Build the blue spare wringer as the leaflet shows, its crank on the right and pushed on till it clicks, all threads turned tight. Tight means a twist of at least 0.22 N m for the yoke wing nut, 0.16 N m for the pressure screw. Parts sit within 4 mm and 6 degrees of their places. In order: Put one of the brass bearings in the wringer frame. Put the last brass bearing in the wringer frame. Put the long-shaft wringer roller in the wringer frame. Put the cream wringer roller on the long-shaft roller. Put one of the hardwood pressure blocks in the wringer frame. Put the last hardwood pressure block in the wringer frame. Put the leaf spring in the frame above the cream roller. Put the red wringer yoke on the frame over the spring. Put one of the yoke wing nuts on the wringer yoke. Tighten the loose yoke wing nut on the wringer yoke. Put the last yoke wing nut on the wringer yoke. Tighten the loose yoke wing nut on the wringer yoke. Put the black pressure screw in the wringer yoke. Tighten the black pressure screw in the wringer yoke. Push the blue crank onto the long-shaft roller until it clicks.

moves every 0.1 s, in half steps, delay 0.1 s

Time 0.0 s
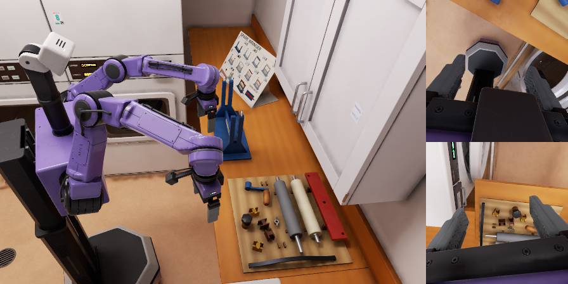C544 R503681375500600500461500592094e428625413 L501696482500600500539500408094e420647500

hold
L483498508
L456494519
L417490537
L384486550
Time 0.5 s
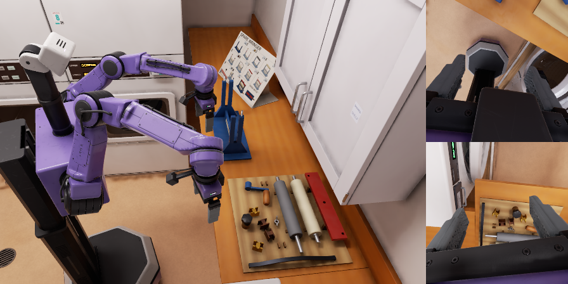C544 R503682374500600500461500592094e428625413 L498696484500600500539500408094e417644502

L360484561
L350482566
L348482566e359442577
L346482566e364470604
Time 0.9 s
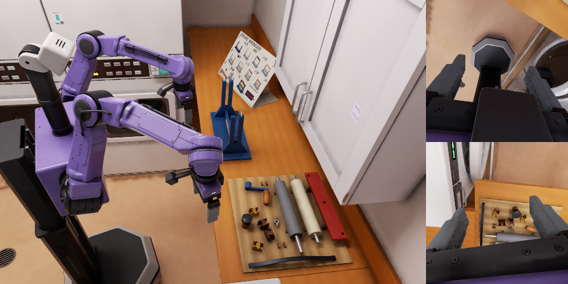C544 R503681375500600500461500592094e428625413 L473693495501600500539499408094e391626514

L346484565e369502632
L346484568e373532649
L346484568e378562654
L348482568e383588646
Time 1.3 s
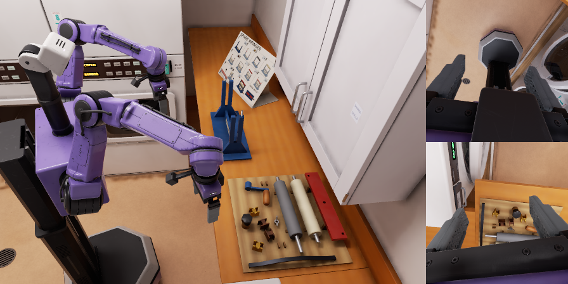C544 R503681375500600500461500592094e428625413 L451691504501600500539499408094e375626531

L348482568e387610634
L350482568e394630619
L356484567e410640601
L366486562e427640580
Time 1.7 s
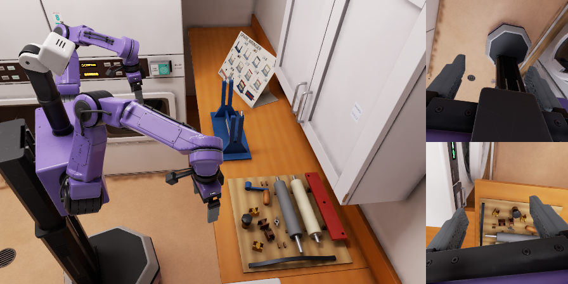C544 R503681375500600500461500592094e428625413 L425688515502600499539499408094e355642554

L387488554e445622556
L409490542e462598536
L441494528e478564520
L468496515
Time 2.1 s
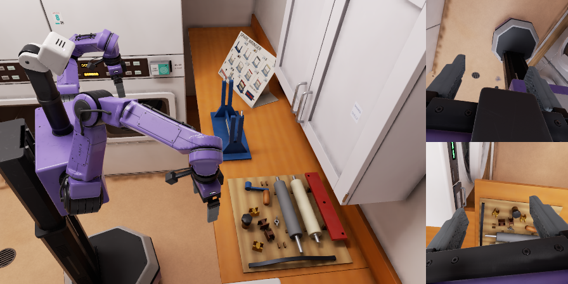C544 R503681375500600500461500592094e428625413 L407686523502600499539499408094e343664565

hold
hold
hold
hold
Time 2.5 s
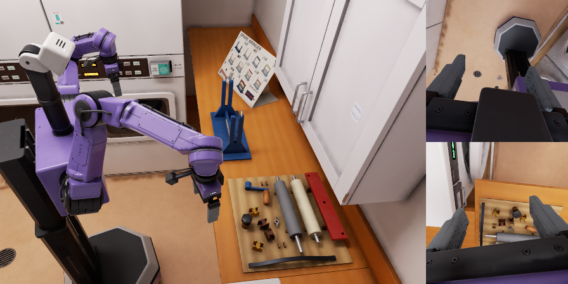C544 R503681375500600500461500592094e428625413 L404686524500600500539500408094e342669567

hold
R498506500500500502500
R498522502499500510500
R495546506498500518500e522500486
R491570509497498530500e535502476
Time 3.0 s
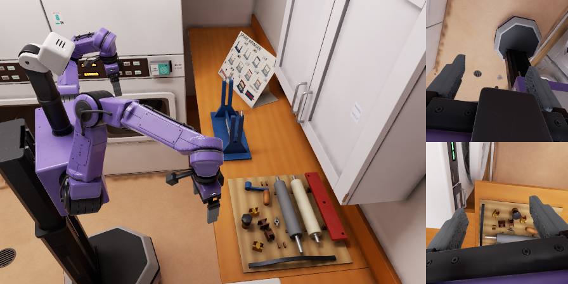C544 R502684375496600499461499592094e429626412 L404686525500600500539500408094e342668567

R487594513496496540500e546502465
R478612518493494547500e561510458
R469626523490492553500e570514451
R463636528488486557500e579522444
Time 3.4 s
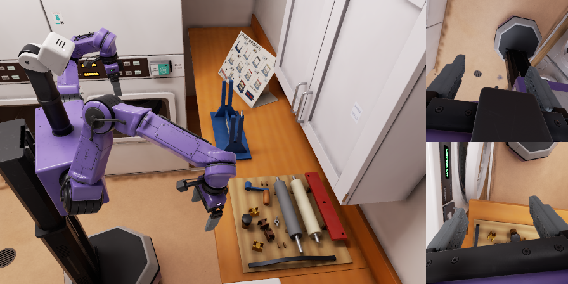C544 R500699377475597496460493591094e435626408 L404686525500600500539500408094e342668567

R456638533488482557500e585530437
R451636539488476553500e588540429
R451630545489472547500e587548423
R454620551490468537500e584558415
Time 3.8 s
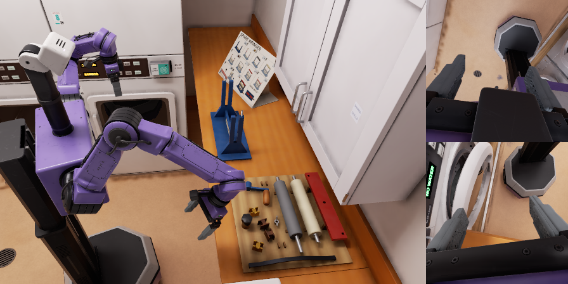C544 R493721383446583485454486588094e449630398 L404686525500600500539500408094e342668567

R462610556493466527500e580566410
R473598563498466514500e573574405
R486584569506468501500e563580402
R504568573511476487500e550584397
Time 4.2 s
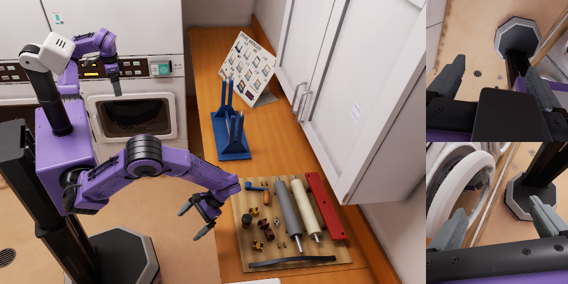C544 R486740392438573470440481578094e463641384 L404686525500600500539500408094e342668567

R522552573515484475500e538588396
R541534567518496464500e526588396
R558516559521506456500e513586399
R571500546523516452500e501580403
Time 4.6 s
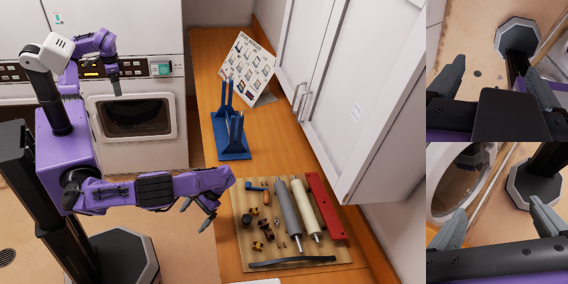C544 R490748404452583471431484571094e471655368 L404686525500600500539500408094e342668567

R581486531524524450500e490576408
R587474514522532450500e483570416
R589466498519536452500e477564421
R584462483515538457500e475554433
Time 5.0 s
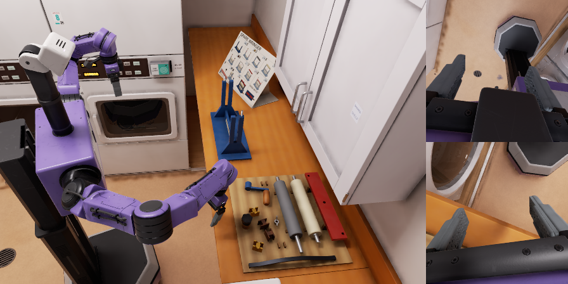C544 R505745409477597489440494580094e469671350 L404686525500600500539500408094e342668567

R577462472512536461500e474546443
R566464469510532467500e477538455
R552470469509526475500e478528463
R537478476506520483500e483520474
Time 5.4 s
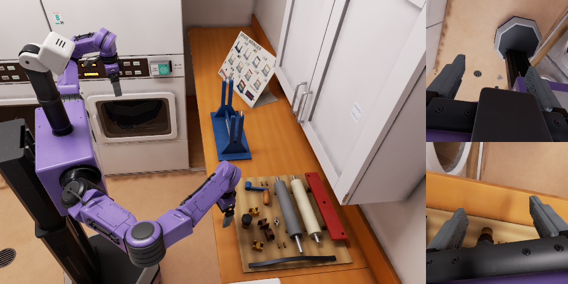C544 R517739404495600498456499590094e465678341 L404686525500600500539500408094e342668567

R522486484503512488500
R511494493501506494500
R502498498
hold
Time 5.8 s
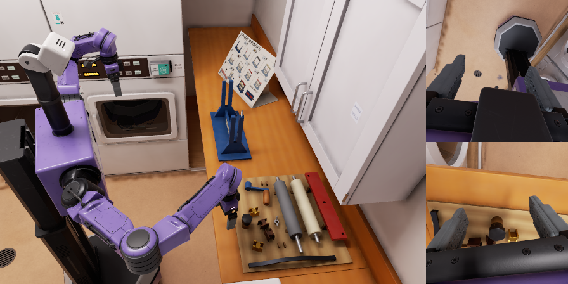C544 R520738402500600500461500592094e464679339 L404686525500600500539500408094e342668567

hold
R511520491
R523542478
R536568466
R541578460
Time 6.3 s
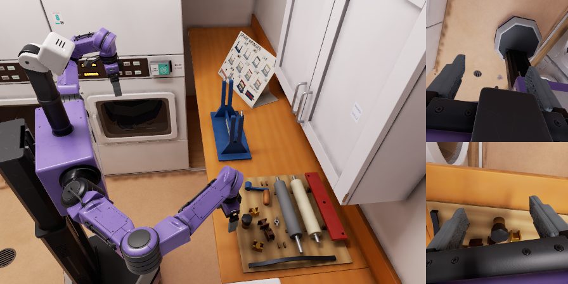C544 R522741400500600500461500592094e464679340 L404686525500600500539500408094e342668567

R538576462
R532564467
R520540480
hold
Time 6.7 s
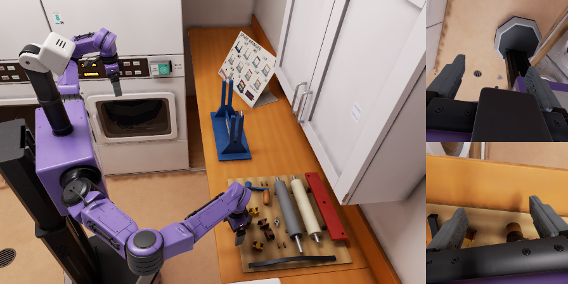C544 R528753394500600500461500592094e465683341 L404686525500600500539500408094e342668567

R504504498
hold
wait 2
R500492500e500496498 L500492500e500492500
R500478500e500482498 L500478500e500478500
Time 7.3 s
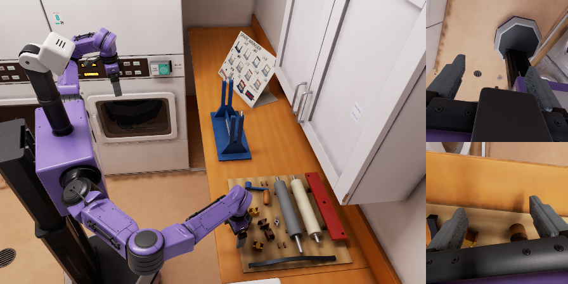C544 R529755394500600500461500592094e466683341 L404686525500600500539500408094e342668567

R498458500e500464498 L500458500e500460500
R498442500e498448500 L500442500e500446498
R498438500e498446500 L498438500e500442498
R500438500e500446500 L498440500e500442498
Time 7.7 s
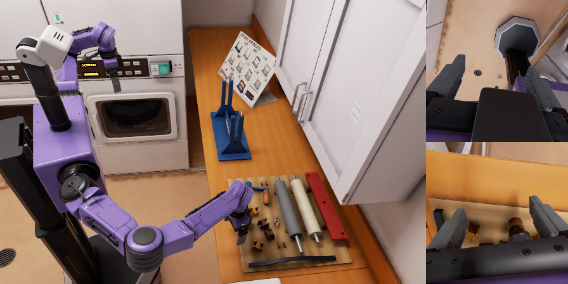C544 R529747394500600500461500592094e465676340 L404677525500600500539500408094e342661566

R500442500e500446500 L500442500e500444500
R500446500e500446500 L500446500e500446500
R500448500e500446500 L500448500e500448500
R500448500e500448500 L500448500e500448500
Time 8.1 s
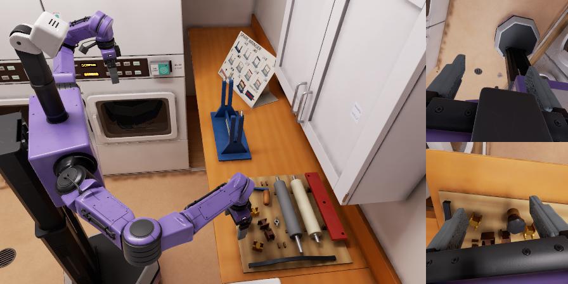C544 R529738394500600500461500592094e465669340 L404669525500600500539500408094e342653566

R500448500e500448500 L500450500e500448500
R500454500e502448502 L500454500e500452502
R500468500e502458502 L500468500e500464504
hold
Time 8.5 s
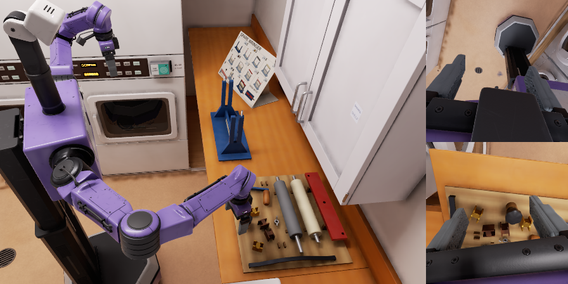C544 R529730394500600500461500592094e465661340 L404661525500600500539500408094e342645566

hold
hold
hold
hold
hold
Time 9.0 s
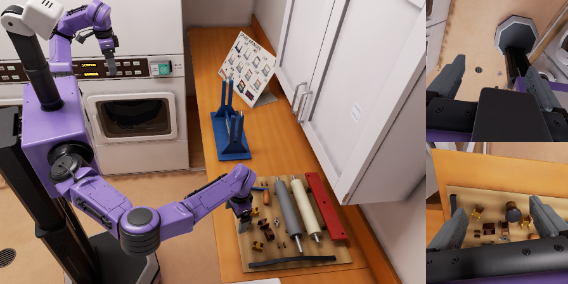C544 R529729394500600500461500592094e466658341 L404660525500600500539500408094e342643567

R509520495506516483460
R519540492512534463460
R528554487514548443463
R530550485513554435500
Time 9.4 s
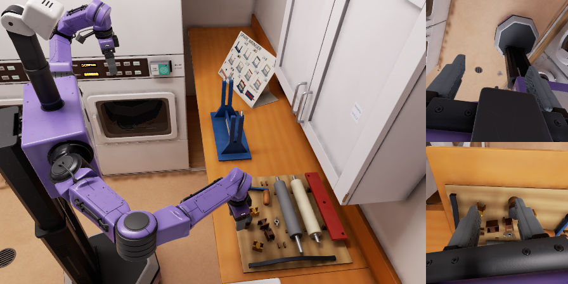C544 R531733393511599503471501596043e464659338 L405660525500600500539500408094e342643567

R530546483510556431500
R528542485506558430500
R526542485500556430500
R524542485495552433500
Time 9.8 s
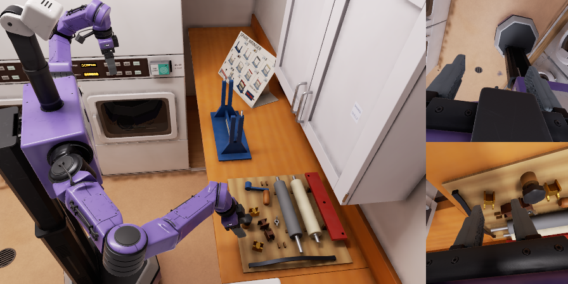C544 R536741390548588497504502600043e458663332 L404660524500600500539500408094e342642567

R520536486494540445500
R515528490494528461500
R509516493496516477500
hold
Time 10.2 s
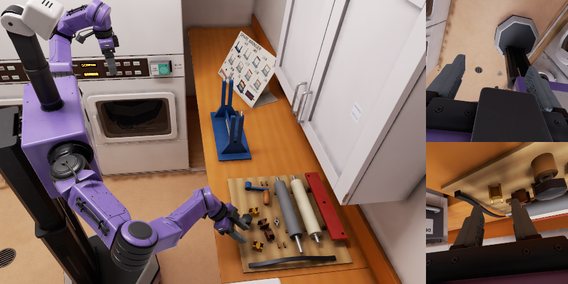C544 R539747388568570481527500596043e462665336 L405660525500600500539500408094e342642567

hold
hold
hold
hold
R521522492e509510511
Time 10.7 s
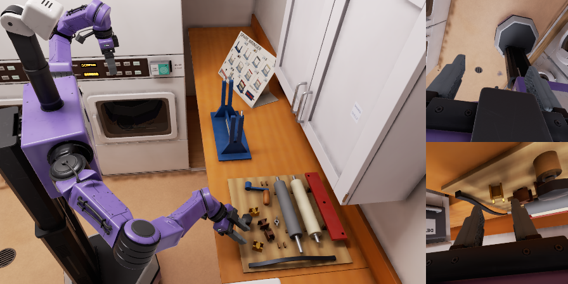C544 R539747387570568479529500596043e463666337 L404660525500600500539500408094e342642567

R540540486500502500500e518516522
R554556482
R556554484
R544544487
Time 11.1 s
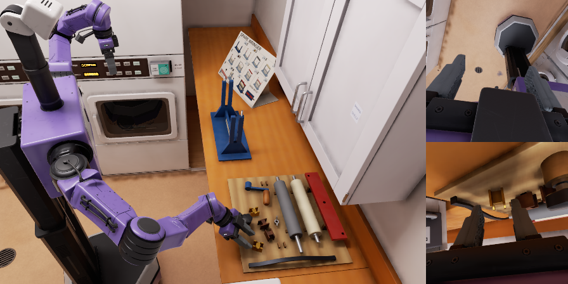C544 R545753385570568478530500596043e466668340 L404660525500600500539500408094e342642567

R529530491
R515514496
hold
hold
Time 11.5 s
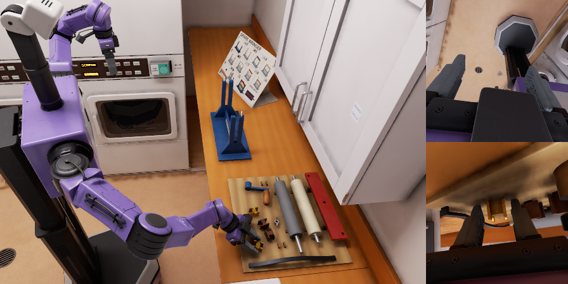C544 R550758384570568478530500596043e469670344 L404660525500600500539500408094e342642567

R502500500500500500460
R502500500500500500460
R500500500500500500469
hold
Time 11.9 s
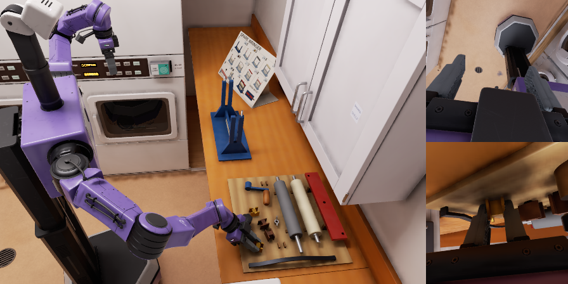C544 R551758384570568478529500596025e469670345 L404660525500600500539500408094e342642567

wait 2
R500470500
R500438500
R502402504
R498388514500498500500
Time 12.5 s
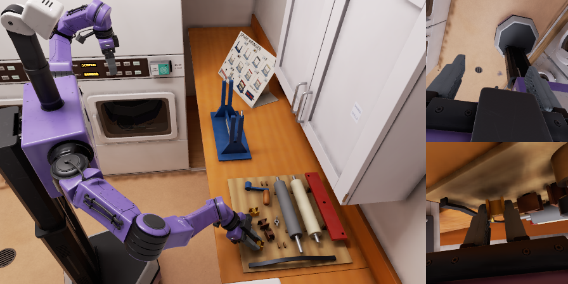C544 R551753384570568479529500596025e468669343 L405660525500600500539500408094e342642567

R494390534500496500500
R492400557500494500500
R490414593500492500500
R489422621500490500500
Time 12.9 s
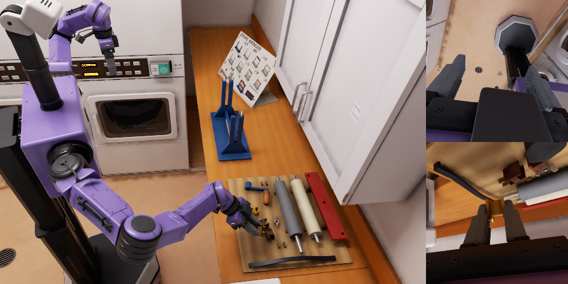C544 R550736389570568480527500596025e465663339 L404660524500600500539500408094e342642567

R484424643500488500500e544474561 L500500502
R482426649500488500500e546472574
R479424653500486500500e545472581
R479424653500484500500e542466589
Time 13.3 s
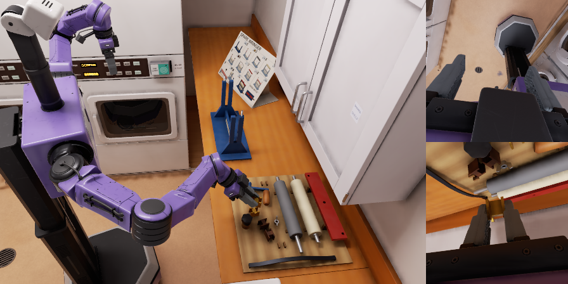C544 R547723412571569485521500598025e471659348 L404660525500600500539500408094e342643567

R481424653500484500500e538466593
R481424653500482500500e532462596
R481424653500482498500e527466602
R479424653500482498500e520466607
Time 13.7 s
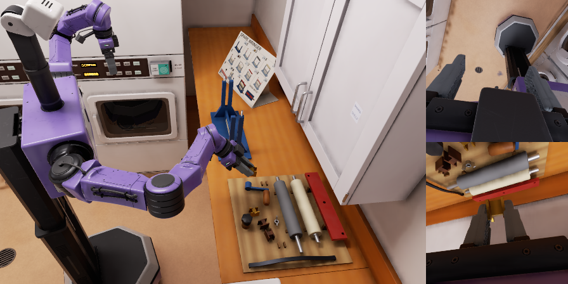C544 R544711437572569491512500599025e478653363 L404660525500600500539500408094e342642567

R479424653500482498500e514470608
R479424655500482500500e508474614
R479422653502482500500e499472615
R479424653502484500500e491476616
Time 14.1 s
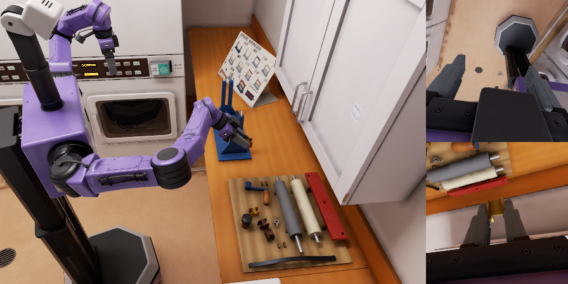C544 R540697466573569499501500600025e480647386 L404660525500600500539500408094e342642567

R479424651502484498500e484480623
R480426647500486498500e476488622
R481434633500488498500e469490615
R483446615500490498500e466496605
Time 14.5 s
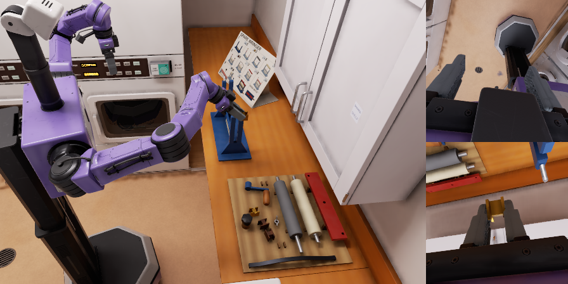C544 R537686488573569505494500600025e478645401 L404660525500600500539500408094e342642567

R488472591502492498500e470506585
R492498570
R497530544502496500500
R499548524500496500500
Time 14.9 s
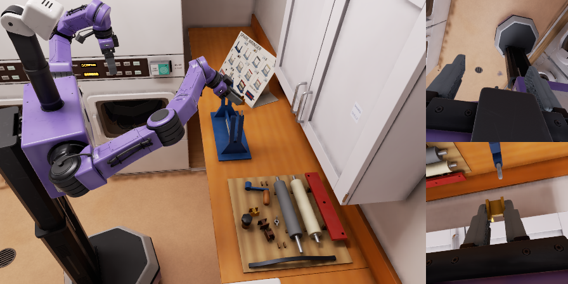C544 R535682503572568508490500599025e473645417 L404660525500600500539500408094e342643567

R501552510
R500540502
R500522500
hold
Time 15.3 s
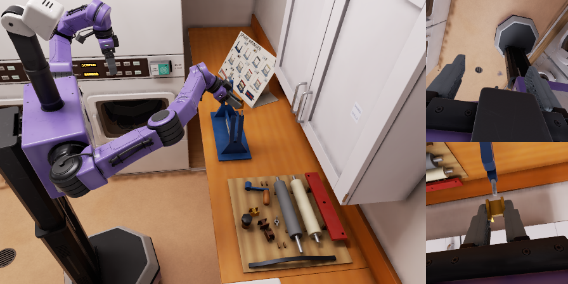C544 R535690506572569509488500599025e473648420 L405660525500600500539500408094e342643567

hold
hold
R500514498
R498532496e507516495
R498558496e508526497
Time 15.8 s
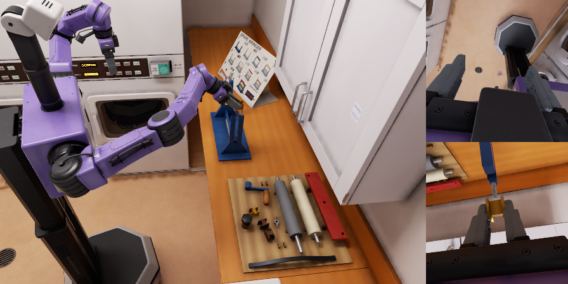C544 R535691506572569509488500599025e473649420 L404660525500600500539500408094e342643567

R498576496500502500500e508536501
R500588498e505542509
R498592500
R500594500
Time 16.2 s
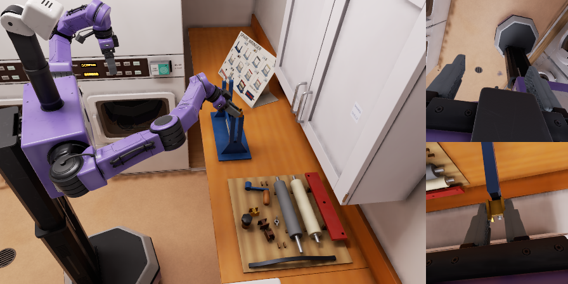C544 R535702505572569508489500599025e474654420 L404660525500600500539500408094e342643567

R500592500
R500592500
R500592498e497546510
R500594498e495552510
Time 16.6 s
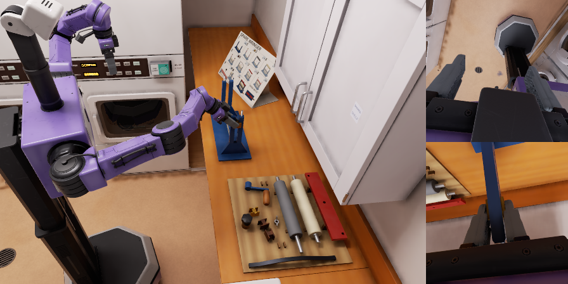C544 R535717505572569508489500599025e473660422 L404660525500600500539500408094e342643567

R500590498
R500580500
R500566500
R500550500
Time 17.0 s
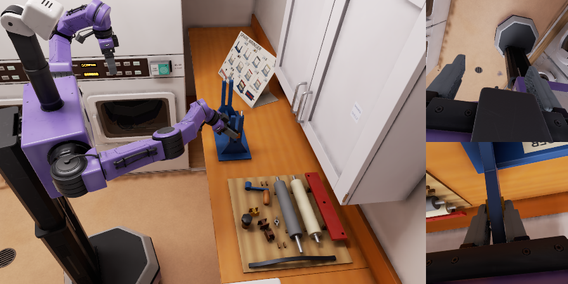C544 R535732505572569508489500599025e472669424 L404660525500600500539500408094e342643567

R500534498
R500518500
hold
hold
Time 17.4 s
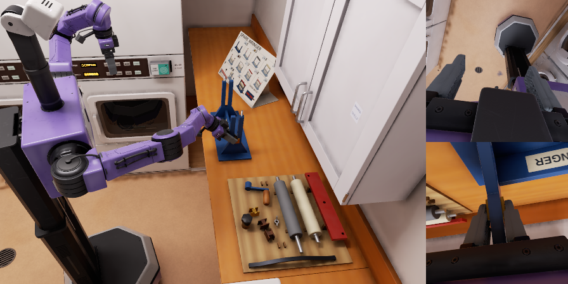C544 R535739505572569508489500599025e471672426 L404660525500600500539500408094e342643567

hold
R500502500500500500500
hold
R500502500500500500512
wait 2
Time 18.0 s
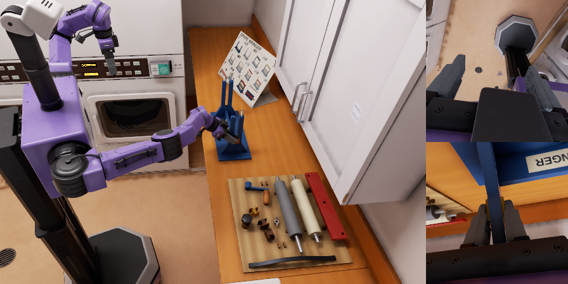C544 R535739505573568508489500599025e471672426 L404660525500600500539500408094e342643567

hold
R488490499
R468470495
R445446492e522456468
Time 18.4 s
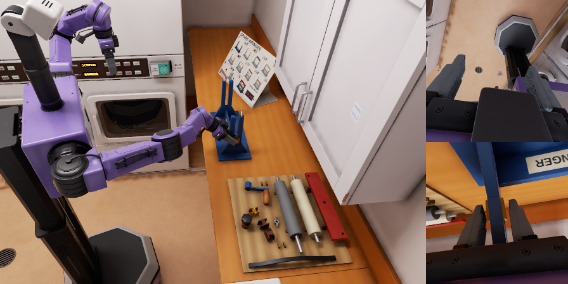C544 R535740505572568508489500599037e471672426 L404660525500600500539500408094e342643567

R425428490e524446462
R417424485500500502500e520444462
R418428477500500504500e518446464
R430444458499500508500
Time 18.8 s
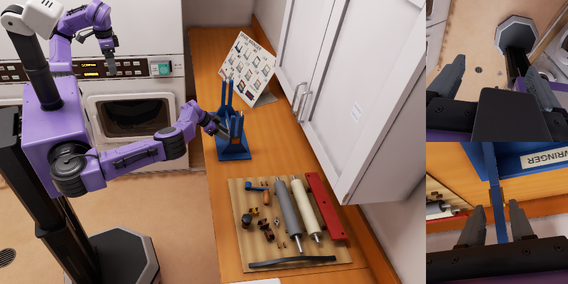C544 R522728503572569509488500599037e475662419 L404660525500600500539500408094e342643567

R443464437499500512500
R454484406496502518500
R459502379495502524500e528470388
R462510355495502530500e527482366
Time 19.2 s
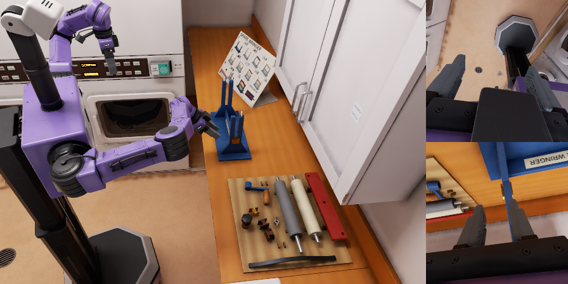C544 R513722493567573508488499599037e479654406 L404660525500600500539500408094e342643567

R461516343494500536500e519488349
R459518339494500540500e507496344
R459518339495500542500e492496338
R457518338495502542500e479506343
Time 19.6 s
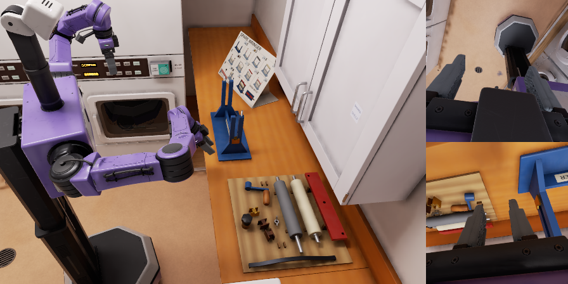C544 R507724471555584507488500599037e482653387 L404660525500600500539500408094e342643567

R458518336493502544500e463508339
R456518336493502544500e450518348
R456516336493500544500e436520352
R455514338493500542500e423528357
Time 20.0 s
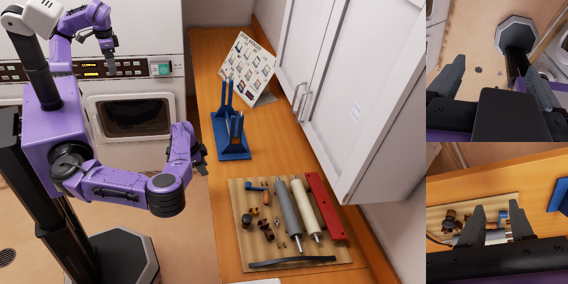C544 R500727444534594504489500599037e477655360 L404660525500600500539500408094e342643567

R457514338494500540500
R459514345494500536500
R462512355497500530500
R468510374497500524500
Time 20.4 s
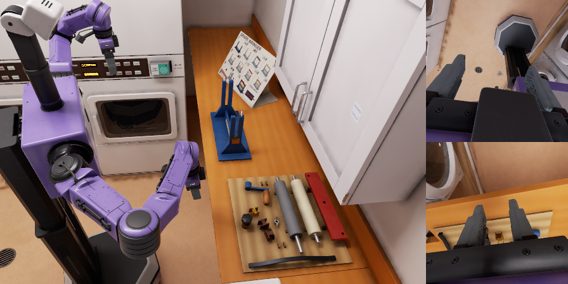C544 R493729418512599502489500599037e463659338 L404660525500600500539500408094e342643567

R473508394496500518500
R480506425497500512500
R488504458
hold
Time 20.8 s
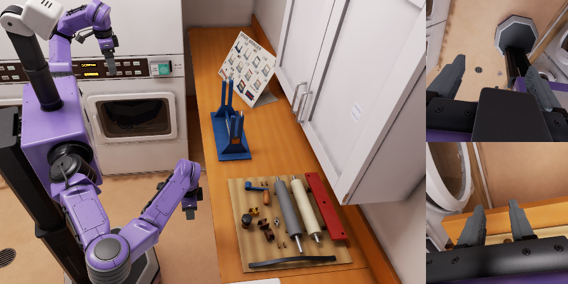C544 R489731399501600501489499599037e449664325 L404660525500600500539500408094e342643567

hold
hold
hold
B501500501
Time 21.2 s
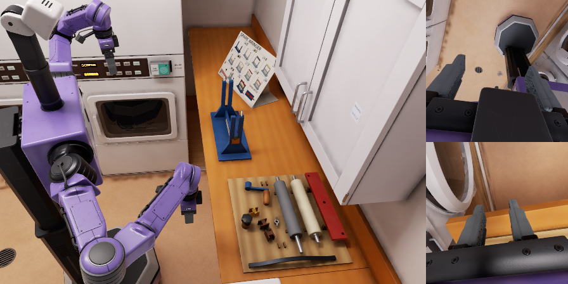C544 R488731397500600500488500599037e447665324 L404660525500600500539500408094e342643567

B507500507
B519500518
B534501532
B547502545
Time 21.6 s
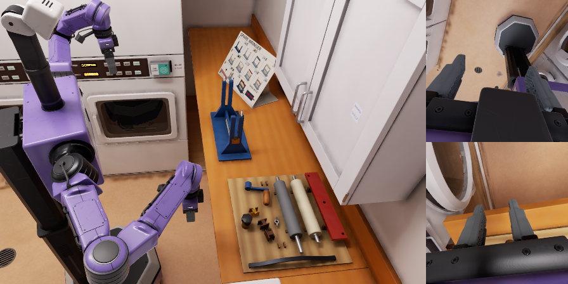C544 R492731401501600501486499599037e458665330 L405659526501600500542500409094e343643568

R511504508 L511504510 B557503555
R507502507 B564503560
B568504563
B568504564
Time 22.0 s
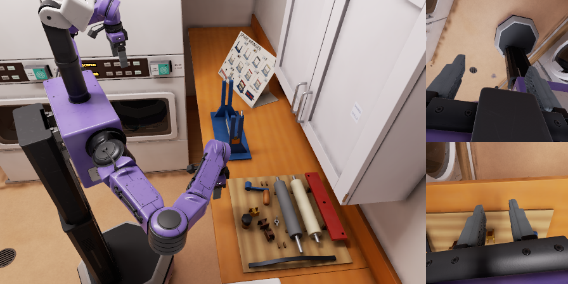C544 R515731427500600500473500596037e485665349 L412660540500600500553500415094e343643572

B564504562
B557503553
B547502544
B535501531
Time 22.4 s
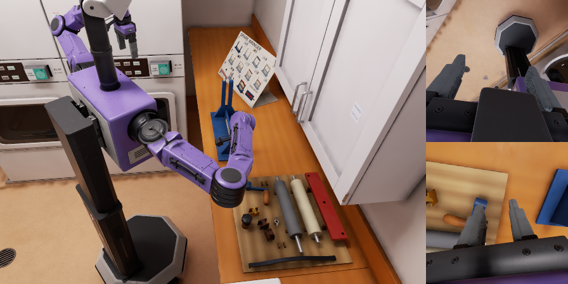C544 R537731465500600500457500590037e521665382 L416660558500600500567500426094e343643577

B521501519
R495498493
R496498491 L496498491
hold
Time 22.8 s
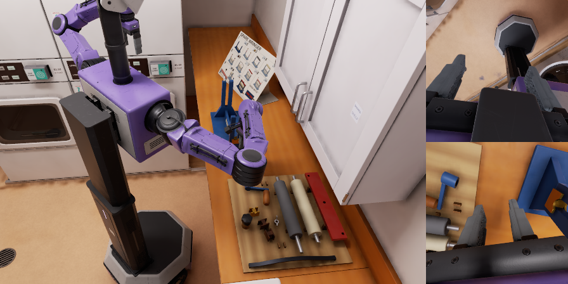C544 R544731480500600500451500587037e534665396 L417660565500600500571500430094e343643579

hold
L503500504
hold
hold
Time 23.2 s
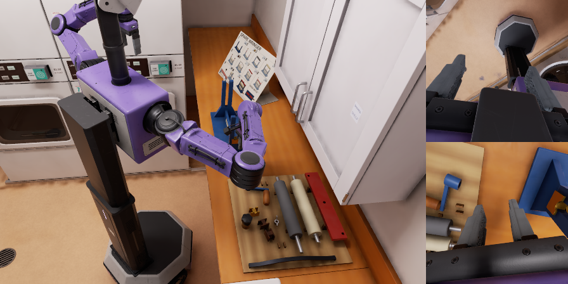C544 R543731478500600500452500587037e533665395 L417660564500600500571500430094e344643579

hold
hold
hold
hold
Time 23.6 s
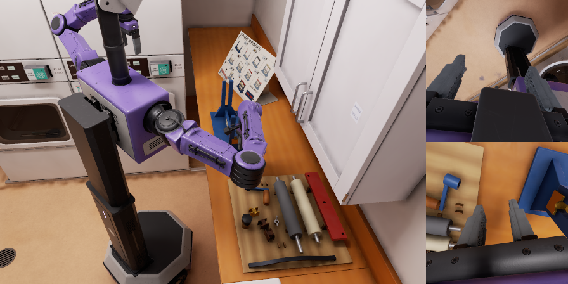C544 R543731478500600500452500587037e533665395 L417660564500600500571500430094e343643579

R504506477500502500506
R508510448500506500500
R511518408500512500500
R516522383500516500500
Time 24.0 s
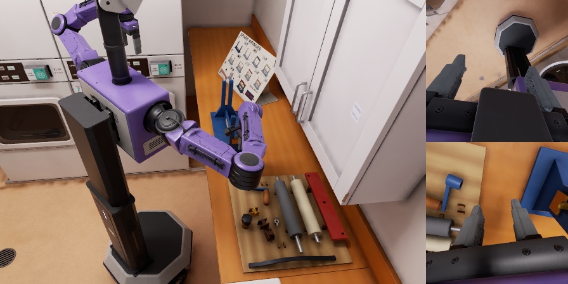C544 R544732475500600500452500588043e531666393 L417660565500600500571500430094e343643579

R517528368500522500500
R520528360498526499500
R519530357498528499500
R521528358498528499500
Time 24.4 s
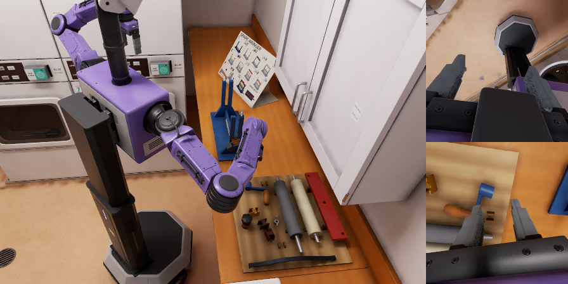C544 R547736452500600501464499593043e508675375 L417660564500600500571500430094e343643579

R518528366497524501500
R516524379497520501500
R515520399497516501500
R511516417498512499500
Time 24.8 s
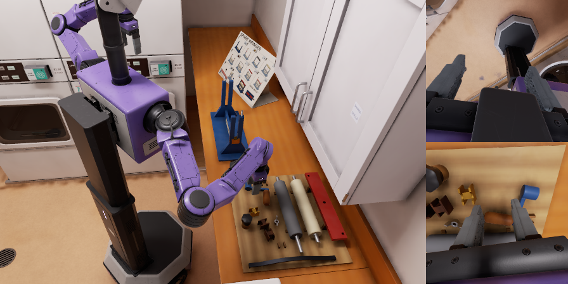C544 R550740433500600501476499597043e495677370 L417660564500600500571500430094e343643579

R509512441
R505508462e474510497
R504504480500502500500e487510499
hold
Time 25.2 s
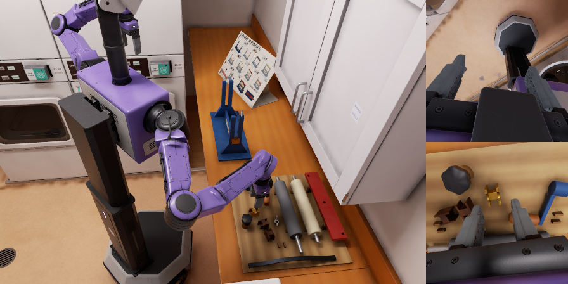C544 R551743422500600500481500598043e487679369 L417660564500600500571500430094e343643579

hold
hold
R500528500
R500558500498500499500
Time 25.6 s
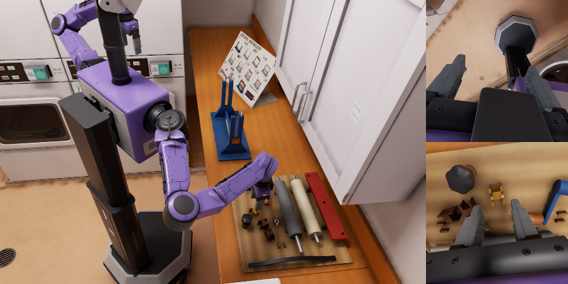C544 R552743420500600500482500598043e486680369 L417660564500600500571500430094e344643579

R498580499
R500578500e508522507
R500562500
R500542500
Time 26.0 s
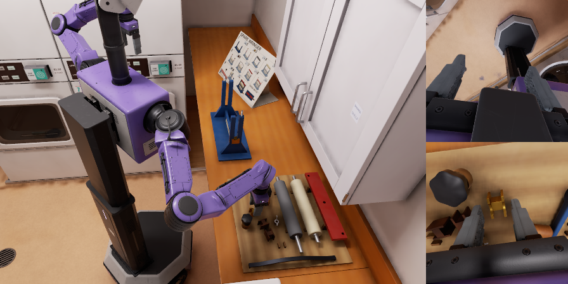C544 R552755420500600499482501598043e487682369 L417660564500600500571500430094e343643579

R498522499
hold
hold
R500500500500500500460
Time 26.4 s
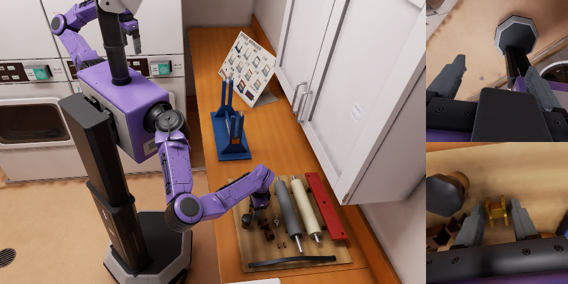C544 R551759420500600499482501598043e488683370 L417660564500600500571500430094e344643579

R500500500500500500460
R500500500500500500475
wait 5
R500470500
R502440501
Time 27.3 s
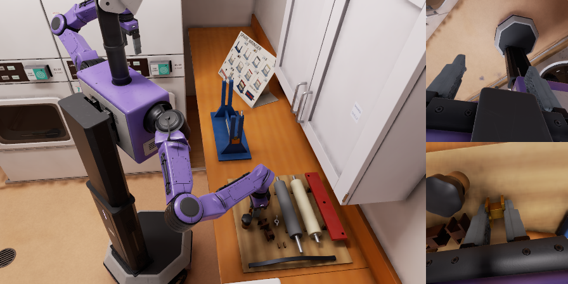C544 R551759420500600500482501598025e487683370 L417660564500600500571500430094e344643579

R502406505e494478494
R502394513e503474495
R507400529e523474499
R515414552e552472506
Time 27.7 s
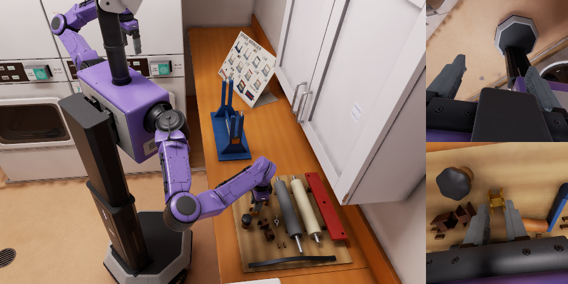C544 R552745421501600500482500598003e487679369 L417660564500600500571500430094e344643579

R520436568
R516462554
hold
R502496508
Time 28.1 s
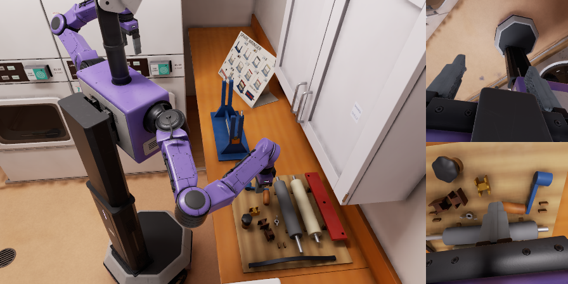C544 R554735430501600499482501598000e495676370 L417660564500600500571500430094e343642579

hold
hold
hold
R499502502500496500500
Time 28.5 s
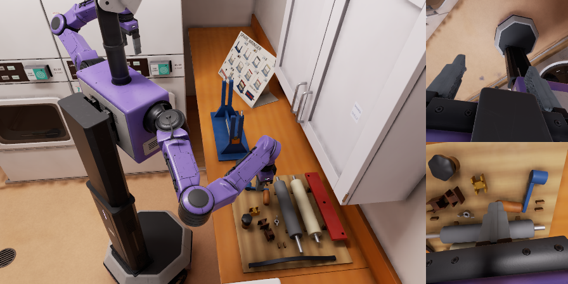C544 R554734431500600500482500598000e496676370 L417660564500600500571500430094e343642579

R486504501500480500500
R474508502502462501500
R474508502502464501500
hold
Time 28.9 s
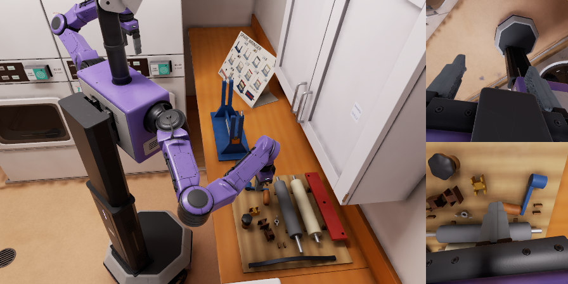C544 R553735431500600500473500596000e495676370 L417660564500600500571500430094e343642579

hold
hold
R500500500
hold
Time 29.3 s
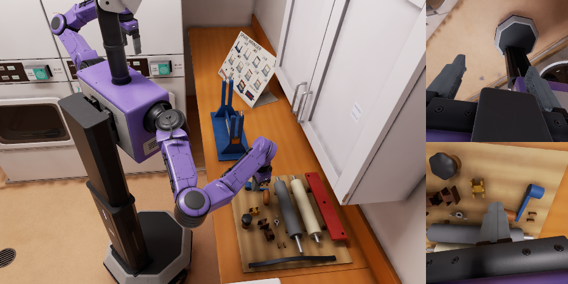C544 R551736431500600500464500593000e494677370 L417660564500600500571500430094e343642579

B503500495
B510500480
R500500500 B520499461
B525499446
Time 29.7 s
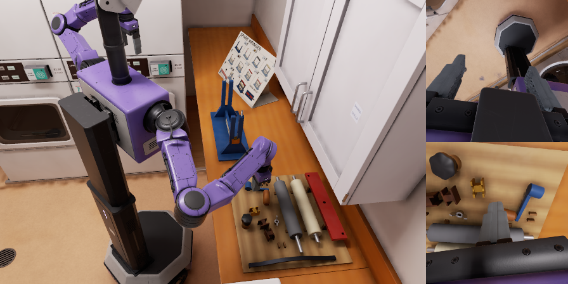C544 R551735431500600501465500594000e494677370 L418660565500600500571500429094e345642581

R506504501 L511502505 B524499446
R503502499 B515499461
hold
R491496494
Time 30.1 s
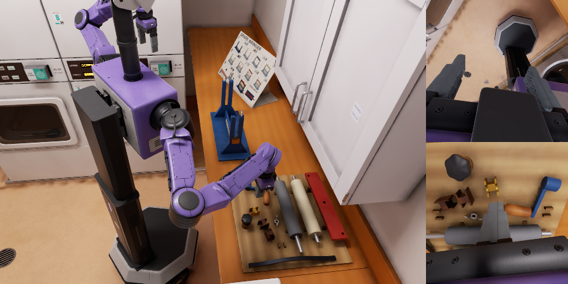C544 R553736423499600500476500597000e488677368 L437660572500600500562500422094e365642594

R492496499
L495500502
hold
R506502502
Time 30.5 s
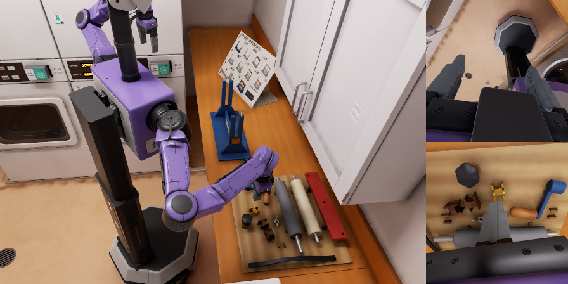C544 R551735421500600500477500597000e487677368 L436660570500600500561500421094e366643595

hold
hold
hold
hold
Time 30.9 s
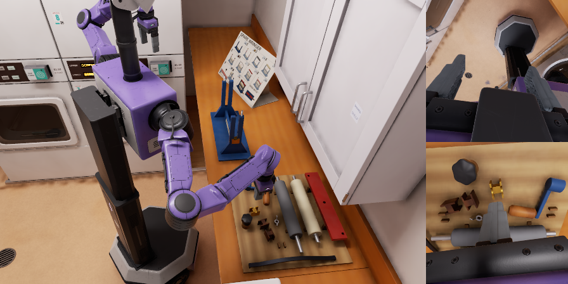C544 R552736421500600500477500597000e487677368 L437660570500600500561500421094e366643595

hold
hold
R501520498500500500540
R499536497500500500540
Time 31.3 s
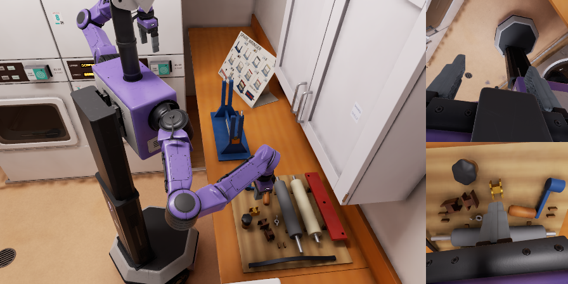C544 R552736421500600500477500597000e487677368 L437660571500600500561500421094e366643595

R499546497500500500540
R501538498
R500524500
R500510500
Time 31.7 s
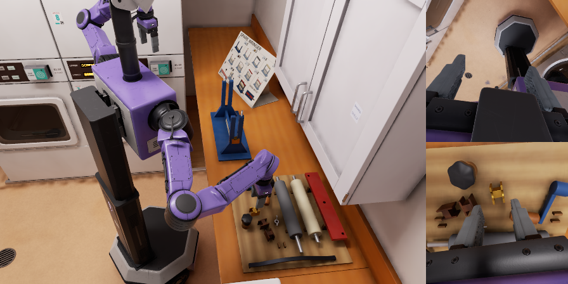C544 R552742421500600500477500597043e487678368 L437660571500600500561500421094e366643595

hold
hold
hold
hold
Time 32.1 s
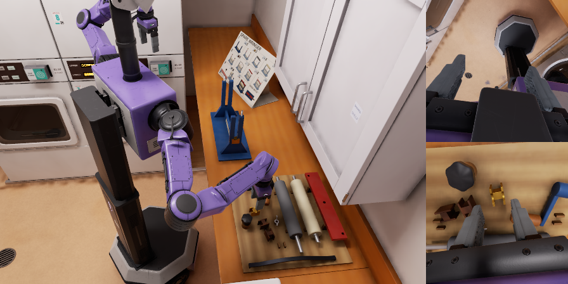C544 R552743421500600500477500597043e487678368 L437660571500600500561500421094e366643595

R500528500
R499558502498498499500
R499580502e513516505
R500578500e512520507
R500562500e509516505
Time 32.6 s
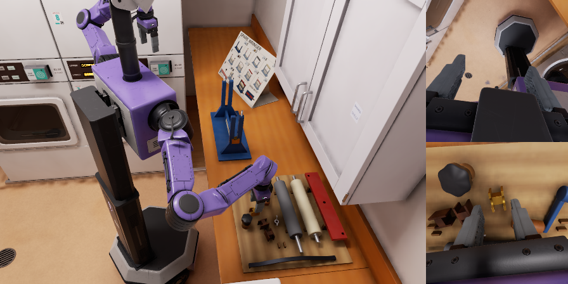C544 R552750421500600500476500597043e489679368 L436660571500600500561500421094e366643595

R500542500
R499524502
R500510500
R500502500
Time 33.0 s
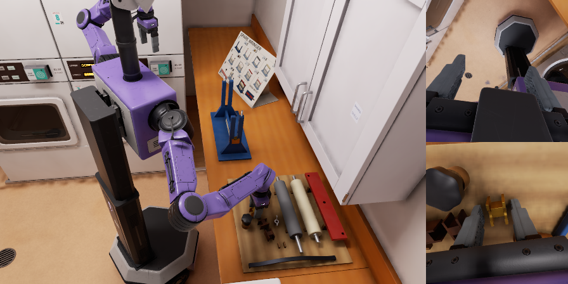C544 R552759421500600499476501597043e490681369 L437660570500600500561500421094e366642595

R500500500500500500460
R500500500500500500460
R500500500500500500469
hold
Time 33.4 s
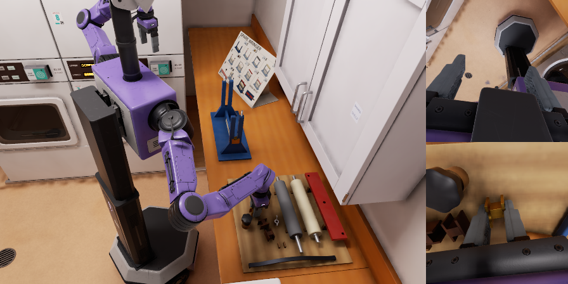C544 R552759421500600499476501597025e490681369 L437660571500600500561500421094e366642595

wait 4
R500470500
R500438500
R500406504
R502394511e497486497
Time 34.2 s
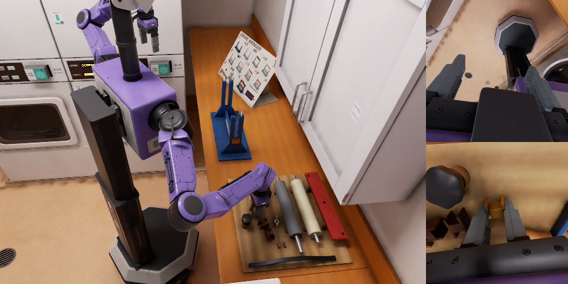C544 R552756421500600500476500597025e489680369 L437660570500600500561500421094e366642595

R507398531
R516410551499502502500
R523428584
R530440610
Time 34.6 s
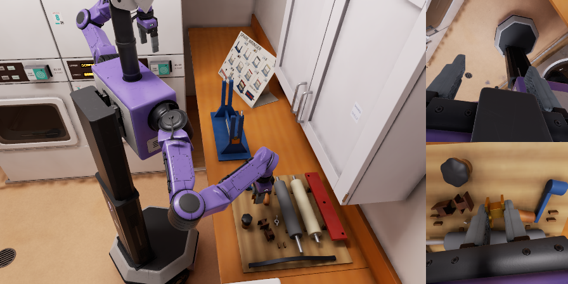C544 R553739425500600500476500597025e491677368 L436660570500600500561500421094e366643595

R527444635500502500500
R520444647
R509442654503504499500
R502440655503504499500
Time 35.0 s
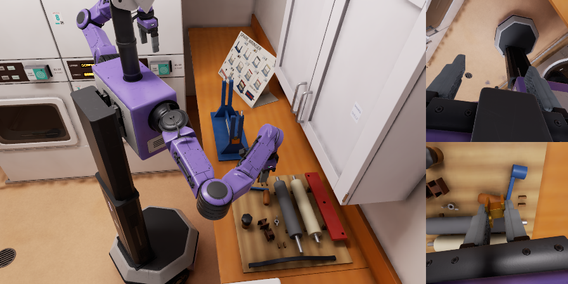C544 R557729444500600499477501597025e512671375 L437660570500600500561500421094e366643595

R496438655
R491440655502504501500
R487440656
R483440654503504499500
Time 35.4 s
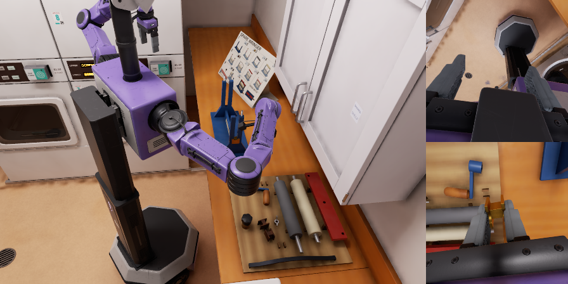C544 R557718473500600499480501598025e536660396 L437660570500600500561500421094e366642595

R479438653503504499500
R476438651503504499500e552444636
R471438652502504501500e539446642
R468440653502504501500e526450648
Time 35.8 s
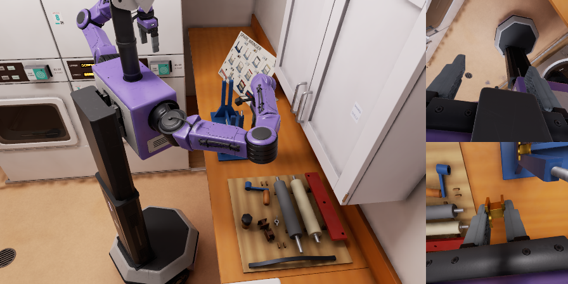C544 R554710495500600499482501598025e544652412 L437660571500600500561500421094e366642595

R467440652503504499500e512450646
R463440651503504499500e499452647
R459440649503504499500e485456644
R455438648503504499500e472460644
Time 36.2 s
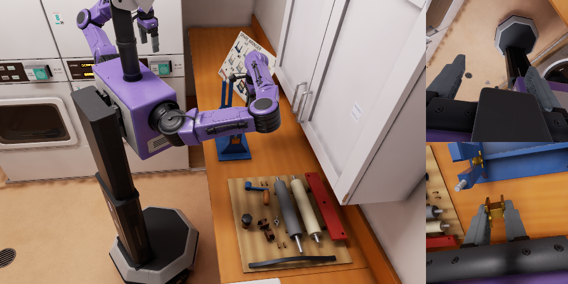C544 R549700520500600499484501599025e547644437 L437660571500600500561500421094e366642595

R454440647503504499500e459466643
R450440646503504499500e447472642
R447442642503504499500e435478640
R445442637e424484636
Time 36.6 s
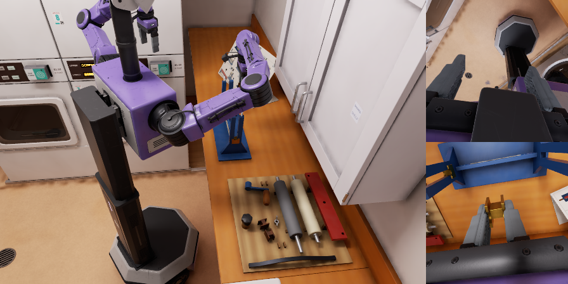C544 R541691545500600499486501599025e542638461 L437660571500600500561500421094e366642595

R448450623503502499500e418492623
R452460608503502499500e417502609
R461484584
R472508562503502499500
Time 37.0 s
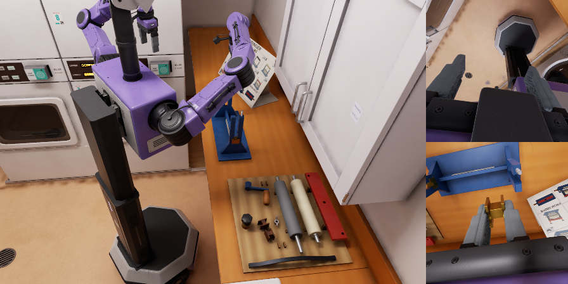C544 R532682566500600499488501599025e528636483 L437660571500600500561500421094e366642595

R485536539
R493552523
R500550511
R501538503
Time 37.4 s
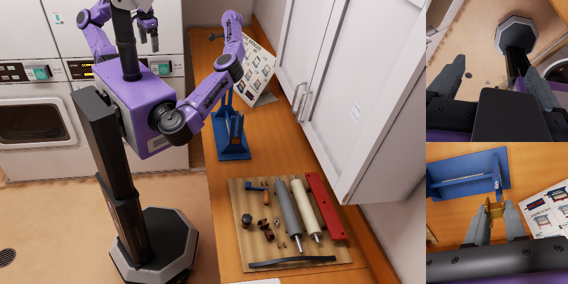C544 R527686575500600500488500599025e522640491 L436660571500600500561500421094e366642595

R502520501
R501508498
hold
hold
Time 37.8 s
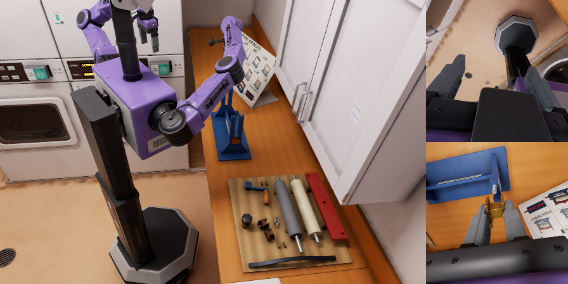C544 R528691575500600500488500599025e522641491 L437660571500600500561500421094e366643595

hold
R501514498
R499530497e510516502
R499558497e514528501
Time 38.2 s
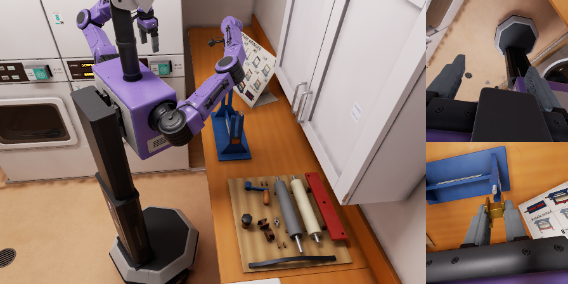C544 R528692575500600500488500599025e523641491 L437660571500600500561500421094e366643595

R500574500e516536502
R500582500e516538502
R500576500
R498552499
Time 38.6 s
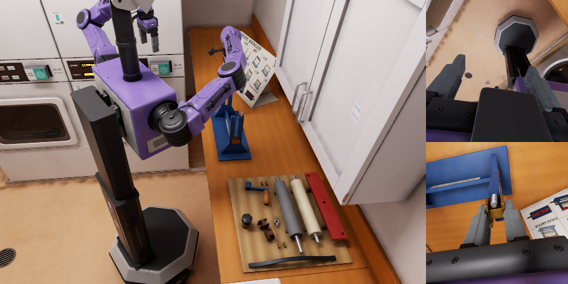C544 R528704575500600500488500599025e525646491 L437660571500600500561500421094e366643595

R498526499500500500500
hold
hold
hold
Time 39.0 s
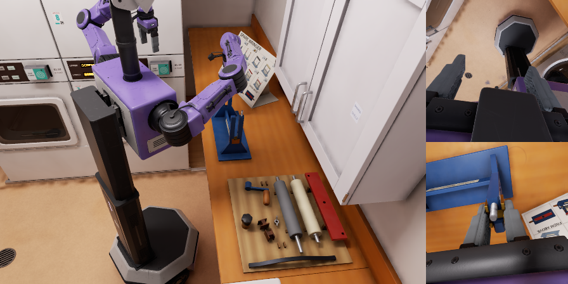C544 R527709575500600500488500599025e526649491 L437660571500600500561500421094e366643595

hold
R503508499504500474509
R504518500505500448500
R506526500508500424500e476458506
R506526500510500418500
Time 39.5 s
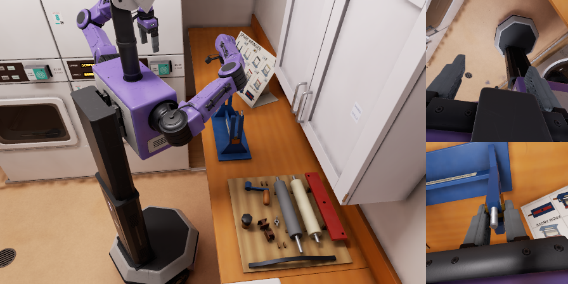C544 R528711575517599502489500599026e525647491 L437660571500600500561500421094e366643595

R506526500510500418500
R506526500510500418500e434476539
R506526500510500418500e423494549
R504524500509500422500e434522549
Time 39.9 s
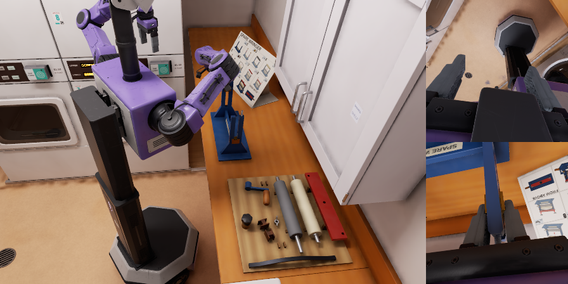C544 R529716575560580507489500599026e518641495 L436660571500600500561500421094e366642595

R502528501506500451500e461532534
R500534500502500484500e494536515
R500544500e514540503
R501550498e522546500
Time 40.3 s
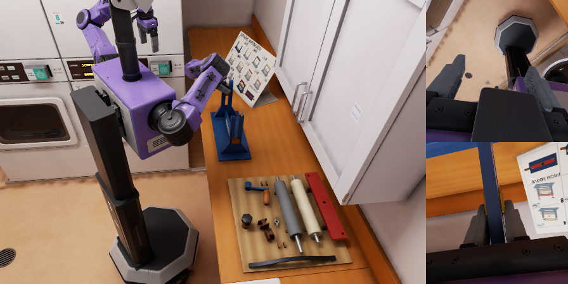C544 R529720575578561509489500599026e510645501 L436660571500600500561500421094e366643595

R499554497e513548505
R498554499e507544505
R500554500e505544504
R500554500e507552503
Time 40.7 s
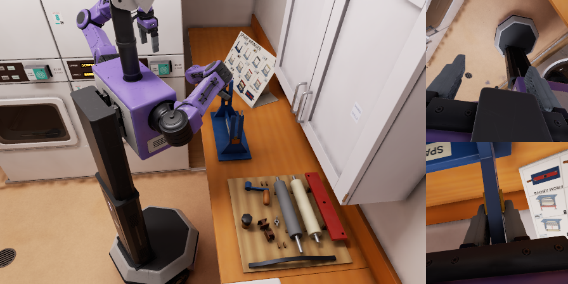C544 R529729575577563509489500599026e512652502 L437660571500600500561500421094e366643595

R500548500e511552498
R501540498e509546499
R498530499e507538498
R498522499e505528498
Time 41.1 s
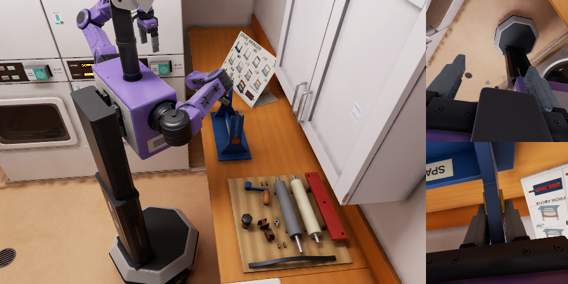C544 R529737575577563509489500599026e513661502 L437660571500600500561500421094e366642595

R498514499
R500512500499500502500
R502508501
hold
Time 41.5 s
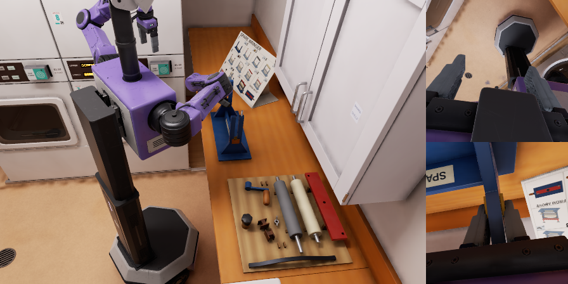C544 R529739575578562509489500599025e514664502 L436660570500600500561500421094e366643595

hold
hold
R500500500500500500500
hold
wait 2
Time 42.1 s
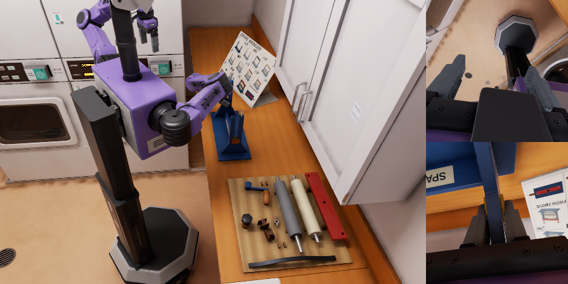C544 R529739575578563509489500599026e514664502 L437660571500600500561500421094e366643595

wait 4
R500500500500500500512
hold
hold
hold
R496496499
R480484496499500502500
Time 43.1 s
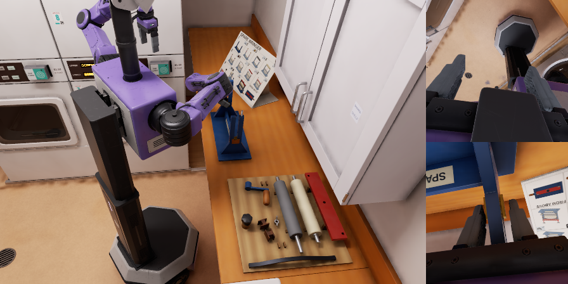C544 R529739575578563509489500599038e514664502 L437660571500600500561500421094e366643595

R459468495
R439452491
R433444491e485462505
R443440493e488466504
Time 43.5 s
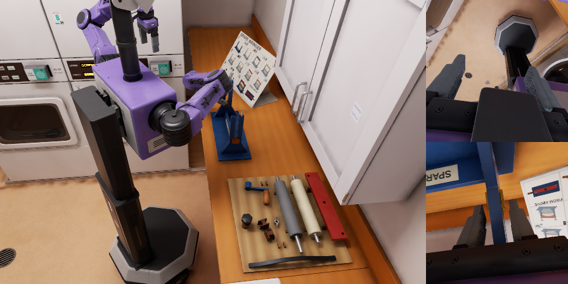C544 R522734574577563509489500599038e512659503 L437660571500600500561500421094e366643595

R459446495
R480464496
R492482499
hold
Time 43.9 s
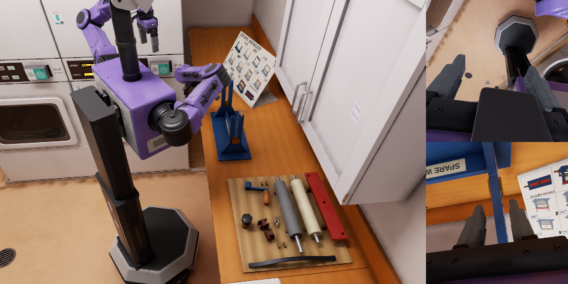C544 R516726573577563509489500599038e511655503 L437660571500600500561500421094e366643595

hold
hold
hold
B495500495
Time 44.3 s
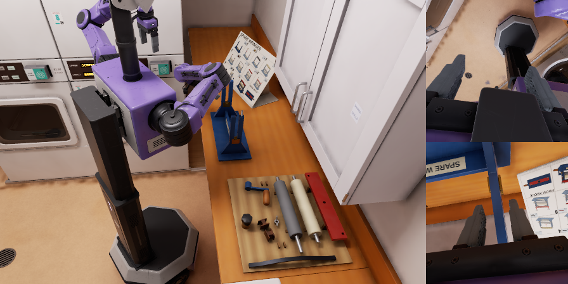C544 R515725574577563508489500599038e511655503 L437660571500600500561500421094e366643595

B482500483
B466501465
R495494492 B455502448
R494492487503500499500 L492494486 B455503445
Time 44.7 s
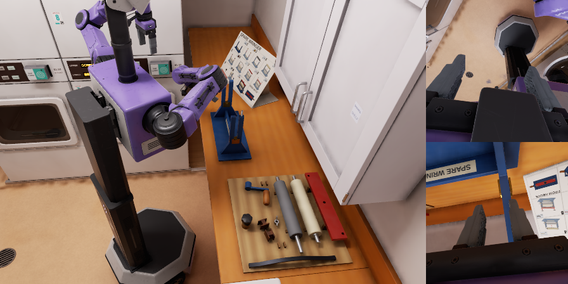C544 R513726566577563505493501600038e506655497 L434660566500600499558500419094e363643592

B465502457
B482502474
L511506513
R509508513
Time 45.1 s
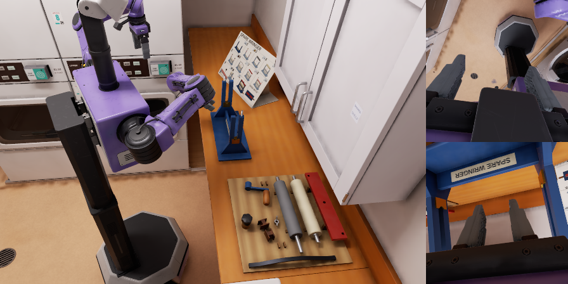C544 R510724548578563499502499600038e497655480 L431659555501600501550500414094e365642590

R504504507 L504504507
hold
hold
hold
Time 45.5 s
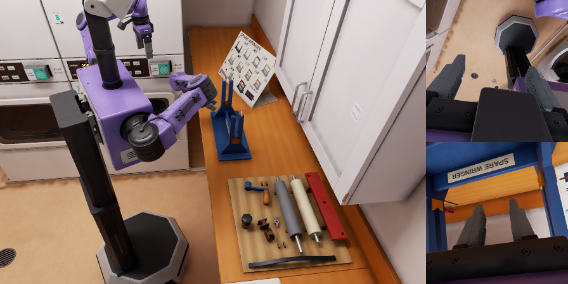C544 R512725549578563498502500600038e497655480 L433660557500600500550500414094e366642591

hold
hold
hold
hold
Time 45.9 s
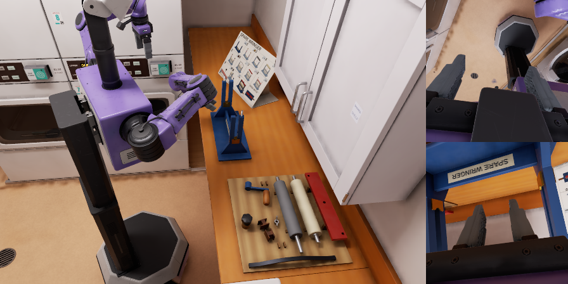C544 R512726550577563498502500600038e497655480 L433660557500600500551500414094e365643590

hold
R499502469500496502526 B500500500
R504508441497490505500
R510514400493480511500e576460426
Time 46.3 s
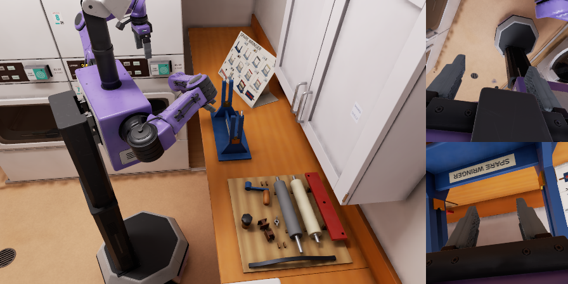C544 R511726548577563499501500600064e498654480 L432660557500600500551500414094e365643590

R515518370490474516500e593462397
R522518351485466519500e604470369
R530520345482462522500e602480346
R538522345478456523500e592494327
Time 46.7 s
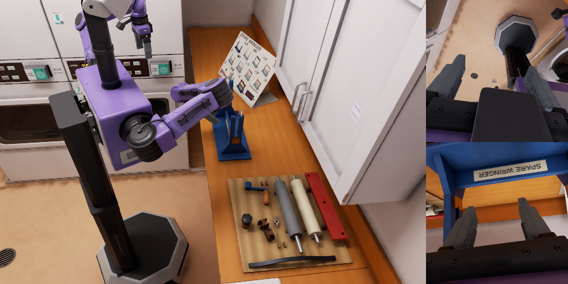C544 R514728527571570507485505599064e511648465 L432660557500600500551500414094e365643590

R544524346474454522500e577502311
R550524347470450522500e556508297
R555522349469448519500e531512289
R561522350465446516500e507516287
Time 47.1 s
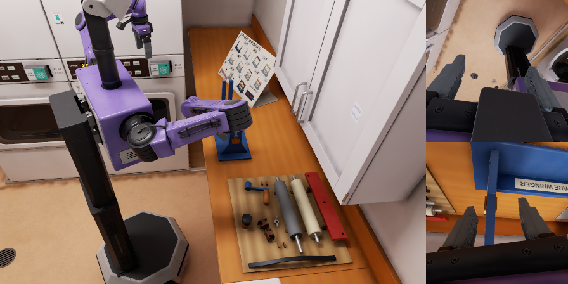C544 R521732502559580514458515589064e525647435 L433660557500600500551500414094e365643590

R567522352464446514500e482520294
R572520355462444511500e459526305
R578520358461444509500e443532321
R582520359462444503500
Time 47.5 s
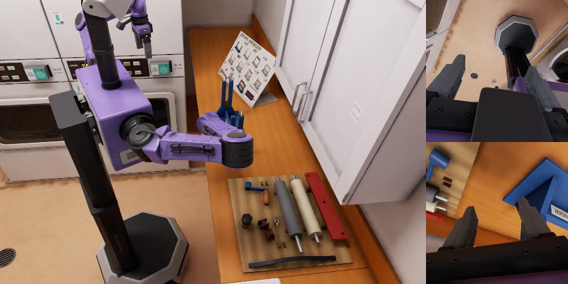C544 R533735478547587514431527567064e524650400 L433660557500600500551500414094e365643590

R588520361461446499500
R593518364462448497500
R598518368463450493500
R602518370465452491500
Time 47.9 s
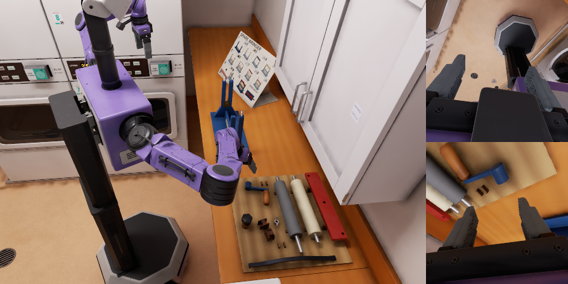C544 R547738455543590510414538536064e512657375 L432660557500600500551500414094e365643590

R606518371469454490500
R606516380472460489500
R601514389478466488500
R588512408482474489500
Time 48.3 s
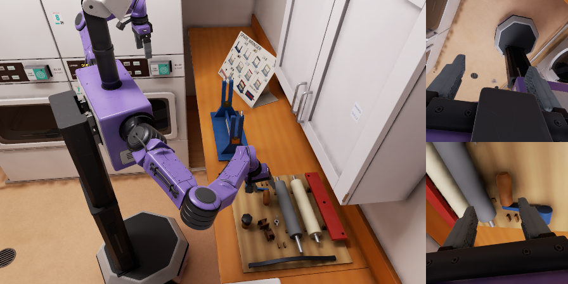C544 R564741435546589506411545506064e500666363 L432660557500600500551500414094e365643590

R574508425488480491500
R554504447491488494500
R535502465493492494500
R519500482497496497500
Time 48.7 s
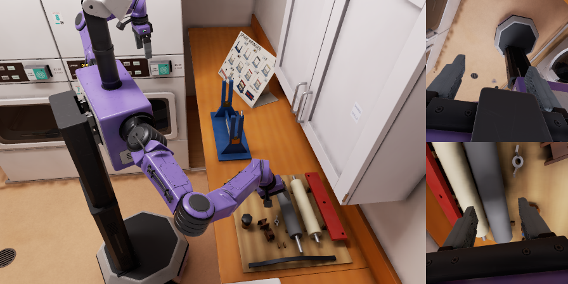C544 R576743423549587506413549493064e496669360 L433660557500600500551500414094e365643590

hold
hold
hold
R512516503
R524534504
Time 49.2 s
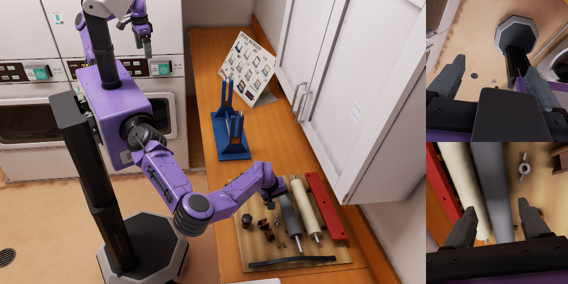C544 R577743421550587506414550491064e495670360 L433660557500600500551500414094e365643590

R534554506498502500500
R535560507
R532554506
R526544504
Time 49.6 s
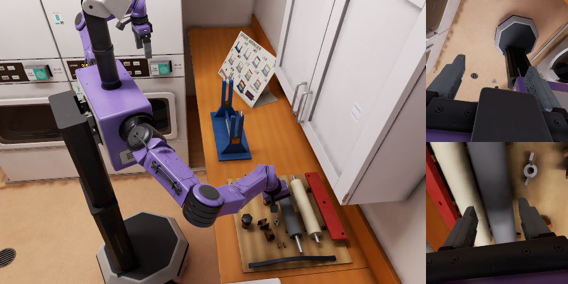C544 R582750422550587505414550491064e503665365 L433660557500600500551500414094e365643590

R518532500e525496523
R512522501e517502516
Re508506508
hold
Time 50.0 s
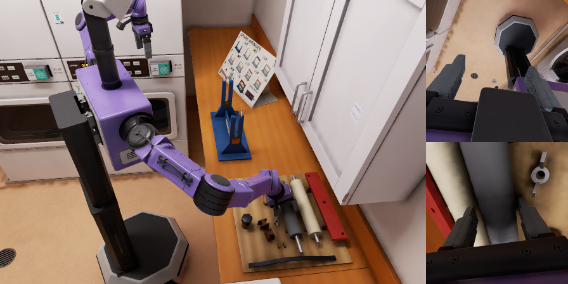C544 R586757422550587504414550492064e509663371 L433660557500600500551500414094e365643590

R502504500500500500460
R502504500500500500460
R504502499500500498460
R504502499500500498490
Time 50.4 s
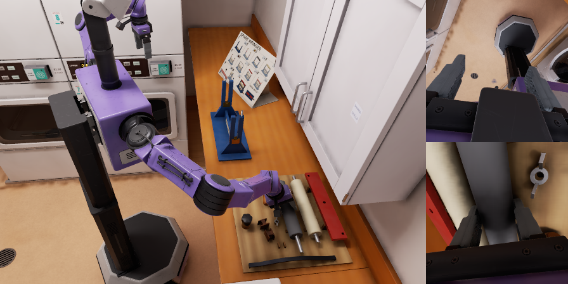C544 R585757422550587504414550491050e509663371 L432660557500600500551500414094e365643590

R504502499500500500490
R504502499500500500490
hold
hold
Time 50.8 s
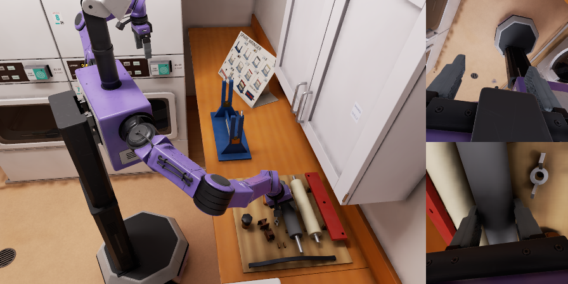C544 R585757422549587504414550491050e509663371 L432660557500600500551500414094e365643590

hold
hold
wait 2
R504474501
R504442501
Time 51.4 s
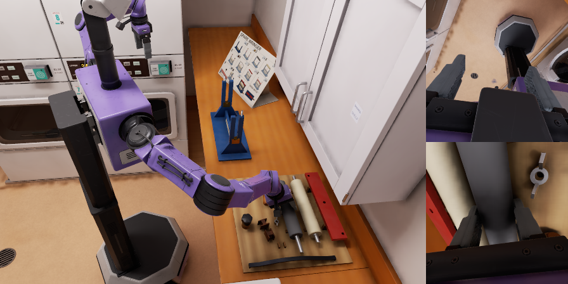C544 R585757422550587504414550491050e509663371 L432660557500600500551500414094e365643590

R503404505
R495382513
R484374531
R475384552
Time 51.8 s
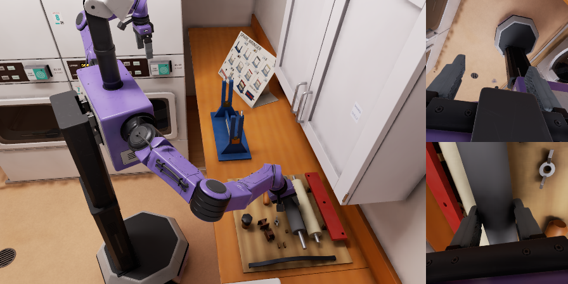C544 R586746423549587504413549491050e504663366 L433660557500600500551500414094e366643590

R466396580
R456408603
R448410621502498499500
R442410630
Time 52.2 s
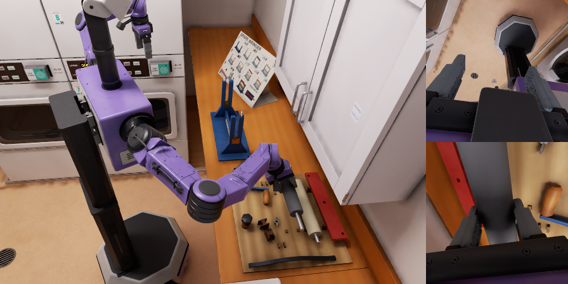C544 R581730433549587504413549492050e504661366 L433660557500600500551500414094e365643590

R439408633
R439410633
R441408634e544422589
R441410634
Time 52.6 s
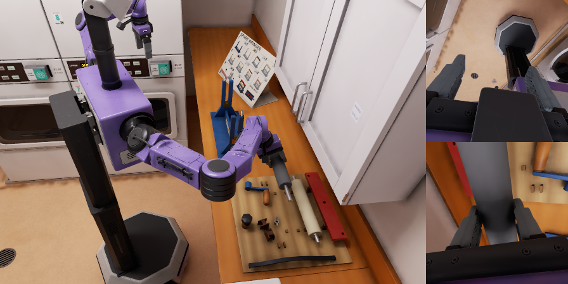C544 R572717454549587505413550492050e512650376 L433660557500600500551500414094e365642590

R438410635500496498500
R436412635
R436412635e512424612
R437414633e503432616
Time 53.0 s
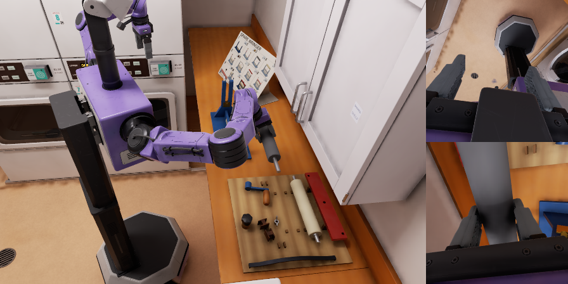C544 R562703475549587505414549491050e517637393 L433660557500600500551500414094e365642590

R436416635e496438618
R436418635502498499500e485442620
R436422635e478448622
R436426635e470458622
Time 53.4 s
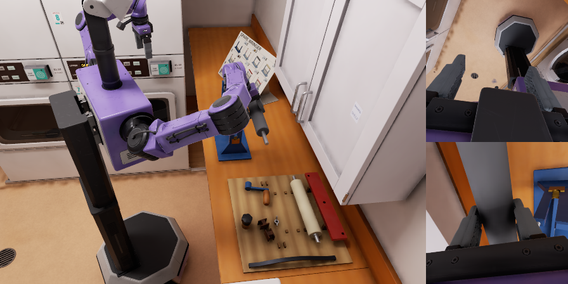C544 R551689500549587505414549491050e516624418 L433660557500600500551500414094e365642590

R436432635e466468623
R437440631
R441458622
R447478607502498499500
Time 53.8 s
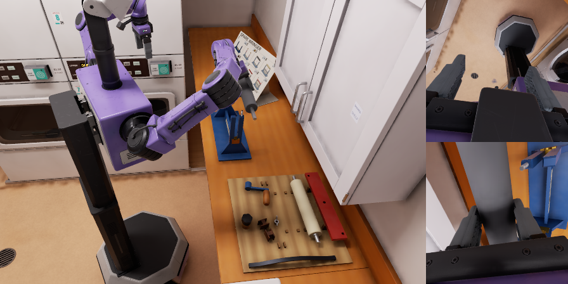C544 R542680520549587505414549491050e512620434 L433660557500600500551500414094e365642590

R458506587e476514583
R468526564
R480546540
R491556520
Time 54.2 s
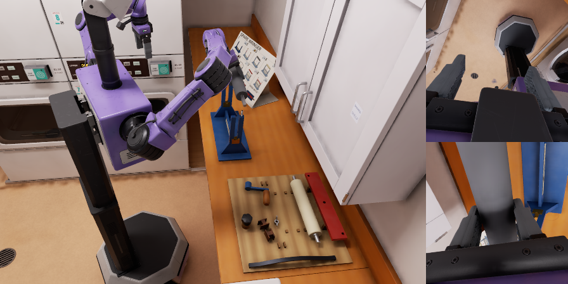C544 R534680536549587506414549490050e507621449 L433660557500600500551500414094e365642590

R496550507
R500536500
hold
hold
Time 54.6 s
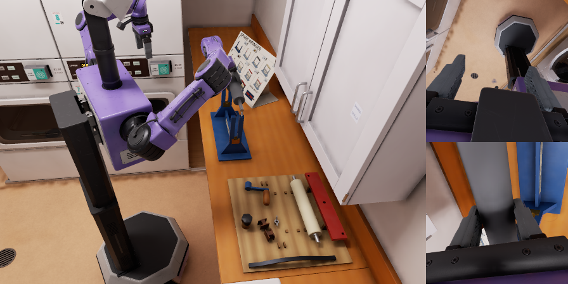C544 R533689539549587506414550490050e507624454 L433660557500600500551500414094e365643590

hold
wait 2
R497494497500500498500
hold
hold
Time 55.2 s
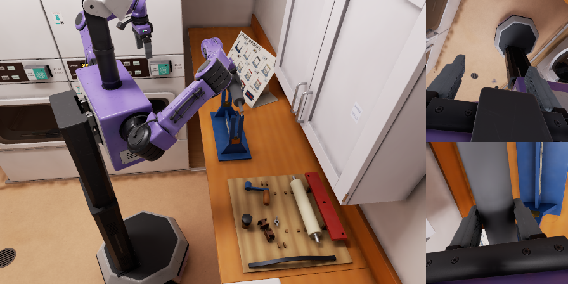C544 R533690539550587506414550490050e507624454 L433660557500600500551500414094e365643590

R497492497
hold
hold
R497510497
R494528499e507514506
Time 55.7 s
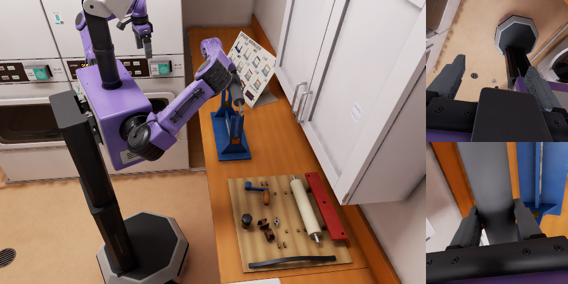C544 R533690539550587506414550490050e507624453 L433660557500600500551500414094e365643590

R494554499498500500500
R496570499
R499580498
R499584498e511536521
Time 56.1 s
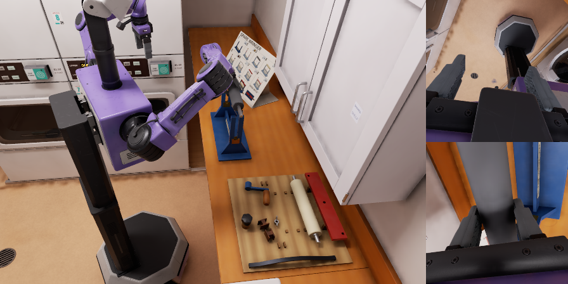C544 R533697539550587506414550490050e508627455 L433660557500600500551500414094e365643590

R497584497e513540522
R497588497
R504596499
R502590499500500500500
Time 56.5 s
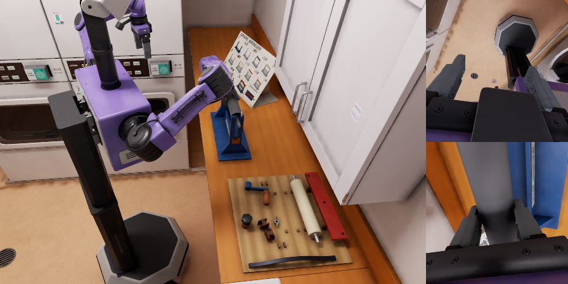C544 R532712539550586505414550490050e510633458 L432660557500600500551500414094e365643590

R502588499e504544524
R503590497e506552524
R502576499
R503562497
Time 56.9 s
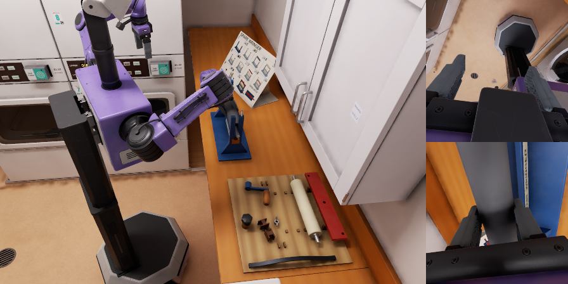C544 R532729539550587506414550489050e511642463 L432660557500600500551500414094e365643590

R503544497
R502532499
R502516499
hold
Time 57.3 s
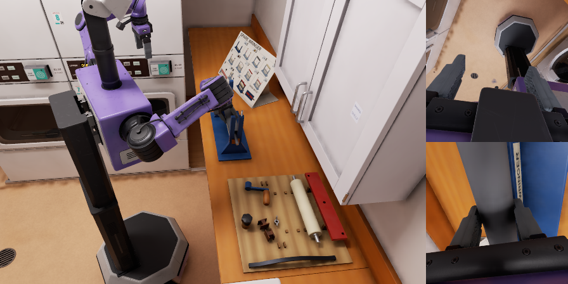C544 R532737539550587505414550490050e511646464 L433660557500600500551500414094e365643590

hold
hold
hold
R502498500500500500500
hold
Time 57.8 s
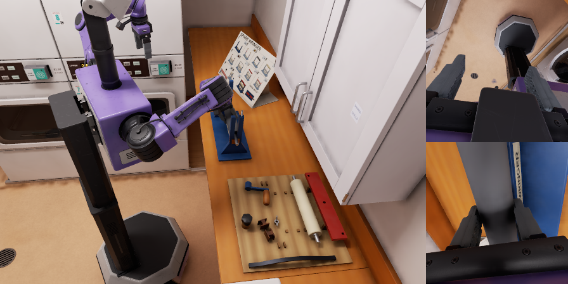C544 R532737539550586505414550490050e511646465 L432660557500600500551500414094e365643590

hold
hold
R500496500
hold
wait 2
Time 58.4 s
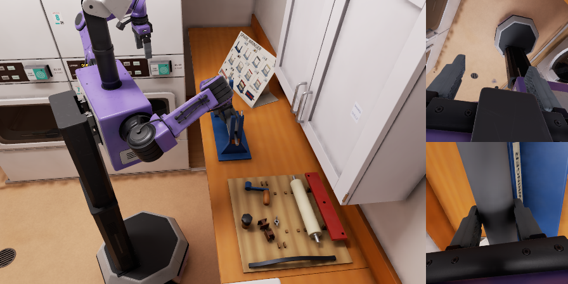C544 R532737539550586505414550490050e511645464 L433660557500600500551500414094e365643590

R498496500
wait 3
R500500500500500500516
hold
hold
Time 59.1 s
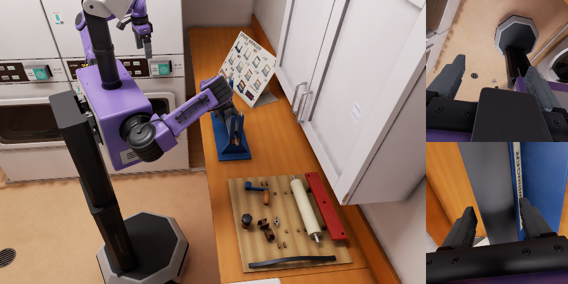C544 R532736539550586506414550490066e511645465 L433660557500600500551500414094e365643590

hold
R499498498
R486480497
R473456493
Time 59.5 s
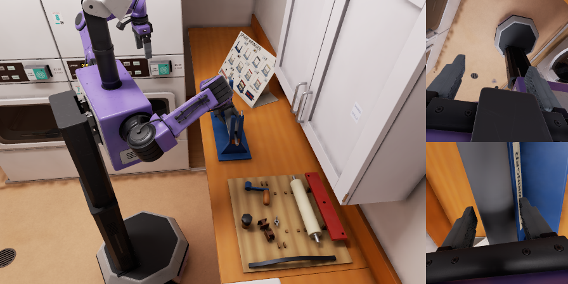C544 R532737539550586505414550490066e511645465 L433660557500600500551500414094e365643590

R457428492
R447412489e484438482
R446414478e488438474
R447428462498502501500e492442467
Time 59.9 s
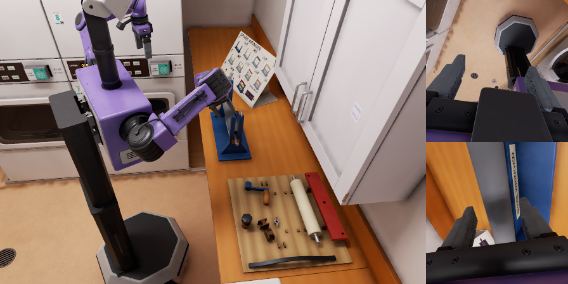C544 R525725538550586506414550490066e509638463 L432660557500600500551500414094e365643590

R454456435e499446454
R462480410498502501491e506450442
R471502384e514456425
R479514365499500504500e521462413
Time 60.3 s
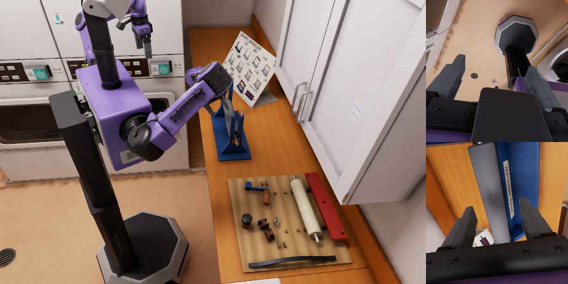C544 R518718527550587505414550490066e508628456 L432660557500600500551500414094e365643590

R493522352e527470399
R506526347e529480390
R525528346497502503500e530492378
R539530347497502503500e529506363
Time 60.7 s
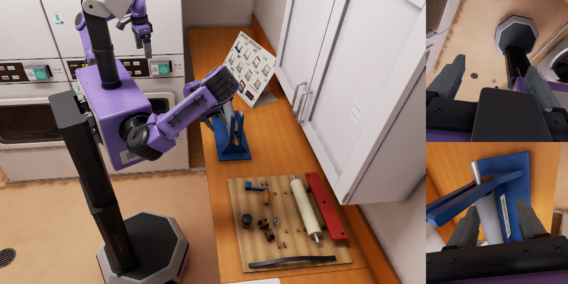C544 R517721504549587506413549490057e512623440 L432660557500600500551500414094e365643590

R553532348497502505500e525520348
R566534349499502506500e516534335
R577534354e503546326
R586534358499502504500e489560324
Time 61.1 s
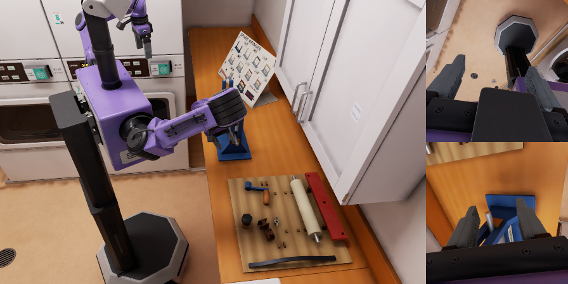C544 R526726479546589505412546490057e517625416 L433660557500600500551500414094e365643590

R596534367497502503500e475570331
R605534373497502503500
R614534380497500503500
R620534387499500504500
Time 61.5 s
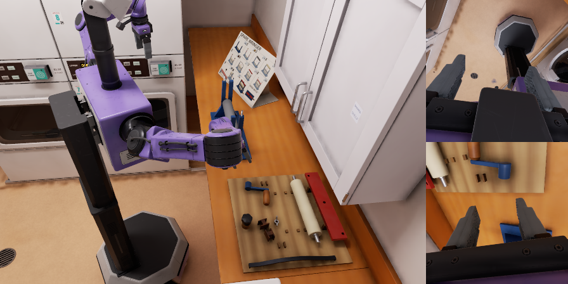C544 R545732455544590504411544491057e512639382 L433660557500600500551500414094e365643590

R628534395499500504500e465566424
R635534403e480550456
R641534411497502503500e501534488
R646532416
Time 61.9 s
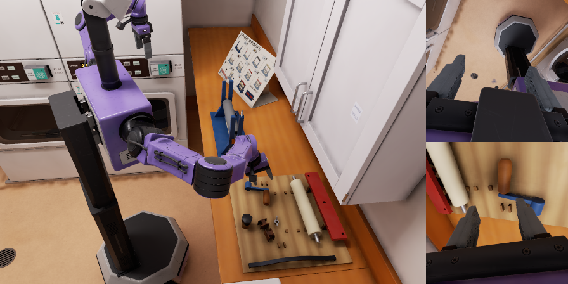C544 R563736441542591505410542490057e507647373 L432660557500600500551500414094e365643590

R646528426
R639524435
R621520449500500500500
R602516461
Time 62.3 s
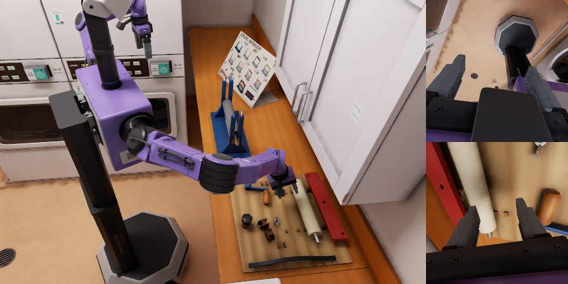C544 R589742429540591503409540491057e513648379 L433660557500600500551500414094e365643590

R575512473
R552508482
R529504491
hold
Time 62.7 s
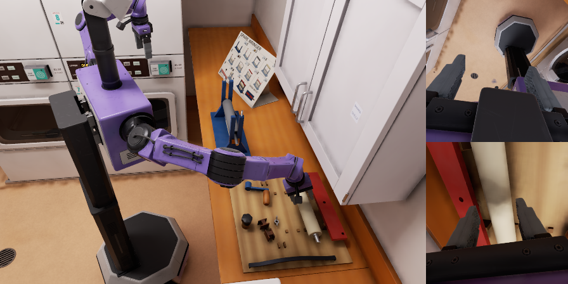C544 R599743425540592504409540491057e516649383 L433660557500600500551500414094e365643590

hold
R500500498
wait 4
R500502500
hold
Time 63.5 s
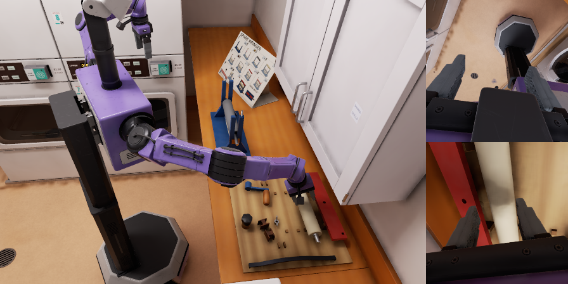C544 R600743425541591504409541491057e517649384 L433660557500600500551500414094e365643590

hold
hold
R505526503
R509550504
R515568506
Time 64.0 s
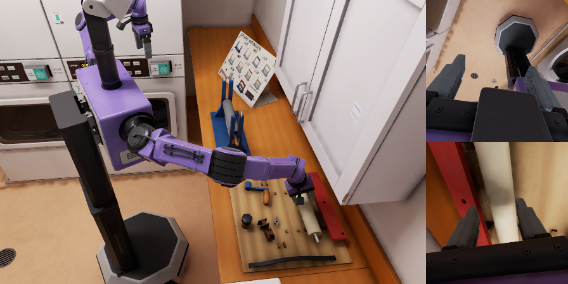C544 R600744425541591504409541491057e517650385 L433660557500600500551500414094e365643590

R522564503
R520550503
R516534502
hold
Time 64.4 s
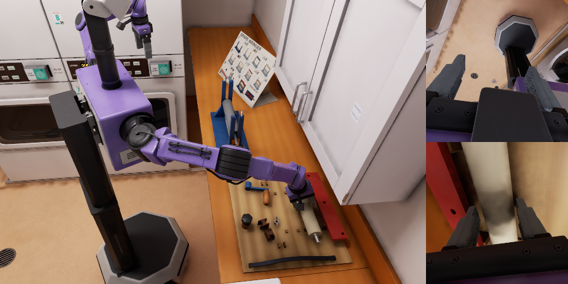C544 R603755426540592503409540491057e522654392 L433660557500600500551500414094e365643590

hold
R500500500
R500500500502500500460
R500500500502500500460
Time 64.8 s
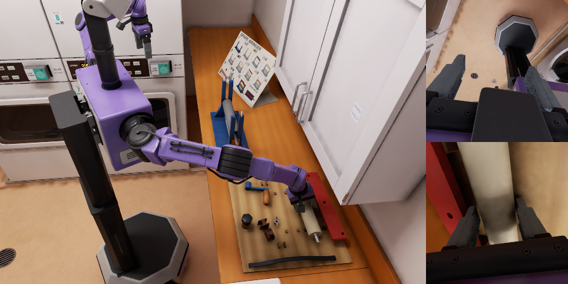C544 R604757426540591504409541491057e523655393 L432660557500600500551500414094e365643590

R500500500500500500460
R502500500500500500490
R502500500500500500490
R502500500500500500490
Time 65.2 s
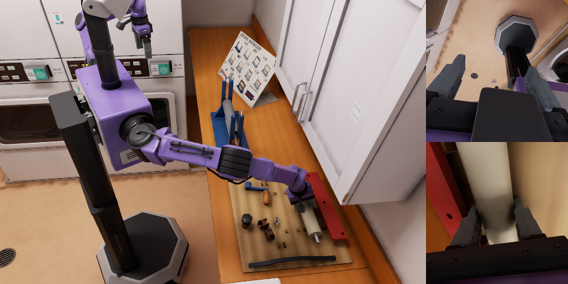C544 R604757426540592504409540491050e523656393 L432660557500600500551500414094e365643590

hold
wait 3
R500474500e490494481
R498448500
R486428499
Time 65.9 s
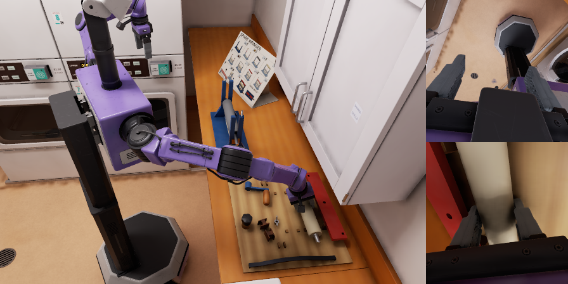C544 R604757426540592503409540491050e523656393 L433660557500600500551500414094e365643590

R467426498
R437438497
R418454500
R412462514
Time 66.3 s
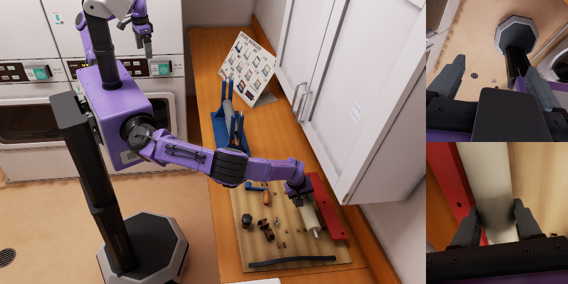C544 R598746425540592503409540491050e518651385 L433660557500600500551500414094e365643590

R420464534e466492455
R435454562
R446442588
R454430614
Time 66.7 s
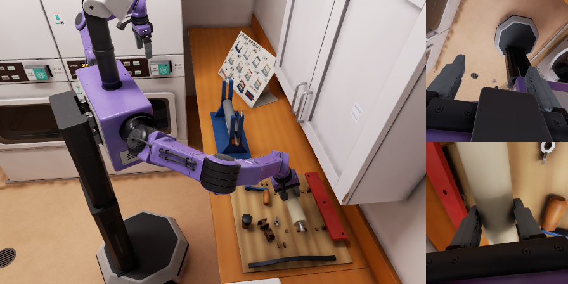C544 R585741430540592503409540491050e512648377 L433660556500600500551500414094e365643590

R456422629e522444563
R456418638e521440573
R456418639e519440583
R454418639502496499500
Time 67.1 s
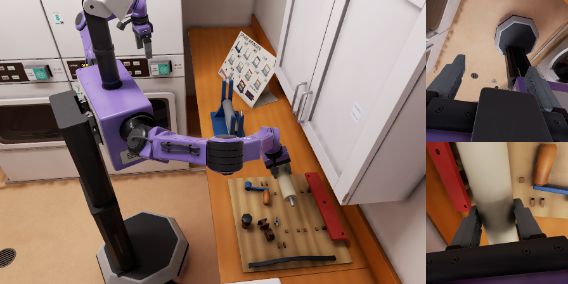C544 R578730451540592503409540491050e515640386 L433660557500600500551500414094e365642590

R454418639
R452416637
R452416637e499450598
R450416636e495456598
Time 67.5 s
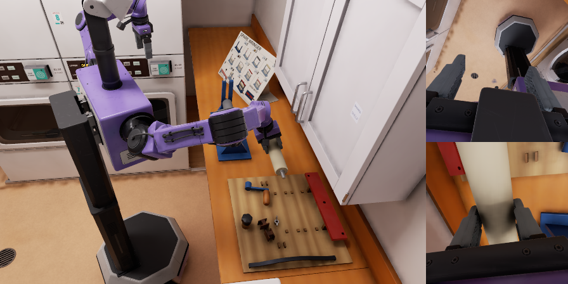C544 R571717473540592504409540490050e517629401 L433660557500600500551500414094e365642590

R448418636e491464597
R447418633
R445420631
R442420630
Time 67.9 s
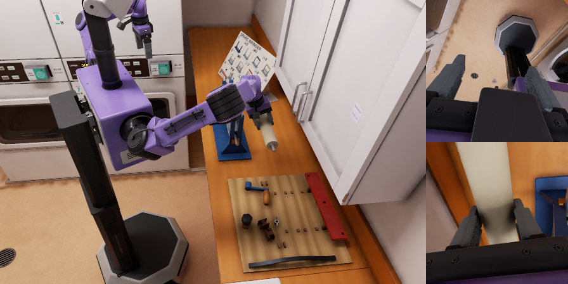C544 R563705495540592504409540490050e515622418 L433660557500600500551500414094e365642590

R440420629e470478598
R434420628e467484595
R431420623502498499500
R424424615
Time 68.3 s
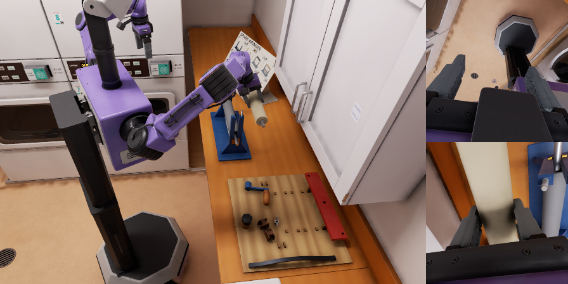C544 R553692517540592504409540490050e510618435 L433660557500600500551500414094e365642590

R423428603
R421438586500498498500
R426452568e462496553
R436478550e474500541
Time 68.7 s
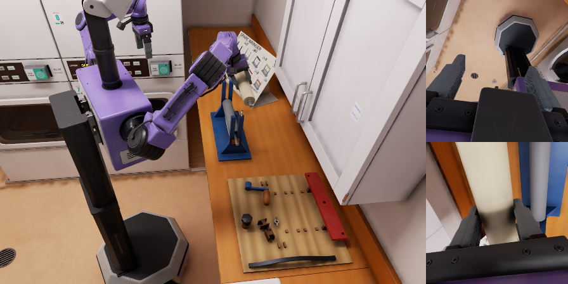C544 R541682534540592504409540490050e502616449 L433660557500600500551500414094e365642590

R450504535
R470532522
R483548510
R491544504
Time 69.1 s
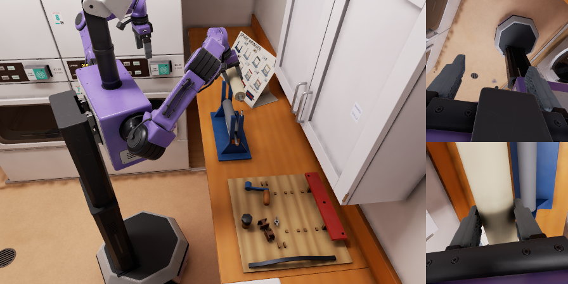C544 R533683540540591505409541489050e499617455 L433660557500600500551500414094e365642590

R494532501
hold
hold
hold
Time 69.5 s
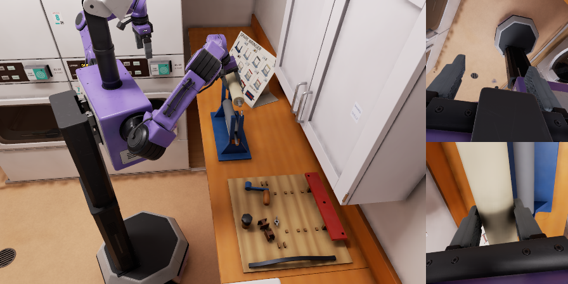C544 R532689541540591505409541489050e499618457 L433660557500600500551500414094e365643590

hold
R499494498
hold
hold
R497494497
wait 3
R496506499
R496520499
R496544499
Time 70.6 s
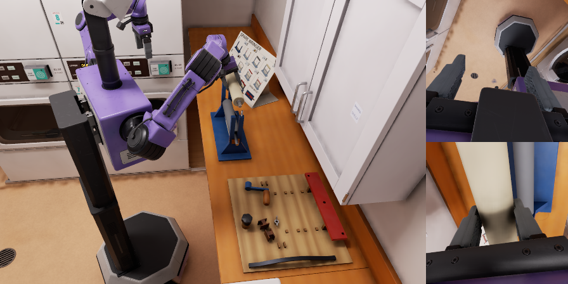C544 R532690540540591505409541489050e499619457 L433660557500600500551500414094e365643590

R496560499502500499500
R496572499e513526514
R497576497
R497578497
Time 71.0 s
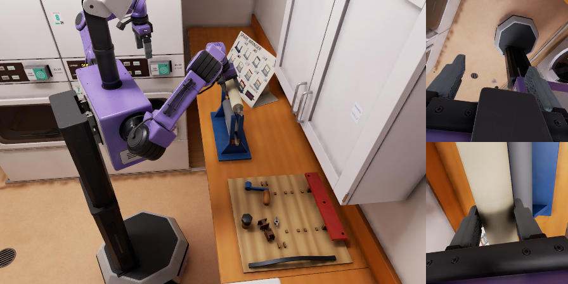C544 R532699541541591506409541490050e500621459 L433660557500600500551500414094e365643590

R499576498
R498576500
R499576498
R498562500
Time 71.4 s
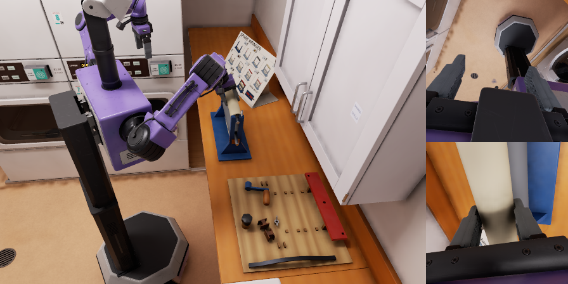C544 R532713540540591506409541490050e502626462 L433660557500600500551500414094e365643590

R499550498e509526515
R499532498e508520510
R499522498
hold
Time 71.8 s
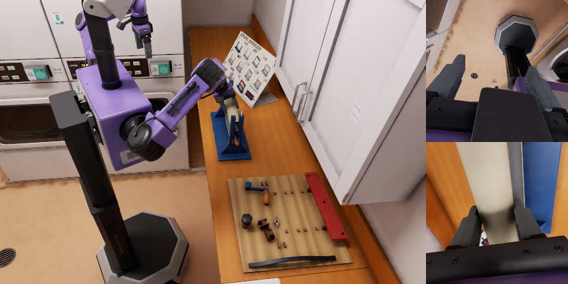C544 R532723540541591505409541490050e503631465 L433660557500600500551500414094e365643590

hold
hold
hold
hold
R500502498500500500517
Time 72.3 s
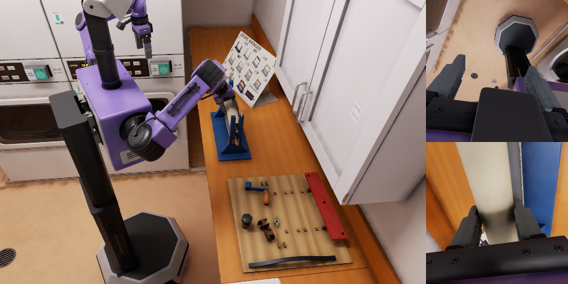C544 R532725540541591505409541489050e503632465 L433660557500600500551500414094e365643590

hold
hold
hold
R498496501
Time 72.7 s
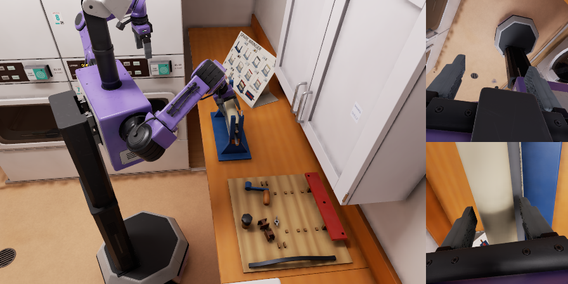C544 R532725540541591505409541489067e503632465 L432660557500600500551500414094e365643590

R488472499
R474444498
R463416493
R456402487
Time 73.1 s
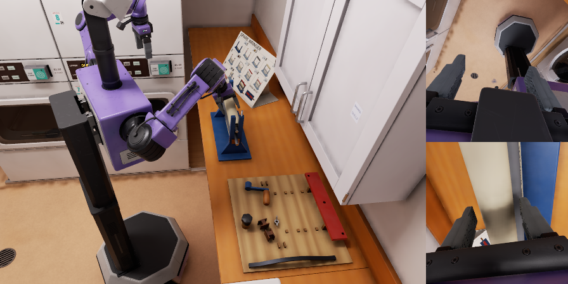C544 R531721540541591505409541489067e502629465 L433660557500600500551500414094e365643590

R461408474500500502500e486440455
R472422456499498504500e496446441
R487446429499498506500e511452422
R499466401499498506474e517454405
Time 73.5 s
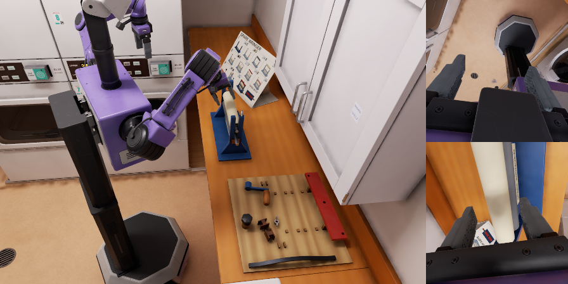C544 R524706537540591506409541489067e499619458 L432660557500600500551500414094e365643590

R511482371498498508500e525458382
R518490350498496510500e527466363
R521498338497496512500e529480347
R524504335497494514500e527496340
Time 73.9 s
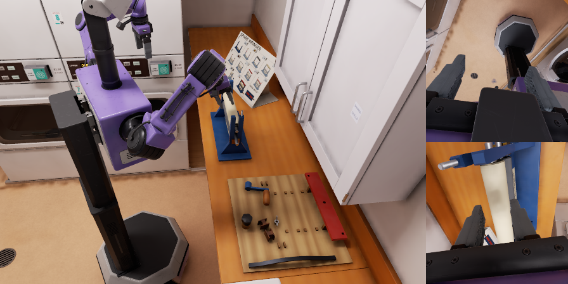C544 R525702518537593506408537488041e502612440 L433660557500600500551500414094e365643590

R528512334496494516500e524514335
R530516336496494516500e516530333
R534522337496494516500e508546333
R534528337494494515500e500562333
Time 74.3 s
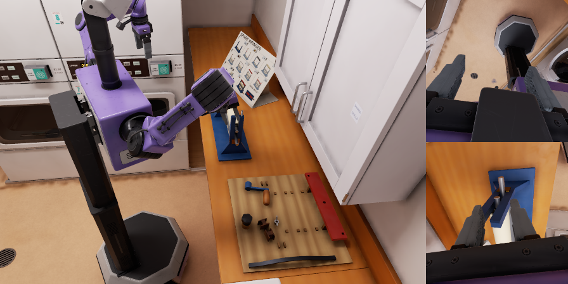C544 R529703492530595507406530484041e507613413 L433660557500600500551500414094e365643590

R537534338494494515500e490580337
R539538341494494515500e483602343
R541544347494494515500e480644345
R542548352494494515500e474696354
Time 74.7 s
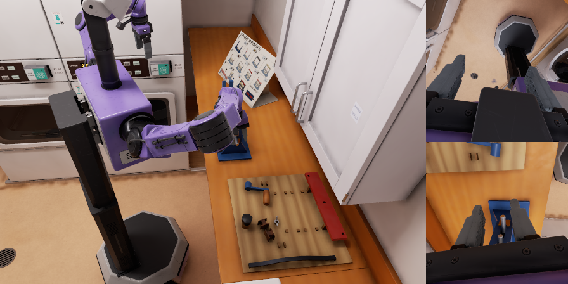C544 R537708462520598506404521480041e505631378 L432660557500600500551500414094e365643590

R543554356494494515500e466740378
R548560355494494515500e448738411
R550566354492494515500e434694443
R553570350493496513500e432636467
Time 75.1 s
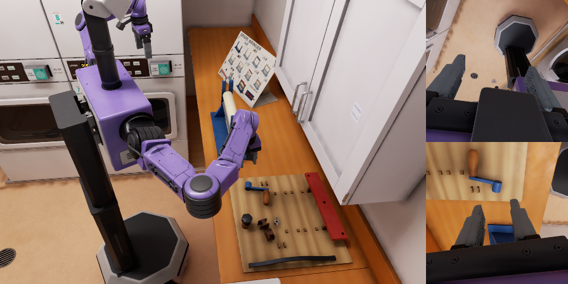C544 R544716439512599506404513475041e497669361 L433660557500600500551500414094e365643590

R555572353491496512500e439596479
R557574358493496511500
R558576366493496511500
R555574376494496509500
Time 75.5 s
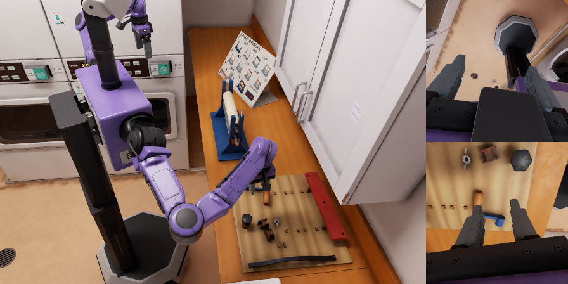C544 R552726418506600503404506473041e490681358 L432660557500600500551500414094e365643590

R547566392494496507500e489526503
R540554413e497512503
R528538437497498503500
R519526457e503486497
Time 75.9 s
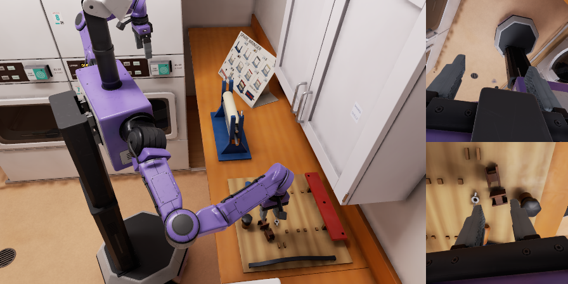C544 R561737400501600502404501471041e487686359 L433660557500600500551500414094e365643590

R511514474
hold
hold
hold
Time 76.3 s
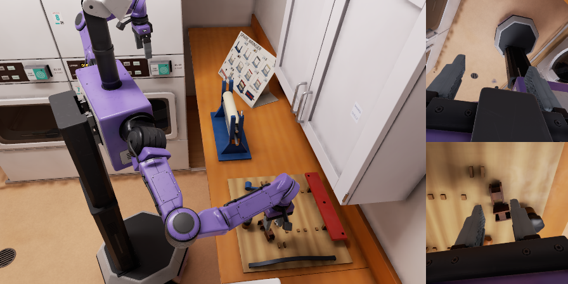C544 R563740394500600501405500470041e487684358 L433660557500600500551500414094e365643590

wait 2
R500502500
R500502502
hold
R501500504
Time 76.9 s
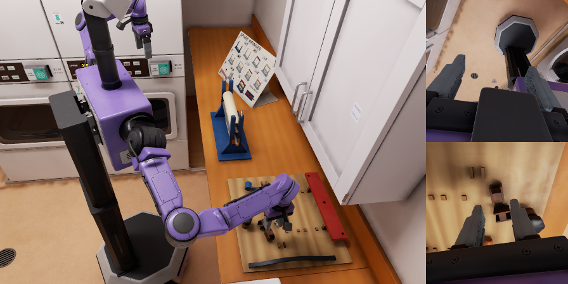C544 R563740394500600501405500470041e487684358 L433660557500600500551500414094e365643590

hold
hold
R500500500
hold
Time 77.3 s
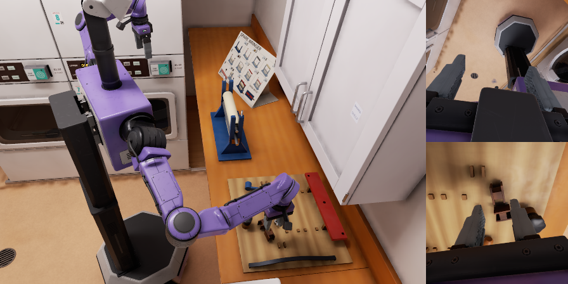C544 R563740395500600501405500470041e488684358 L433660557500600500551500414094e365643590

R499514498
R499540498
R497566497
R498578500
R500570500
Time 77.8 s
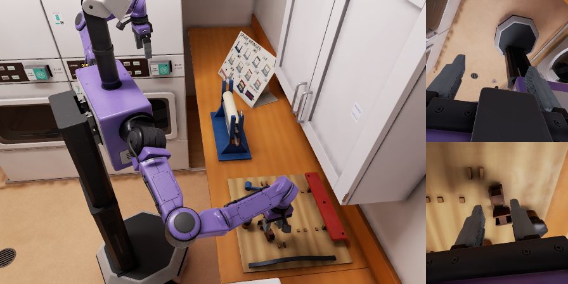C544 R563747395500600500405500470041e488684359 L432660557500600500551500414094e365643590

R500554500e510492502
R500534500e506486499
Re504490499
R500506500
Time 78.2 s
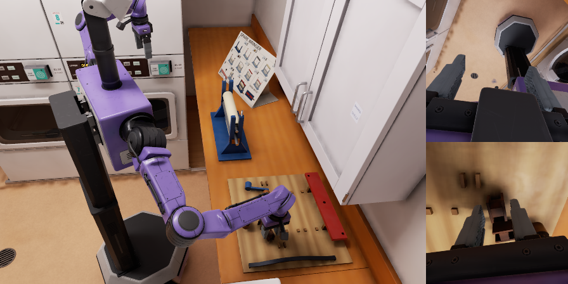C544 R563756394499600500405500470041e489683359 L433660557500600500551500414094e365643590

hold
R500500500498500500460
hold
hold
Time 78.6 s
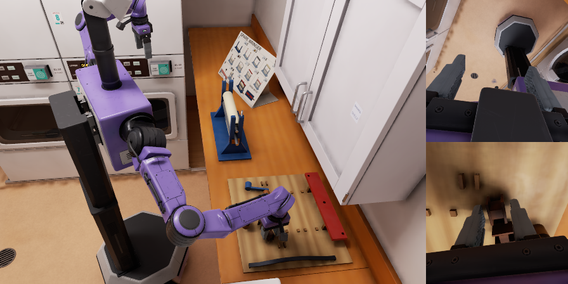C544 R563757394500600500405500470041e489683359 L433660557500600500551500414094e365643590

hold
hold
hold
R500470500
R500438500
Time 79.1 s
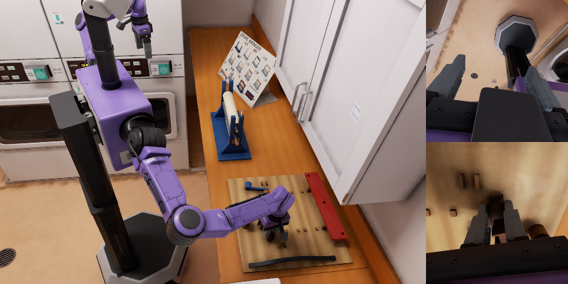C544 R563757395500600500405500470024e490682359 L433660557500600500551500414094e365643590

R499406504502498500500
R495392511500494500500e495496497
R490394531500488500500
R487402552500482502500
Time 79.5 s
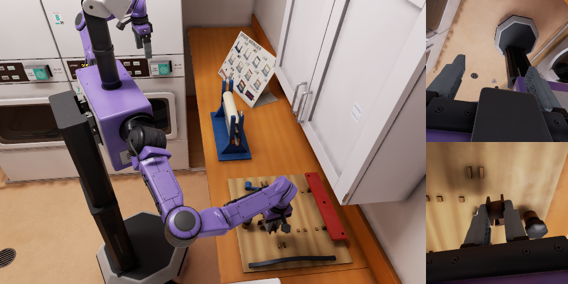C544 R563740396501600500405501468024e488682358 L432660557500600500551500414094e365643590

R480414584500476502500
R475420609500468502500
R469424628500460500500
R464424637502454500500
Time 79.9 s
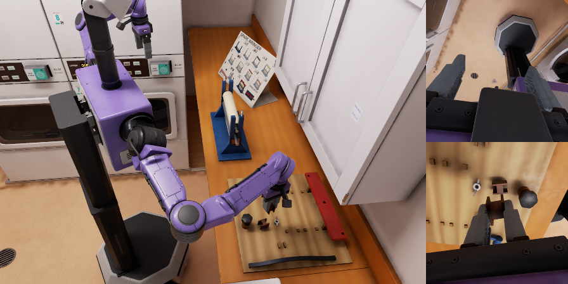C544 R559726412501600499412500453024e494673359 L433660557500600500551500414094e365643590

R463424641502450500500
R463422641501448502500
R463422641501444502500
R465422642501444502500
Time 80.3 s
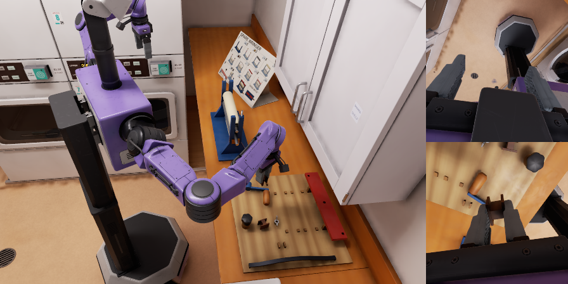C544 R554715432500600499427500432024e501660364 L433660557500600500551500414094e366643590

R463424643502442500500
R465424644502442500500
R463424643502442500500
R465422644502442500500e533428609
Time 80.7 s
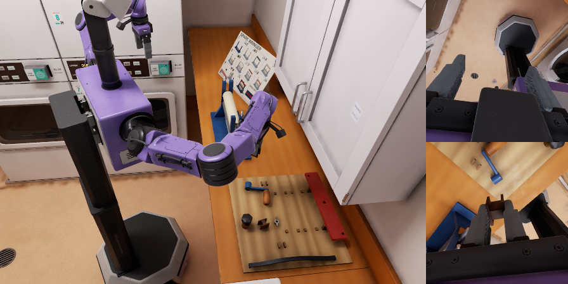C544 R548702455500600499452499412024e510641378 L433660557500600500551500414094e366642590

R465422644502444500500
R465422644502446500500
R465424642502450500500
R467428636502454500500
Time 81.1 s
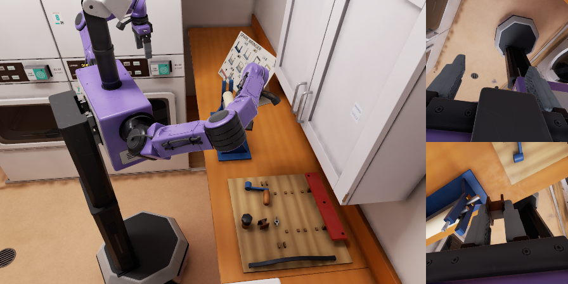C544 R542690478500600499482499402024e515629397 L433660557500600500551500414094e366643590

R468438622504462501500
R472450606504470501500e501482591
R480474584502478500500e503496573
R485500562502484500500
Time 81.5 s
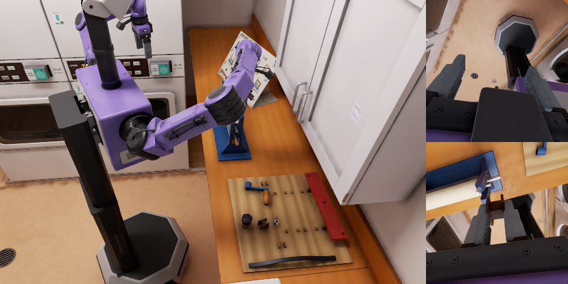C544 R537680498499600500504500400024e515623415 L432660557500600500551500414094e366643590

R492532539502488500500
R496550524502490499500
R499550512
R499538504
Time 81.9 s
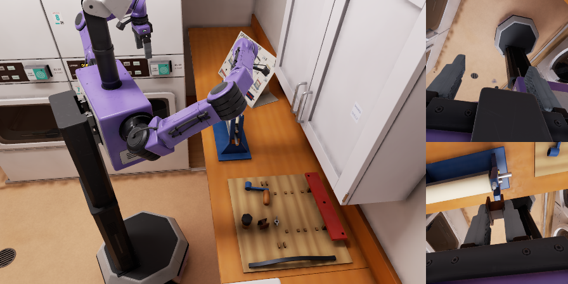C544 R536685505499600500511500401024e517625423 L433660557500600500551500414094e365643590

hold
hold
hold
hold
R500514500500500502500
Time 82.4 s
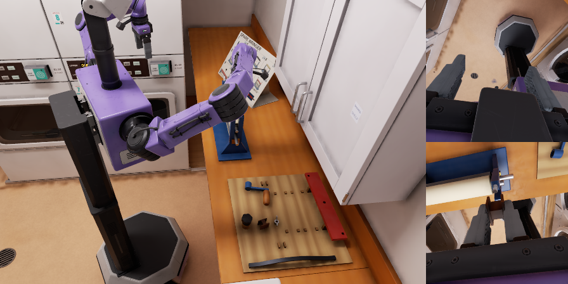C544 R536688505500600500512500401024e518626423 L432660557500600500551500414094e365643590

R500528500
R500550500
R500564500
R500574500
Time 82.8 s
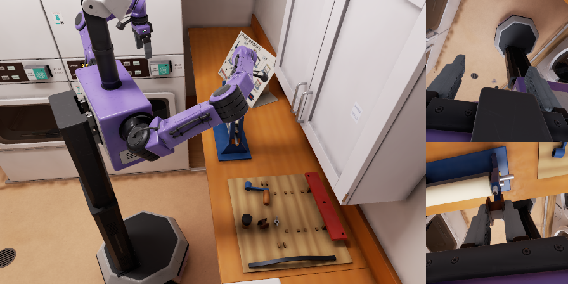C544 R536692505499600500512500401024e519628424 L432660557500600500551500414094e365643590

R498580500e518536502
R500578500
R500576498
R500564498
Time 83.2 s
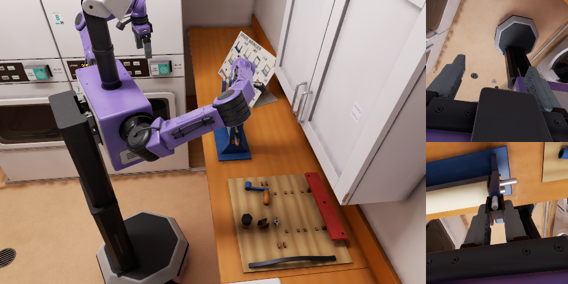C544 R535705505499600500512500401024e521633424 L432660557500600500551500414094e365643590

R500552498
R500538500
R500526500
R500516500
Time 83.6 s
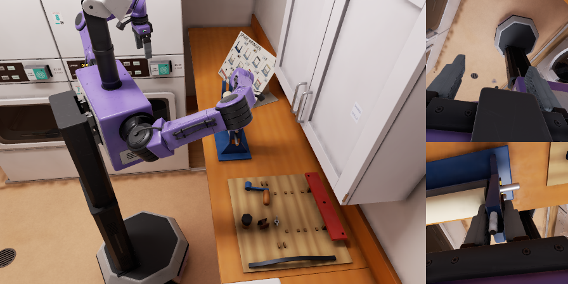C544 R535714505499600500512500401024e523636425 L433660557500600500551500414094e365643590

hold
hold
hold
R500500500500500502511
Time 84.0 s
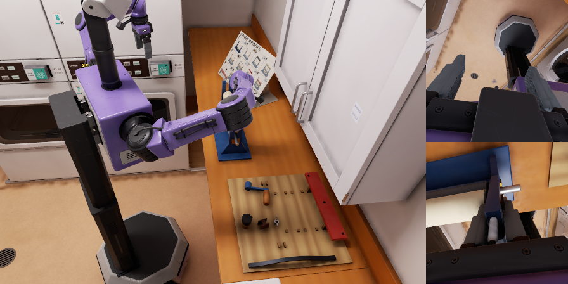C544 R535716505499600500512500401024e523637426 L432660557500600500551500414094e365643590

hold
hold
hold
R500494500
R500470500
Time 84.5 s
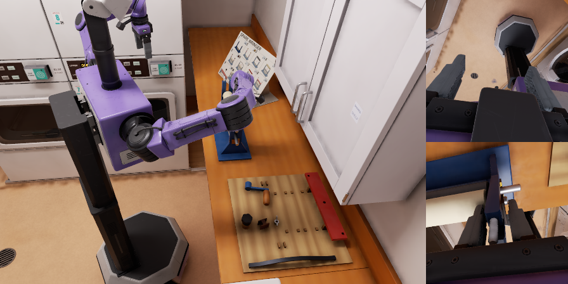C544 R535716505498600500512500401035e523637426 L433660557500600500551500414094e365643590

R500440500
R500406500e484464488
R500388498e482460487
R501386496
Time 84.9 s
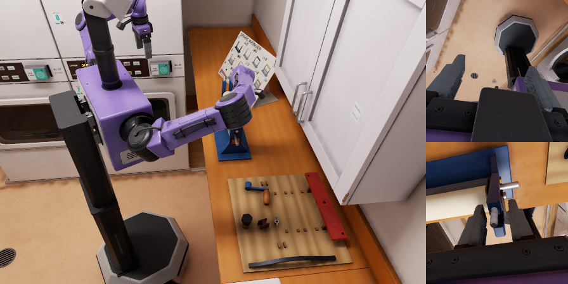C544 R536709505498600500512500401035e522634425 L433660557500600500551500414094e366643590

R502398492
R505426481
R509454465500498500500
R515492440
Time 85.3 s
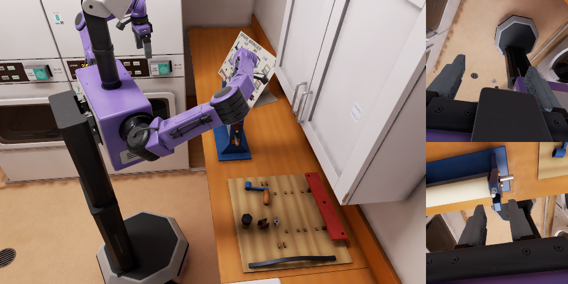C544 R536691504499600500512500401035e519627422 L432660557500600500551500414094e365643590

R518520418500496500506
R526548393498494500500e507536403
R530564376498492500500e505550388
R533574366498490500500e498562380
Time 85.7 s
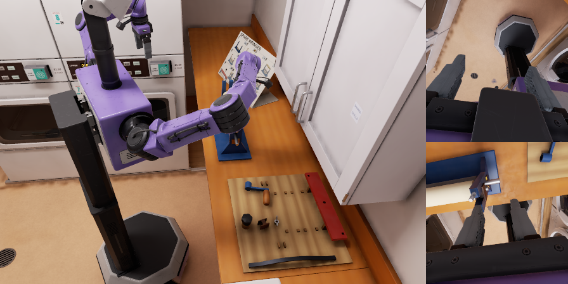C544 R539693490499600500514500401041e519631406 L432660557500600500551500414094e365643590

R532576362500490500500e488566380
R532578362500490500500e478572381
R530578361500488500500e468578385
R532578360498488500500
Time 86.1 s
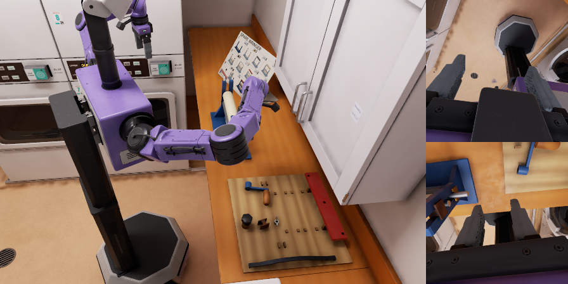C544 R544704470499600501519501402041e518640391 L433660557500600500551500414094e365643591

R532578360498488500500
R534578360498490500500
R532580360498490500500
R532578360498490500500
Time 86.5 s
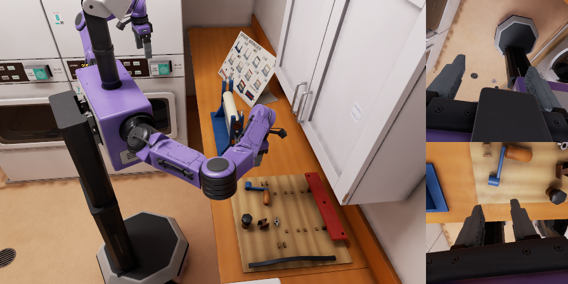C544 R550719444499600501526501404041e507656370 L433660557500600500551500414094e365643590

R532578360498490500500
R531574365498490500500
R530570376498492500500
R526560393
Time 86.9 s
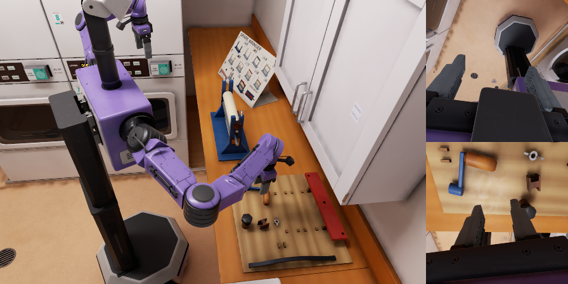C544 R555730425499600501531501405041e499665362 L433660557500600500551500414094e365643590

R521548413498496500500
R515534438
R510522459
R506512477
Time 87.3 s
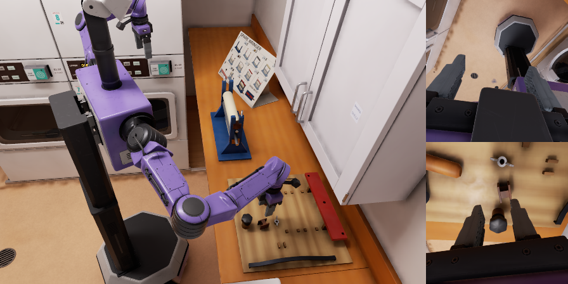C544 R558739409499600500534501406041e493671358 L433660557500600500551500414094e365643590

hold
hold
hold
R498528501500500498500
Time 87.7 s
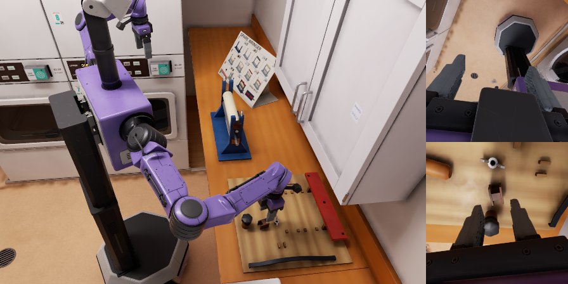C544 R559740406499600500534500406041e492671358 L433660557500600500551500414094e365643590

R498556501
R498578501
R500578500
R500564500
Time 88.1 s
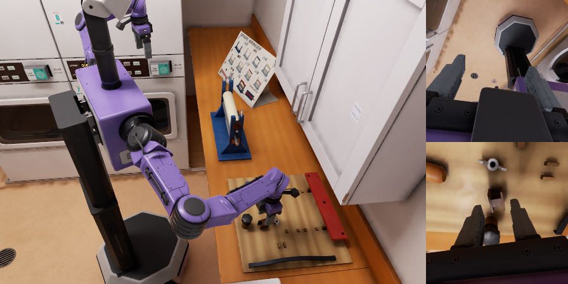C544 R559749406500600500534500406041e493671359 L432660557500600500551500414094e365643590

R500544500
R498524501
hold
hold
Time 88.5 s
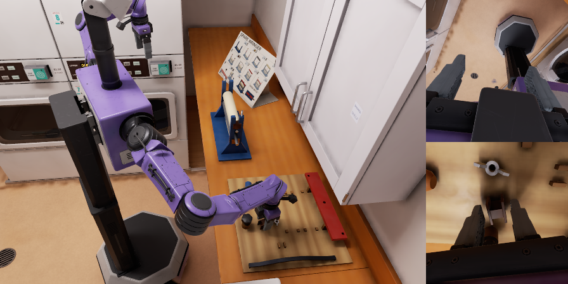C544 R559756406500600500534500406041e496669360 L433660557500600500551500414094e365643590

R500500500500500498460
hold
hold
hold
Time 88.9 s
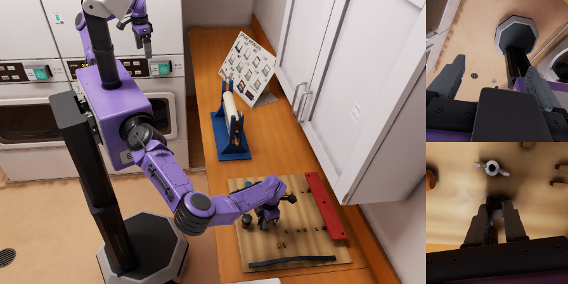C544 R559756406501600500534500406024e496669360 L433660557500600500551500414094e365643590

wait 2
R500472500
R500442500
R499408504
R496394509500500502500
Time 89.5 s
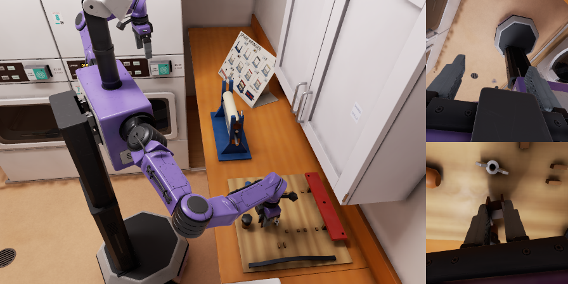C544 R559751406501600500534500406024e494670359 L433660557500600500551500414094e365643590

R491392527
R487400546
R480412575
R473420601
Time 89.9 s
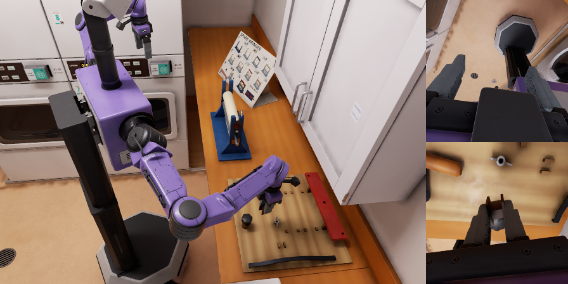C544 R557734411501600500534500406024e492672358 L432660557500600500551500414094e365643590

R469422620
R466422630
R463422633
R463422635
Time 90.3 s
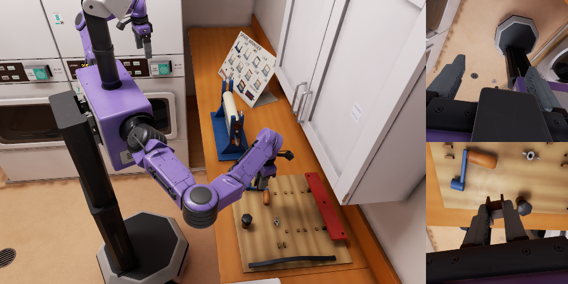C544 R552719433500600500534499406024e502661365 L433660557500600500551500414094e366643590

R463422635
R463420635e558416584
R463420635e553420593
R462420637e545420602
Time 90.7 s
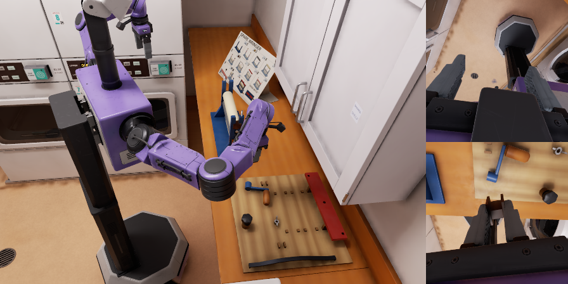C544 R547708452500600499534499406024e510651374 L433660557500600500551500414094e366643590

R462422637e537422608
R462422637e528424614
R463422635e519430618
R463422633e510434620
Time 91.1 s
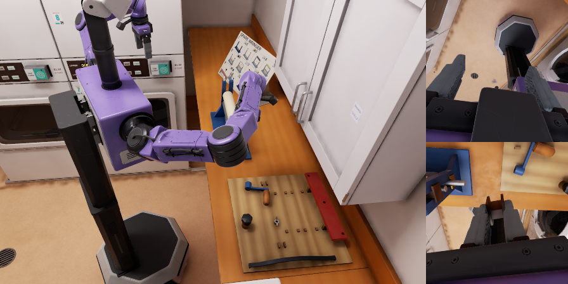C544 R540695474500600499534499406024e517638391 L433660557500600500551500414094e366643590

R465426625e503444616
R470432616502500500500
R474444597
R479456577
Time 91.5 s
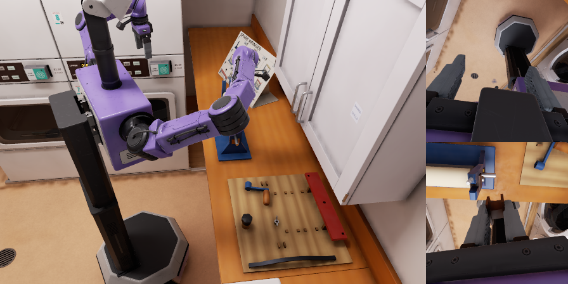C544 R535683494500600499534499406024e518627411 L432660557500600500551500414094e366642590

R486472548
hold
hold
hold
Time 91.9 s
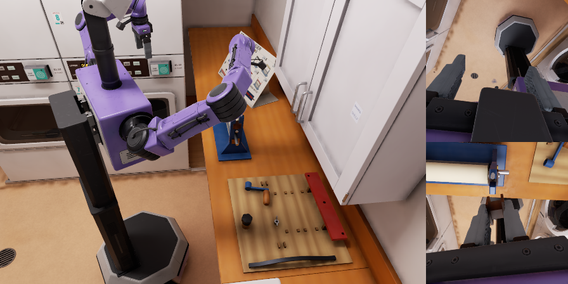C544 R532679503500600500534500406024e516624420 L432660557500600500551500414094e366643590

hold
hold
B503500505
B510500518
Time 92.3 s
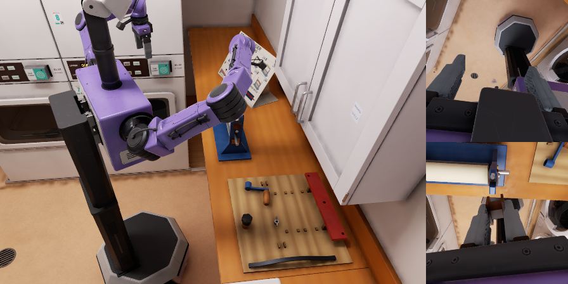C544 R533679503500600500535500406024e517624420 L432660557500600500551500414094e365643590

R501500502 B520501537
L503502505 B528501554
R505504512498500501500 B534502563
B535502564
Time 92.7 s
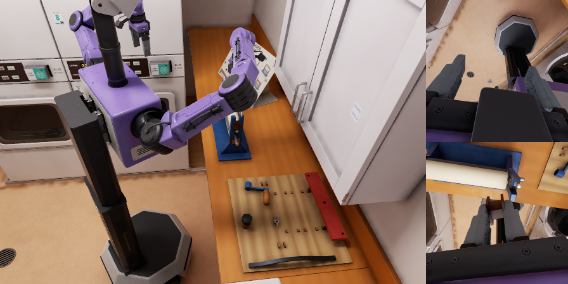C544 R535679520500600500544500410024e525624433 L429660563500600500560500420094e360643590

B532502559
B524501544
R495496491 B514500525
hold
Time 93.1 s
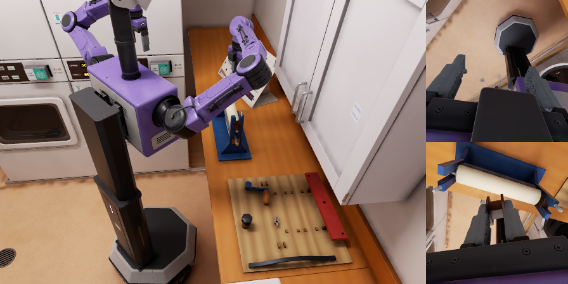C544 R535679546500600499557499418024e539624460 L424660573500600500571500429094e351643587

R500496488
L501498494
hold
hold
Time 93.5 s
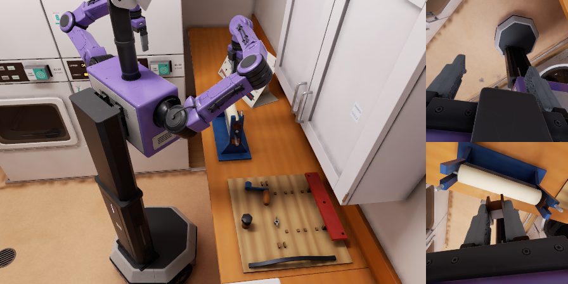C544 R535679545500600500557500418024e540624462 L424660571500600500571500430094e350643587

hold
hold
hold
hold
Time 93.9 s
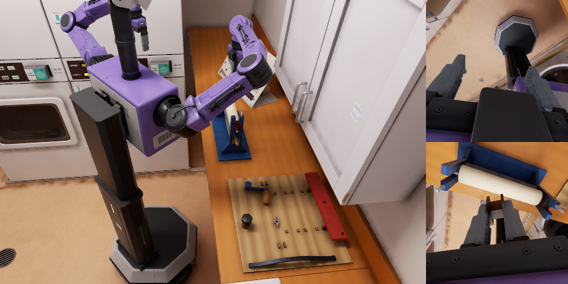C544 R535679546500600499558500418024e540624462 L424660572500600500571500430094e350643587

hold
hold
R494498527500508500500
R486494554500518500500
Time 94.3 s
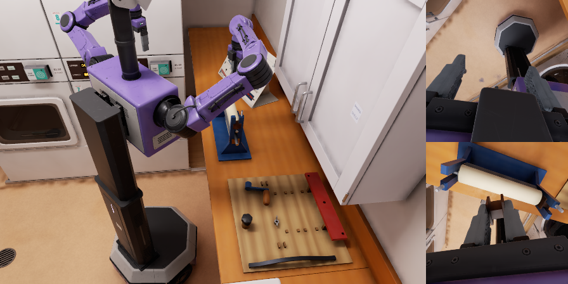C544 R535679546500600499558500418024e540624462 L424660572500600500571500430094e350643587

R478488590500534500500
R473488611501546498500
R470490616501552498500
R474500605503550499500
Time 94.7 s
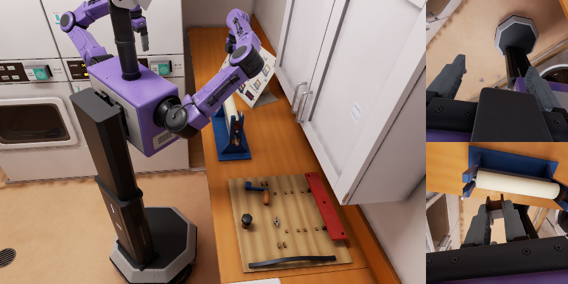C544 R531677562500600499537499407024e532622479 L424660572500600500571500430094e350642587

R480516582503542499500
R487534561503534499500
R493550537503526499500
R496556520503518499500e503524520
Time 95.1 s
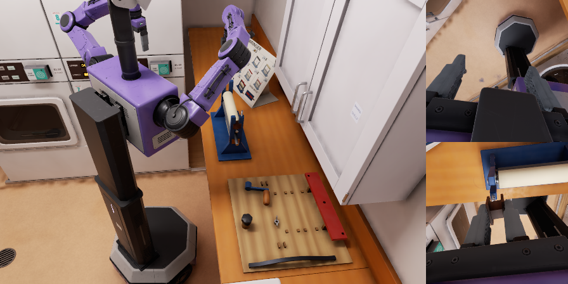C544 R528680573500600499518499402024e526624489 L424660572500600500571500430094e350643587

R498550508
R499536502500506500500
hold
hold
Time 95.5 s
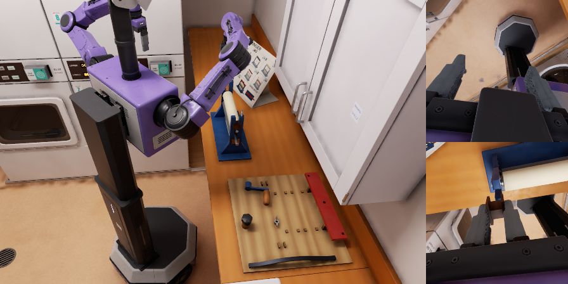C544 R527688575500600500512500401024e526627491 L424660572500600500571500430094e350643587

hold
R500500500
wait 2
R500512500501498498500
R499526497502498496500
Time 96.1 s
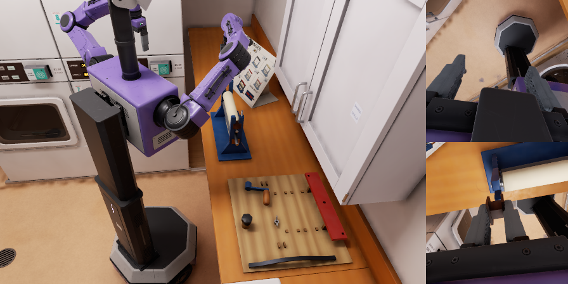C544 R528688575500600500511500401024e526628491 L424660572500600500571500430094e350643587

R499548497
R501564498502500496500
R503576499
R502580501
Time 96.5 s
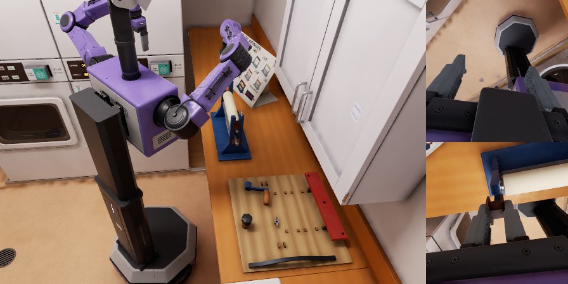C544 R527696575502600500512500401024e527629491 L424660572500600500571500430094e350643587

R500578500
R503576499
R503566499
R502552501
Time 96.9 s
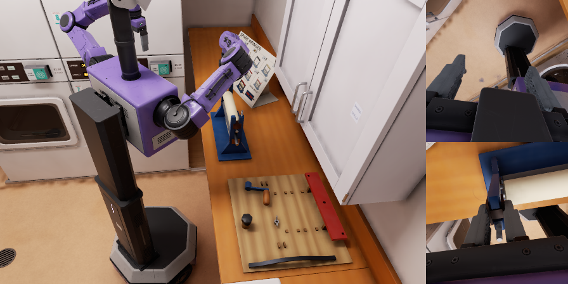C544 R527709575502600501512500401024e529633493 L424660572500600500571500430094e350643587

R502536501e506518506
R503524499e507516504
R503516499
hold
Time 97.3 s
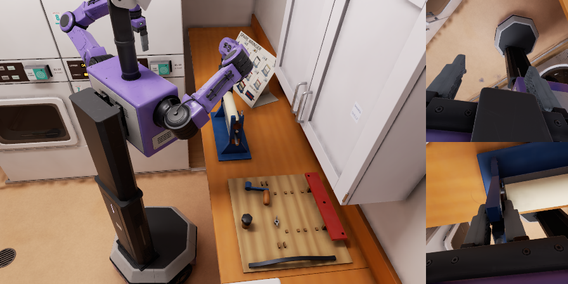C544 R527716575502600501512500401024e530637494 L424660572500600500571500430094e350643587

hold
hold
hold
R502500501498500499511
hold
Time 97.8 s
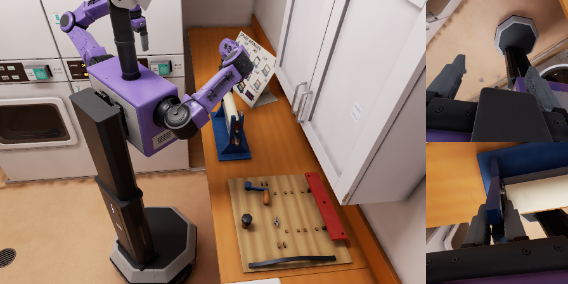C544 R527716575502600501512501401024e530637494 L424660572500600500571500430094e350643587

R500500500
hold
R498482499
R498452499
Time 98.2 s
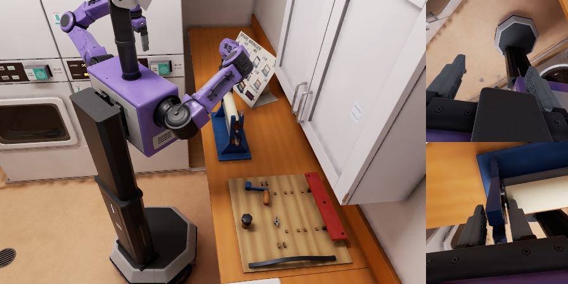C544 R528716575502600500512500401035e530637494 L424660572500600500571500430094e350643587

R500418500
R500390500
R500382496
R500384491
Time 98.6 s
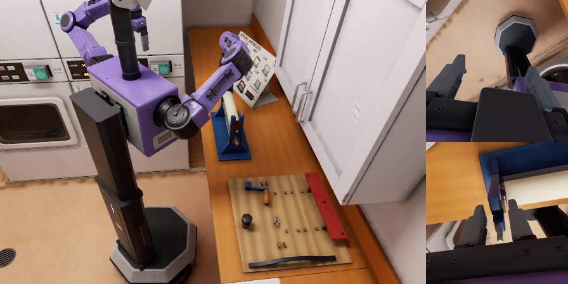C544 R528706575502600500512500401035e528632493 L424660572500600500571500430094e350643587

R504402477e499462470
R505424457
R510452428
R514476396
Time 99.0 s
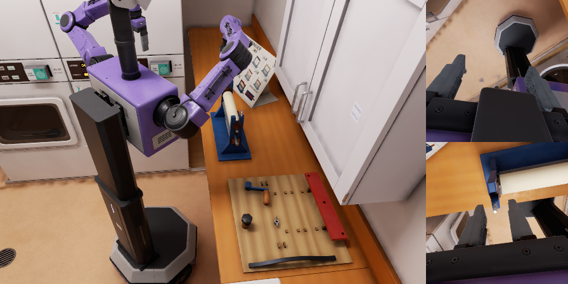C544 R528688572502600500512500401035e527625488 L424660572500600500571500430094e350643587

R519494366
R520502344
R523506334e546488342
R522508332e540504337
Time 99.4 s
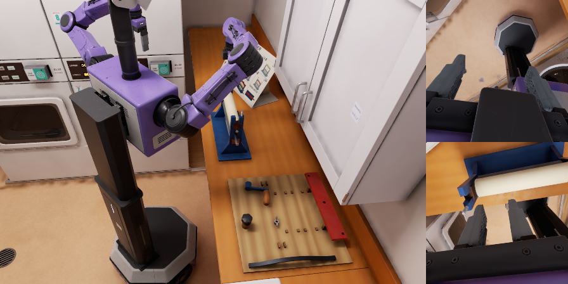C544 R531685553503600501512501401035e534619469 L424660572500600500571500430094e350643587

R522512332e533522336
R524514333
R526518332
R528522333
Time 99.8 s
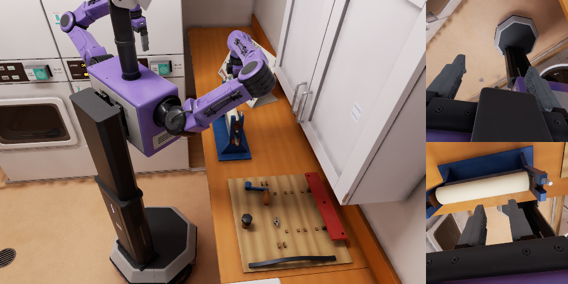C544 R535687522503600501512501401035e540623435 L424660572500600500571500430094e350643587

R528526333496500503500e508626336
R529528336e505676345
R531532337e491714363
R537536338e460720382
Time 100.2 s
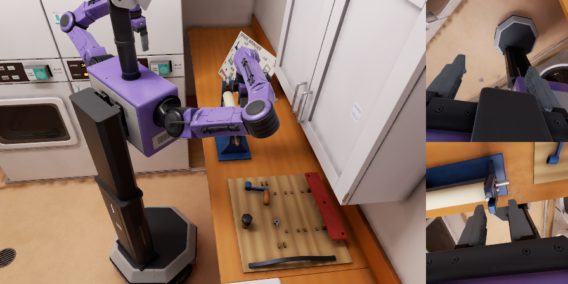C544 R539690498502600501512501401035e541639414 L424660572500600500571500430094e350643587

R540542340e428702399
R539544341e401662411
R541548342496502500500e378614415
R542548341e366572420
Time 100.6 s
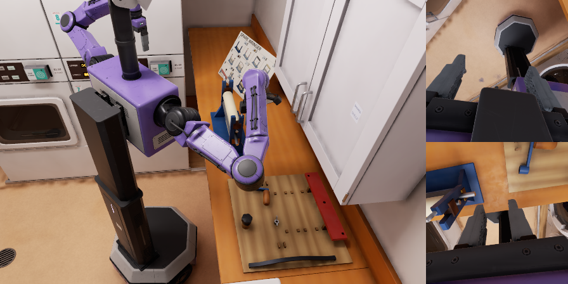C544 R546696472501600502512502401035e532674395 L424660572500600500571500430094e350643587

R547552341e361546428
R547554341e370534447
R547558343e380526461
R548562346e397522475
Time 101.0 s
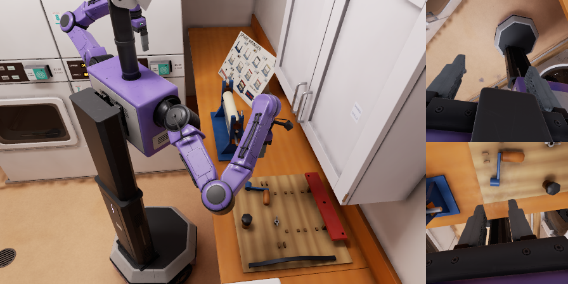C544 R553704446501600501511501401035e510686383 L424660572500600500571500430094e350643587

R551564350e414516482
R552568351497502501500e433508488
R554570352e448504492
R556574353e465506497
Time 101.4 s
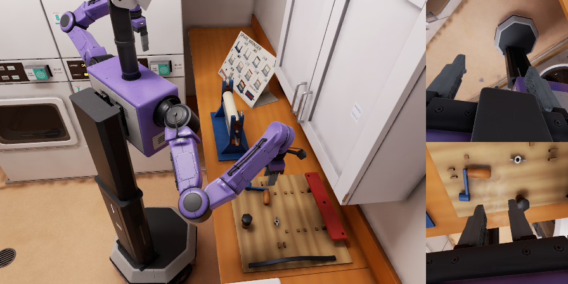C544 R561714422501600501511501401035e494689380 L424660572500600500571500430094e350643587

R555576354e484524507
R557576355e502542517
R555574359e518554526
R553572367e531552531
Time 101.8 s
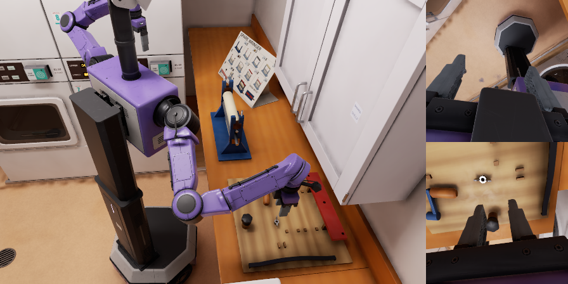C544 R570726398500600501510501401035e491692380 L424660572500600500571500430094e350643587

R547566382e536542529
R539556400e537530525
R531542423e533518518
R521530445e525512512
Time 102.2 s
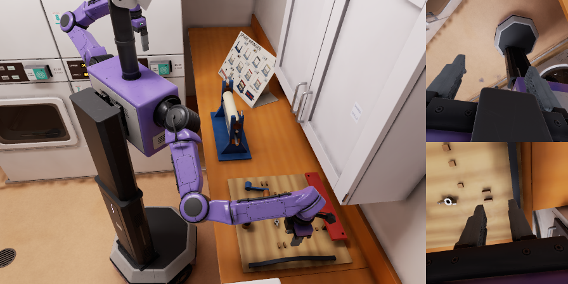C544 R579737378500600501510501401035e497699385 L424660572500600500571500430094e350643587

R512518466
hold
hold
R501500498
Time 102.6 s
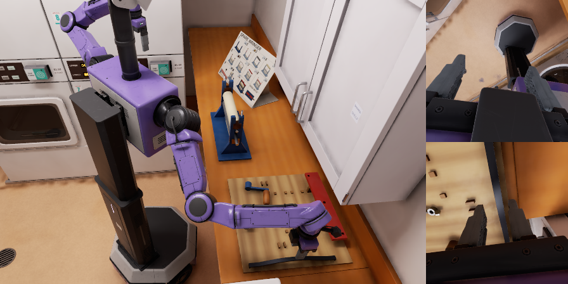C544 R581741371500600500510500401035e500701386 L424660572500600500571500430094e350643587

hold
hold
R500528500
R500558500499500502500
R498580499e499528518
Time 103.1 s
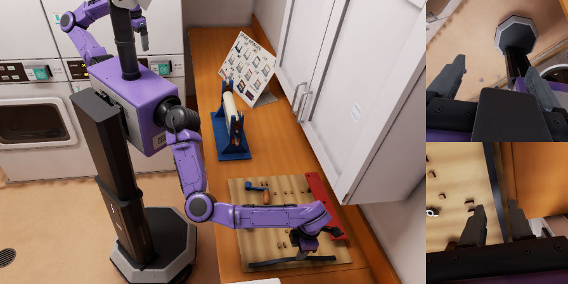C544 R581743370501600500510500401035e500702387 L424660572500600500571500430094e350643587

R500580500e501528519
R500562500e499520513
R500544500e498506504
R500522500
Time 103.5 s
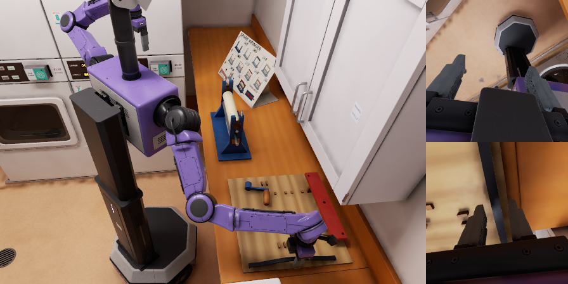C544 R581755370499600500510500401035e500705389 L424660572500600500571500430094e350643587

hold
hold
R500500500500500500465
hold
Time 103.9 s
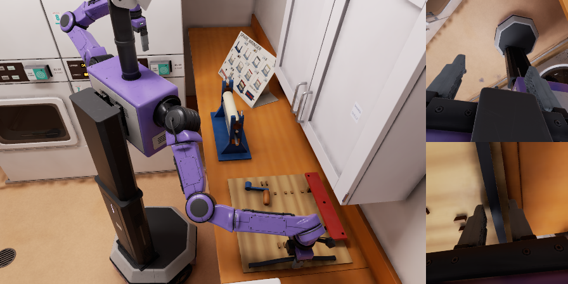C544 R581757370500600499510499401035e500705389 L424660572500600500571500430094e350643587

hold
hold
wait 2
R500470500
R500438500
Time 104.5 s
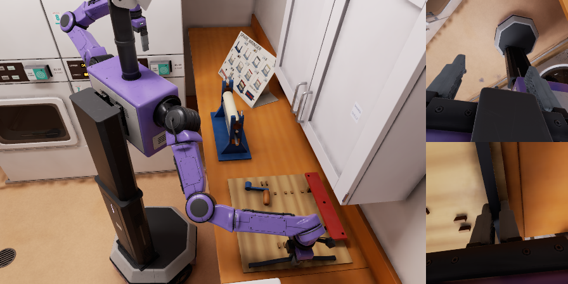C544 R581758370500600500510500401014e500705389 L424660572500600500571500430094e350643587

R497406505500498500500e497470480
R492394514500496500500e495468479
R483400534500490500500
R474412556500486500500
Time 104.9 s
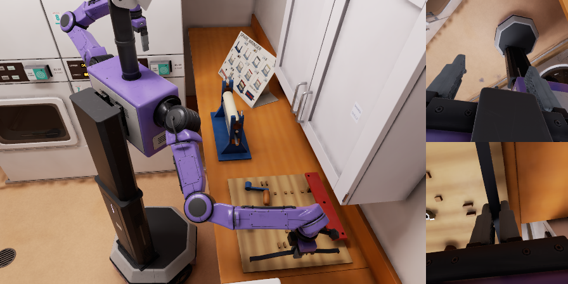C544 R580741372500600499512499401014e498700385 L424660572500600500571500430094e350643587

R460430585502482501500
R448440611502476501500e456478480
R439446631502472501500e458474481
R435446642502468501500e465468481
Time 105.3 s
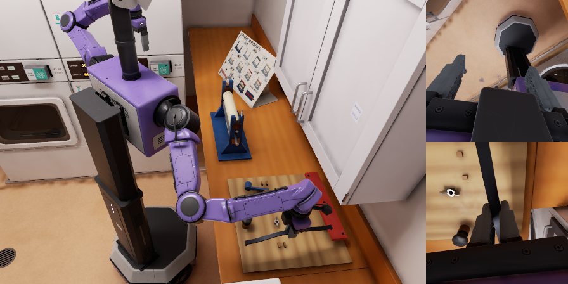C544 R575732385501600499522499403014e493696382 L424660572500600500571500430094e350643587

R435446647503464504500e478460479
R437444648503460504500e494456481
R439444649501458503500
R441446648502458501500
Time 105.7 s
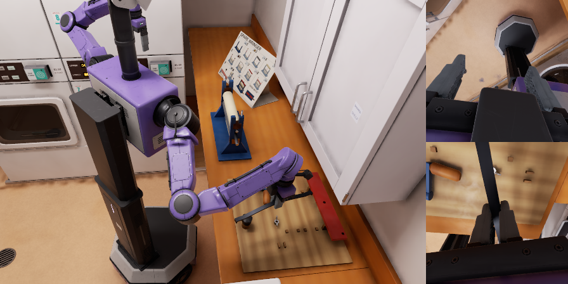C544 R564723409501600499542499409014e489691379 L424660572500600500571500430094e350643587

R443446649502456501500
R444446652504454502500
R446444653502452501500
R448446652501452503500
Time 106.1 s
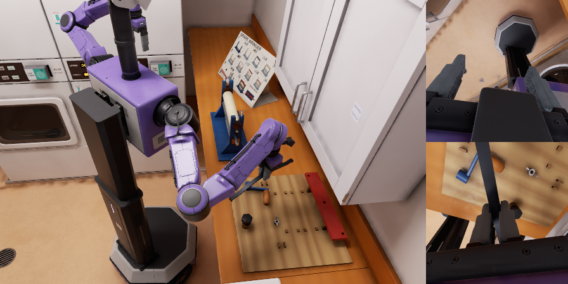C544 R555714433501600500563499422014e494683378 L424660572500600500571500430094e350643587

R453446652501452503500
R455444653502452501500
R455444656502452501500
R458444655502452501500
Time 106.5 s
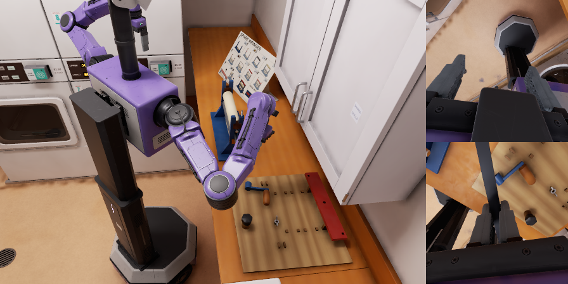C544 R547705458500600499582499442014e514673382 L424660572500600500571500430094e350643587

R460444656502454501500
R463444655502454501500
R464444656502456501500
R466444657502456501500
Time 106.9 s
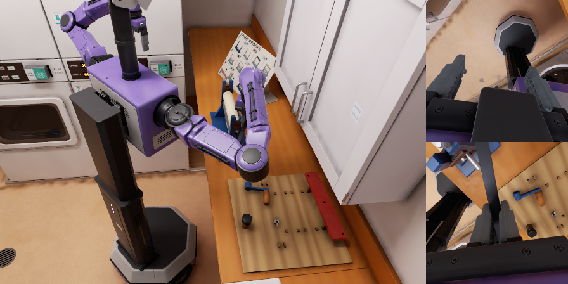C544 R540695486500600499595500469014e542660405 L424660572500600500571500430094e350643587

R468442658503458499500
R471442657503460499500
R471444656503464499500
R475446653504466502500
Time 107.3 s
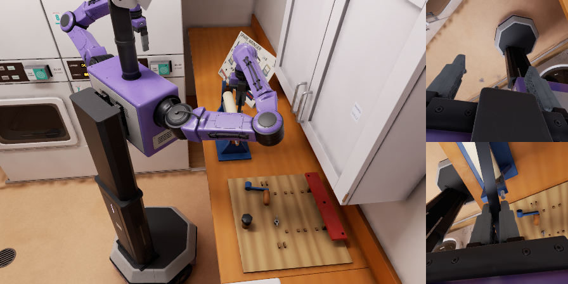C544 R536687509500600499599500489014e550651425 L424660572500600500571500430094e350643587

R477452641504472500500e503466643
R482462625504476500500
R484484599503482499500
R489508574502486501500
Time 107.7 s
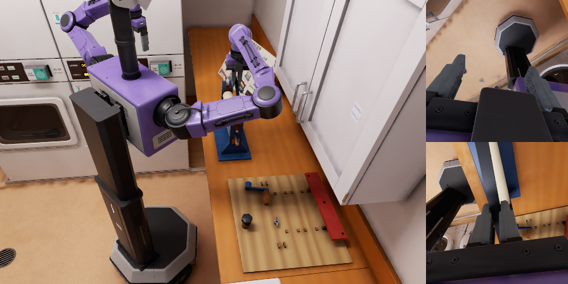C544 R533680532500600500600500505014e552644450 L424660572500600500571500430094e350642587

R494534549502490501500
R498552529503492499500
R499550513
R500538504
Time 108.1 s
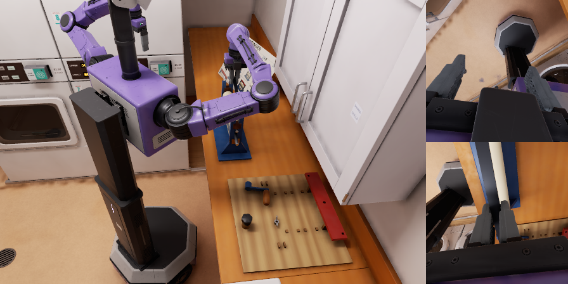C544 R531686540500600500599500511014e551646459 L424660572500600500571500430094e350643587

R500520500500500500500
hold
hold
hold
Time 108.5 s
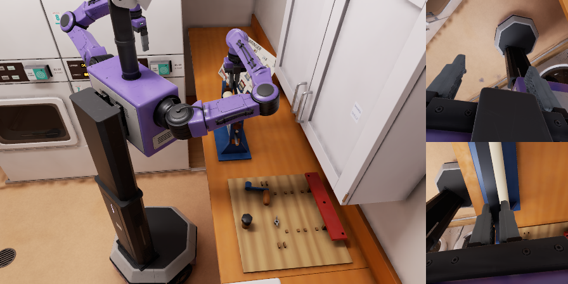C544 R531689540500600500599500512014e552649460 L424660572500600500571500430094e350643587

hold
R499510502
R498524504
R498548504
R499564502e507540499
R500576500e507546499
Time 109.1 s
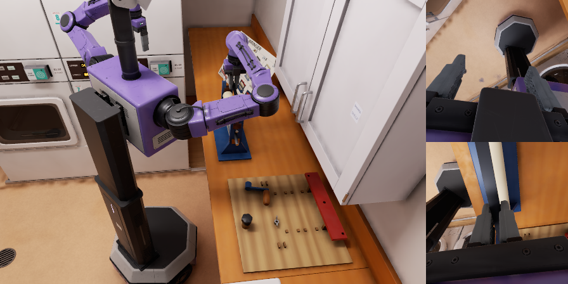C544 R531693541500600500599500512014e552650460 L424660572500600500571500430094e350643587

R501578498e506550501
R501566498
R498550499
R498536499
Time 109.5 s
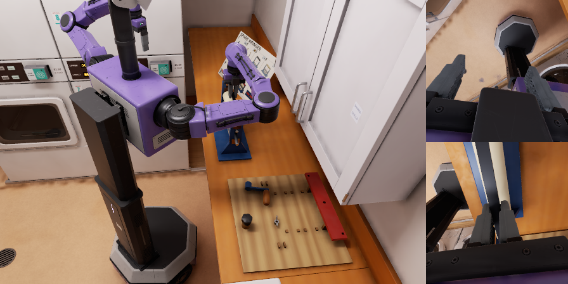C544 R531705541499600500599501511014e553658460 L424660572500600500571500430094e350643587

R500526500
hold
R500506500
hold
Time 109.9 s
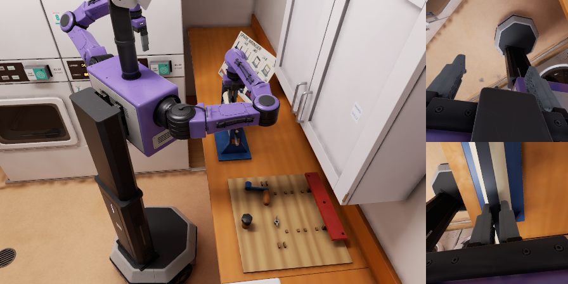C544 R531711541500600500599500512014e553661460 L424660572500600500571500430094e350643587

hold
R498500499500500500520
hold
hold
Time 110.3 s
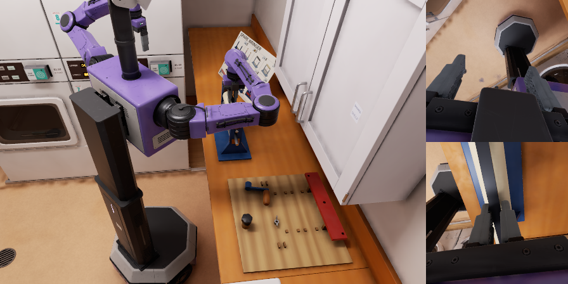C544 R531711541500600500599500512031e553661460 L424660572500600500571500430094e350643587

R500500500
R500484500
R500454500
R501422498
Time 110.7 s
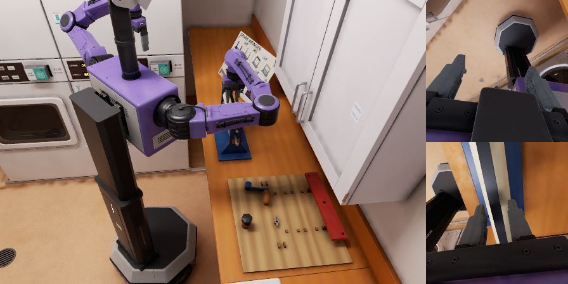C544 R531710541500600500599500512034e553660460 L424660572500600500571500430094e350643587

R502400492e495450497
R504400480
R509412459
R516432429
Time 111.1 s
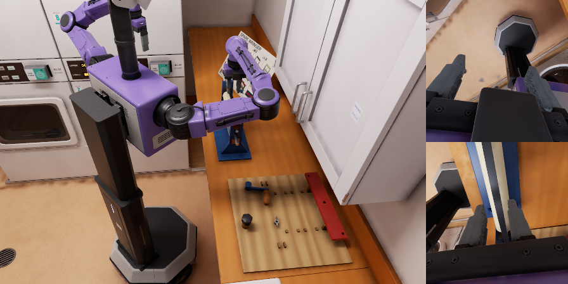C544 R532695539500600500599500512034e553653459 L424660572500600500571500430094e350643587

R525452397
R531462369
R535468350
R535470341
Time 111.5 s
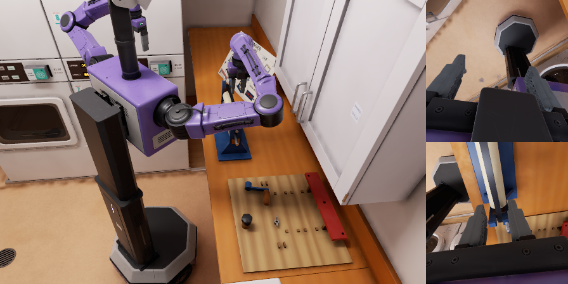C544 R536685519500600501599500512034e553649438 L424660572500600500571500430094e350643587

R535470337
R535470337
R537470338
R536472344
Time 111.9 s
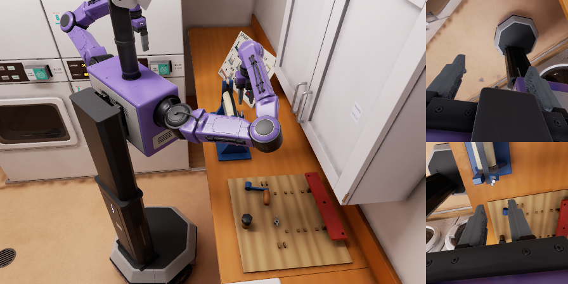C544 R542681496500600501599500511034e548652419 L424660572500600500571500430094e350643587

R534474352
R528480378498500499500
R519486415
R514492446
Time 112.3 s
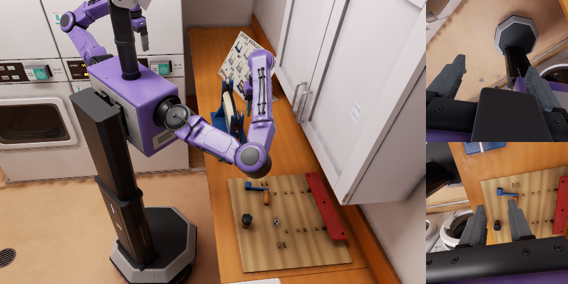C544 R547676472500600501599500512034e537661400 L424660572500600500571500430094e350643587

R510494462
R508496468
R505496478
hold
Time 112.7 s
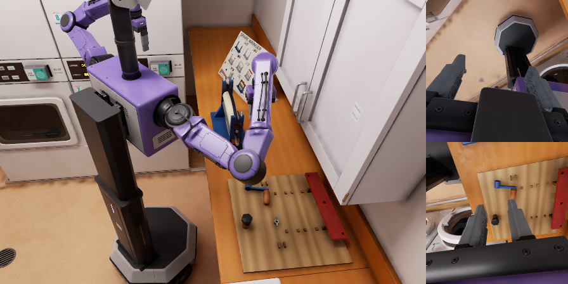C544 R549675466500600501599500512034e533663395 L424660572500600500571500430094e350643587

hold
hold
hold
R500500500
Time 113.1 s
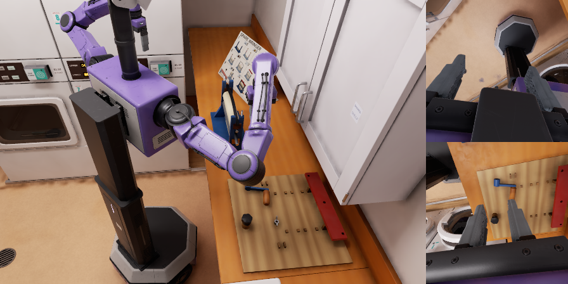C544 R549675465500600500599500512034e532662394 L424660572500600500571500430094e350643587

hold
R499506497e498502499 L500506500e500506500
R500518500e498512499 L500516500e500518500
R500532500e498528499 L500532500e500532500
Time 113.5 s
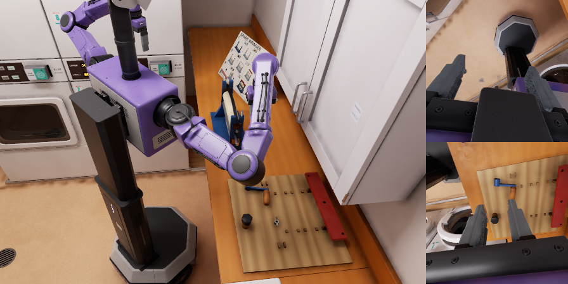C544 R549675465500600500599499512034e532662394 L424660572500600500571500430094e350643587

R499546502e500542500 L500546500e500546500
R500558500e498554499 L500558500e499556502
R500566500e497556496 L500564500e497560501
R500562500e498556499 L500562500e499558502
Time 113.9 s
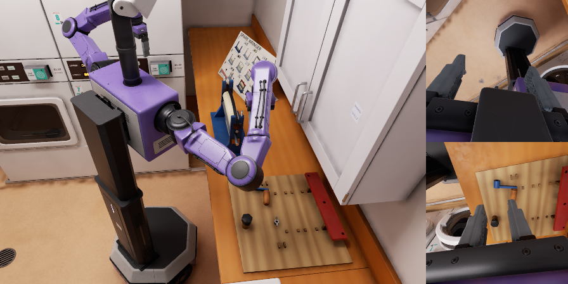C544 R549683465500600500599500512034e531668394 L424668572500600500571500430094e350649587

R500554500e500550500 L500554500e500552500
R500550500e500550500 L500552500e500552500
R500552500e500552500 L500552500e500552500
R500552500e500552500 L500552500e500552500
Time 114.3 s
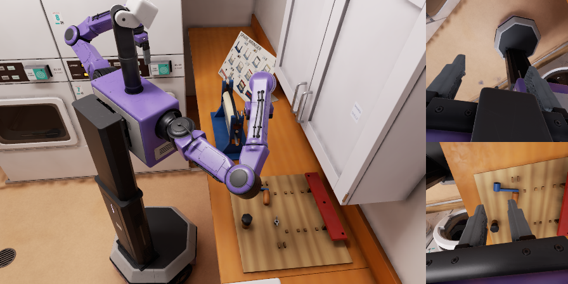C544 R549692465500600500599500512034e531677393 L424678572500600500571500430094e350659587

R500550500e502550501 L500548500e500550500
R500550500e502550501 L500550500e500550500
R500548500e502550501 L500548500e500548500
R500548500e502548501 L500548500e500548500
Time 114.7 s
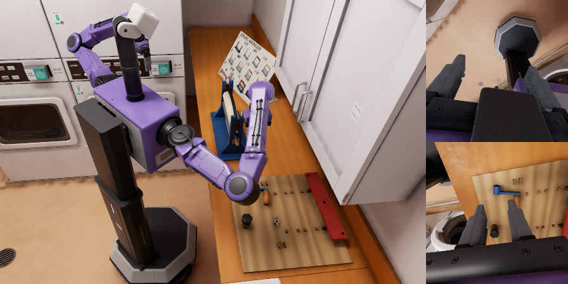C544 R549702465500600500599500512034e531688393 L424687572500600500571500430094e350669587

R500548500e500548500 L500548500e500548500
R500548500e500548500 L500548500e500548500
R500546500e500548500 L500546500e500548500
R500548500e502548501 L500548500e500548500
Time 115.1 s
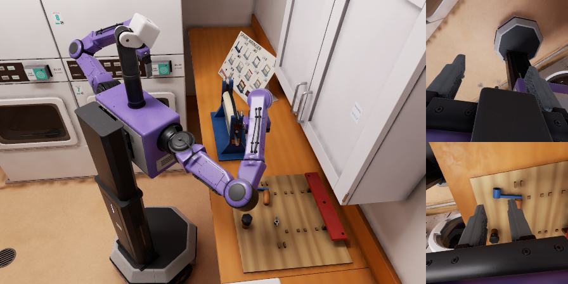C544 R549709465500600500599500512034e531694393 L424694572500600500571500430094e350675587

R500548500e500548500 L500546500e500548500
R500546500e502548501 L500546500e501548498
R500538500e504546505 L500540500e502544496
R500528500e504536505 L500528500e502530496
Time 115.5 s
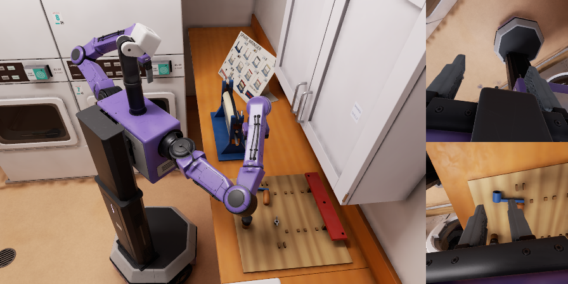C544 R549717465500600500599500512034e531702393 L424702572500600500571500430094e350683587

R500514500
hold
hold
R507506479503524499540 L498502499
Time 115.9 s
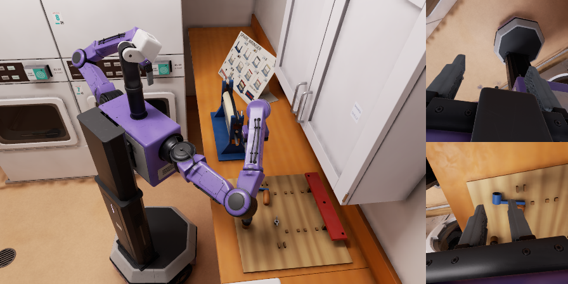C544 R549719465500600500599500512034e532706394 L424704572500600500571500430094e350687587

R514512458507548499540
R523516442512570500540e435520448
R522518439514580499513e429520447
R523518446515584497500
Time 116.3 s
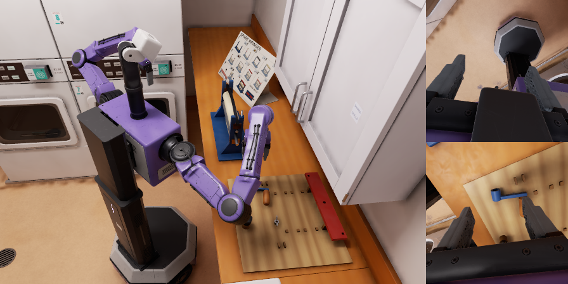C544 R551721458501600504599499485077e526708389 L424704572500600500571500430094e350687587

R522520453515586494500
R521520457514586492500
R520522456512586491500
R519524458511586488500
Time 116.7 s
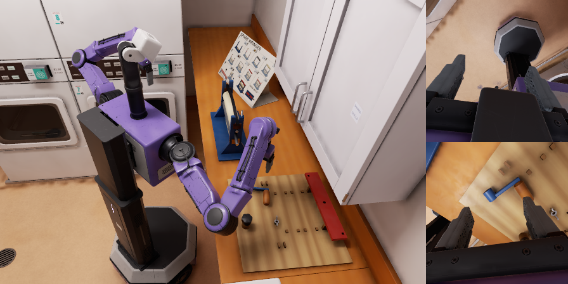C544 R555724450508599511580500440077e515712382 L424704572500600500571500430094e350687587

R518524460509584487500
R518524462508584486500
R518524462505584487500
R517526461503586486500
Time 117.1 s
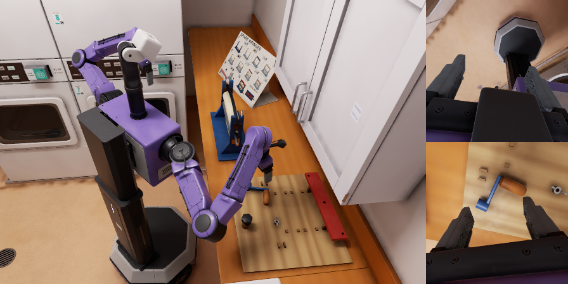C544 R558729443522597508536500407077e504716378 L424704572500600500571500430094e350687587

R517528461501586485500
R515528460500586484500
R515528460500584484500
R513528459498584483500
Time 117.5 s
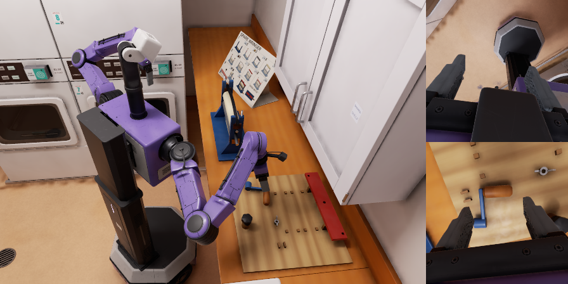C544 R561734436531595495487499401077e499714376 L424704572500600500571500430094e350687587

R513530459495584484500
R511532460493586484500
R511534460492586486500
R511536460491586488500
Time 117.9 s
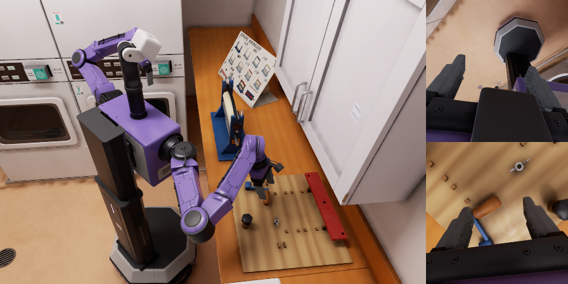C544 R563738430533592479447500415077e497709376 L424704572500600500571500430094e350687587

R514538462490586490500
R522536464487586491500
R533532468486584492500
R549526477485582494500
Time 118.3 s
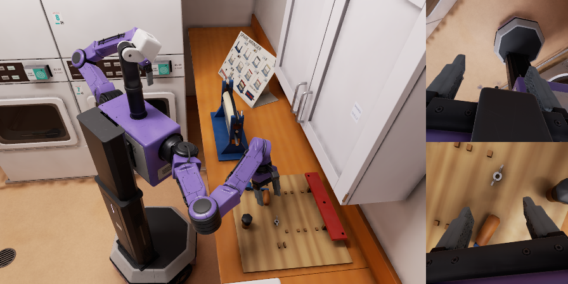C544 R566744424523588459413500451077e503699378 L424704572500600500571500430094e350687587

R567518487487574495500
R585510499490552497500
R601506508495528497500
R610502512
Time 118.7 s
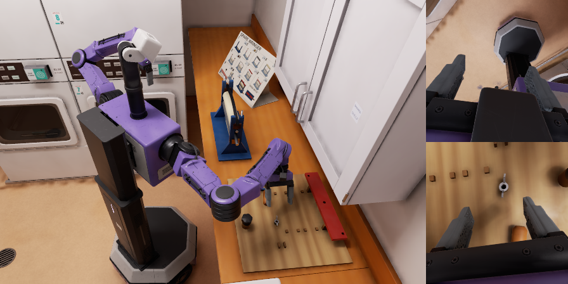C544 R577747422506584447401499488077e518694386 L424704572500600500571500430094e350687587

R614500513
R616498514
R616498514
R615498515
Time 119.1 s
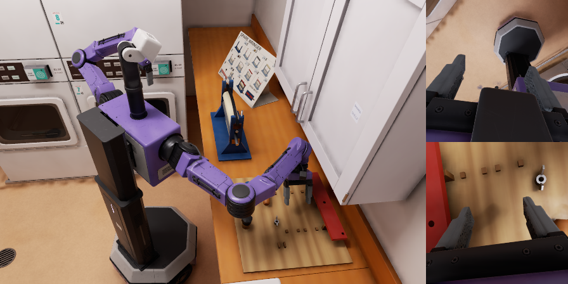C544 R598748424504584446400499491077e534704396 L424704572500600500571500430094e350687587

R613498514
R604496514e556538576 Le498500499
R592496512e549524573
R570494509e534512558
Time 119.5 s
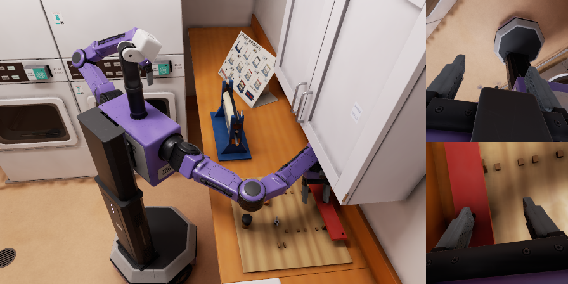C544 R614748426504584446400499491077e542711406 L424704572500600500571500430094e350687587

R549492506e522504539
R528494504
hold
hold
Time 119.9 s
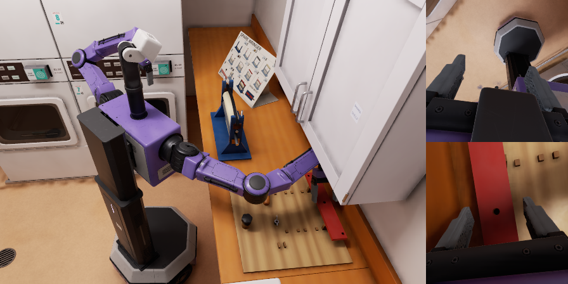C544 R622748427505584446400499490077e547712414 L424704572500600500571500430094e350687587

hold
hold
hold
R502510501
R504520502
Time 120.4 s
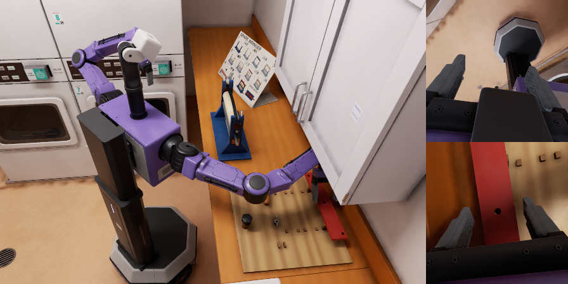C544 R622748427506584446401500490077e547712414 L424704572500600500571500430094e350687587

R502526501
R502524501
R500516500
hold
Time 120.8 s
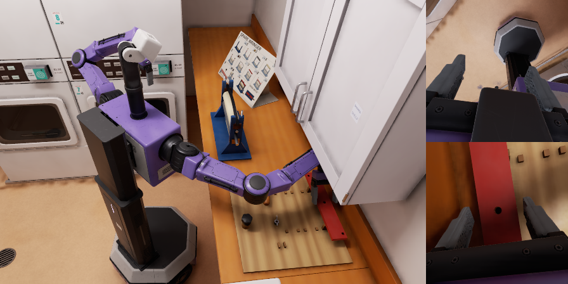C544 R622751427506584446401500490077e547713415 L424704572500600500571500430094e350687587

hold
R500498500500500500460
R500498500500500500460
R500498500500500500460
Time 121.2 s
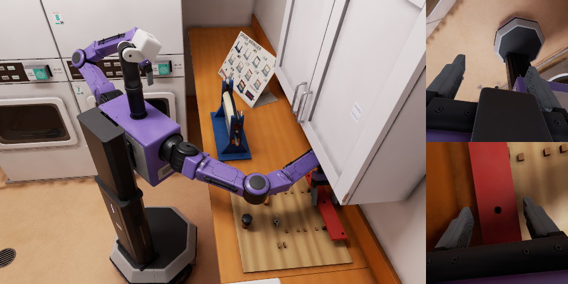C544 R622752427506584446401500490062e547713415 L424704572500600500571500430094e350687587

R500500500500500500460
R500500500499500502490
R500500500499500502490
R500500500500500500490
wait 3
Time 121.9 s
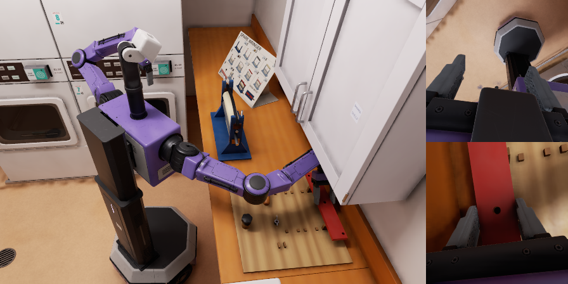C544 R622752427506584446401500490056e547713415 L424704572500600500571500430094e350687587

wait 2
R491484500
R480472498
R453466495
R425472491
R397480489
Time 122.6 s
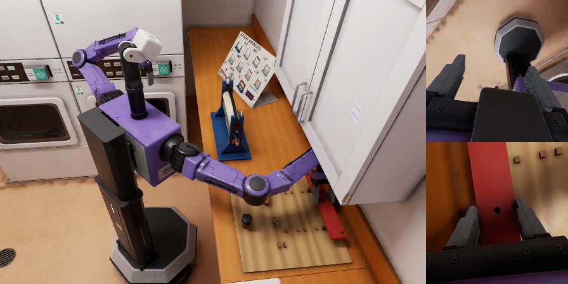C544 R620749427506584446401500490056e546712412 L424704572500600500571500430094e350687587

R380486486
R371490486
R366492486
R365494485
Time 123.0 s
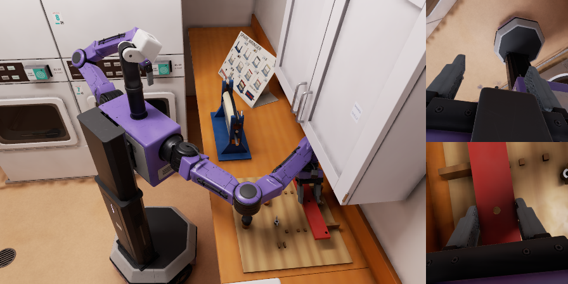C544 R602747425507584446401501489056e536707398 L424704572500600500571500430094e350687587

R365492485e420460438
R367490484e416448445
R372484484e418442457
R389480487e424448465
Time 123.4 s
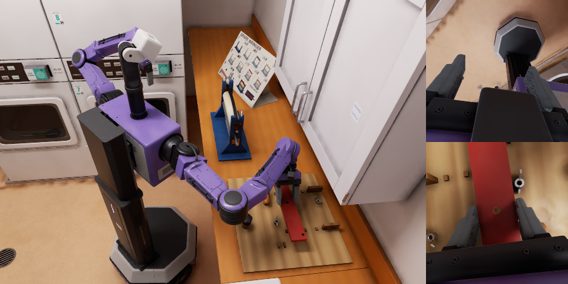C544 R577747422506584447401501489056e519699385 L424704572500600500571500430094e350687587

R407478490
R441482495
R470488497
hold
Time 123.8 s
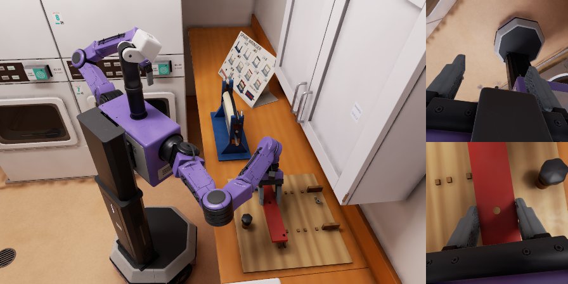C544 R563744421506584447401500489056e511694382 L424704572500600500571500430094e350687587

hold
R498496499497500501500
hold
hold
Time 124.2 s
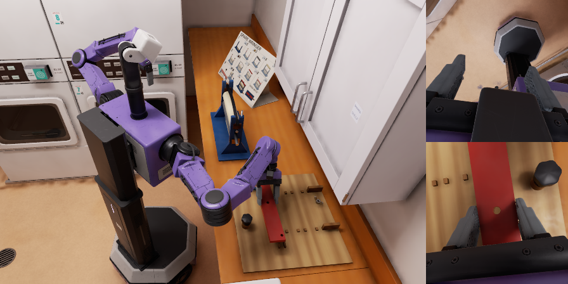C544 R563744421505584446401500490056e511694382 L424704572500600500571500430094e350687587

R499496502
hold
R499492502 L499498502
R499484502e500488500 L497488501e502490501
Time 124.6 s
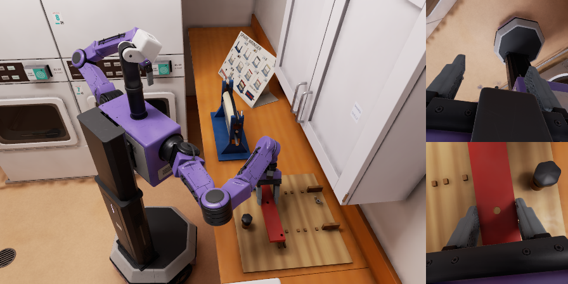C544 R563744421505584446401499490056e511693382 L424704572500600500571500430094e350687587

R500472500e500474500 L497476501e502478501
R500458500e500460500 L498460499e502462501
R498444499e497448501 L498448499e500450500
R497434501e497442501 L498438499e501442498
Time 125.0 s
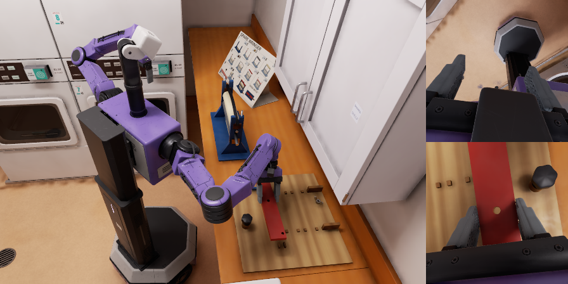C544 R563740420505584446401499490056e511690382 L424700572500600500571500430094e350684587

R497434501e497442501 L497440501e501442498
R499442502e500446500 L499448502e500448500
R499446502e500448500 L499450502e500450500
R499448502e500450500 L499452502e500452500
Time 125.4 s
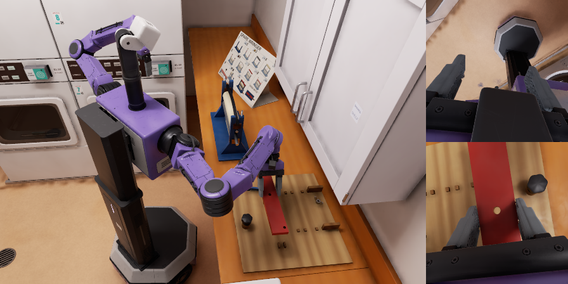C544 R563730420505584446401500490056e511681382 L424690572500600500571500430094e351675587

R499448502e500450500 L497452501e500452500
R497448501e500450500 L497454501e499452502
R497444501e500444500 L497448501e500446500
R499440502e500442500 L499444502e500444500
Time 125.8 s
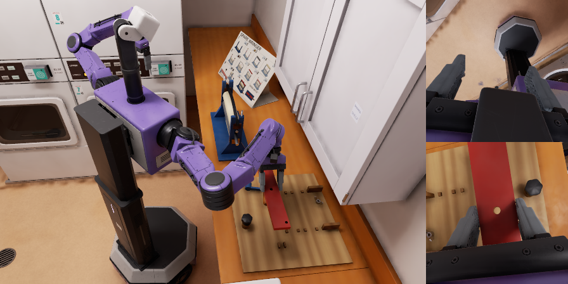C544 R563722420505584446401500490056e511673382 L424682572500600500571500430094e351667587

R499442502e500444500 L500446500e500446500
R500444500e500446500 L500448500e500448500
R499448502e500448500 L498452499e500450500
R498448499e500448500 L497452501e500450500
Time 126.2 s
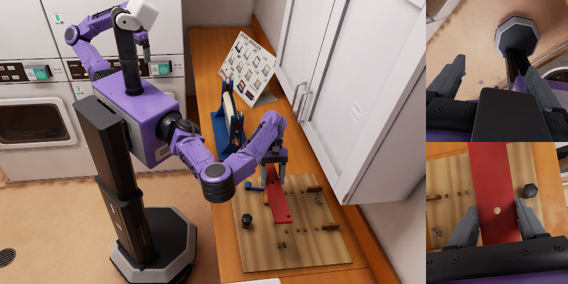C544 R563713421505584446401499490056e511664382 L424673572500600500571500430094e351658587

R497446501e500446500 L497450501e499450502
R497442501e500444500 L497448501e500448500
R499444502e500446500 L497448501e500448500
R499452502e500450500 L497456501e499454502
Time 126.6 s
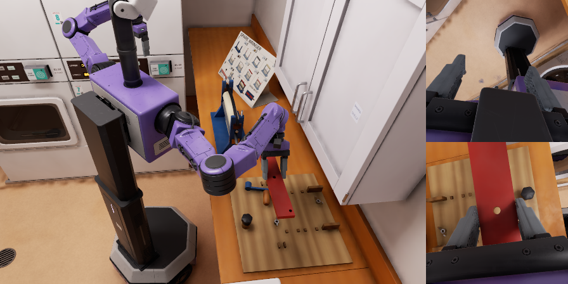C544 R563704421505584446401500490056e511656382 L424665572500600500571500430094e351649587

R499464502e503460499 L499468502e498464504
Re503476499 L499482502
hold
hold
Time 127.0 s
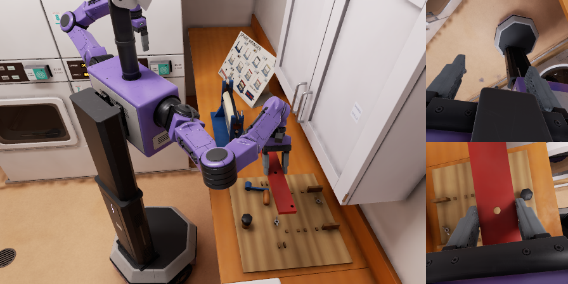C544 R563699421505584446401500490056e511649382 L424660572500600500571500430094e350643587

R498494499
hold
hold
hold
R492490532504488500500
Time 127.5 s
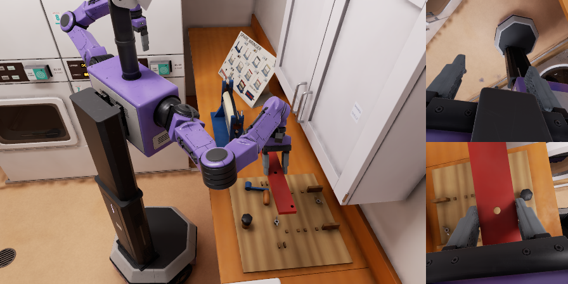C544 R563699420505584446401499490056e511649382 L424660572500600500571500430094e350642587

R485486565511472501500
R479480605519450503500
R474478625524434506500
R472476630527424513500 L497500501
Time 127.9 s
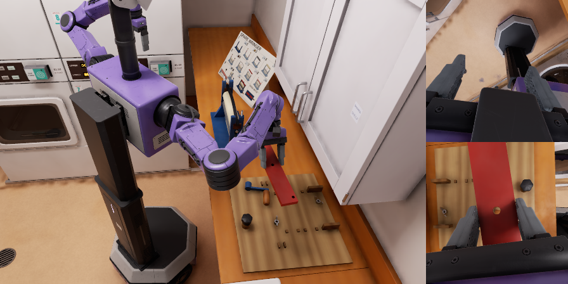C544 R561698431513588453404500472056e513650383 L424660572500600500571500430094e350642587

R469478627526418514500
R471480619524418518500
R471480612520418518500
R471480607515418518500
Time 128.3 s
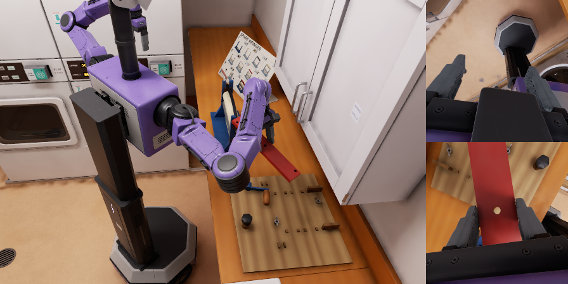C544 R556695452522595476427500432056e520657385 L424660572500600500571500430094e350642587

R471480603513418518500
R473482599509416516500
R473482595506418515500
R474480593503418511500
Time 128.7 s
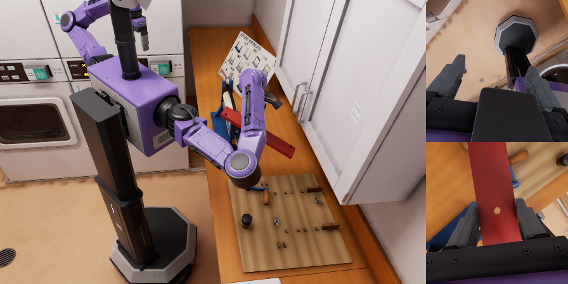C544 R552692469519598493467500406056e529661392 L424660572500600500571500430094e350642587

R472480592501418507500
R474480593501416503500
R474480593501416498500
R475480591503418495500
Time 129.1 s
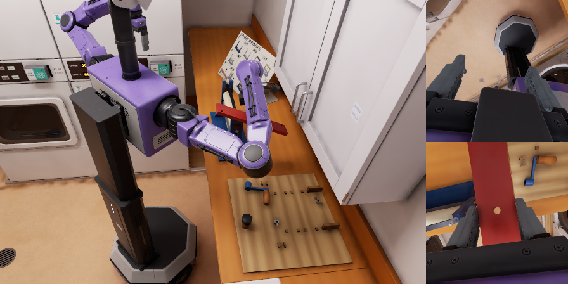C544 R547689484516599502514500401056e539661402 L424660572500600500571500430094e350642587

R475480591503418490500
R476480594507418488500
R475478596509416487500e537510570
R475478600514418487500
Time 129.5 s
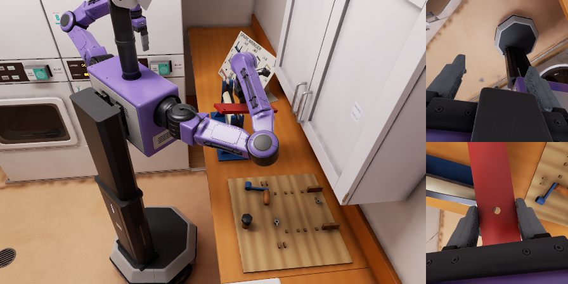C544 R544687499518598513558500419056e546661413 L424660572500600500571500430094e350642587

R471478603517418486500
R470476609522418485500
R467474614526418487500e521522562
R463474617528422490500e518516555
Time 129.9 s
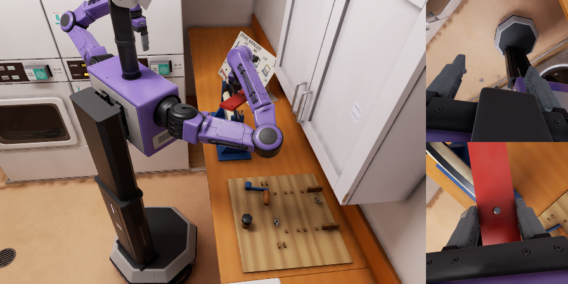C544 R539684517515594530589500455056e551664424 L424660572500600500571500430094e350642587

R463480612529428493500e512512557
R468496599525438496500e510522544
R473516579523450496500
R481538551517462498500
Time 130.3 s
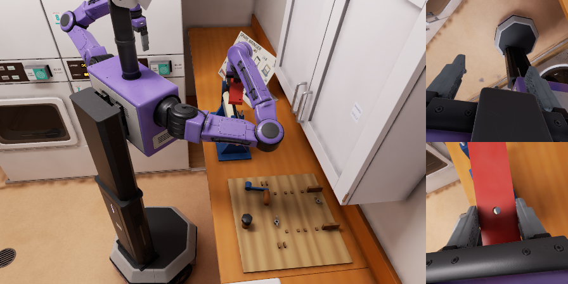C544 R534682535502588548600501495056e553667434 L424660572500600500571500430094e350642587

R488550530513472501500
R493548512509482500500
R496536503
R498518499
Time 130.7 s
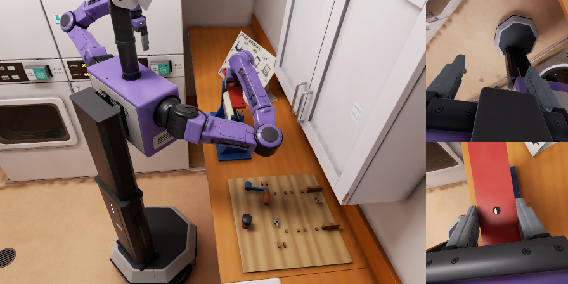C544 R532690540494584554599500511056e553673435 L424660572500600500571500430094e350642587

hold
hold
hold
hold
R499496497502500501500
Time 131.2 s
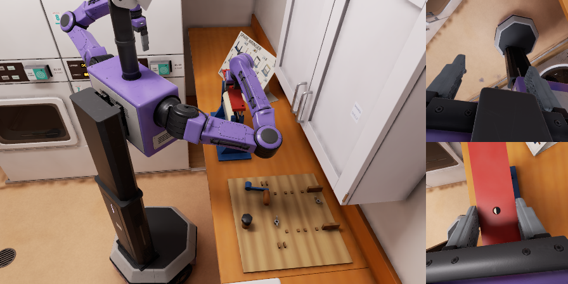C544 R532692540494584554599500511056e553674434 L424660572500600500571500430094e350642587

hold
R498498499
R498502499
R498508499
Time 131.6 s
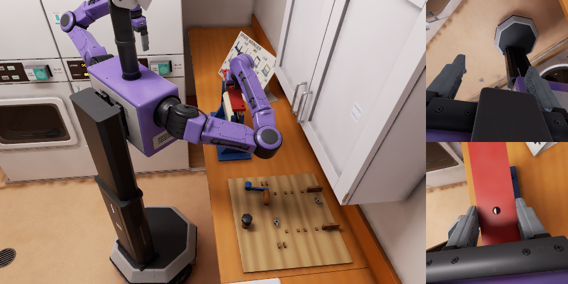C544 R532692540494584554599500511056e553674433 L424660572500600500571500430094e350642587

R498510499
R498512499
R496510498500498500500
R496510498
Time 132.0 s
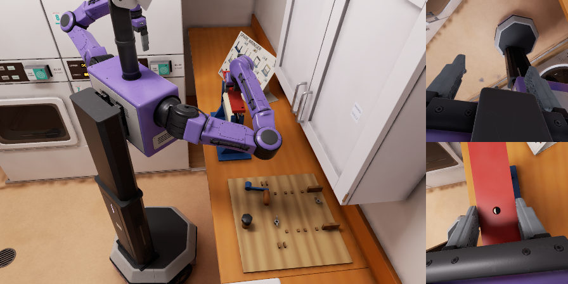C544 R532695540494584554599500511056e553675433 L424660572500600500571500430094e350642587

R497510496
R499512497
R499512497
R500512500
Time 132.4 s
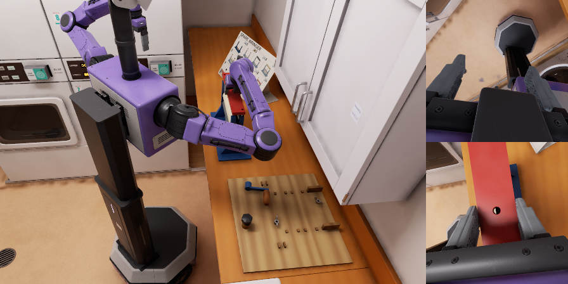C544 R531697540493584554599501512056e552676432 L424660572500600500571500430094e350642587

R498510499e497512496
R498510499
R498510499
R499510497
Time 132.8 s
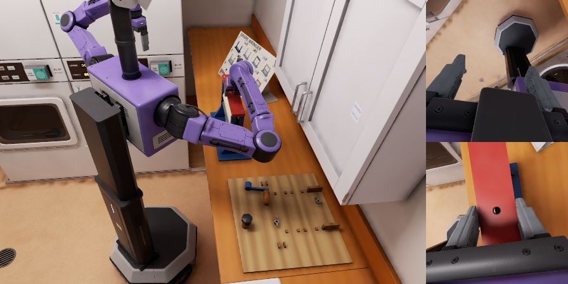C544 R531700540493584554599501512056e552677432 L424660572500600500571500430094e350642587

R499510497
R499508497
hold
hold
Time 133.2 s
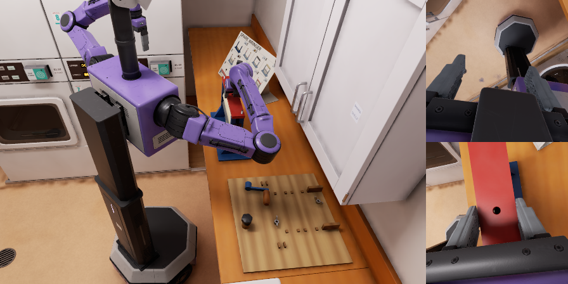C544 R531702540493584554599501512056e552678431 L424660572500600500571500430094e350642587

R498498499
hold
hold
R500502500500500500518
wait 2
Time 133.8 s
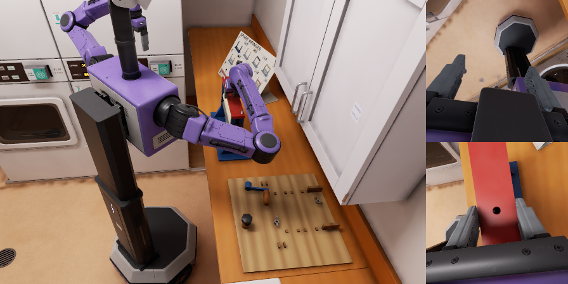C544 R531702540493584554599500512064e552678431 L424660572500600500571500430094e350642587

hold
R500492500
R500466500
R501438498500502500500
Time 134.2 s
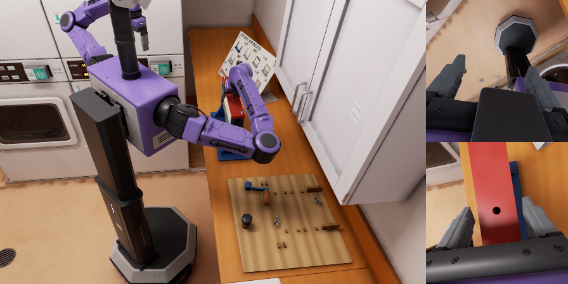C544 R531701540493584554599500512074e552678431 L424660572500600500571500430094e350642587

R503416490500508500500
R508414477498516499500
R518426455494528499500
R529446431491540500500
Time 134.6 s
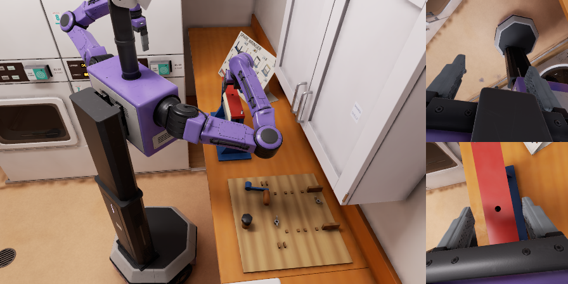C544 R532689538496584554600500507074e553673432 L424660572500600500571500430094e350642587

R540464403487554502500
R547476382485568503500
R548484371483576506500
R548486371483582506500
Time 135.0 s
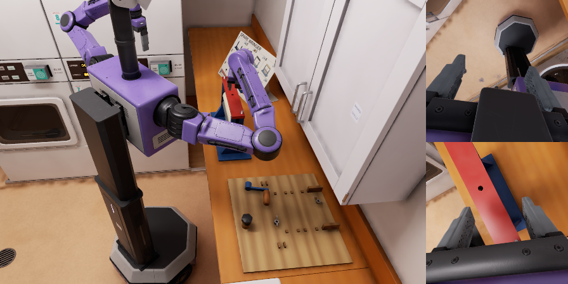C544 R538683523511588547597500476074e550665422 L424660572500600500571500430094e350642587

R545488376482584508500
R542488382483586511500
R540490385483586514500
R538490386485586515500
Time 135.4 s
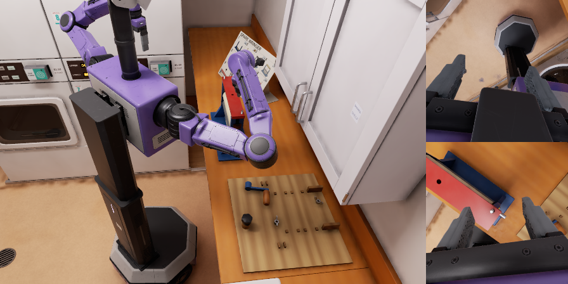C544 R546680502525592530575501434074e544661410 L424660572500600500571500430094e350642587

R537490388487584516500
R533490390489584517500
R532490392490584518500
R532490392492586518500
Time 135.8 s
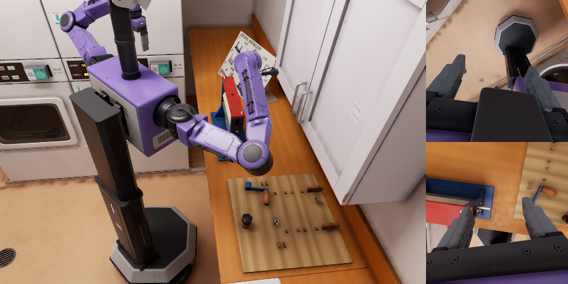C544 R551678484526596511536501407074e539660402 L424660572500600500571500430094e350642587

R532488392496586520500
R533488390498586520500e451498452
R532488388501584519500e441490449
R534488384501584519500
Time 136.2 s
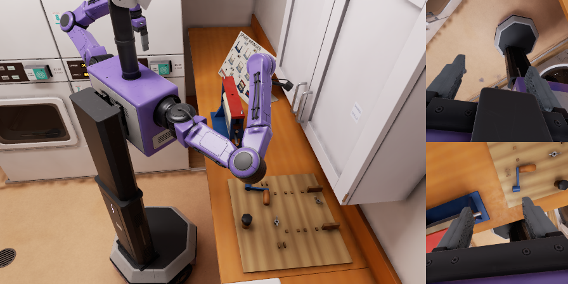C544 R557676466517598499488501401074e533661395 L424660572500600500571500430094e350642587

R535486378504586518500
R537484374506584517500
R537484374508576514500
R535486382508564511500e429474463
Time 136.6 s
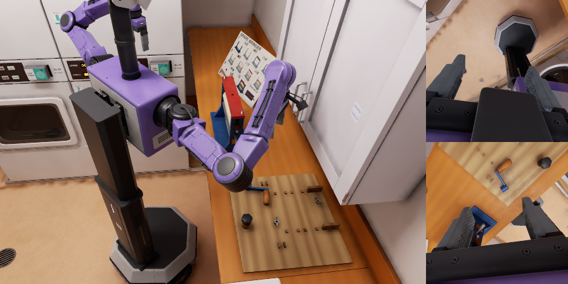C544 R563674447506600497443501418074e521658386 L424660572500600500571500430094e350642587

R531486398505550507500e445470476
R525490422503536506500e459474484
R514494453501520503500
hold
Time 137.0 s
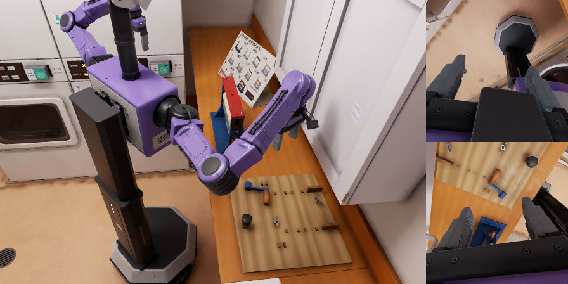C544 R567672430500600500422500437074e511654381 L424660572500600500571500430094e350642587

hold
hold
hold
R500502500 L500504500
R500510500e500512500 L500512500e500512500
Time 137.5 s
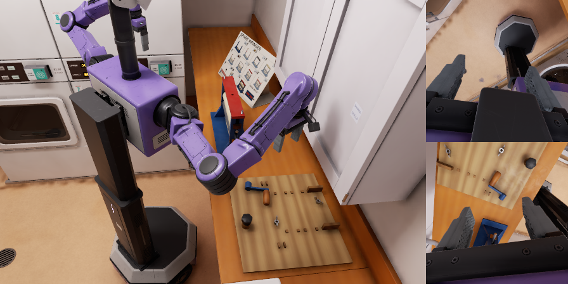C544 R568672429500600499421500439074e510653381 L424660572500600500571500430094e350642587

R500522500e500524500 L500524500e500524500
R500536500e500538500 L500536500e500538500
R500548500e500548500 L500546500e500548500
R500560500e500558500 L500558500e500558500
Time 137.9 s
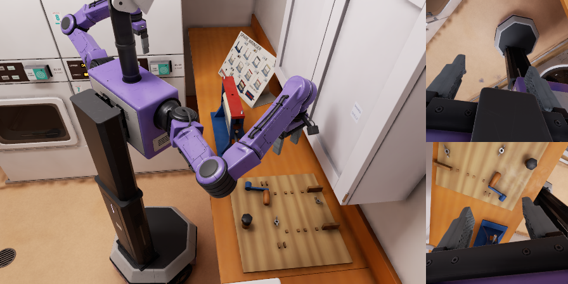C544 R568676429500600499421500439074e510657381 L424664572500600500571500430094e350645587

R500570500e499566497 L500570500e499566502
R500566500e498564499 L500568500e499564502
R500564500e500562500 L500564500e499562502
R500558500e500558500 L500558500e500556500
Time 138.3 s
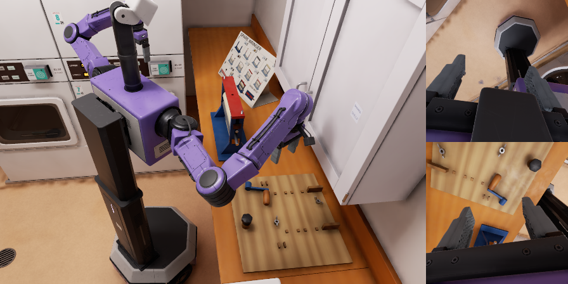C544 R568687429500600500421500439074e510667380 L424675572500600500571500430094e350656587

R500554500e500556500 L500554500e500554500
R500554500e500554500 L500554500e500554500
R500554500e500554500 L500554500e500554500
R500554500e500554500 L500554500e500554500
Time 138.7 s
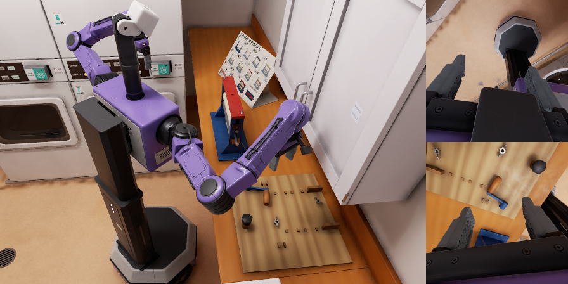C544 R568696429500600499421500439074e510676380 L424684572500600500571500430094e350665587

R500554500e500554500 L500554500e500554500
R500554500e500556500 L500554500e500554500
R500552500e500554500 L500552500e500554500
R500556500e500556500 L500556500e500556500
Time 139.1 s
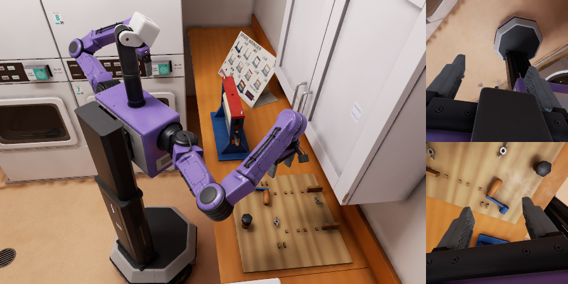C544 R568705429500600499421500439074e510685380 L424693572500600500571500430094e350674587

R500554500e500554500 L500554500e500556500
R500556500e500556500 L500558500e500556500
R500554500e500556500 L500556500e500554500
R500554500e500554500 L500554500e500552500
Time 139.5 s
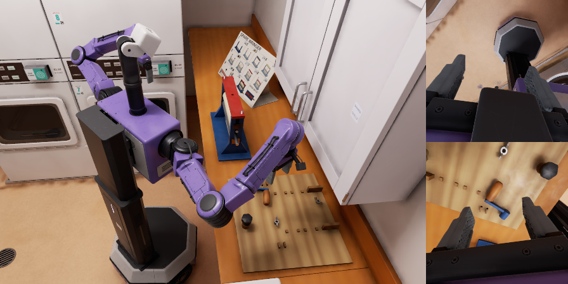C544 R568715429500600499421500439074e510697380 L424703572500600500571500430094e350686587

R500552500e500552500 L500550500e500552500
R500552500e500552500 L500550500e500552500
R500546500e500548500 L500546500e501550498
R500538500e501544503 L500540500e501544498
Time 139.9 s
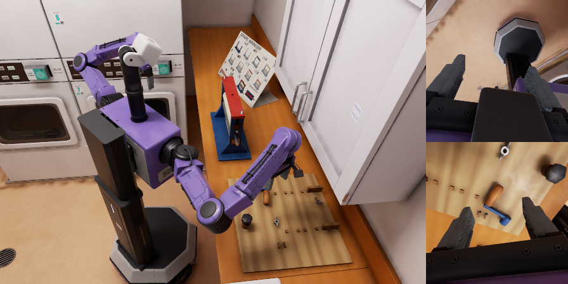C544 R568723429500600499421500439074e510703380 L424711572500600500571500430094e350692587

R500526500 L500526500e501532498
L500514500e501516498
hold
hold
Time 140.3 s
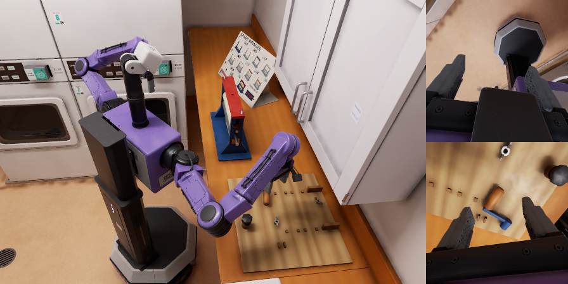C544 R568727429500600499421500439074e510709381 L424715572500600500571500430094e351698587

hold
R500506500500500500460
R504530502500500500460
R511560501500500500469
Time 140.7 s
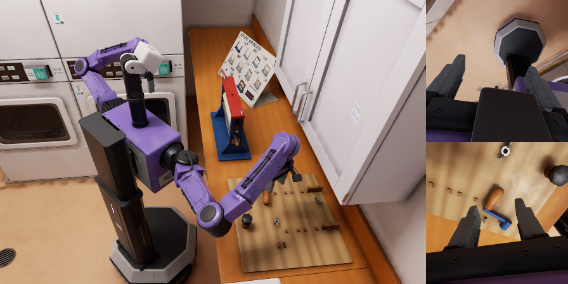C544 R568728429500600499421500439039e510709381 L424715572500600500571500430094e350698587

R517594502
R523612504502500501500 L500500500
R531612506
R540596506
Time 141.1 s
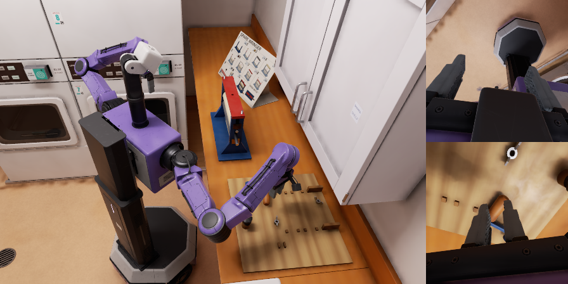C544 R571742429500600500421500439023e511717380 L424715572500600500571500430094e350698587

R558570507
R578546508
R594524511
R607510513
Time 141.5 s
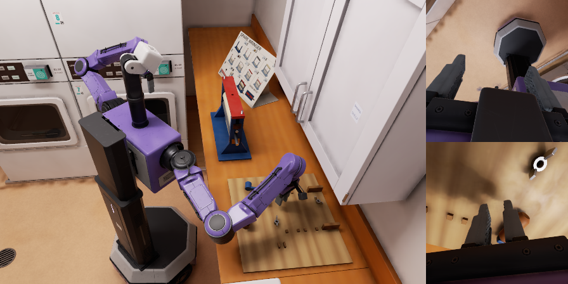C544 R581754430499600500421499439023e515723382 L424715572500600500571500430094e350698587

R611502513
R616500514
R614498513
R614498513
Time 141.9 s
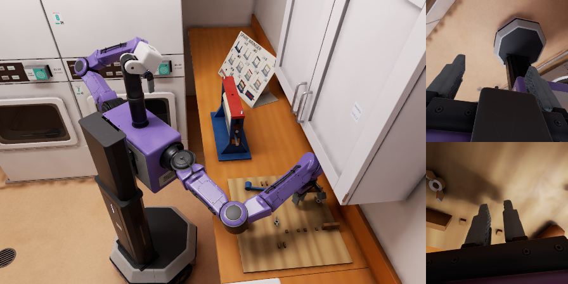C544 R599755433499600500421499439023e528722390 L424715572500600500571500430094e350698587

R602498513
R590498511
R566498509
R547498505
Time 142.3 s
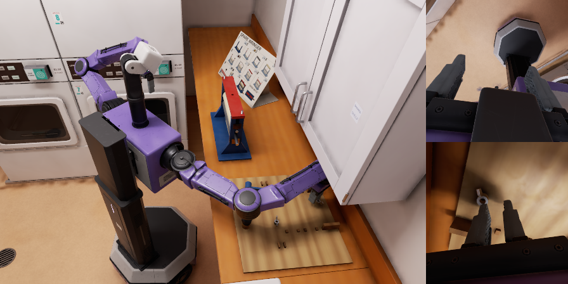C544 R616755434499600500421499439023e539718402 L424715572500600500571500430094e350698587

hold
hold
hold
hold
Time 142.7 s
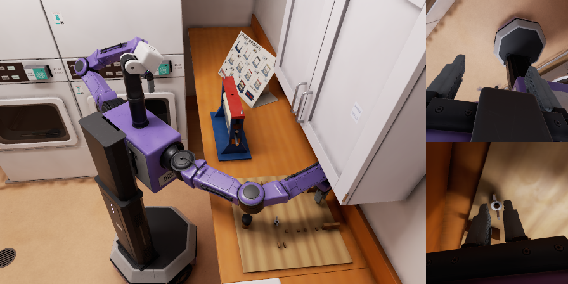C544 R620755435499600500421500439023e543717407 L424715572500600500571500430094e350698587

R502508501
R501516503
R502520501501502498500
R502518501
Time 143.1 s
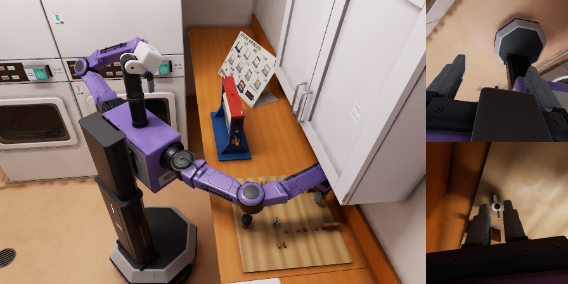C544 R620756435500600500421500439023e543717407 L424715572500600500571500430094e350698587

R500512500
R499506502500500500500
hold
R500500500500500500478
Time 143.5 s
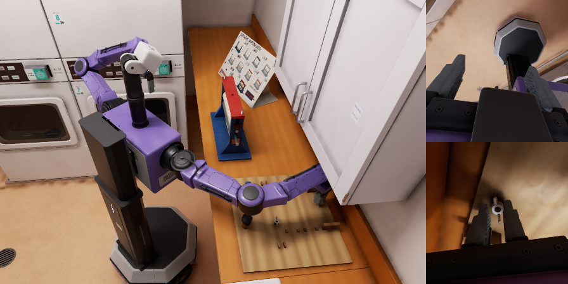C544 R620758435501600500420501439023e542717406 L424715572500600500571500430094e350698587

hold
hold
hold
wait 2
R489488499
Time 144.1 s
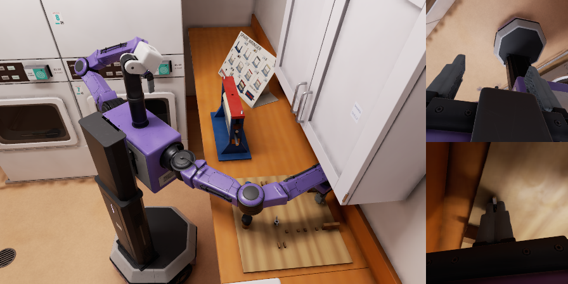C544 R620758435501600500420501440003e542717406 L424715572500600500571500430094e350698587

R476478498
R446476495
R416484490
R390492488
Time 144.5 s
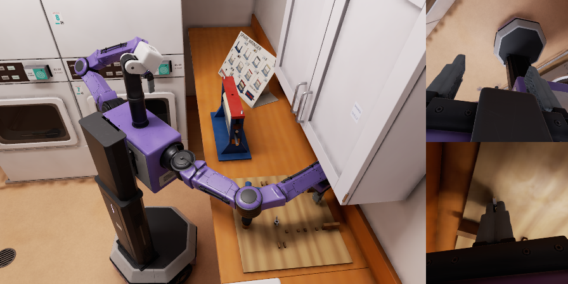C544 R614755435501600500420501439003e538719401 L424715572500600500571500430094e350698587

R376496484
R369496485
R369496485
R376496489e417508443
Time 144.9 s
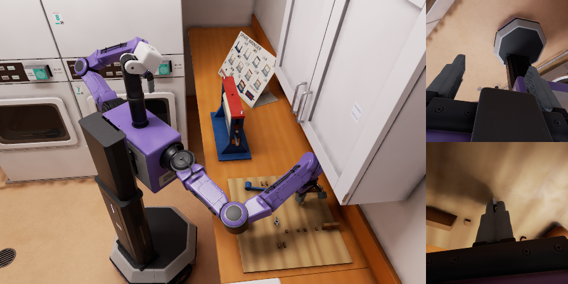C544 R596755432502600500420502440003e528722391 L424715572500600500571500430094e350698587

R389494494e427500455
R416486508e454494475
R442474523
R473464545
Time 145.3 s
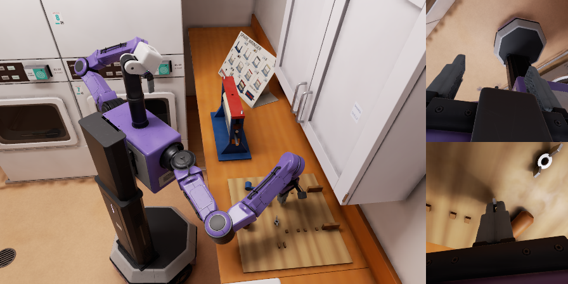C544 R578753432502600500420502440003e515724382 L424715572500600500571500430094e350698587

R492460560
R494460577
R482468591
R458478609
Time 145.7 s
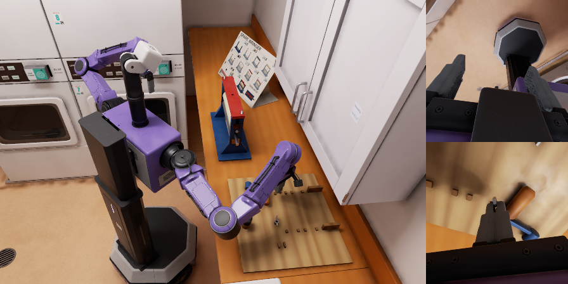C544 R576747442501600500420501440003e519721384 L424715572500600500571500430094e350698587

R437486623
R416494632499498502500
R407500631
R404506625
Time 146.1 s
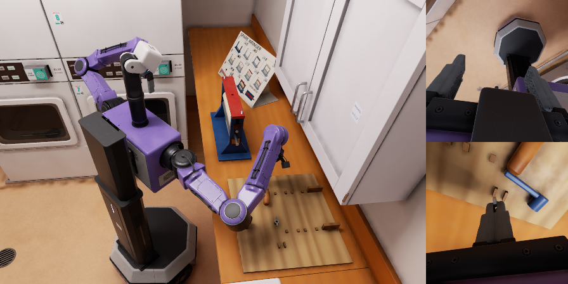C544 R566745462501600500421500439003e528718390 L424715572500600500571500430094e350698587

R409508612
R421510594
R437508573
R462506545
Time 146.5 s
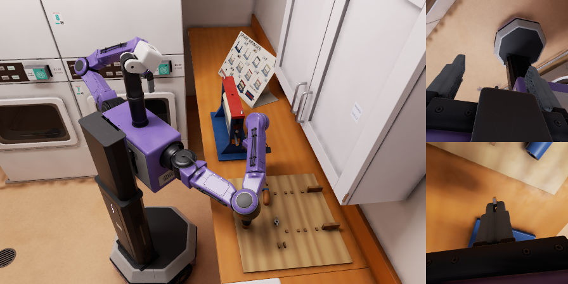C544 R550746481500600499421500439003e539716402 L424715572500600500571500430094e350698587

R481502522
hold
hold
hold
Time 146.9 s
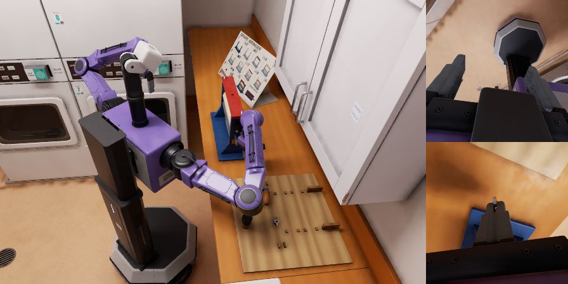C544 R548747484500600500421500439003e541716404 L424715572500600500571500430094e350698587

hold
R500498500 L500498500
R500490500 L500490500
R500478500e502484501 L500478500e500480500
R500466500e502470501 L500466500e500468500
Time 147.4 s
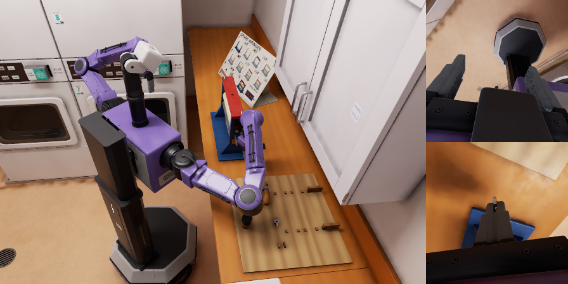C544 R548745484500600500421500439003e541716404 L424714572500600500571500430094e350697587

R500454500e500454500 L500454500e500454500
R500442500e501448503 L498444499e501446498
R500436500e503446504 L498436499e501440498
R500436500e503444504 L500436500e501440498
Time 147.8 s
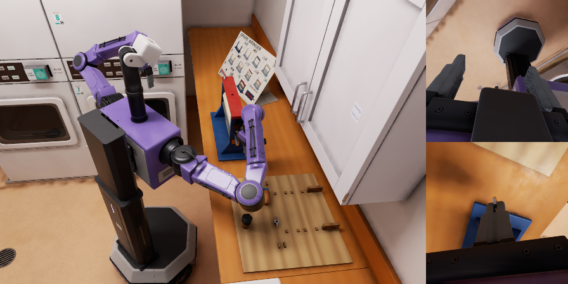C544 R548738484500600500421500439003e541710405 L424707572500600500571500430094e351691587

R500442500e502446501 L500442500e501442498
R500448500e500448500 L500448500e500448500
R500452500e500450500 L500452500e500450500
R500450500e500450500 L500450500e500450500
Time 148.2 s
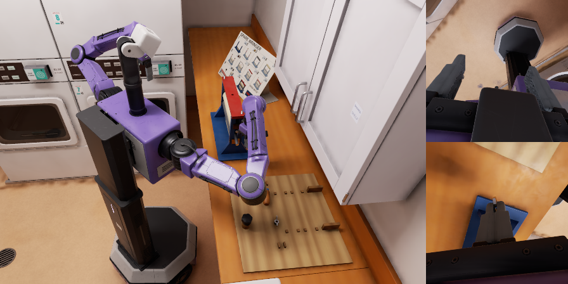C544 R548728484500600500421500439003e541701405 L424697572500600500571500430094e351681587

R500448500e500450500 L500450500e500450500
R500448500e500450500 L500450500e500450500
R500450500e500450500 L500450500e500450500
R500452500e498450499 L500450500e500450500
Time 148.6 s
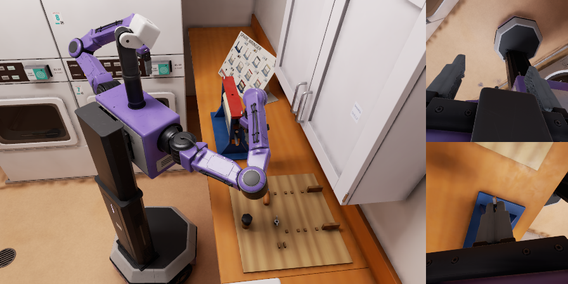C544 R548720484500600500421500439003e541693405 L424689572500600500571500430094e351673587

R500452500e498450499 L500452500e500452500
R500452500e500452500 L500452500e500452500
R500452500e500452500 L500454500e500454500
R500452500e500454500 L500450500e500452500
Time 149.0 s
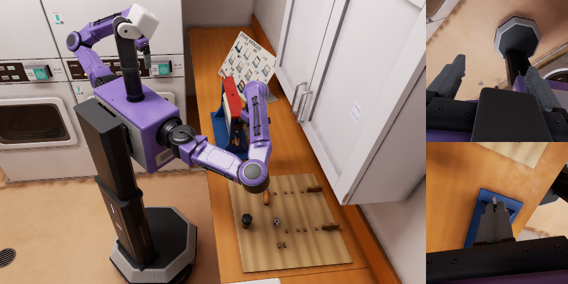C544 R548712484500600500421500439003e541685405 L424681572500600500571500430094e351665587

R500452500e500454500 L500452500e500454500
R500454500e500456500 L500454500e500454500
R500456500e500454500 L498456499e499456502
R498452499e500450500 L498452499e499452502
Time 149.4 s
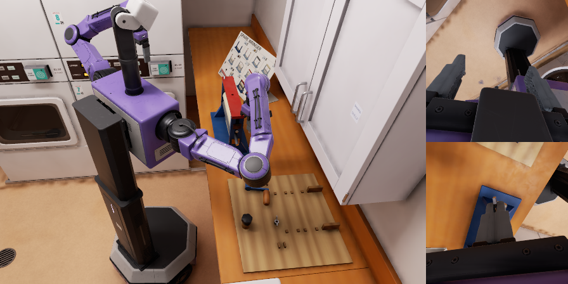C544 R548703484500600500421500439003e541675405 L424672572500600500571500430094e351655587

R498448499e498446499 L500448500e499448502
R498446499e498444499 L500448500e500446500
R500452500e499446497 L500452500e499450502
R500462500e497452496 L500462500e499458502
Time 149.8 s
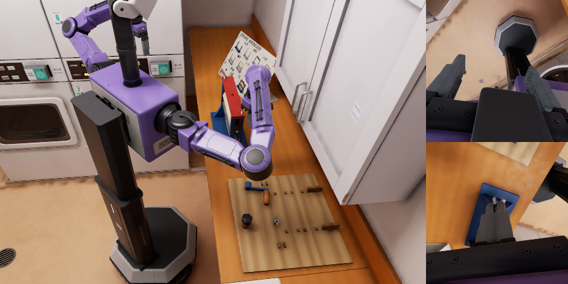C544 R548695484500600500421500439003e541666405 L424663572500600500571500430094e351647587

R500476500e499466497 L500476500e499472502
L500488500
hold
hold
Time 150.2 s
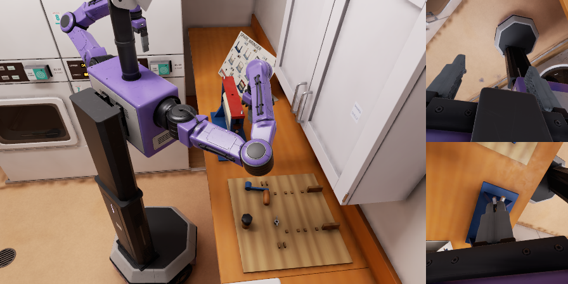C544 R548692484500600500421500439003e541662404 L424661572500600500571500430094e350643587

hold
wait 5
Re498494499
hold
hold
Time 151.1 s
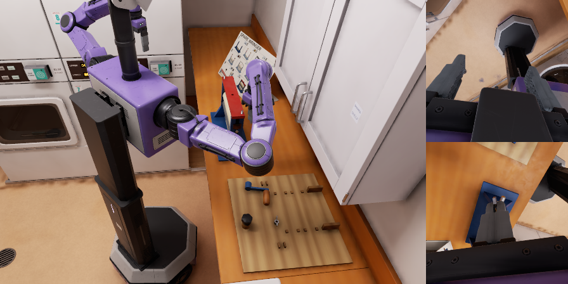C544 R548692484500600500421500439003e541662404 L424660572500600500571500430094e350643587

Re497488496 Le501500498
hold
hold
Re498498499
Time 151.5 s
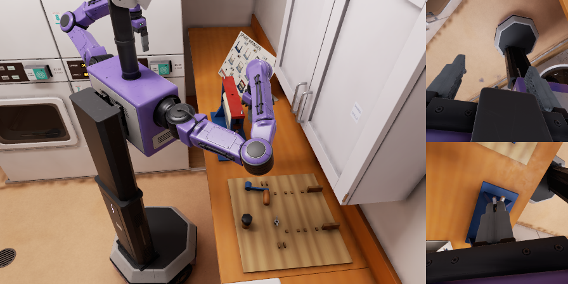C544 R548692484500600500421500439003e541660404 L424660572500600500571500430094e350643587

Re497500501
Re495486497 Le501500498
hold
hold
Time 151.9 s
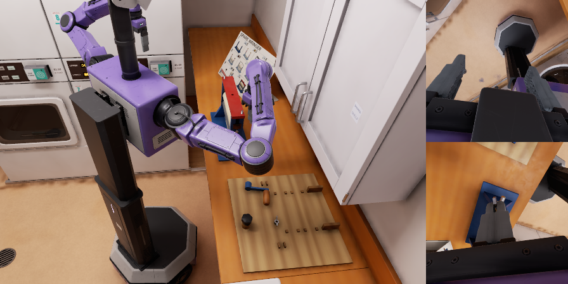C544 R548692484500600500421500439003e540659404 L424660572500600500571500430094e350643587

hold
hold
hold
L500500500
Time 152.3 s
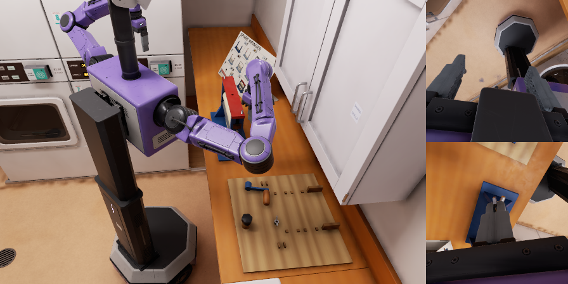C544 R548692484500600500421500439003e540658403 L424660572500600500571500430094e350643587

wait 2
R491494529500486500500
R483490559500470500500
R474484597500448500500
R469482618502430501500
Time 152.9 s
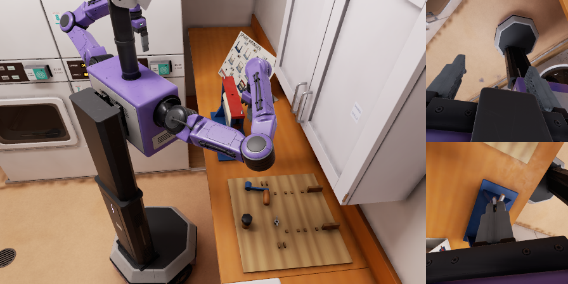C544 R547691487500600499425499434003e542655406 L424660572500600500571500430094e350643587

R468480624502418501500
R467480619503412499500e528446611
R469482611503410499500
R470482604504410500500
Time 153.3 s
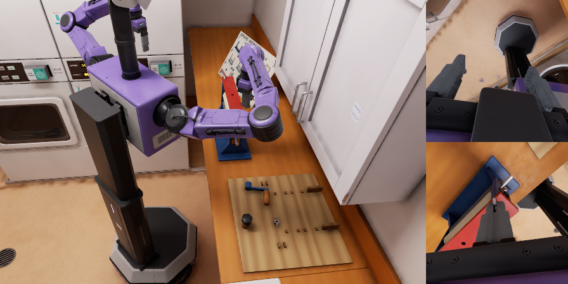C544 R542688506500600498458498409003e547642424 L424660572500600500571500430094e350643587

R473484599504410502500
R474484597502410501500
R473486595502410501500e506500597
R474486593502408501500e503508598
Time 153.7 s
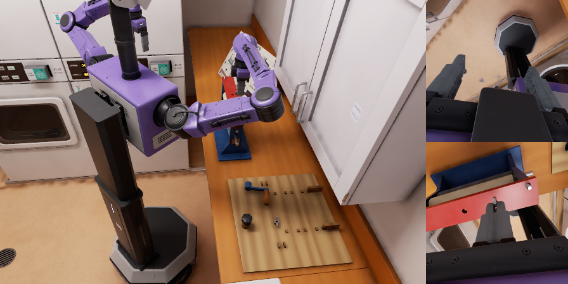C544 R537685523500600499508499400003e549638441 L424660572500600500571500430094e350643587

R474486593502410501500e499512598
R476484594502410501500e493512596
R475484596503410499500e486514600
R474484597503410499500e482518600
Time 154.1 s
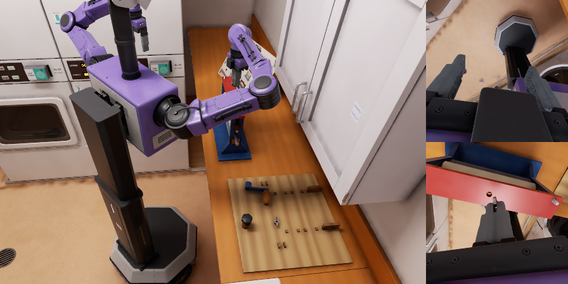C544 R533683538500600499556499417003e549639457 L424660572500600500571500430094e350643587

R472484601503410499500e474520605
R470484604502410501500e466522607
R471486607502412501500e455522610
R472490605502418501500e447524608
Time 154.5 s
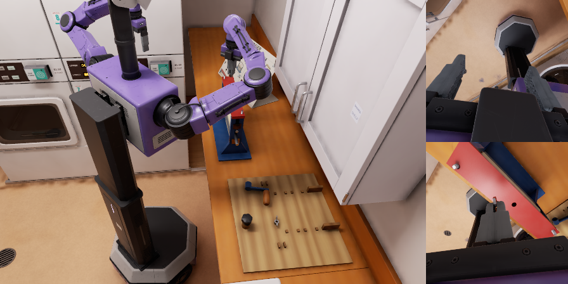C544 R528680555500600499590500456003e545641474 L424660572500600500571500430094e350643587

R474506593503432499500e451530594
R479524575503446499500
R486546550501458498500
R494558528501468498500
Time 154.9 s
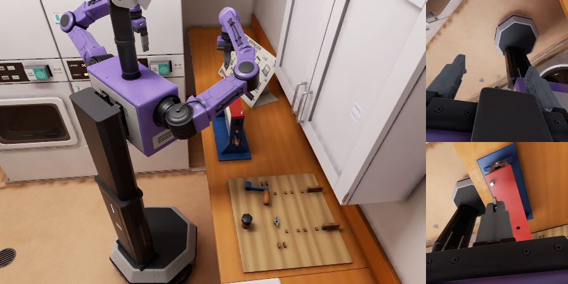C544 R523681572500600499600500499003e536647493 L424660572500600500571500430094e350643587

R500554512501480498500
R501540503502490501500
R502520501
hold
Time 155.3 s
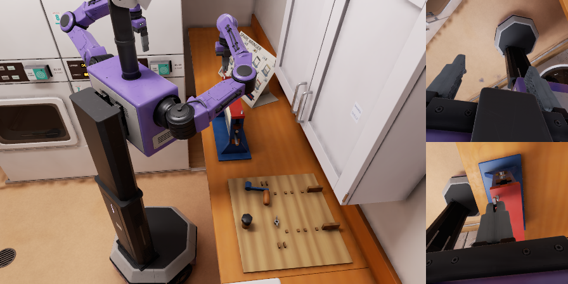C544 R523689574501600500599500511003e536652494 L424660572500600500571500430094e350643587

hold
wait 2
R501502498
R499506497
R499510497
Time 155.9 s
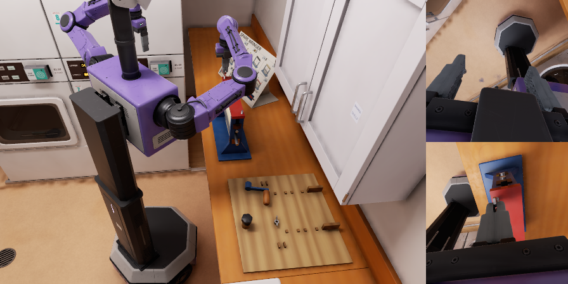C544 R523690575500600500599500511003e536653494 L424660572500600500571500430094e350643587

R499512497501498498500
R499514497
R498514499
R500516500
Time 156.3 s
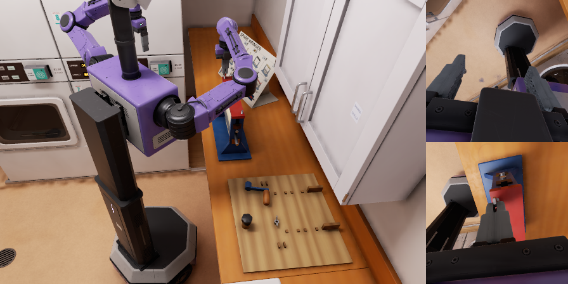C544 R523692574501600500599499512003e537654493 L424660572500600500571500430094e350643587

R500514500
R500516500
R501514498e503514499
R501514498e503514499
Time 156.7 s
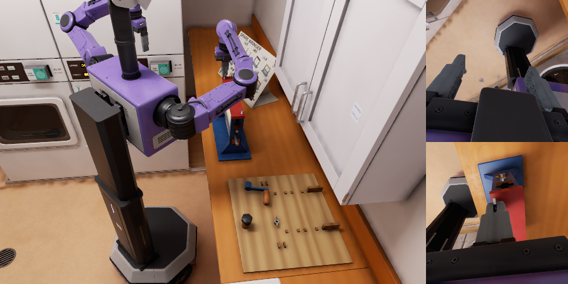C544 R523695574501600500599499512003e538655493 L424660572500600500571500430094e350643587

Re502512501
hold
hold
hold
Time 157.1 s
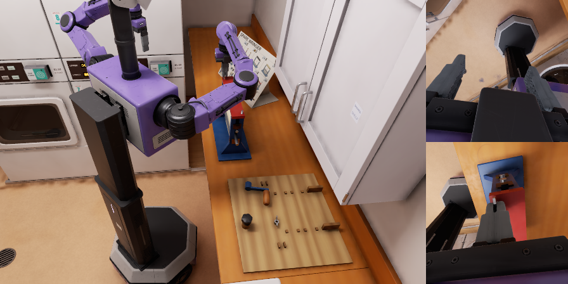C544 R523696574501600501599499512003e538657493 L424660572500600500571500430094e350643587

R499504497499508502500
R499504497499546502500
R499504497499592502500
R499504497500628500500e497462496
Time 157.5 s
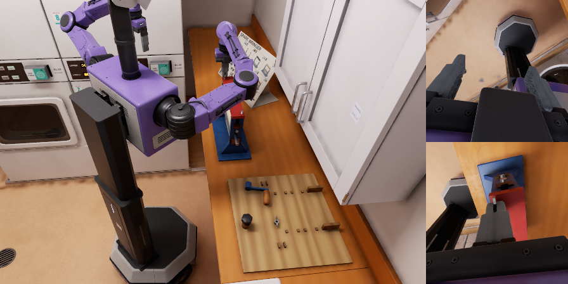C544 R523696574500600500600500506003e538656493 L424660572500600500571500430094e350643587

R499504497498642499500
R499504497498646499500e493460496
R499504497498646499500
R499504497499648502500e490458497
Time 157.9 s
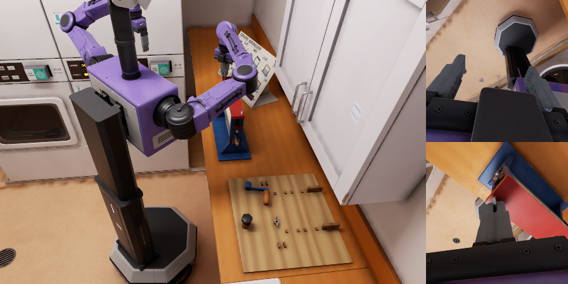C544 R523696574500600500570500429003e537648492 L424660572500600500571500430094e350643587

R499504497499648502500
R499504497499648502500e486458497
R499504497499648502500
R499504497499648502500e482460499
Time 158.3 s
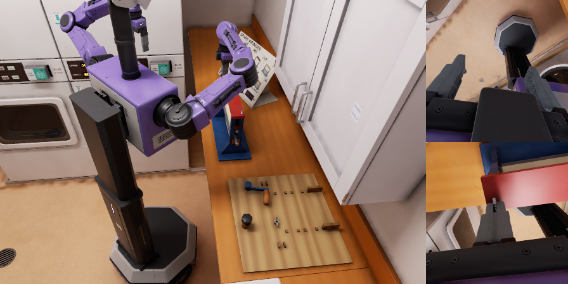C544 R523696574500600500505500400003e535642491 L424660572500600500571500430094e350643587

R499502497499648502500
R499502497499646502500e478464502
R499502497499646502500
R499502497499648502500
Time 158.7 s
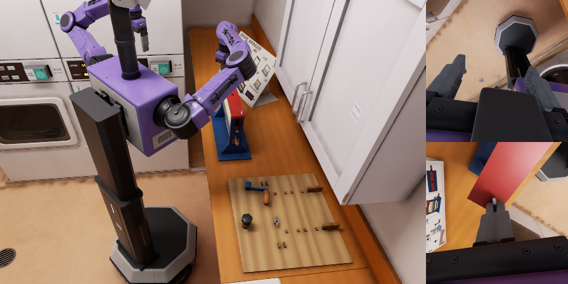C544 R523696574500600500429500430003e532635491 L424660572500600500571500430094e350643587

R499502497499648502500e471460502
R499502497500648500500
R498502499500648500500
R498502499500648500500e463464505
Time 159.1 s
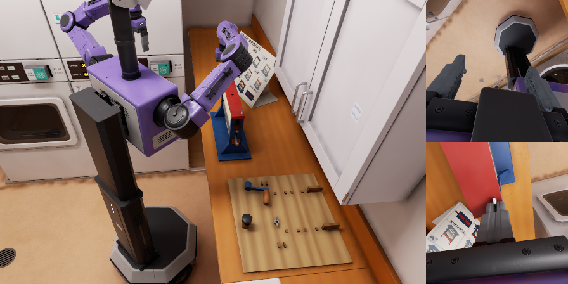C544 R523696574500600500400500505003e527628491 L424660572500600500571500430094e350643587

R498502499500648500500
R499502497500646500500
R499502497500646500500e457470508
R499502497500646500500
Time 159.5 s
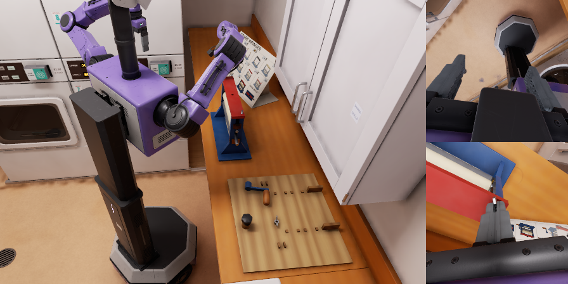C544 R523696574500600500437500578003e521622492 L424660572500600500571500430094e350643587

R499502497500648500500
R499502497500648500500e449478513
R499502497500648500500
R499502497500646500500
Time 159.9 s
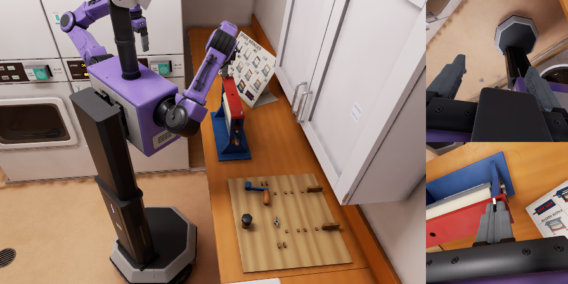C544 R523696574500600501516499599003e513618494 L424660572500600500571500430094e350643587

R499502497500642500500
R498502499500620500500e461492513
R498502499500592500540
R498502499500554500540
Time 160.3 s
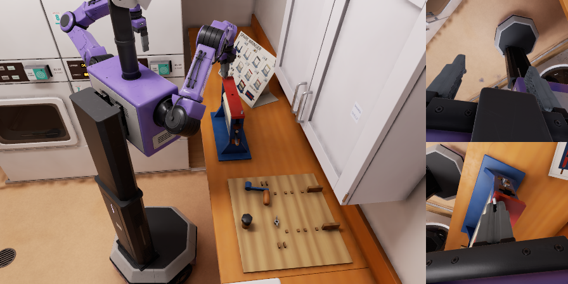C544 R523696574500600500582499558003e504615496 L424660572500600500571500430094e350643587

R501500498500526500534
hold
hold
hold
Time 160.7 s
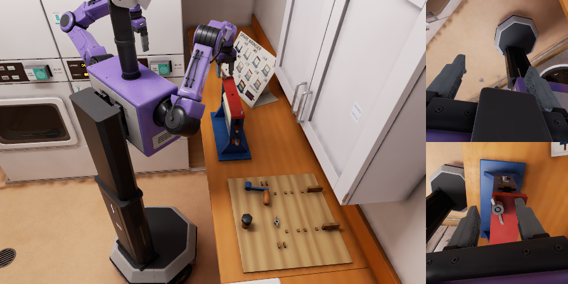C544 R523697574500600500593500537055e503615497 L424660572500600500571500430094e350643587

R500498500500492500500
R500500500500452500500
R500500500500408500500
R500500500500372500500
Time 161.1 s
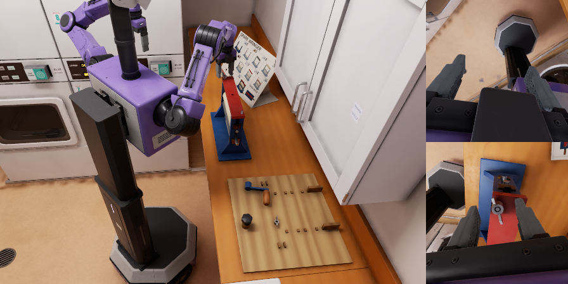C544 R523697574500600500588500548055e503615497 L424660572500600500571500430094e350643587

R501500498500358500500e552514485
R501500498500356500500
R500500500500354500500
R500500500500354500500
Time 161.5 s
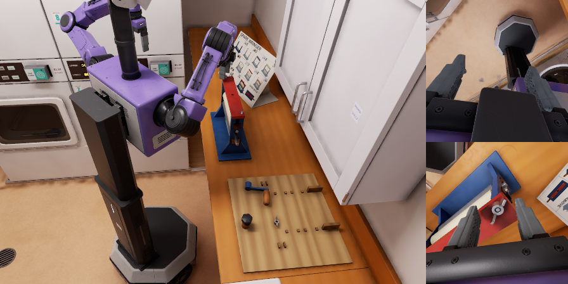C544 R523697574500600500517500599055e512618494 L424660572500600500571500430094e350643587

R500500500500354500500e551526489
R500500500500354500500
R500500500500356500500
R503500499500356500500e545536493
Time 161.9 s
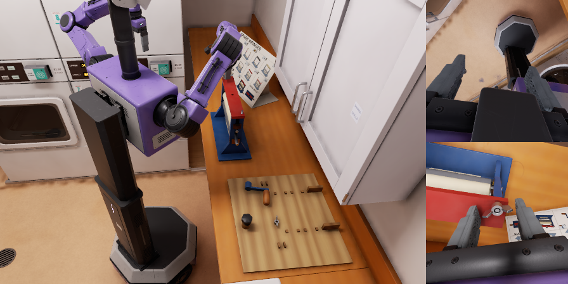C544 R522697574500600500438500578055e520622492 L424660572500600500571500430094e350643587

R501500498500356500500
R500500500500354500500
R500500500500354500500e536540497
R500500500500354500500
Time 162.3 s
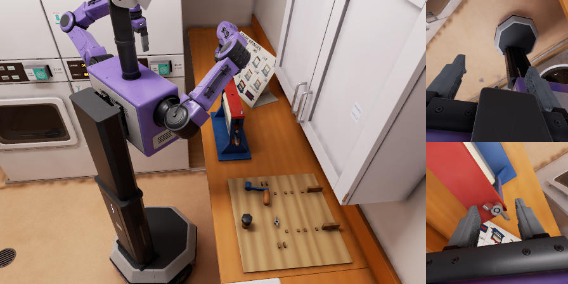C544 R523696574500600500401500517055e526627491 L424660572500600500571500430094e350643587

R500500500500354500500
R500500500500354500500e528542499
R500500500500354500500
R500502500500356500500e525546500
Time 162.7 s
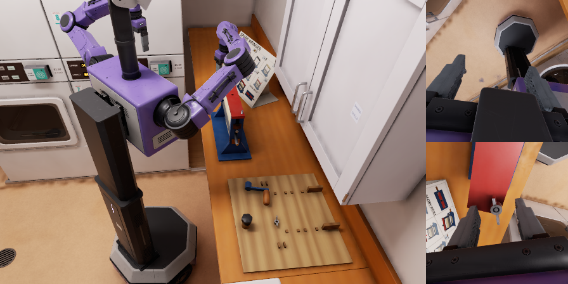C544 R523696574499600500422499438055e531633491 L424660572500600500571500430094e350643587

R500502500500356500500
R501502498500354500500e520544502
R501500498500354500500
R501500498500354500500e516548504
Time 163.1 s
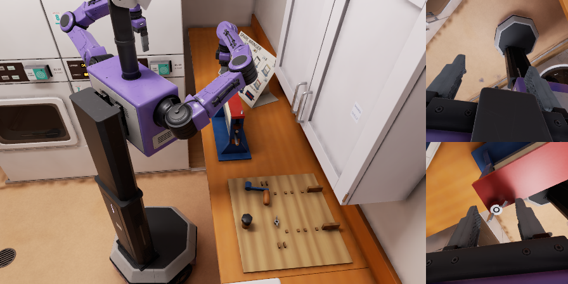C544 R523697574500600499504499400055e535642491 L424660572500600500571500430094e350643587

R500500500500354500500
R500500500500354500500
R500500500502354501500e511546501
R500500500502356501500
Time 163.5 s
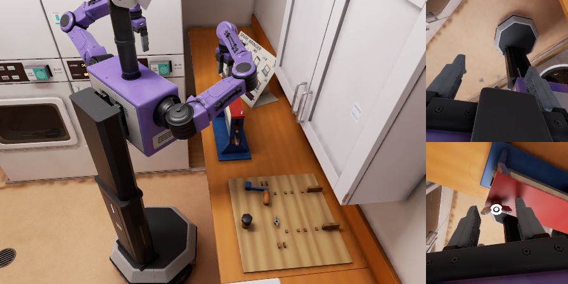C544 R523697574500600499570499429055e537648492 L424660572500600500571500430094e350643587

R500500500500356500500e505552507
R500500500501354498500
R500500500501362498500
R500502500500400500500
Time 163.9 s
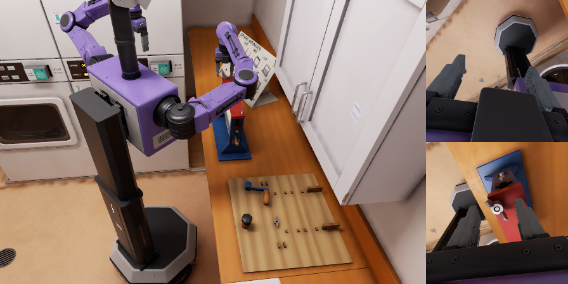C544 R523697574501600500599499514055e538657493 L424660572500600500571500430094e350643587

hold
R500500500500482500500
R500500500500496500460
R500498500500500500460
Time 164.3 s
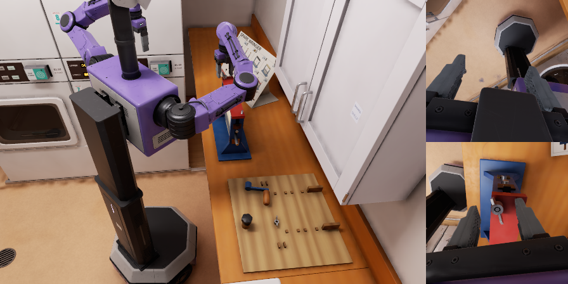C544 R523697574500600500593500537055e538659493 L424660572500600500571500430094e350643587

R500500500500502500460
R500500500500502500481
hold
hold
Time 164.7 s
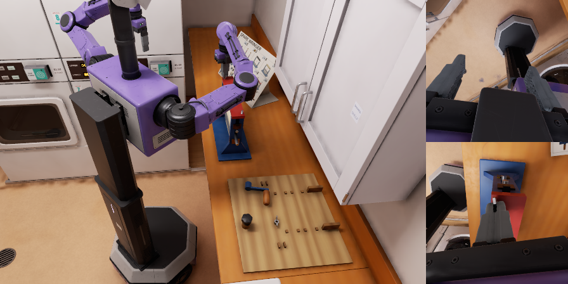C544 R523697574500600500593500536003e538658493 L424660572500600500571500430094e350643587

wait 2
R498500499500546500500e500492500
R498500499500592500500
R498500499500632500500
R498500499500642500500e499458490
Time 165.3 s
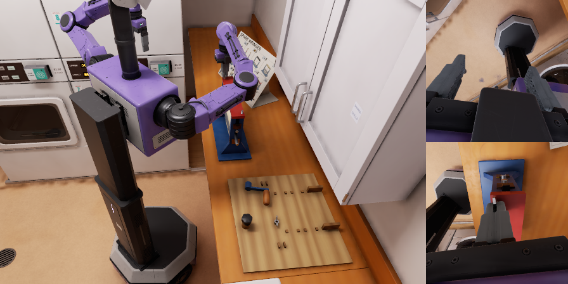C544 R523697574500600500598500518003e538657493 L424660572500600500571500430094e350643587

R500500500500646500500
R500500500500646500500e494460494
R500500500500646500500
R501500498500646500500e491456495
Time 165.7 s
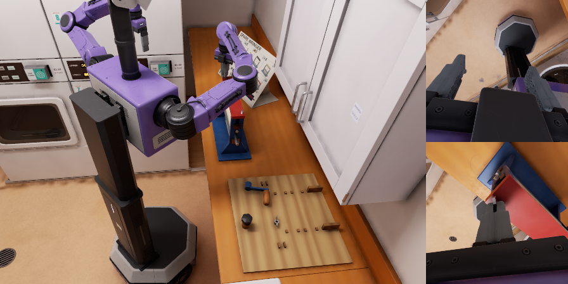C544 R523697574500600500580500440003e537650492 L424660572500600500571500430094e350643587

R501500498500646500500
R501500498498646499500e488462498
R501500498498646499500
R501500498500646500500
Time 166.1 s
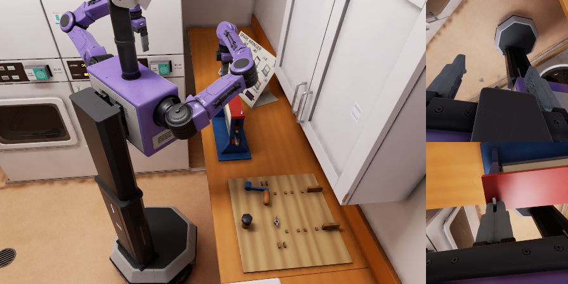C544 R523697574500600500509500400003e535642491 L424660572500600500571500430094e350643587

R499500497500644500500e480456498
R499500497500644500500
R499500497499644502500e477460501
R499500497499646502500
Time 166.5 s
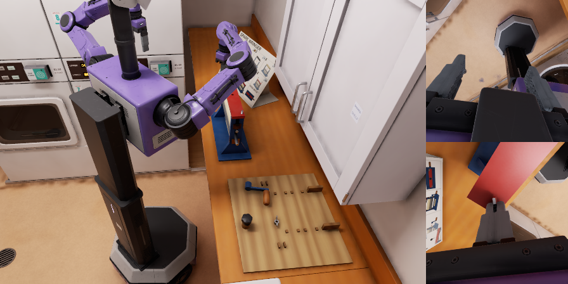C544 R523697574500600500425500434003e531634491 L424660572500600500571500430094e350643587

R499498497499646502500e471462502
R499498497500646500500
R499498497500646500500
R499498497500646500500e463464505
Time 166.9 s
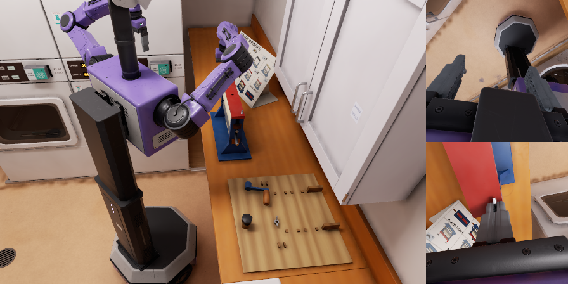C544 R523697574499600500400499501003e528629491 L424660572500600500571500430094e350643587

R499498497500646500500
R499498497500644500500
R497498496500644500500e457468508
R497498496500644500500
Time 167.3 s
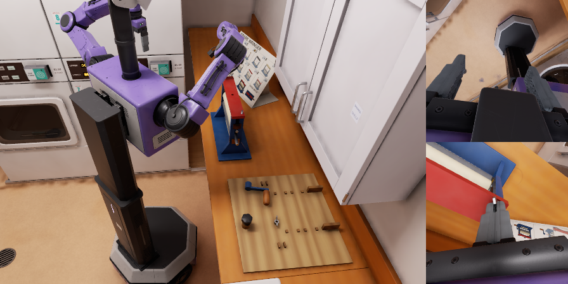C544 R523697574500600501434499575003e521623492 L424660572500600500571500430094e350643587

R497498496500646500500
R496498498499646502500e452478512
R498498499499646502500
R498498499500646500500
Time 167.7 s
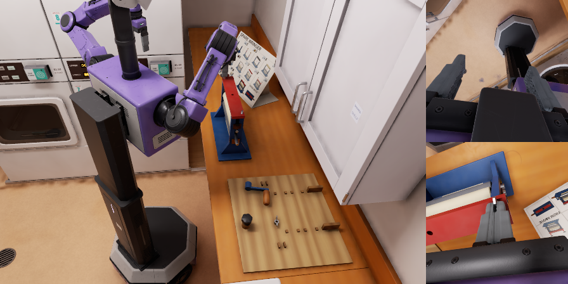C544 R523697574500600501511499599003e513618494 L424660572500600500571500430094e350643587

R498498499500646500500
R498498499500638500500e454490513
R498498499500604500500
R498498499500564500540
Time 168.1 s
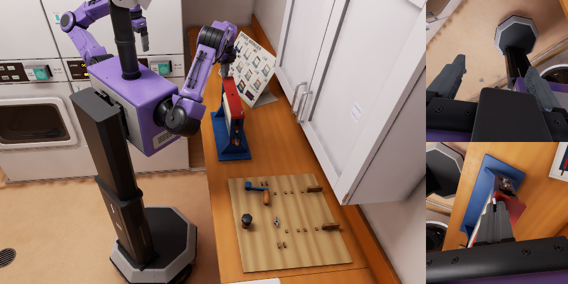C544 R523697574500600500581500558003e504616496 L424660572500600500571500430094e350643587

R498498499500528500540
R501498498501510498531
hold
R500500500500492500500
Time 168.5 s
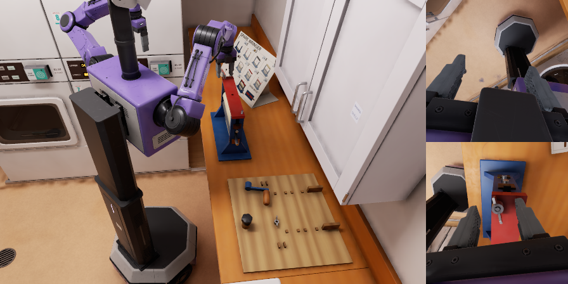C544 R523697574500600500594500533055e502615497 L424660572500600500571500430094e350643587

R500500500500452500500
R500500500500408500500
R500500500500372500500e546508487
R501500498500358500500
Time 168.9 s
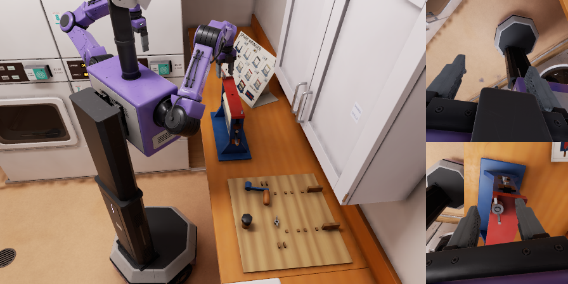C544 R523697574500600500586499552055e504615496 L424660572500600500571500430094e350643587

R501500498500354500500
R503500499500354500500e553520486
R500500500500354500500
R500500500500354500500
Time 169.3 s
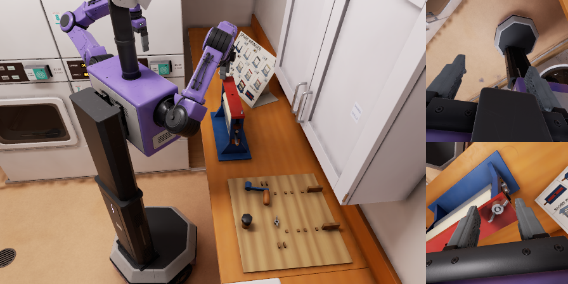C544 R523697574500600500510500600055e514619493 L424660572500600500571500430094e350643587

R500500500500354500500e549530490
R500500500500354500500
R500500500500356500500
R500500500500356500500e542536494
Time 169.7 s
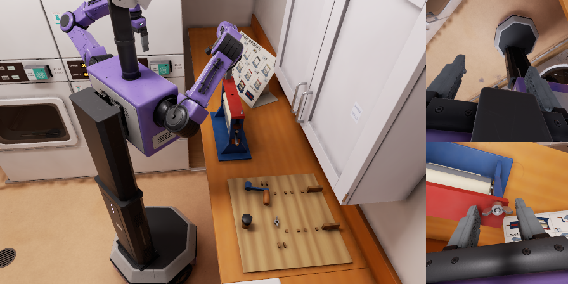C544 R523697574500600500440500580055e520622492 L424660572500600500571500430094e350643587

R500500500500356500500
R500500500500354500500
R500500500500354500500e534542496
R500500500500354500500
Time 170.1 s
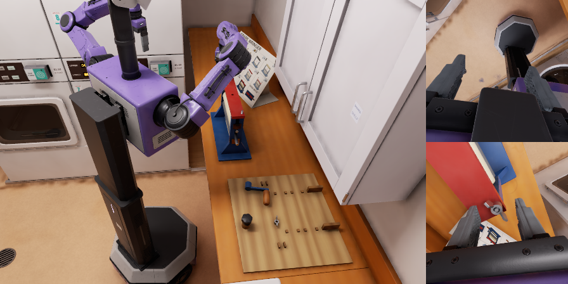C544 R523697574499600500401499510055e527628491 L424660572500600500571500430094e350643587

R501500498500354500500
R501500498500354500500e528544499
R501500498500354500500
R500502500501356498500
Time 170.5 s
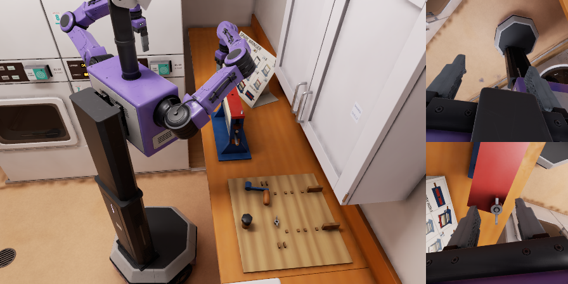C544 R523696574499600500426499432055e532635491 L424660572500600500571500430094e350643587

R500500500501356498500e520544502
R500500500500354500500
R500500500500354500500
R502500501500354500500e511544504
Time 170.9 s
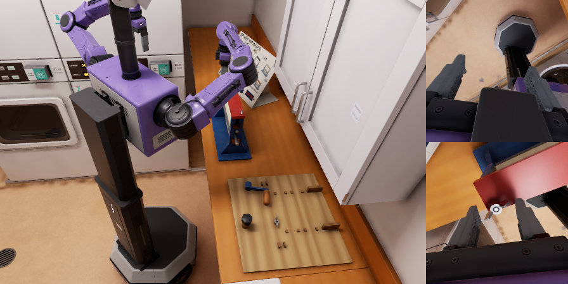C544 R522696574500600500501500400055e535642491 L424660572500600500571500430094e350643587

R500502500500356500500
R500502500500354500500e510550503
R500500500500354500500
R500500500500354500500e505548507
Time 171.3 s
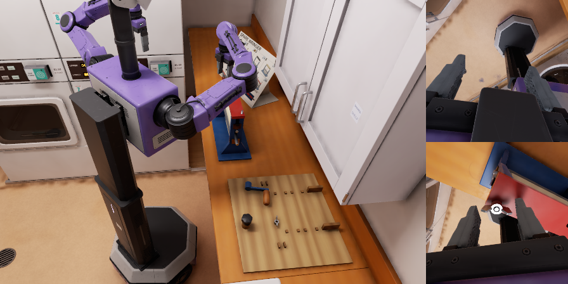C544 R523697574500600499575499433055e537649492 L424660572500600500571500430094e350643587

R500500500500354500500
R500502500500362500500
R500502500500402500500e501532503
R500500500500446500500
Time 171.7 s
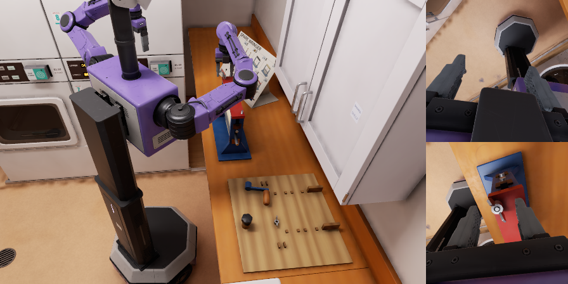C544 R523697574500600500599500511055e538656493 L424660572500600500571500430094e350643587

hold
R501500498500496500460
R498500499500500500460
R498500499500502500460
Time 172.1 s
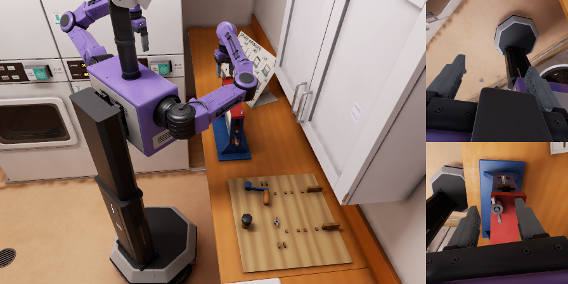C544 R523697574500600500594500534053e538659493 L424660572500600500571500430094e350643587

R500500500500502500478
hold
hold
hold
hold
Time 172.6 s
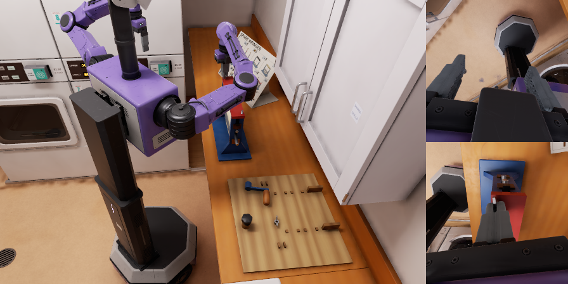C544 R523697574501600500594500533003e538659493 L424660572500600500571500430094e350643587

R498500499500546500500
R498500499500592500500e501474494
R498500499500632500500
R500498500500642500500e499460490
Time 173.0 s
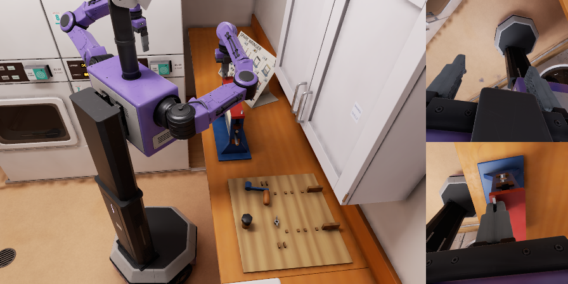C544 R523697574500600500600500494003e538655493 L424660572500600500571500430094e350643587

R500498500500646500500
R500498500500646500500e494458494
R500498500501646498500
R500498500501646498500e491458495
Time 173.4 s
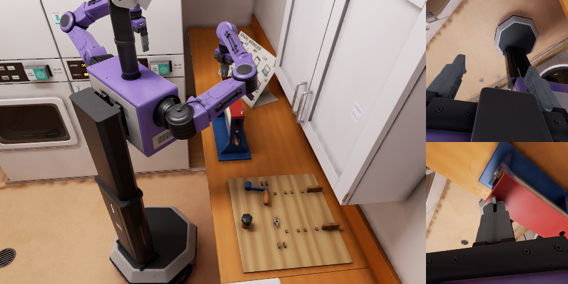C544 R523697574500600500571500429003e537650492 L424660572500600500571500430094e350643587

R501498498500646500500
R501498498500646500500
R501498498498646499500e483456498
R501498498498646499500
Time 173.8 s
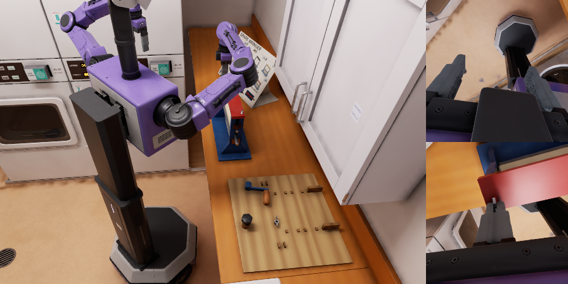C544 R523697574499600500495500400003e535642491 L424660572500600500571500430094e350643587

R501498498498646499500
R501498498500646500500e477458501
R499498497500646500500
R499498497500644500500
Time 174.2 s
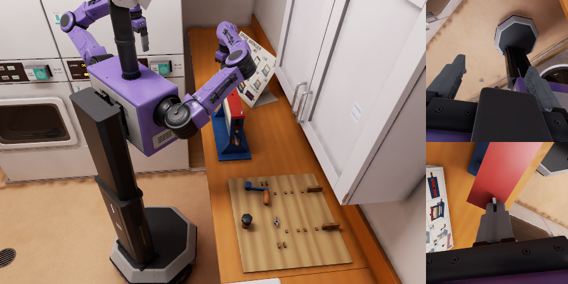C544 R523697575500600500416500446003e531634491 L424660572500600500571500430094e350643587

R499498497500644500500e471460502
R499498497499644502500
R499498497499646502500
R499498497499646502500e463464505
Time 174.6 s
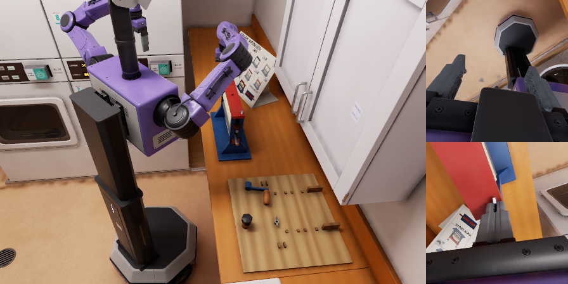C544 R523697575500600501401500515003e527628491 L424660572500600500571500430094e350643587

R497498496498646499500
R497498496498646499500
R497498496499646502500e457470508
R497498496500646500500
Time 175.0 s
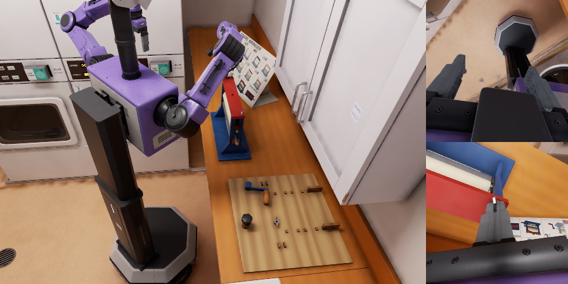C544 R523697574500600500445500584003e520622492 L424660572500600500571500430094e350643587

R497498496500646500500
R496498498500644500500e452478512
R496498498500644500500
R496498498500644500500
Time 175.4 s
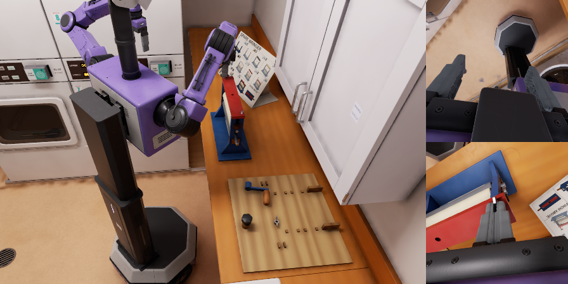C544 R523697574500600500525500597003e513618494 L424660572500600500571500430094e350643587

R496498498500646500500
R498498499500638500540e454490513
R498498499500600500540
R498498499500554500540
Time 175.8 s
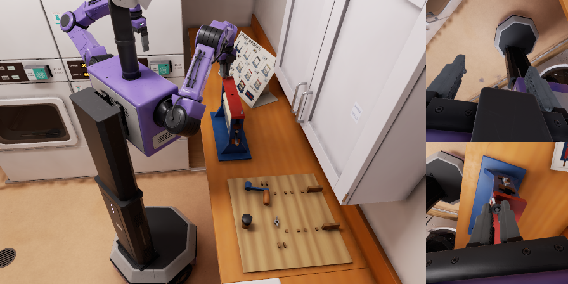C544 R523697574500600500591500542044e503615497 L424660572500600500571500430094e350643587

hold
hold
hold
R500500500501492498500
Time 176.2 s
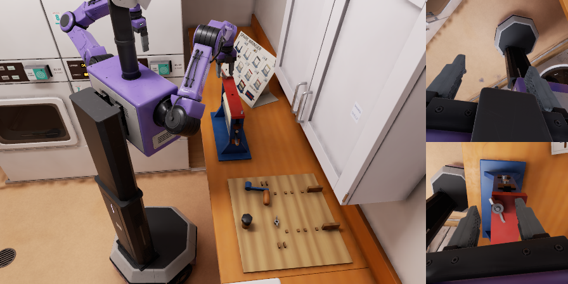C544 R523697574500600500594500534055e502615497 L424660572500600500571500430094e350643587

R500500500501452498500
R500500500500408500500
R501500498500372500500e549510486
R501500498500358500500
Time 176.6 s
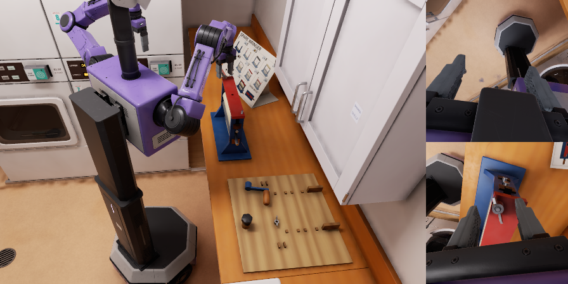C544 R522697574500600500573500568055e506616496 L424660572500600500571500430094e350643587

R503500499500354500500
R500500500500354500500
R500500500500354500500e551524489
R500500500500354500500
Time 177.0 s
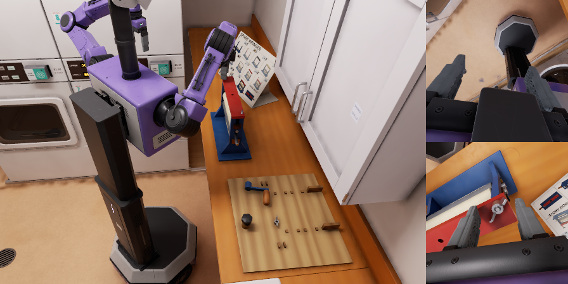C544 R523697574500600501508499600055e512618494 L424660572500600500571500430094e350643587

R500500500500354500500
R500500500500356500500e548534492
R500500500500356500500
R500500500500356500500
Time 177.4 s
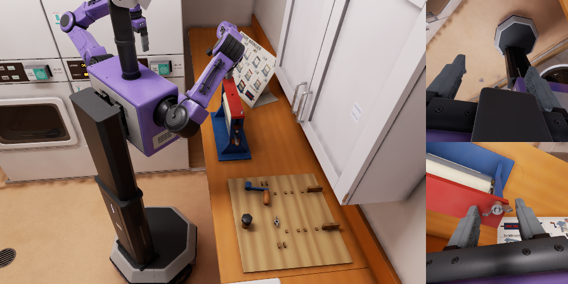C544 R523697574500600501431499573055e520622492 L424660572500600500571500430094e350643587

R500500500500354500500e539538496
R500500500500354500500
R500500500500354500500e536542497
R501500498500354500500
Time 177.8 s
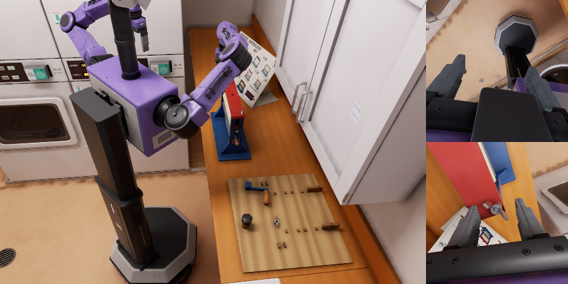C544 R523697574499600500400499498055e527628491 L424660572500600500571500430094e350643587

R501500498500354500500e529542498
R500500500500356500500
R500500500500356500500e522546501
R500500500501356498500
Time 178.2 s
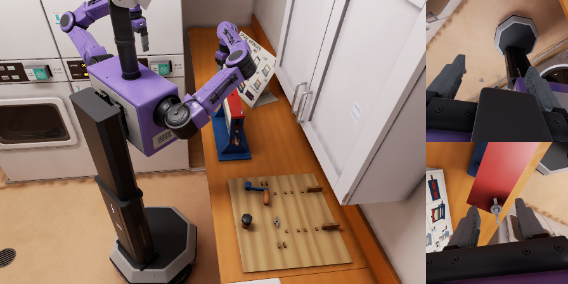C544 R523697574499600500435499424055e532635491 L424660572500600500571500430094e350643587

R500500500501354498500e520544502
R500500500501354498500
R500500500500354500500e515548506
R501500498500354500500
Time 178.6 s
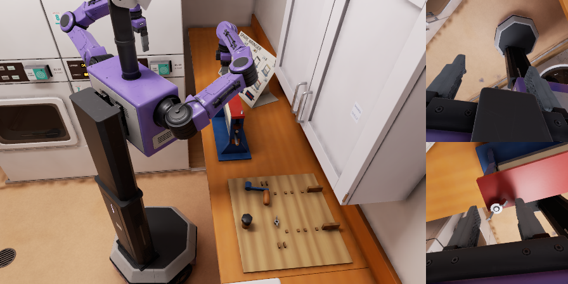C544 R523697574500600500512500401055e535642491 L424660572500600500571500430094e350643587

R501502498500354500500
R500500500500354500500e509546505
R500500500500354500500
R500500500500354500500
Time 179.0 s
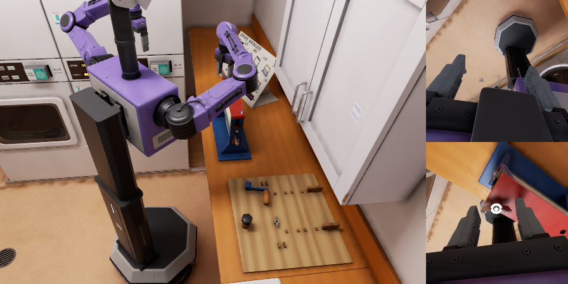C544 R523697574500600500582500443055e537649492 L424660572500600500571500430094e350643587

R500502500500356500500e502546508
R500502500500362500500
R500502500500402500500
R500500500500446500500
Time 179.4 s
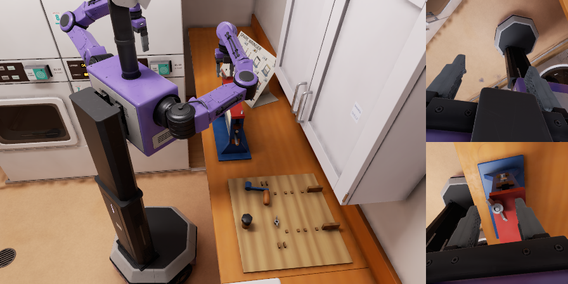C544 R523697574500600500596500527055e538658493 L424660572500600500571500430094e350643587

hold
R500498500500496500460
R500500500500500500460
R500500500500500500460
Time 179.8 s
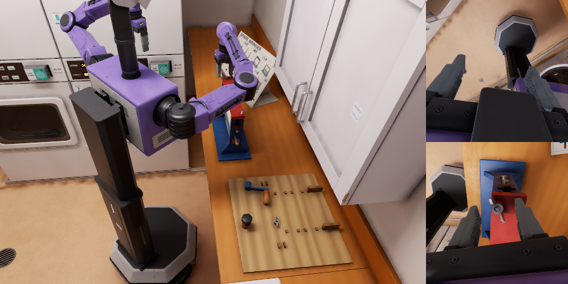C544 R523697574500600500594500535022e538659493 L424660572500600500571500430094e350643587

R500500500500502500478
hold
hold
hold
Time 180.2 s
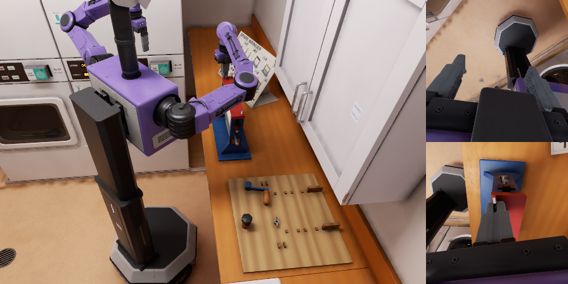C544 R523697574500600500594500534003e538659493 L424660572500600500571500430094e350643587

hold
R498500499500546500500e500492500
R498500499500592500500
R498500499500632500500
R498500499500642500500e499456490
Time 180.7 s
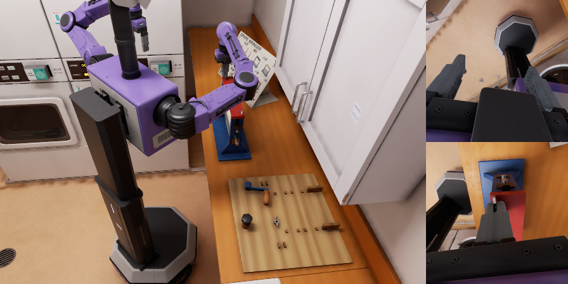C544 R523697574500600500600500506003e538655493 L424660572500600500571500430094e350643587

R498500499500644500500
R501500498500646500500e495458493
R501498498500646500500
R501498498500646500500e491458495
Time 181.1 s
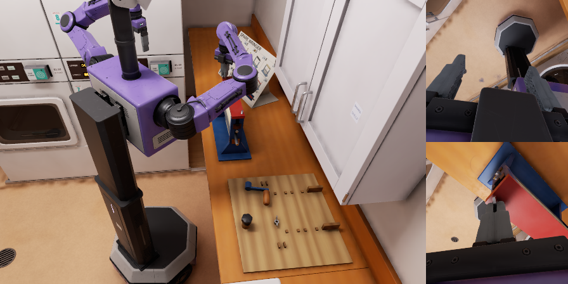C544 R523697574500600500572500430003e537648492 L424660572500600500571500430094e350643587

R501498498498646499500
R501498498498646499500e485460499
R499498497498646499500
R499498497500646500500e484460500
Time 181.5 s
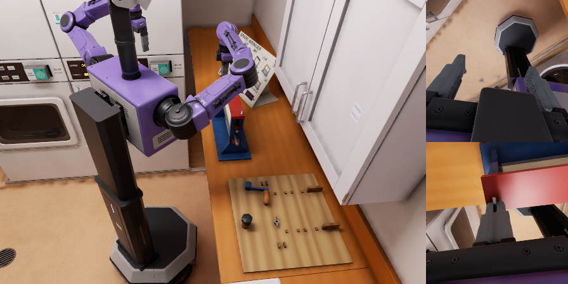C544 R523697574500600500507500400003e535642491 L424660572500600500571500430094e350643587

R499498497500646500500
R499498497500646500500
R499498497500646500500e474456502
R499498497500646500500
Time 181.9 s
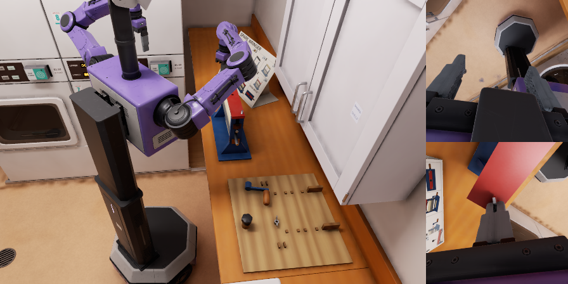C544 R523697574500600500423500436003e531633491 L424660572500600500571500430094e350643587

R499498497499644502500e471462502
R499498497499644502500
R499498497500644500500e468464505
R499498497500646500500
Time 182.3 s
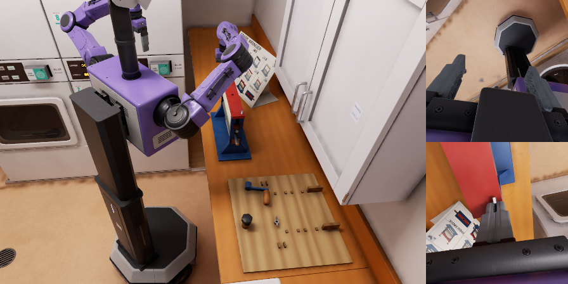C544 R523697574499600500400499503003e527629491 L424660572500600500571500430094e350643587

R499498497500646500500
R499498497500646500500e458466506
R499498497500646500500
R499498497499646502500
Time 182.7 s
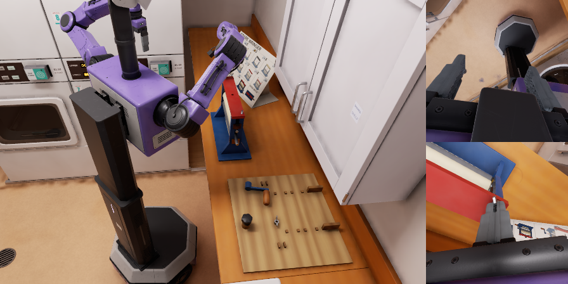C544 R523697574500600501436499576003e521622492 L424660572500600500571500430094e350643587

R497498496499646502500e453474511
R498498499499646502500
R498498499499644502500
R498498499500646500500e451484514
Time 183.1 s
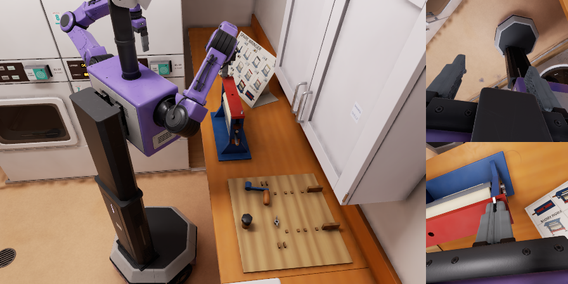C544 R523697574500600501514499599003e513618494 L424660572500600500571500430094e350643587

R498498499500646500500
R498498499500638500540
R498498499500598500540
R498498499501554498540
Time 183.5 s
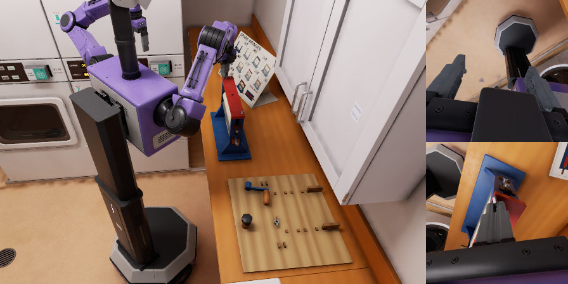C544 R523697574500600500587500549024e503615497 L424660572500600500571500430094e350643587

R501500498500518500515
R503500499
R503500499
R500500500500492500500
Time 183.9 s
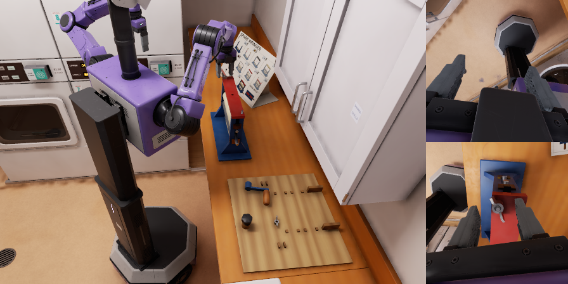C544 R523697574500600500593500536054e502615497 L424660572500600500571500430094e350643587

R498498499500456500500
R498500499501414498500
R500500500500380500500e544510486
R501500498500366500500
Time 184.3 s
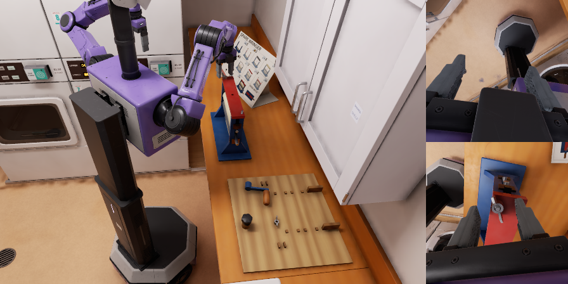C544 R523697574500600500580499560054e506616496 L424660572500600500571500430094e350643587

R503500499500364500500
R502500501500364500500e551518487
R500500500500364500500
R498500499500362500500
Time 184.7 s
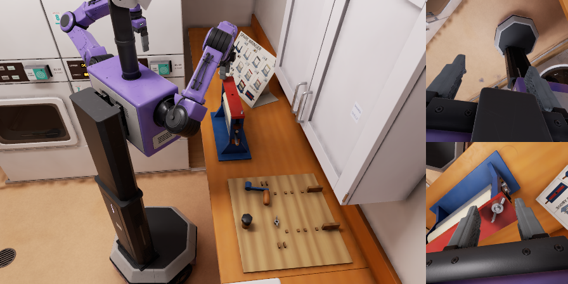C544 R523697574500600500524500597054e512617494 L424660572500600500571500430094e350643587

R500500500500362500500e545526488
R500500500500364500500
R500500500500364500500
R500500500500364500500e541534493
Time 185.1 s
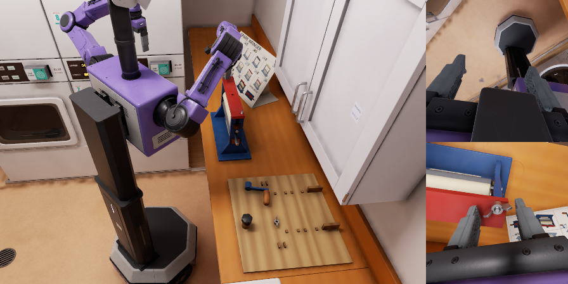C544 R523697574500600500448500585054e520622492 L424660572500600500571500430094e350643587

R500500500500364500500
R500500500500364500500
R501500498500364500500e534538496
R501500498500370500500
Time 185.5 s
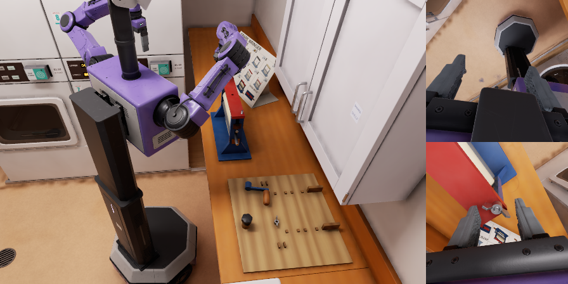C544 R523697574500600500403500524054e526627491 L424660572500600500571500430094e350643587

R500500500500408500500
R500500500500450500500
hold
R498500499500496500460
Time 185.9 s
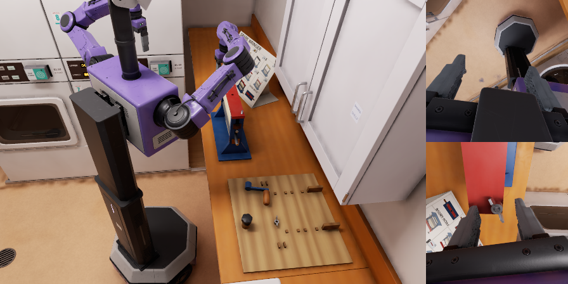C544 R523697574499600500406499465054e530632491 L424660572500600500571500430094e350643587

R500500500500500500460
R500500500500500500461
hold
hold
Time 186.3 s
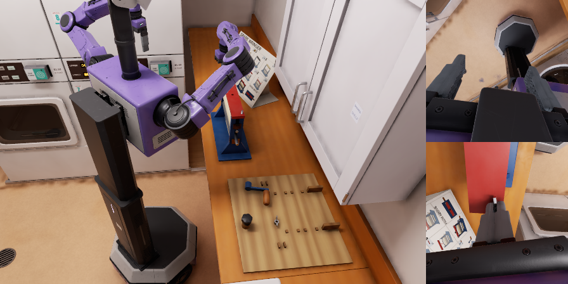C544 R523697574499600500407499464004e530632491 L424660572500600500571500430094e350643587

hold
hold
R498500499500522500500
R498500499500544500500
R498500499500562500500e490486501
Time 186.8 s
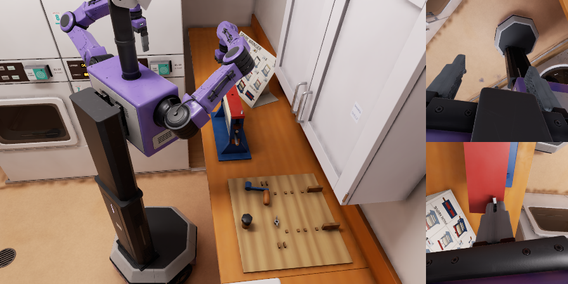C544 R523697574500600500406500465003e530632491 L424660572500600500571500430094e350643587

R498500499500566500500
R498500499500566500500
R498500499500566500500
R498500499500566500500
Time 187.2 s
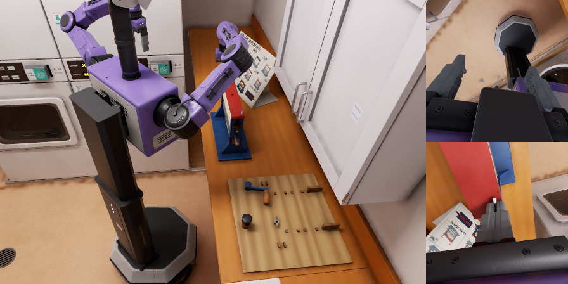C544 R523697574500600500400500500003e528629491 L424660572500600500571500430094e350643587

R500500500500566500500
R500500500500554500500e490490501
R500500500500540500500
R500500500500486500500
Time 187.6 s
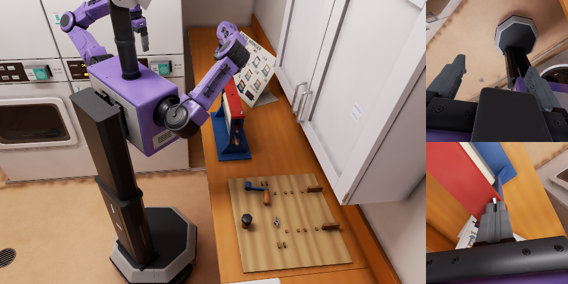C544 R523697574500600500406500535003e525626492 L424660572500600500571500430094e350643587

hold
hold
hold
hold
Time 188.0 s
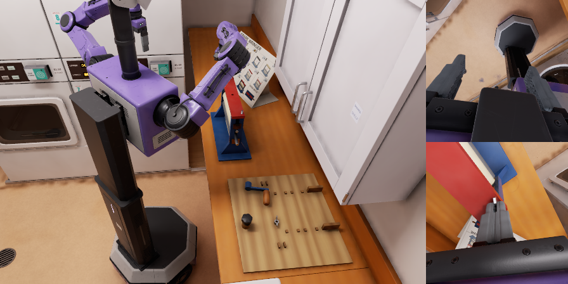C544 R523697574500600500405500531003e525626491 L424660572500600500571500430094e350643587

R500500500500506500500
R500500500500516500500
R500500500500526500500
R500500500500532500500
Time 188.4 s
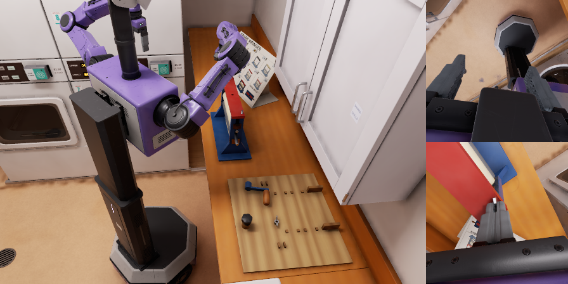C544 R523697574500600500405500532003e525626492 L424660572500600500571500430094e350643587

R500500500500534500500
R500500500500532500500
R500500500500528500500
R500500500500522500500
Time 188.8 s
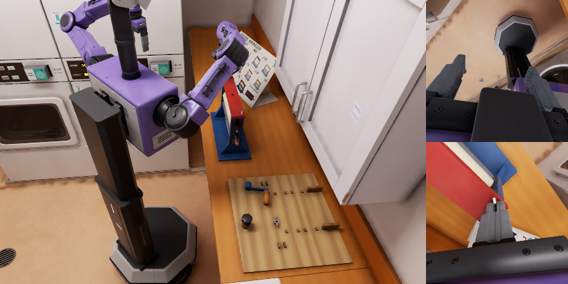C544 R523697574500600500412500547003e524625492 L424660572500600500571500430094e350643587

R500500500500518500500
R500500500500516500500
R500500500500498500500
R500500500500494500500
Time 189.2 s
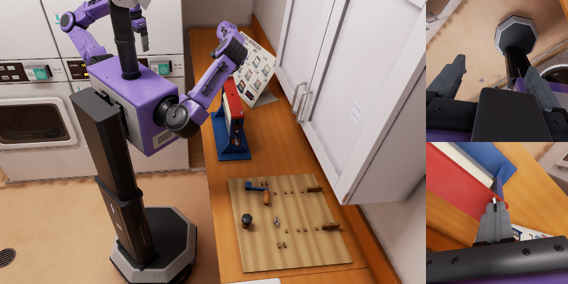C544 R523697574500600500417500555004e523624492 L424660572500600500571500430094e350643587

hold
hold
hold
R500500500500498500540
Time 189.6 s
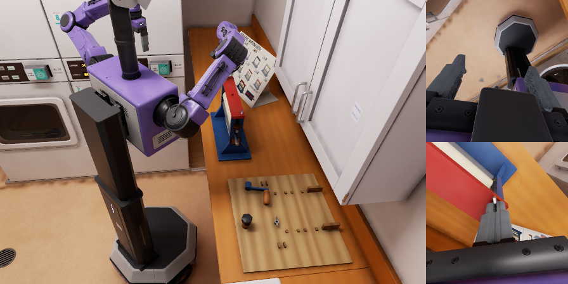C544 R523697574500600500415500553003e523624492 L424660572500600500571500430094e350643587

R500500500500498500540
R500500500500498500540
R500500500500498500515
hold
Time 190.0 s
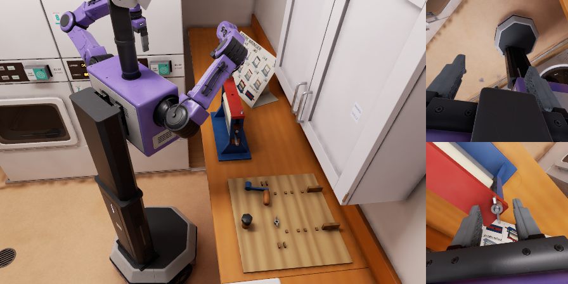C544 R523697574500600500415500553054e523624492 L424660572500600500571500430094e350643587

hold
R501488498
R501462498
R505438496
R509428489
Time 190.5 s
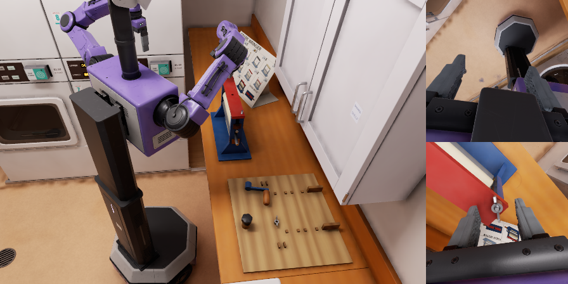C544 R523695574500600500415500552054e523624492 L424660572500600500571500430094e350643587

R519440478
R534462464e520484463
R552492447e537490450
R571520425e551494432
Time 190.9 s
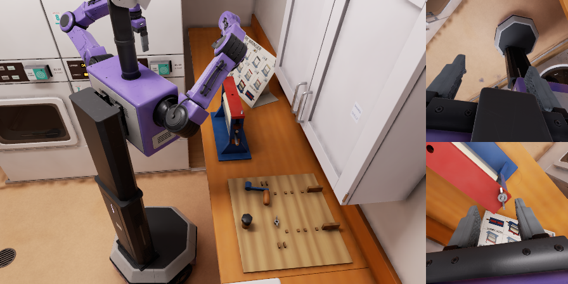C544 R526684570500600500415500552054e524619486 L424660572500600500571500430094e350643587

R585538408e557498417
R588550393e561502406
R587552383e559508398
R584554377e554512393
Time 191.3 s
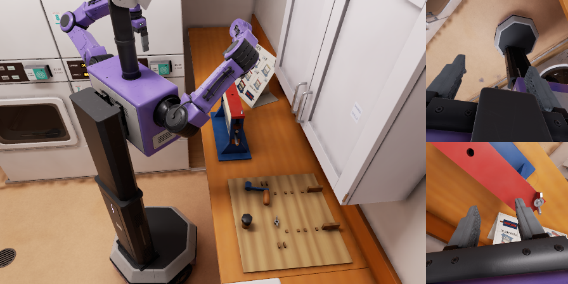C544 R538689558500600500415500552054e532619475 L424660572500600500571500430094e350643587

R577554373e548518387
R574554370e540522385
R567556366e535528382
R564556364e527534380
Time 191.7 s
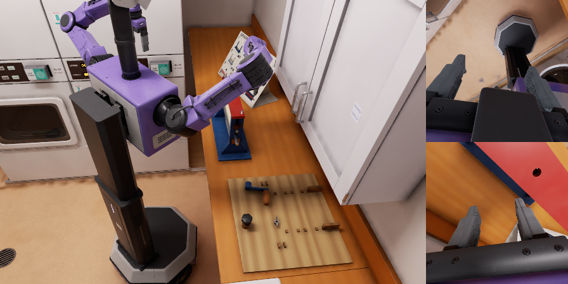C544 R553699535500600501415500552054e542623451 L424660572500600500571500430094e350643587

R557556363e520542376
R552556360e512550374
R547552364e505558375
R541548372e497564382
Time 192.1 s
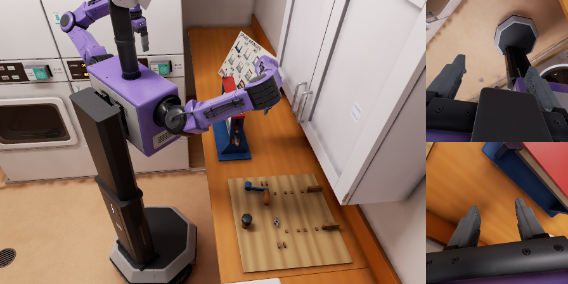C544 R561707515500600501415499552054e544628436 L424660572500600500571500430094e350643587

R533542386e492566395
R525536404e488564414
R517526432
R511516460
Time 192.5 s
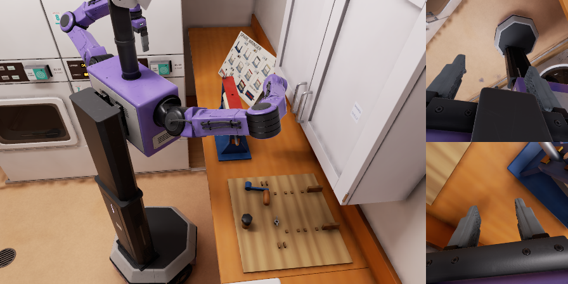C544 R567715495500600501415499552054e543639417 L424660572500600500571500430094e350643587

hold
hold
hold
hold
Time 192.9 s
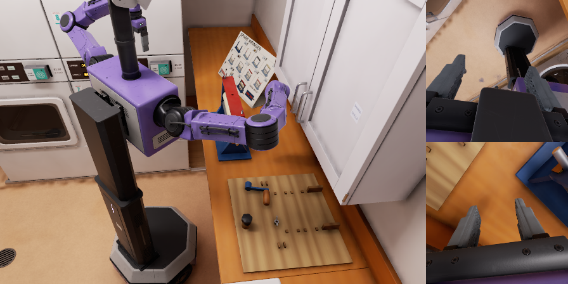C544 R569717490500600500415500552054e543643412 L424660572500600500571500430094e350643587

hold
B491500492
B477500478
R496498495 B461501460
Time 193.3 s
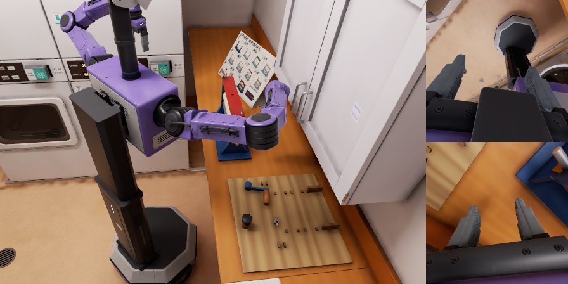C544 R568717490500600500415500552054e542643412 L424660572500600500571500430094e350643587

L491496488 B455502449
R492494485 B457502452
R498498495 B470502466
hold
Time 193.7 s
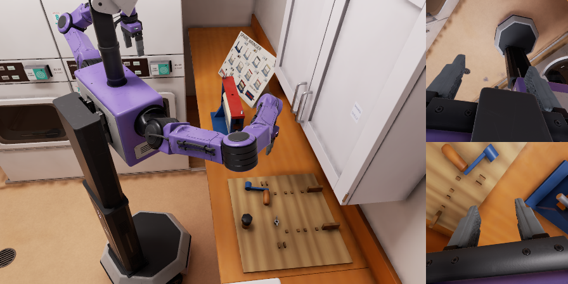C544 R555716460500600501421500562054e519644385 L420660557501600501563500422094e350643582

hold
R511506515
R504502506
L493496491
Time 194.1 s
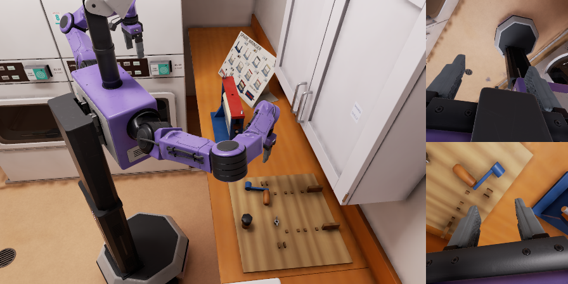C544 R555717458500600500423500563054e518643384 L423661559500600500561500421094e351643583

hold
hold
L502502505
hold
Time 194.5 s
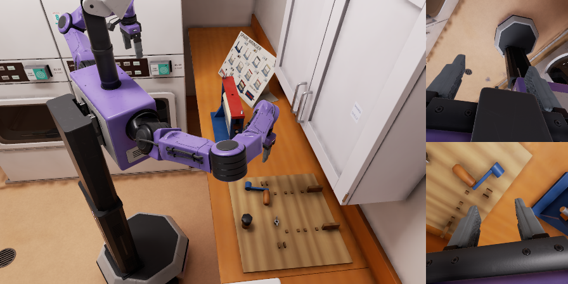C544 R554717457500600500422500563054e518643384 L421660557500600500561500421094e351643583

hold
hold
R507512471500494500468 B500500500
R519528445500486500500e485574456
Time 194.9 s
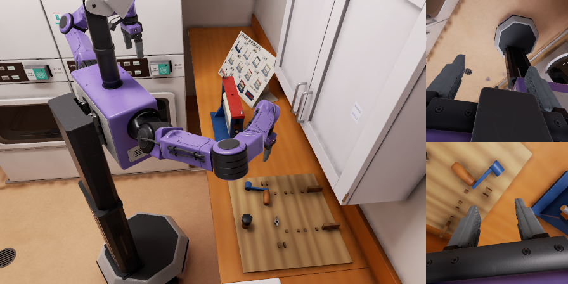C544 R554717458500600500422500563054e518643384 L422660558500600500562500421094e350643583

R535550411500474500500e470638428
R544562386500464500500e455674429
R550570365500454500500e437672437
R552574357498450499500
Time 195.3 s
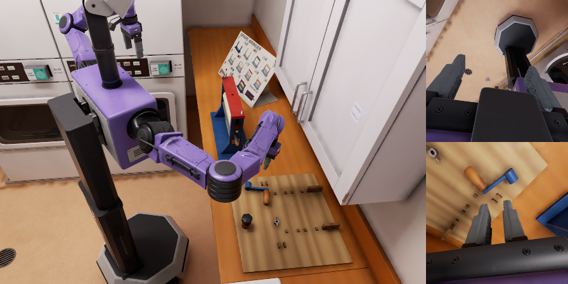C544 R559723447500600501415499553022e514661375 L422660558500600500562500421094e350643583

R549572358498450499500
R546568370498454499500
R539558389498462499500e456568491
R532550407498472499500e467552498
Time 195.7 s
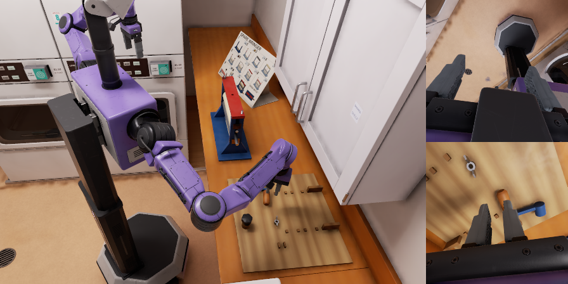C544 R567734424499600501404499528022e504682369 L421660558500600500562500421094e350643583

R524534432499482497500
R516524455499490497500
R509512476
R504504489498498499500
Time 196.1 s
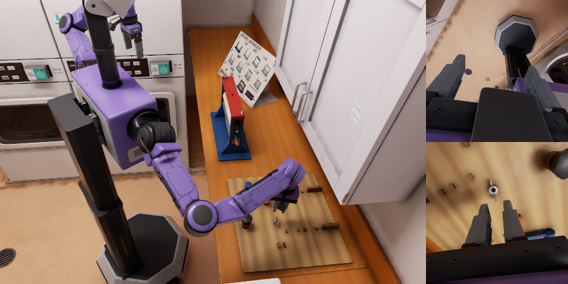C544 R572742410500600501401500515022e499690369 L422660558500600500562500421094e350643583

hold
R500500500
hold
hold
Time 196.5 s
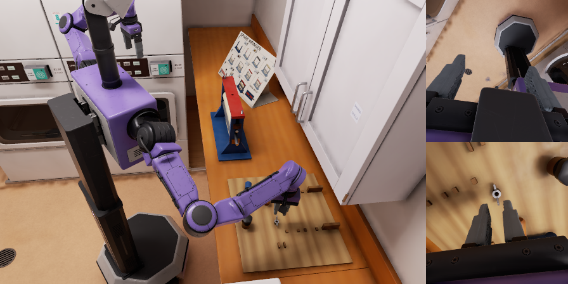C544 R572742410500600501401500514022e499689369 L422660558500600500562500421094e350643583

R502520501498498499500e503494499
R502542501498496499500e505488498
R502562501
R502568501500496500500
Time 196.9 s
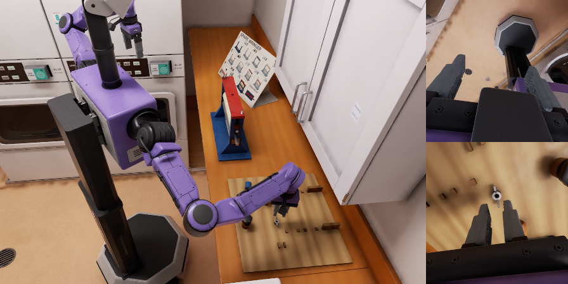C544 R572747410500600500401500513022e500688368 L421660558500600500562500421094e350643583

R501562503
R502552501
R501536503e506492500
R500526500e507486498
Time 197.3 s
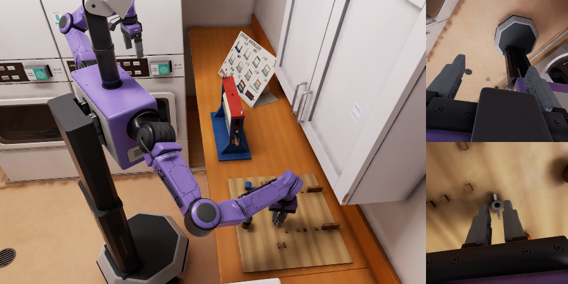C544 R573756410500600500401500512022e501688369 L422660558500600500562500421094e350643583

Re505486498
hold
hold
R500500500500500500478
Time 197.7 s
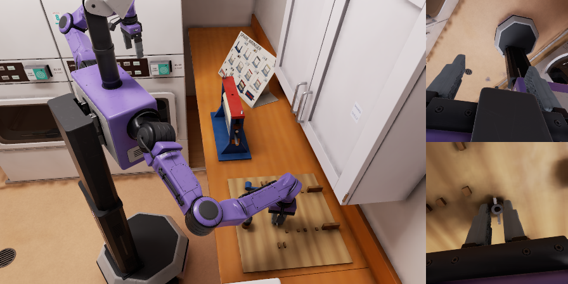C544 R573758410500600500401500512022e502686369 L422660558500600500562500421094e350643583

hold
hold
hold
hold
hold
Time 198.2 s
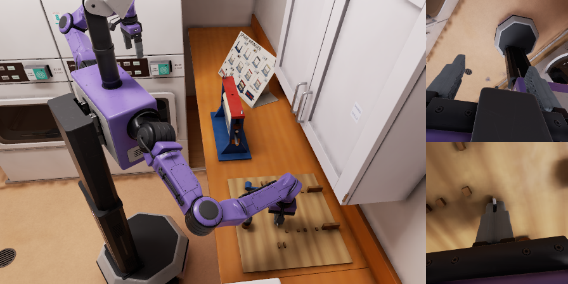C544 R573759410500600500401500512003e502686369 L422660558500600500562500421094e350643583

R500470500
R499440502500498500500
R495408507500494500500e491488490
R488396515500486500500e491488490
R476398534500474500500e496490494
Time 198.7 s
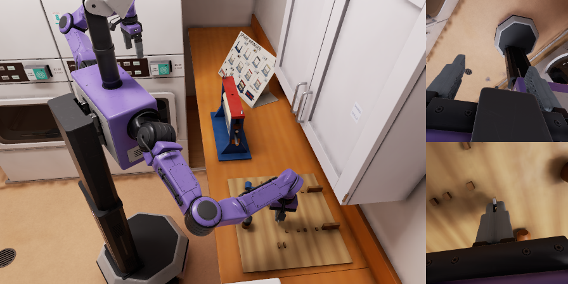C544 R573751410500600500401500511003e501685368 L422660558500600500562500421094e350643583

R464406553499462502500e503484497
R448414578499448502500
R438416598499436502500
R433418611500424500500
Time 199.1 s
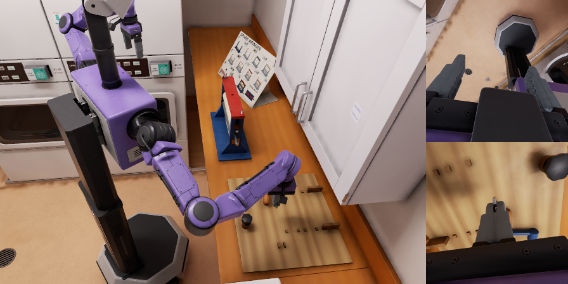C544 R567733420501600500401501488003e501682367 L422660558500600500562500421094e350643583

R433418616500418500500
R438420615499414502500
R445424614499412502500
R450426611501412503500
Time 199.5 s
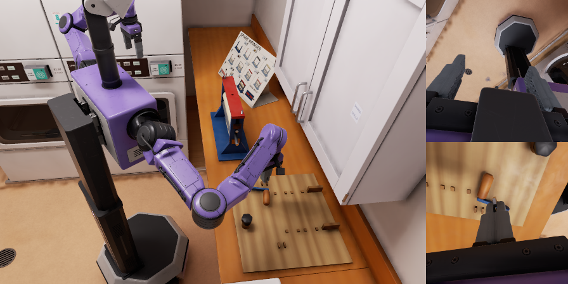C544 R557721436501600500413501450003e506675369 L421660558500600500562500421094e350643583

R455428609501412503500
R457428610502412501500
R462428610502412501500
R465428613502412501500
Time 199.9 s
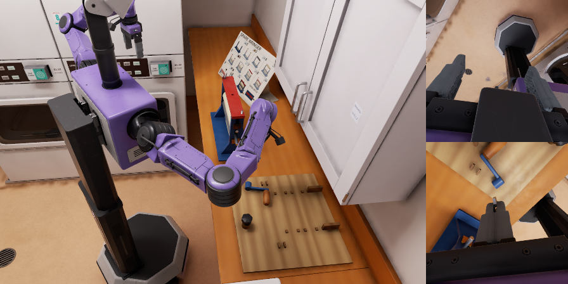C544 R549710454500600499448500415003e516657377 L422660558500600500562500421094e350643583

R469426617502412501500
R472424622502412501500
R475422625502412501500
R478422629502416501500
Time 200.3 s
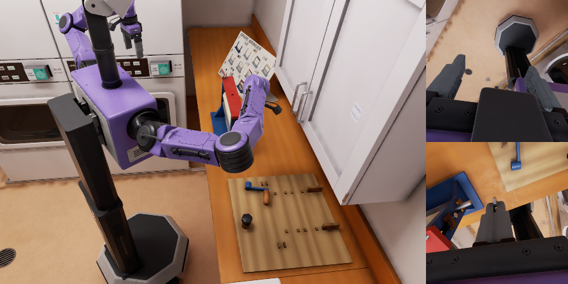C544 R544698473500600500495500400003e522639392 L422660558500600500562500421094e350643583

R480422628502424501500
R487432617502436501500e511462609
R490448601502450501500
R493476579502462501500
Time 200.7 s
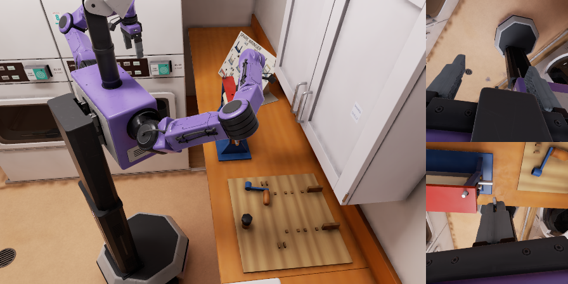C544 R541684495500600499542500409003e525628415 L421660558500600500562500421094e350643583

R496502561502472501500
R498530538502478501500
R499546523503484499500
R500548511501490498500
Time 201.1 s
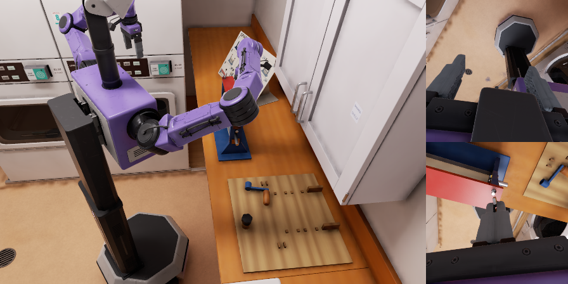C544 R540684505499600500557500418003e526629423 L421660558500600500562500421094e350643583

R500538504
R500520500500498500500
hold
hold
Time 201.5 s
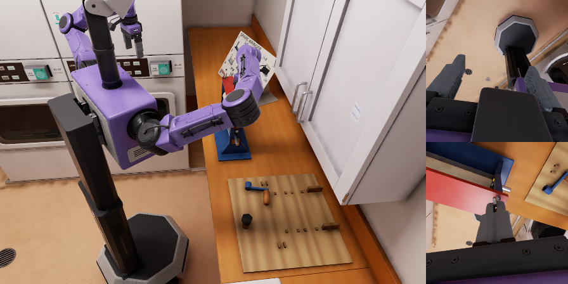C544 R540690506500600500560500420003e527631423 L422660558500600500562500421094e350643583

hold
hold
R500504500
R499510497
R499514497
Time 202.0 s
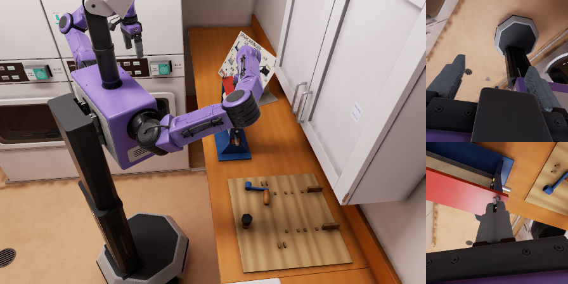C544 R540691506500600500560500420003e527631423 L422660558500600500562500421094e350643583

R499516497
R500514500
R500514500
R500514500
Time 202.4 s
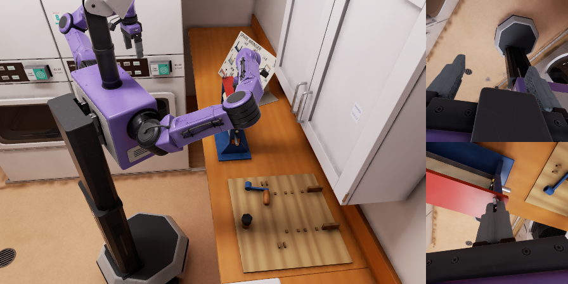C544 R540693506500600500560500420003e528632423 L422660558500600500562500421094e350643583

R500514500
R500514500
R500514500
hold
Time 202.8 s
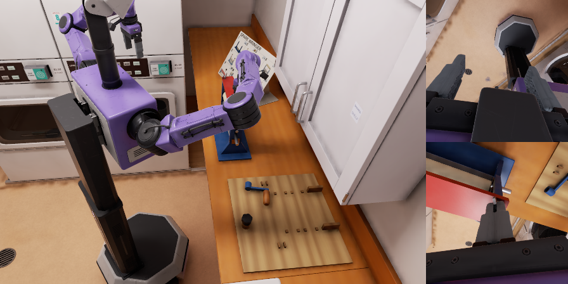C544 R540696506500600500560500420003e528633423 L422660558500600500562500421094e350643583

hold
hold
R498502499500546500500e497494501
R498502499500592500500
R498502499500632500500
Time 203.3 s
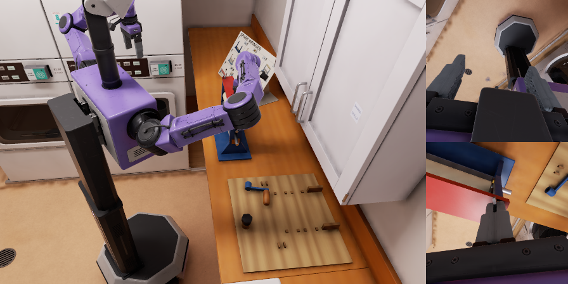C544 R540696506500600500557500418003e528633423 L421660558500600500562500421094e350643583

R498502499500644500500
R498502499498646499500e473454513
R498502499498646499500
R498502499497646501500
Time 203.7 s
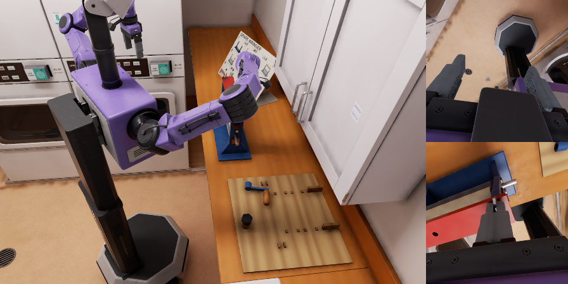C544 R540696506500600500473501404003e524624425 L421660558500600500562500421094e350643583

R498502499500646500500
R498502499500646500500e461452523
R498502499500646500500
R498502499499646502500
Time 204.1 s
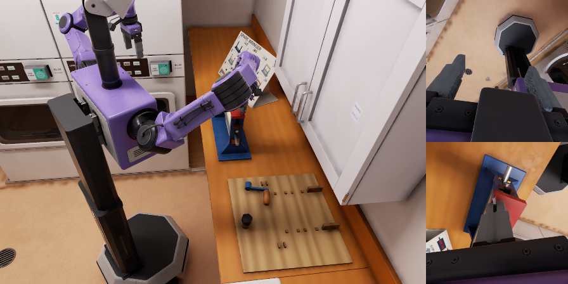C544 R540696506500600500411501455003e517616429 L421660558500600500562500421094e350643583

R498502499499646502500e452456535
R498502499499648502500
R498502499500648500500
R498502499500646500500e447462544
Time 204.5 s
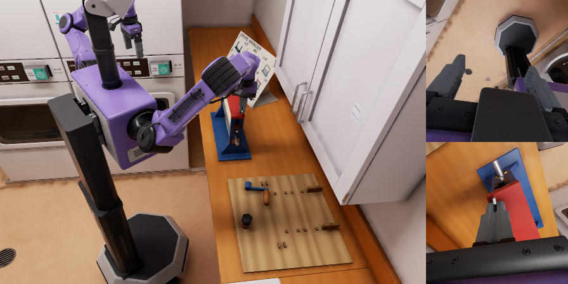C544 R540696506500600500404500527003e511610433 L422660558500600500562500421094e351643583

R498502499500646500500
R498502499500646500500
R498502499500646500500
R498502499500646500500e441482552
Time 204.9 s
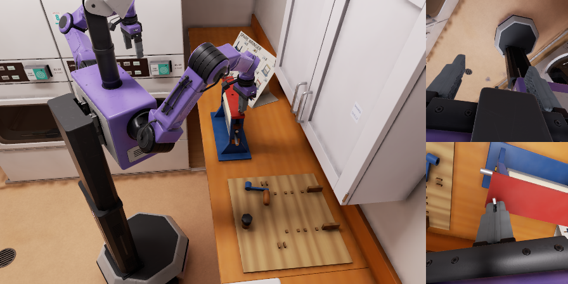C544 R540696506500600500455500590003e502604440 L422660558500600500562500421094e350643583

R498502499499646502500
R498502499499646502500
R498502499499646502500
R498502499499646502500
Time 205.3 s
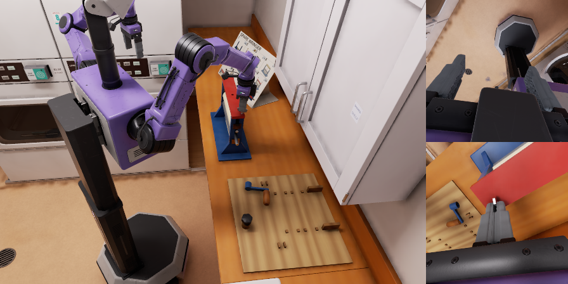C544 R540696506500600500546500589003e490601451 L422660558500600500562500421094e351643583

R498502499500646500500e450502551
R498502499500646500500
R498502499500646500500
R498502499500644500500
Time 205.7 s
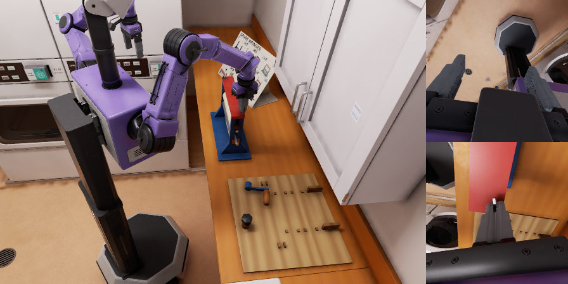C544 R540696506500600500594500535003e484602457 L422660558500600500562500421094e350643583

R498502499500636500540e464512537
R498502499500598500540
R498500499500554500540
R500500500500518500512
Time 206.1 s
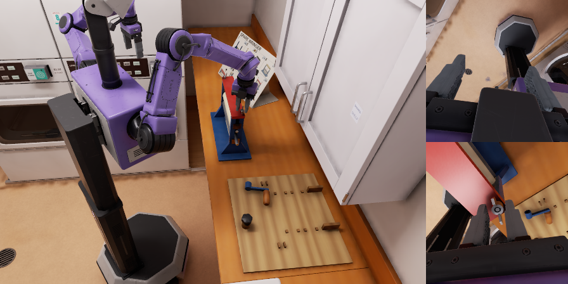C544 R540697506500600500591500460042e477604464 L421660558500600500562500421094e350643583

R500500500500496500500
R500500500500454500500
R500500500500408500500
R500500500500372500500
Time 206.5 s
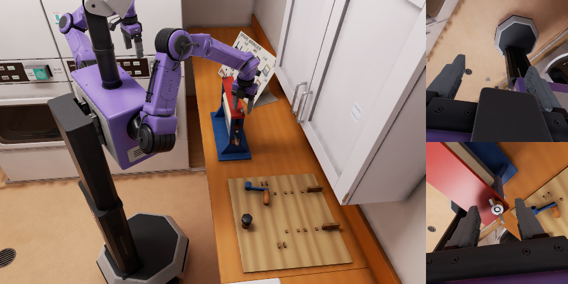C544 R539697506500600500590500457054e477604464 L422660558500600500562500421094e350643583

R501500498500358500500e547488450
R501500498500354500500
R501500498500354500500
R500500500500354500500
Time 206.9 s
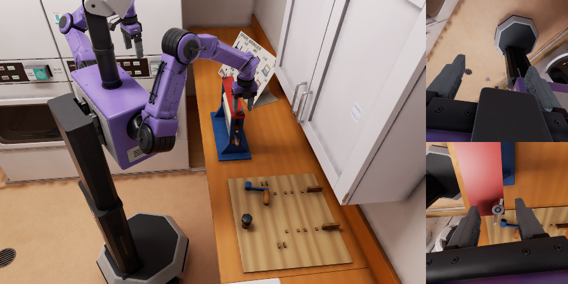C544 R539697506500600500595500531054e484602457 L421660558500600500562500421094e350643583

R500500500500354500500
R500498500500354500500e560508446
R500500500500354500500
R500500500500356500500
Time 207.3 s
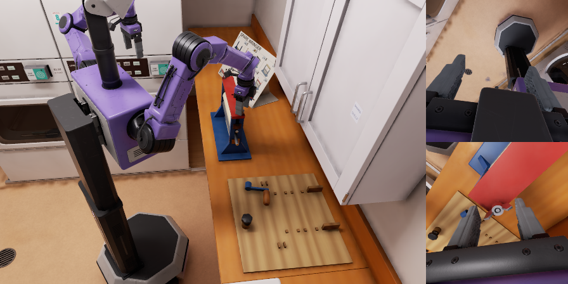C544 R539697506500600500540500592054e493602449 L421660558500600500562500421094e350643583

R502500501500356500500
R500500500500356500500e561528449
R500500500500354500500
R501500498500354500500
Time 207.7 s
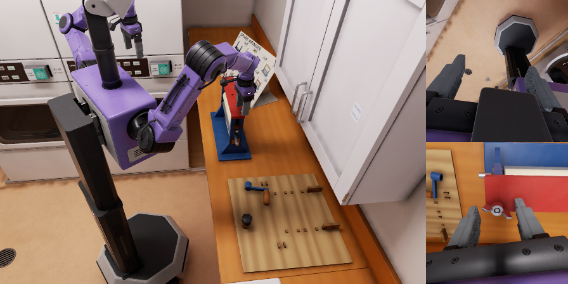C544 R539697506500600500450500586054e505606438 L421660558500600500562500421094e350643583

R501500498500354500500
R500500500500356500500e554544461
R500500500500356500500
R500500500500356500500
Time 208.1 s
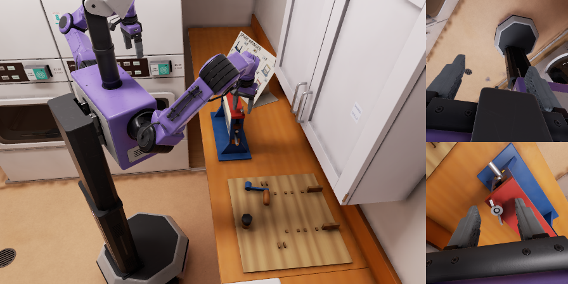C544 R539697506500600500405500530054e512611433 L422660558500600500562500421094e350643583

R500500500500354500500
R500500500500354500500e542550474
R500500500500354500500
R500500500500356500500
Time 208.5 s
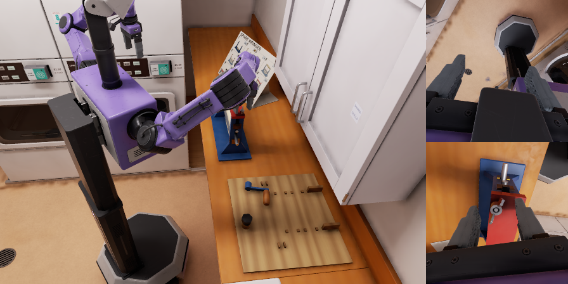C544 R539697506500600500420500440054e521621426 L421660558500600500562500421094e350643583

R500500500500356500500e533550483
R500500500500354500500
R500500500500354500500
R500500500500354500500
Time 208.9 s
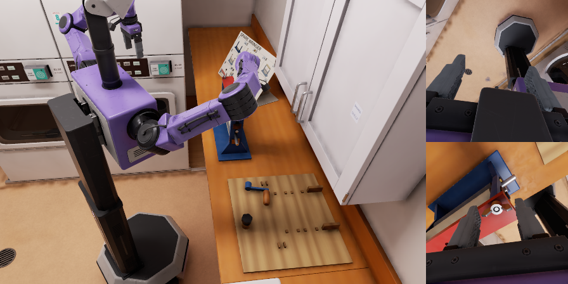C544 R539697506500600500480500402054e525627424 L421660558500600500562500421094e350643583

R500500500500356500500e523546490
R500500500500354500500
R500500500500362500500
R501502498500400500500
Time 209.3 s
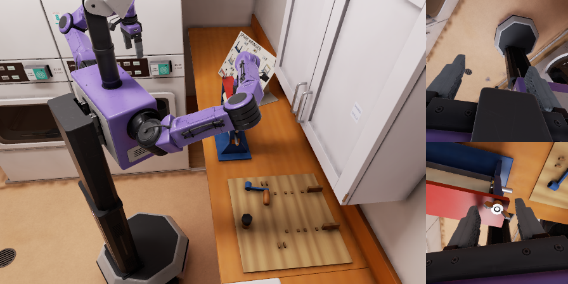C544 R539696506500600500559500419054e529634423 L421660558500600500562500421094e350643583

hold
hold
R500500500500498500460
R500498500500500500460
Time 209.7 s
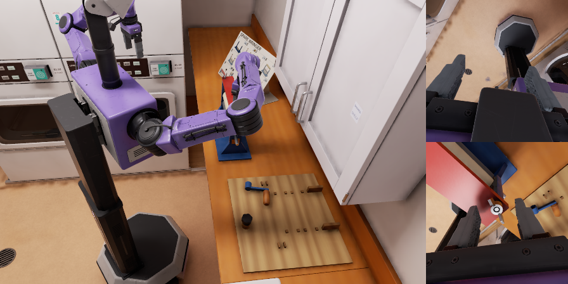C544 R540697506500600500588500452054e530638422 L422660558500600500562500421094e350643583

R500498500500500500460
R500500500500500500479
hold
hold
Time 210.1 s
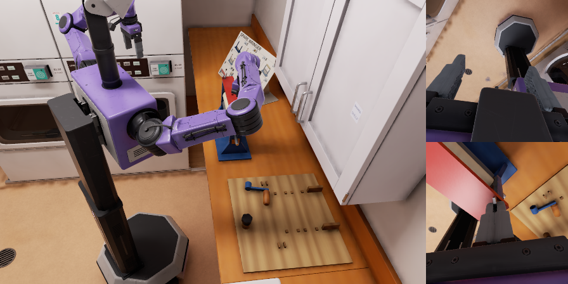C544 R540697506500600500588500452004e530638422 L421660558500600500562500421094e350643583

hold
hold
R500500500500546500500
R500500500500592500500e491478501
R500500500500632500500
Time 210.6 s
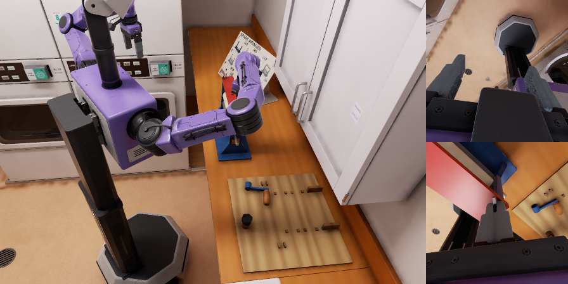C544 R540697506500600500582500443003e530637422 L421660558500600500562500421094e350643583

R500500500500644500500
R500500500500646500500e480458507
R500500500500646500500
R500500500500646500500
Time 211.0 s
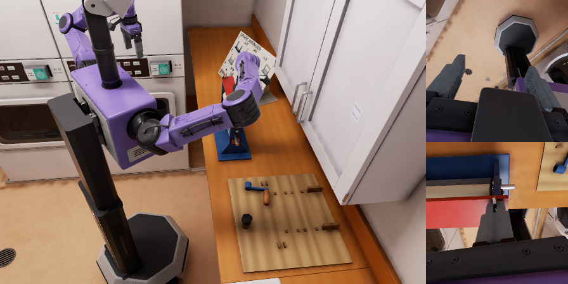C544 R539697506500600500505500400003e527629424 L421660558500600500562500421094e350643583

R500500500500646500500e472454512
R501500498500646500500
R501500498500644500500
R501500498498644499500e463452522
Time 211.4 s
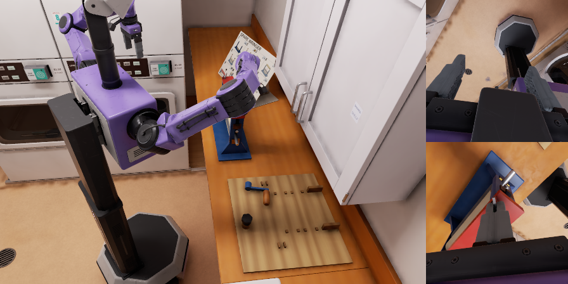C544 R540697506500600501437500422003e523624425 L421660558500600500562500421094e350643583

R499500497499646502500
R499500497499646502500
R499500497499646502500e455454532
R499500497500646500500
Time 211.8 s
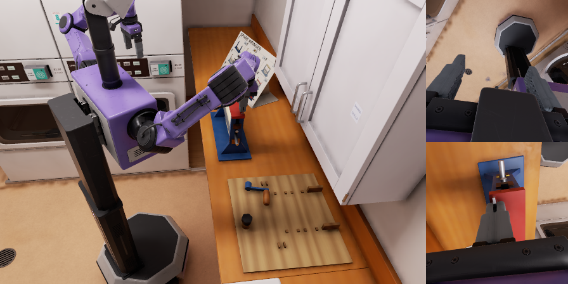C544 R540697506500600500400500495003e517616429 L422660558500600500562500421094e350643583

R499500497498646499500
R497500497498646499500e447460542
R497500497500644500500
R497500497499644502500
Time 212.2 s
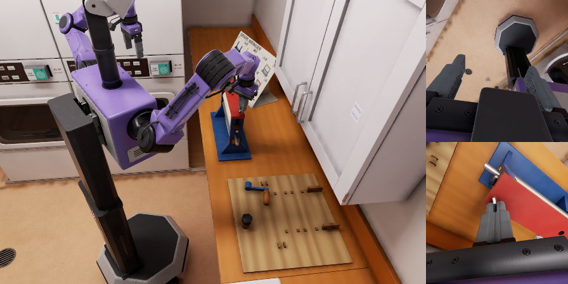C544 R540697506500600500429500571003e508608435 L422660558500600500562500421094e350643583

R496500499499644502500
R496500499499646502500
R496500499497646501500e441482552
R496498499499646502500
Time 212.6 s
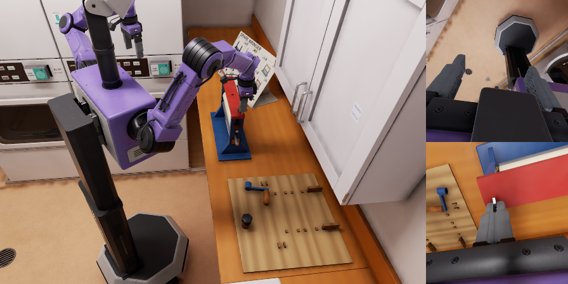C544 R540697506500600501505499600003e499603443 L422660558500600500562500421094e350643583

R496498499499646502500
R496498499500646500500
R496498500500644500500
R497498501500644500500
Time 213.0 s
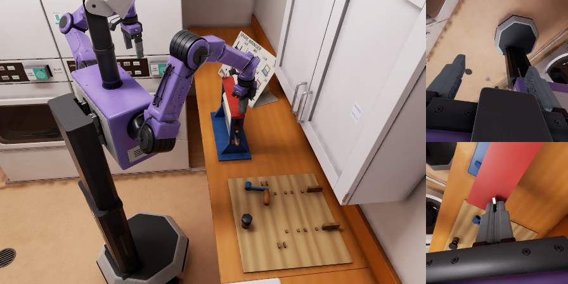C544 R540697506500600500584500555003e487601454 L422660558500600500562500421094e351643583

R497498501500644500500e454506546
R497498501500644500500
R497498501500638500540
R497498501500600500540
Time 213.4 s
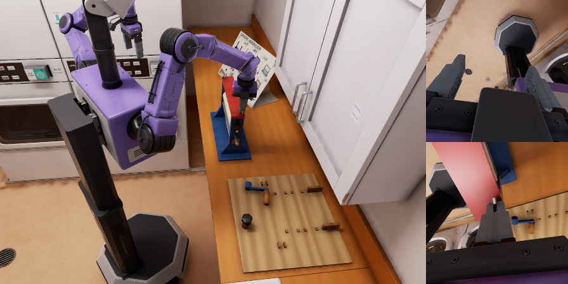C544 R540697506500600500597500476015e479603462 L422660558500600500562500421094e350643583

R500498500500554500540
hold
R503502499500494500500
R501502498500454500500
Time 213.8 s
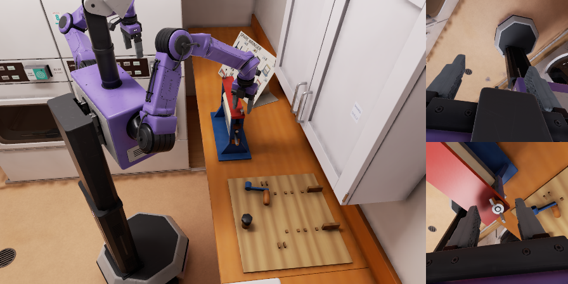C544 R539696506500600500588500453055e478604464 L421660558500600500562500421094e350643583

R500500500500408500500
R498500499500372500500
R500498500500358500500
R501500498500354500500
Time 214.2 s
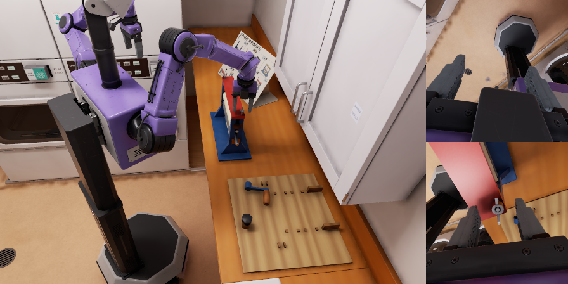C544 R539697506500600500600500502055e481602461 L421660558500600500562500421094e350643583

R501500498500354500500
R500500500500354500500e556498445
R500500500500354500500
R500500500500354500500
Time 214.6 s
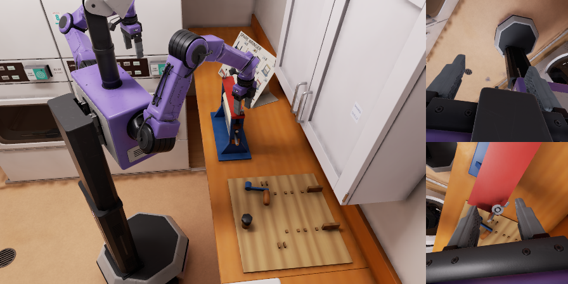C544 R539697506500600500565500576055e489601453 L421660558500600500562500421094e350643583

R500500500502354501500
R500500500502356501500
R500500500500356500500e560524446
R501500498500356500500
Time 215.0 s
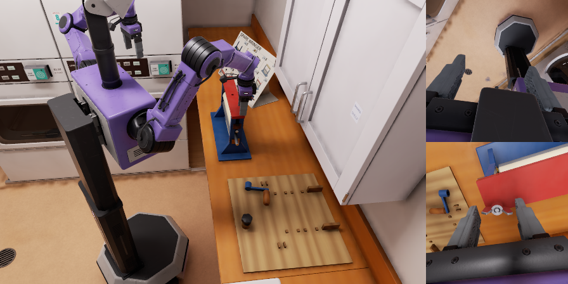C544 R539697506500600500487500599055e498603444 L421660558500600500562500421094e350643583

R500500500500354500500
R500500500500354500500
R500500500500354500500e555540459
R500500500500356500500
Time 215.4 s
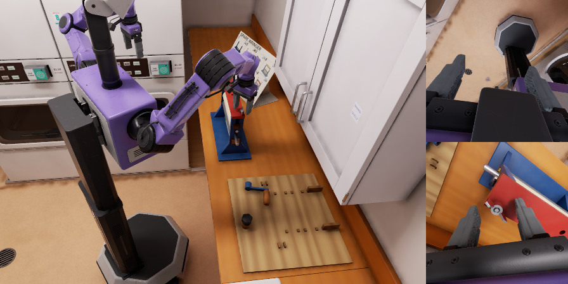C544 R540697506500600500418500557055e508608436 L422660558500600500562500421094e350643583

R500500500500356500500
R500500500500356500500e547548467
R501500498500354500500
R500500500500354500500
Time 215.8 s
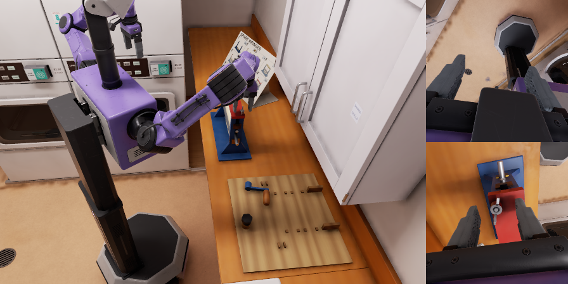C544 R539697506500600500403500477055e516615430 L421660558500600500562500421094e350643583

R503500499500354500500
R500500500500354500500e536550480
R500500500500356500500
R500500500500356500500
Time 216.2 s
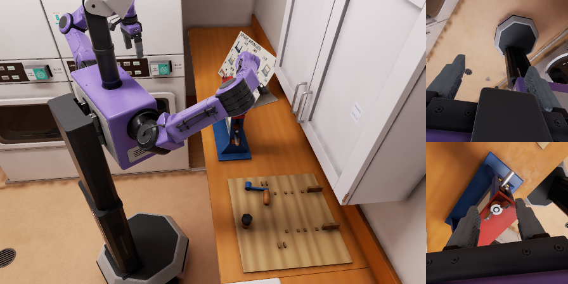C544 R540697506500600500452500412055e523623426 L421660558500600500562500421094e350643583

R500500500500356500500
R500500500502354501500e524548488
R500500500502354501500
R500500500502354501500
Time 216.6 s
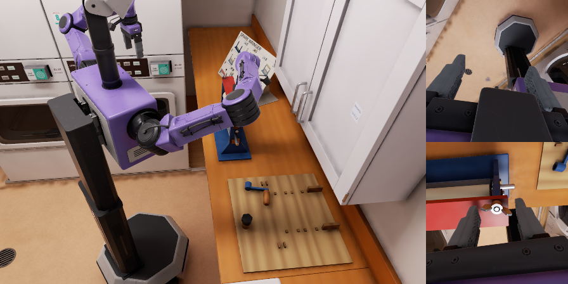C544 R539697506500600500533500406055e527630424 L421660558500600500562500421094e350643583

R500500500500362500500e517542494
R500500500500400500500
hold
hold
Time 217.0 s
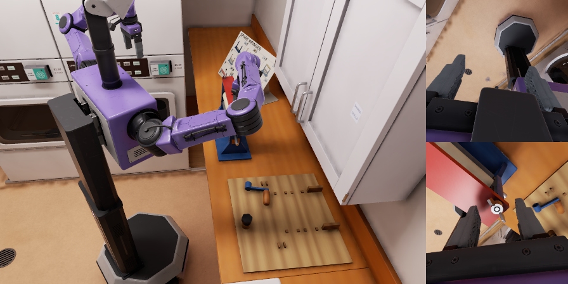C544 R540697506500600500587500451055e530638422 L422660558500600500562500421094e350643583

R500500500500498500460
R498500499500500500460
R500500500500500500463
R500500500
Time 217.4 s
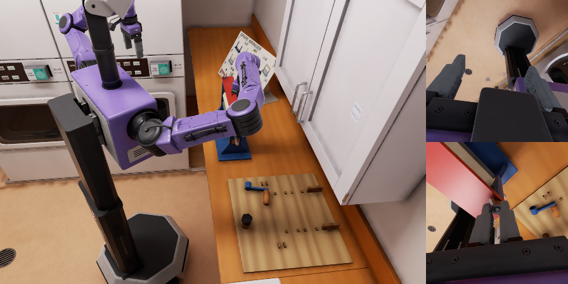C544 R540697506500600500589500454004e531638422 L421660558500600500562500421094e350643583

hold
hold
R500500500500546500500
R500500500500594500500
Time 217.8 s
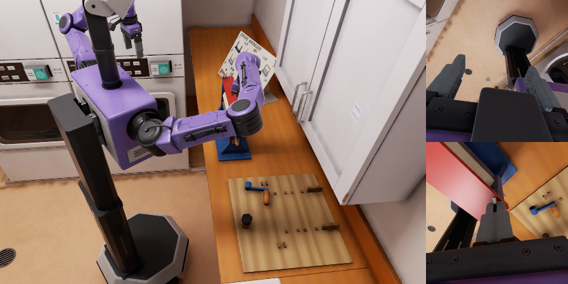C544 R540697506500600500589500454003e531638422 L422660558500600500562500421094e351643583

R500500500500632500500e486464503
R500500500500644500500
R500500500500644500500
R500500500500646500500
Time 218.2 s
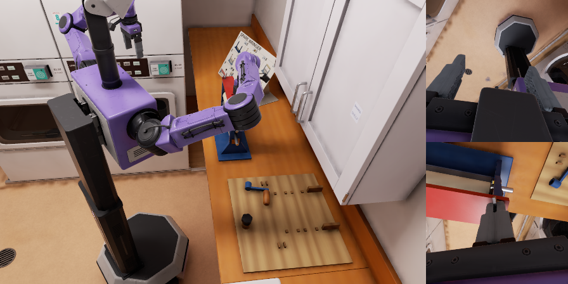C544 R540697506500600500537500407003e529633423 L421660558500600500562500421094e350643583

R500500500498646499500e476456512
R500500500498646499500
R500500500498646499500
R499500497500646500500
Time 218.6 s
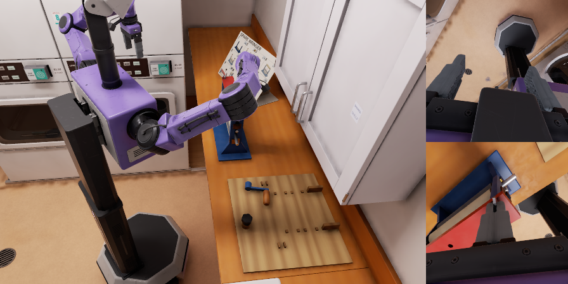C544 R540697506500600500456500410003e525626425 L421660558500600500562500421094e350643583

R499500497500646500500e464452520
R499500497500646500500
R499500497499644502500
R499500497499644502500e455454532
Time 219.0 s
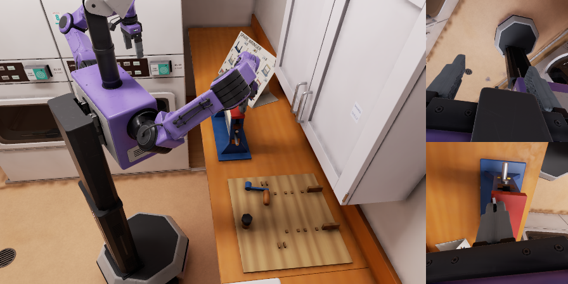C544 R540697506500600500404500473003e519618428 L422660558500600500562500421094e350643583

R499500497499646502500
R498500499500646500500e451458537
R498500499498646499500
R498500499498646499500
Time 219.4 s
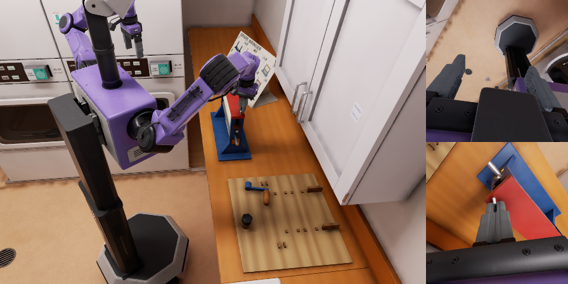C544 R540697506500600500415500553003e511610433 L422660558500600500562500421094e350643583

R498500499500646500500e443468547
R496498499499646502500
R496498499499644502500
R496498499499644502500
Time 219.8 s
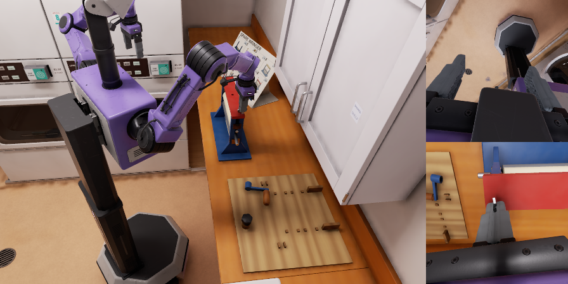C544 R540697506500600500483500599003e502604441 L422660558500600500562500421094e350643583

R496498499499644502500e443486553
R496498499499646502500
R498498499500646500500
R498498499500646500500
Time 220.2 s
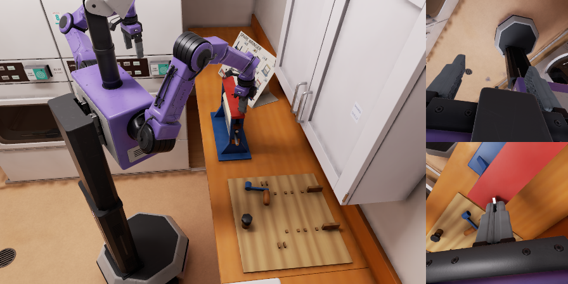C544 R540697506500600500562500579003e492602449 L422660558500600500562500421094e350643583

R498498499500644500500e451504549
R498498499500644500500
R498498499500644500500
R498498499500638500540
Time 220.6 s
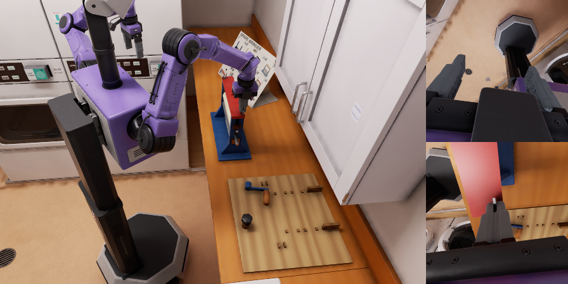C544 R540697506500600500600500508003e483602458 L422660558500600500562500421094e351643583

R498498499500598500540
R498498499498554499537
R500500500
R502502501498496499500
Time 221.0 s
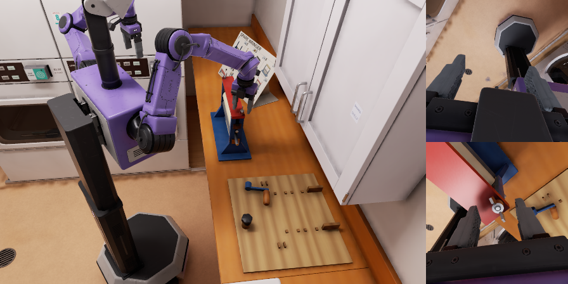C544 R539696506500600500589500455055e477603464 L421660558500600500562500421094e350643583

R502502501500454500500
R500500500500408500500
R500500500500372500500
R501498498500356500500e550486449
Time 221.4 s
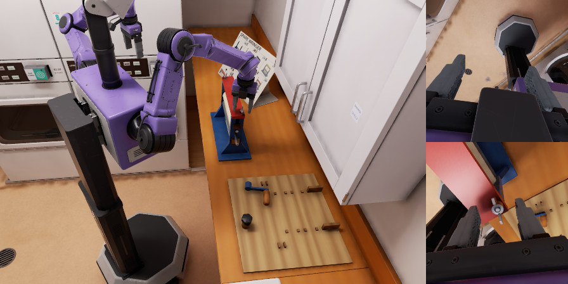C544 R539697506500600500600500493055e480603461 L421660558500600500562500421094e350643583

R501500498500354500500
R501500498502354501500
R500500500500354500500
R500500500500354500500
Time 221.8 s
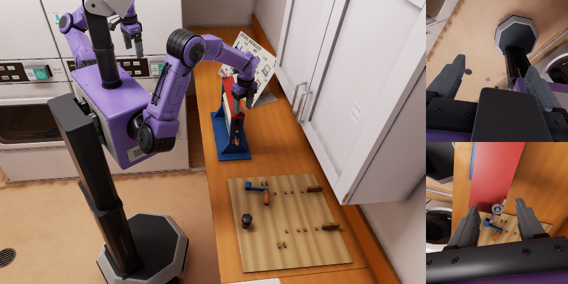C544 R540697506500600500579500562055e487601454 L422660558500600500562500421094e350643583

R500500500500354500500e558510445
R500500500500356500500
R500500500500356500500
R500500500500356500500e561524449
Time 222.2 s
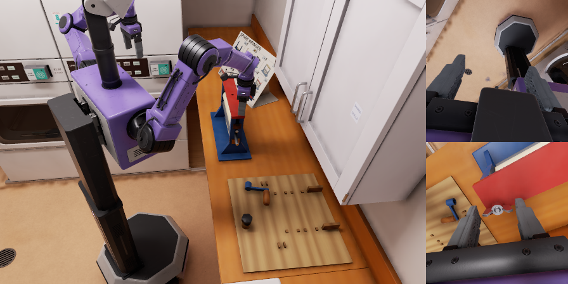C544 R539697506500600500507500600055e496602445 L421660558500600500562500421094e350643583

R500500500500354500500
R500500500500354500500
R500500500500354500500
R501500498500356500500e555542457
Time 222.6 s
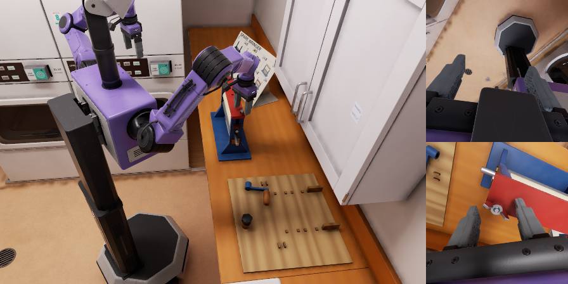C544 R540697506500600500430500572055e506607437 L421660558500600500562500421094e350643583

R501500498500356500500
R500500500500356500500
R500500500500354500500e547548469
R500500500500354500500
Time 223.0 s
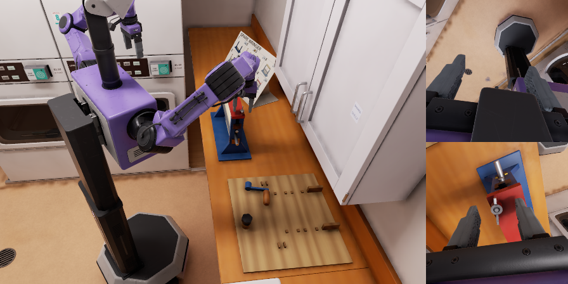C544 R540697506500600500400500496055e515613430 L422660558500600500562500421094e350643583

R500500500500354500500
R500500500501354498500e538550479
R500500500501356498500
R500500500500356500500
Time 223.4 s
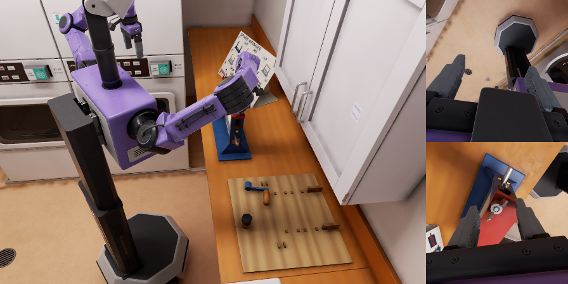C544 R539697506500600500436500423055e522621426 L421660558500600500562500421094e350643583

R501500498500356500500e529548486
R500500500500354500500
R500500500500354500500
R500500500500354500500e521546491
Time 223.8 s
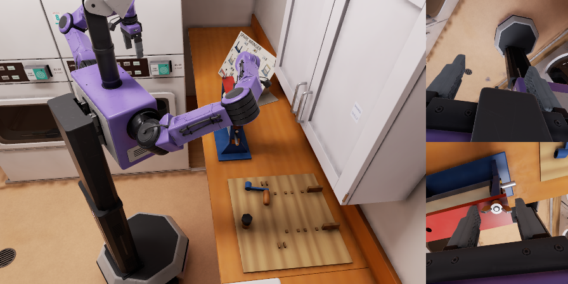C544 R540697506500600500514500401055e527629424 L421660558500600500562500421094e350643583

R500500500500354500500
R500500500500362500500
R500500500500402500500
R500500500500446500500
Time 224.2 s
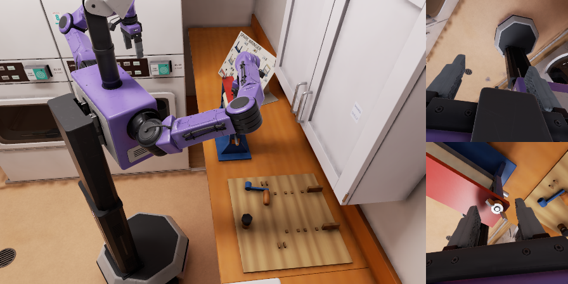C544 R540697506500600500582500443055e530636423 L422660558500600500562500421094e350643583

hold
R500500500500496500460
R500500500500500500460
R501500498500502500460
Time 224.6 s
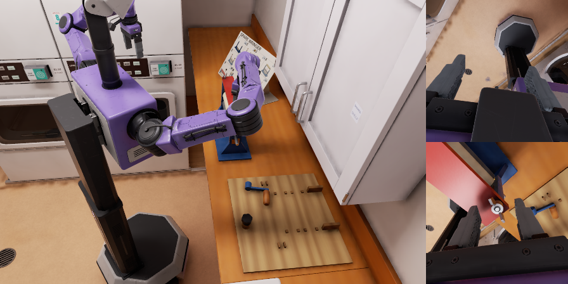C544 R540697506500600500590500455037e530638422 L421660558500600500562500421094e350643583

R500500500500502500478
hold
hold
hold
hold
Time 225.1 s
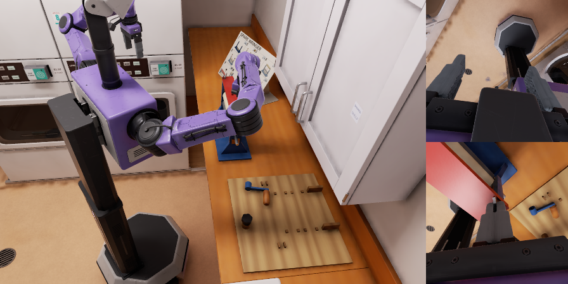C544 R540697506500600500589500455003e530638422 L422660558500600500562500421094e350643583

R500500500500546500500e498494499
R500500500500592500500
R500500500500632500500
R500500500500642500500
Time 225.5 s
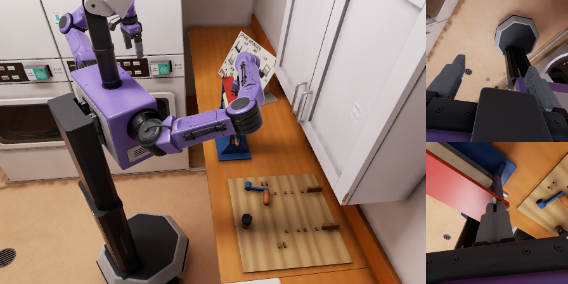C544 R540697506500600500572500431003e530637422 L422660558500600500562500421094e350643583

R500500500500644500500e481458505
R500500500500646500500
R500500500500646500500
R500500500500646500500e473454513
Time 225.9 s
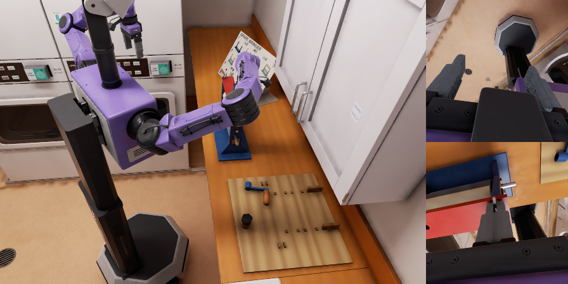C544 R540697506500600500498500400003e527630423 L421660558500600500562500421094e350643583

R500500500500646500500
R499500497500646500500
R499500497499646502500e464452520
R499498497499646502500
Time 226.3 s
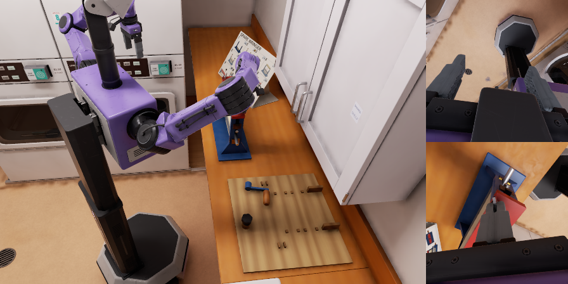C544 R540697506500600501424501435003e522622426 L422660558500600500562500421094e350643583

R499498497499646502500e461456528
R499498497500646500500
R499498497500644500500
R499498497500644500500e449458538
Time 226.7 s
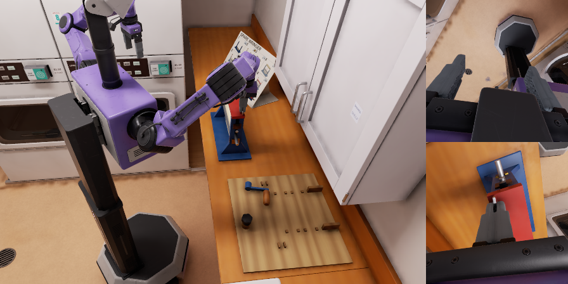C544 R540697506500600500401500513003e516614430 L422660558500600500562500421094e350643583

R498498499500644500500
R498498499498646499500
R498498499500646500500e443466547
R496498499499646502500
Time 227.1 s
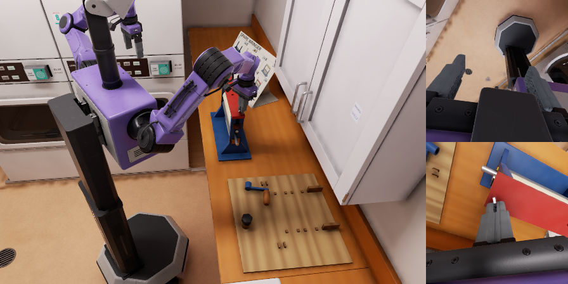C544 R540697506500600500443500582003e507607437 L422660558500600500562500421094e351643583

R496498499499646502500
R496498499499646502500
R496498499499646502500e444486551
R496498499500644500500
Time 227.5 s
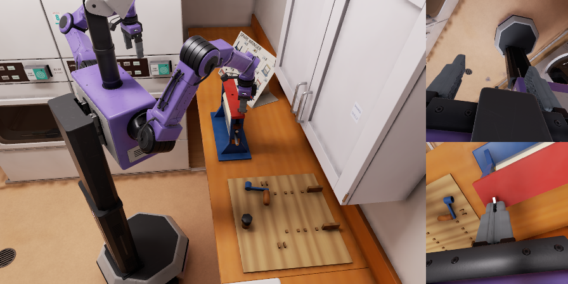C544 R540697506500600500533500594003e494602447 L422660558500600500562500421094e351643583

R496498499500644500500
R498498499500644500500
R498498499500646500500
R498498499500646500500e453506550
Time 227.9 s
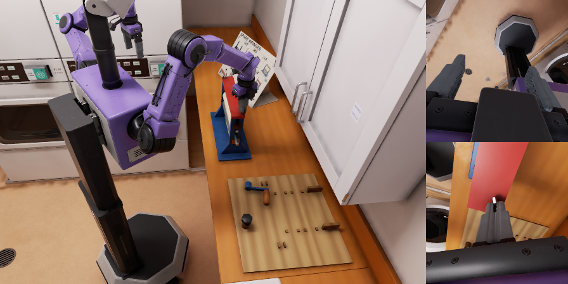C544 R540697506500600500592500539003e485602456 L422660558500600500562500421094e351643583

R498498499500646500500
R497498501500638500500
R497498501500604500500
R498498499498562499540
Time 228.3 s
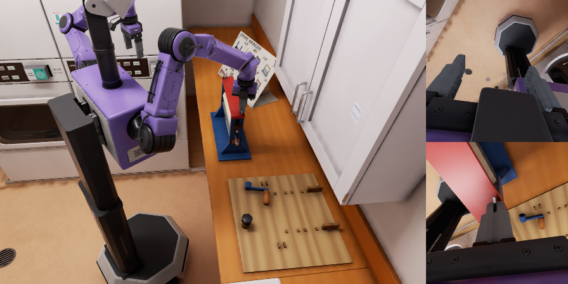C544 R540697506500600501595500469003e480603461 L422660558500600500562500421094e350643583

R498498499500526500540
R500498500500508500537
R500500500500502500500
hold
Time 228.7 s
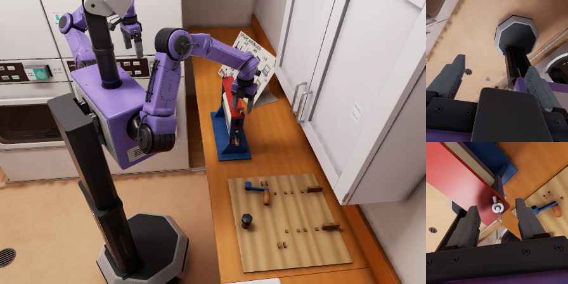C544 R539696506500600501588500452055e477603464 L421660558500600500562500421094e350643583

hold
R500500500500492500500
R500500500500456500500
R500500500500414500500
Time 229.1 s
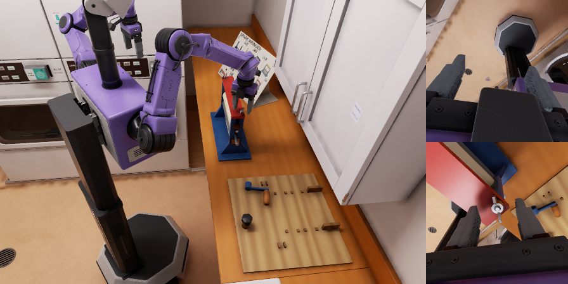C544 R540697506500600500589500454055e477603464 L421660558500600500562500421094e350643583

R501500498500380500500
R501500498500366500500
R501500498500364500500
R500500500500364500500e552496449
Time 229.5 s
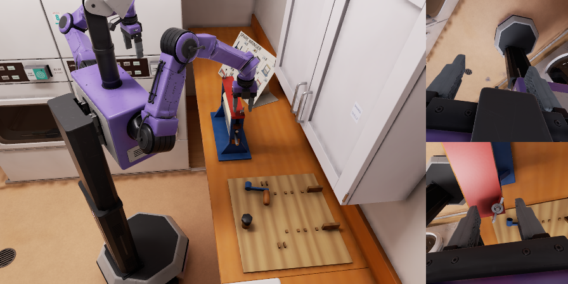C544 R540697506500600500596500527055e484602457 L422660558500600500562500421094e350643583

R500500500500364500500
R500500500500364500500
R500500500500364500500
R500500500500364500500
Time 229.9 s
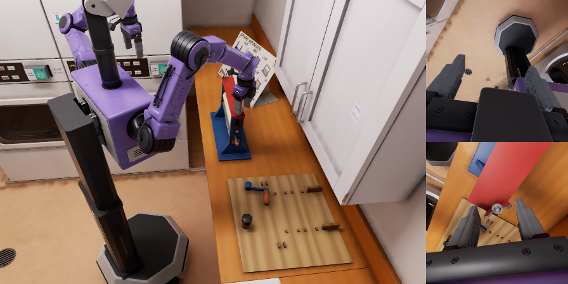C544 R540697506500600500558500582055e490601451 L421660558500600500562500421094e350643583

R500500500500364500500e558514450
R500500500500364500500
R500500500500364500500
R501500498500364500500
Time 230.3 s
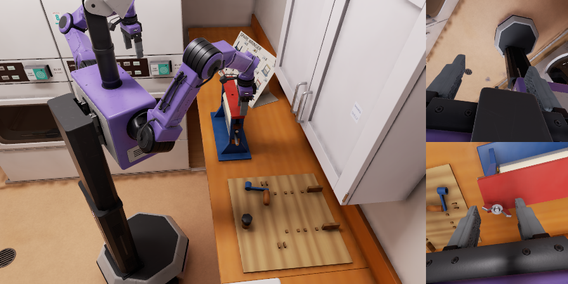C544 R539697506500600500473500596055e502604441 L421660558500600500562500421094e350643583

R500500500500364500500e554532455
R500500500500372500500
R500500500500408500500
R501500498500450500500
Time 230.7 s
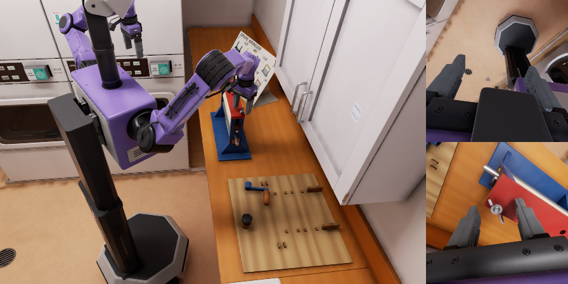C544 R540697506500600500416500554055e510609434 L422660558500600500562500421094e350643583

R500500500
R500500500500496500460
R500500500500500500460
R500500500500500500460
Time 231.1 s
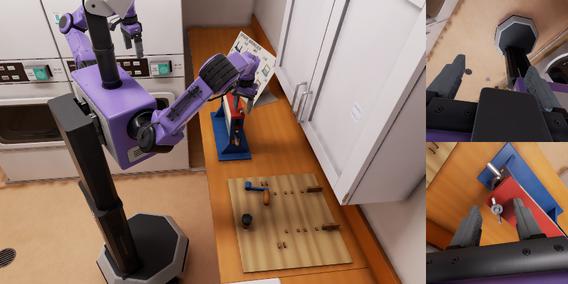C544 R540697506500600500412500547034e511610434 L421660558500600500562500421094e350643583

R500500500500502500481
hold
hold
hold
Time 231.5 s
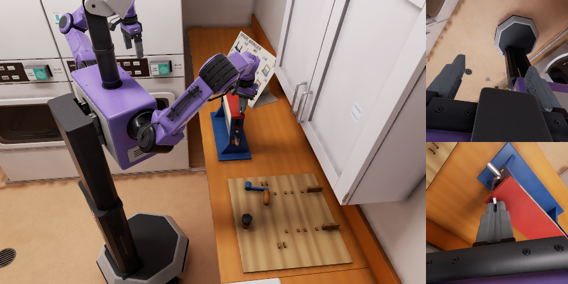C544 R540697506500600500412500548003e511610434 L422660558500600500562500421094e350643583

hold
R500500500500520500500
R500500500500542500500
R500500500500560500500
R500498500500566500500e476484517
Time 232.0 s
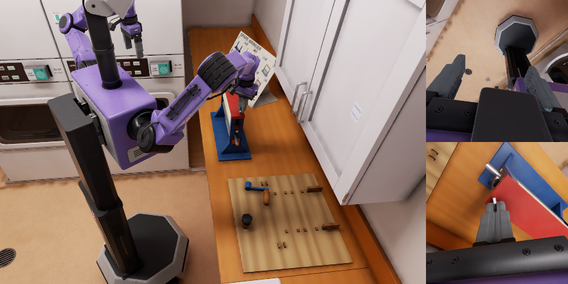C544 R540697506500600500419500559003e510609434 L422660558500600500562500421094e350643583

R500498500500566500500
R500498500500568500500
R500498500500568500500
R500498500498568499500
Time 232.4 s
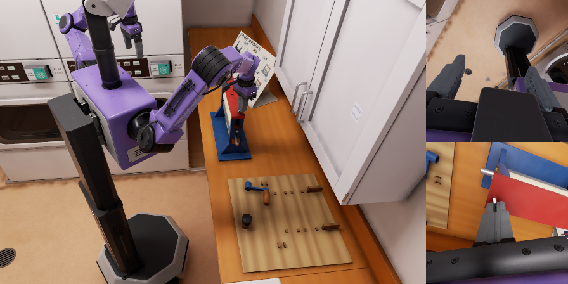C544 R540697506500600500451500587003e504606438 L422660558500600500562500421094e350643583

R500498500498566499500
R500498500500564500500e477488521
R500498500500554500500
R500500500500500500500
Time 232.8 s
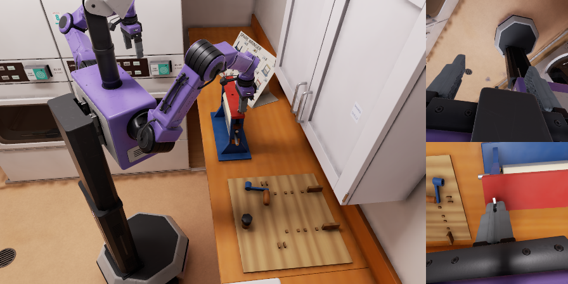C544 R540697506500600500481500598003e501604442 L421660558500600500562500421094e350643583

hold
hold
hold
hold
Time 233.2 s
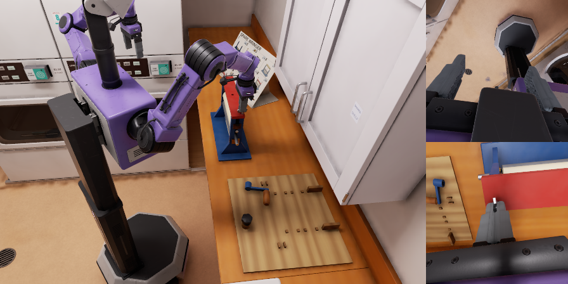C544 R540697506500600500478500598003e501604442 L421660558500600500562500421094e350643583

R500500500500498500500
R500500500500506500500
R500500500500516500500
R500500500500526500500
R500500500500532500500
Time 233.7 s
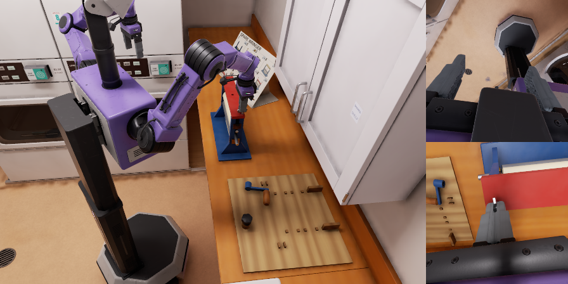C544 R540697506500600500482500598003e501604442 L422660558500600500562500421094e350643583

R500500500500534500500
R500500500500534500500
R500500500500528500500
R500500500500522500500
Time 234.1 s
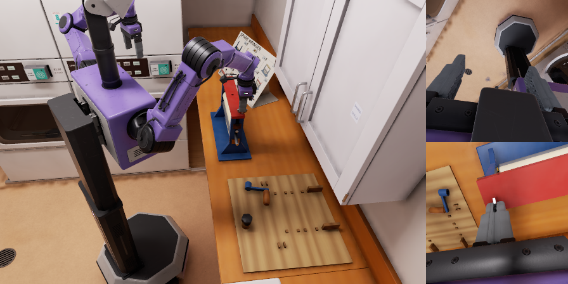C544 R540697506500600500500500600003e498603444 L422660558500600500562500421094e350643583

R500500500500516500500
R500500500500516500500
R500500500500500500500
hold
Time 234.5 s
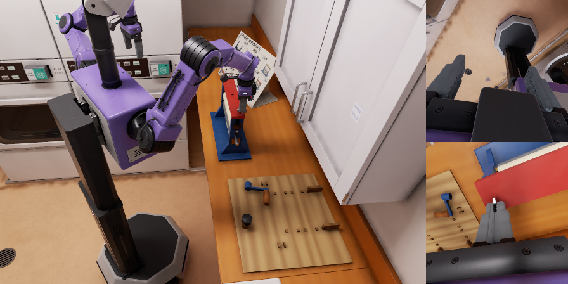C544 R540697506500600500506500600004e497603445 L421660558500600500562500421094e350643583

hold
hold
hold
R500500500500500500540
R500500500500500500540
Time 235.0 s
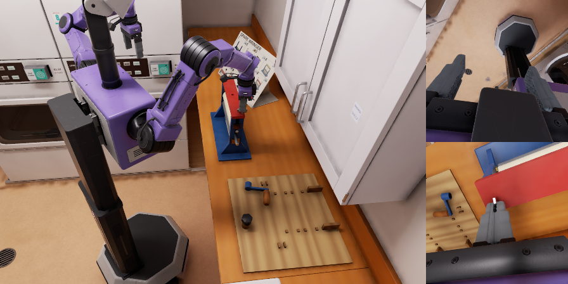C544 R540697506500600500504500600003e498603445 L421660558500600500562500421094e350643583

R500500500500500500534
hold
hold
R500482500
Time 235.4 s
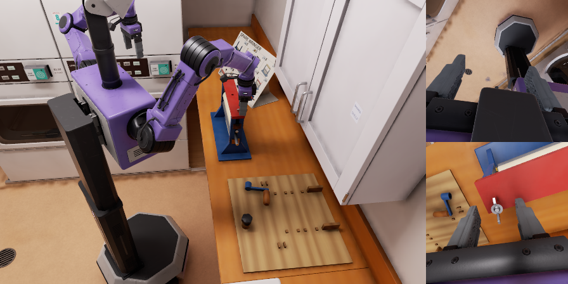C544 R540697506500600500504500600055e498603445 L422660558500600500562500421094e350643583

R501454498
R503434493500498500500
R505430483500494500500
R509452465500490500500
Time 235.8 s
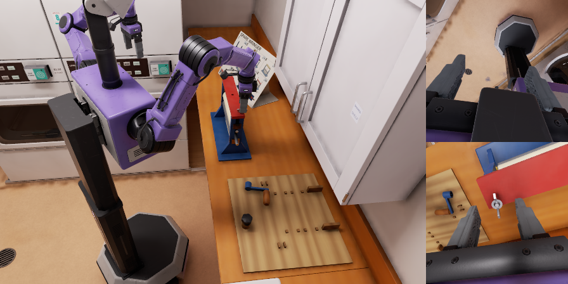C544 R540691506500600500504500600055e496601443 L422660558500600500562500421094e350643583

R515480446500488500500
R523516419500480500500
R530546396500472500500e527506420
R532566375500460500500
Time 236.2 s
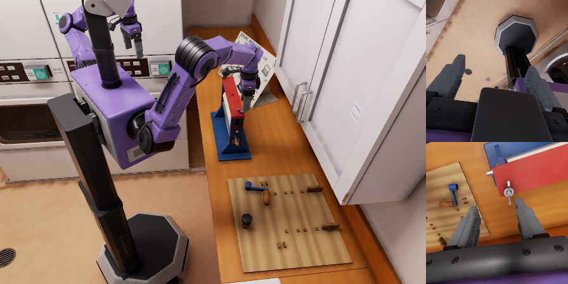C544 R542686498500600500497500600055e495599436 L421660558500600500562500421094e350643583

R528576363500454500500
R524578357498448499500
R516580354498444499500e525534387
R510580358498442499500e509528405
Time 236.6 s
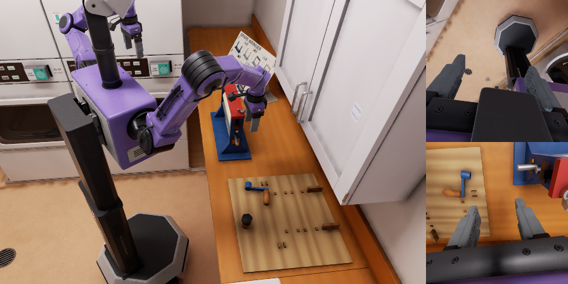C544 R547698477500600501473499596055e500602419 L422660558500600500562500421094e350643583

R503580360499440502500e482498463
R500578358498440499500e466476515
R497576355498442499500e469472531
R492576355499442497500e487488512
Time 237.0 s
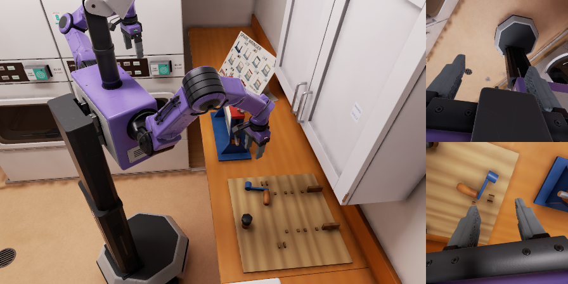C544 R548711453499600501442499582055e500604409 L422660558500600500562500421094e350643583

R488578354499444497500e502504490
R484578354499448497500e509512476
R482574360498456499500e515520467
R480566376498464499500e515522467
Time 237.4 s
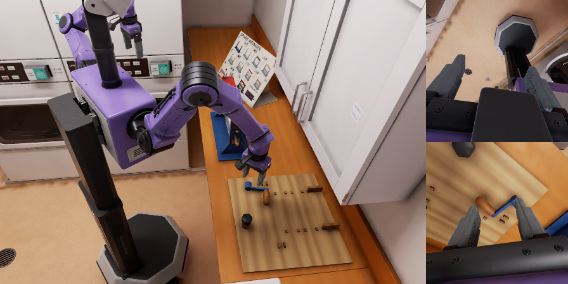C544 R546724429500600501419500559055e499603408 L421660558500600500562500421094e350643583

R480554398498472499500e514520469
R483540423498480499500e511516477
R487528446498488499500
R493518467
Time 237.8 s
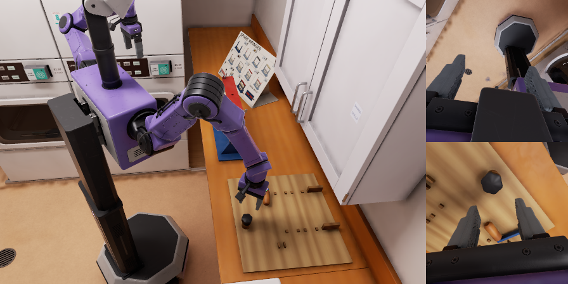C544 R543734411500600501410499543055e501607402 L422660558500600500562500421094e350643583

hold
R500502494
hold
hold
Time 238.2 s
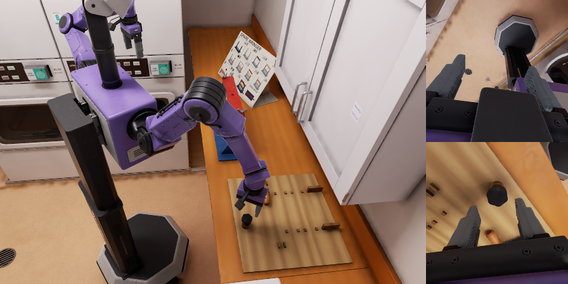C544 R542736407500600500409500541055e502608401 L422660558500600500562500421094e350643583

hold
R499530502e529514518
R499558502e553530525
R499580502e569546522
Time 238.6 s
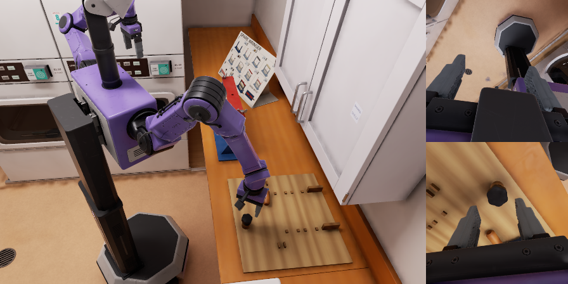C544 R542738407500600500409500541055e505610403 L421660558500600500562500421094e350643583

R500580500e561552513
R501562498e547544506
R499544497e533532504
R498522499e516516502
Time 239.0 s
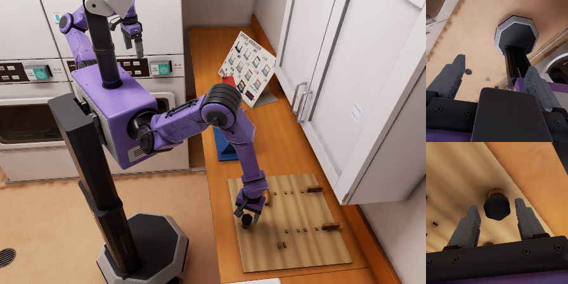C544 R542750407500600500409500541055e513616404 L422660558500600500562500421094e350643583

Re508508501
hold
R500500500500500500460
R500500500500500500460
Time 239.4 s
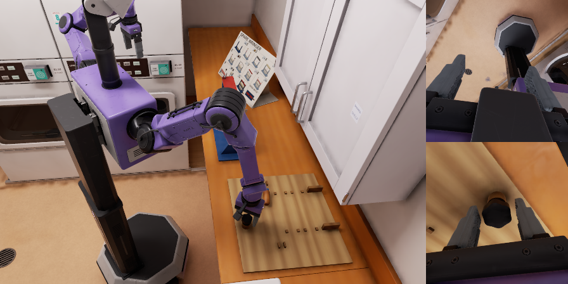C544 R542752407500600500409500541055e515618405 L421660558500600500562500421094e350643583

R500500500500500500460
R500500500500500500490
R500500500500500500490
R500500500500500500490
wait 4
R502470501
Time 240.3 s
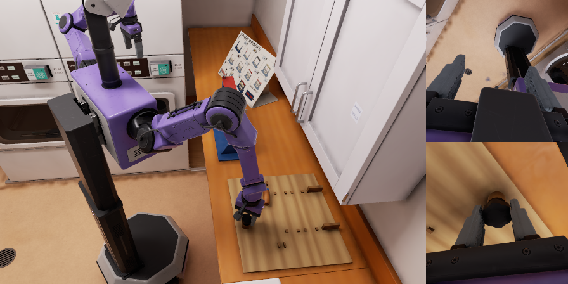C544 R542753407500600500409500541041e515618405 L421660558500600500562500421094e350643583

R501438503
R502402507500494500500
R501386515498490499500e418428513
R503384537500480500500e420428540
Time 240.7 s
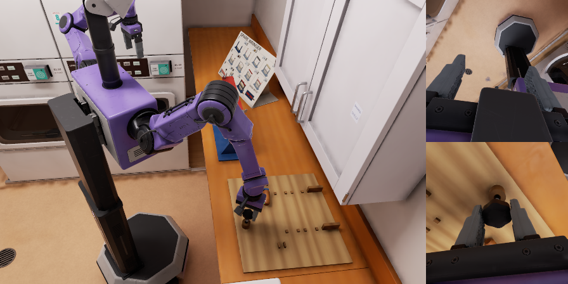C544 R542742407500600500408500540041e509612404 L422660558500600500562500421094e350643583

R508390563499472502500e431436567
R512396595499460502500e438444587
R514400617499452502500e440452599
R513402632502444501500e439460590
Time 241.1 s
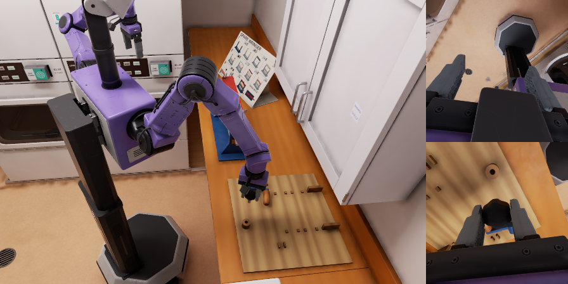C544 R544724418500600499403501524041e497601413 L421660558500600500562500421094e350643583

R509404637502438501500e442470572
R506406638502434501500e446478562
R504410639502430501500e450484562
R502414643502428501500e457490561
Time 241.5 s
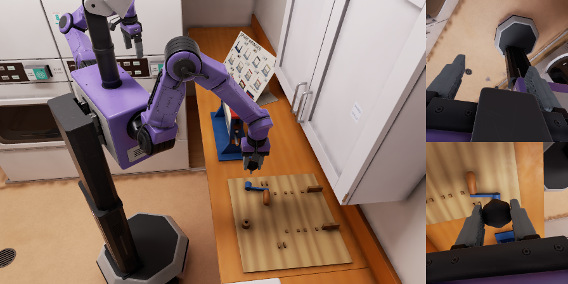C544 R545708440501600499401501490041e487595427 L421660558500600500562500421094e350643583

R501418646501424503500e468496550
R498422649499422502500e480500535
R492426652502422501500e495502524
R490432653502422501500
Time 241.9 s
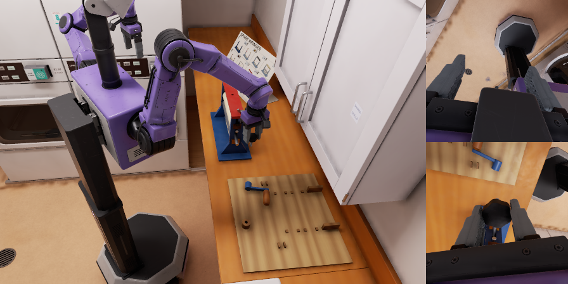C544 R545693467500600499417500445041e480594437 L421660558500600500562500421094e350643583

R485438653502422501500
R483442654502424501500
R479448657502426501500
R476454660502428501500
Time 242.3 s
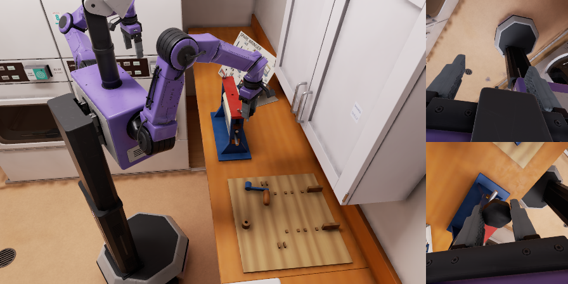C544 R543684488500600499443500418041e482595440 L422660558500600500562500421094e350643583

R472460661502432501500
R468468659502436501500
R465474656502440501500
R463484644502448501500
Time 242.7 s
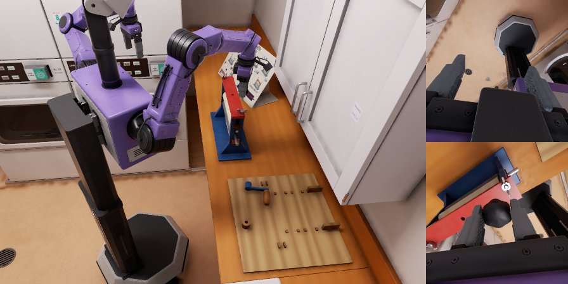C544 R539678515500600499479499402041e488600449 L422660558500600500562500421094e350643583

R465494628503456499500
R471514602503466499500
R478532579503474499500
R485552550500480500500
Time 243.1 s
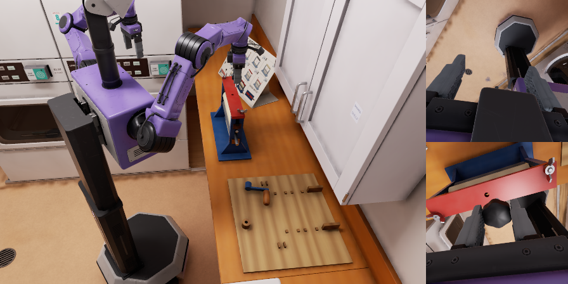C544 R533678535500600500503500400041e492607462 L421660558500600500562500421094e350643583

R491562529500486500500
R496556511500490500500
R498540506
R499520502
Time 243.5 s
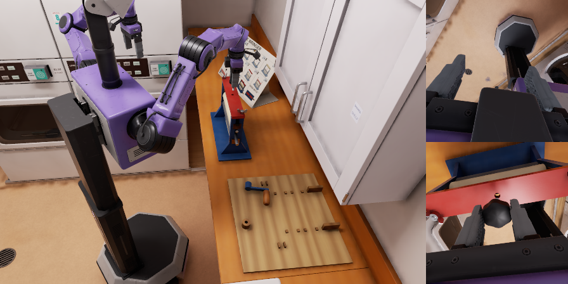C544 R532687540500600500512500401041e494613468 L422660558500600500562500421094e350643583

R500508500
hold
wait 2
R501502498
R499506497
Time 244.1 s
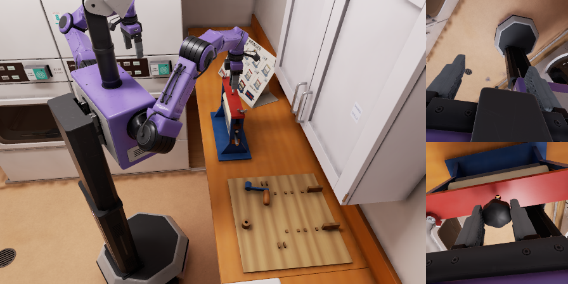C544 R532689540500600500512500401041e494613468 L422660558500600500562500421094e350643583

R499512497
R499514497
R499514497
R499514497502502501500
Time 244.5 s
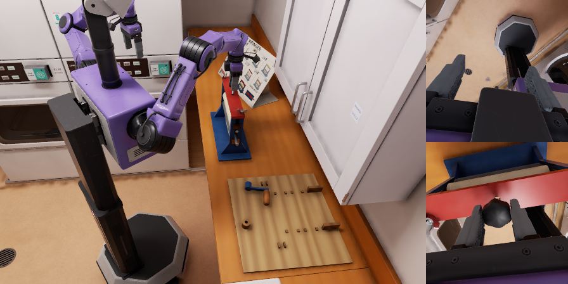C544 R531691540500600500512500401041e494613468 L421660558500600500562500421094e350643583

R501514498
R500514500
R500514500
R500516500
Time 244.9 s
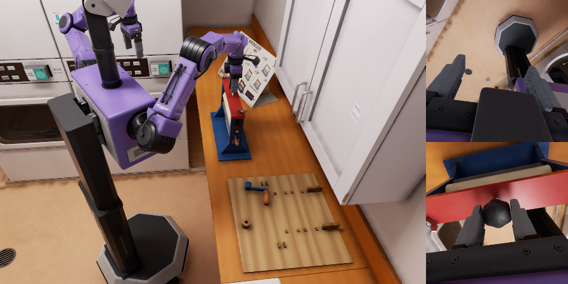C544 R531693540500600501511501401041e494613468 L421660558500600500562500421094e350643583

R500516500
R500514500
R500514500
R501512498
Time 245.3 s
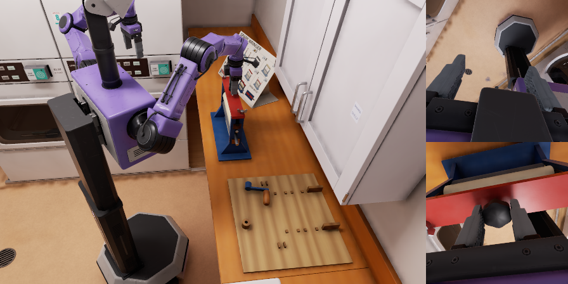C544 R531695540500600501511501401041e495614469 L422660558500600500562500421094e350643583

R501510498
hold
R501502498500500500500
hold
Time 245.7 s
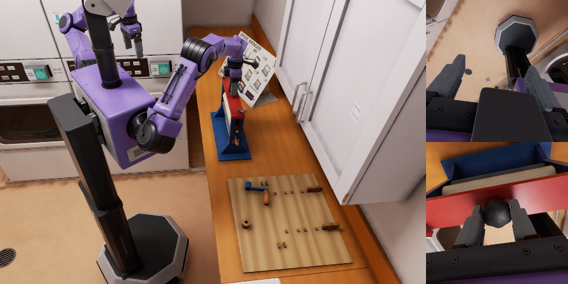C544 R531697540500600501511501401041e495614469 L421660558500600500562500421094e350643583

hold
R501502498500546500500e480500514
R501502498500592500500e475500516
R501502498500632500500e480500514
R501502498500644500500e491500507
R501502498500646500500e496500505
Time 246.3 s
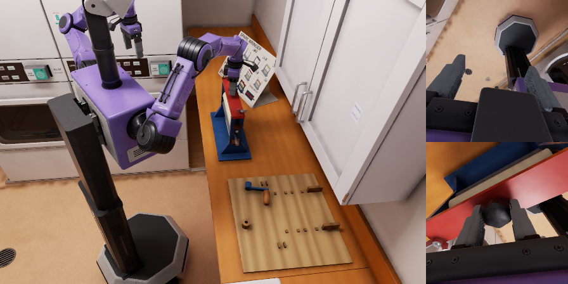C544 R531697540500600501473501404041e492614471 L421660558500600500562500421094e350643583

R501502498500646500500e499500504
R501502498500646500500e502502501
R501502498500646500500e502502501
R501502498500646500500e504502500
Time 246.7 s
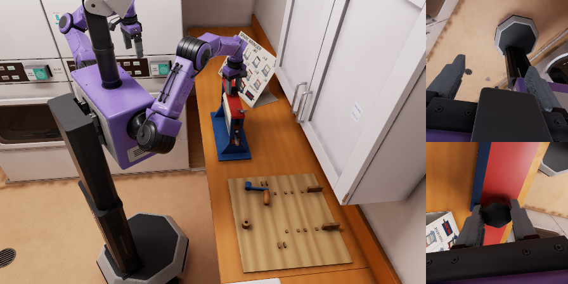C544 R531697540501600500406501466041e491614471 L421660558500600500562500421094e350643583

R501502498502646501500e501500503
R501502498502646501500e499500502
R501502498502646501500e499500504
R501502498500646500500e502502501
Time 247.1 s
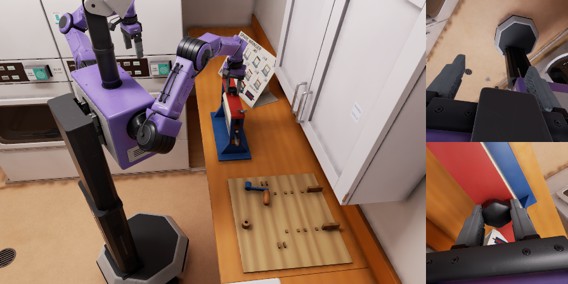C544 R531697540501600500407501537041e491614471 L421660558500600500562500421094e350643583

R501502498500646500500e503500499
R501502498502646501500e505500498
R501502498502646501500e502500501
R501502498500646500500e499500502
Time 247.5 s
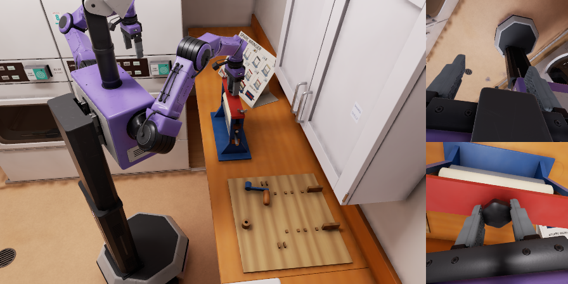C544 R531697540500600500465501594041e492614471 L421660558500600500562500421094e350643583

R501502498500646500500e499500502
R501502498500646500500e499500502
R501502498500646500500e492500503
R501502498500646500500
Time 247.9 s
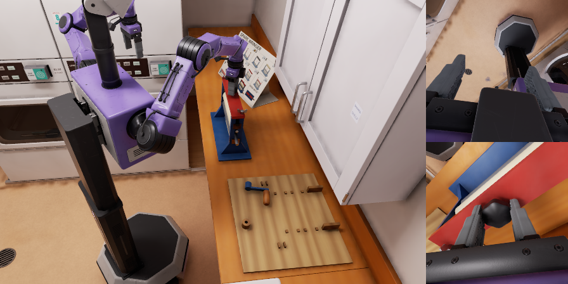C544 R531697540500600499547501589041e492615471 L421660558500600500562500421094e350643583

R501502498500638500500e484500509
R501502498500600500500
R501502498500554500510
hold
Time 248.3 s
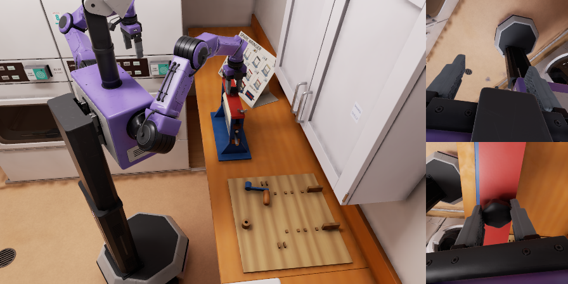C544 R531697540499600500595501530041e489615473 L421660558500600500562500421094e350643583

hold
hold
R499498502501492498500
R499500502501454498500
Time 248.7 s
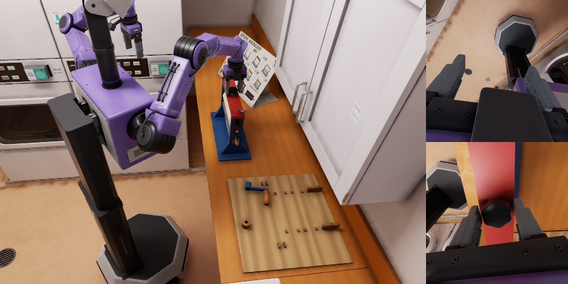C544 R532697540499600500597501522051e489615473 L422660558500600500562500421094e350643583

R500500500500408500500e531502482
R501500498500372500500
R503500499500358500500
R503500499500356500500
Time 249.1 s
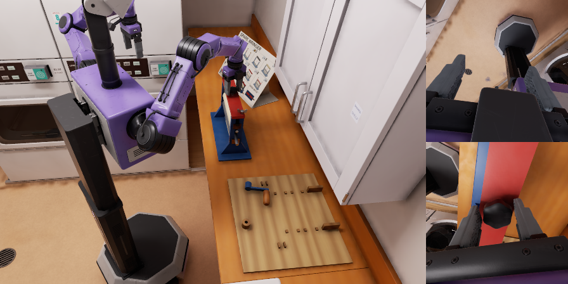C544 R531697540500600500581500559051e493615471 L421660558500600500562500421094e350643583

R500500500500354500500e549512474
R497500501500354500500
R500498500500354500500
R500500500500354500500
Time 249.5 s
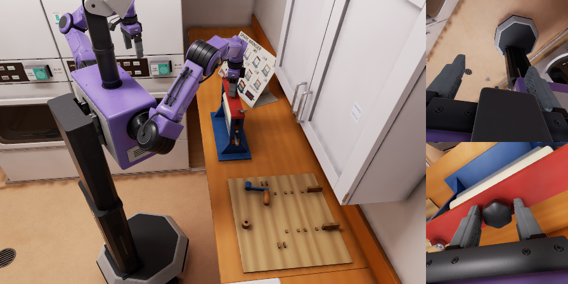C544 R531697540500600500511500599051e500616466 L421660558500600500562500421094e350643583

R500500500500354500500e548524476
R500500500500354500500
R500500500500356500500
R501500498500356500500
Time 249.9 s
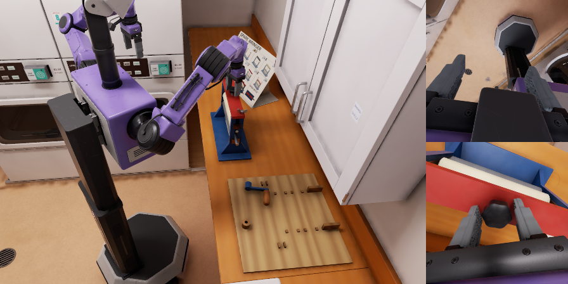C544 R531697540500600500426500567051e509621461 L421660558500600500562500421094e350643583

R500500500500354500500e541534482
R500500500500354500500
R500500500500354500500
R501500498500356500500e536540486
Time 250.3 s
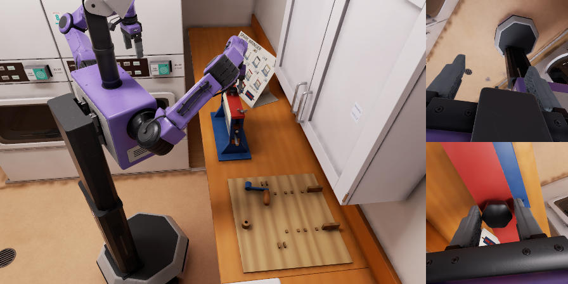C544 R531697540500600500400500500051e514625459 L421660558500600500562500421094e350643583

R500500500500356500500
R500500500500354500500
R500500500501354498500e527540491
R500500500500354500500
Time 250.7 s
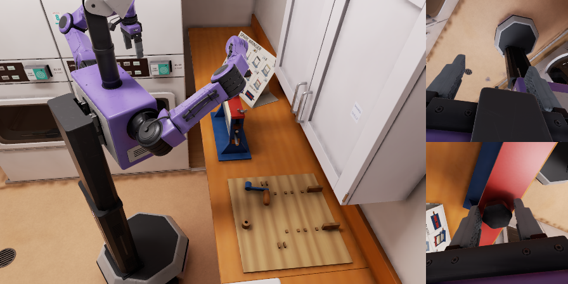C544 R531697540500600500433500426051e520631457 L422660558500600500562500421094e350643583

R500500500500354500500
R501500498500354500500e521544495
R501502498500354500500
R500502500500354500500
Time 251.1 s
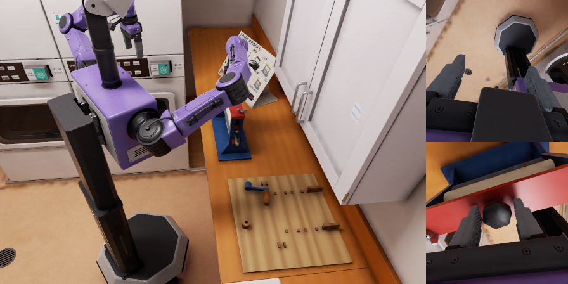C544 R531697540499600500510500401051e524638456 L421660558500600500562500421094e350643583

R500500500500356500500e515544499
R500500500500356500500
R498500499500354500500
R500500500500354500500e510546502
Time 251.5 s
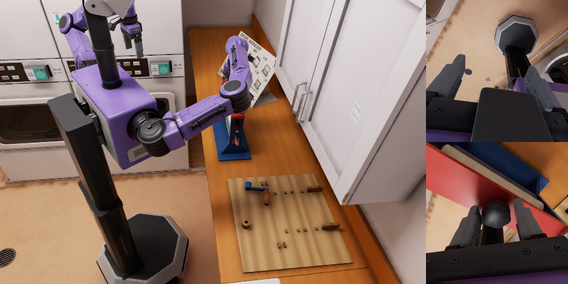C544 R531697540500600500581500441051e526645456 L421660558500600500562500421094e350643583

R500500500502362501500
R500500500502402501500
R501500498500446500500
hold
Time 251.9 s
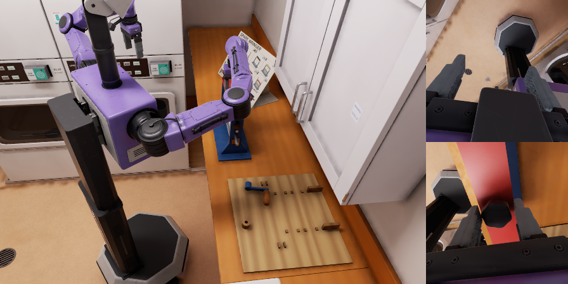C544 R531697540500600500598500519051e528652456 L422660558500600500562500421094e350643583

R500500500
hold
R500500500500502500460
R500500500500500500460
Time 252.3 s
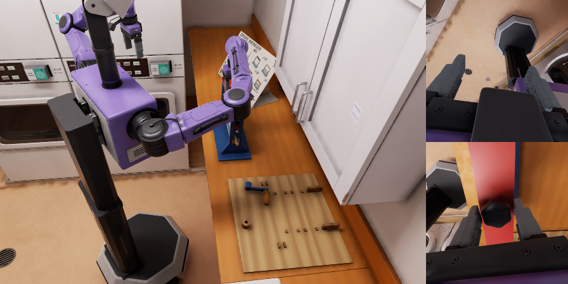C544 R531697540500600499597500523051e528652457 L421660558500600500562500421094e350643583

R501500498500500500460
hold
hold
hold
R500500500500546500500
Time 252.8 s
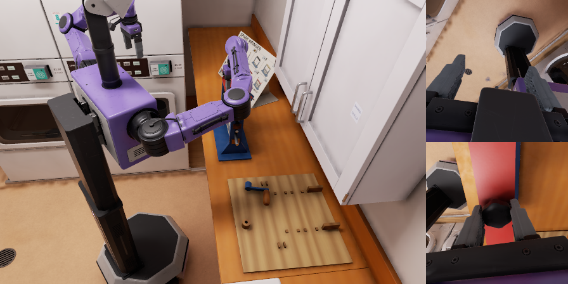C544 R531697540500600500597500523041e528652457 L421660558500600500562500421094e350643583

R500500500500594500500e495472496
R500500500500632500500
R500500500500644500500e491460495
R500500500500644500500
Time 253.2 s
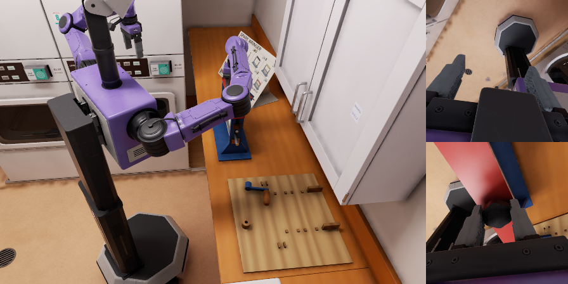C544 R531697540500600500596500473041e527649456 L421660558500600500562500421094e350643583

R501500498500646500500e490462498
R503500499500646500500
R503500499500646500500
R503500499500646500500e482458502
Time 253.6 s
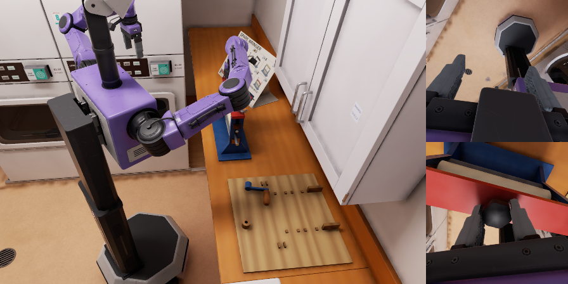C544 R531697540499600500544500410041e525642456 L421660558500600500562500421094e350643583

R503500499500646500500
R503500499500646500500e481464503
R503500499500646500500
R503500499500646500500
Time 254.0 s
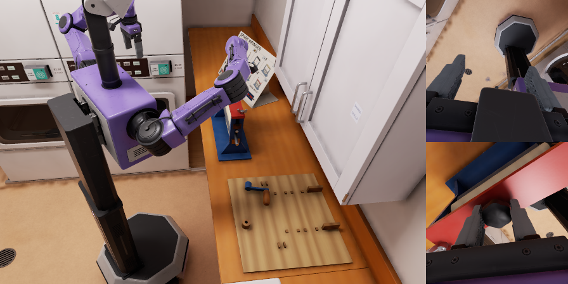C544 R531697540500600501454500411041e521633457 L421660558500600500562500421094e350643583

R501500498500646500500e472460511
R501500498498644499500
R501500498498644499500
R501500498500644500500e466464517
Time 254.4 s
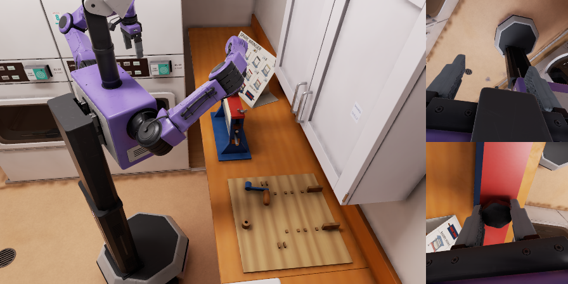C544 R531697540500600501406500465041e518628458 L421660558500600500562500421094e350643583

R501500498500646500500
R501500498500646500500
R501500498500646500500e460470521
R501500498499646502500
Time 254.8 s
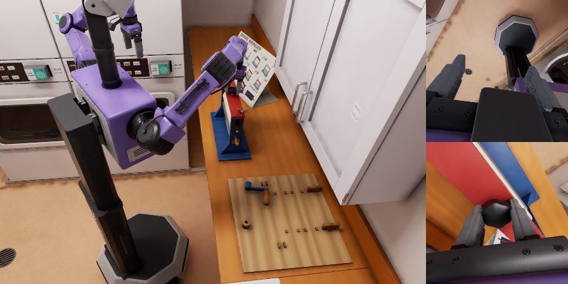C544 R531698540501600500416500555041e510621461 L421660558500600500562500421094e350643583

R501500498499646502500
R501500498500646500500
R501500498500644500500e456480524
R501500498500644500500
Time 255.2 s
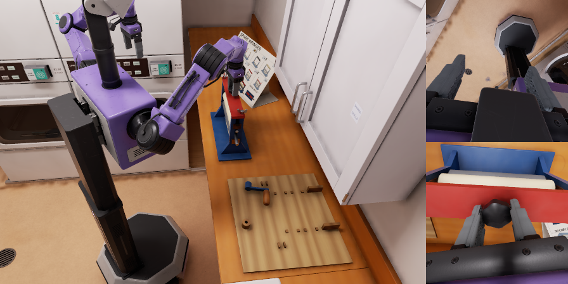C544 R531698540500600500485500599041e502617465 L421660558500600500562500421094e350643583

R501500498500644500500
R501500498500646500500
R501500498500646500500
R500500500500646500500e458496524
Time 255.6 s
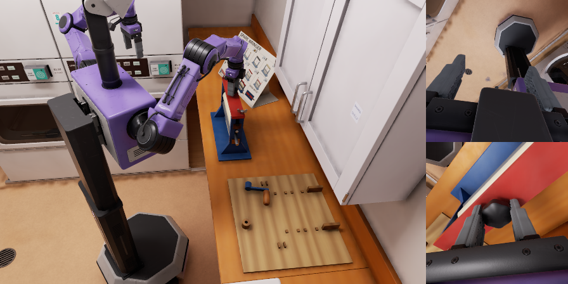C544 R531698540500600500563500578041e495615470 L421660558500600500562500421094e350643583

R500500500500642500500
R500500500500624500500
R500500500500600500500e480500514
R500500500500562500500
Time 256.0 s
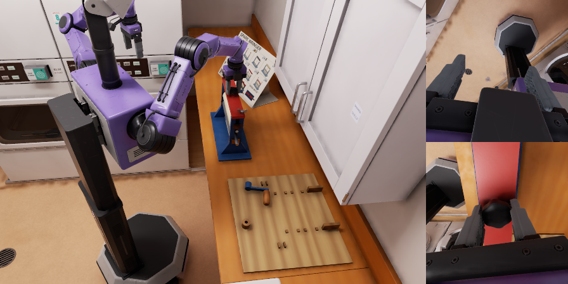C544 R531698540500600500598500521041e490615472 L421660558500600500562500421094e350643583

R500500500500532500510
hold
hold
hold
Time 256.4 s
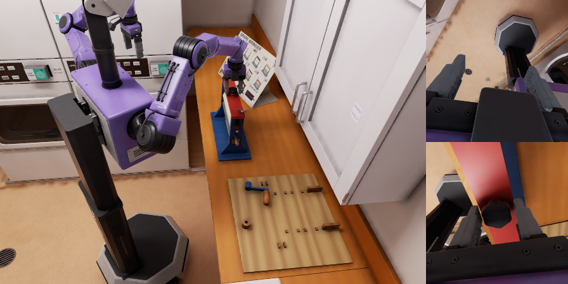C544 R531698540500600500600500501051e489615473 L422660558500600500562500421094e350643583

R500500500500492500500
R501500498500452500500
R501500498500408500500
R501500498500372500500
R500500500500358500500e546506475
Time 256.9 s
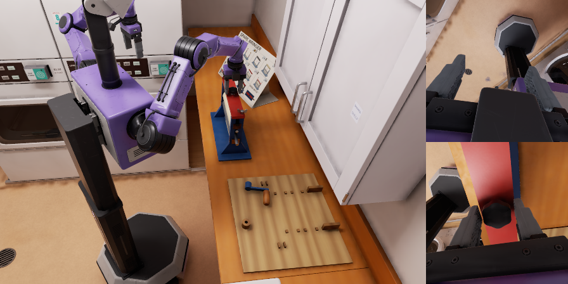C544 R531698540500600500598500521051e490615472 L421660558500600500562500421094e350643583

R500500500500354500500
R500498500500354500500
R500500500500354500500
R500500500500354500500e549516474
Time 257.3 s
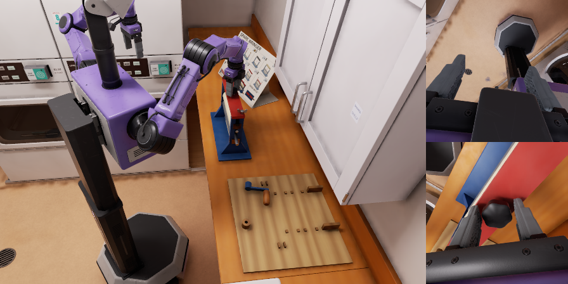C544 R531698540500600500551500586051e497616468 L421660558500600500562500421094e350643583

R500500500500354500500
R501500498500356500500
R501500498500356500500
R500500500500354500500e545528477
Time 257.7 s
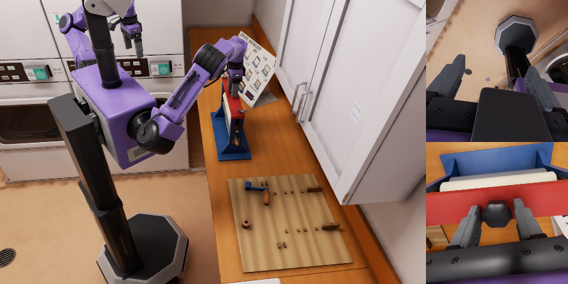C544 R531698540500600500470500595051e505618464 L421660558500600500562500421094e350643583

R500500500500354500500
R500500500500354500500
R502500501500356500500e540536481
R500500500500354500500
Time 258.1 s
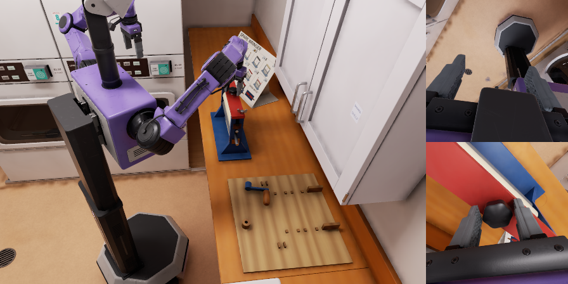C544 R531698540500600500405500532051e514624460 L421660558500600500562500421094e350643583

R500500500500354500500
R500500500500354500500e533540487
R500500500500356500500
R500500500500356500500
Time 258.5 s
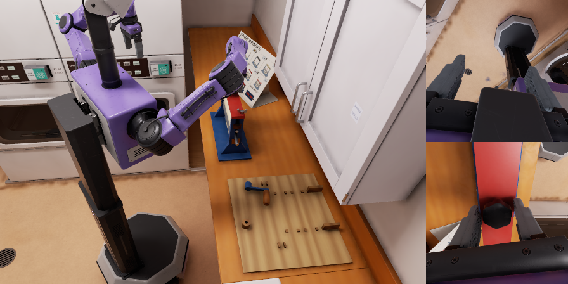C544 R531698540500600500408500460051e518629458 L422660558500600500562500421094e350643583

R500500500500354500500e525542490
R500502500500354500500
R500500500500354500500
R501500498500356500500e519542495
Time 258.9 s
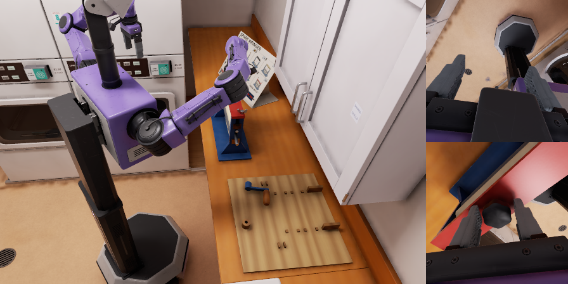C544 R531698540500600500468500405051e523636457 L421660558500600500562500421094e350643583

R498500499500354500500
R498500499502354501500
R500500500500354500500e514544497
R500500500500354500500
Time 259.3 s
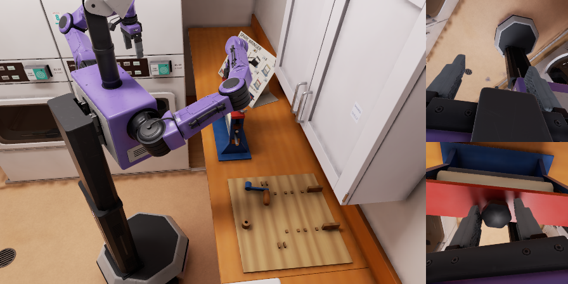C544 R531698540500600500549500413051e525642456 L421660558500600500562500421094e350643583

R500502500500354500500
R500502500500362500500e509544505
R500500500500402500500
R501500498500446500500
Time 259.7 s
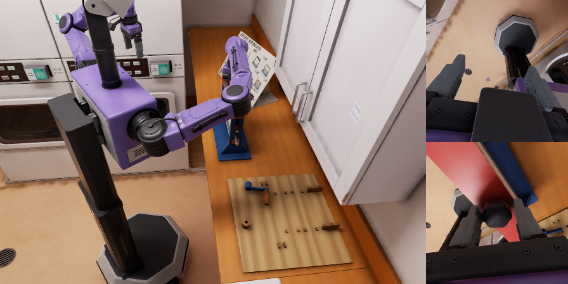C544 R531698540500600500598500478051e527649456 L422660558500600500562500421094e350643583

hold
hold
R500500500
R500500500500502500460
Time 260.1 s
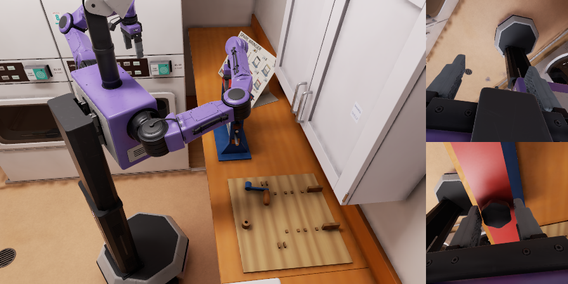C544 R531698540500600500600500502051e528652456 L421660558500600500562500421094e350643583

R500500500500502500460
R502500501500500500460
R502500501500500500500
hold
hold
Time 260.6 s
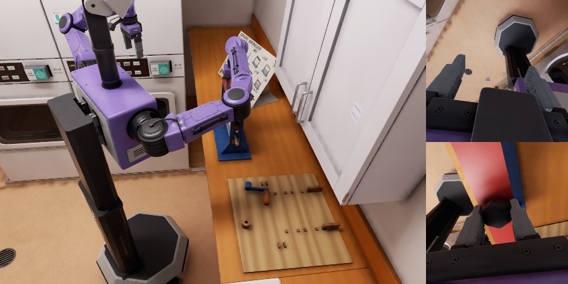C544 R531698540500600500600500501041e528652457 L421660558500600500562500421094e350643583

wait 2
R500500500500546500500
R500500500500594500500
R500500500500632500500e493462495
R502500501500644500500
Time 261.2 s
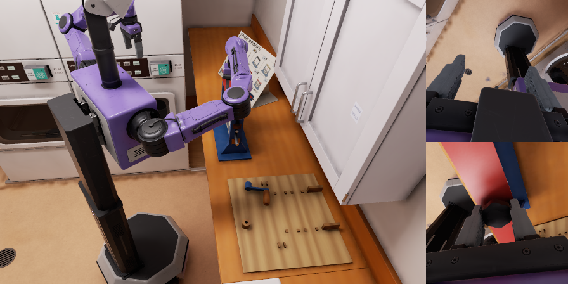C544 R531698540499600500596500472041e527648456 L421660558500600500562500421094e350643583

R502500501500646500500
R502500501500646500500e487460499
R503500499500646500500
R503500499500646500500
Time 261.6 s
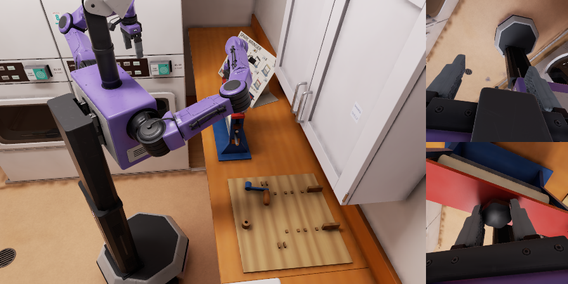C544 R531698540500600500553500415041e526643456 L421660558500600500562500421094e350643583

R503500499500646500500e483460504
R503500499500646500500
R503500499500646500500
R503500499500644500500e476460508
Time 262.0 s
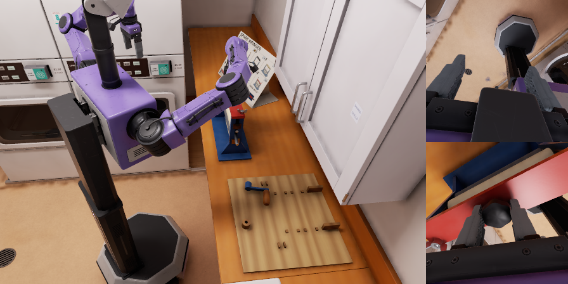C544 R531698540500600500472500404041e523636456 L421660558500600500562500421094e350643583

R503500499500644500500
R503500499500646500500
R501500498500646500500e470462512
R501500498500646500500
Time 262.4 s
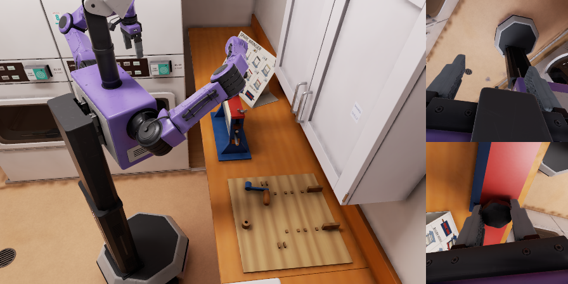C544 R531698540500600501410500456041e519629458 L421660558500600500562500421094e350643583

R501500498500646500500
R501498498500646500500
R501498498500646500500e460468519
R501498498500646500500
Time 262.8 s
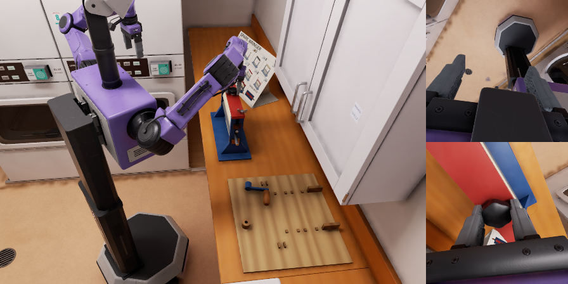C544 R531698540501600500407500537041e512623460 L422660558500600500562500421094e350643583

R501498498500646500500
R499498497500644500500
R499498497500644500500e459480523
R499498497500644500500
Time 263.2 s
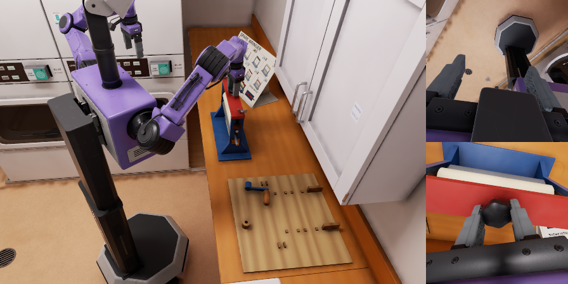C544 R531698540501600500465500594041e505618464 L422660558500600500562500421094e350643583

R499498497500646500500
R499498497500646500500
R500498500500646500500
R500498500500646500500e458492525
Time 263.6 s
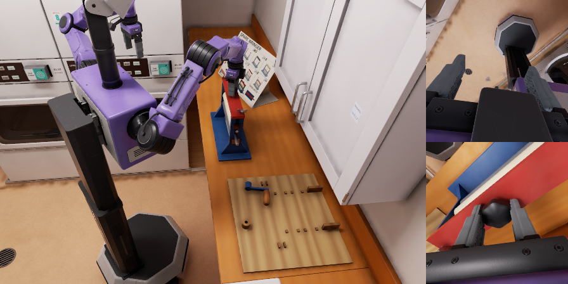C544 R531698540500600500546500589041e498616468 L422660558500600500562500421094e350643583

R500498500500644500500
R500498500500638500500
R500498500500598500500
R500498500500554500510
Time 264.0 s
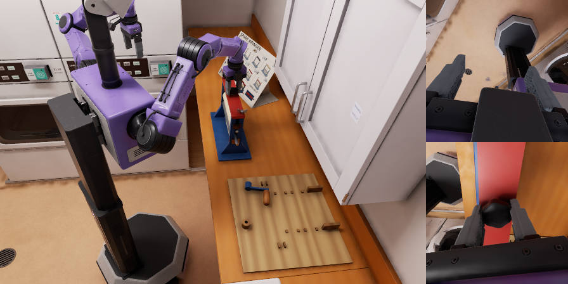C544 R531698540500600500597500526041e491615472 L422660558500600500562500421094e350643583

hold
hold
hold
R500500500500492500500
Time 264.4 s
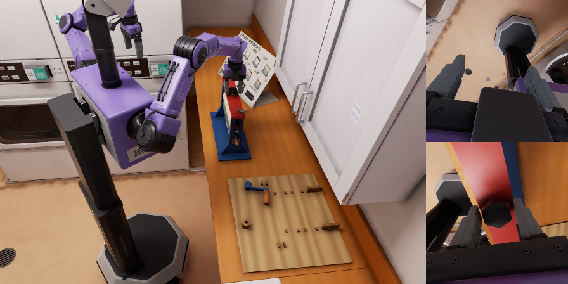C544 R531698540500600500600500502051e489615473 L421660558500600500562500421094e350643583

R500500500500456500500
R500500500500414500500
R501500498500380500500
R501500498500366500500e542504474
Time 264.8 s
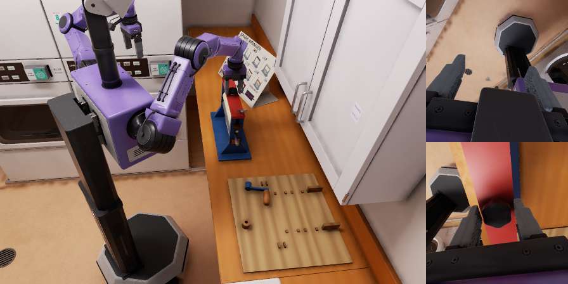C544 R531698540500600500598500521051e490615472 L421660558500600500562500421094e350643583

R501500498500364500500
R500500500500364500500
R500500500500364500500
R500498500500364500500e544514474
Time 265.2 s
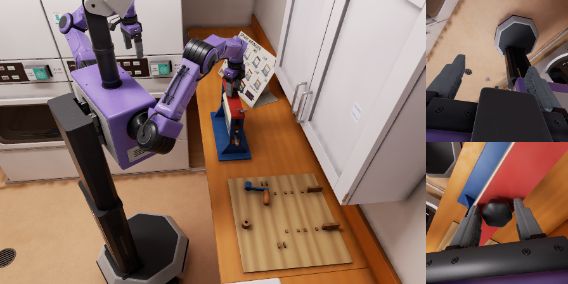C544 R531698540500600500555500583051e497615468 L422660558500600500562500421094e350643583

R500500500500364500500
R500500500500364500500
R501500498500364500500
R501500498500362500500e544524476
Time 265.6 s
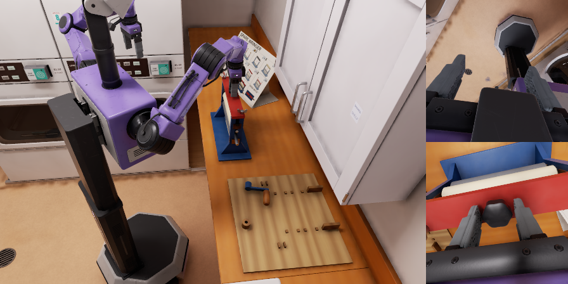C544 R531698540500600500480500598051e504618464 L421660558500600500562500421094e350643583

R500500500500364500500
R500500500500364500500
R502500501500364500500e539532483
R500500500500370500500
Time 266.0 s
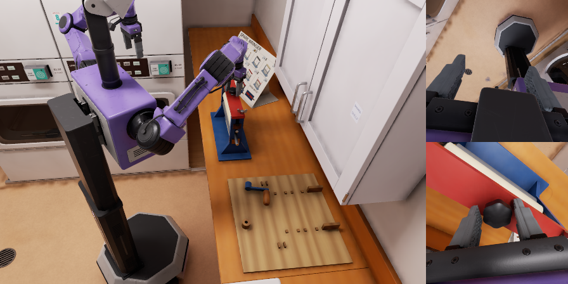C544 R531698540500600500417500555051e511622461 L421660558500600500562500421094e350643583

R500500500500406500500
hold
hold
hold
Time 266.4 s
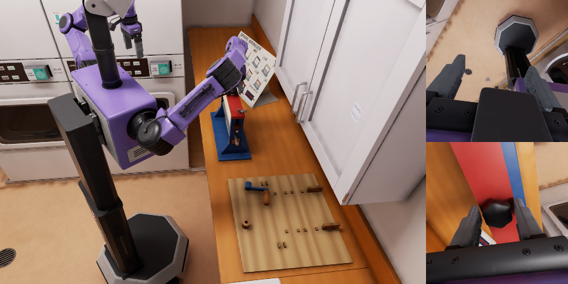C544 R532698540500600500400500498051e516626459 L422660558500600500562500421094e350643583

hold
R500500500500500500460
R500500500500500500460
R501500498500500500460
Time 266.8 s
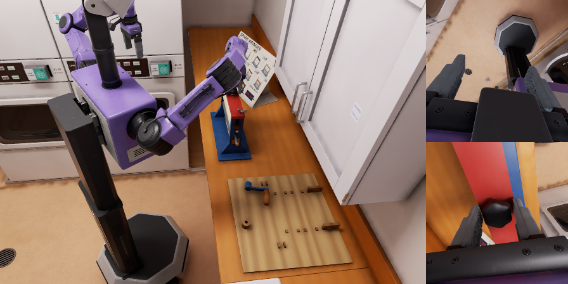C544 R531698540500600500400500497041e516626459 L421660558500600500562500421094e350643583

hold
hold
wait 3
R500500500500546500500
R500500500500594500500e479480511
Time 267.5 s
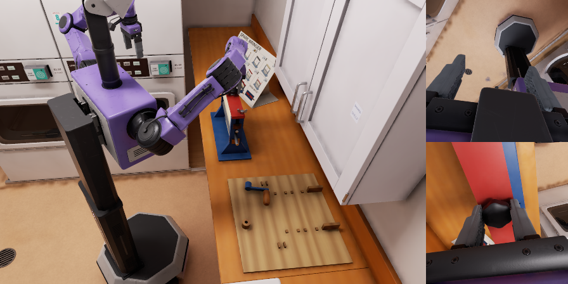C544 R531698540500600500400500501041e515626459 L421660558500600500562500421094e350643583

R500500500500632500500
R501500498500638500500
R501500498500620500500
R501500498500596500500
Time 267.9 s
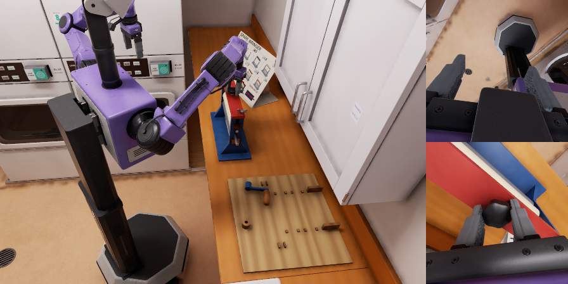C544 R531698540500600500422500562041e511622461 L421660558500600500562500421094e350643583

R501498498500578500500e481488510
R501498498500568500500
R501498498500566500500
R501498498500566500500
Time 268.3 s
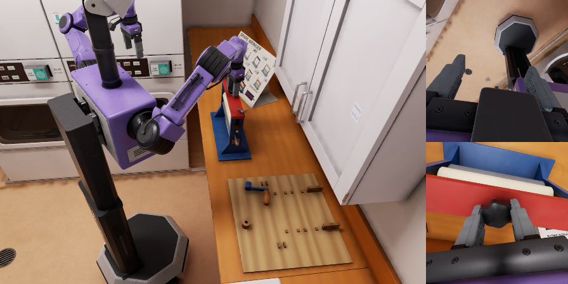C544 R531698540500600500458500591041e507619463 L422660558500600500562500421094e350643583

R501498498500568500500
R501498498500566500500
R501498498500554500500
R501498498500540500500
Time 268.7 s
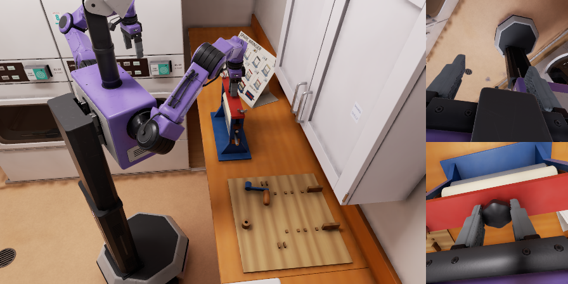C544 R531698540500600500497500600041e503617465 L421660558500600500562500421094e350643583

R501500498500498500500
hold
hold
hold
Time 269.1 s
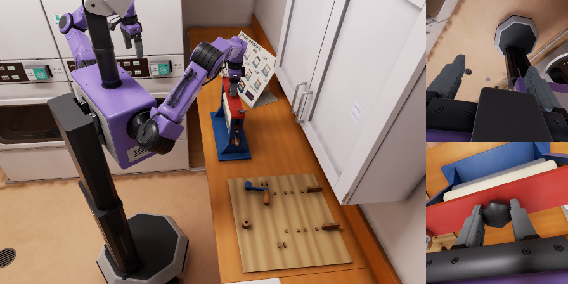C544 R531698540500600500498500600041e502617465 L421660558500600500562500421094e350643583

hold
R501500498500506500500
R501500498500516500500
R501500498500526500500
R501500498500532500500
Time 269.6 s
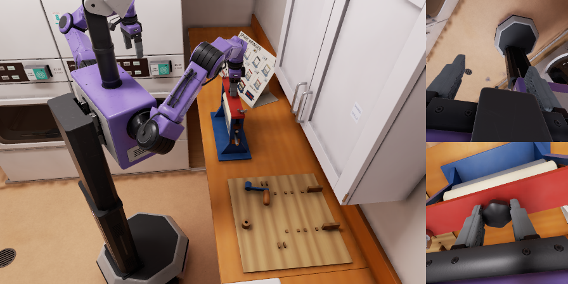C544 R531698540500600500501500600041e502617466 L421660558500600500562500421094e350643583

R501500498500532500500
R501500498500532500500
R501500498500528500500
R501500498500496500500
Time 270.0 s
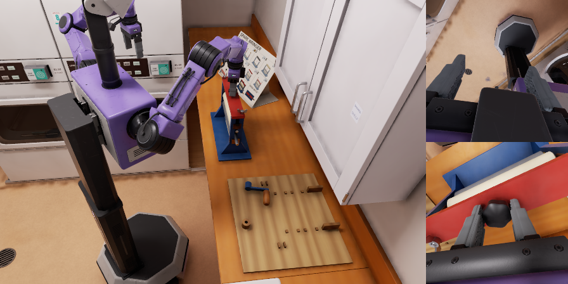C544 R531698540500600500515500599041e501616466 L421660558500600500562500421094e350643583

hold
hold
hold
hold
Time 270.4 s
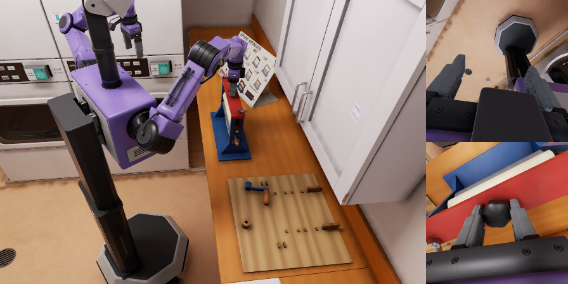C544 R531698540500600500515500599041e500616466 L421660558500600500562500421094e350643583

R501500498500498500510
hold
hold
hold
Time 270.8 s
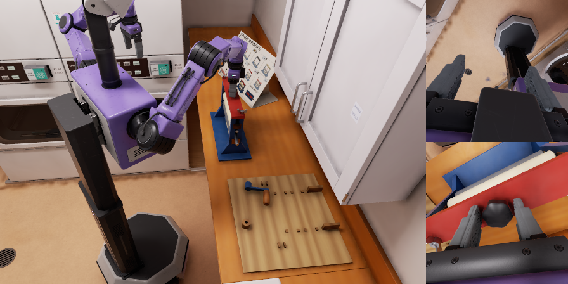C544 R531698540500600500514500599051e500616466 L421660558500600500562500421094e350643583

R499494502
R499470502
R498444499500498500500
R495424492501492503500
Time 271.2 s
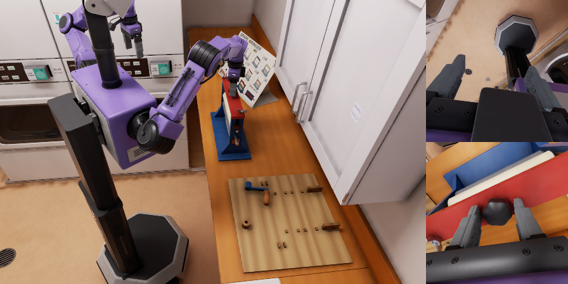C544 R531696540500600500514500599051e500616466 L422660558500600500562500421094e350643583

R486420482500484504500
R475434465502474507500
R463454447500464511476e508466436
R453484422499450514500e520470420
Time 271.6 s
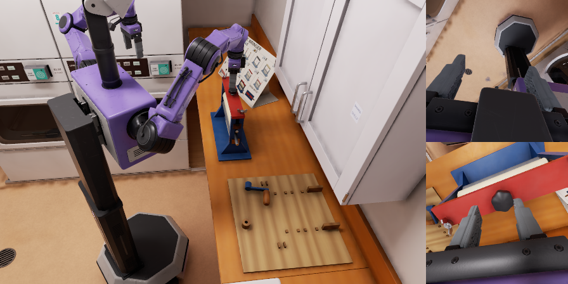C544 R529684537498600500504500600051e499611462 L421660558500600500562500421094e350643583

R452504402497436518500
R459524390494426521500
R472534386491420522500
R483540388489416522500
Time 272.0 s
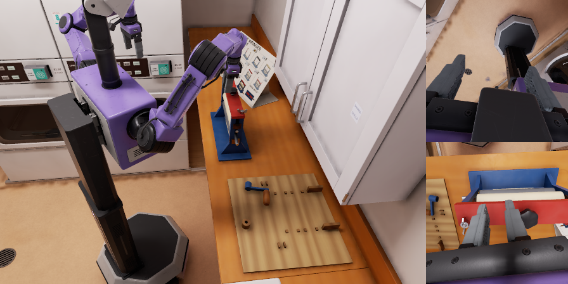C544 R522684521489599497469500595027e503607447 L421660558500600500562500421094e350643583

R495542393486416520500e550524442
R499542397484416519500e547530452
R504542401480416518500e542530463
R508544402479416515500e535530471
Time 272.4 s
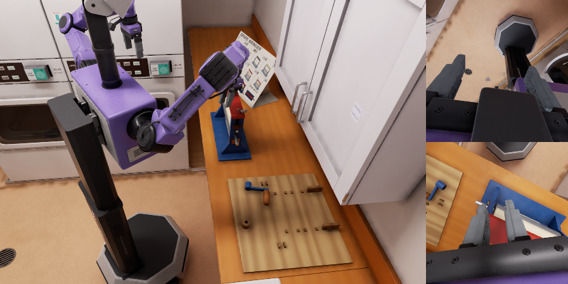C544 R520691504483597483429500570027e511610437 L422660558500600500562500421094e350643583

R513546406478414513500
R518550410477414510500
R522552416476414508500
R525556420475416503500e527528487
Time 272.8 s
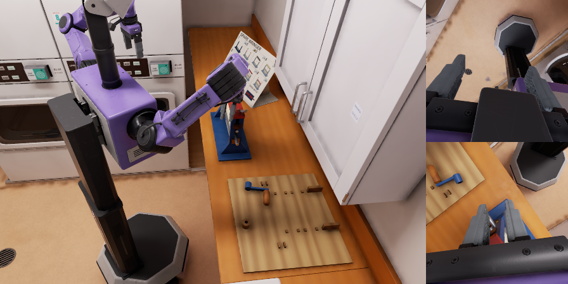C544 R523698488489593464404500528027e516614432 L421660558500600500562500421094e350643583

R528558423476416501500e527532485
R530562428477416498500e529534481
R533564431476416495500e527536480
R536566435477416493500e527540480
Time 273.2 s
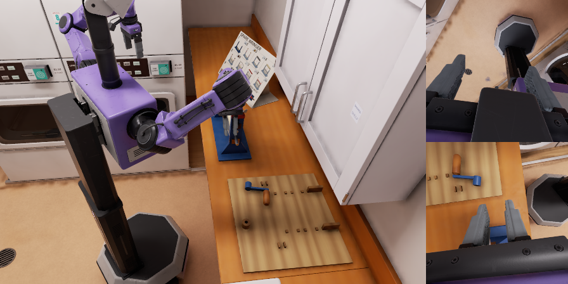C544 R528709474513586451403500475027e521621428 L422660558500600500562500421094e350643583

R537570439478416489500e529544475
R540574442479416488500e531550469
R541578443482416485500e532558463
R543584444483416483500e531564454
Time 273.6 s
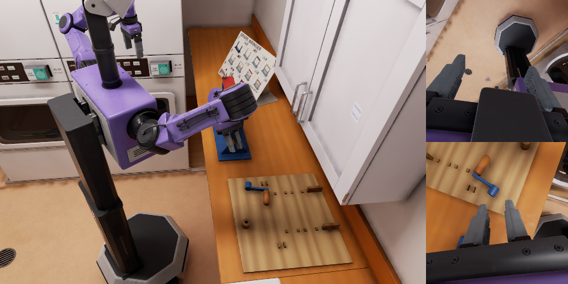C544 R534719466538579452422499437027e525626425 L421660558500600500562500421094e350643583

R544588447486416482500e528572444
R544594448488420480500e524580439
R543596450492424482500
R536590456496436483500
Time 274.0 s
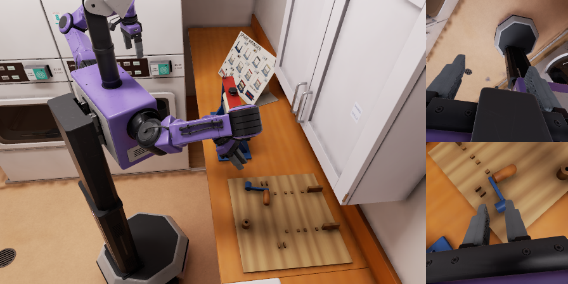C544 R543736456567569473463499407027e531641414 L421660558500600500562500421094e350643583

R530578462497448486500
R519558473499466491500
R514540482500478494500
R508520490
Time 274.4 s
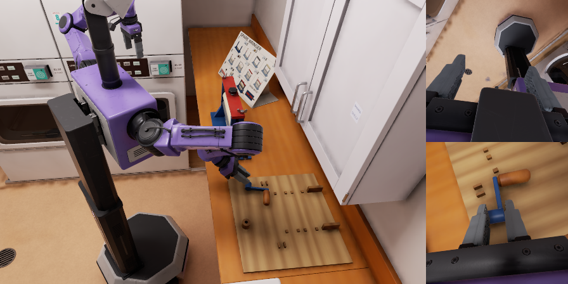C544 R547746451575565488485499401027e531647409 L422660558500600500562500421094e350643583

hold
R501502496500498500500
hold
hold
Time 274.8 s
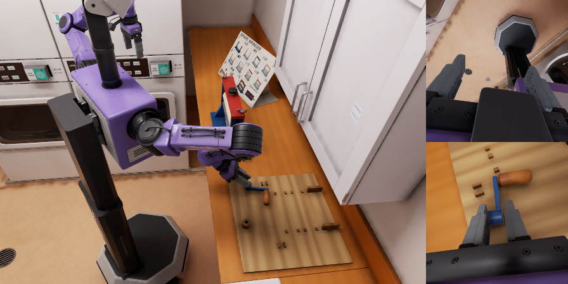C544 R547748450576564491489499401027e531648408 L422660558500600500562500421094e350643583

hold
R522520500500502500500e504512501
R544538498
R560552494
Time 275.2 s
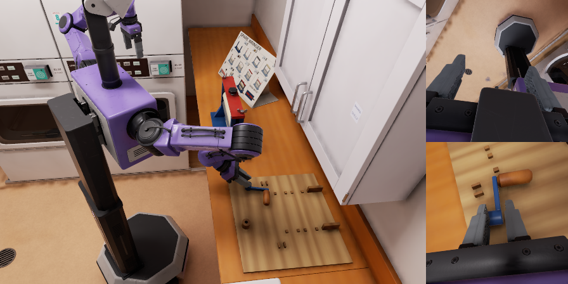C544 R550750450576564491488499401027e532650408 L421660558500600500562500421094e350643583

R560550494
R549540495502500501500
R534528496
hold
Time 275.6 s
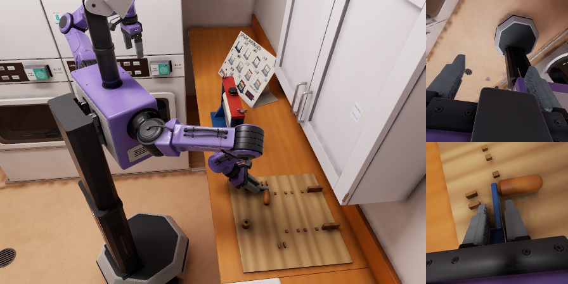C544 R558757449576564490488499401027e533652411 L422660558500600500562500421094e350643583

hold
hold
R500500500500500500474
hold
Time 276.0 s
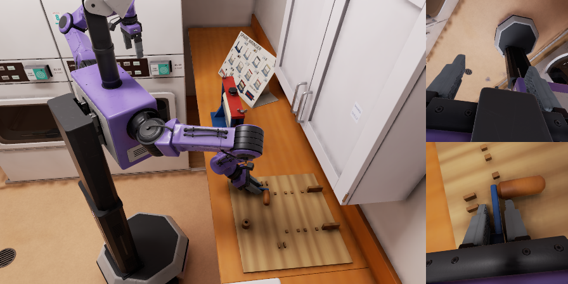C544 R560759449576564491488500401019e533652411 L421660558500600500562500421094e350643583

hold
hold
hold
hold
R502476501
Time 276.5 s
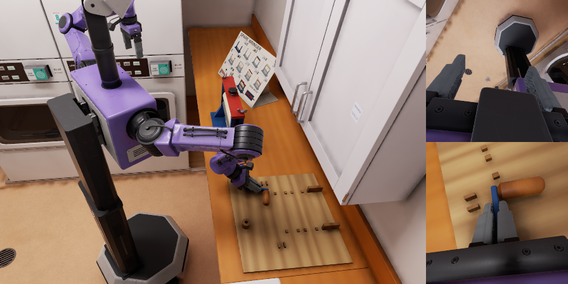C544 R559758449576564491488500401010e533652411 L421660558500600500562500421094e350643583

R502448501e484466464
R500420504500500504500e473444442
R495414509501498513500
R484432519502496529500
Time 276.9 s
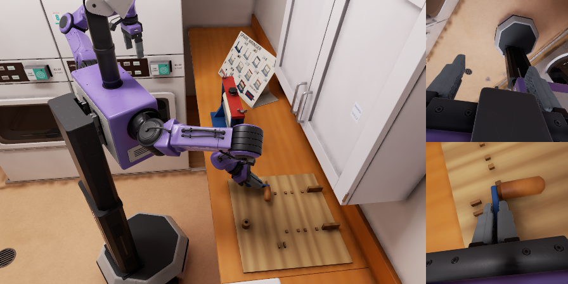C544 R560750449575566491488500401010e531648406 L422660558500600500562500421094e350643583

R476458534503494546500
R467488547503492563500e474450484
R464506555505490575500e484464498
R460516558507488582500e496482511
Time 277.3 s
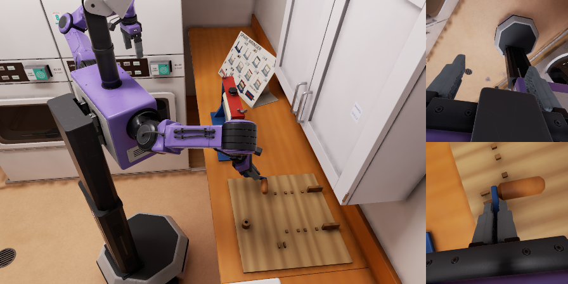C544 R555744455550586495492498400010e524636399 L421660558500600500562500421094e350643583

R459518557506488584500e508500518
R459518555505488586500e520524525
R460518553503488585500e530542533
R460514553501488584500e536554546
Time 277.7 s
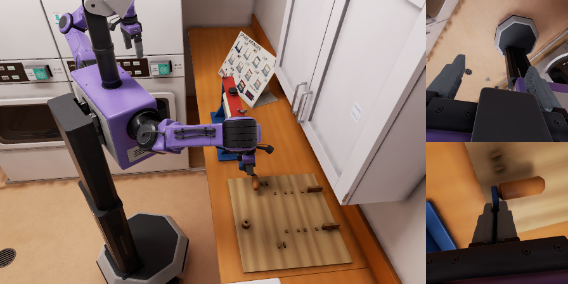C544 R549747463511599498499498400010e525636402 L421660558500600500562500421094e350643583

R462510554501486584500
R462506558499488585500
R463502563497488585500
R467498569497490574500
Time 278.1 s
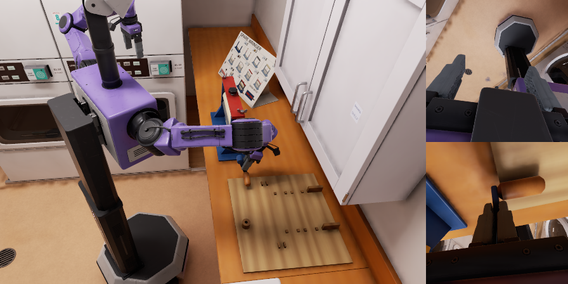C544 R543748471464593496506498400010e531645411 L422660558500600500562500421094e350643583

R473496569498492559500
R482496557499494536500
R487498538
R493500519
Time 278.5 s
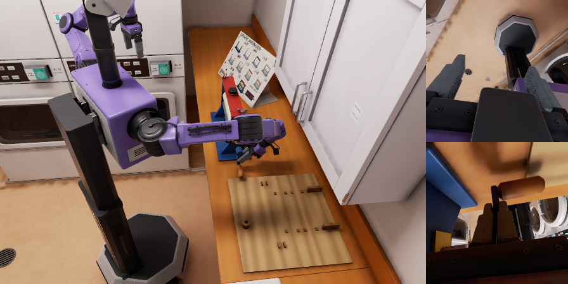C544 R539748482436577492512500401010e535656430 L422660558500600500562500421094e350643583

hold
hold
hold
hold
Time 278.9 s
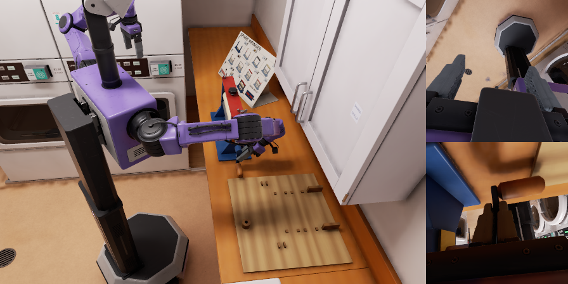C544 R538748483436577492512500401010e535657431 L421660558500600500562500421094e350643583

hold
R499498502
R500496506
R498494512
R499494514
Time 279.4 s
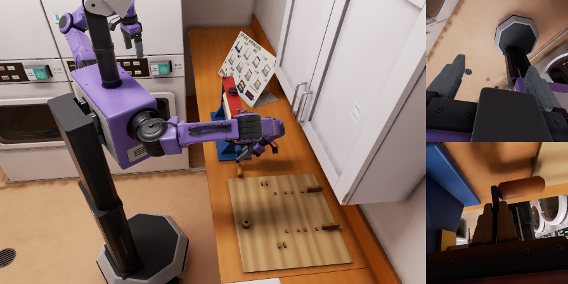C544 R538748484436577492512500401010e535657431 L422660558500600500562500421094e350643583

R497496514
R499496514
R497498514
R499498514
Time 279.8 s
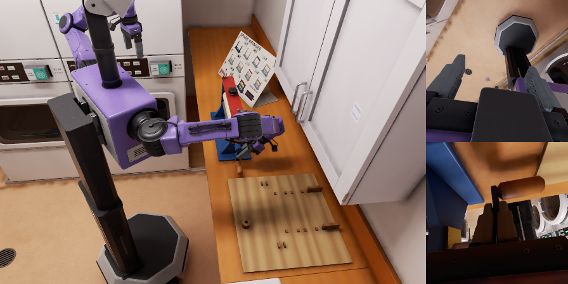C544 R538747486436577492512500401010e535657433 L422660558500600500562500421094e350643583

R499500514
R499500514
R497498518502502501500
R497498518
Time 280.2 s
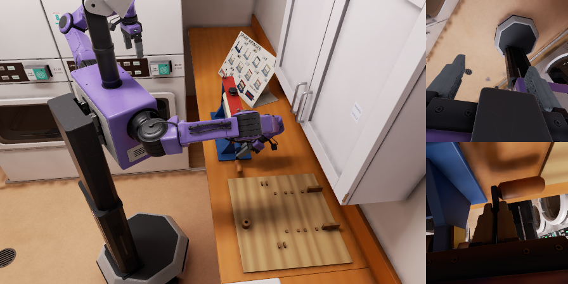C544 R538747488436577492512500401010e535657435 L422660558500600500562500421094e350643583

R498498516
R499498514
R499498514
R498498512
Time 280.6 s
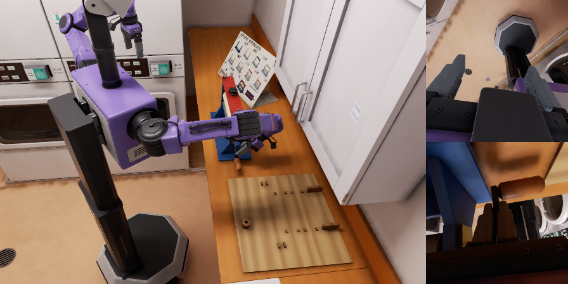C544 R537747491436577493511500401010e534658437 L422660558500600500562500421094e350643583

hold
hold
hold
hold
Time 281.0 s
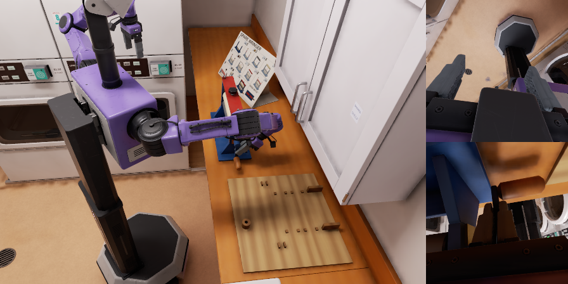C544 R537747492436577493511500401010e534658438 L422660558500600500562500421094e350643583

hold
R500498506
R498498510
R498498516
R496498520
R498498523
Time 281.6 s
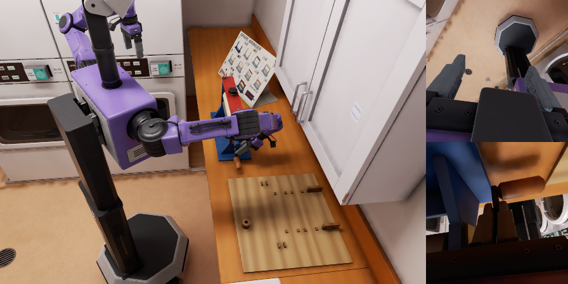C544 R537747493436577493511500401010e534658439 L422660558500600500561500421094e351643583

R498498523
R497498525
hold
L499502508
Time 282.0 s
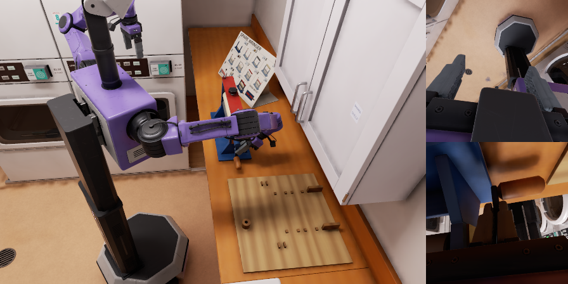C544 R537747493436577493512500401010e534659440 L422660557500600500561500421094e351643583

hold
R498496516
R498496510
R499496502
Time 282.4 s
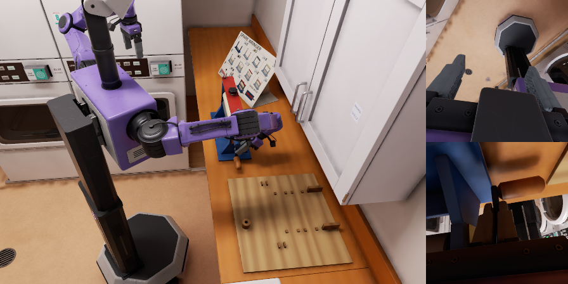C544 R537747493436577492512500401010e534659440 L422660557500600500561500421094e351643583

R500496496
R501496492
R502496490
R502496490 L501500498
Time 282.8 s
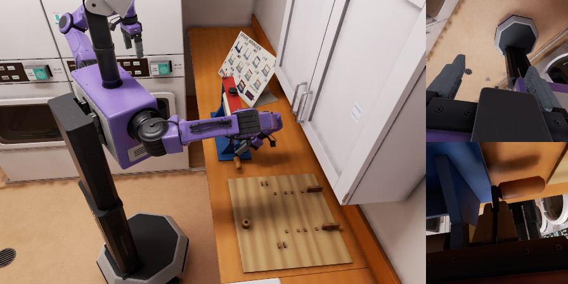C544 R537747493436577493512500401010e534658439 L421660558500600500562500421094e350643583

R501496487
hold
R502496490500500500500
hold
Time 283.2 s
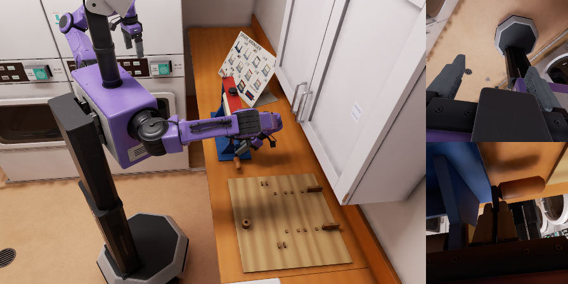C544 R537747493436577493511500401010e534658438 L422661559500600500562500421094e350642583

hold
R500498496 B500500500
hold
hold
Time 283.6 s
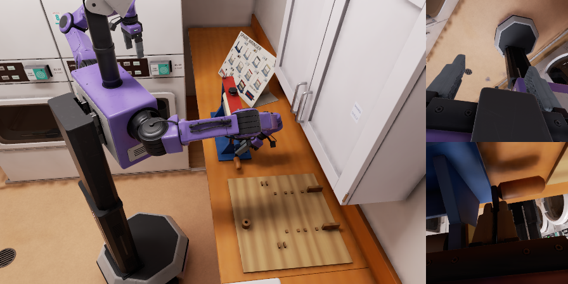C544 R537747493436577493511500401010e534657438 L422660559500600500562500421094e350642583

R500498496
R498498499
hold
hold
hold
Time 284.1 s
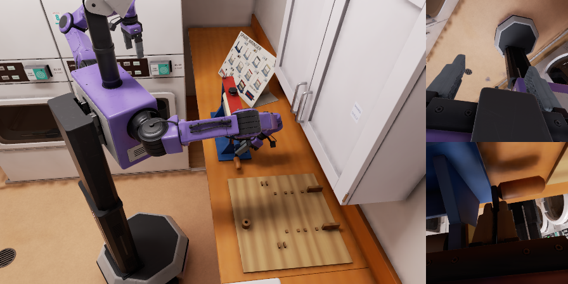C544 R537747493436577493511500401010e534658438 L422660558500600500562500421094e350642583

hold
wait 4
R500500500500500500517
hold
hold
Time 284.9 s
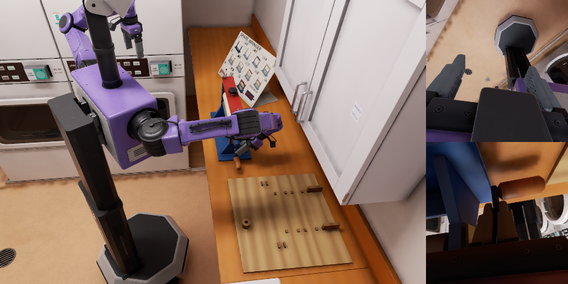C544 R537747493436577493511500401014e534658438 L422660558500600500562500421094e350643583

hold
R511496500
R533486498
R552478493
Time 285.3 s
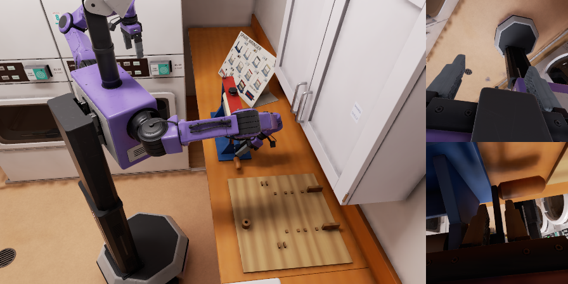C544 R538747493436577493511500401027e534658439 L422660558500600500562500421094e350643583

R559478487
R551480468
R540484443
R521484418
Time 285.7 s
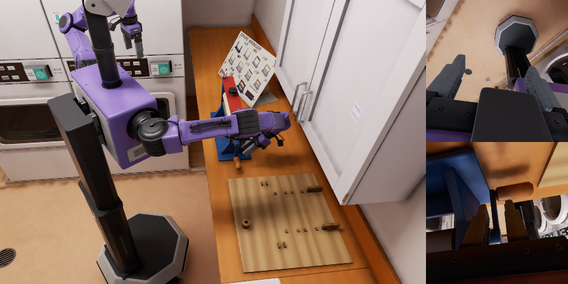C544 R547744490436577493511500401027e534658438 L422660558500600500562500421094e350643583

R499482405
R474482406
R451482416
R438484433
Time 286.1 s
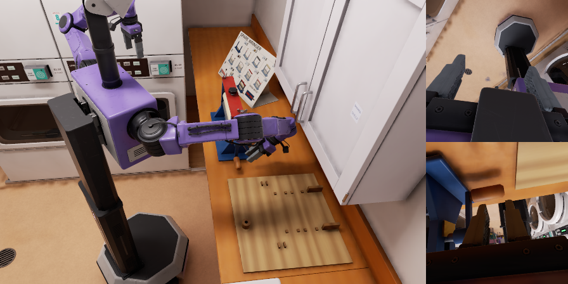C544 R547741477437577493511500401027e535654427 L422660558500600500562500421094e350643583

R437486452
R450490470
R470494484
hold
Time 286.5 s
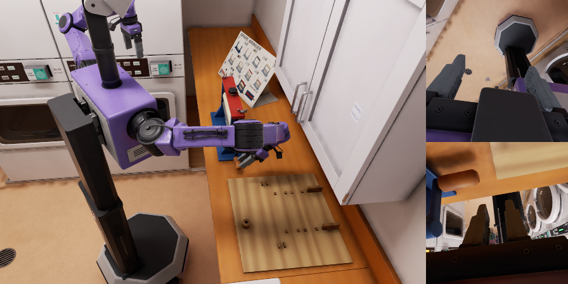C544 R538739467437577493511500401027e533649414 L422660558500600500562500421094e350643583

hold
hold
hold
hold
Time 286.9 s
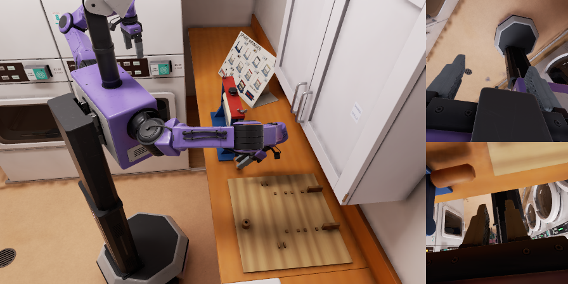C544 R536739466436577493511500401027e533649413 L422660558500600500562500421094e350643583

hold
hold
hold
hold
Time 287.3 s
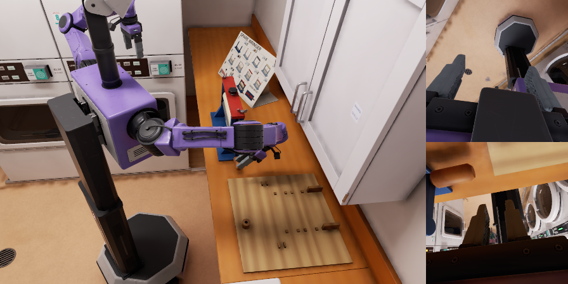C544 R536739466436577493511500401027e533649413 L422660558500600500562500421094e350642583

hold
hold
hold
hold
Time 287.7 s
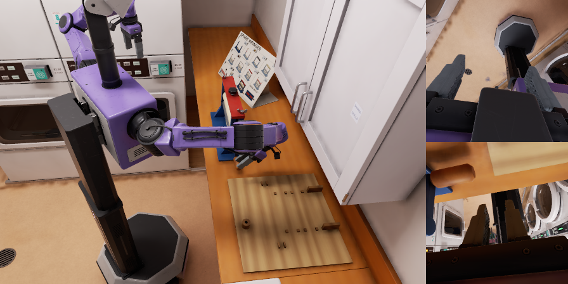C544 R536739466436577493511500401027e533649413 L422660558500600500562500421094e350642583

done
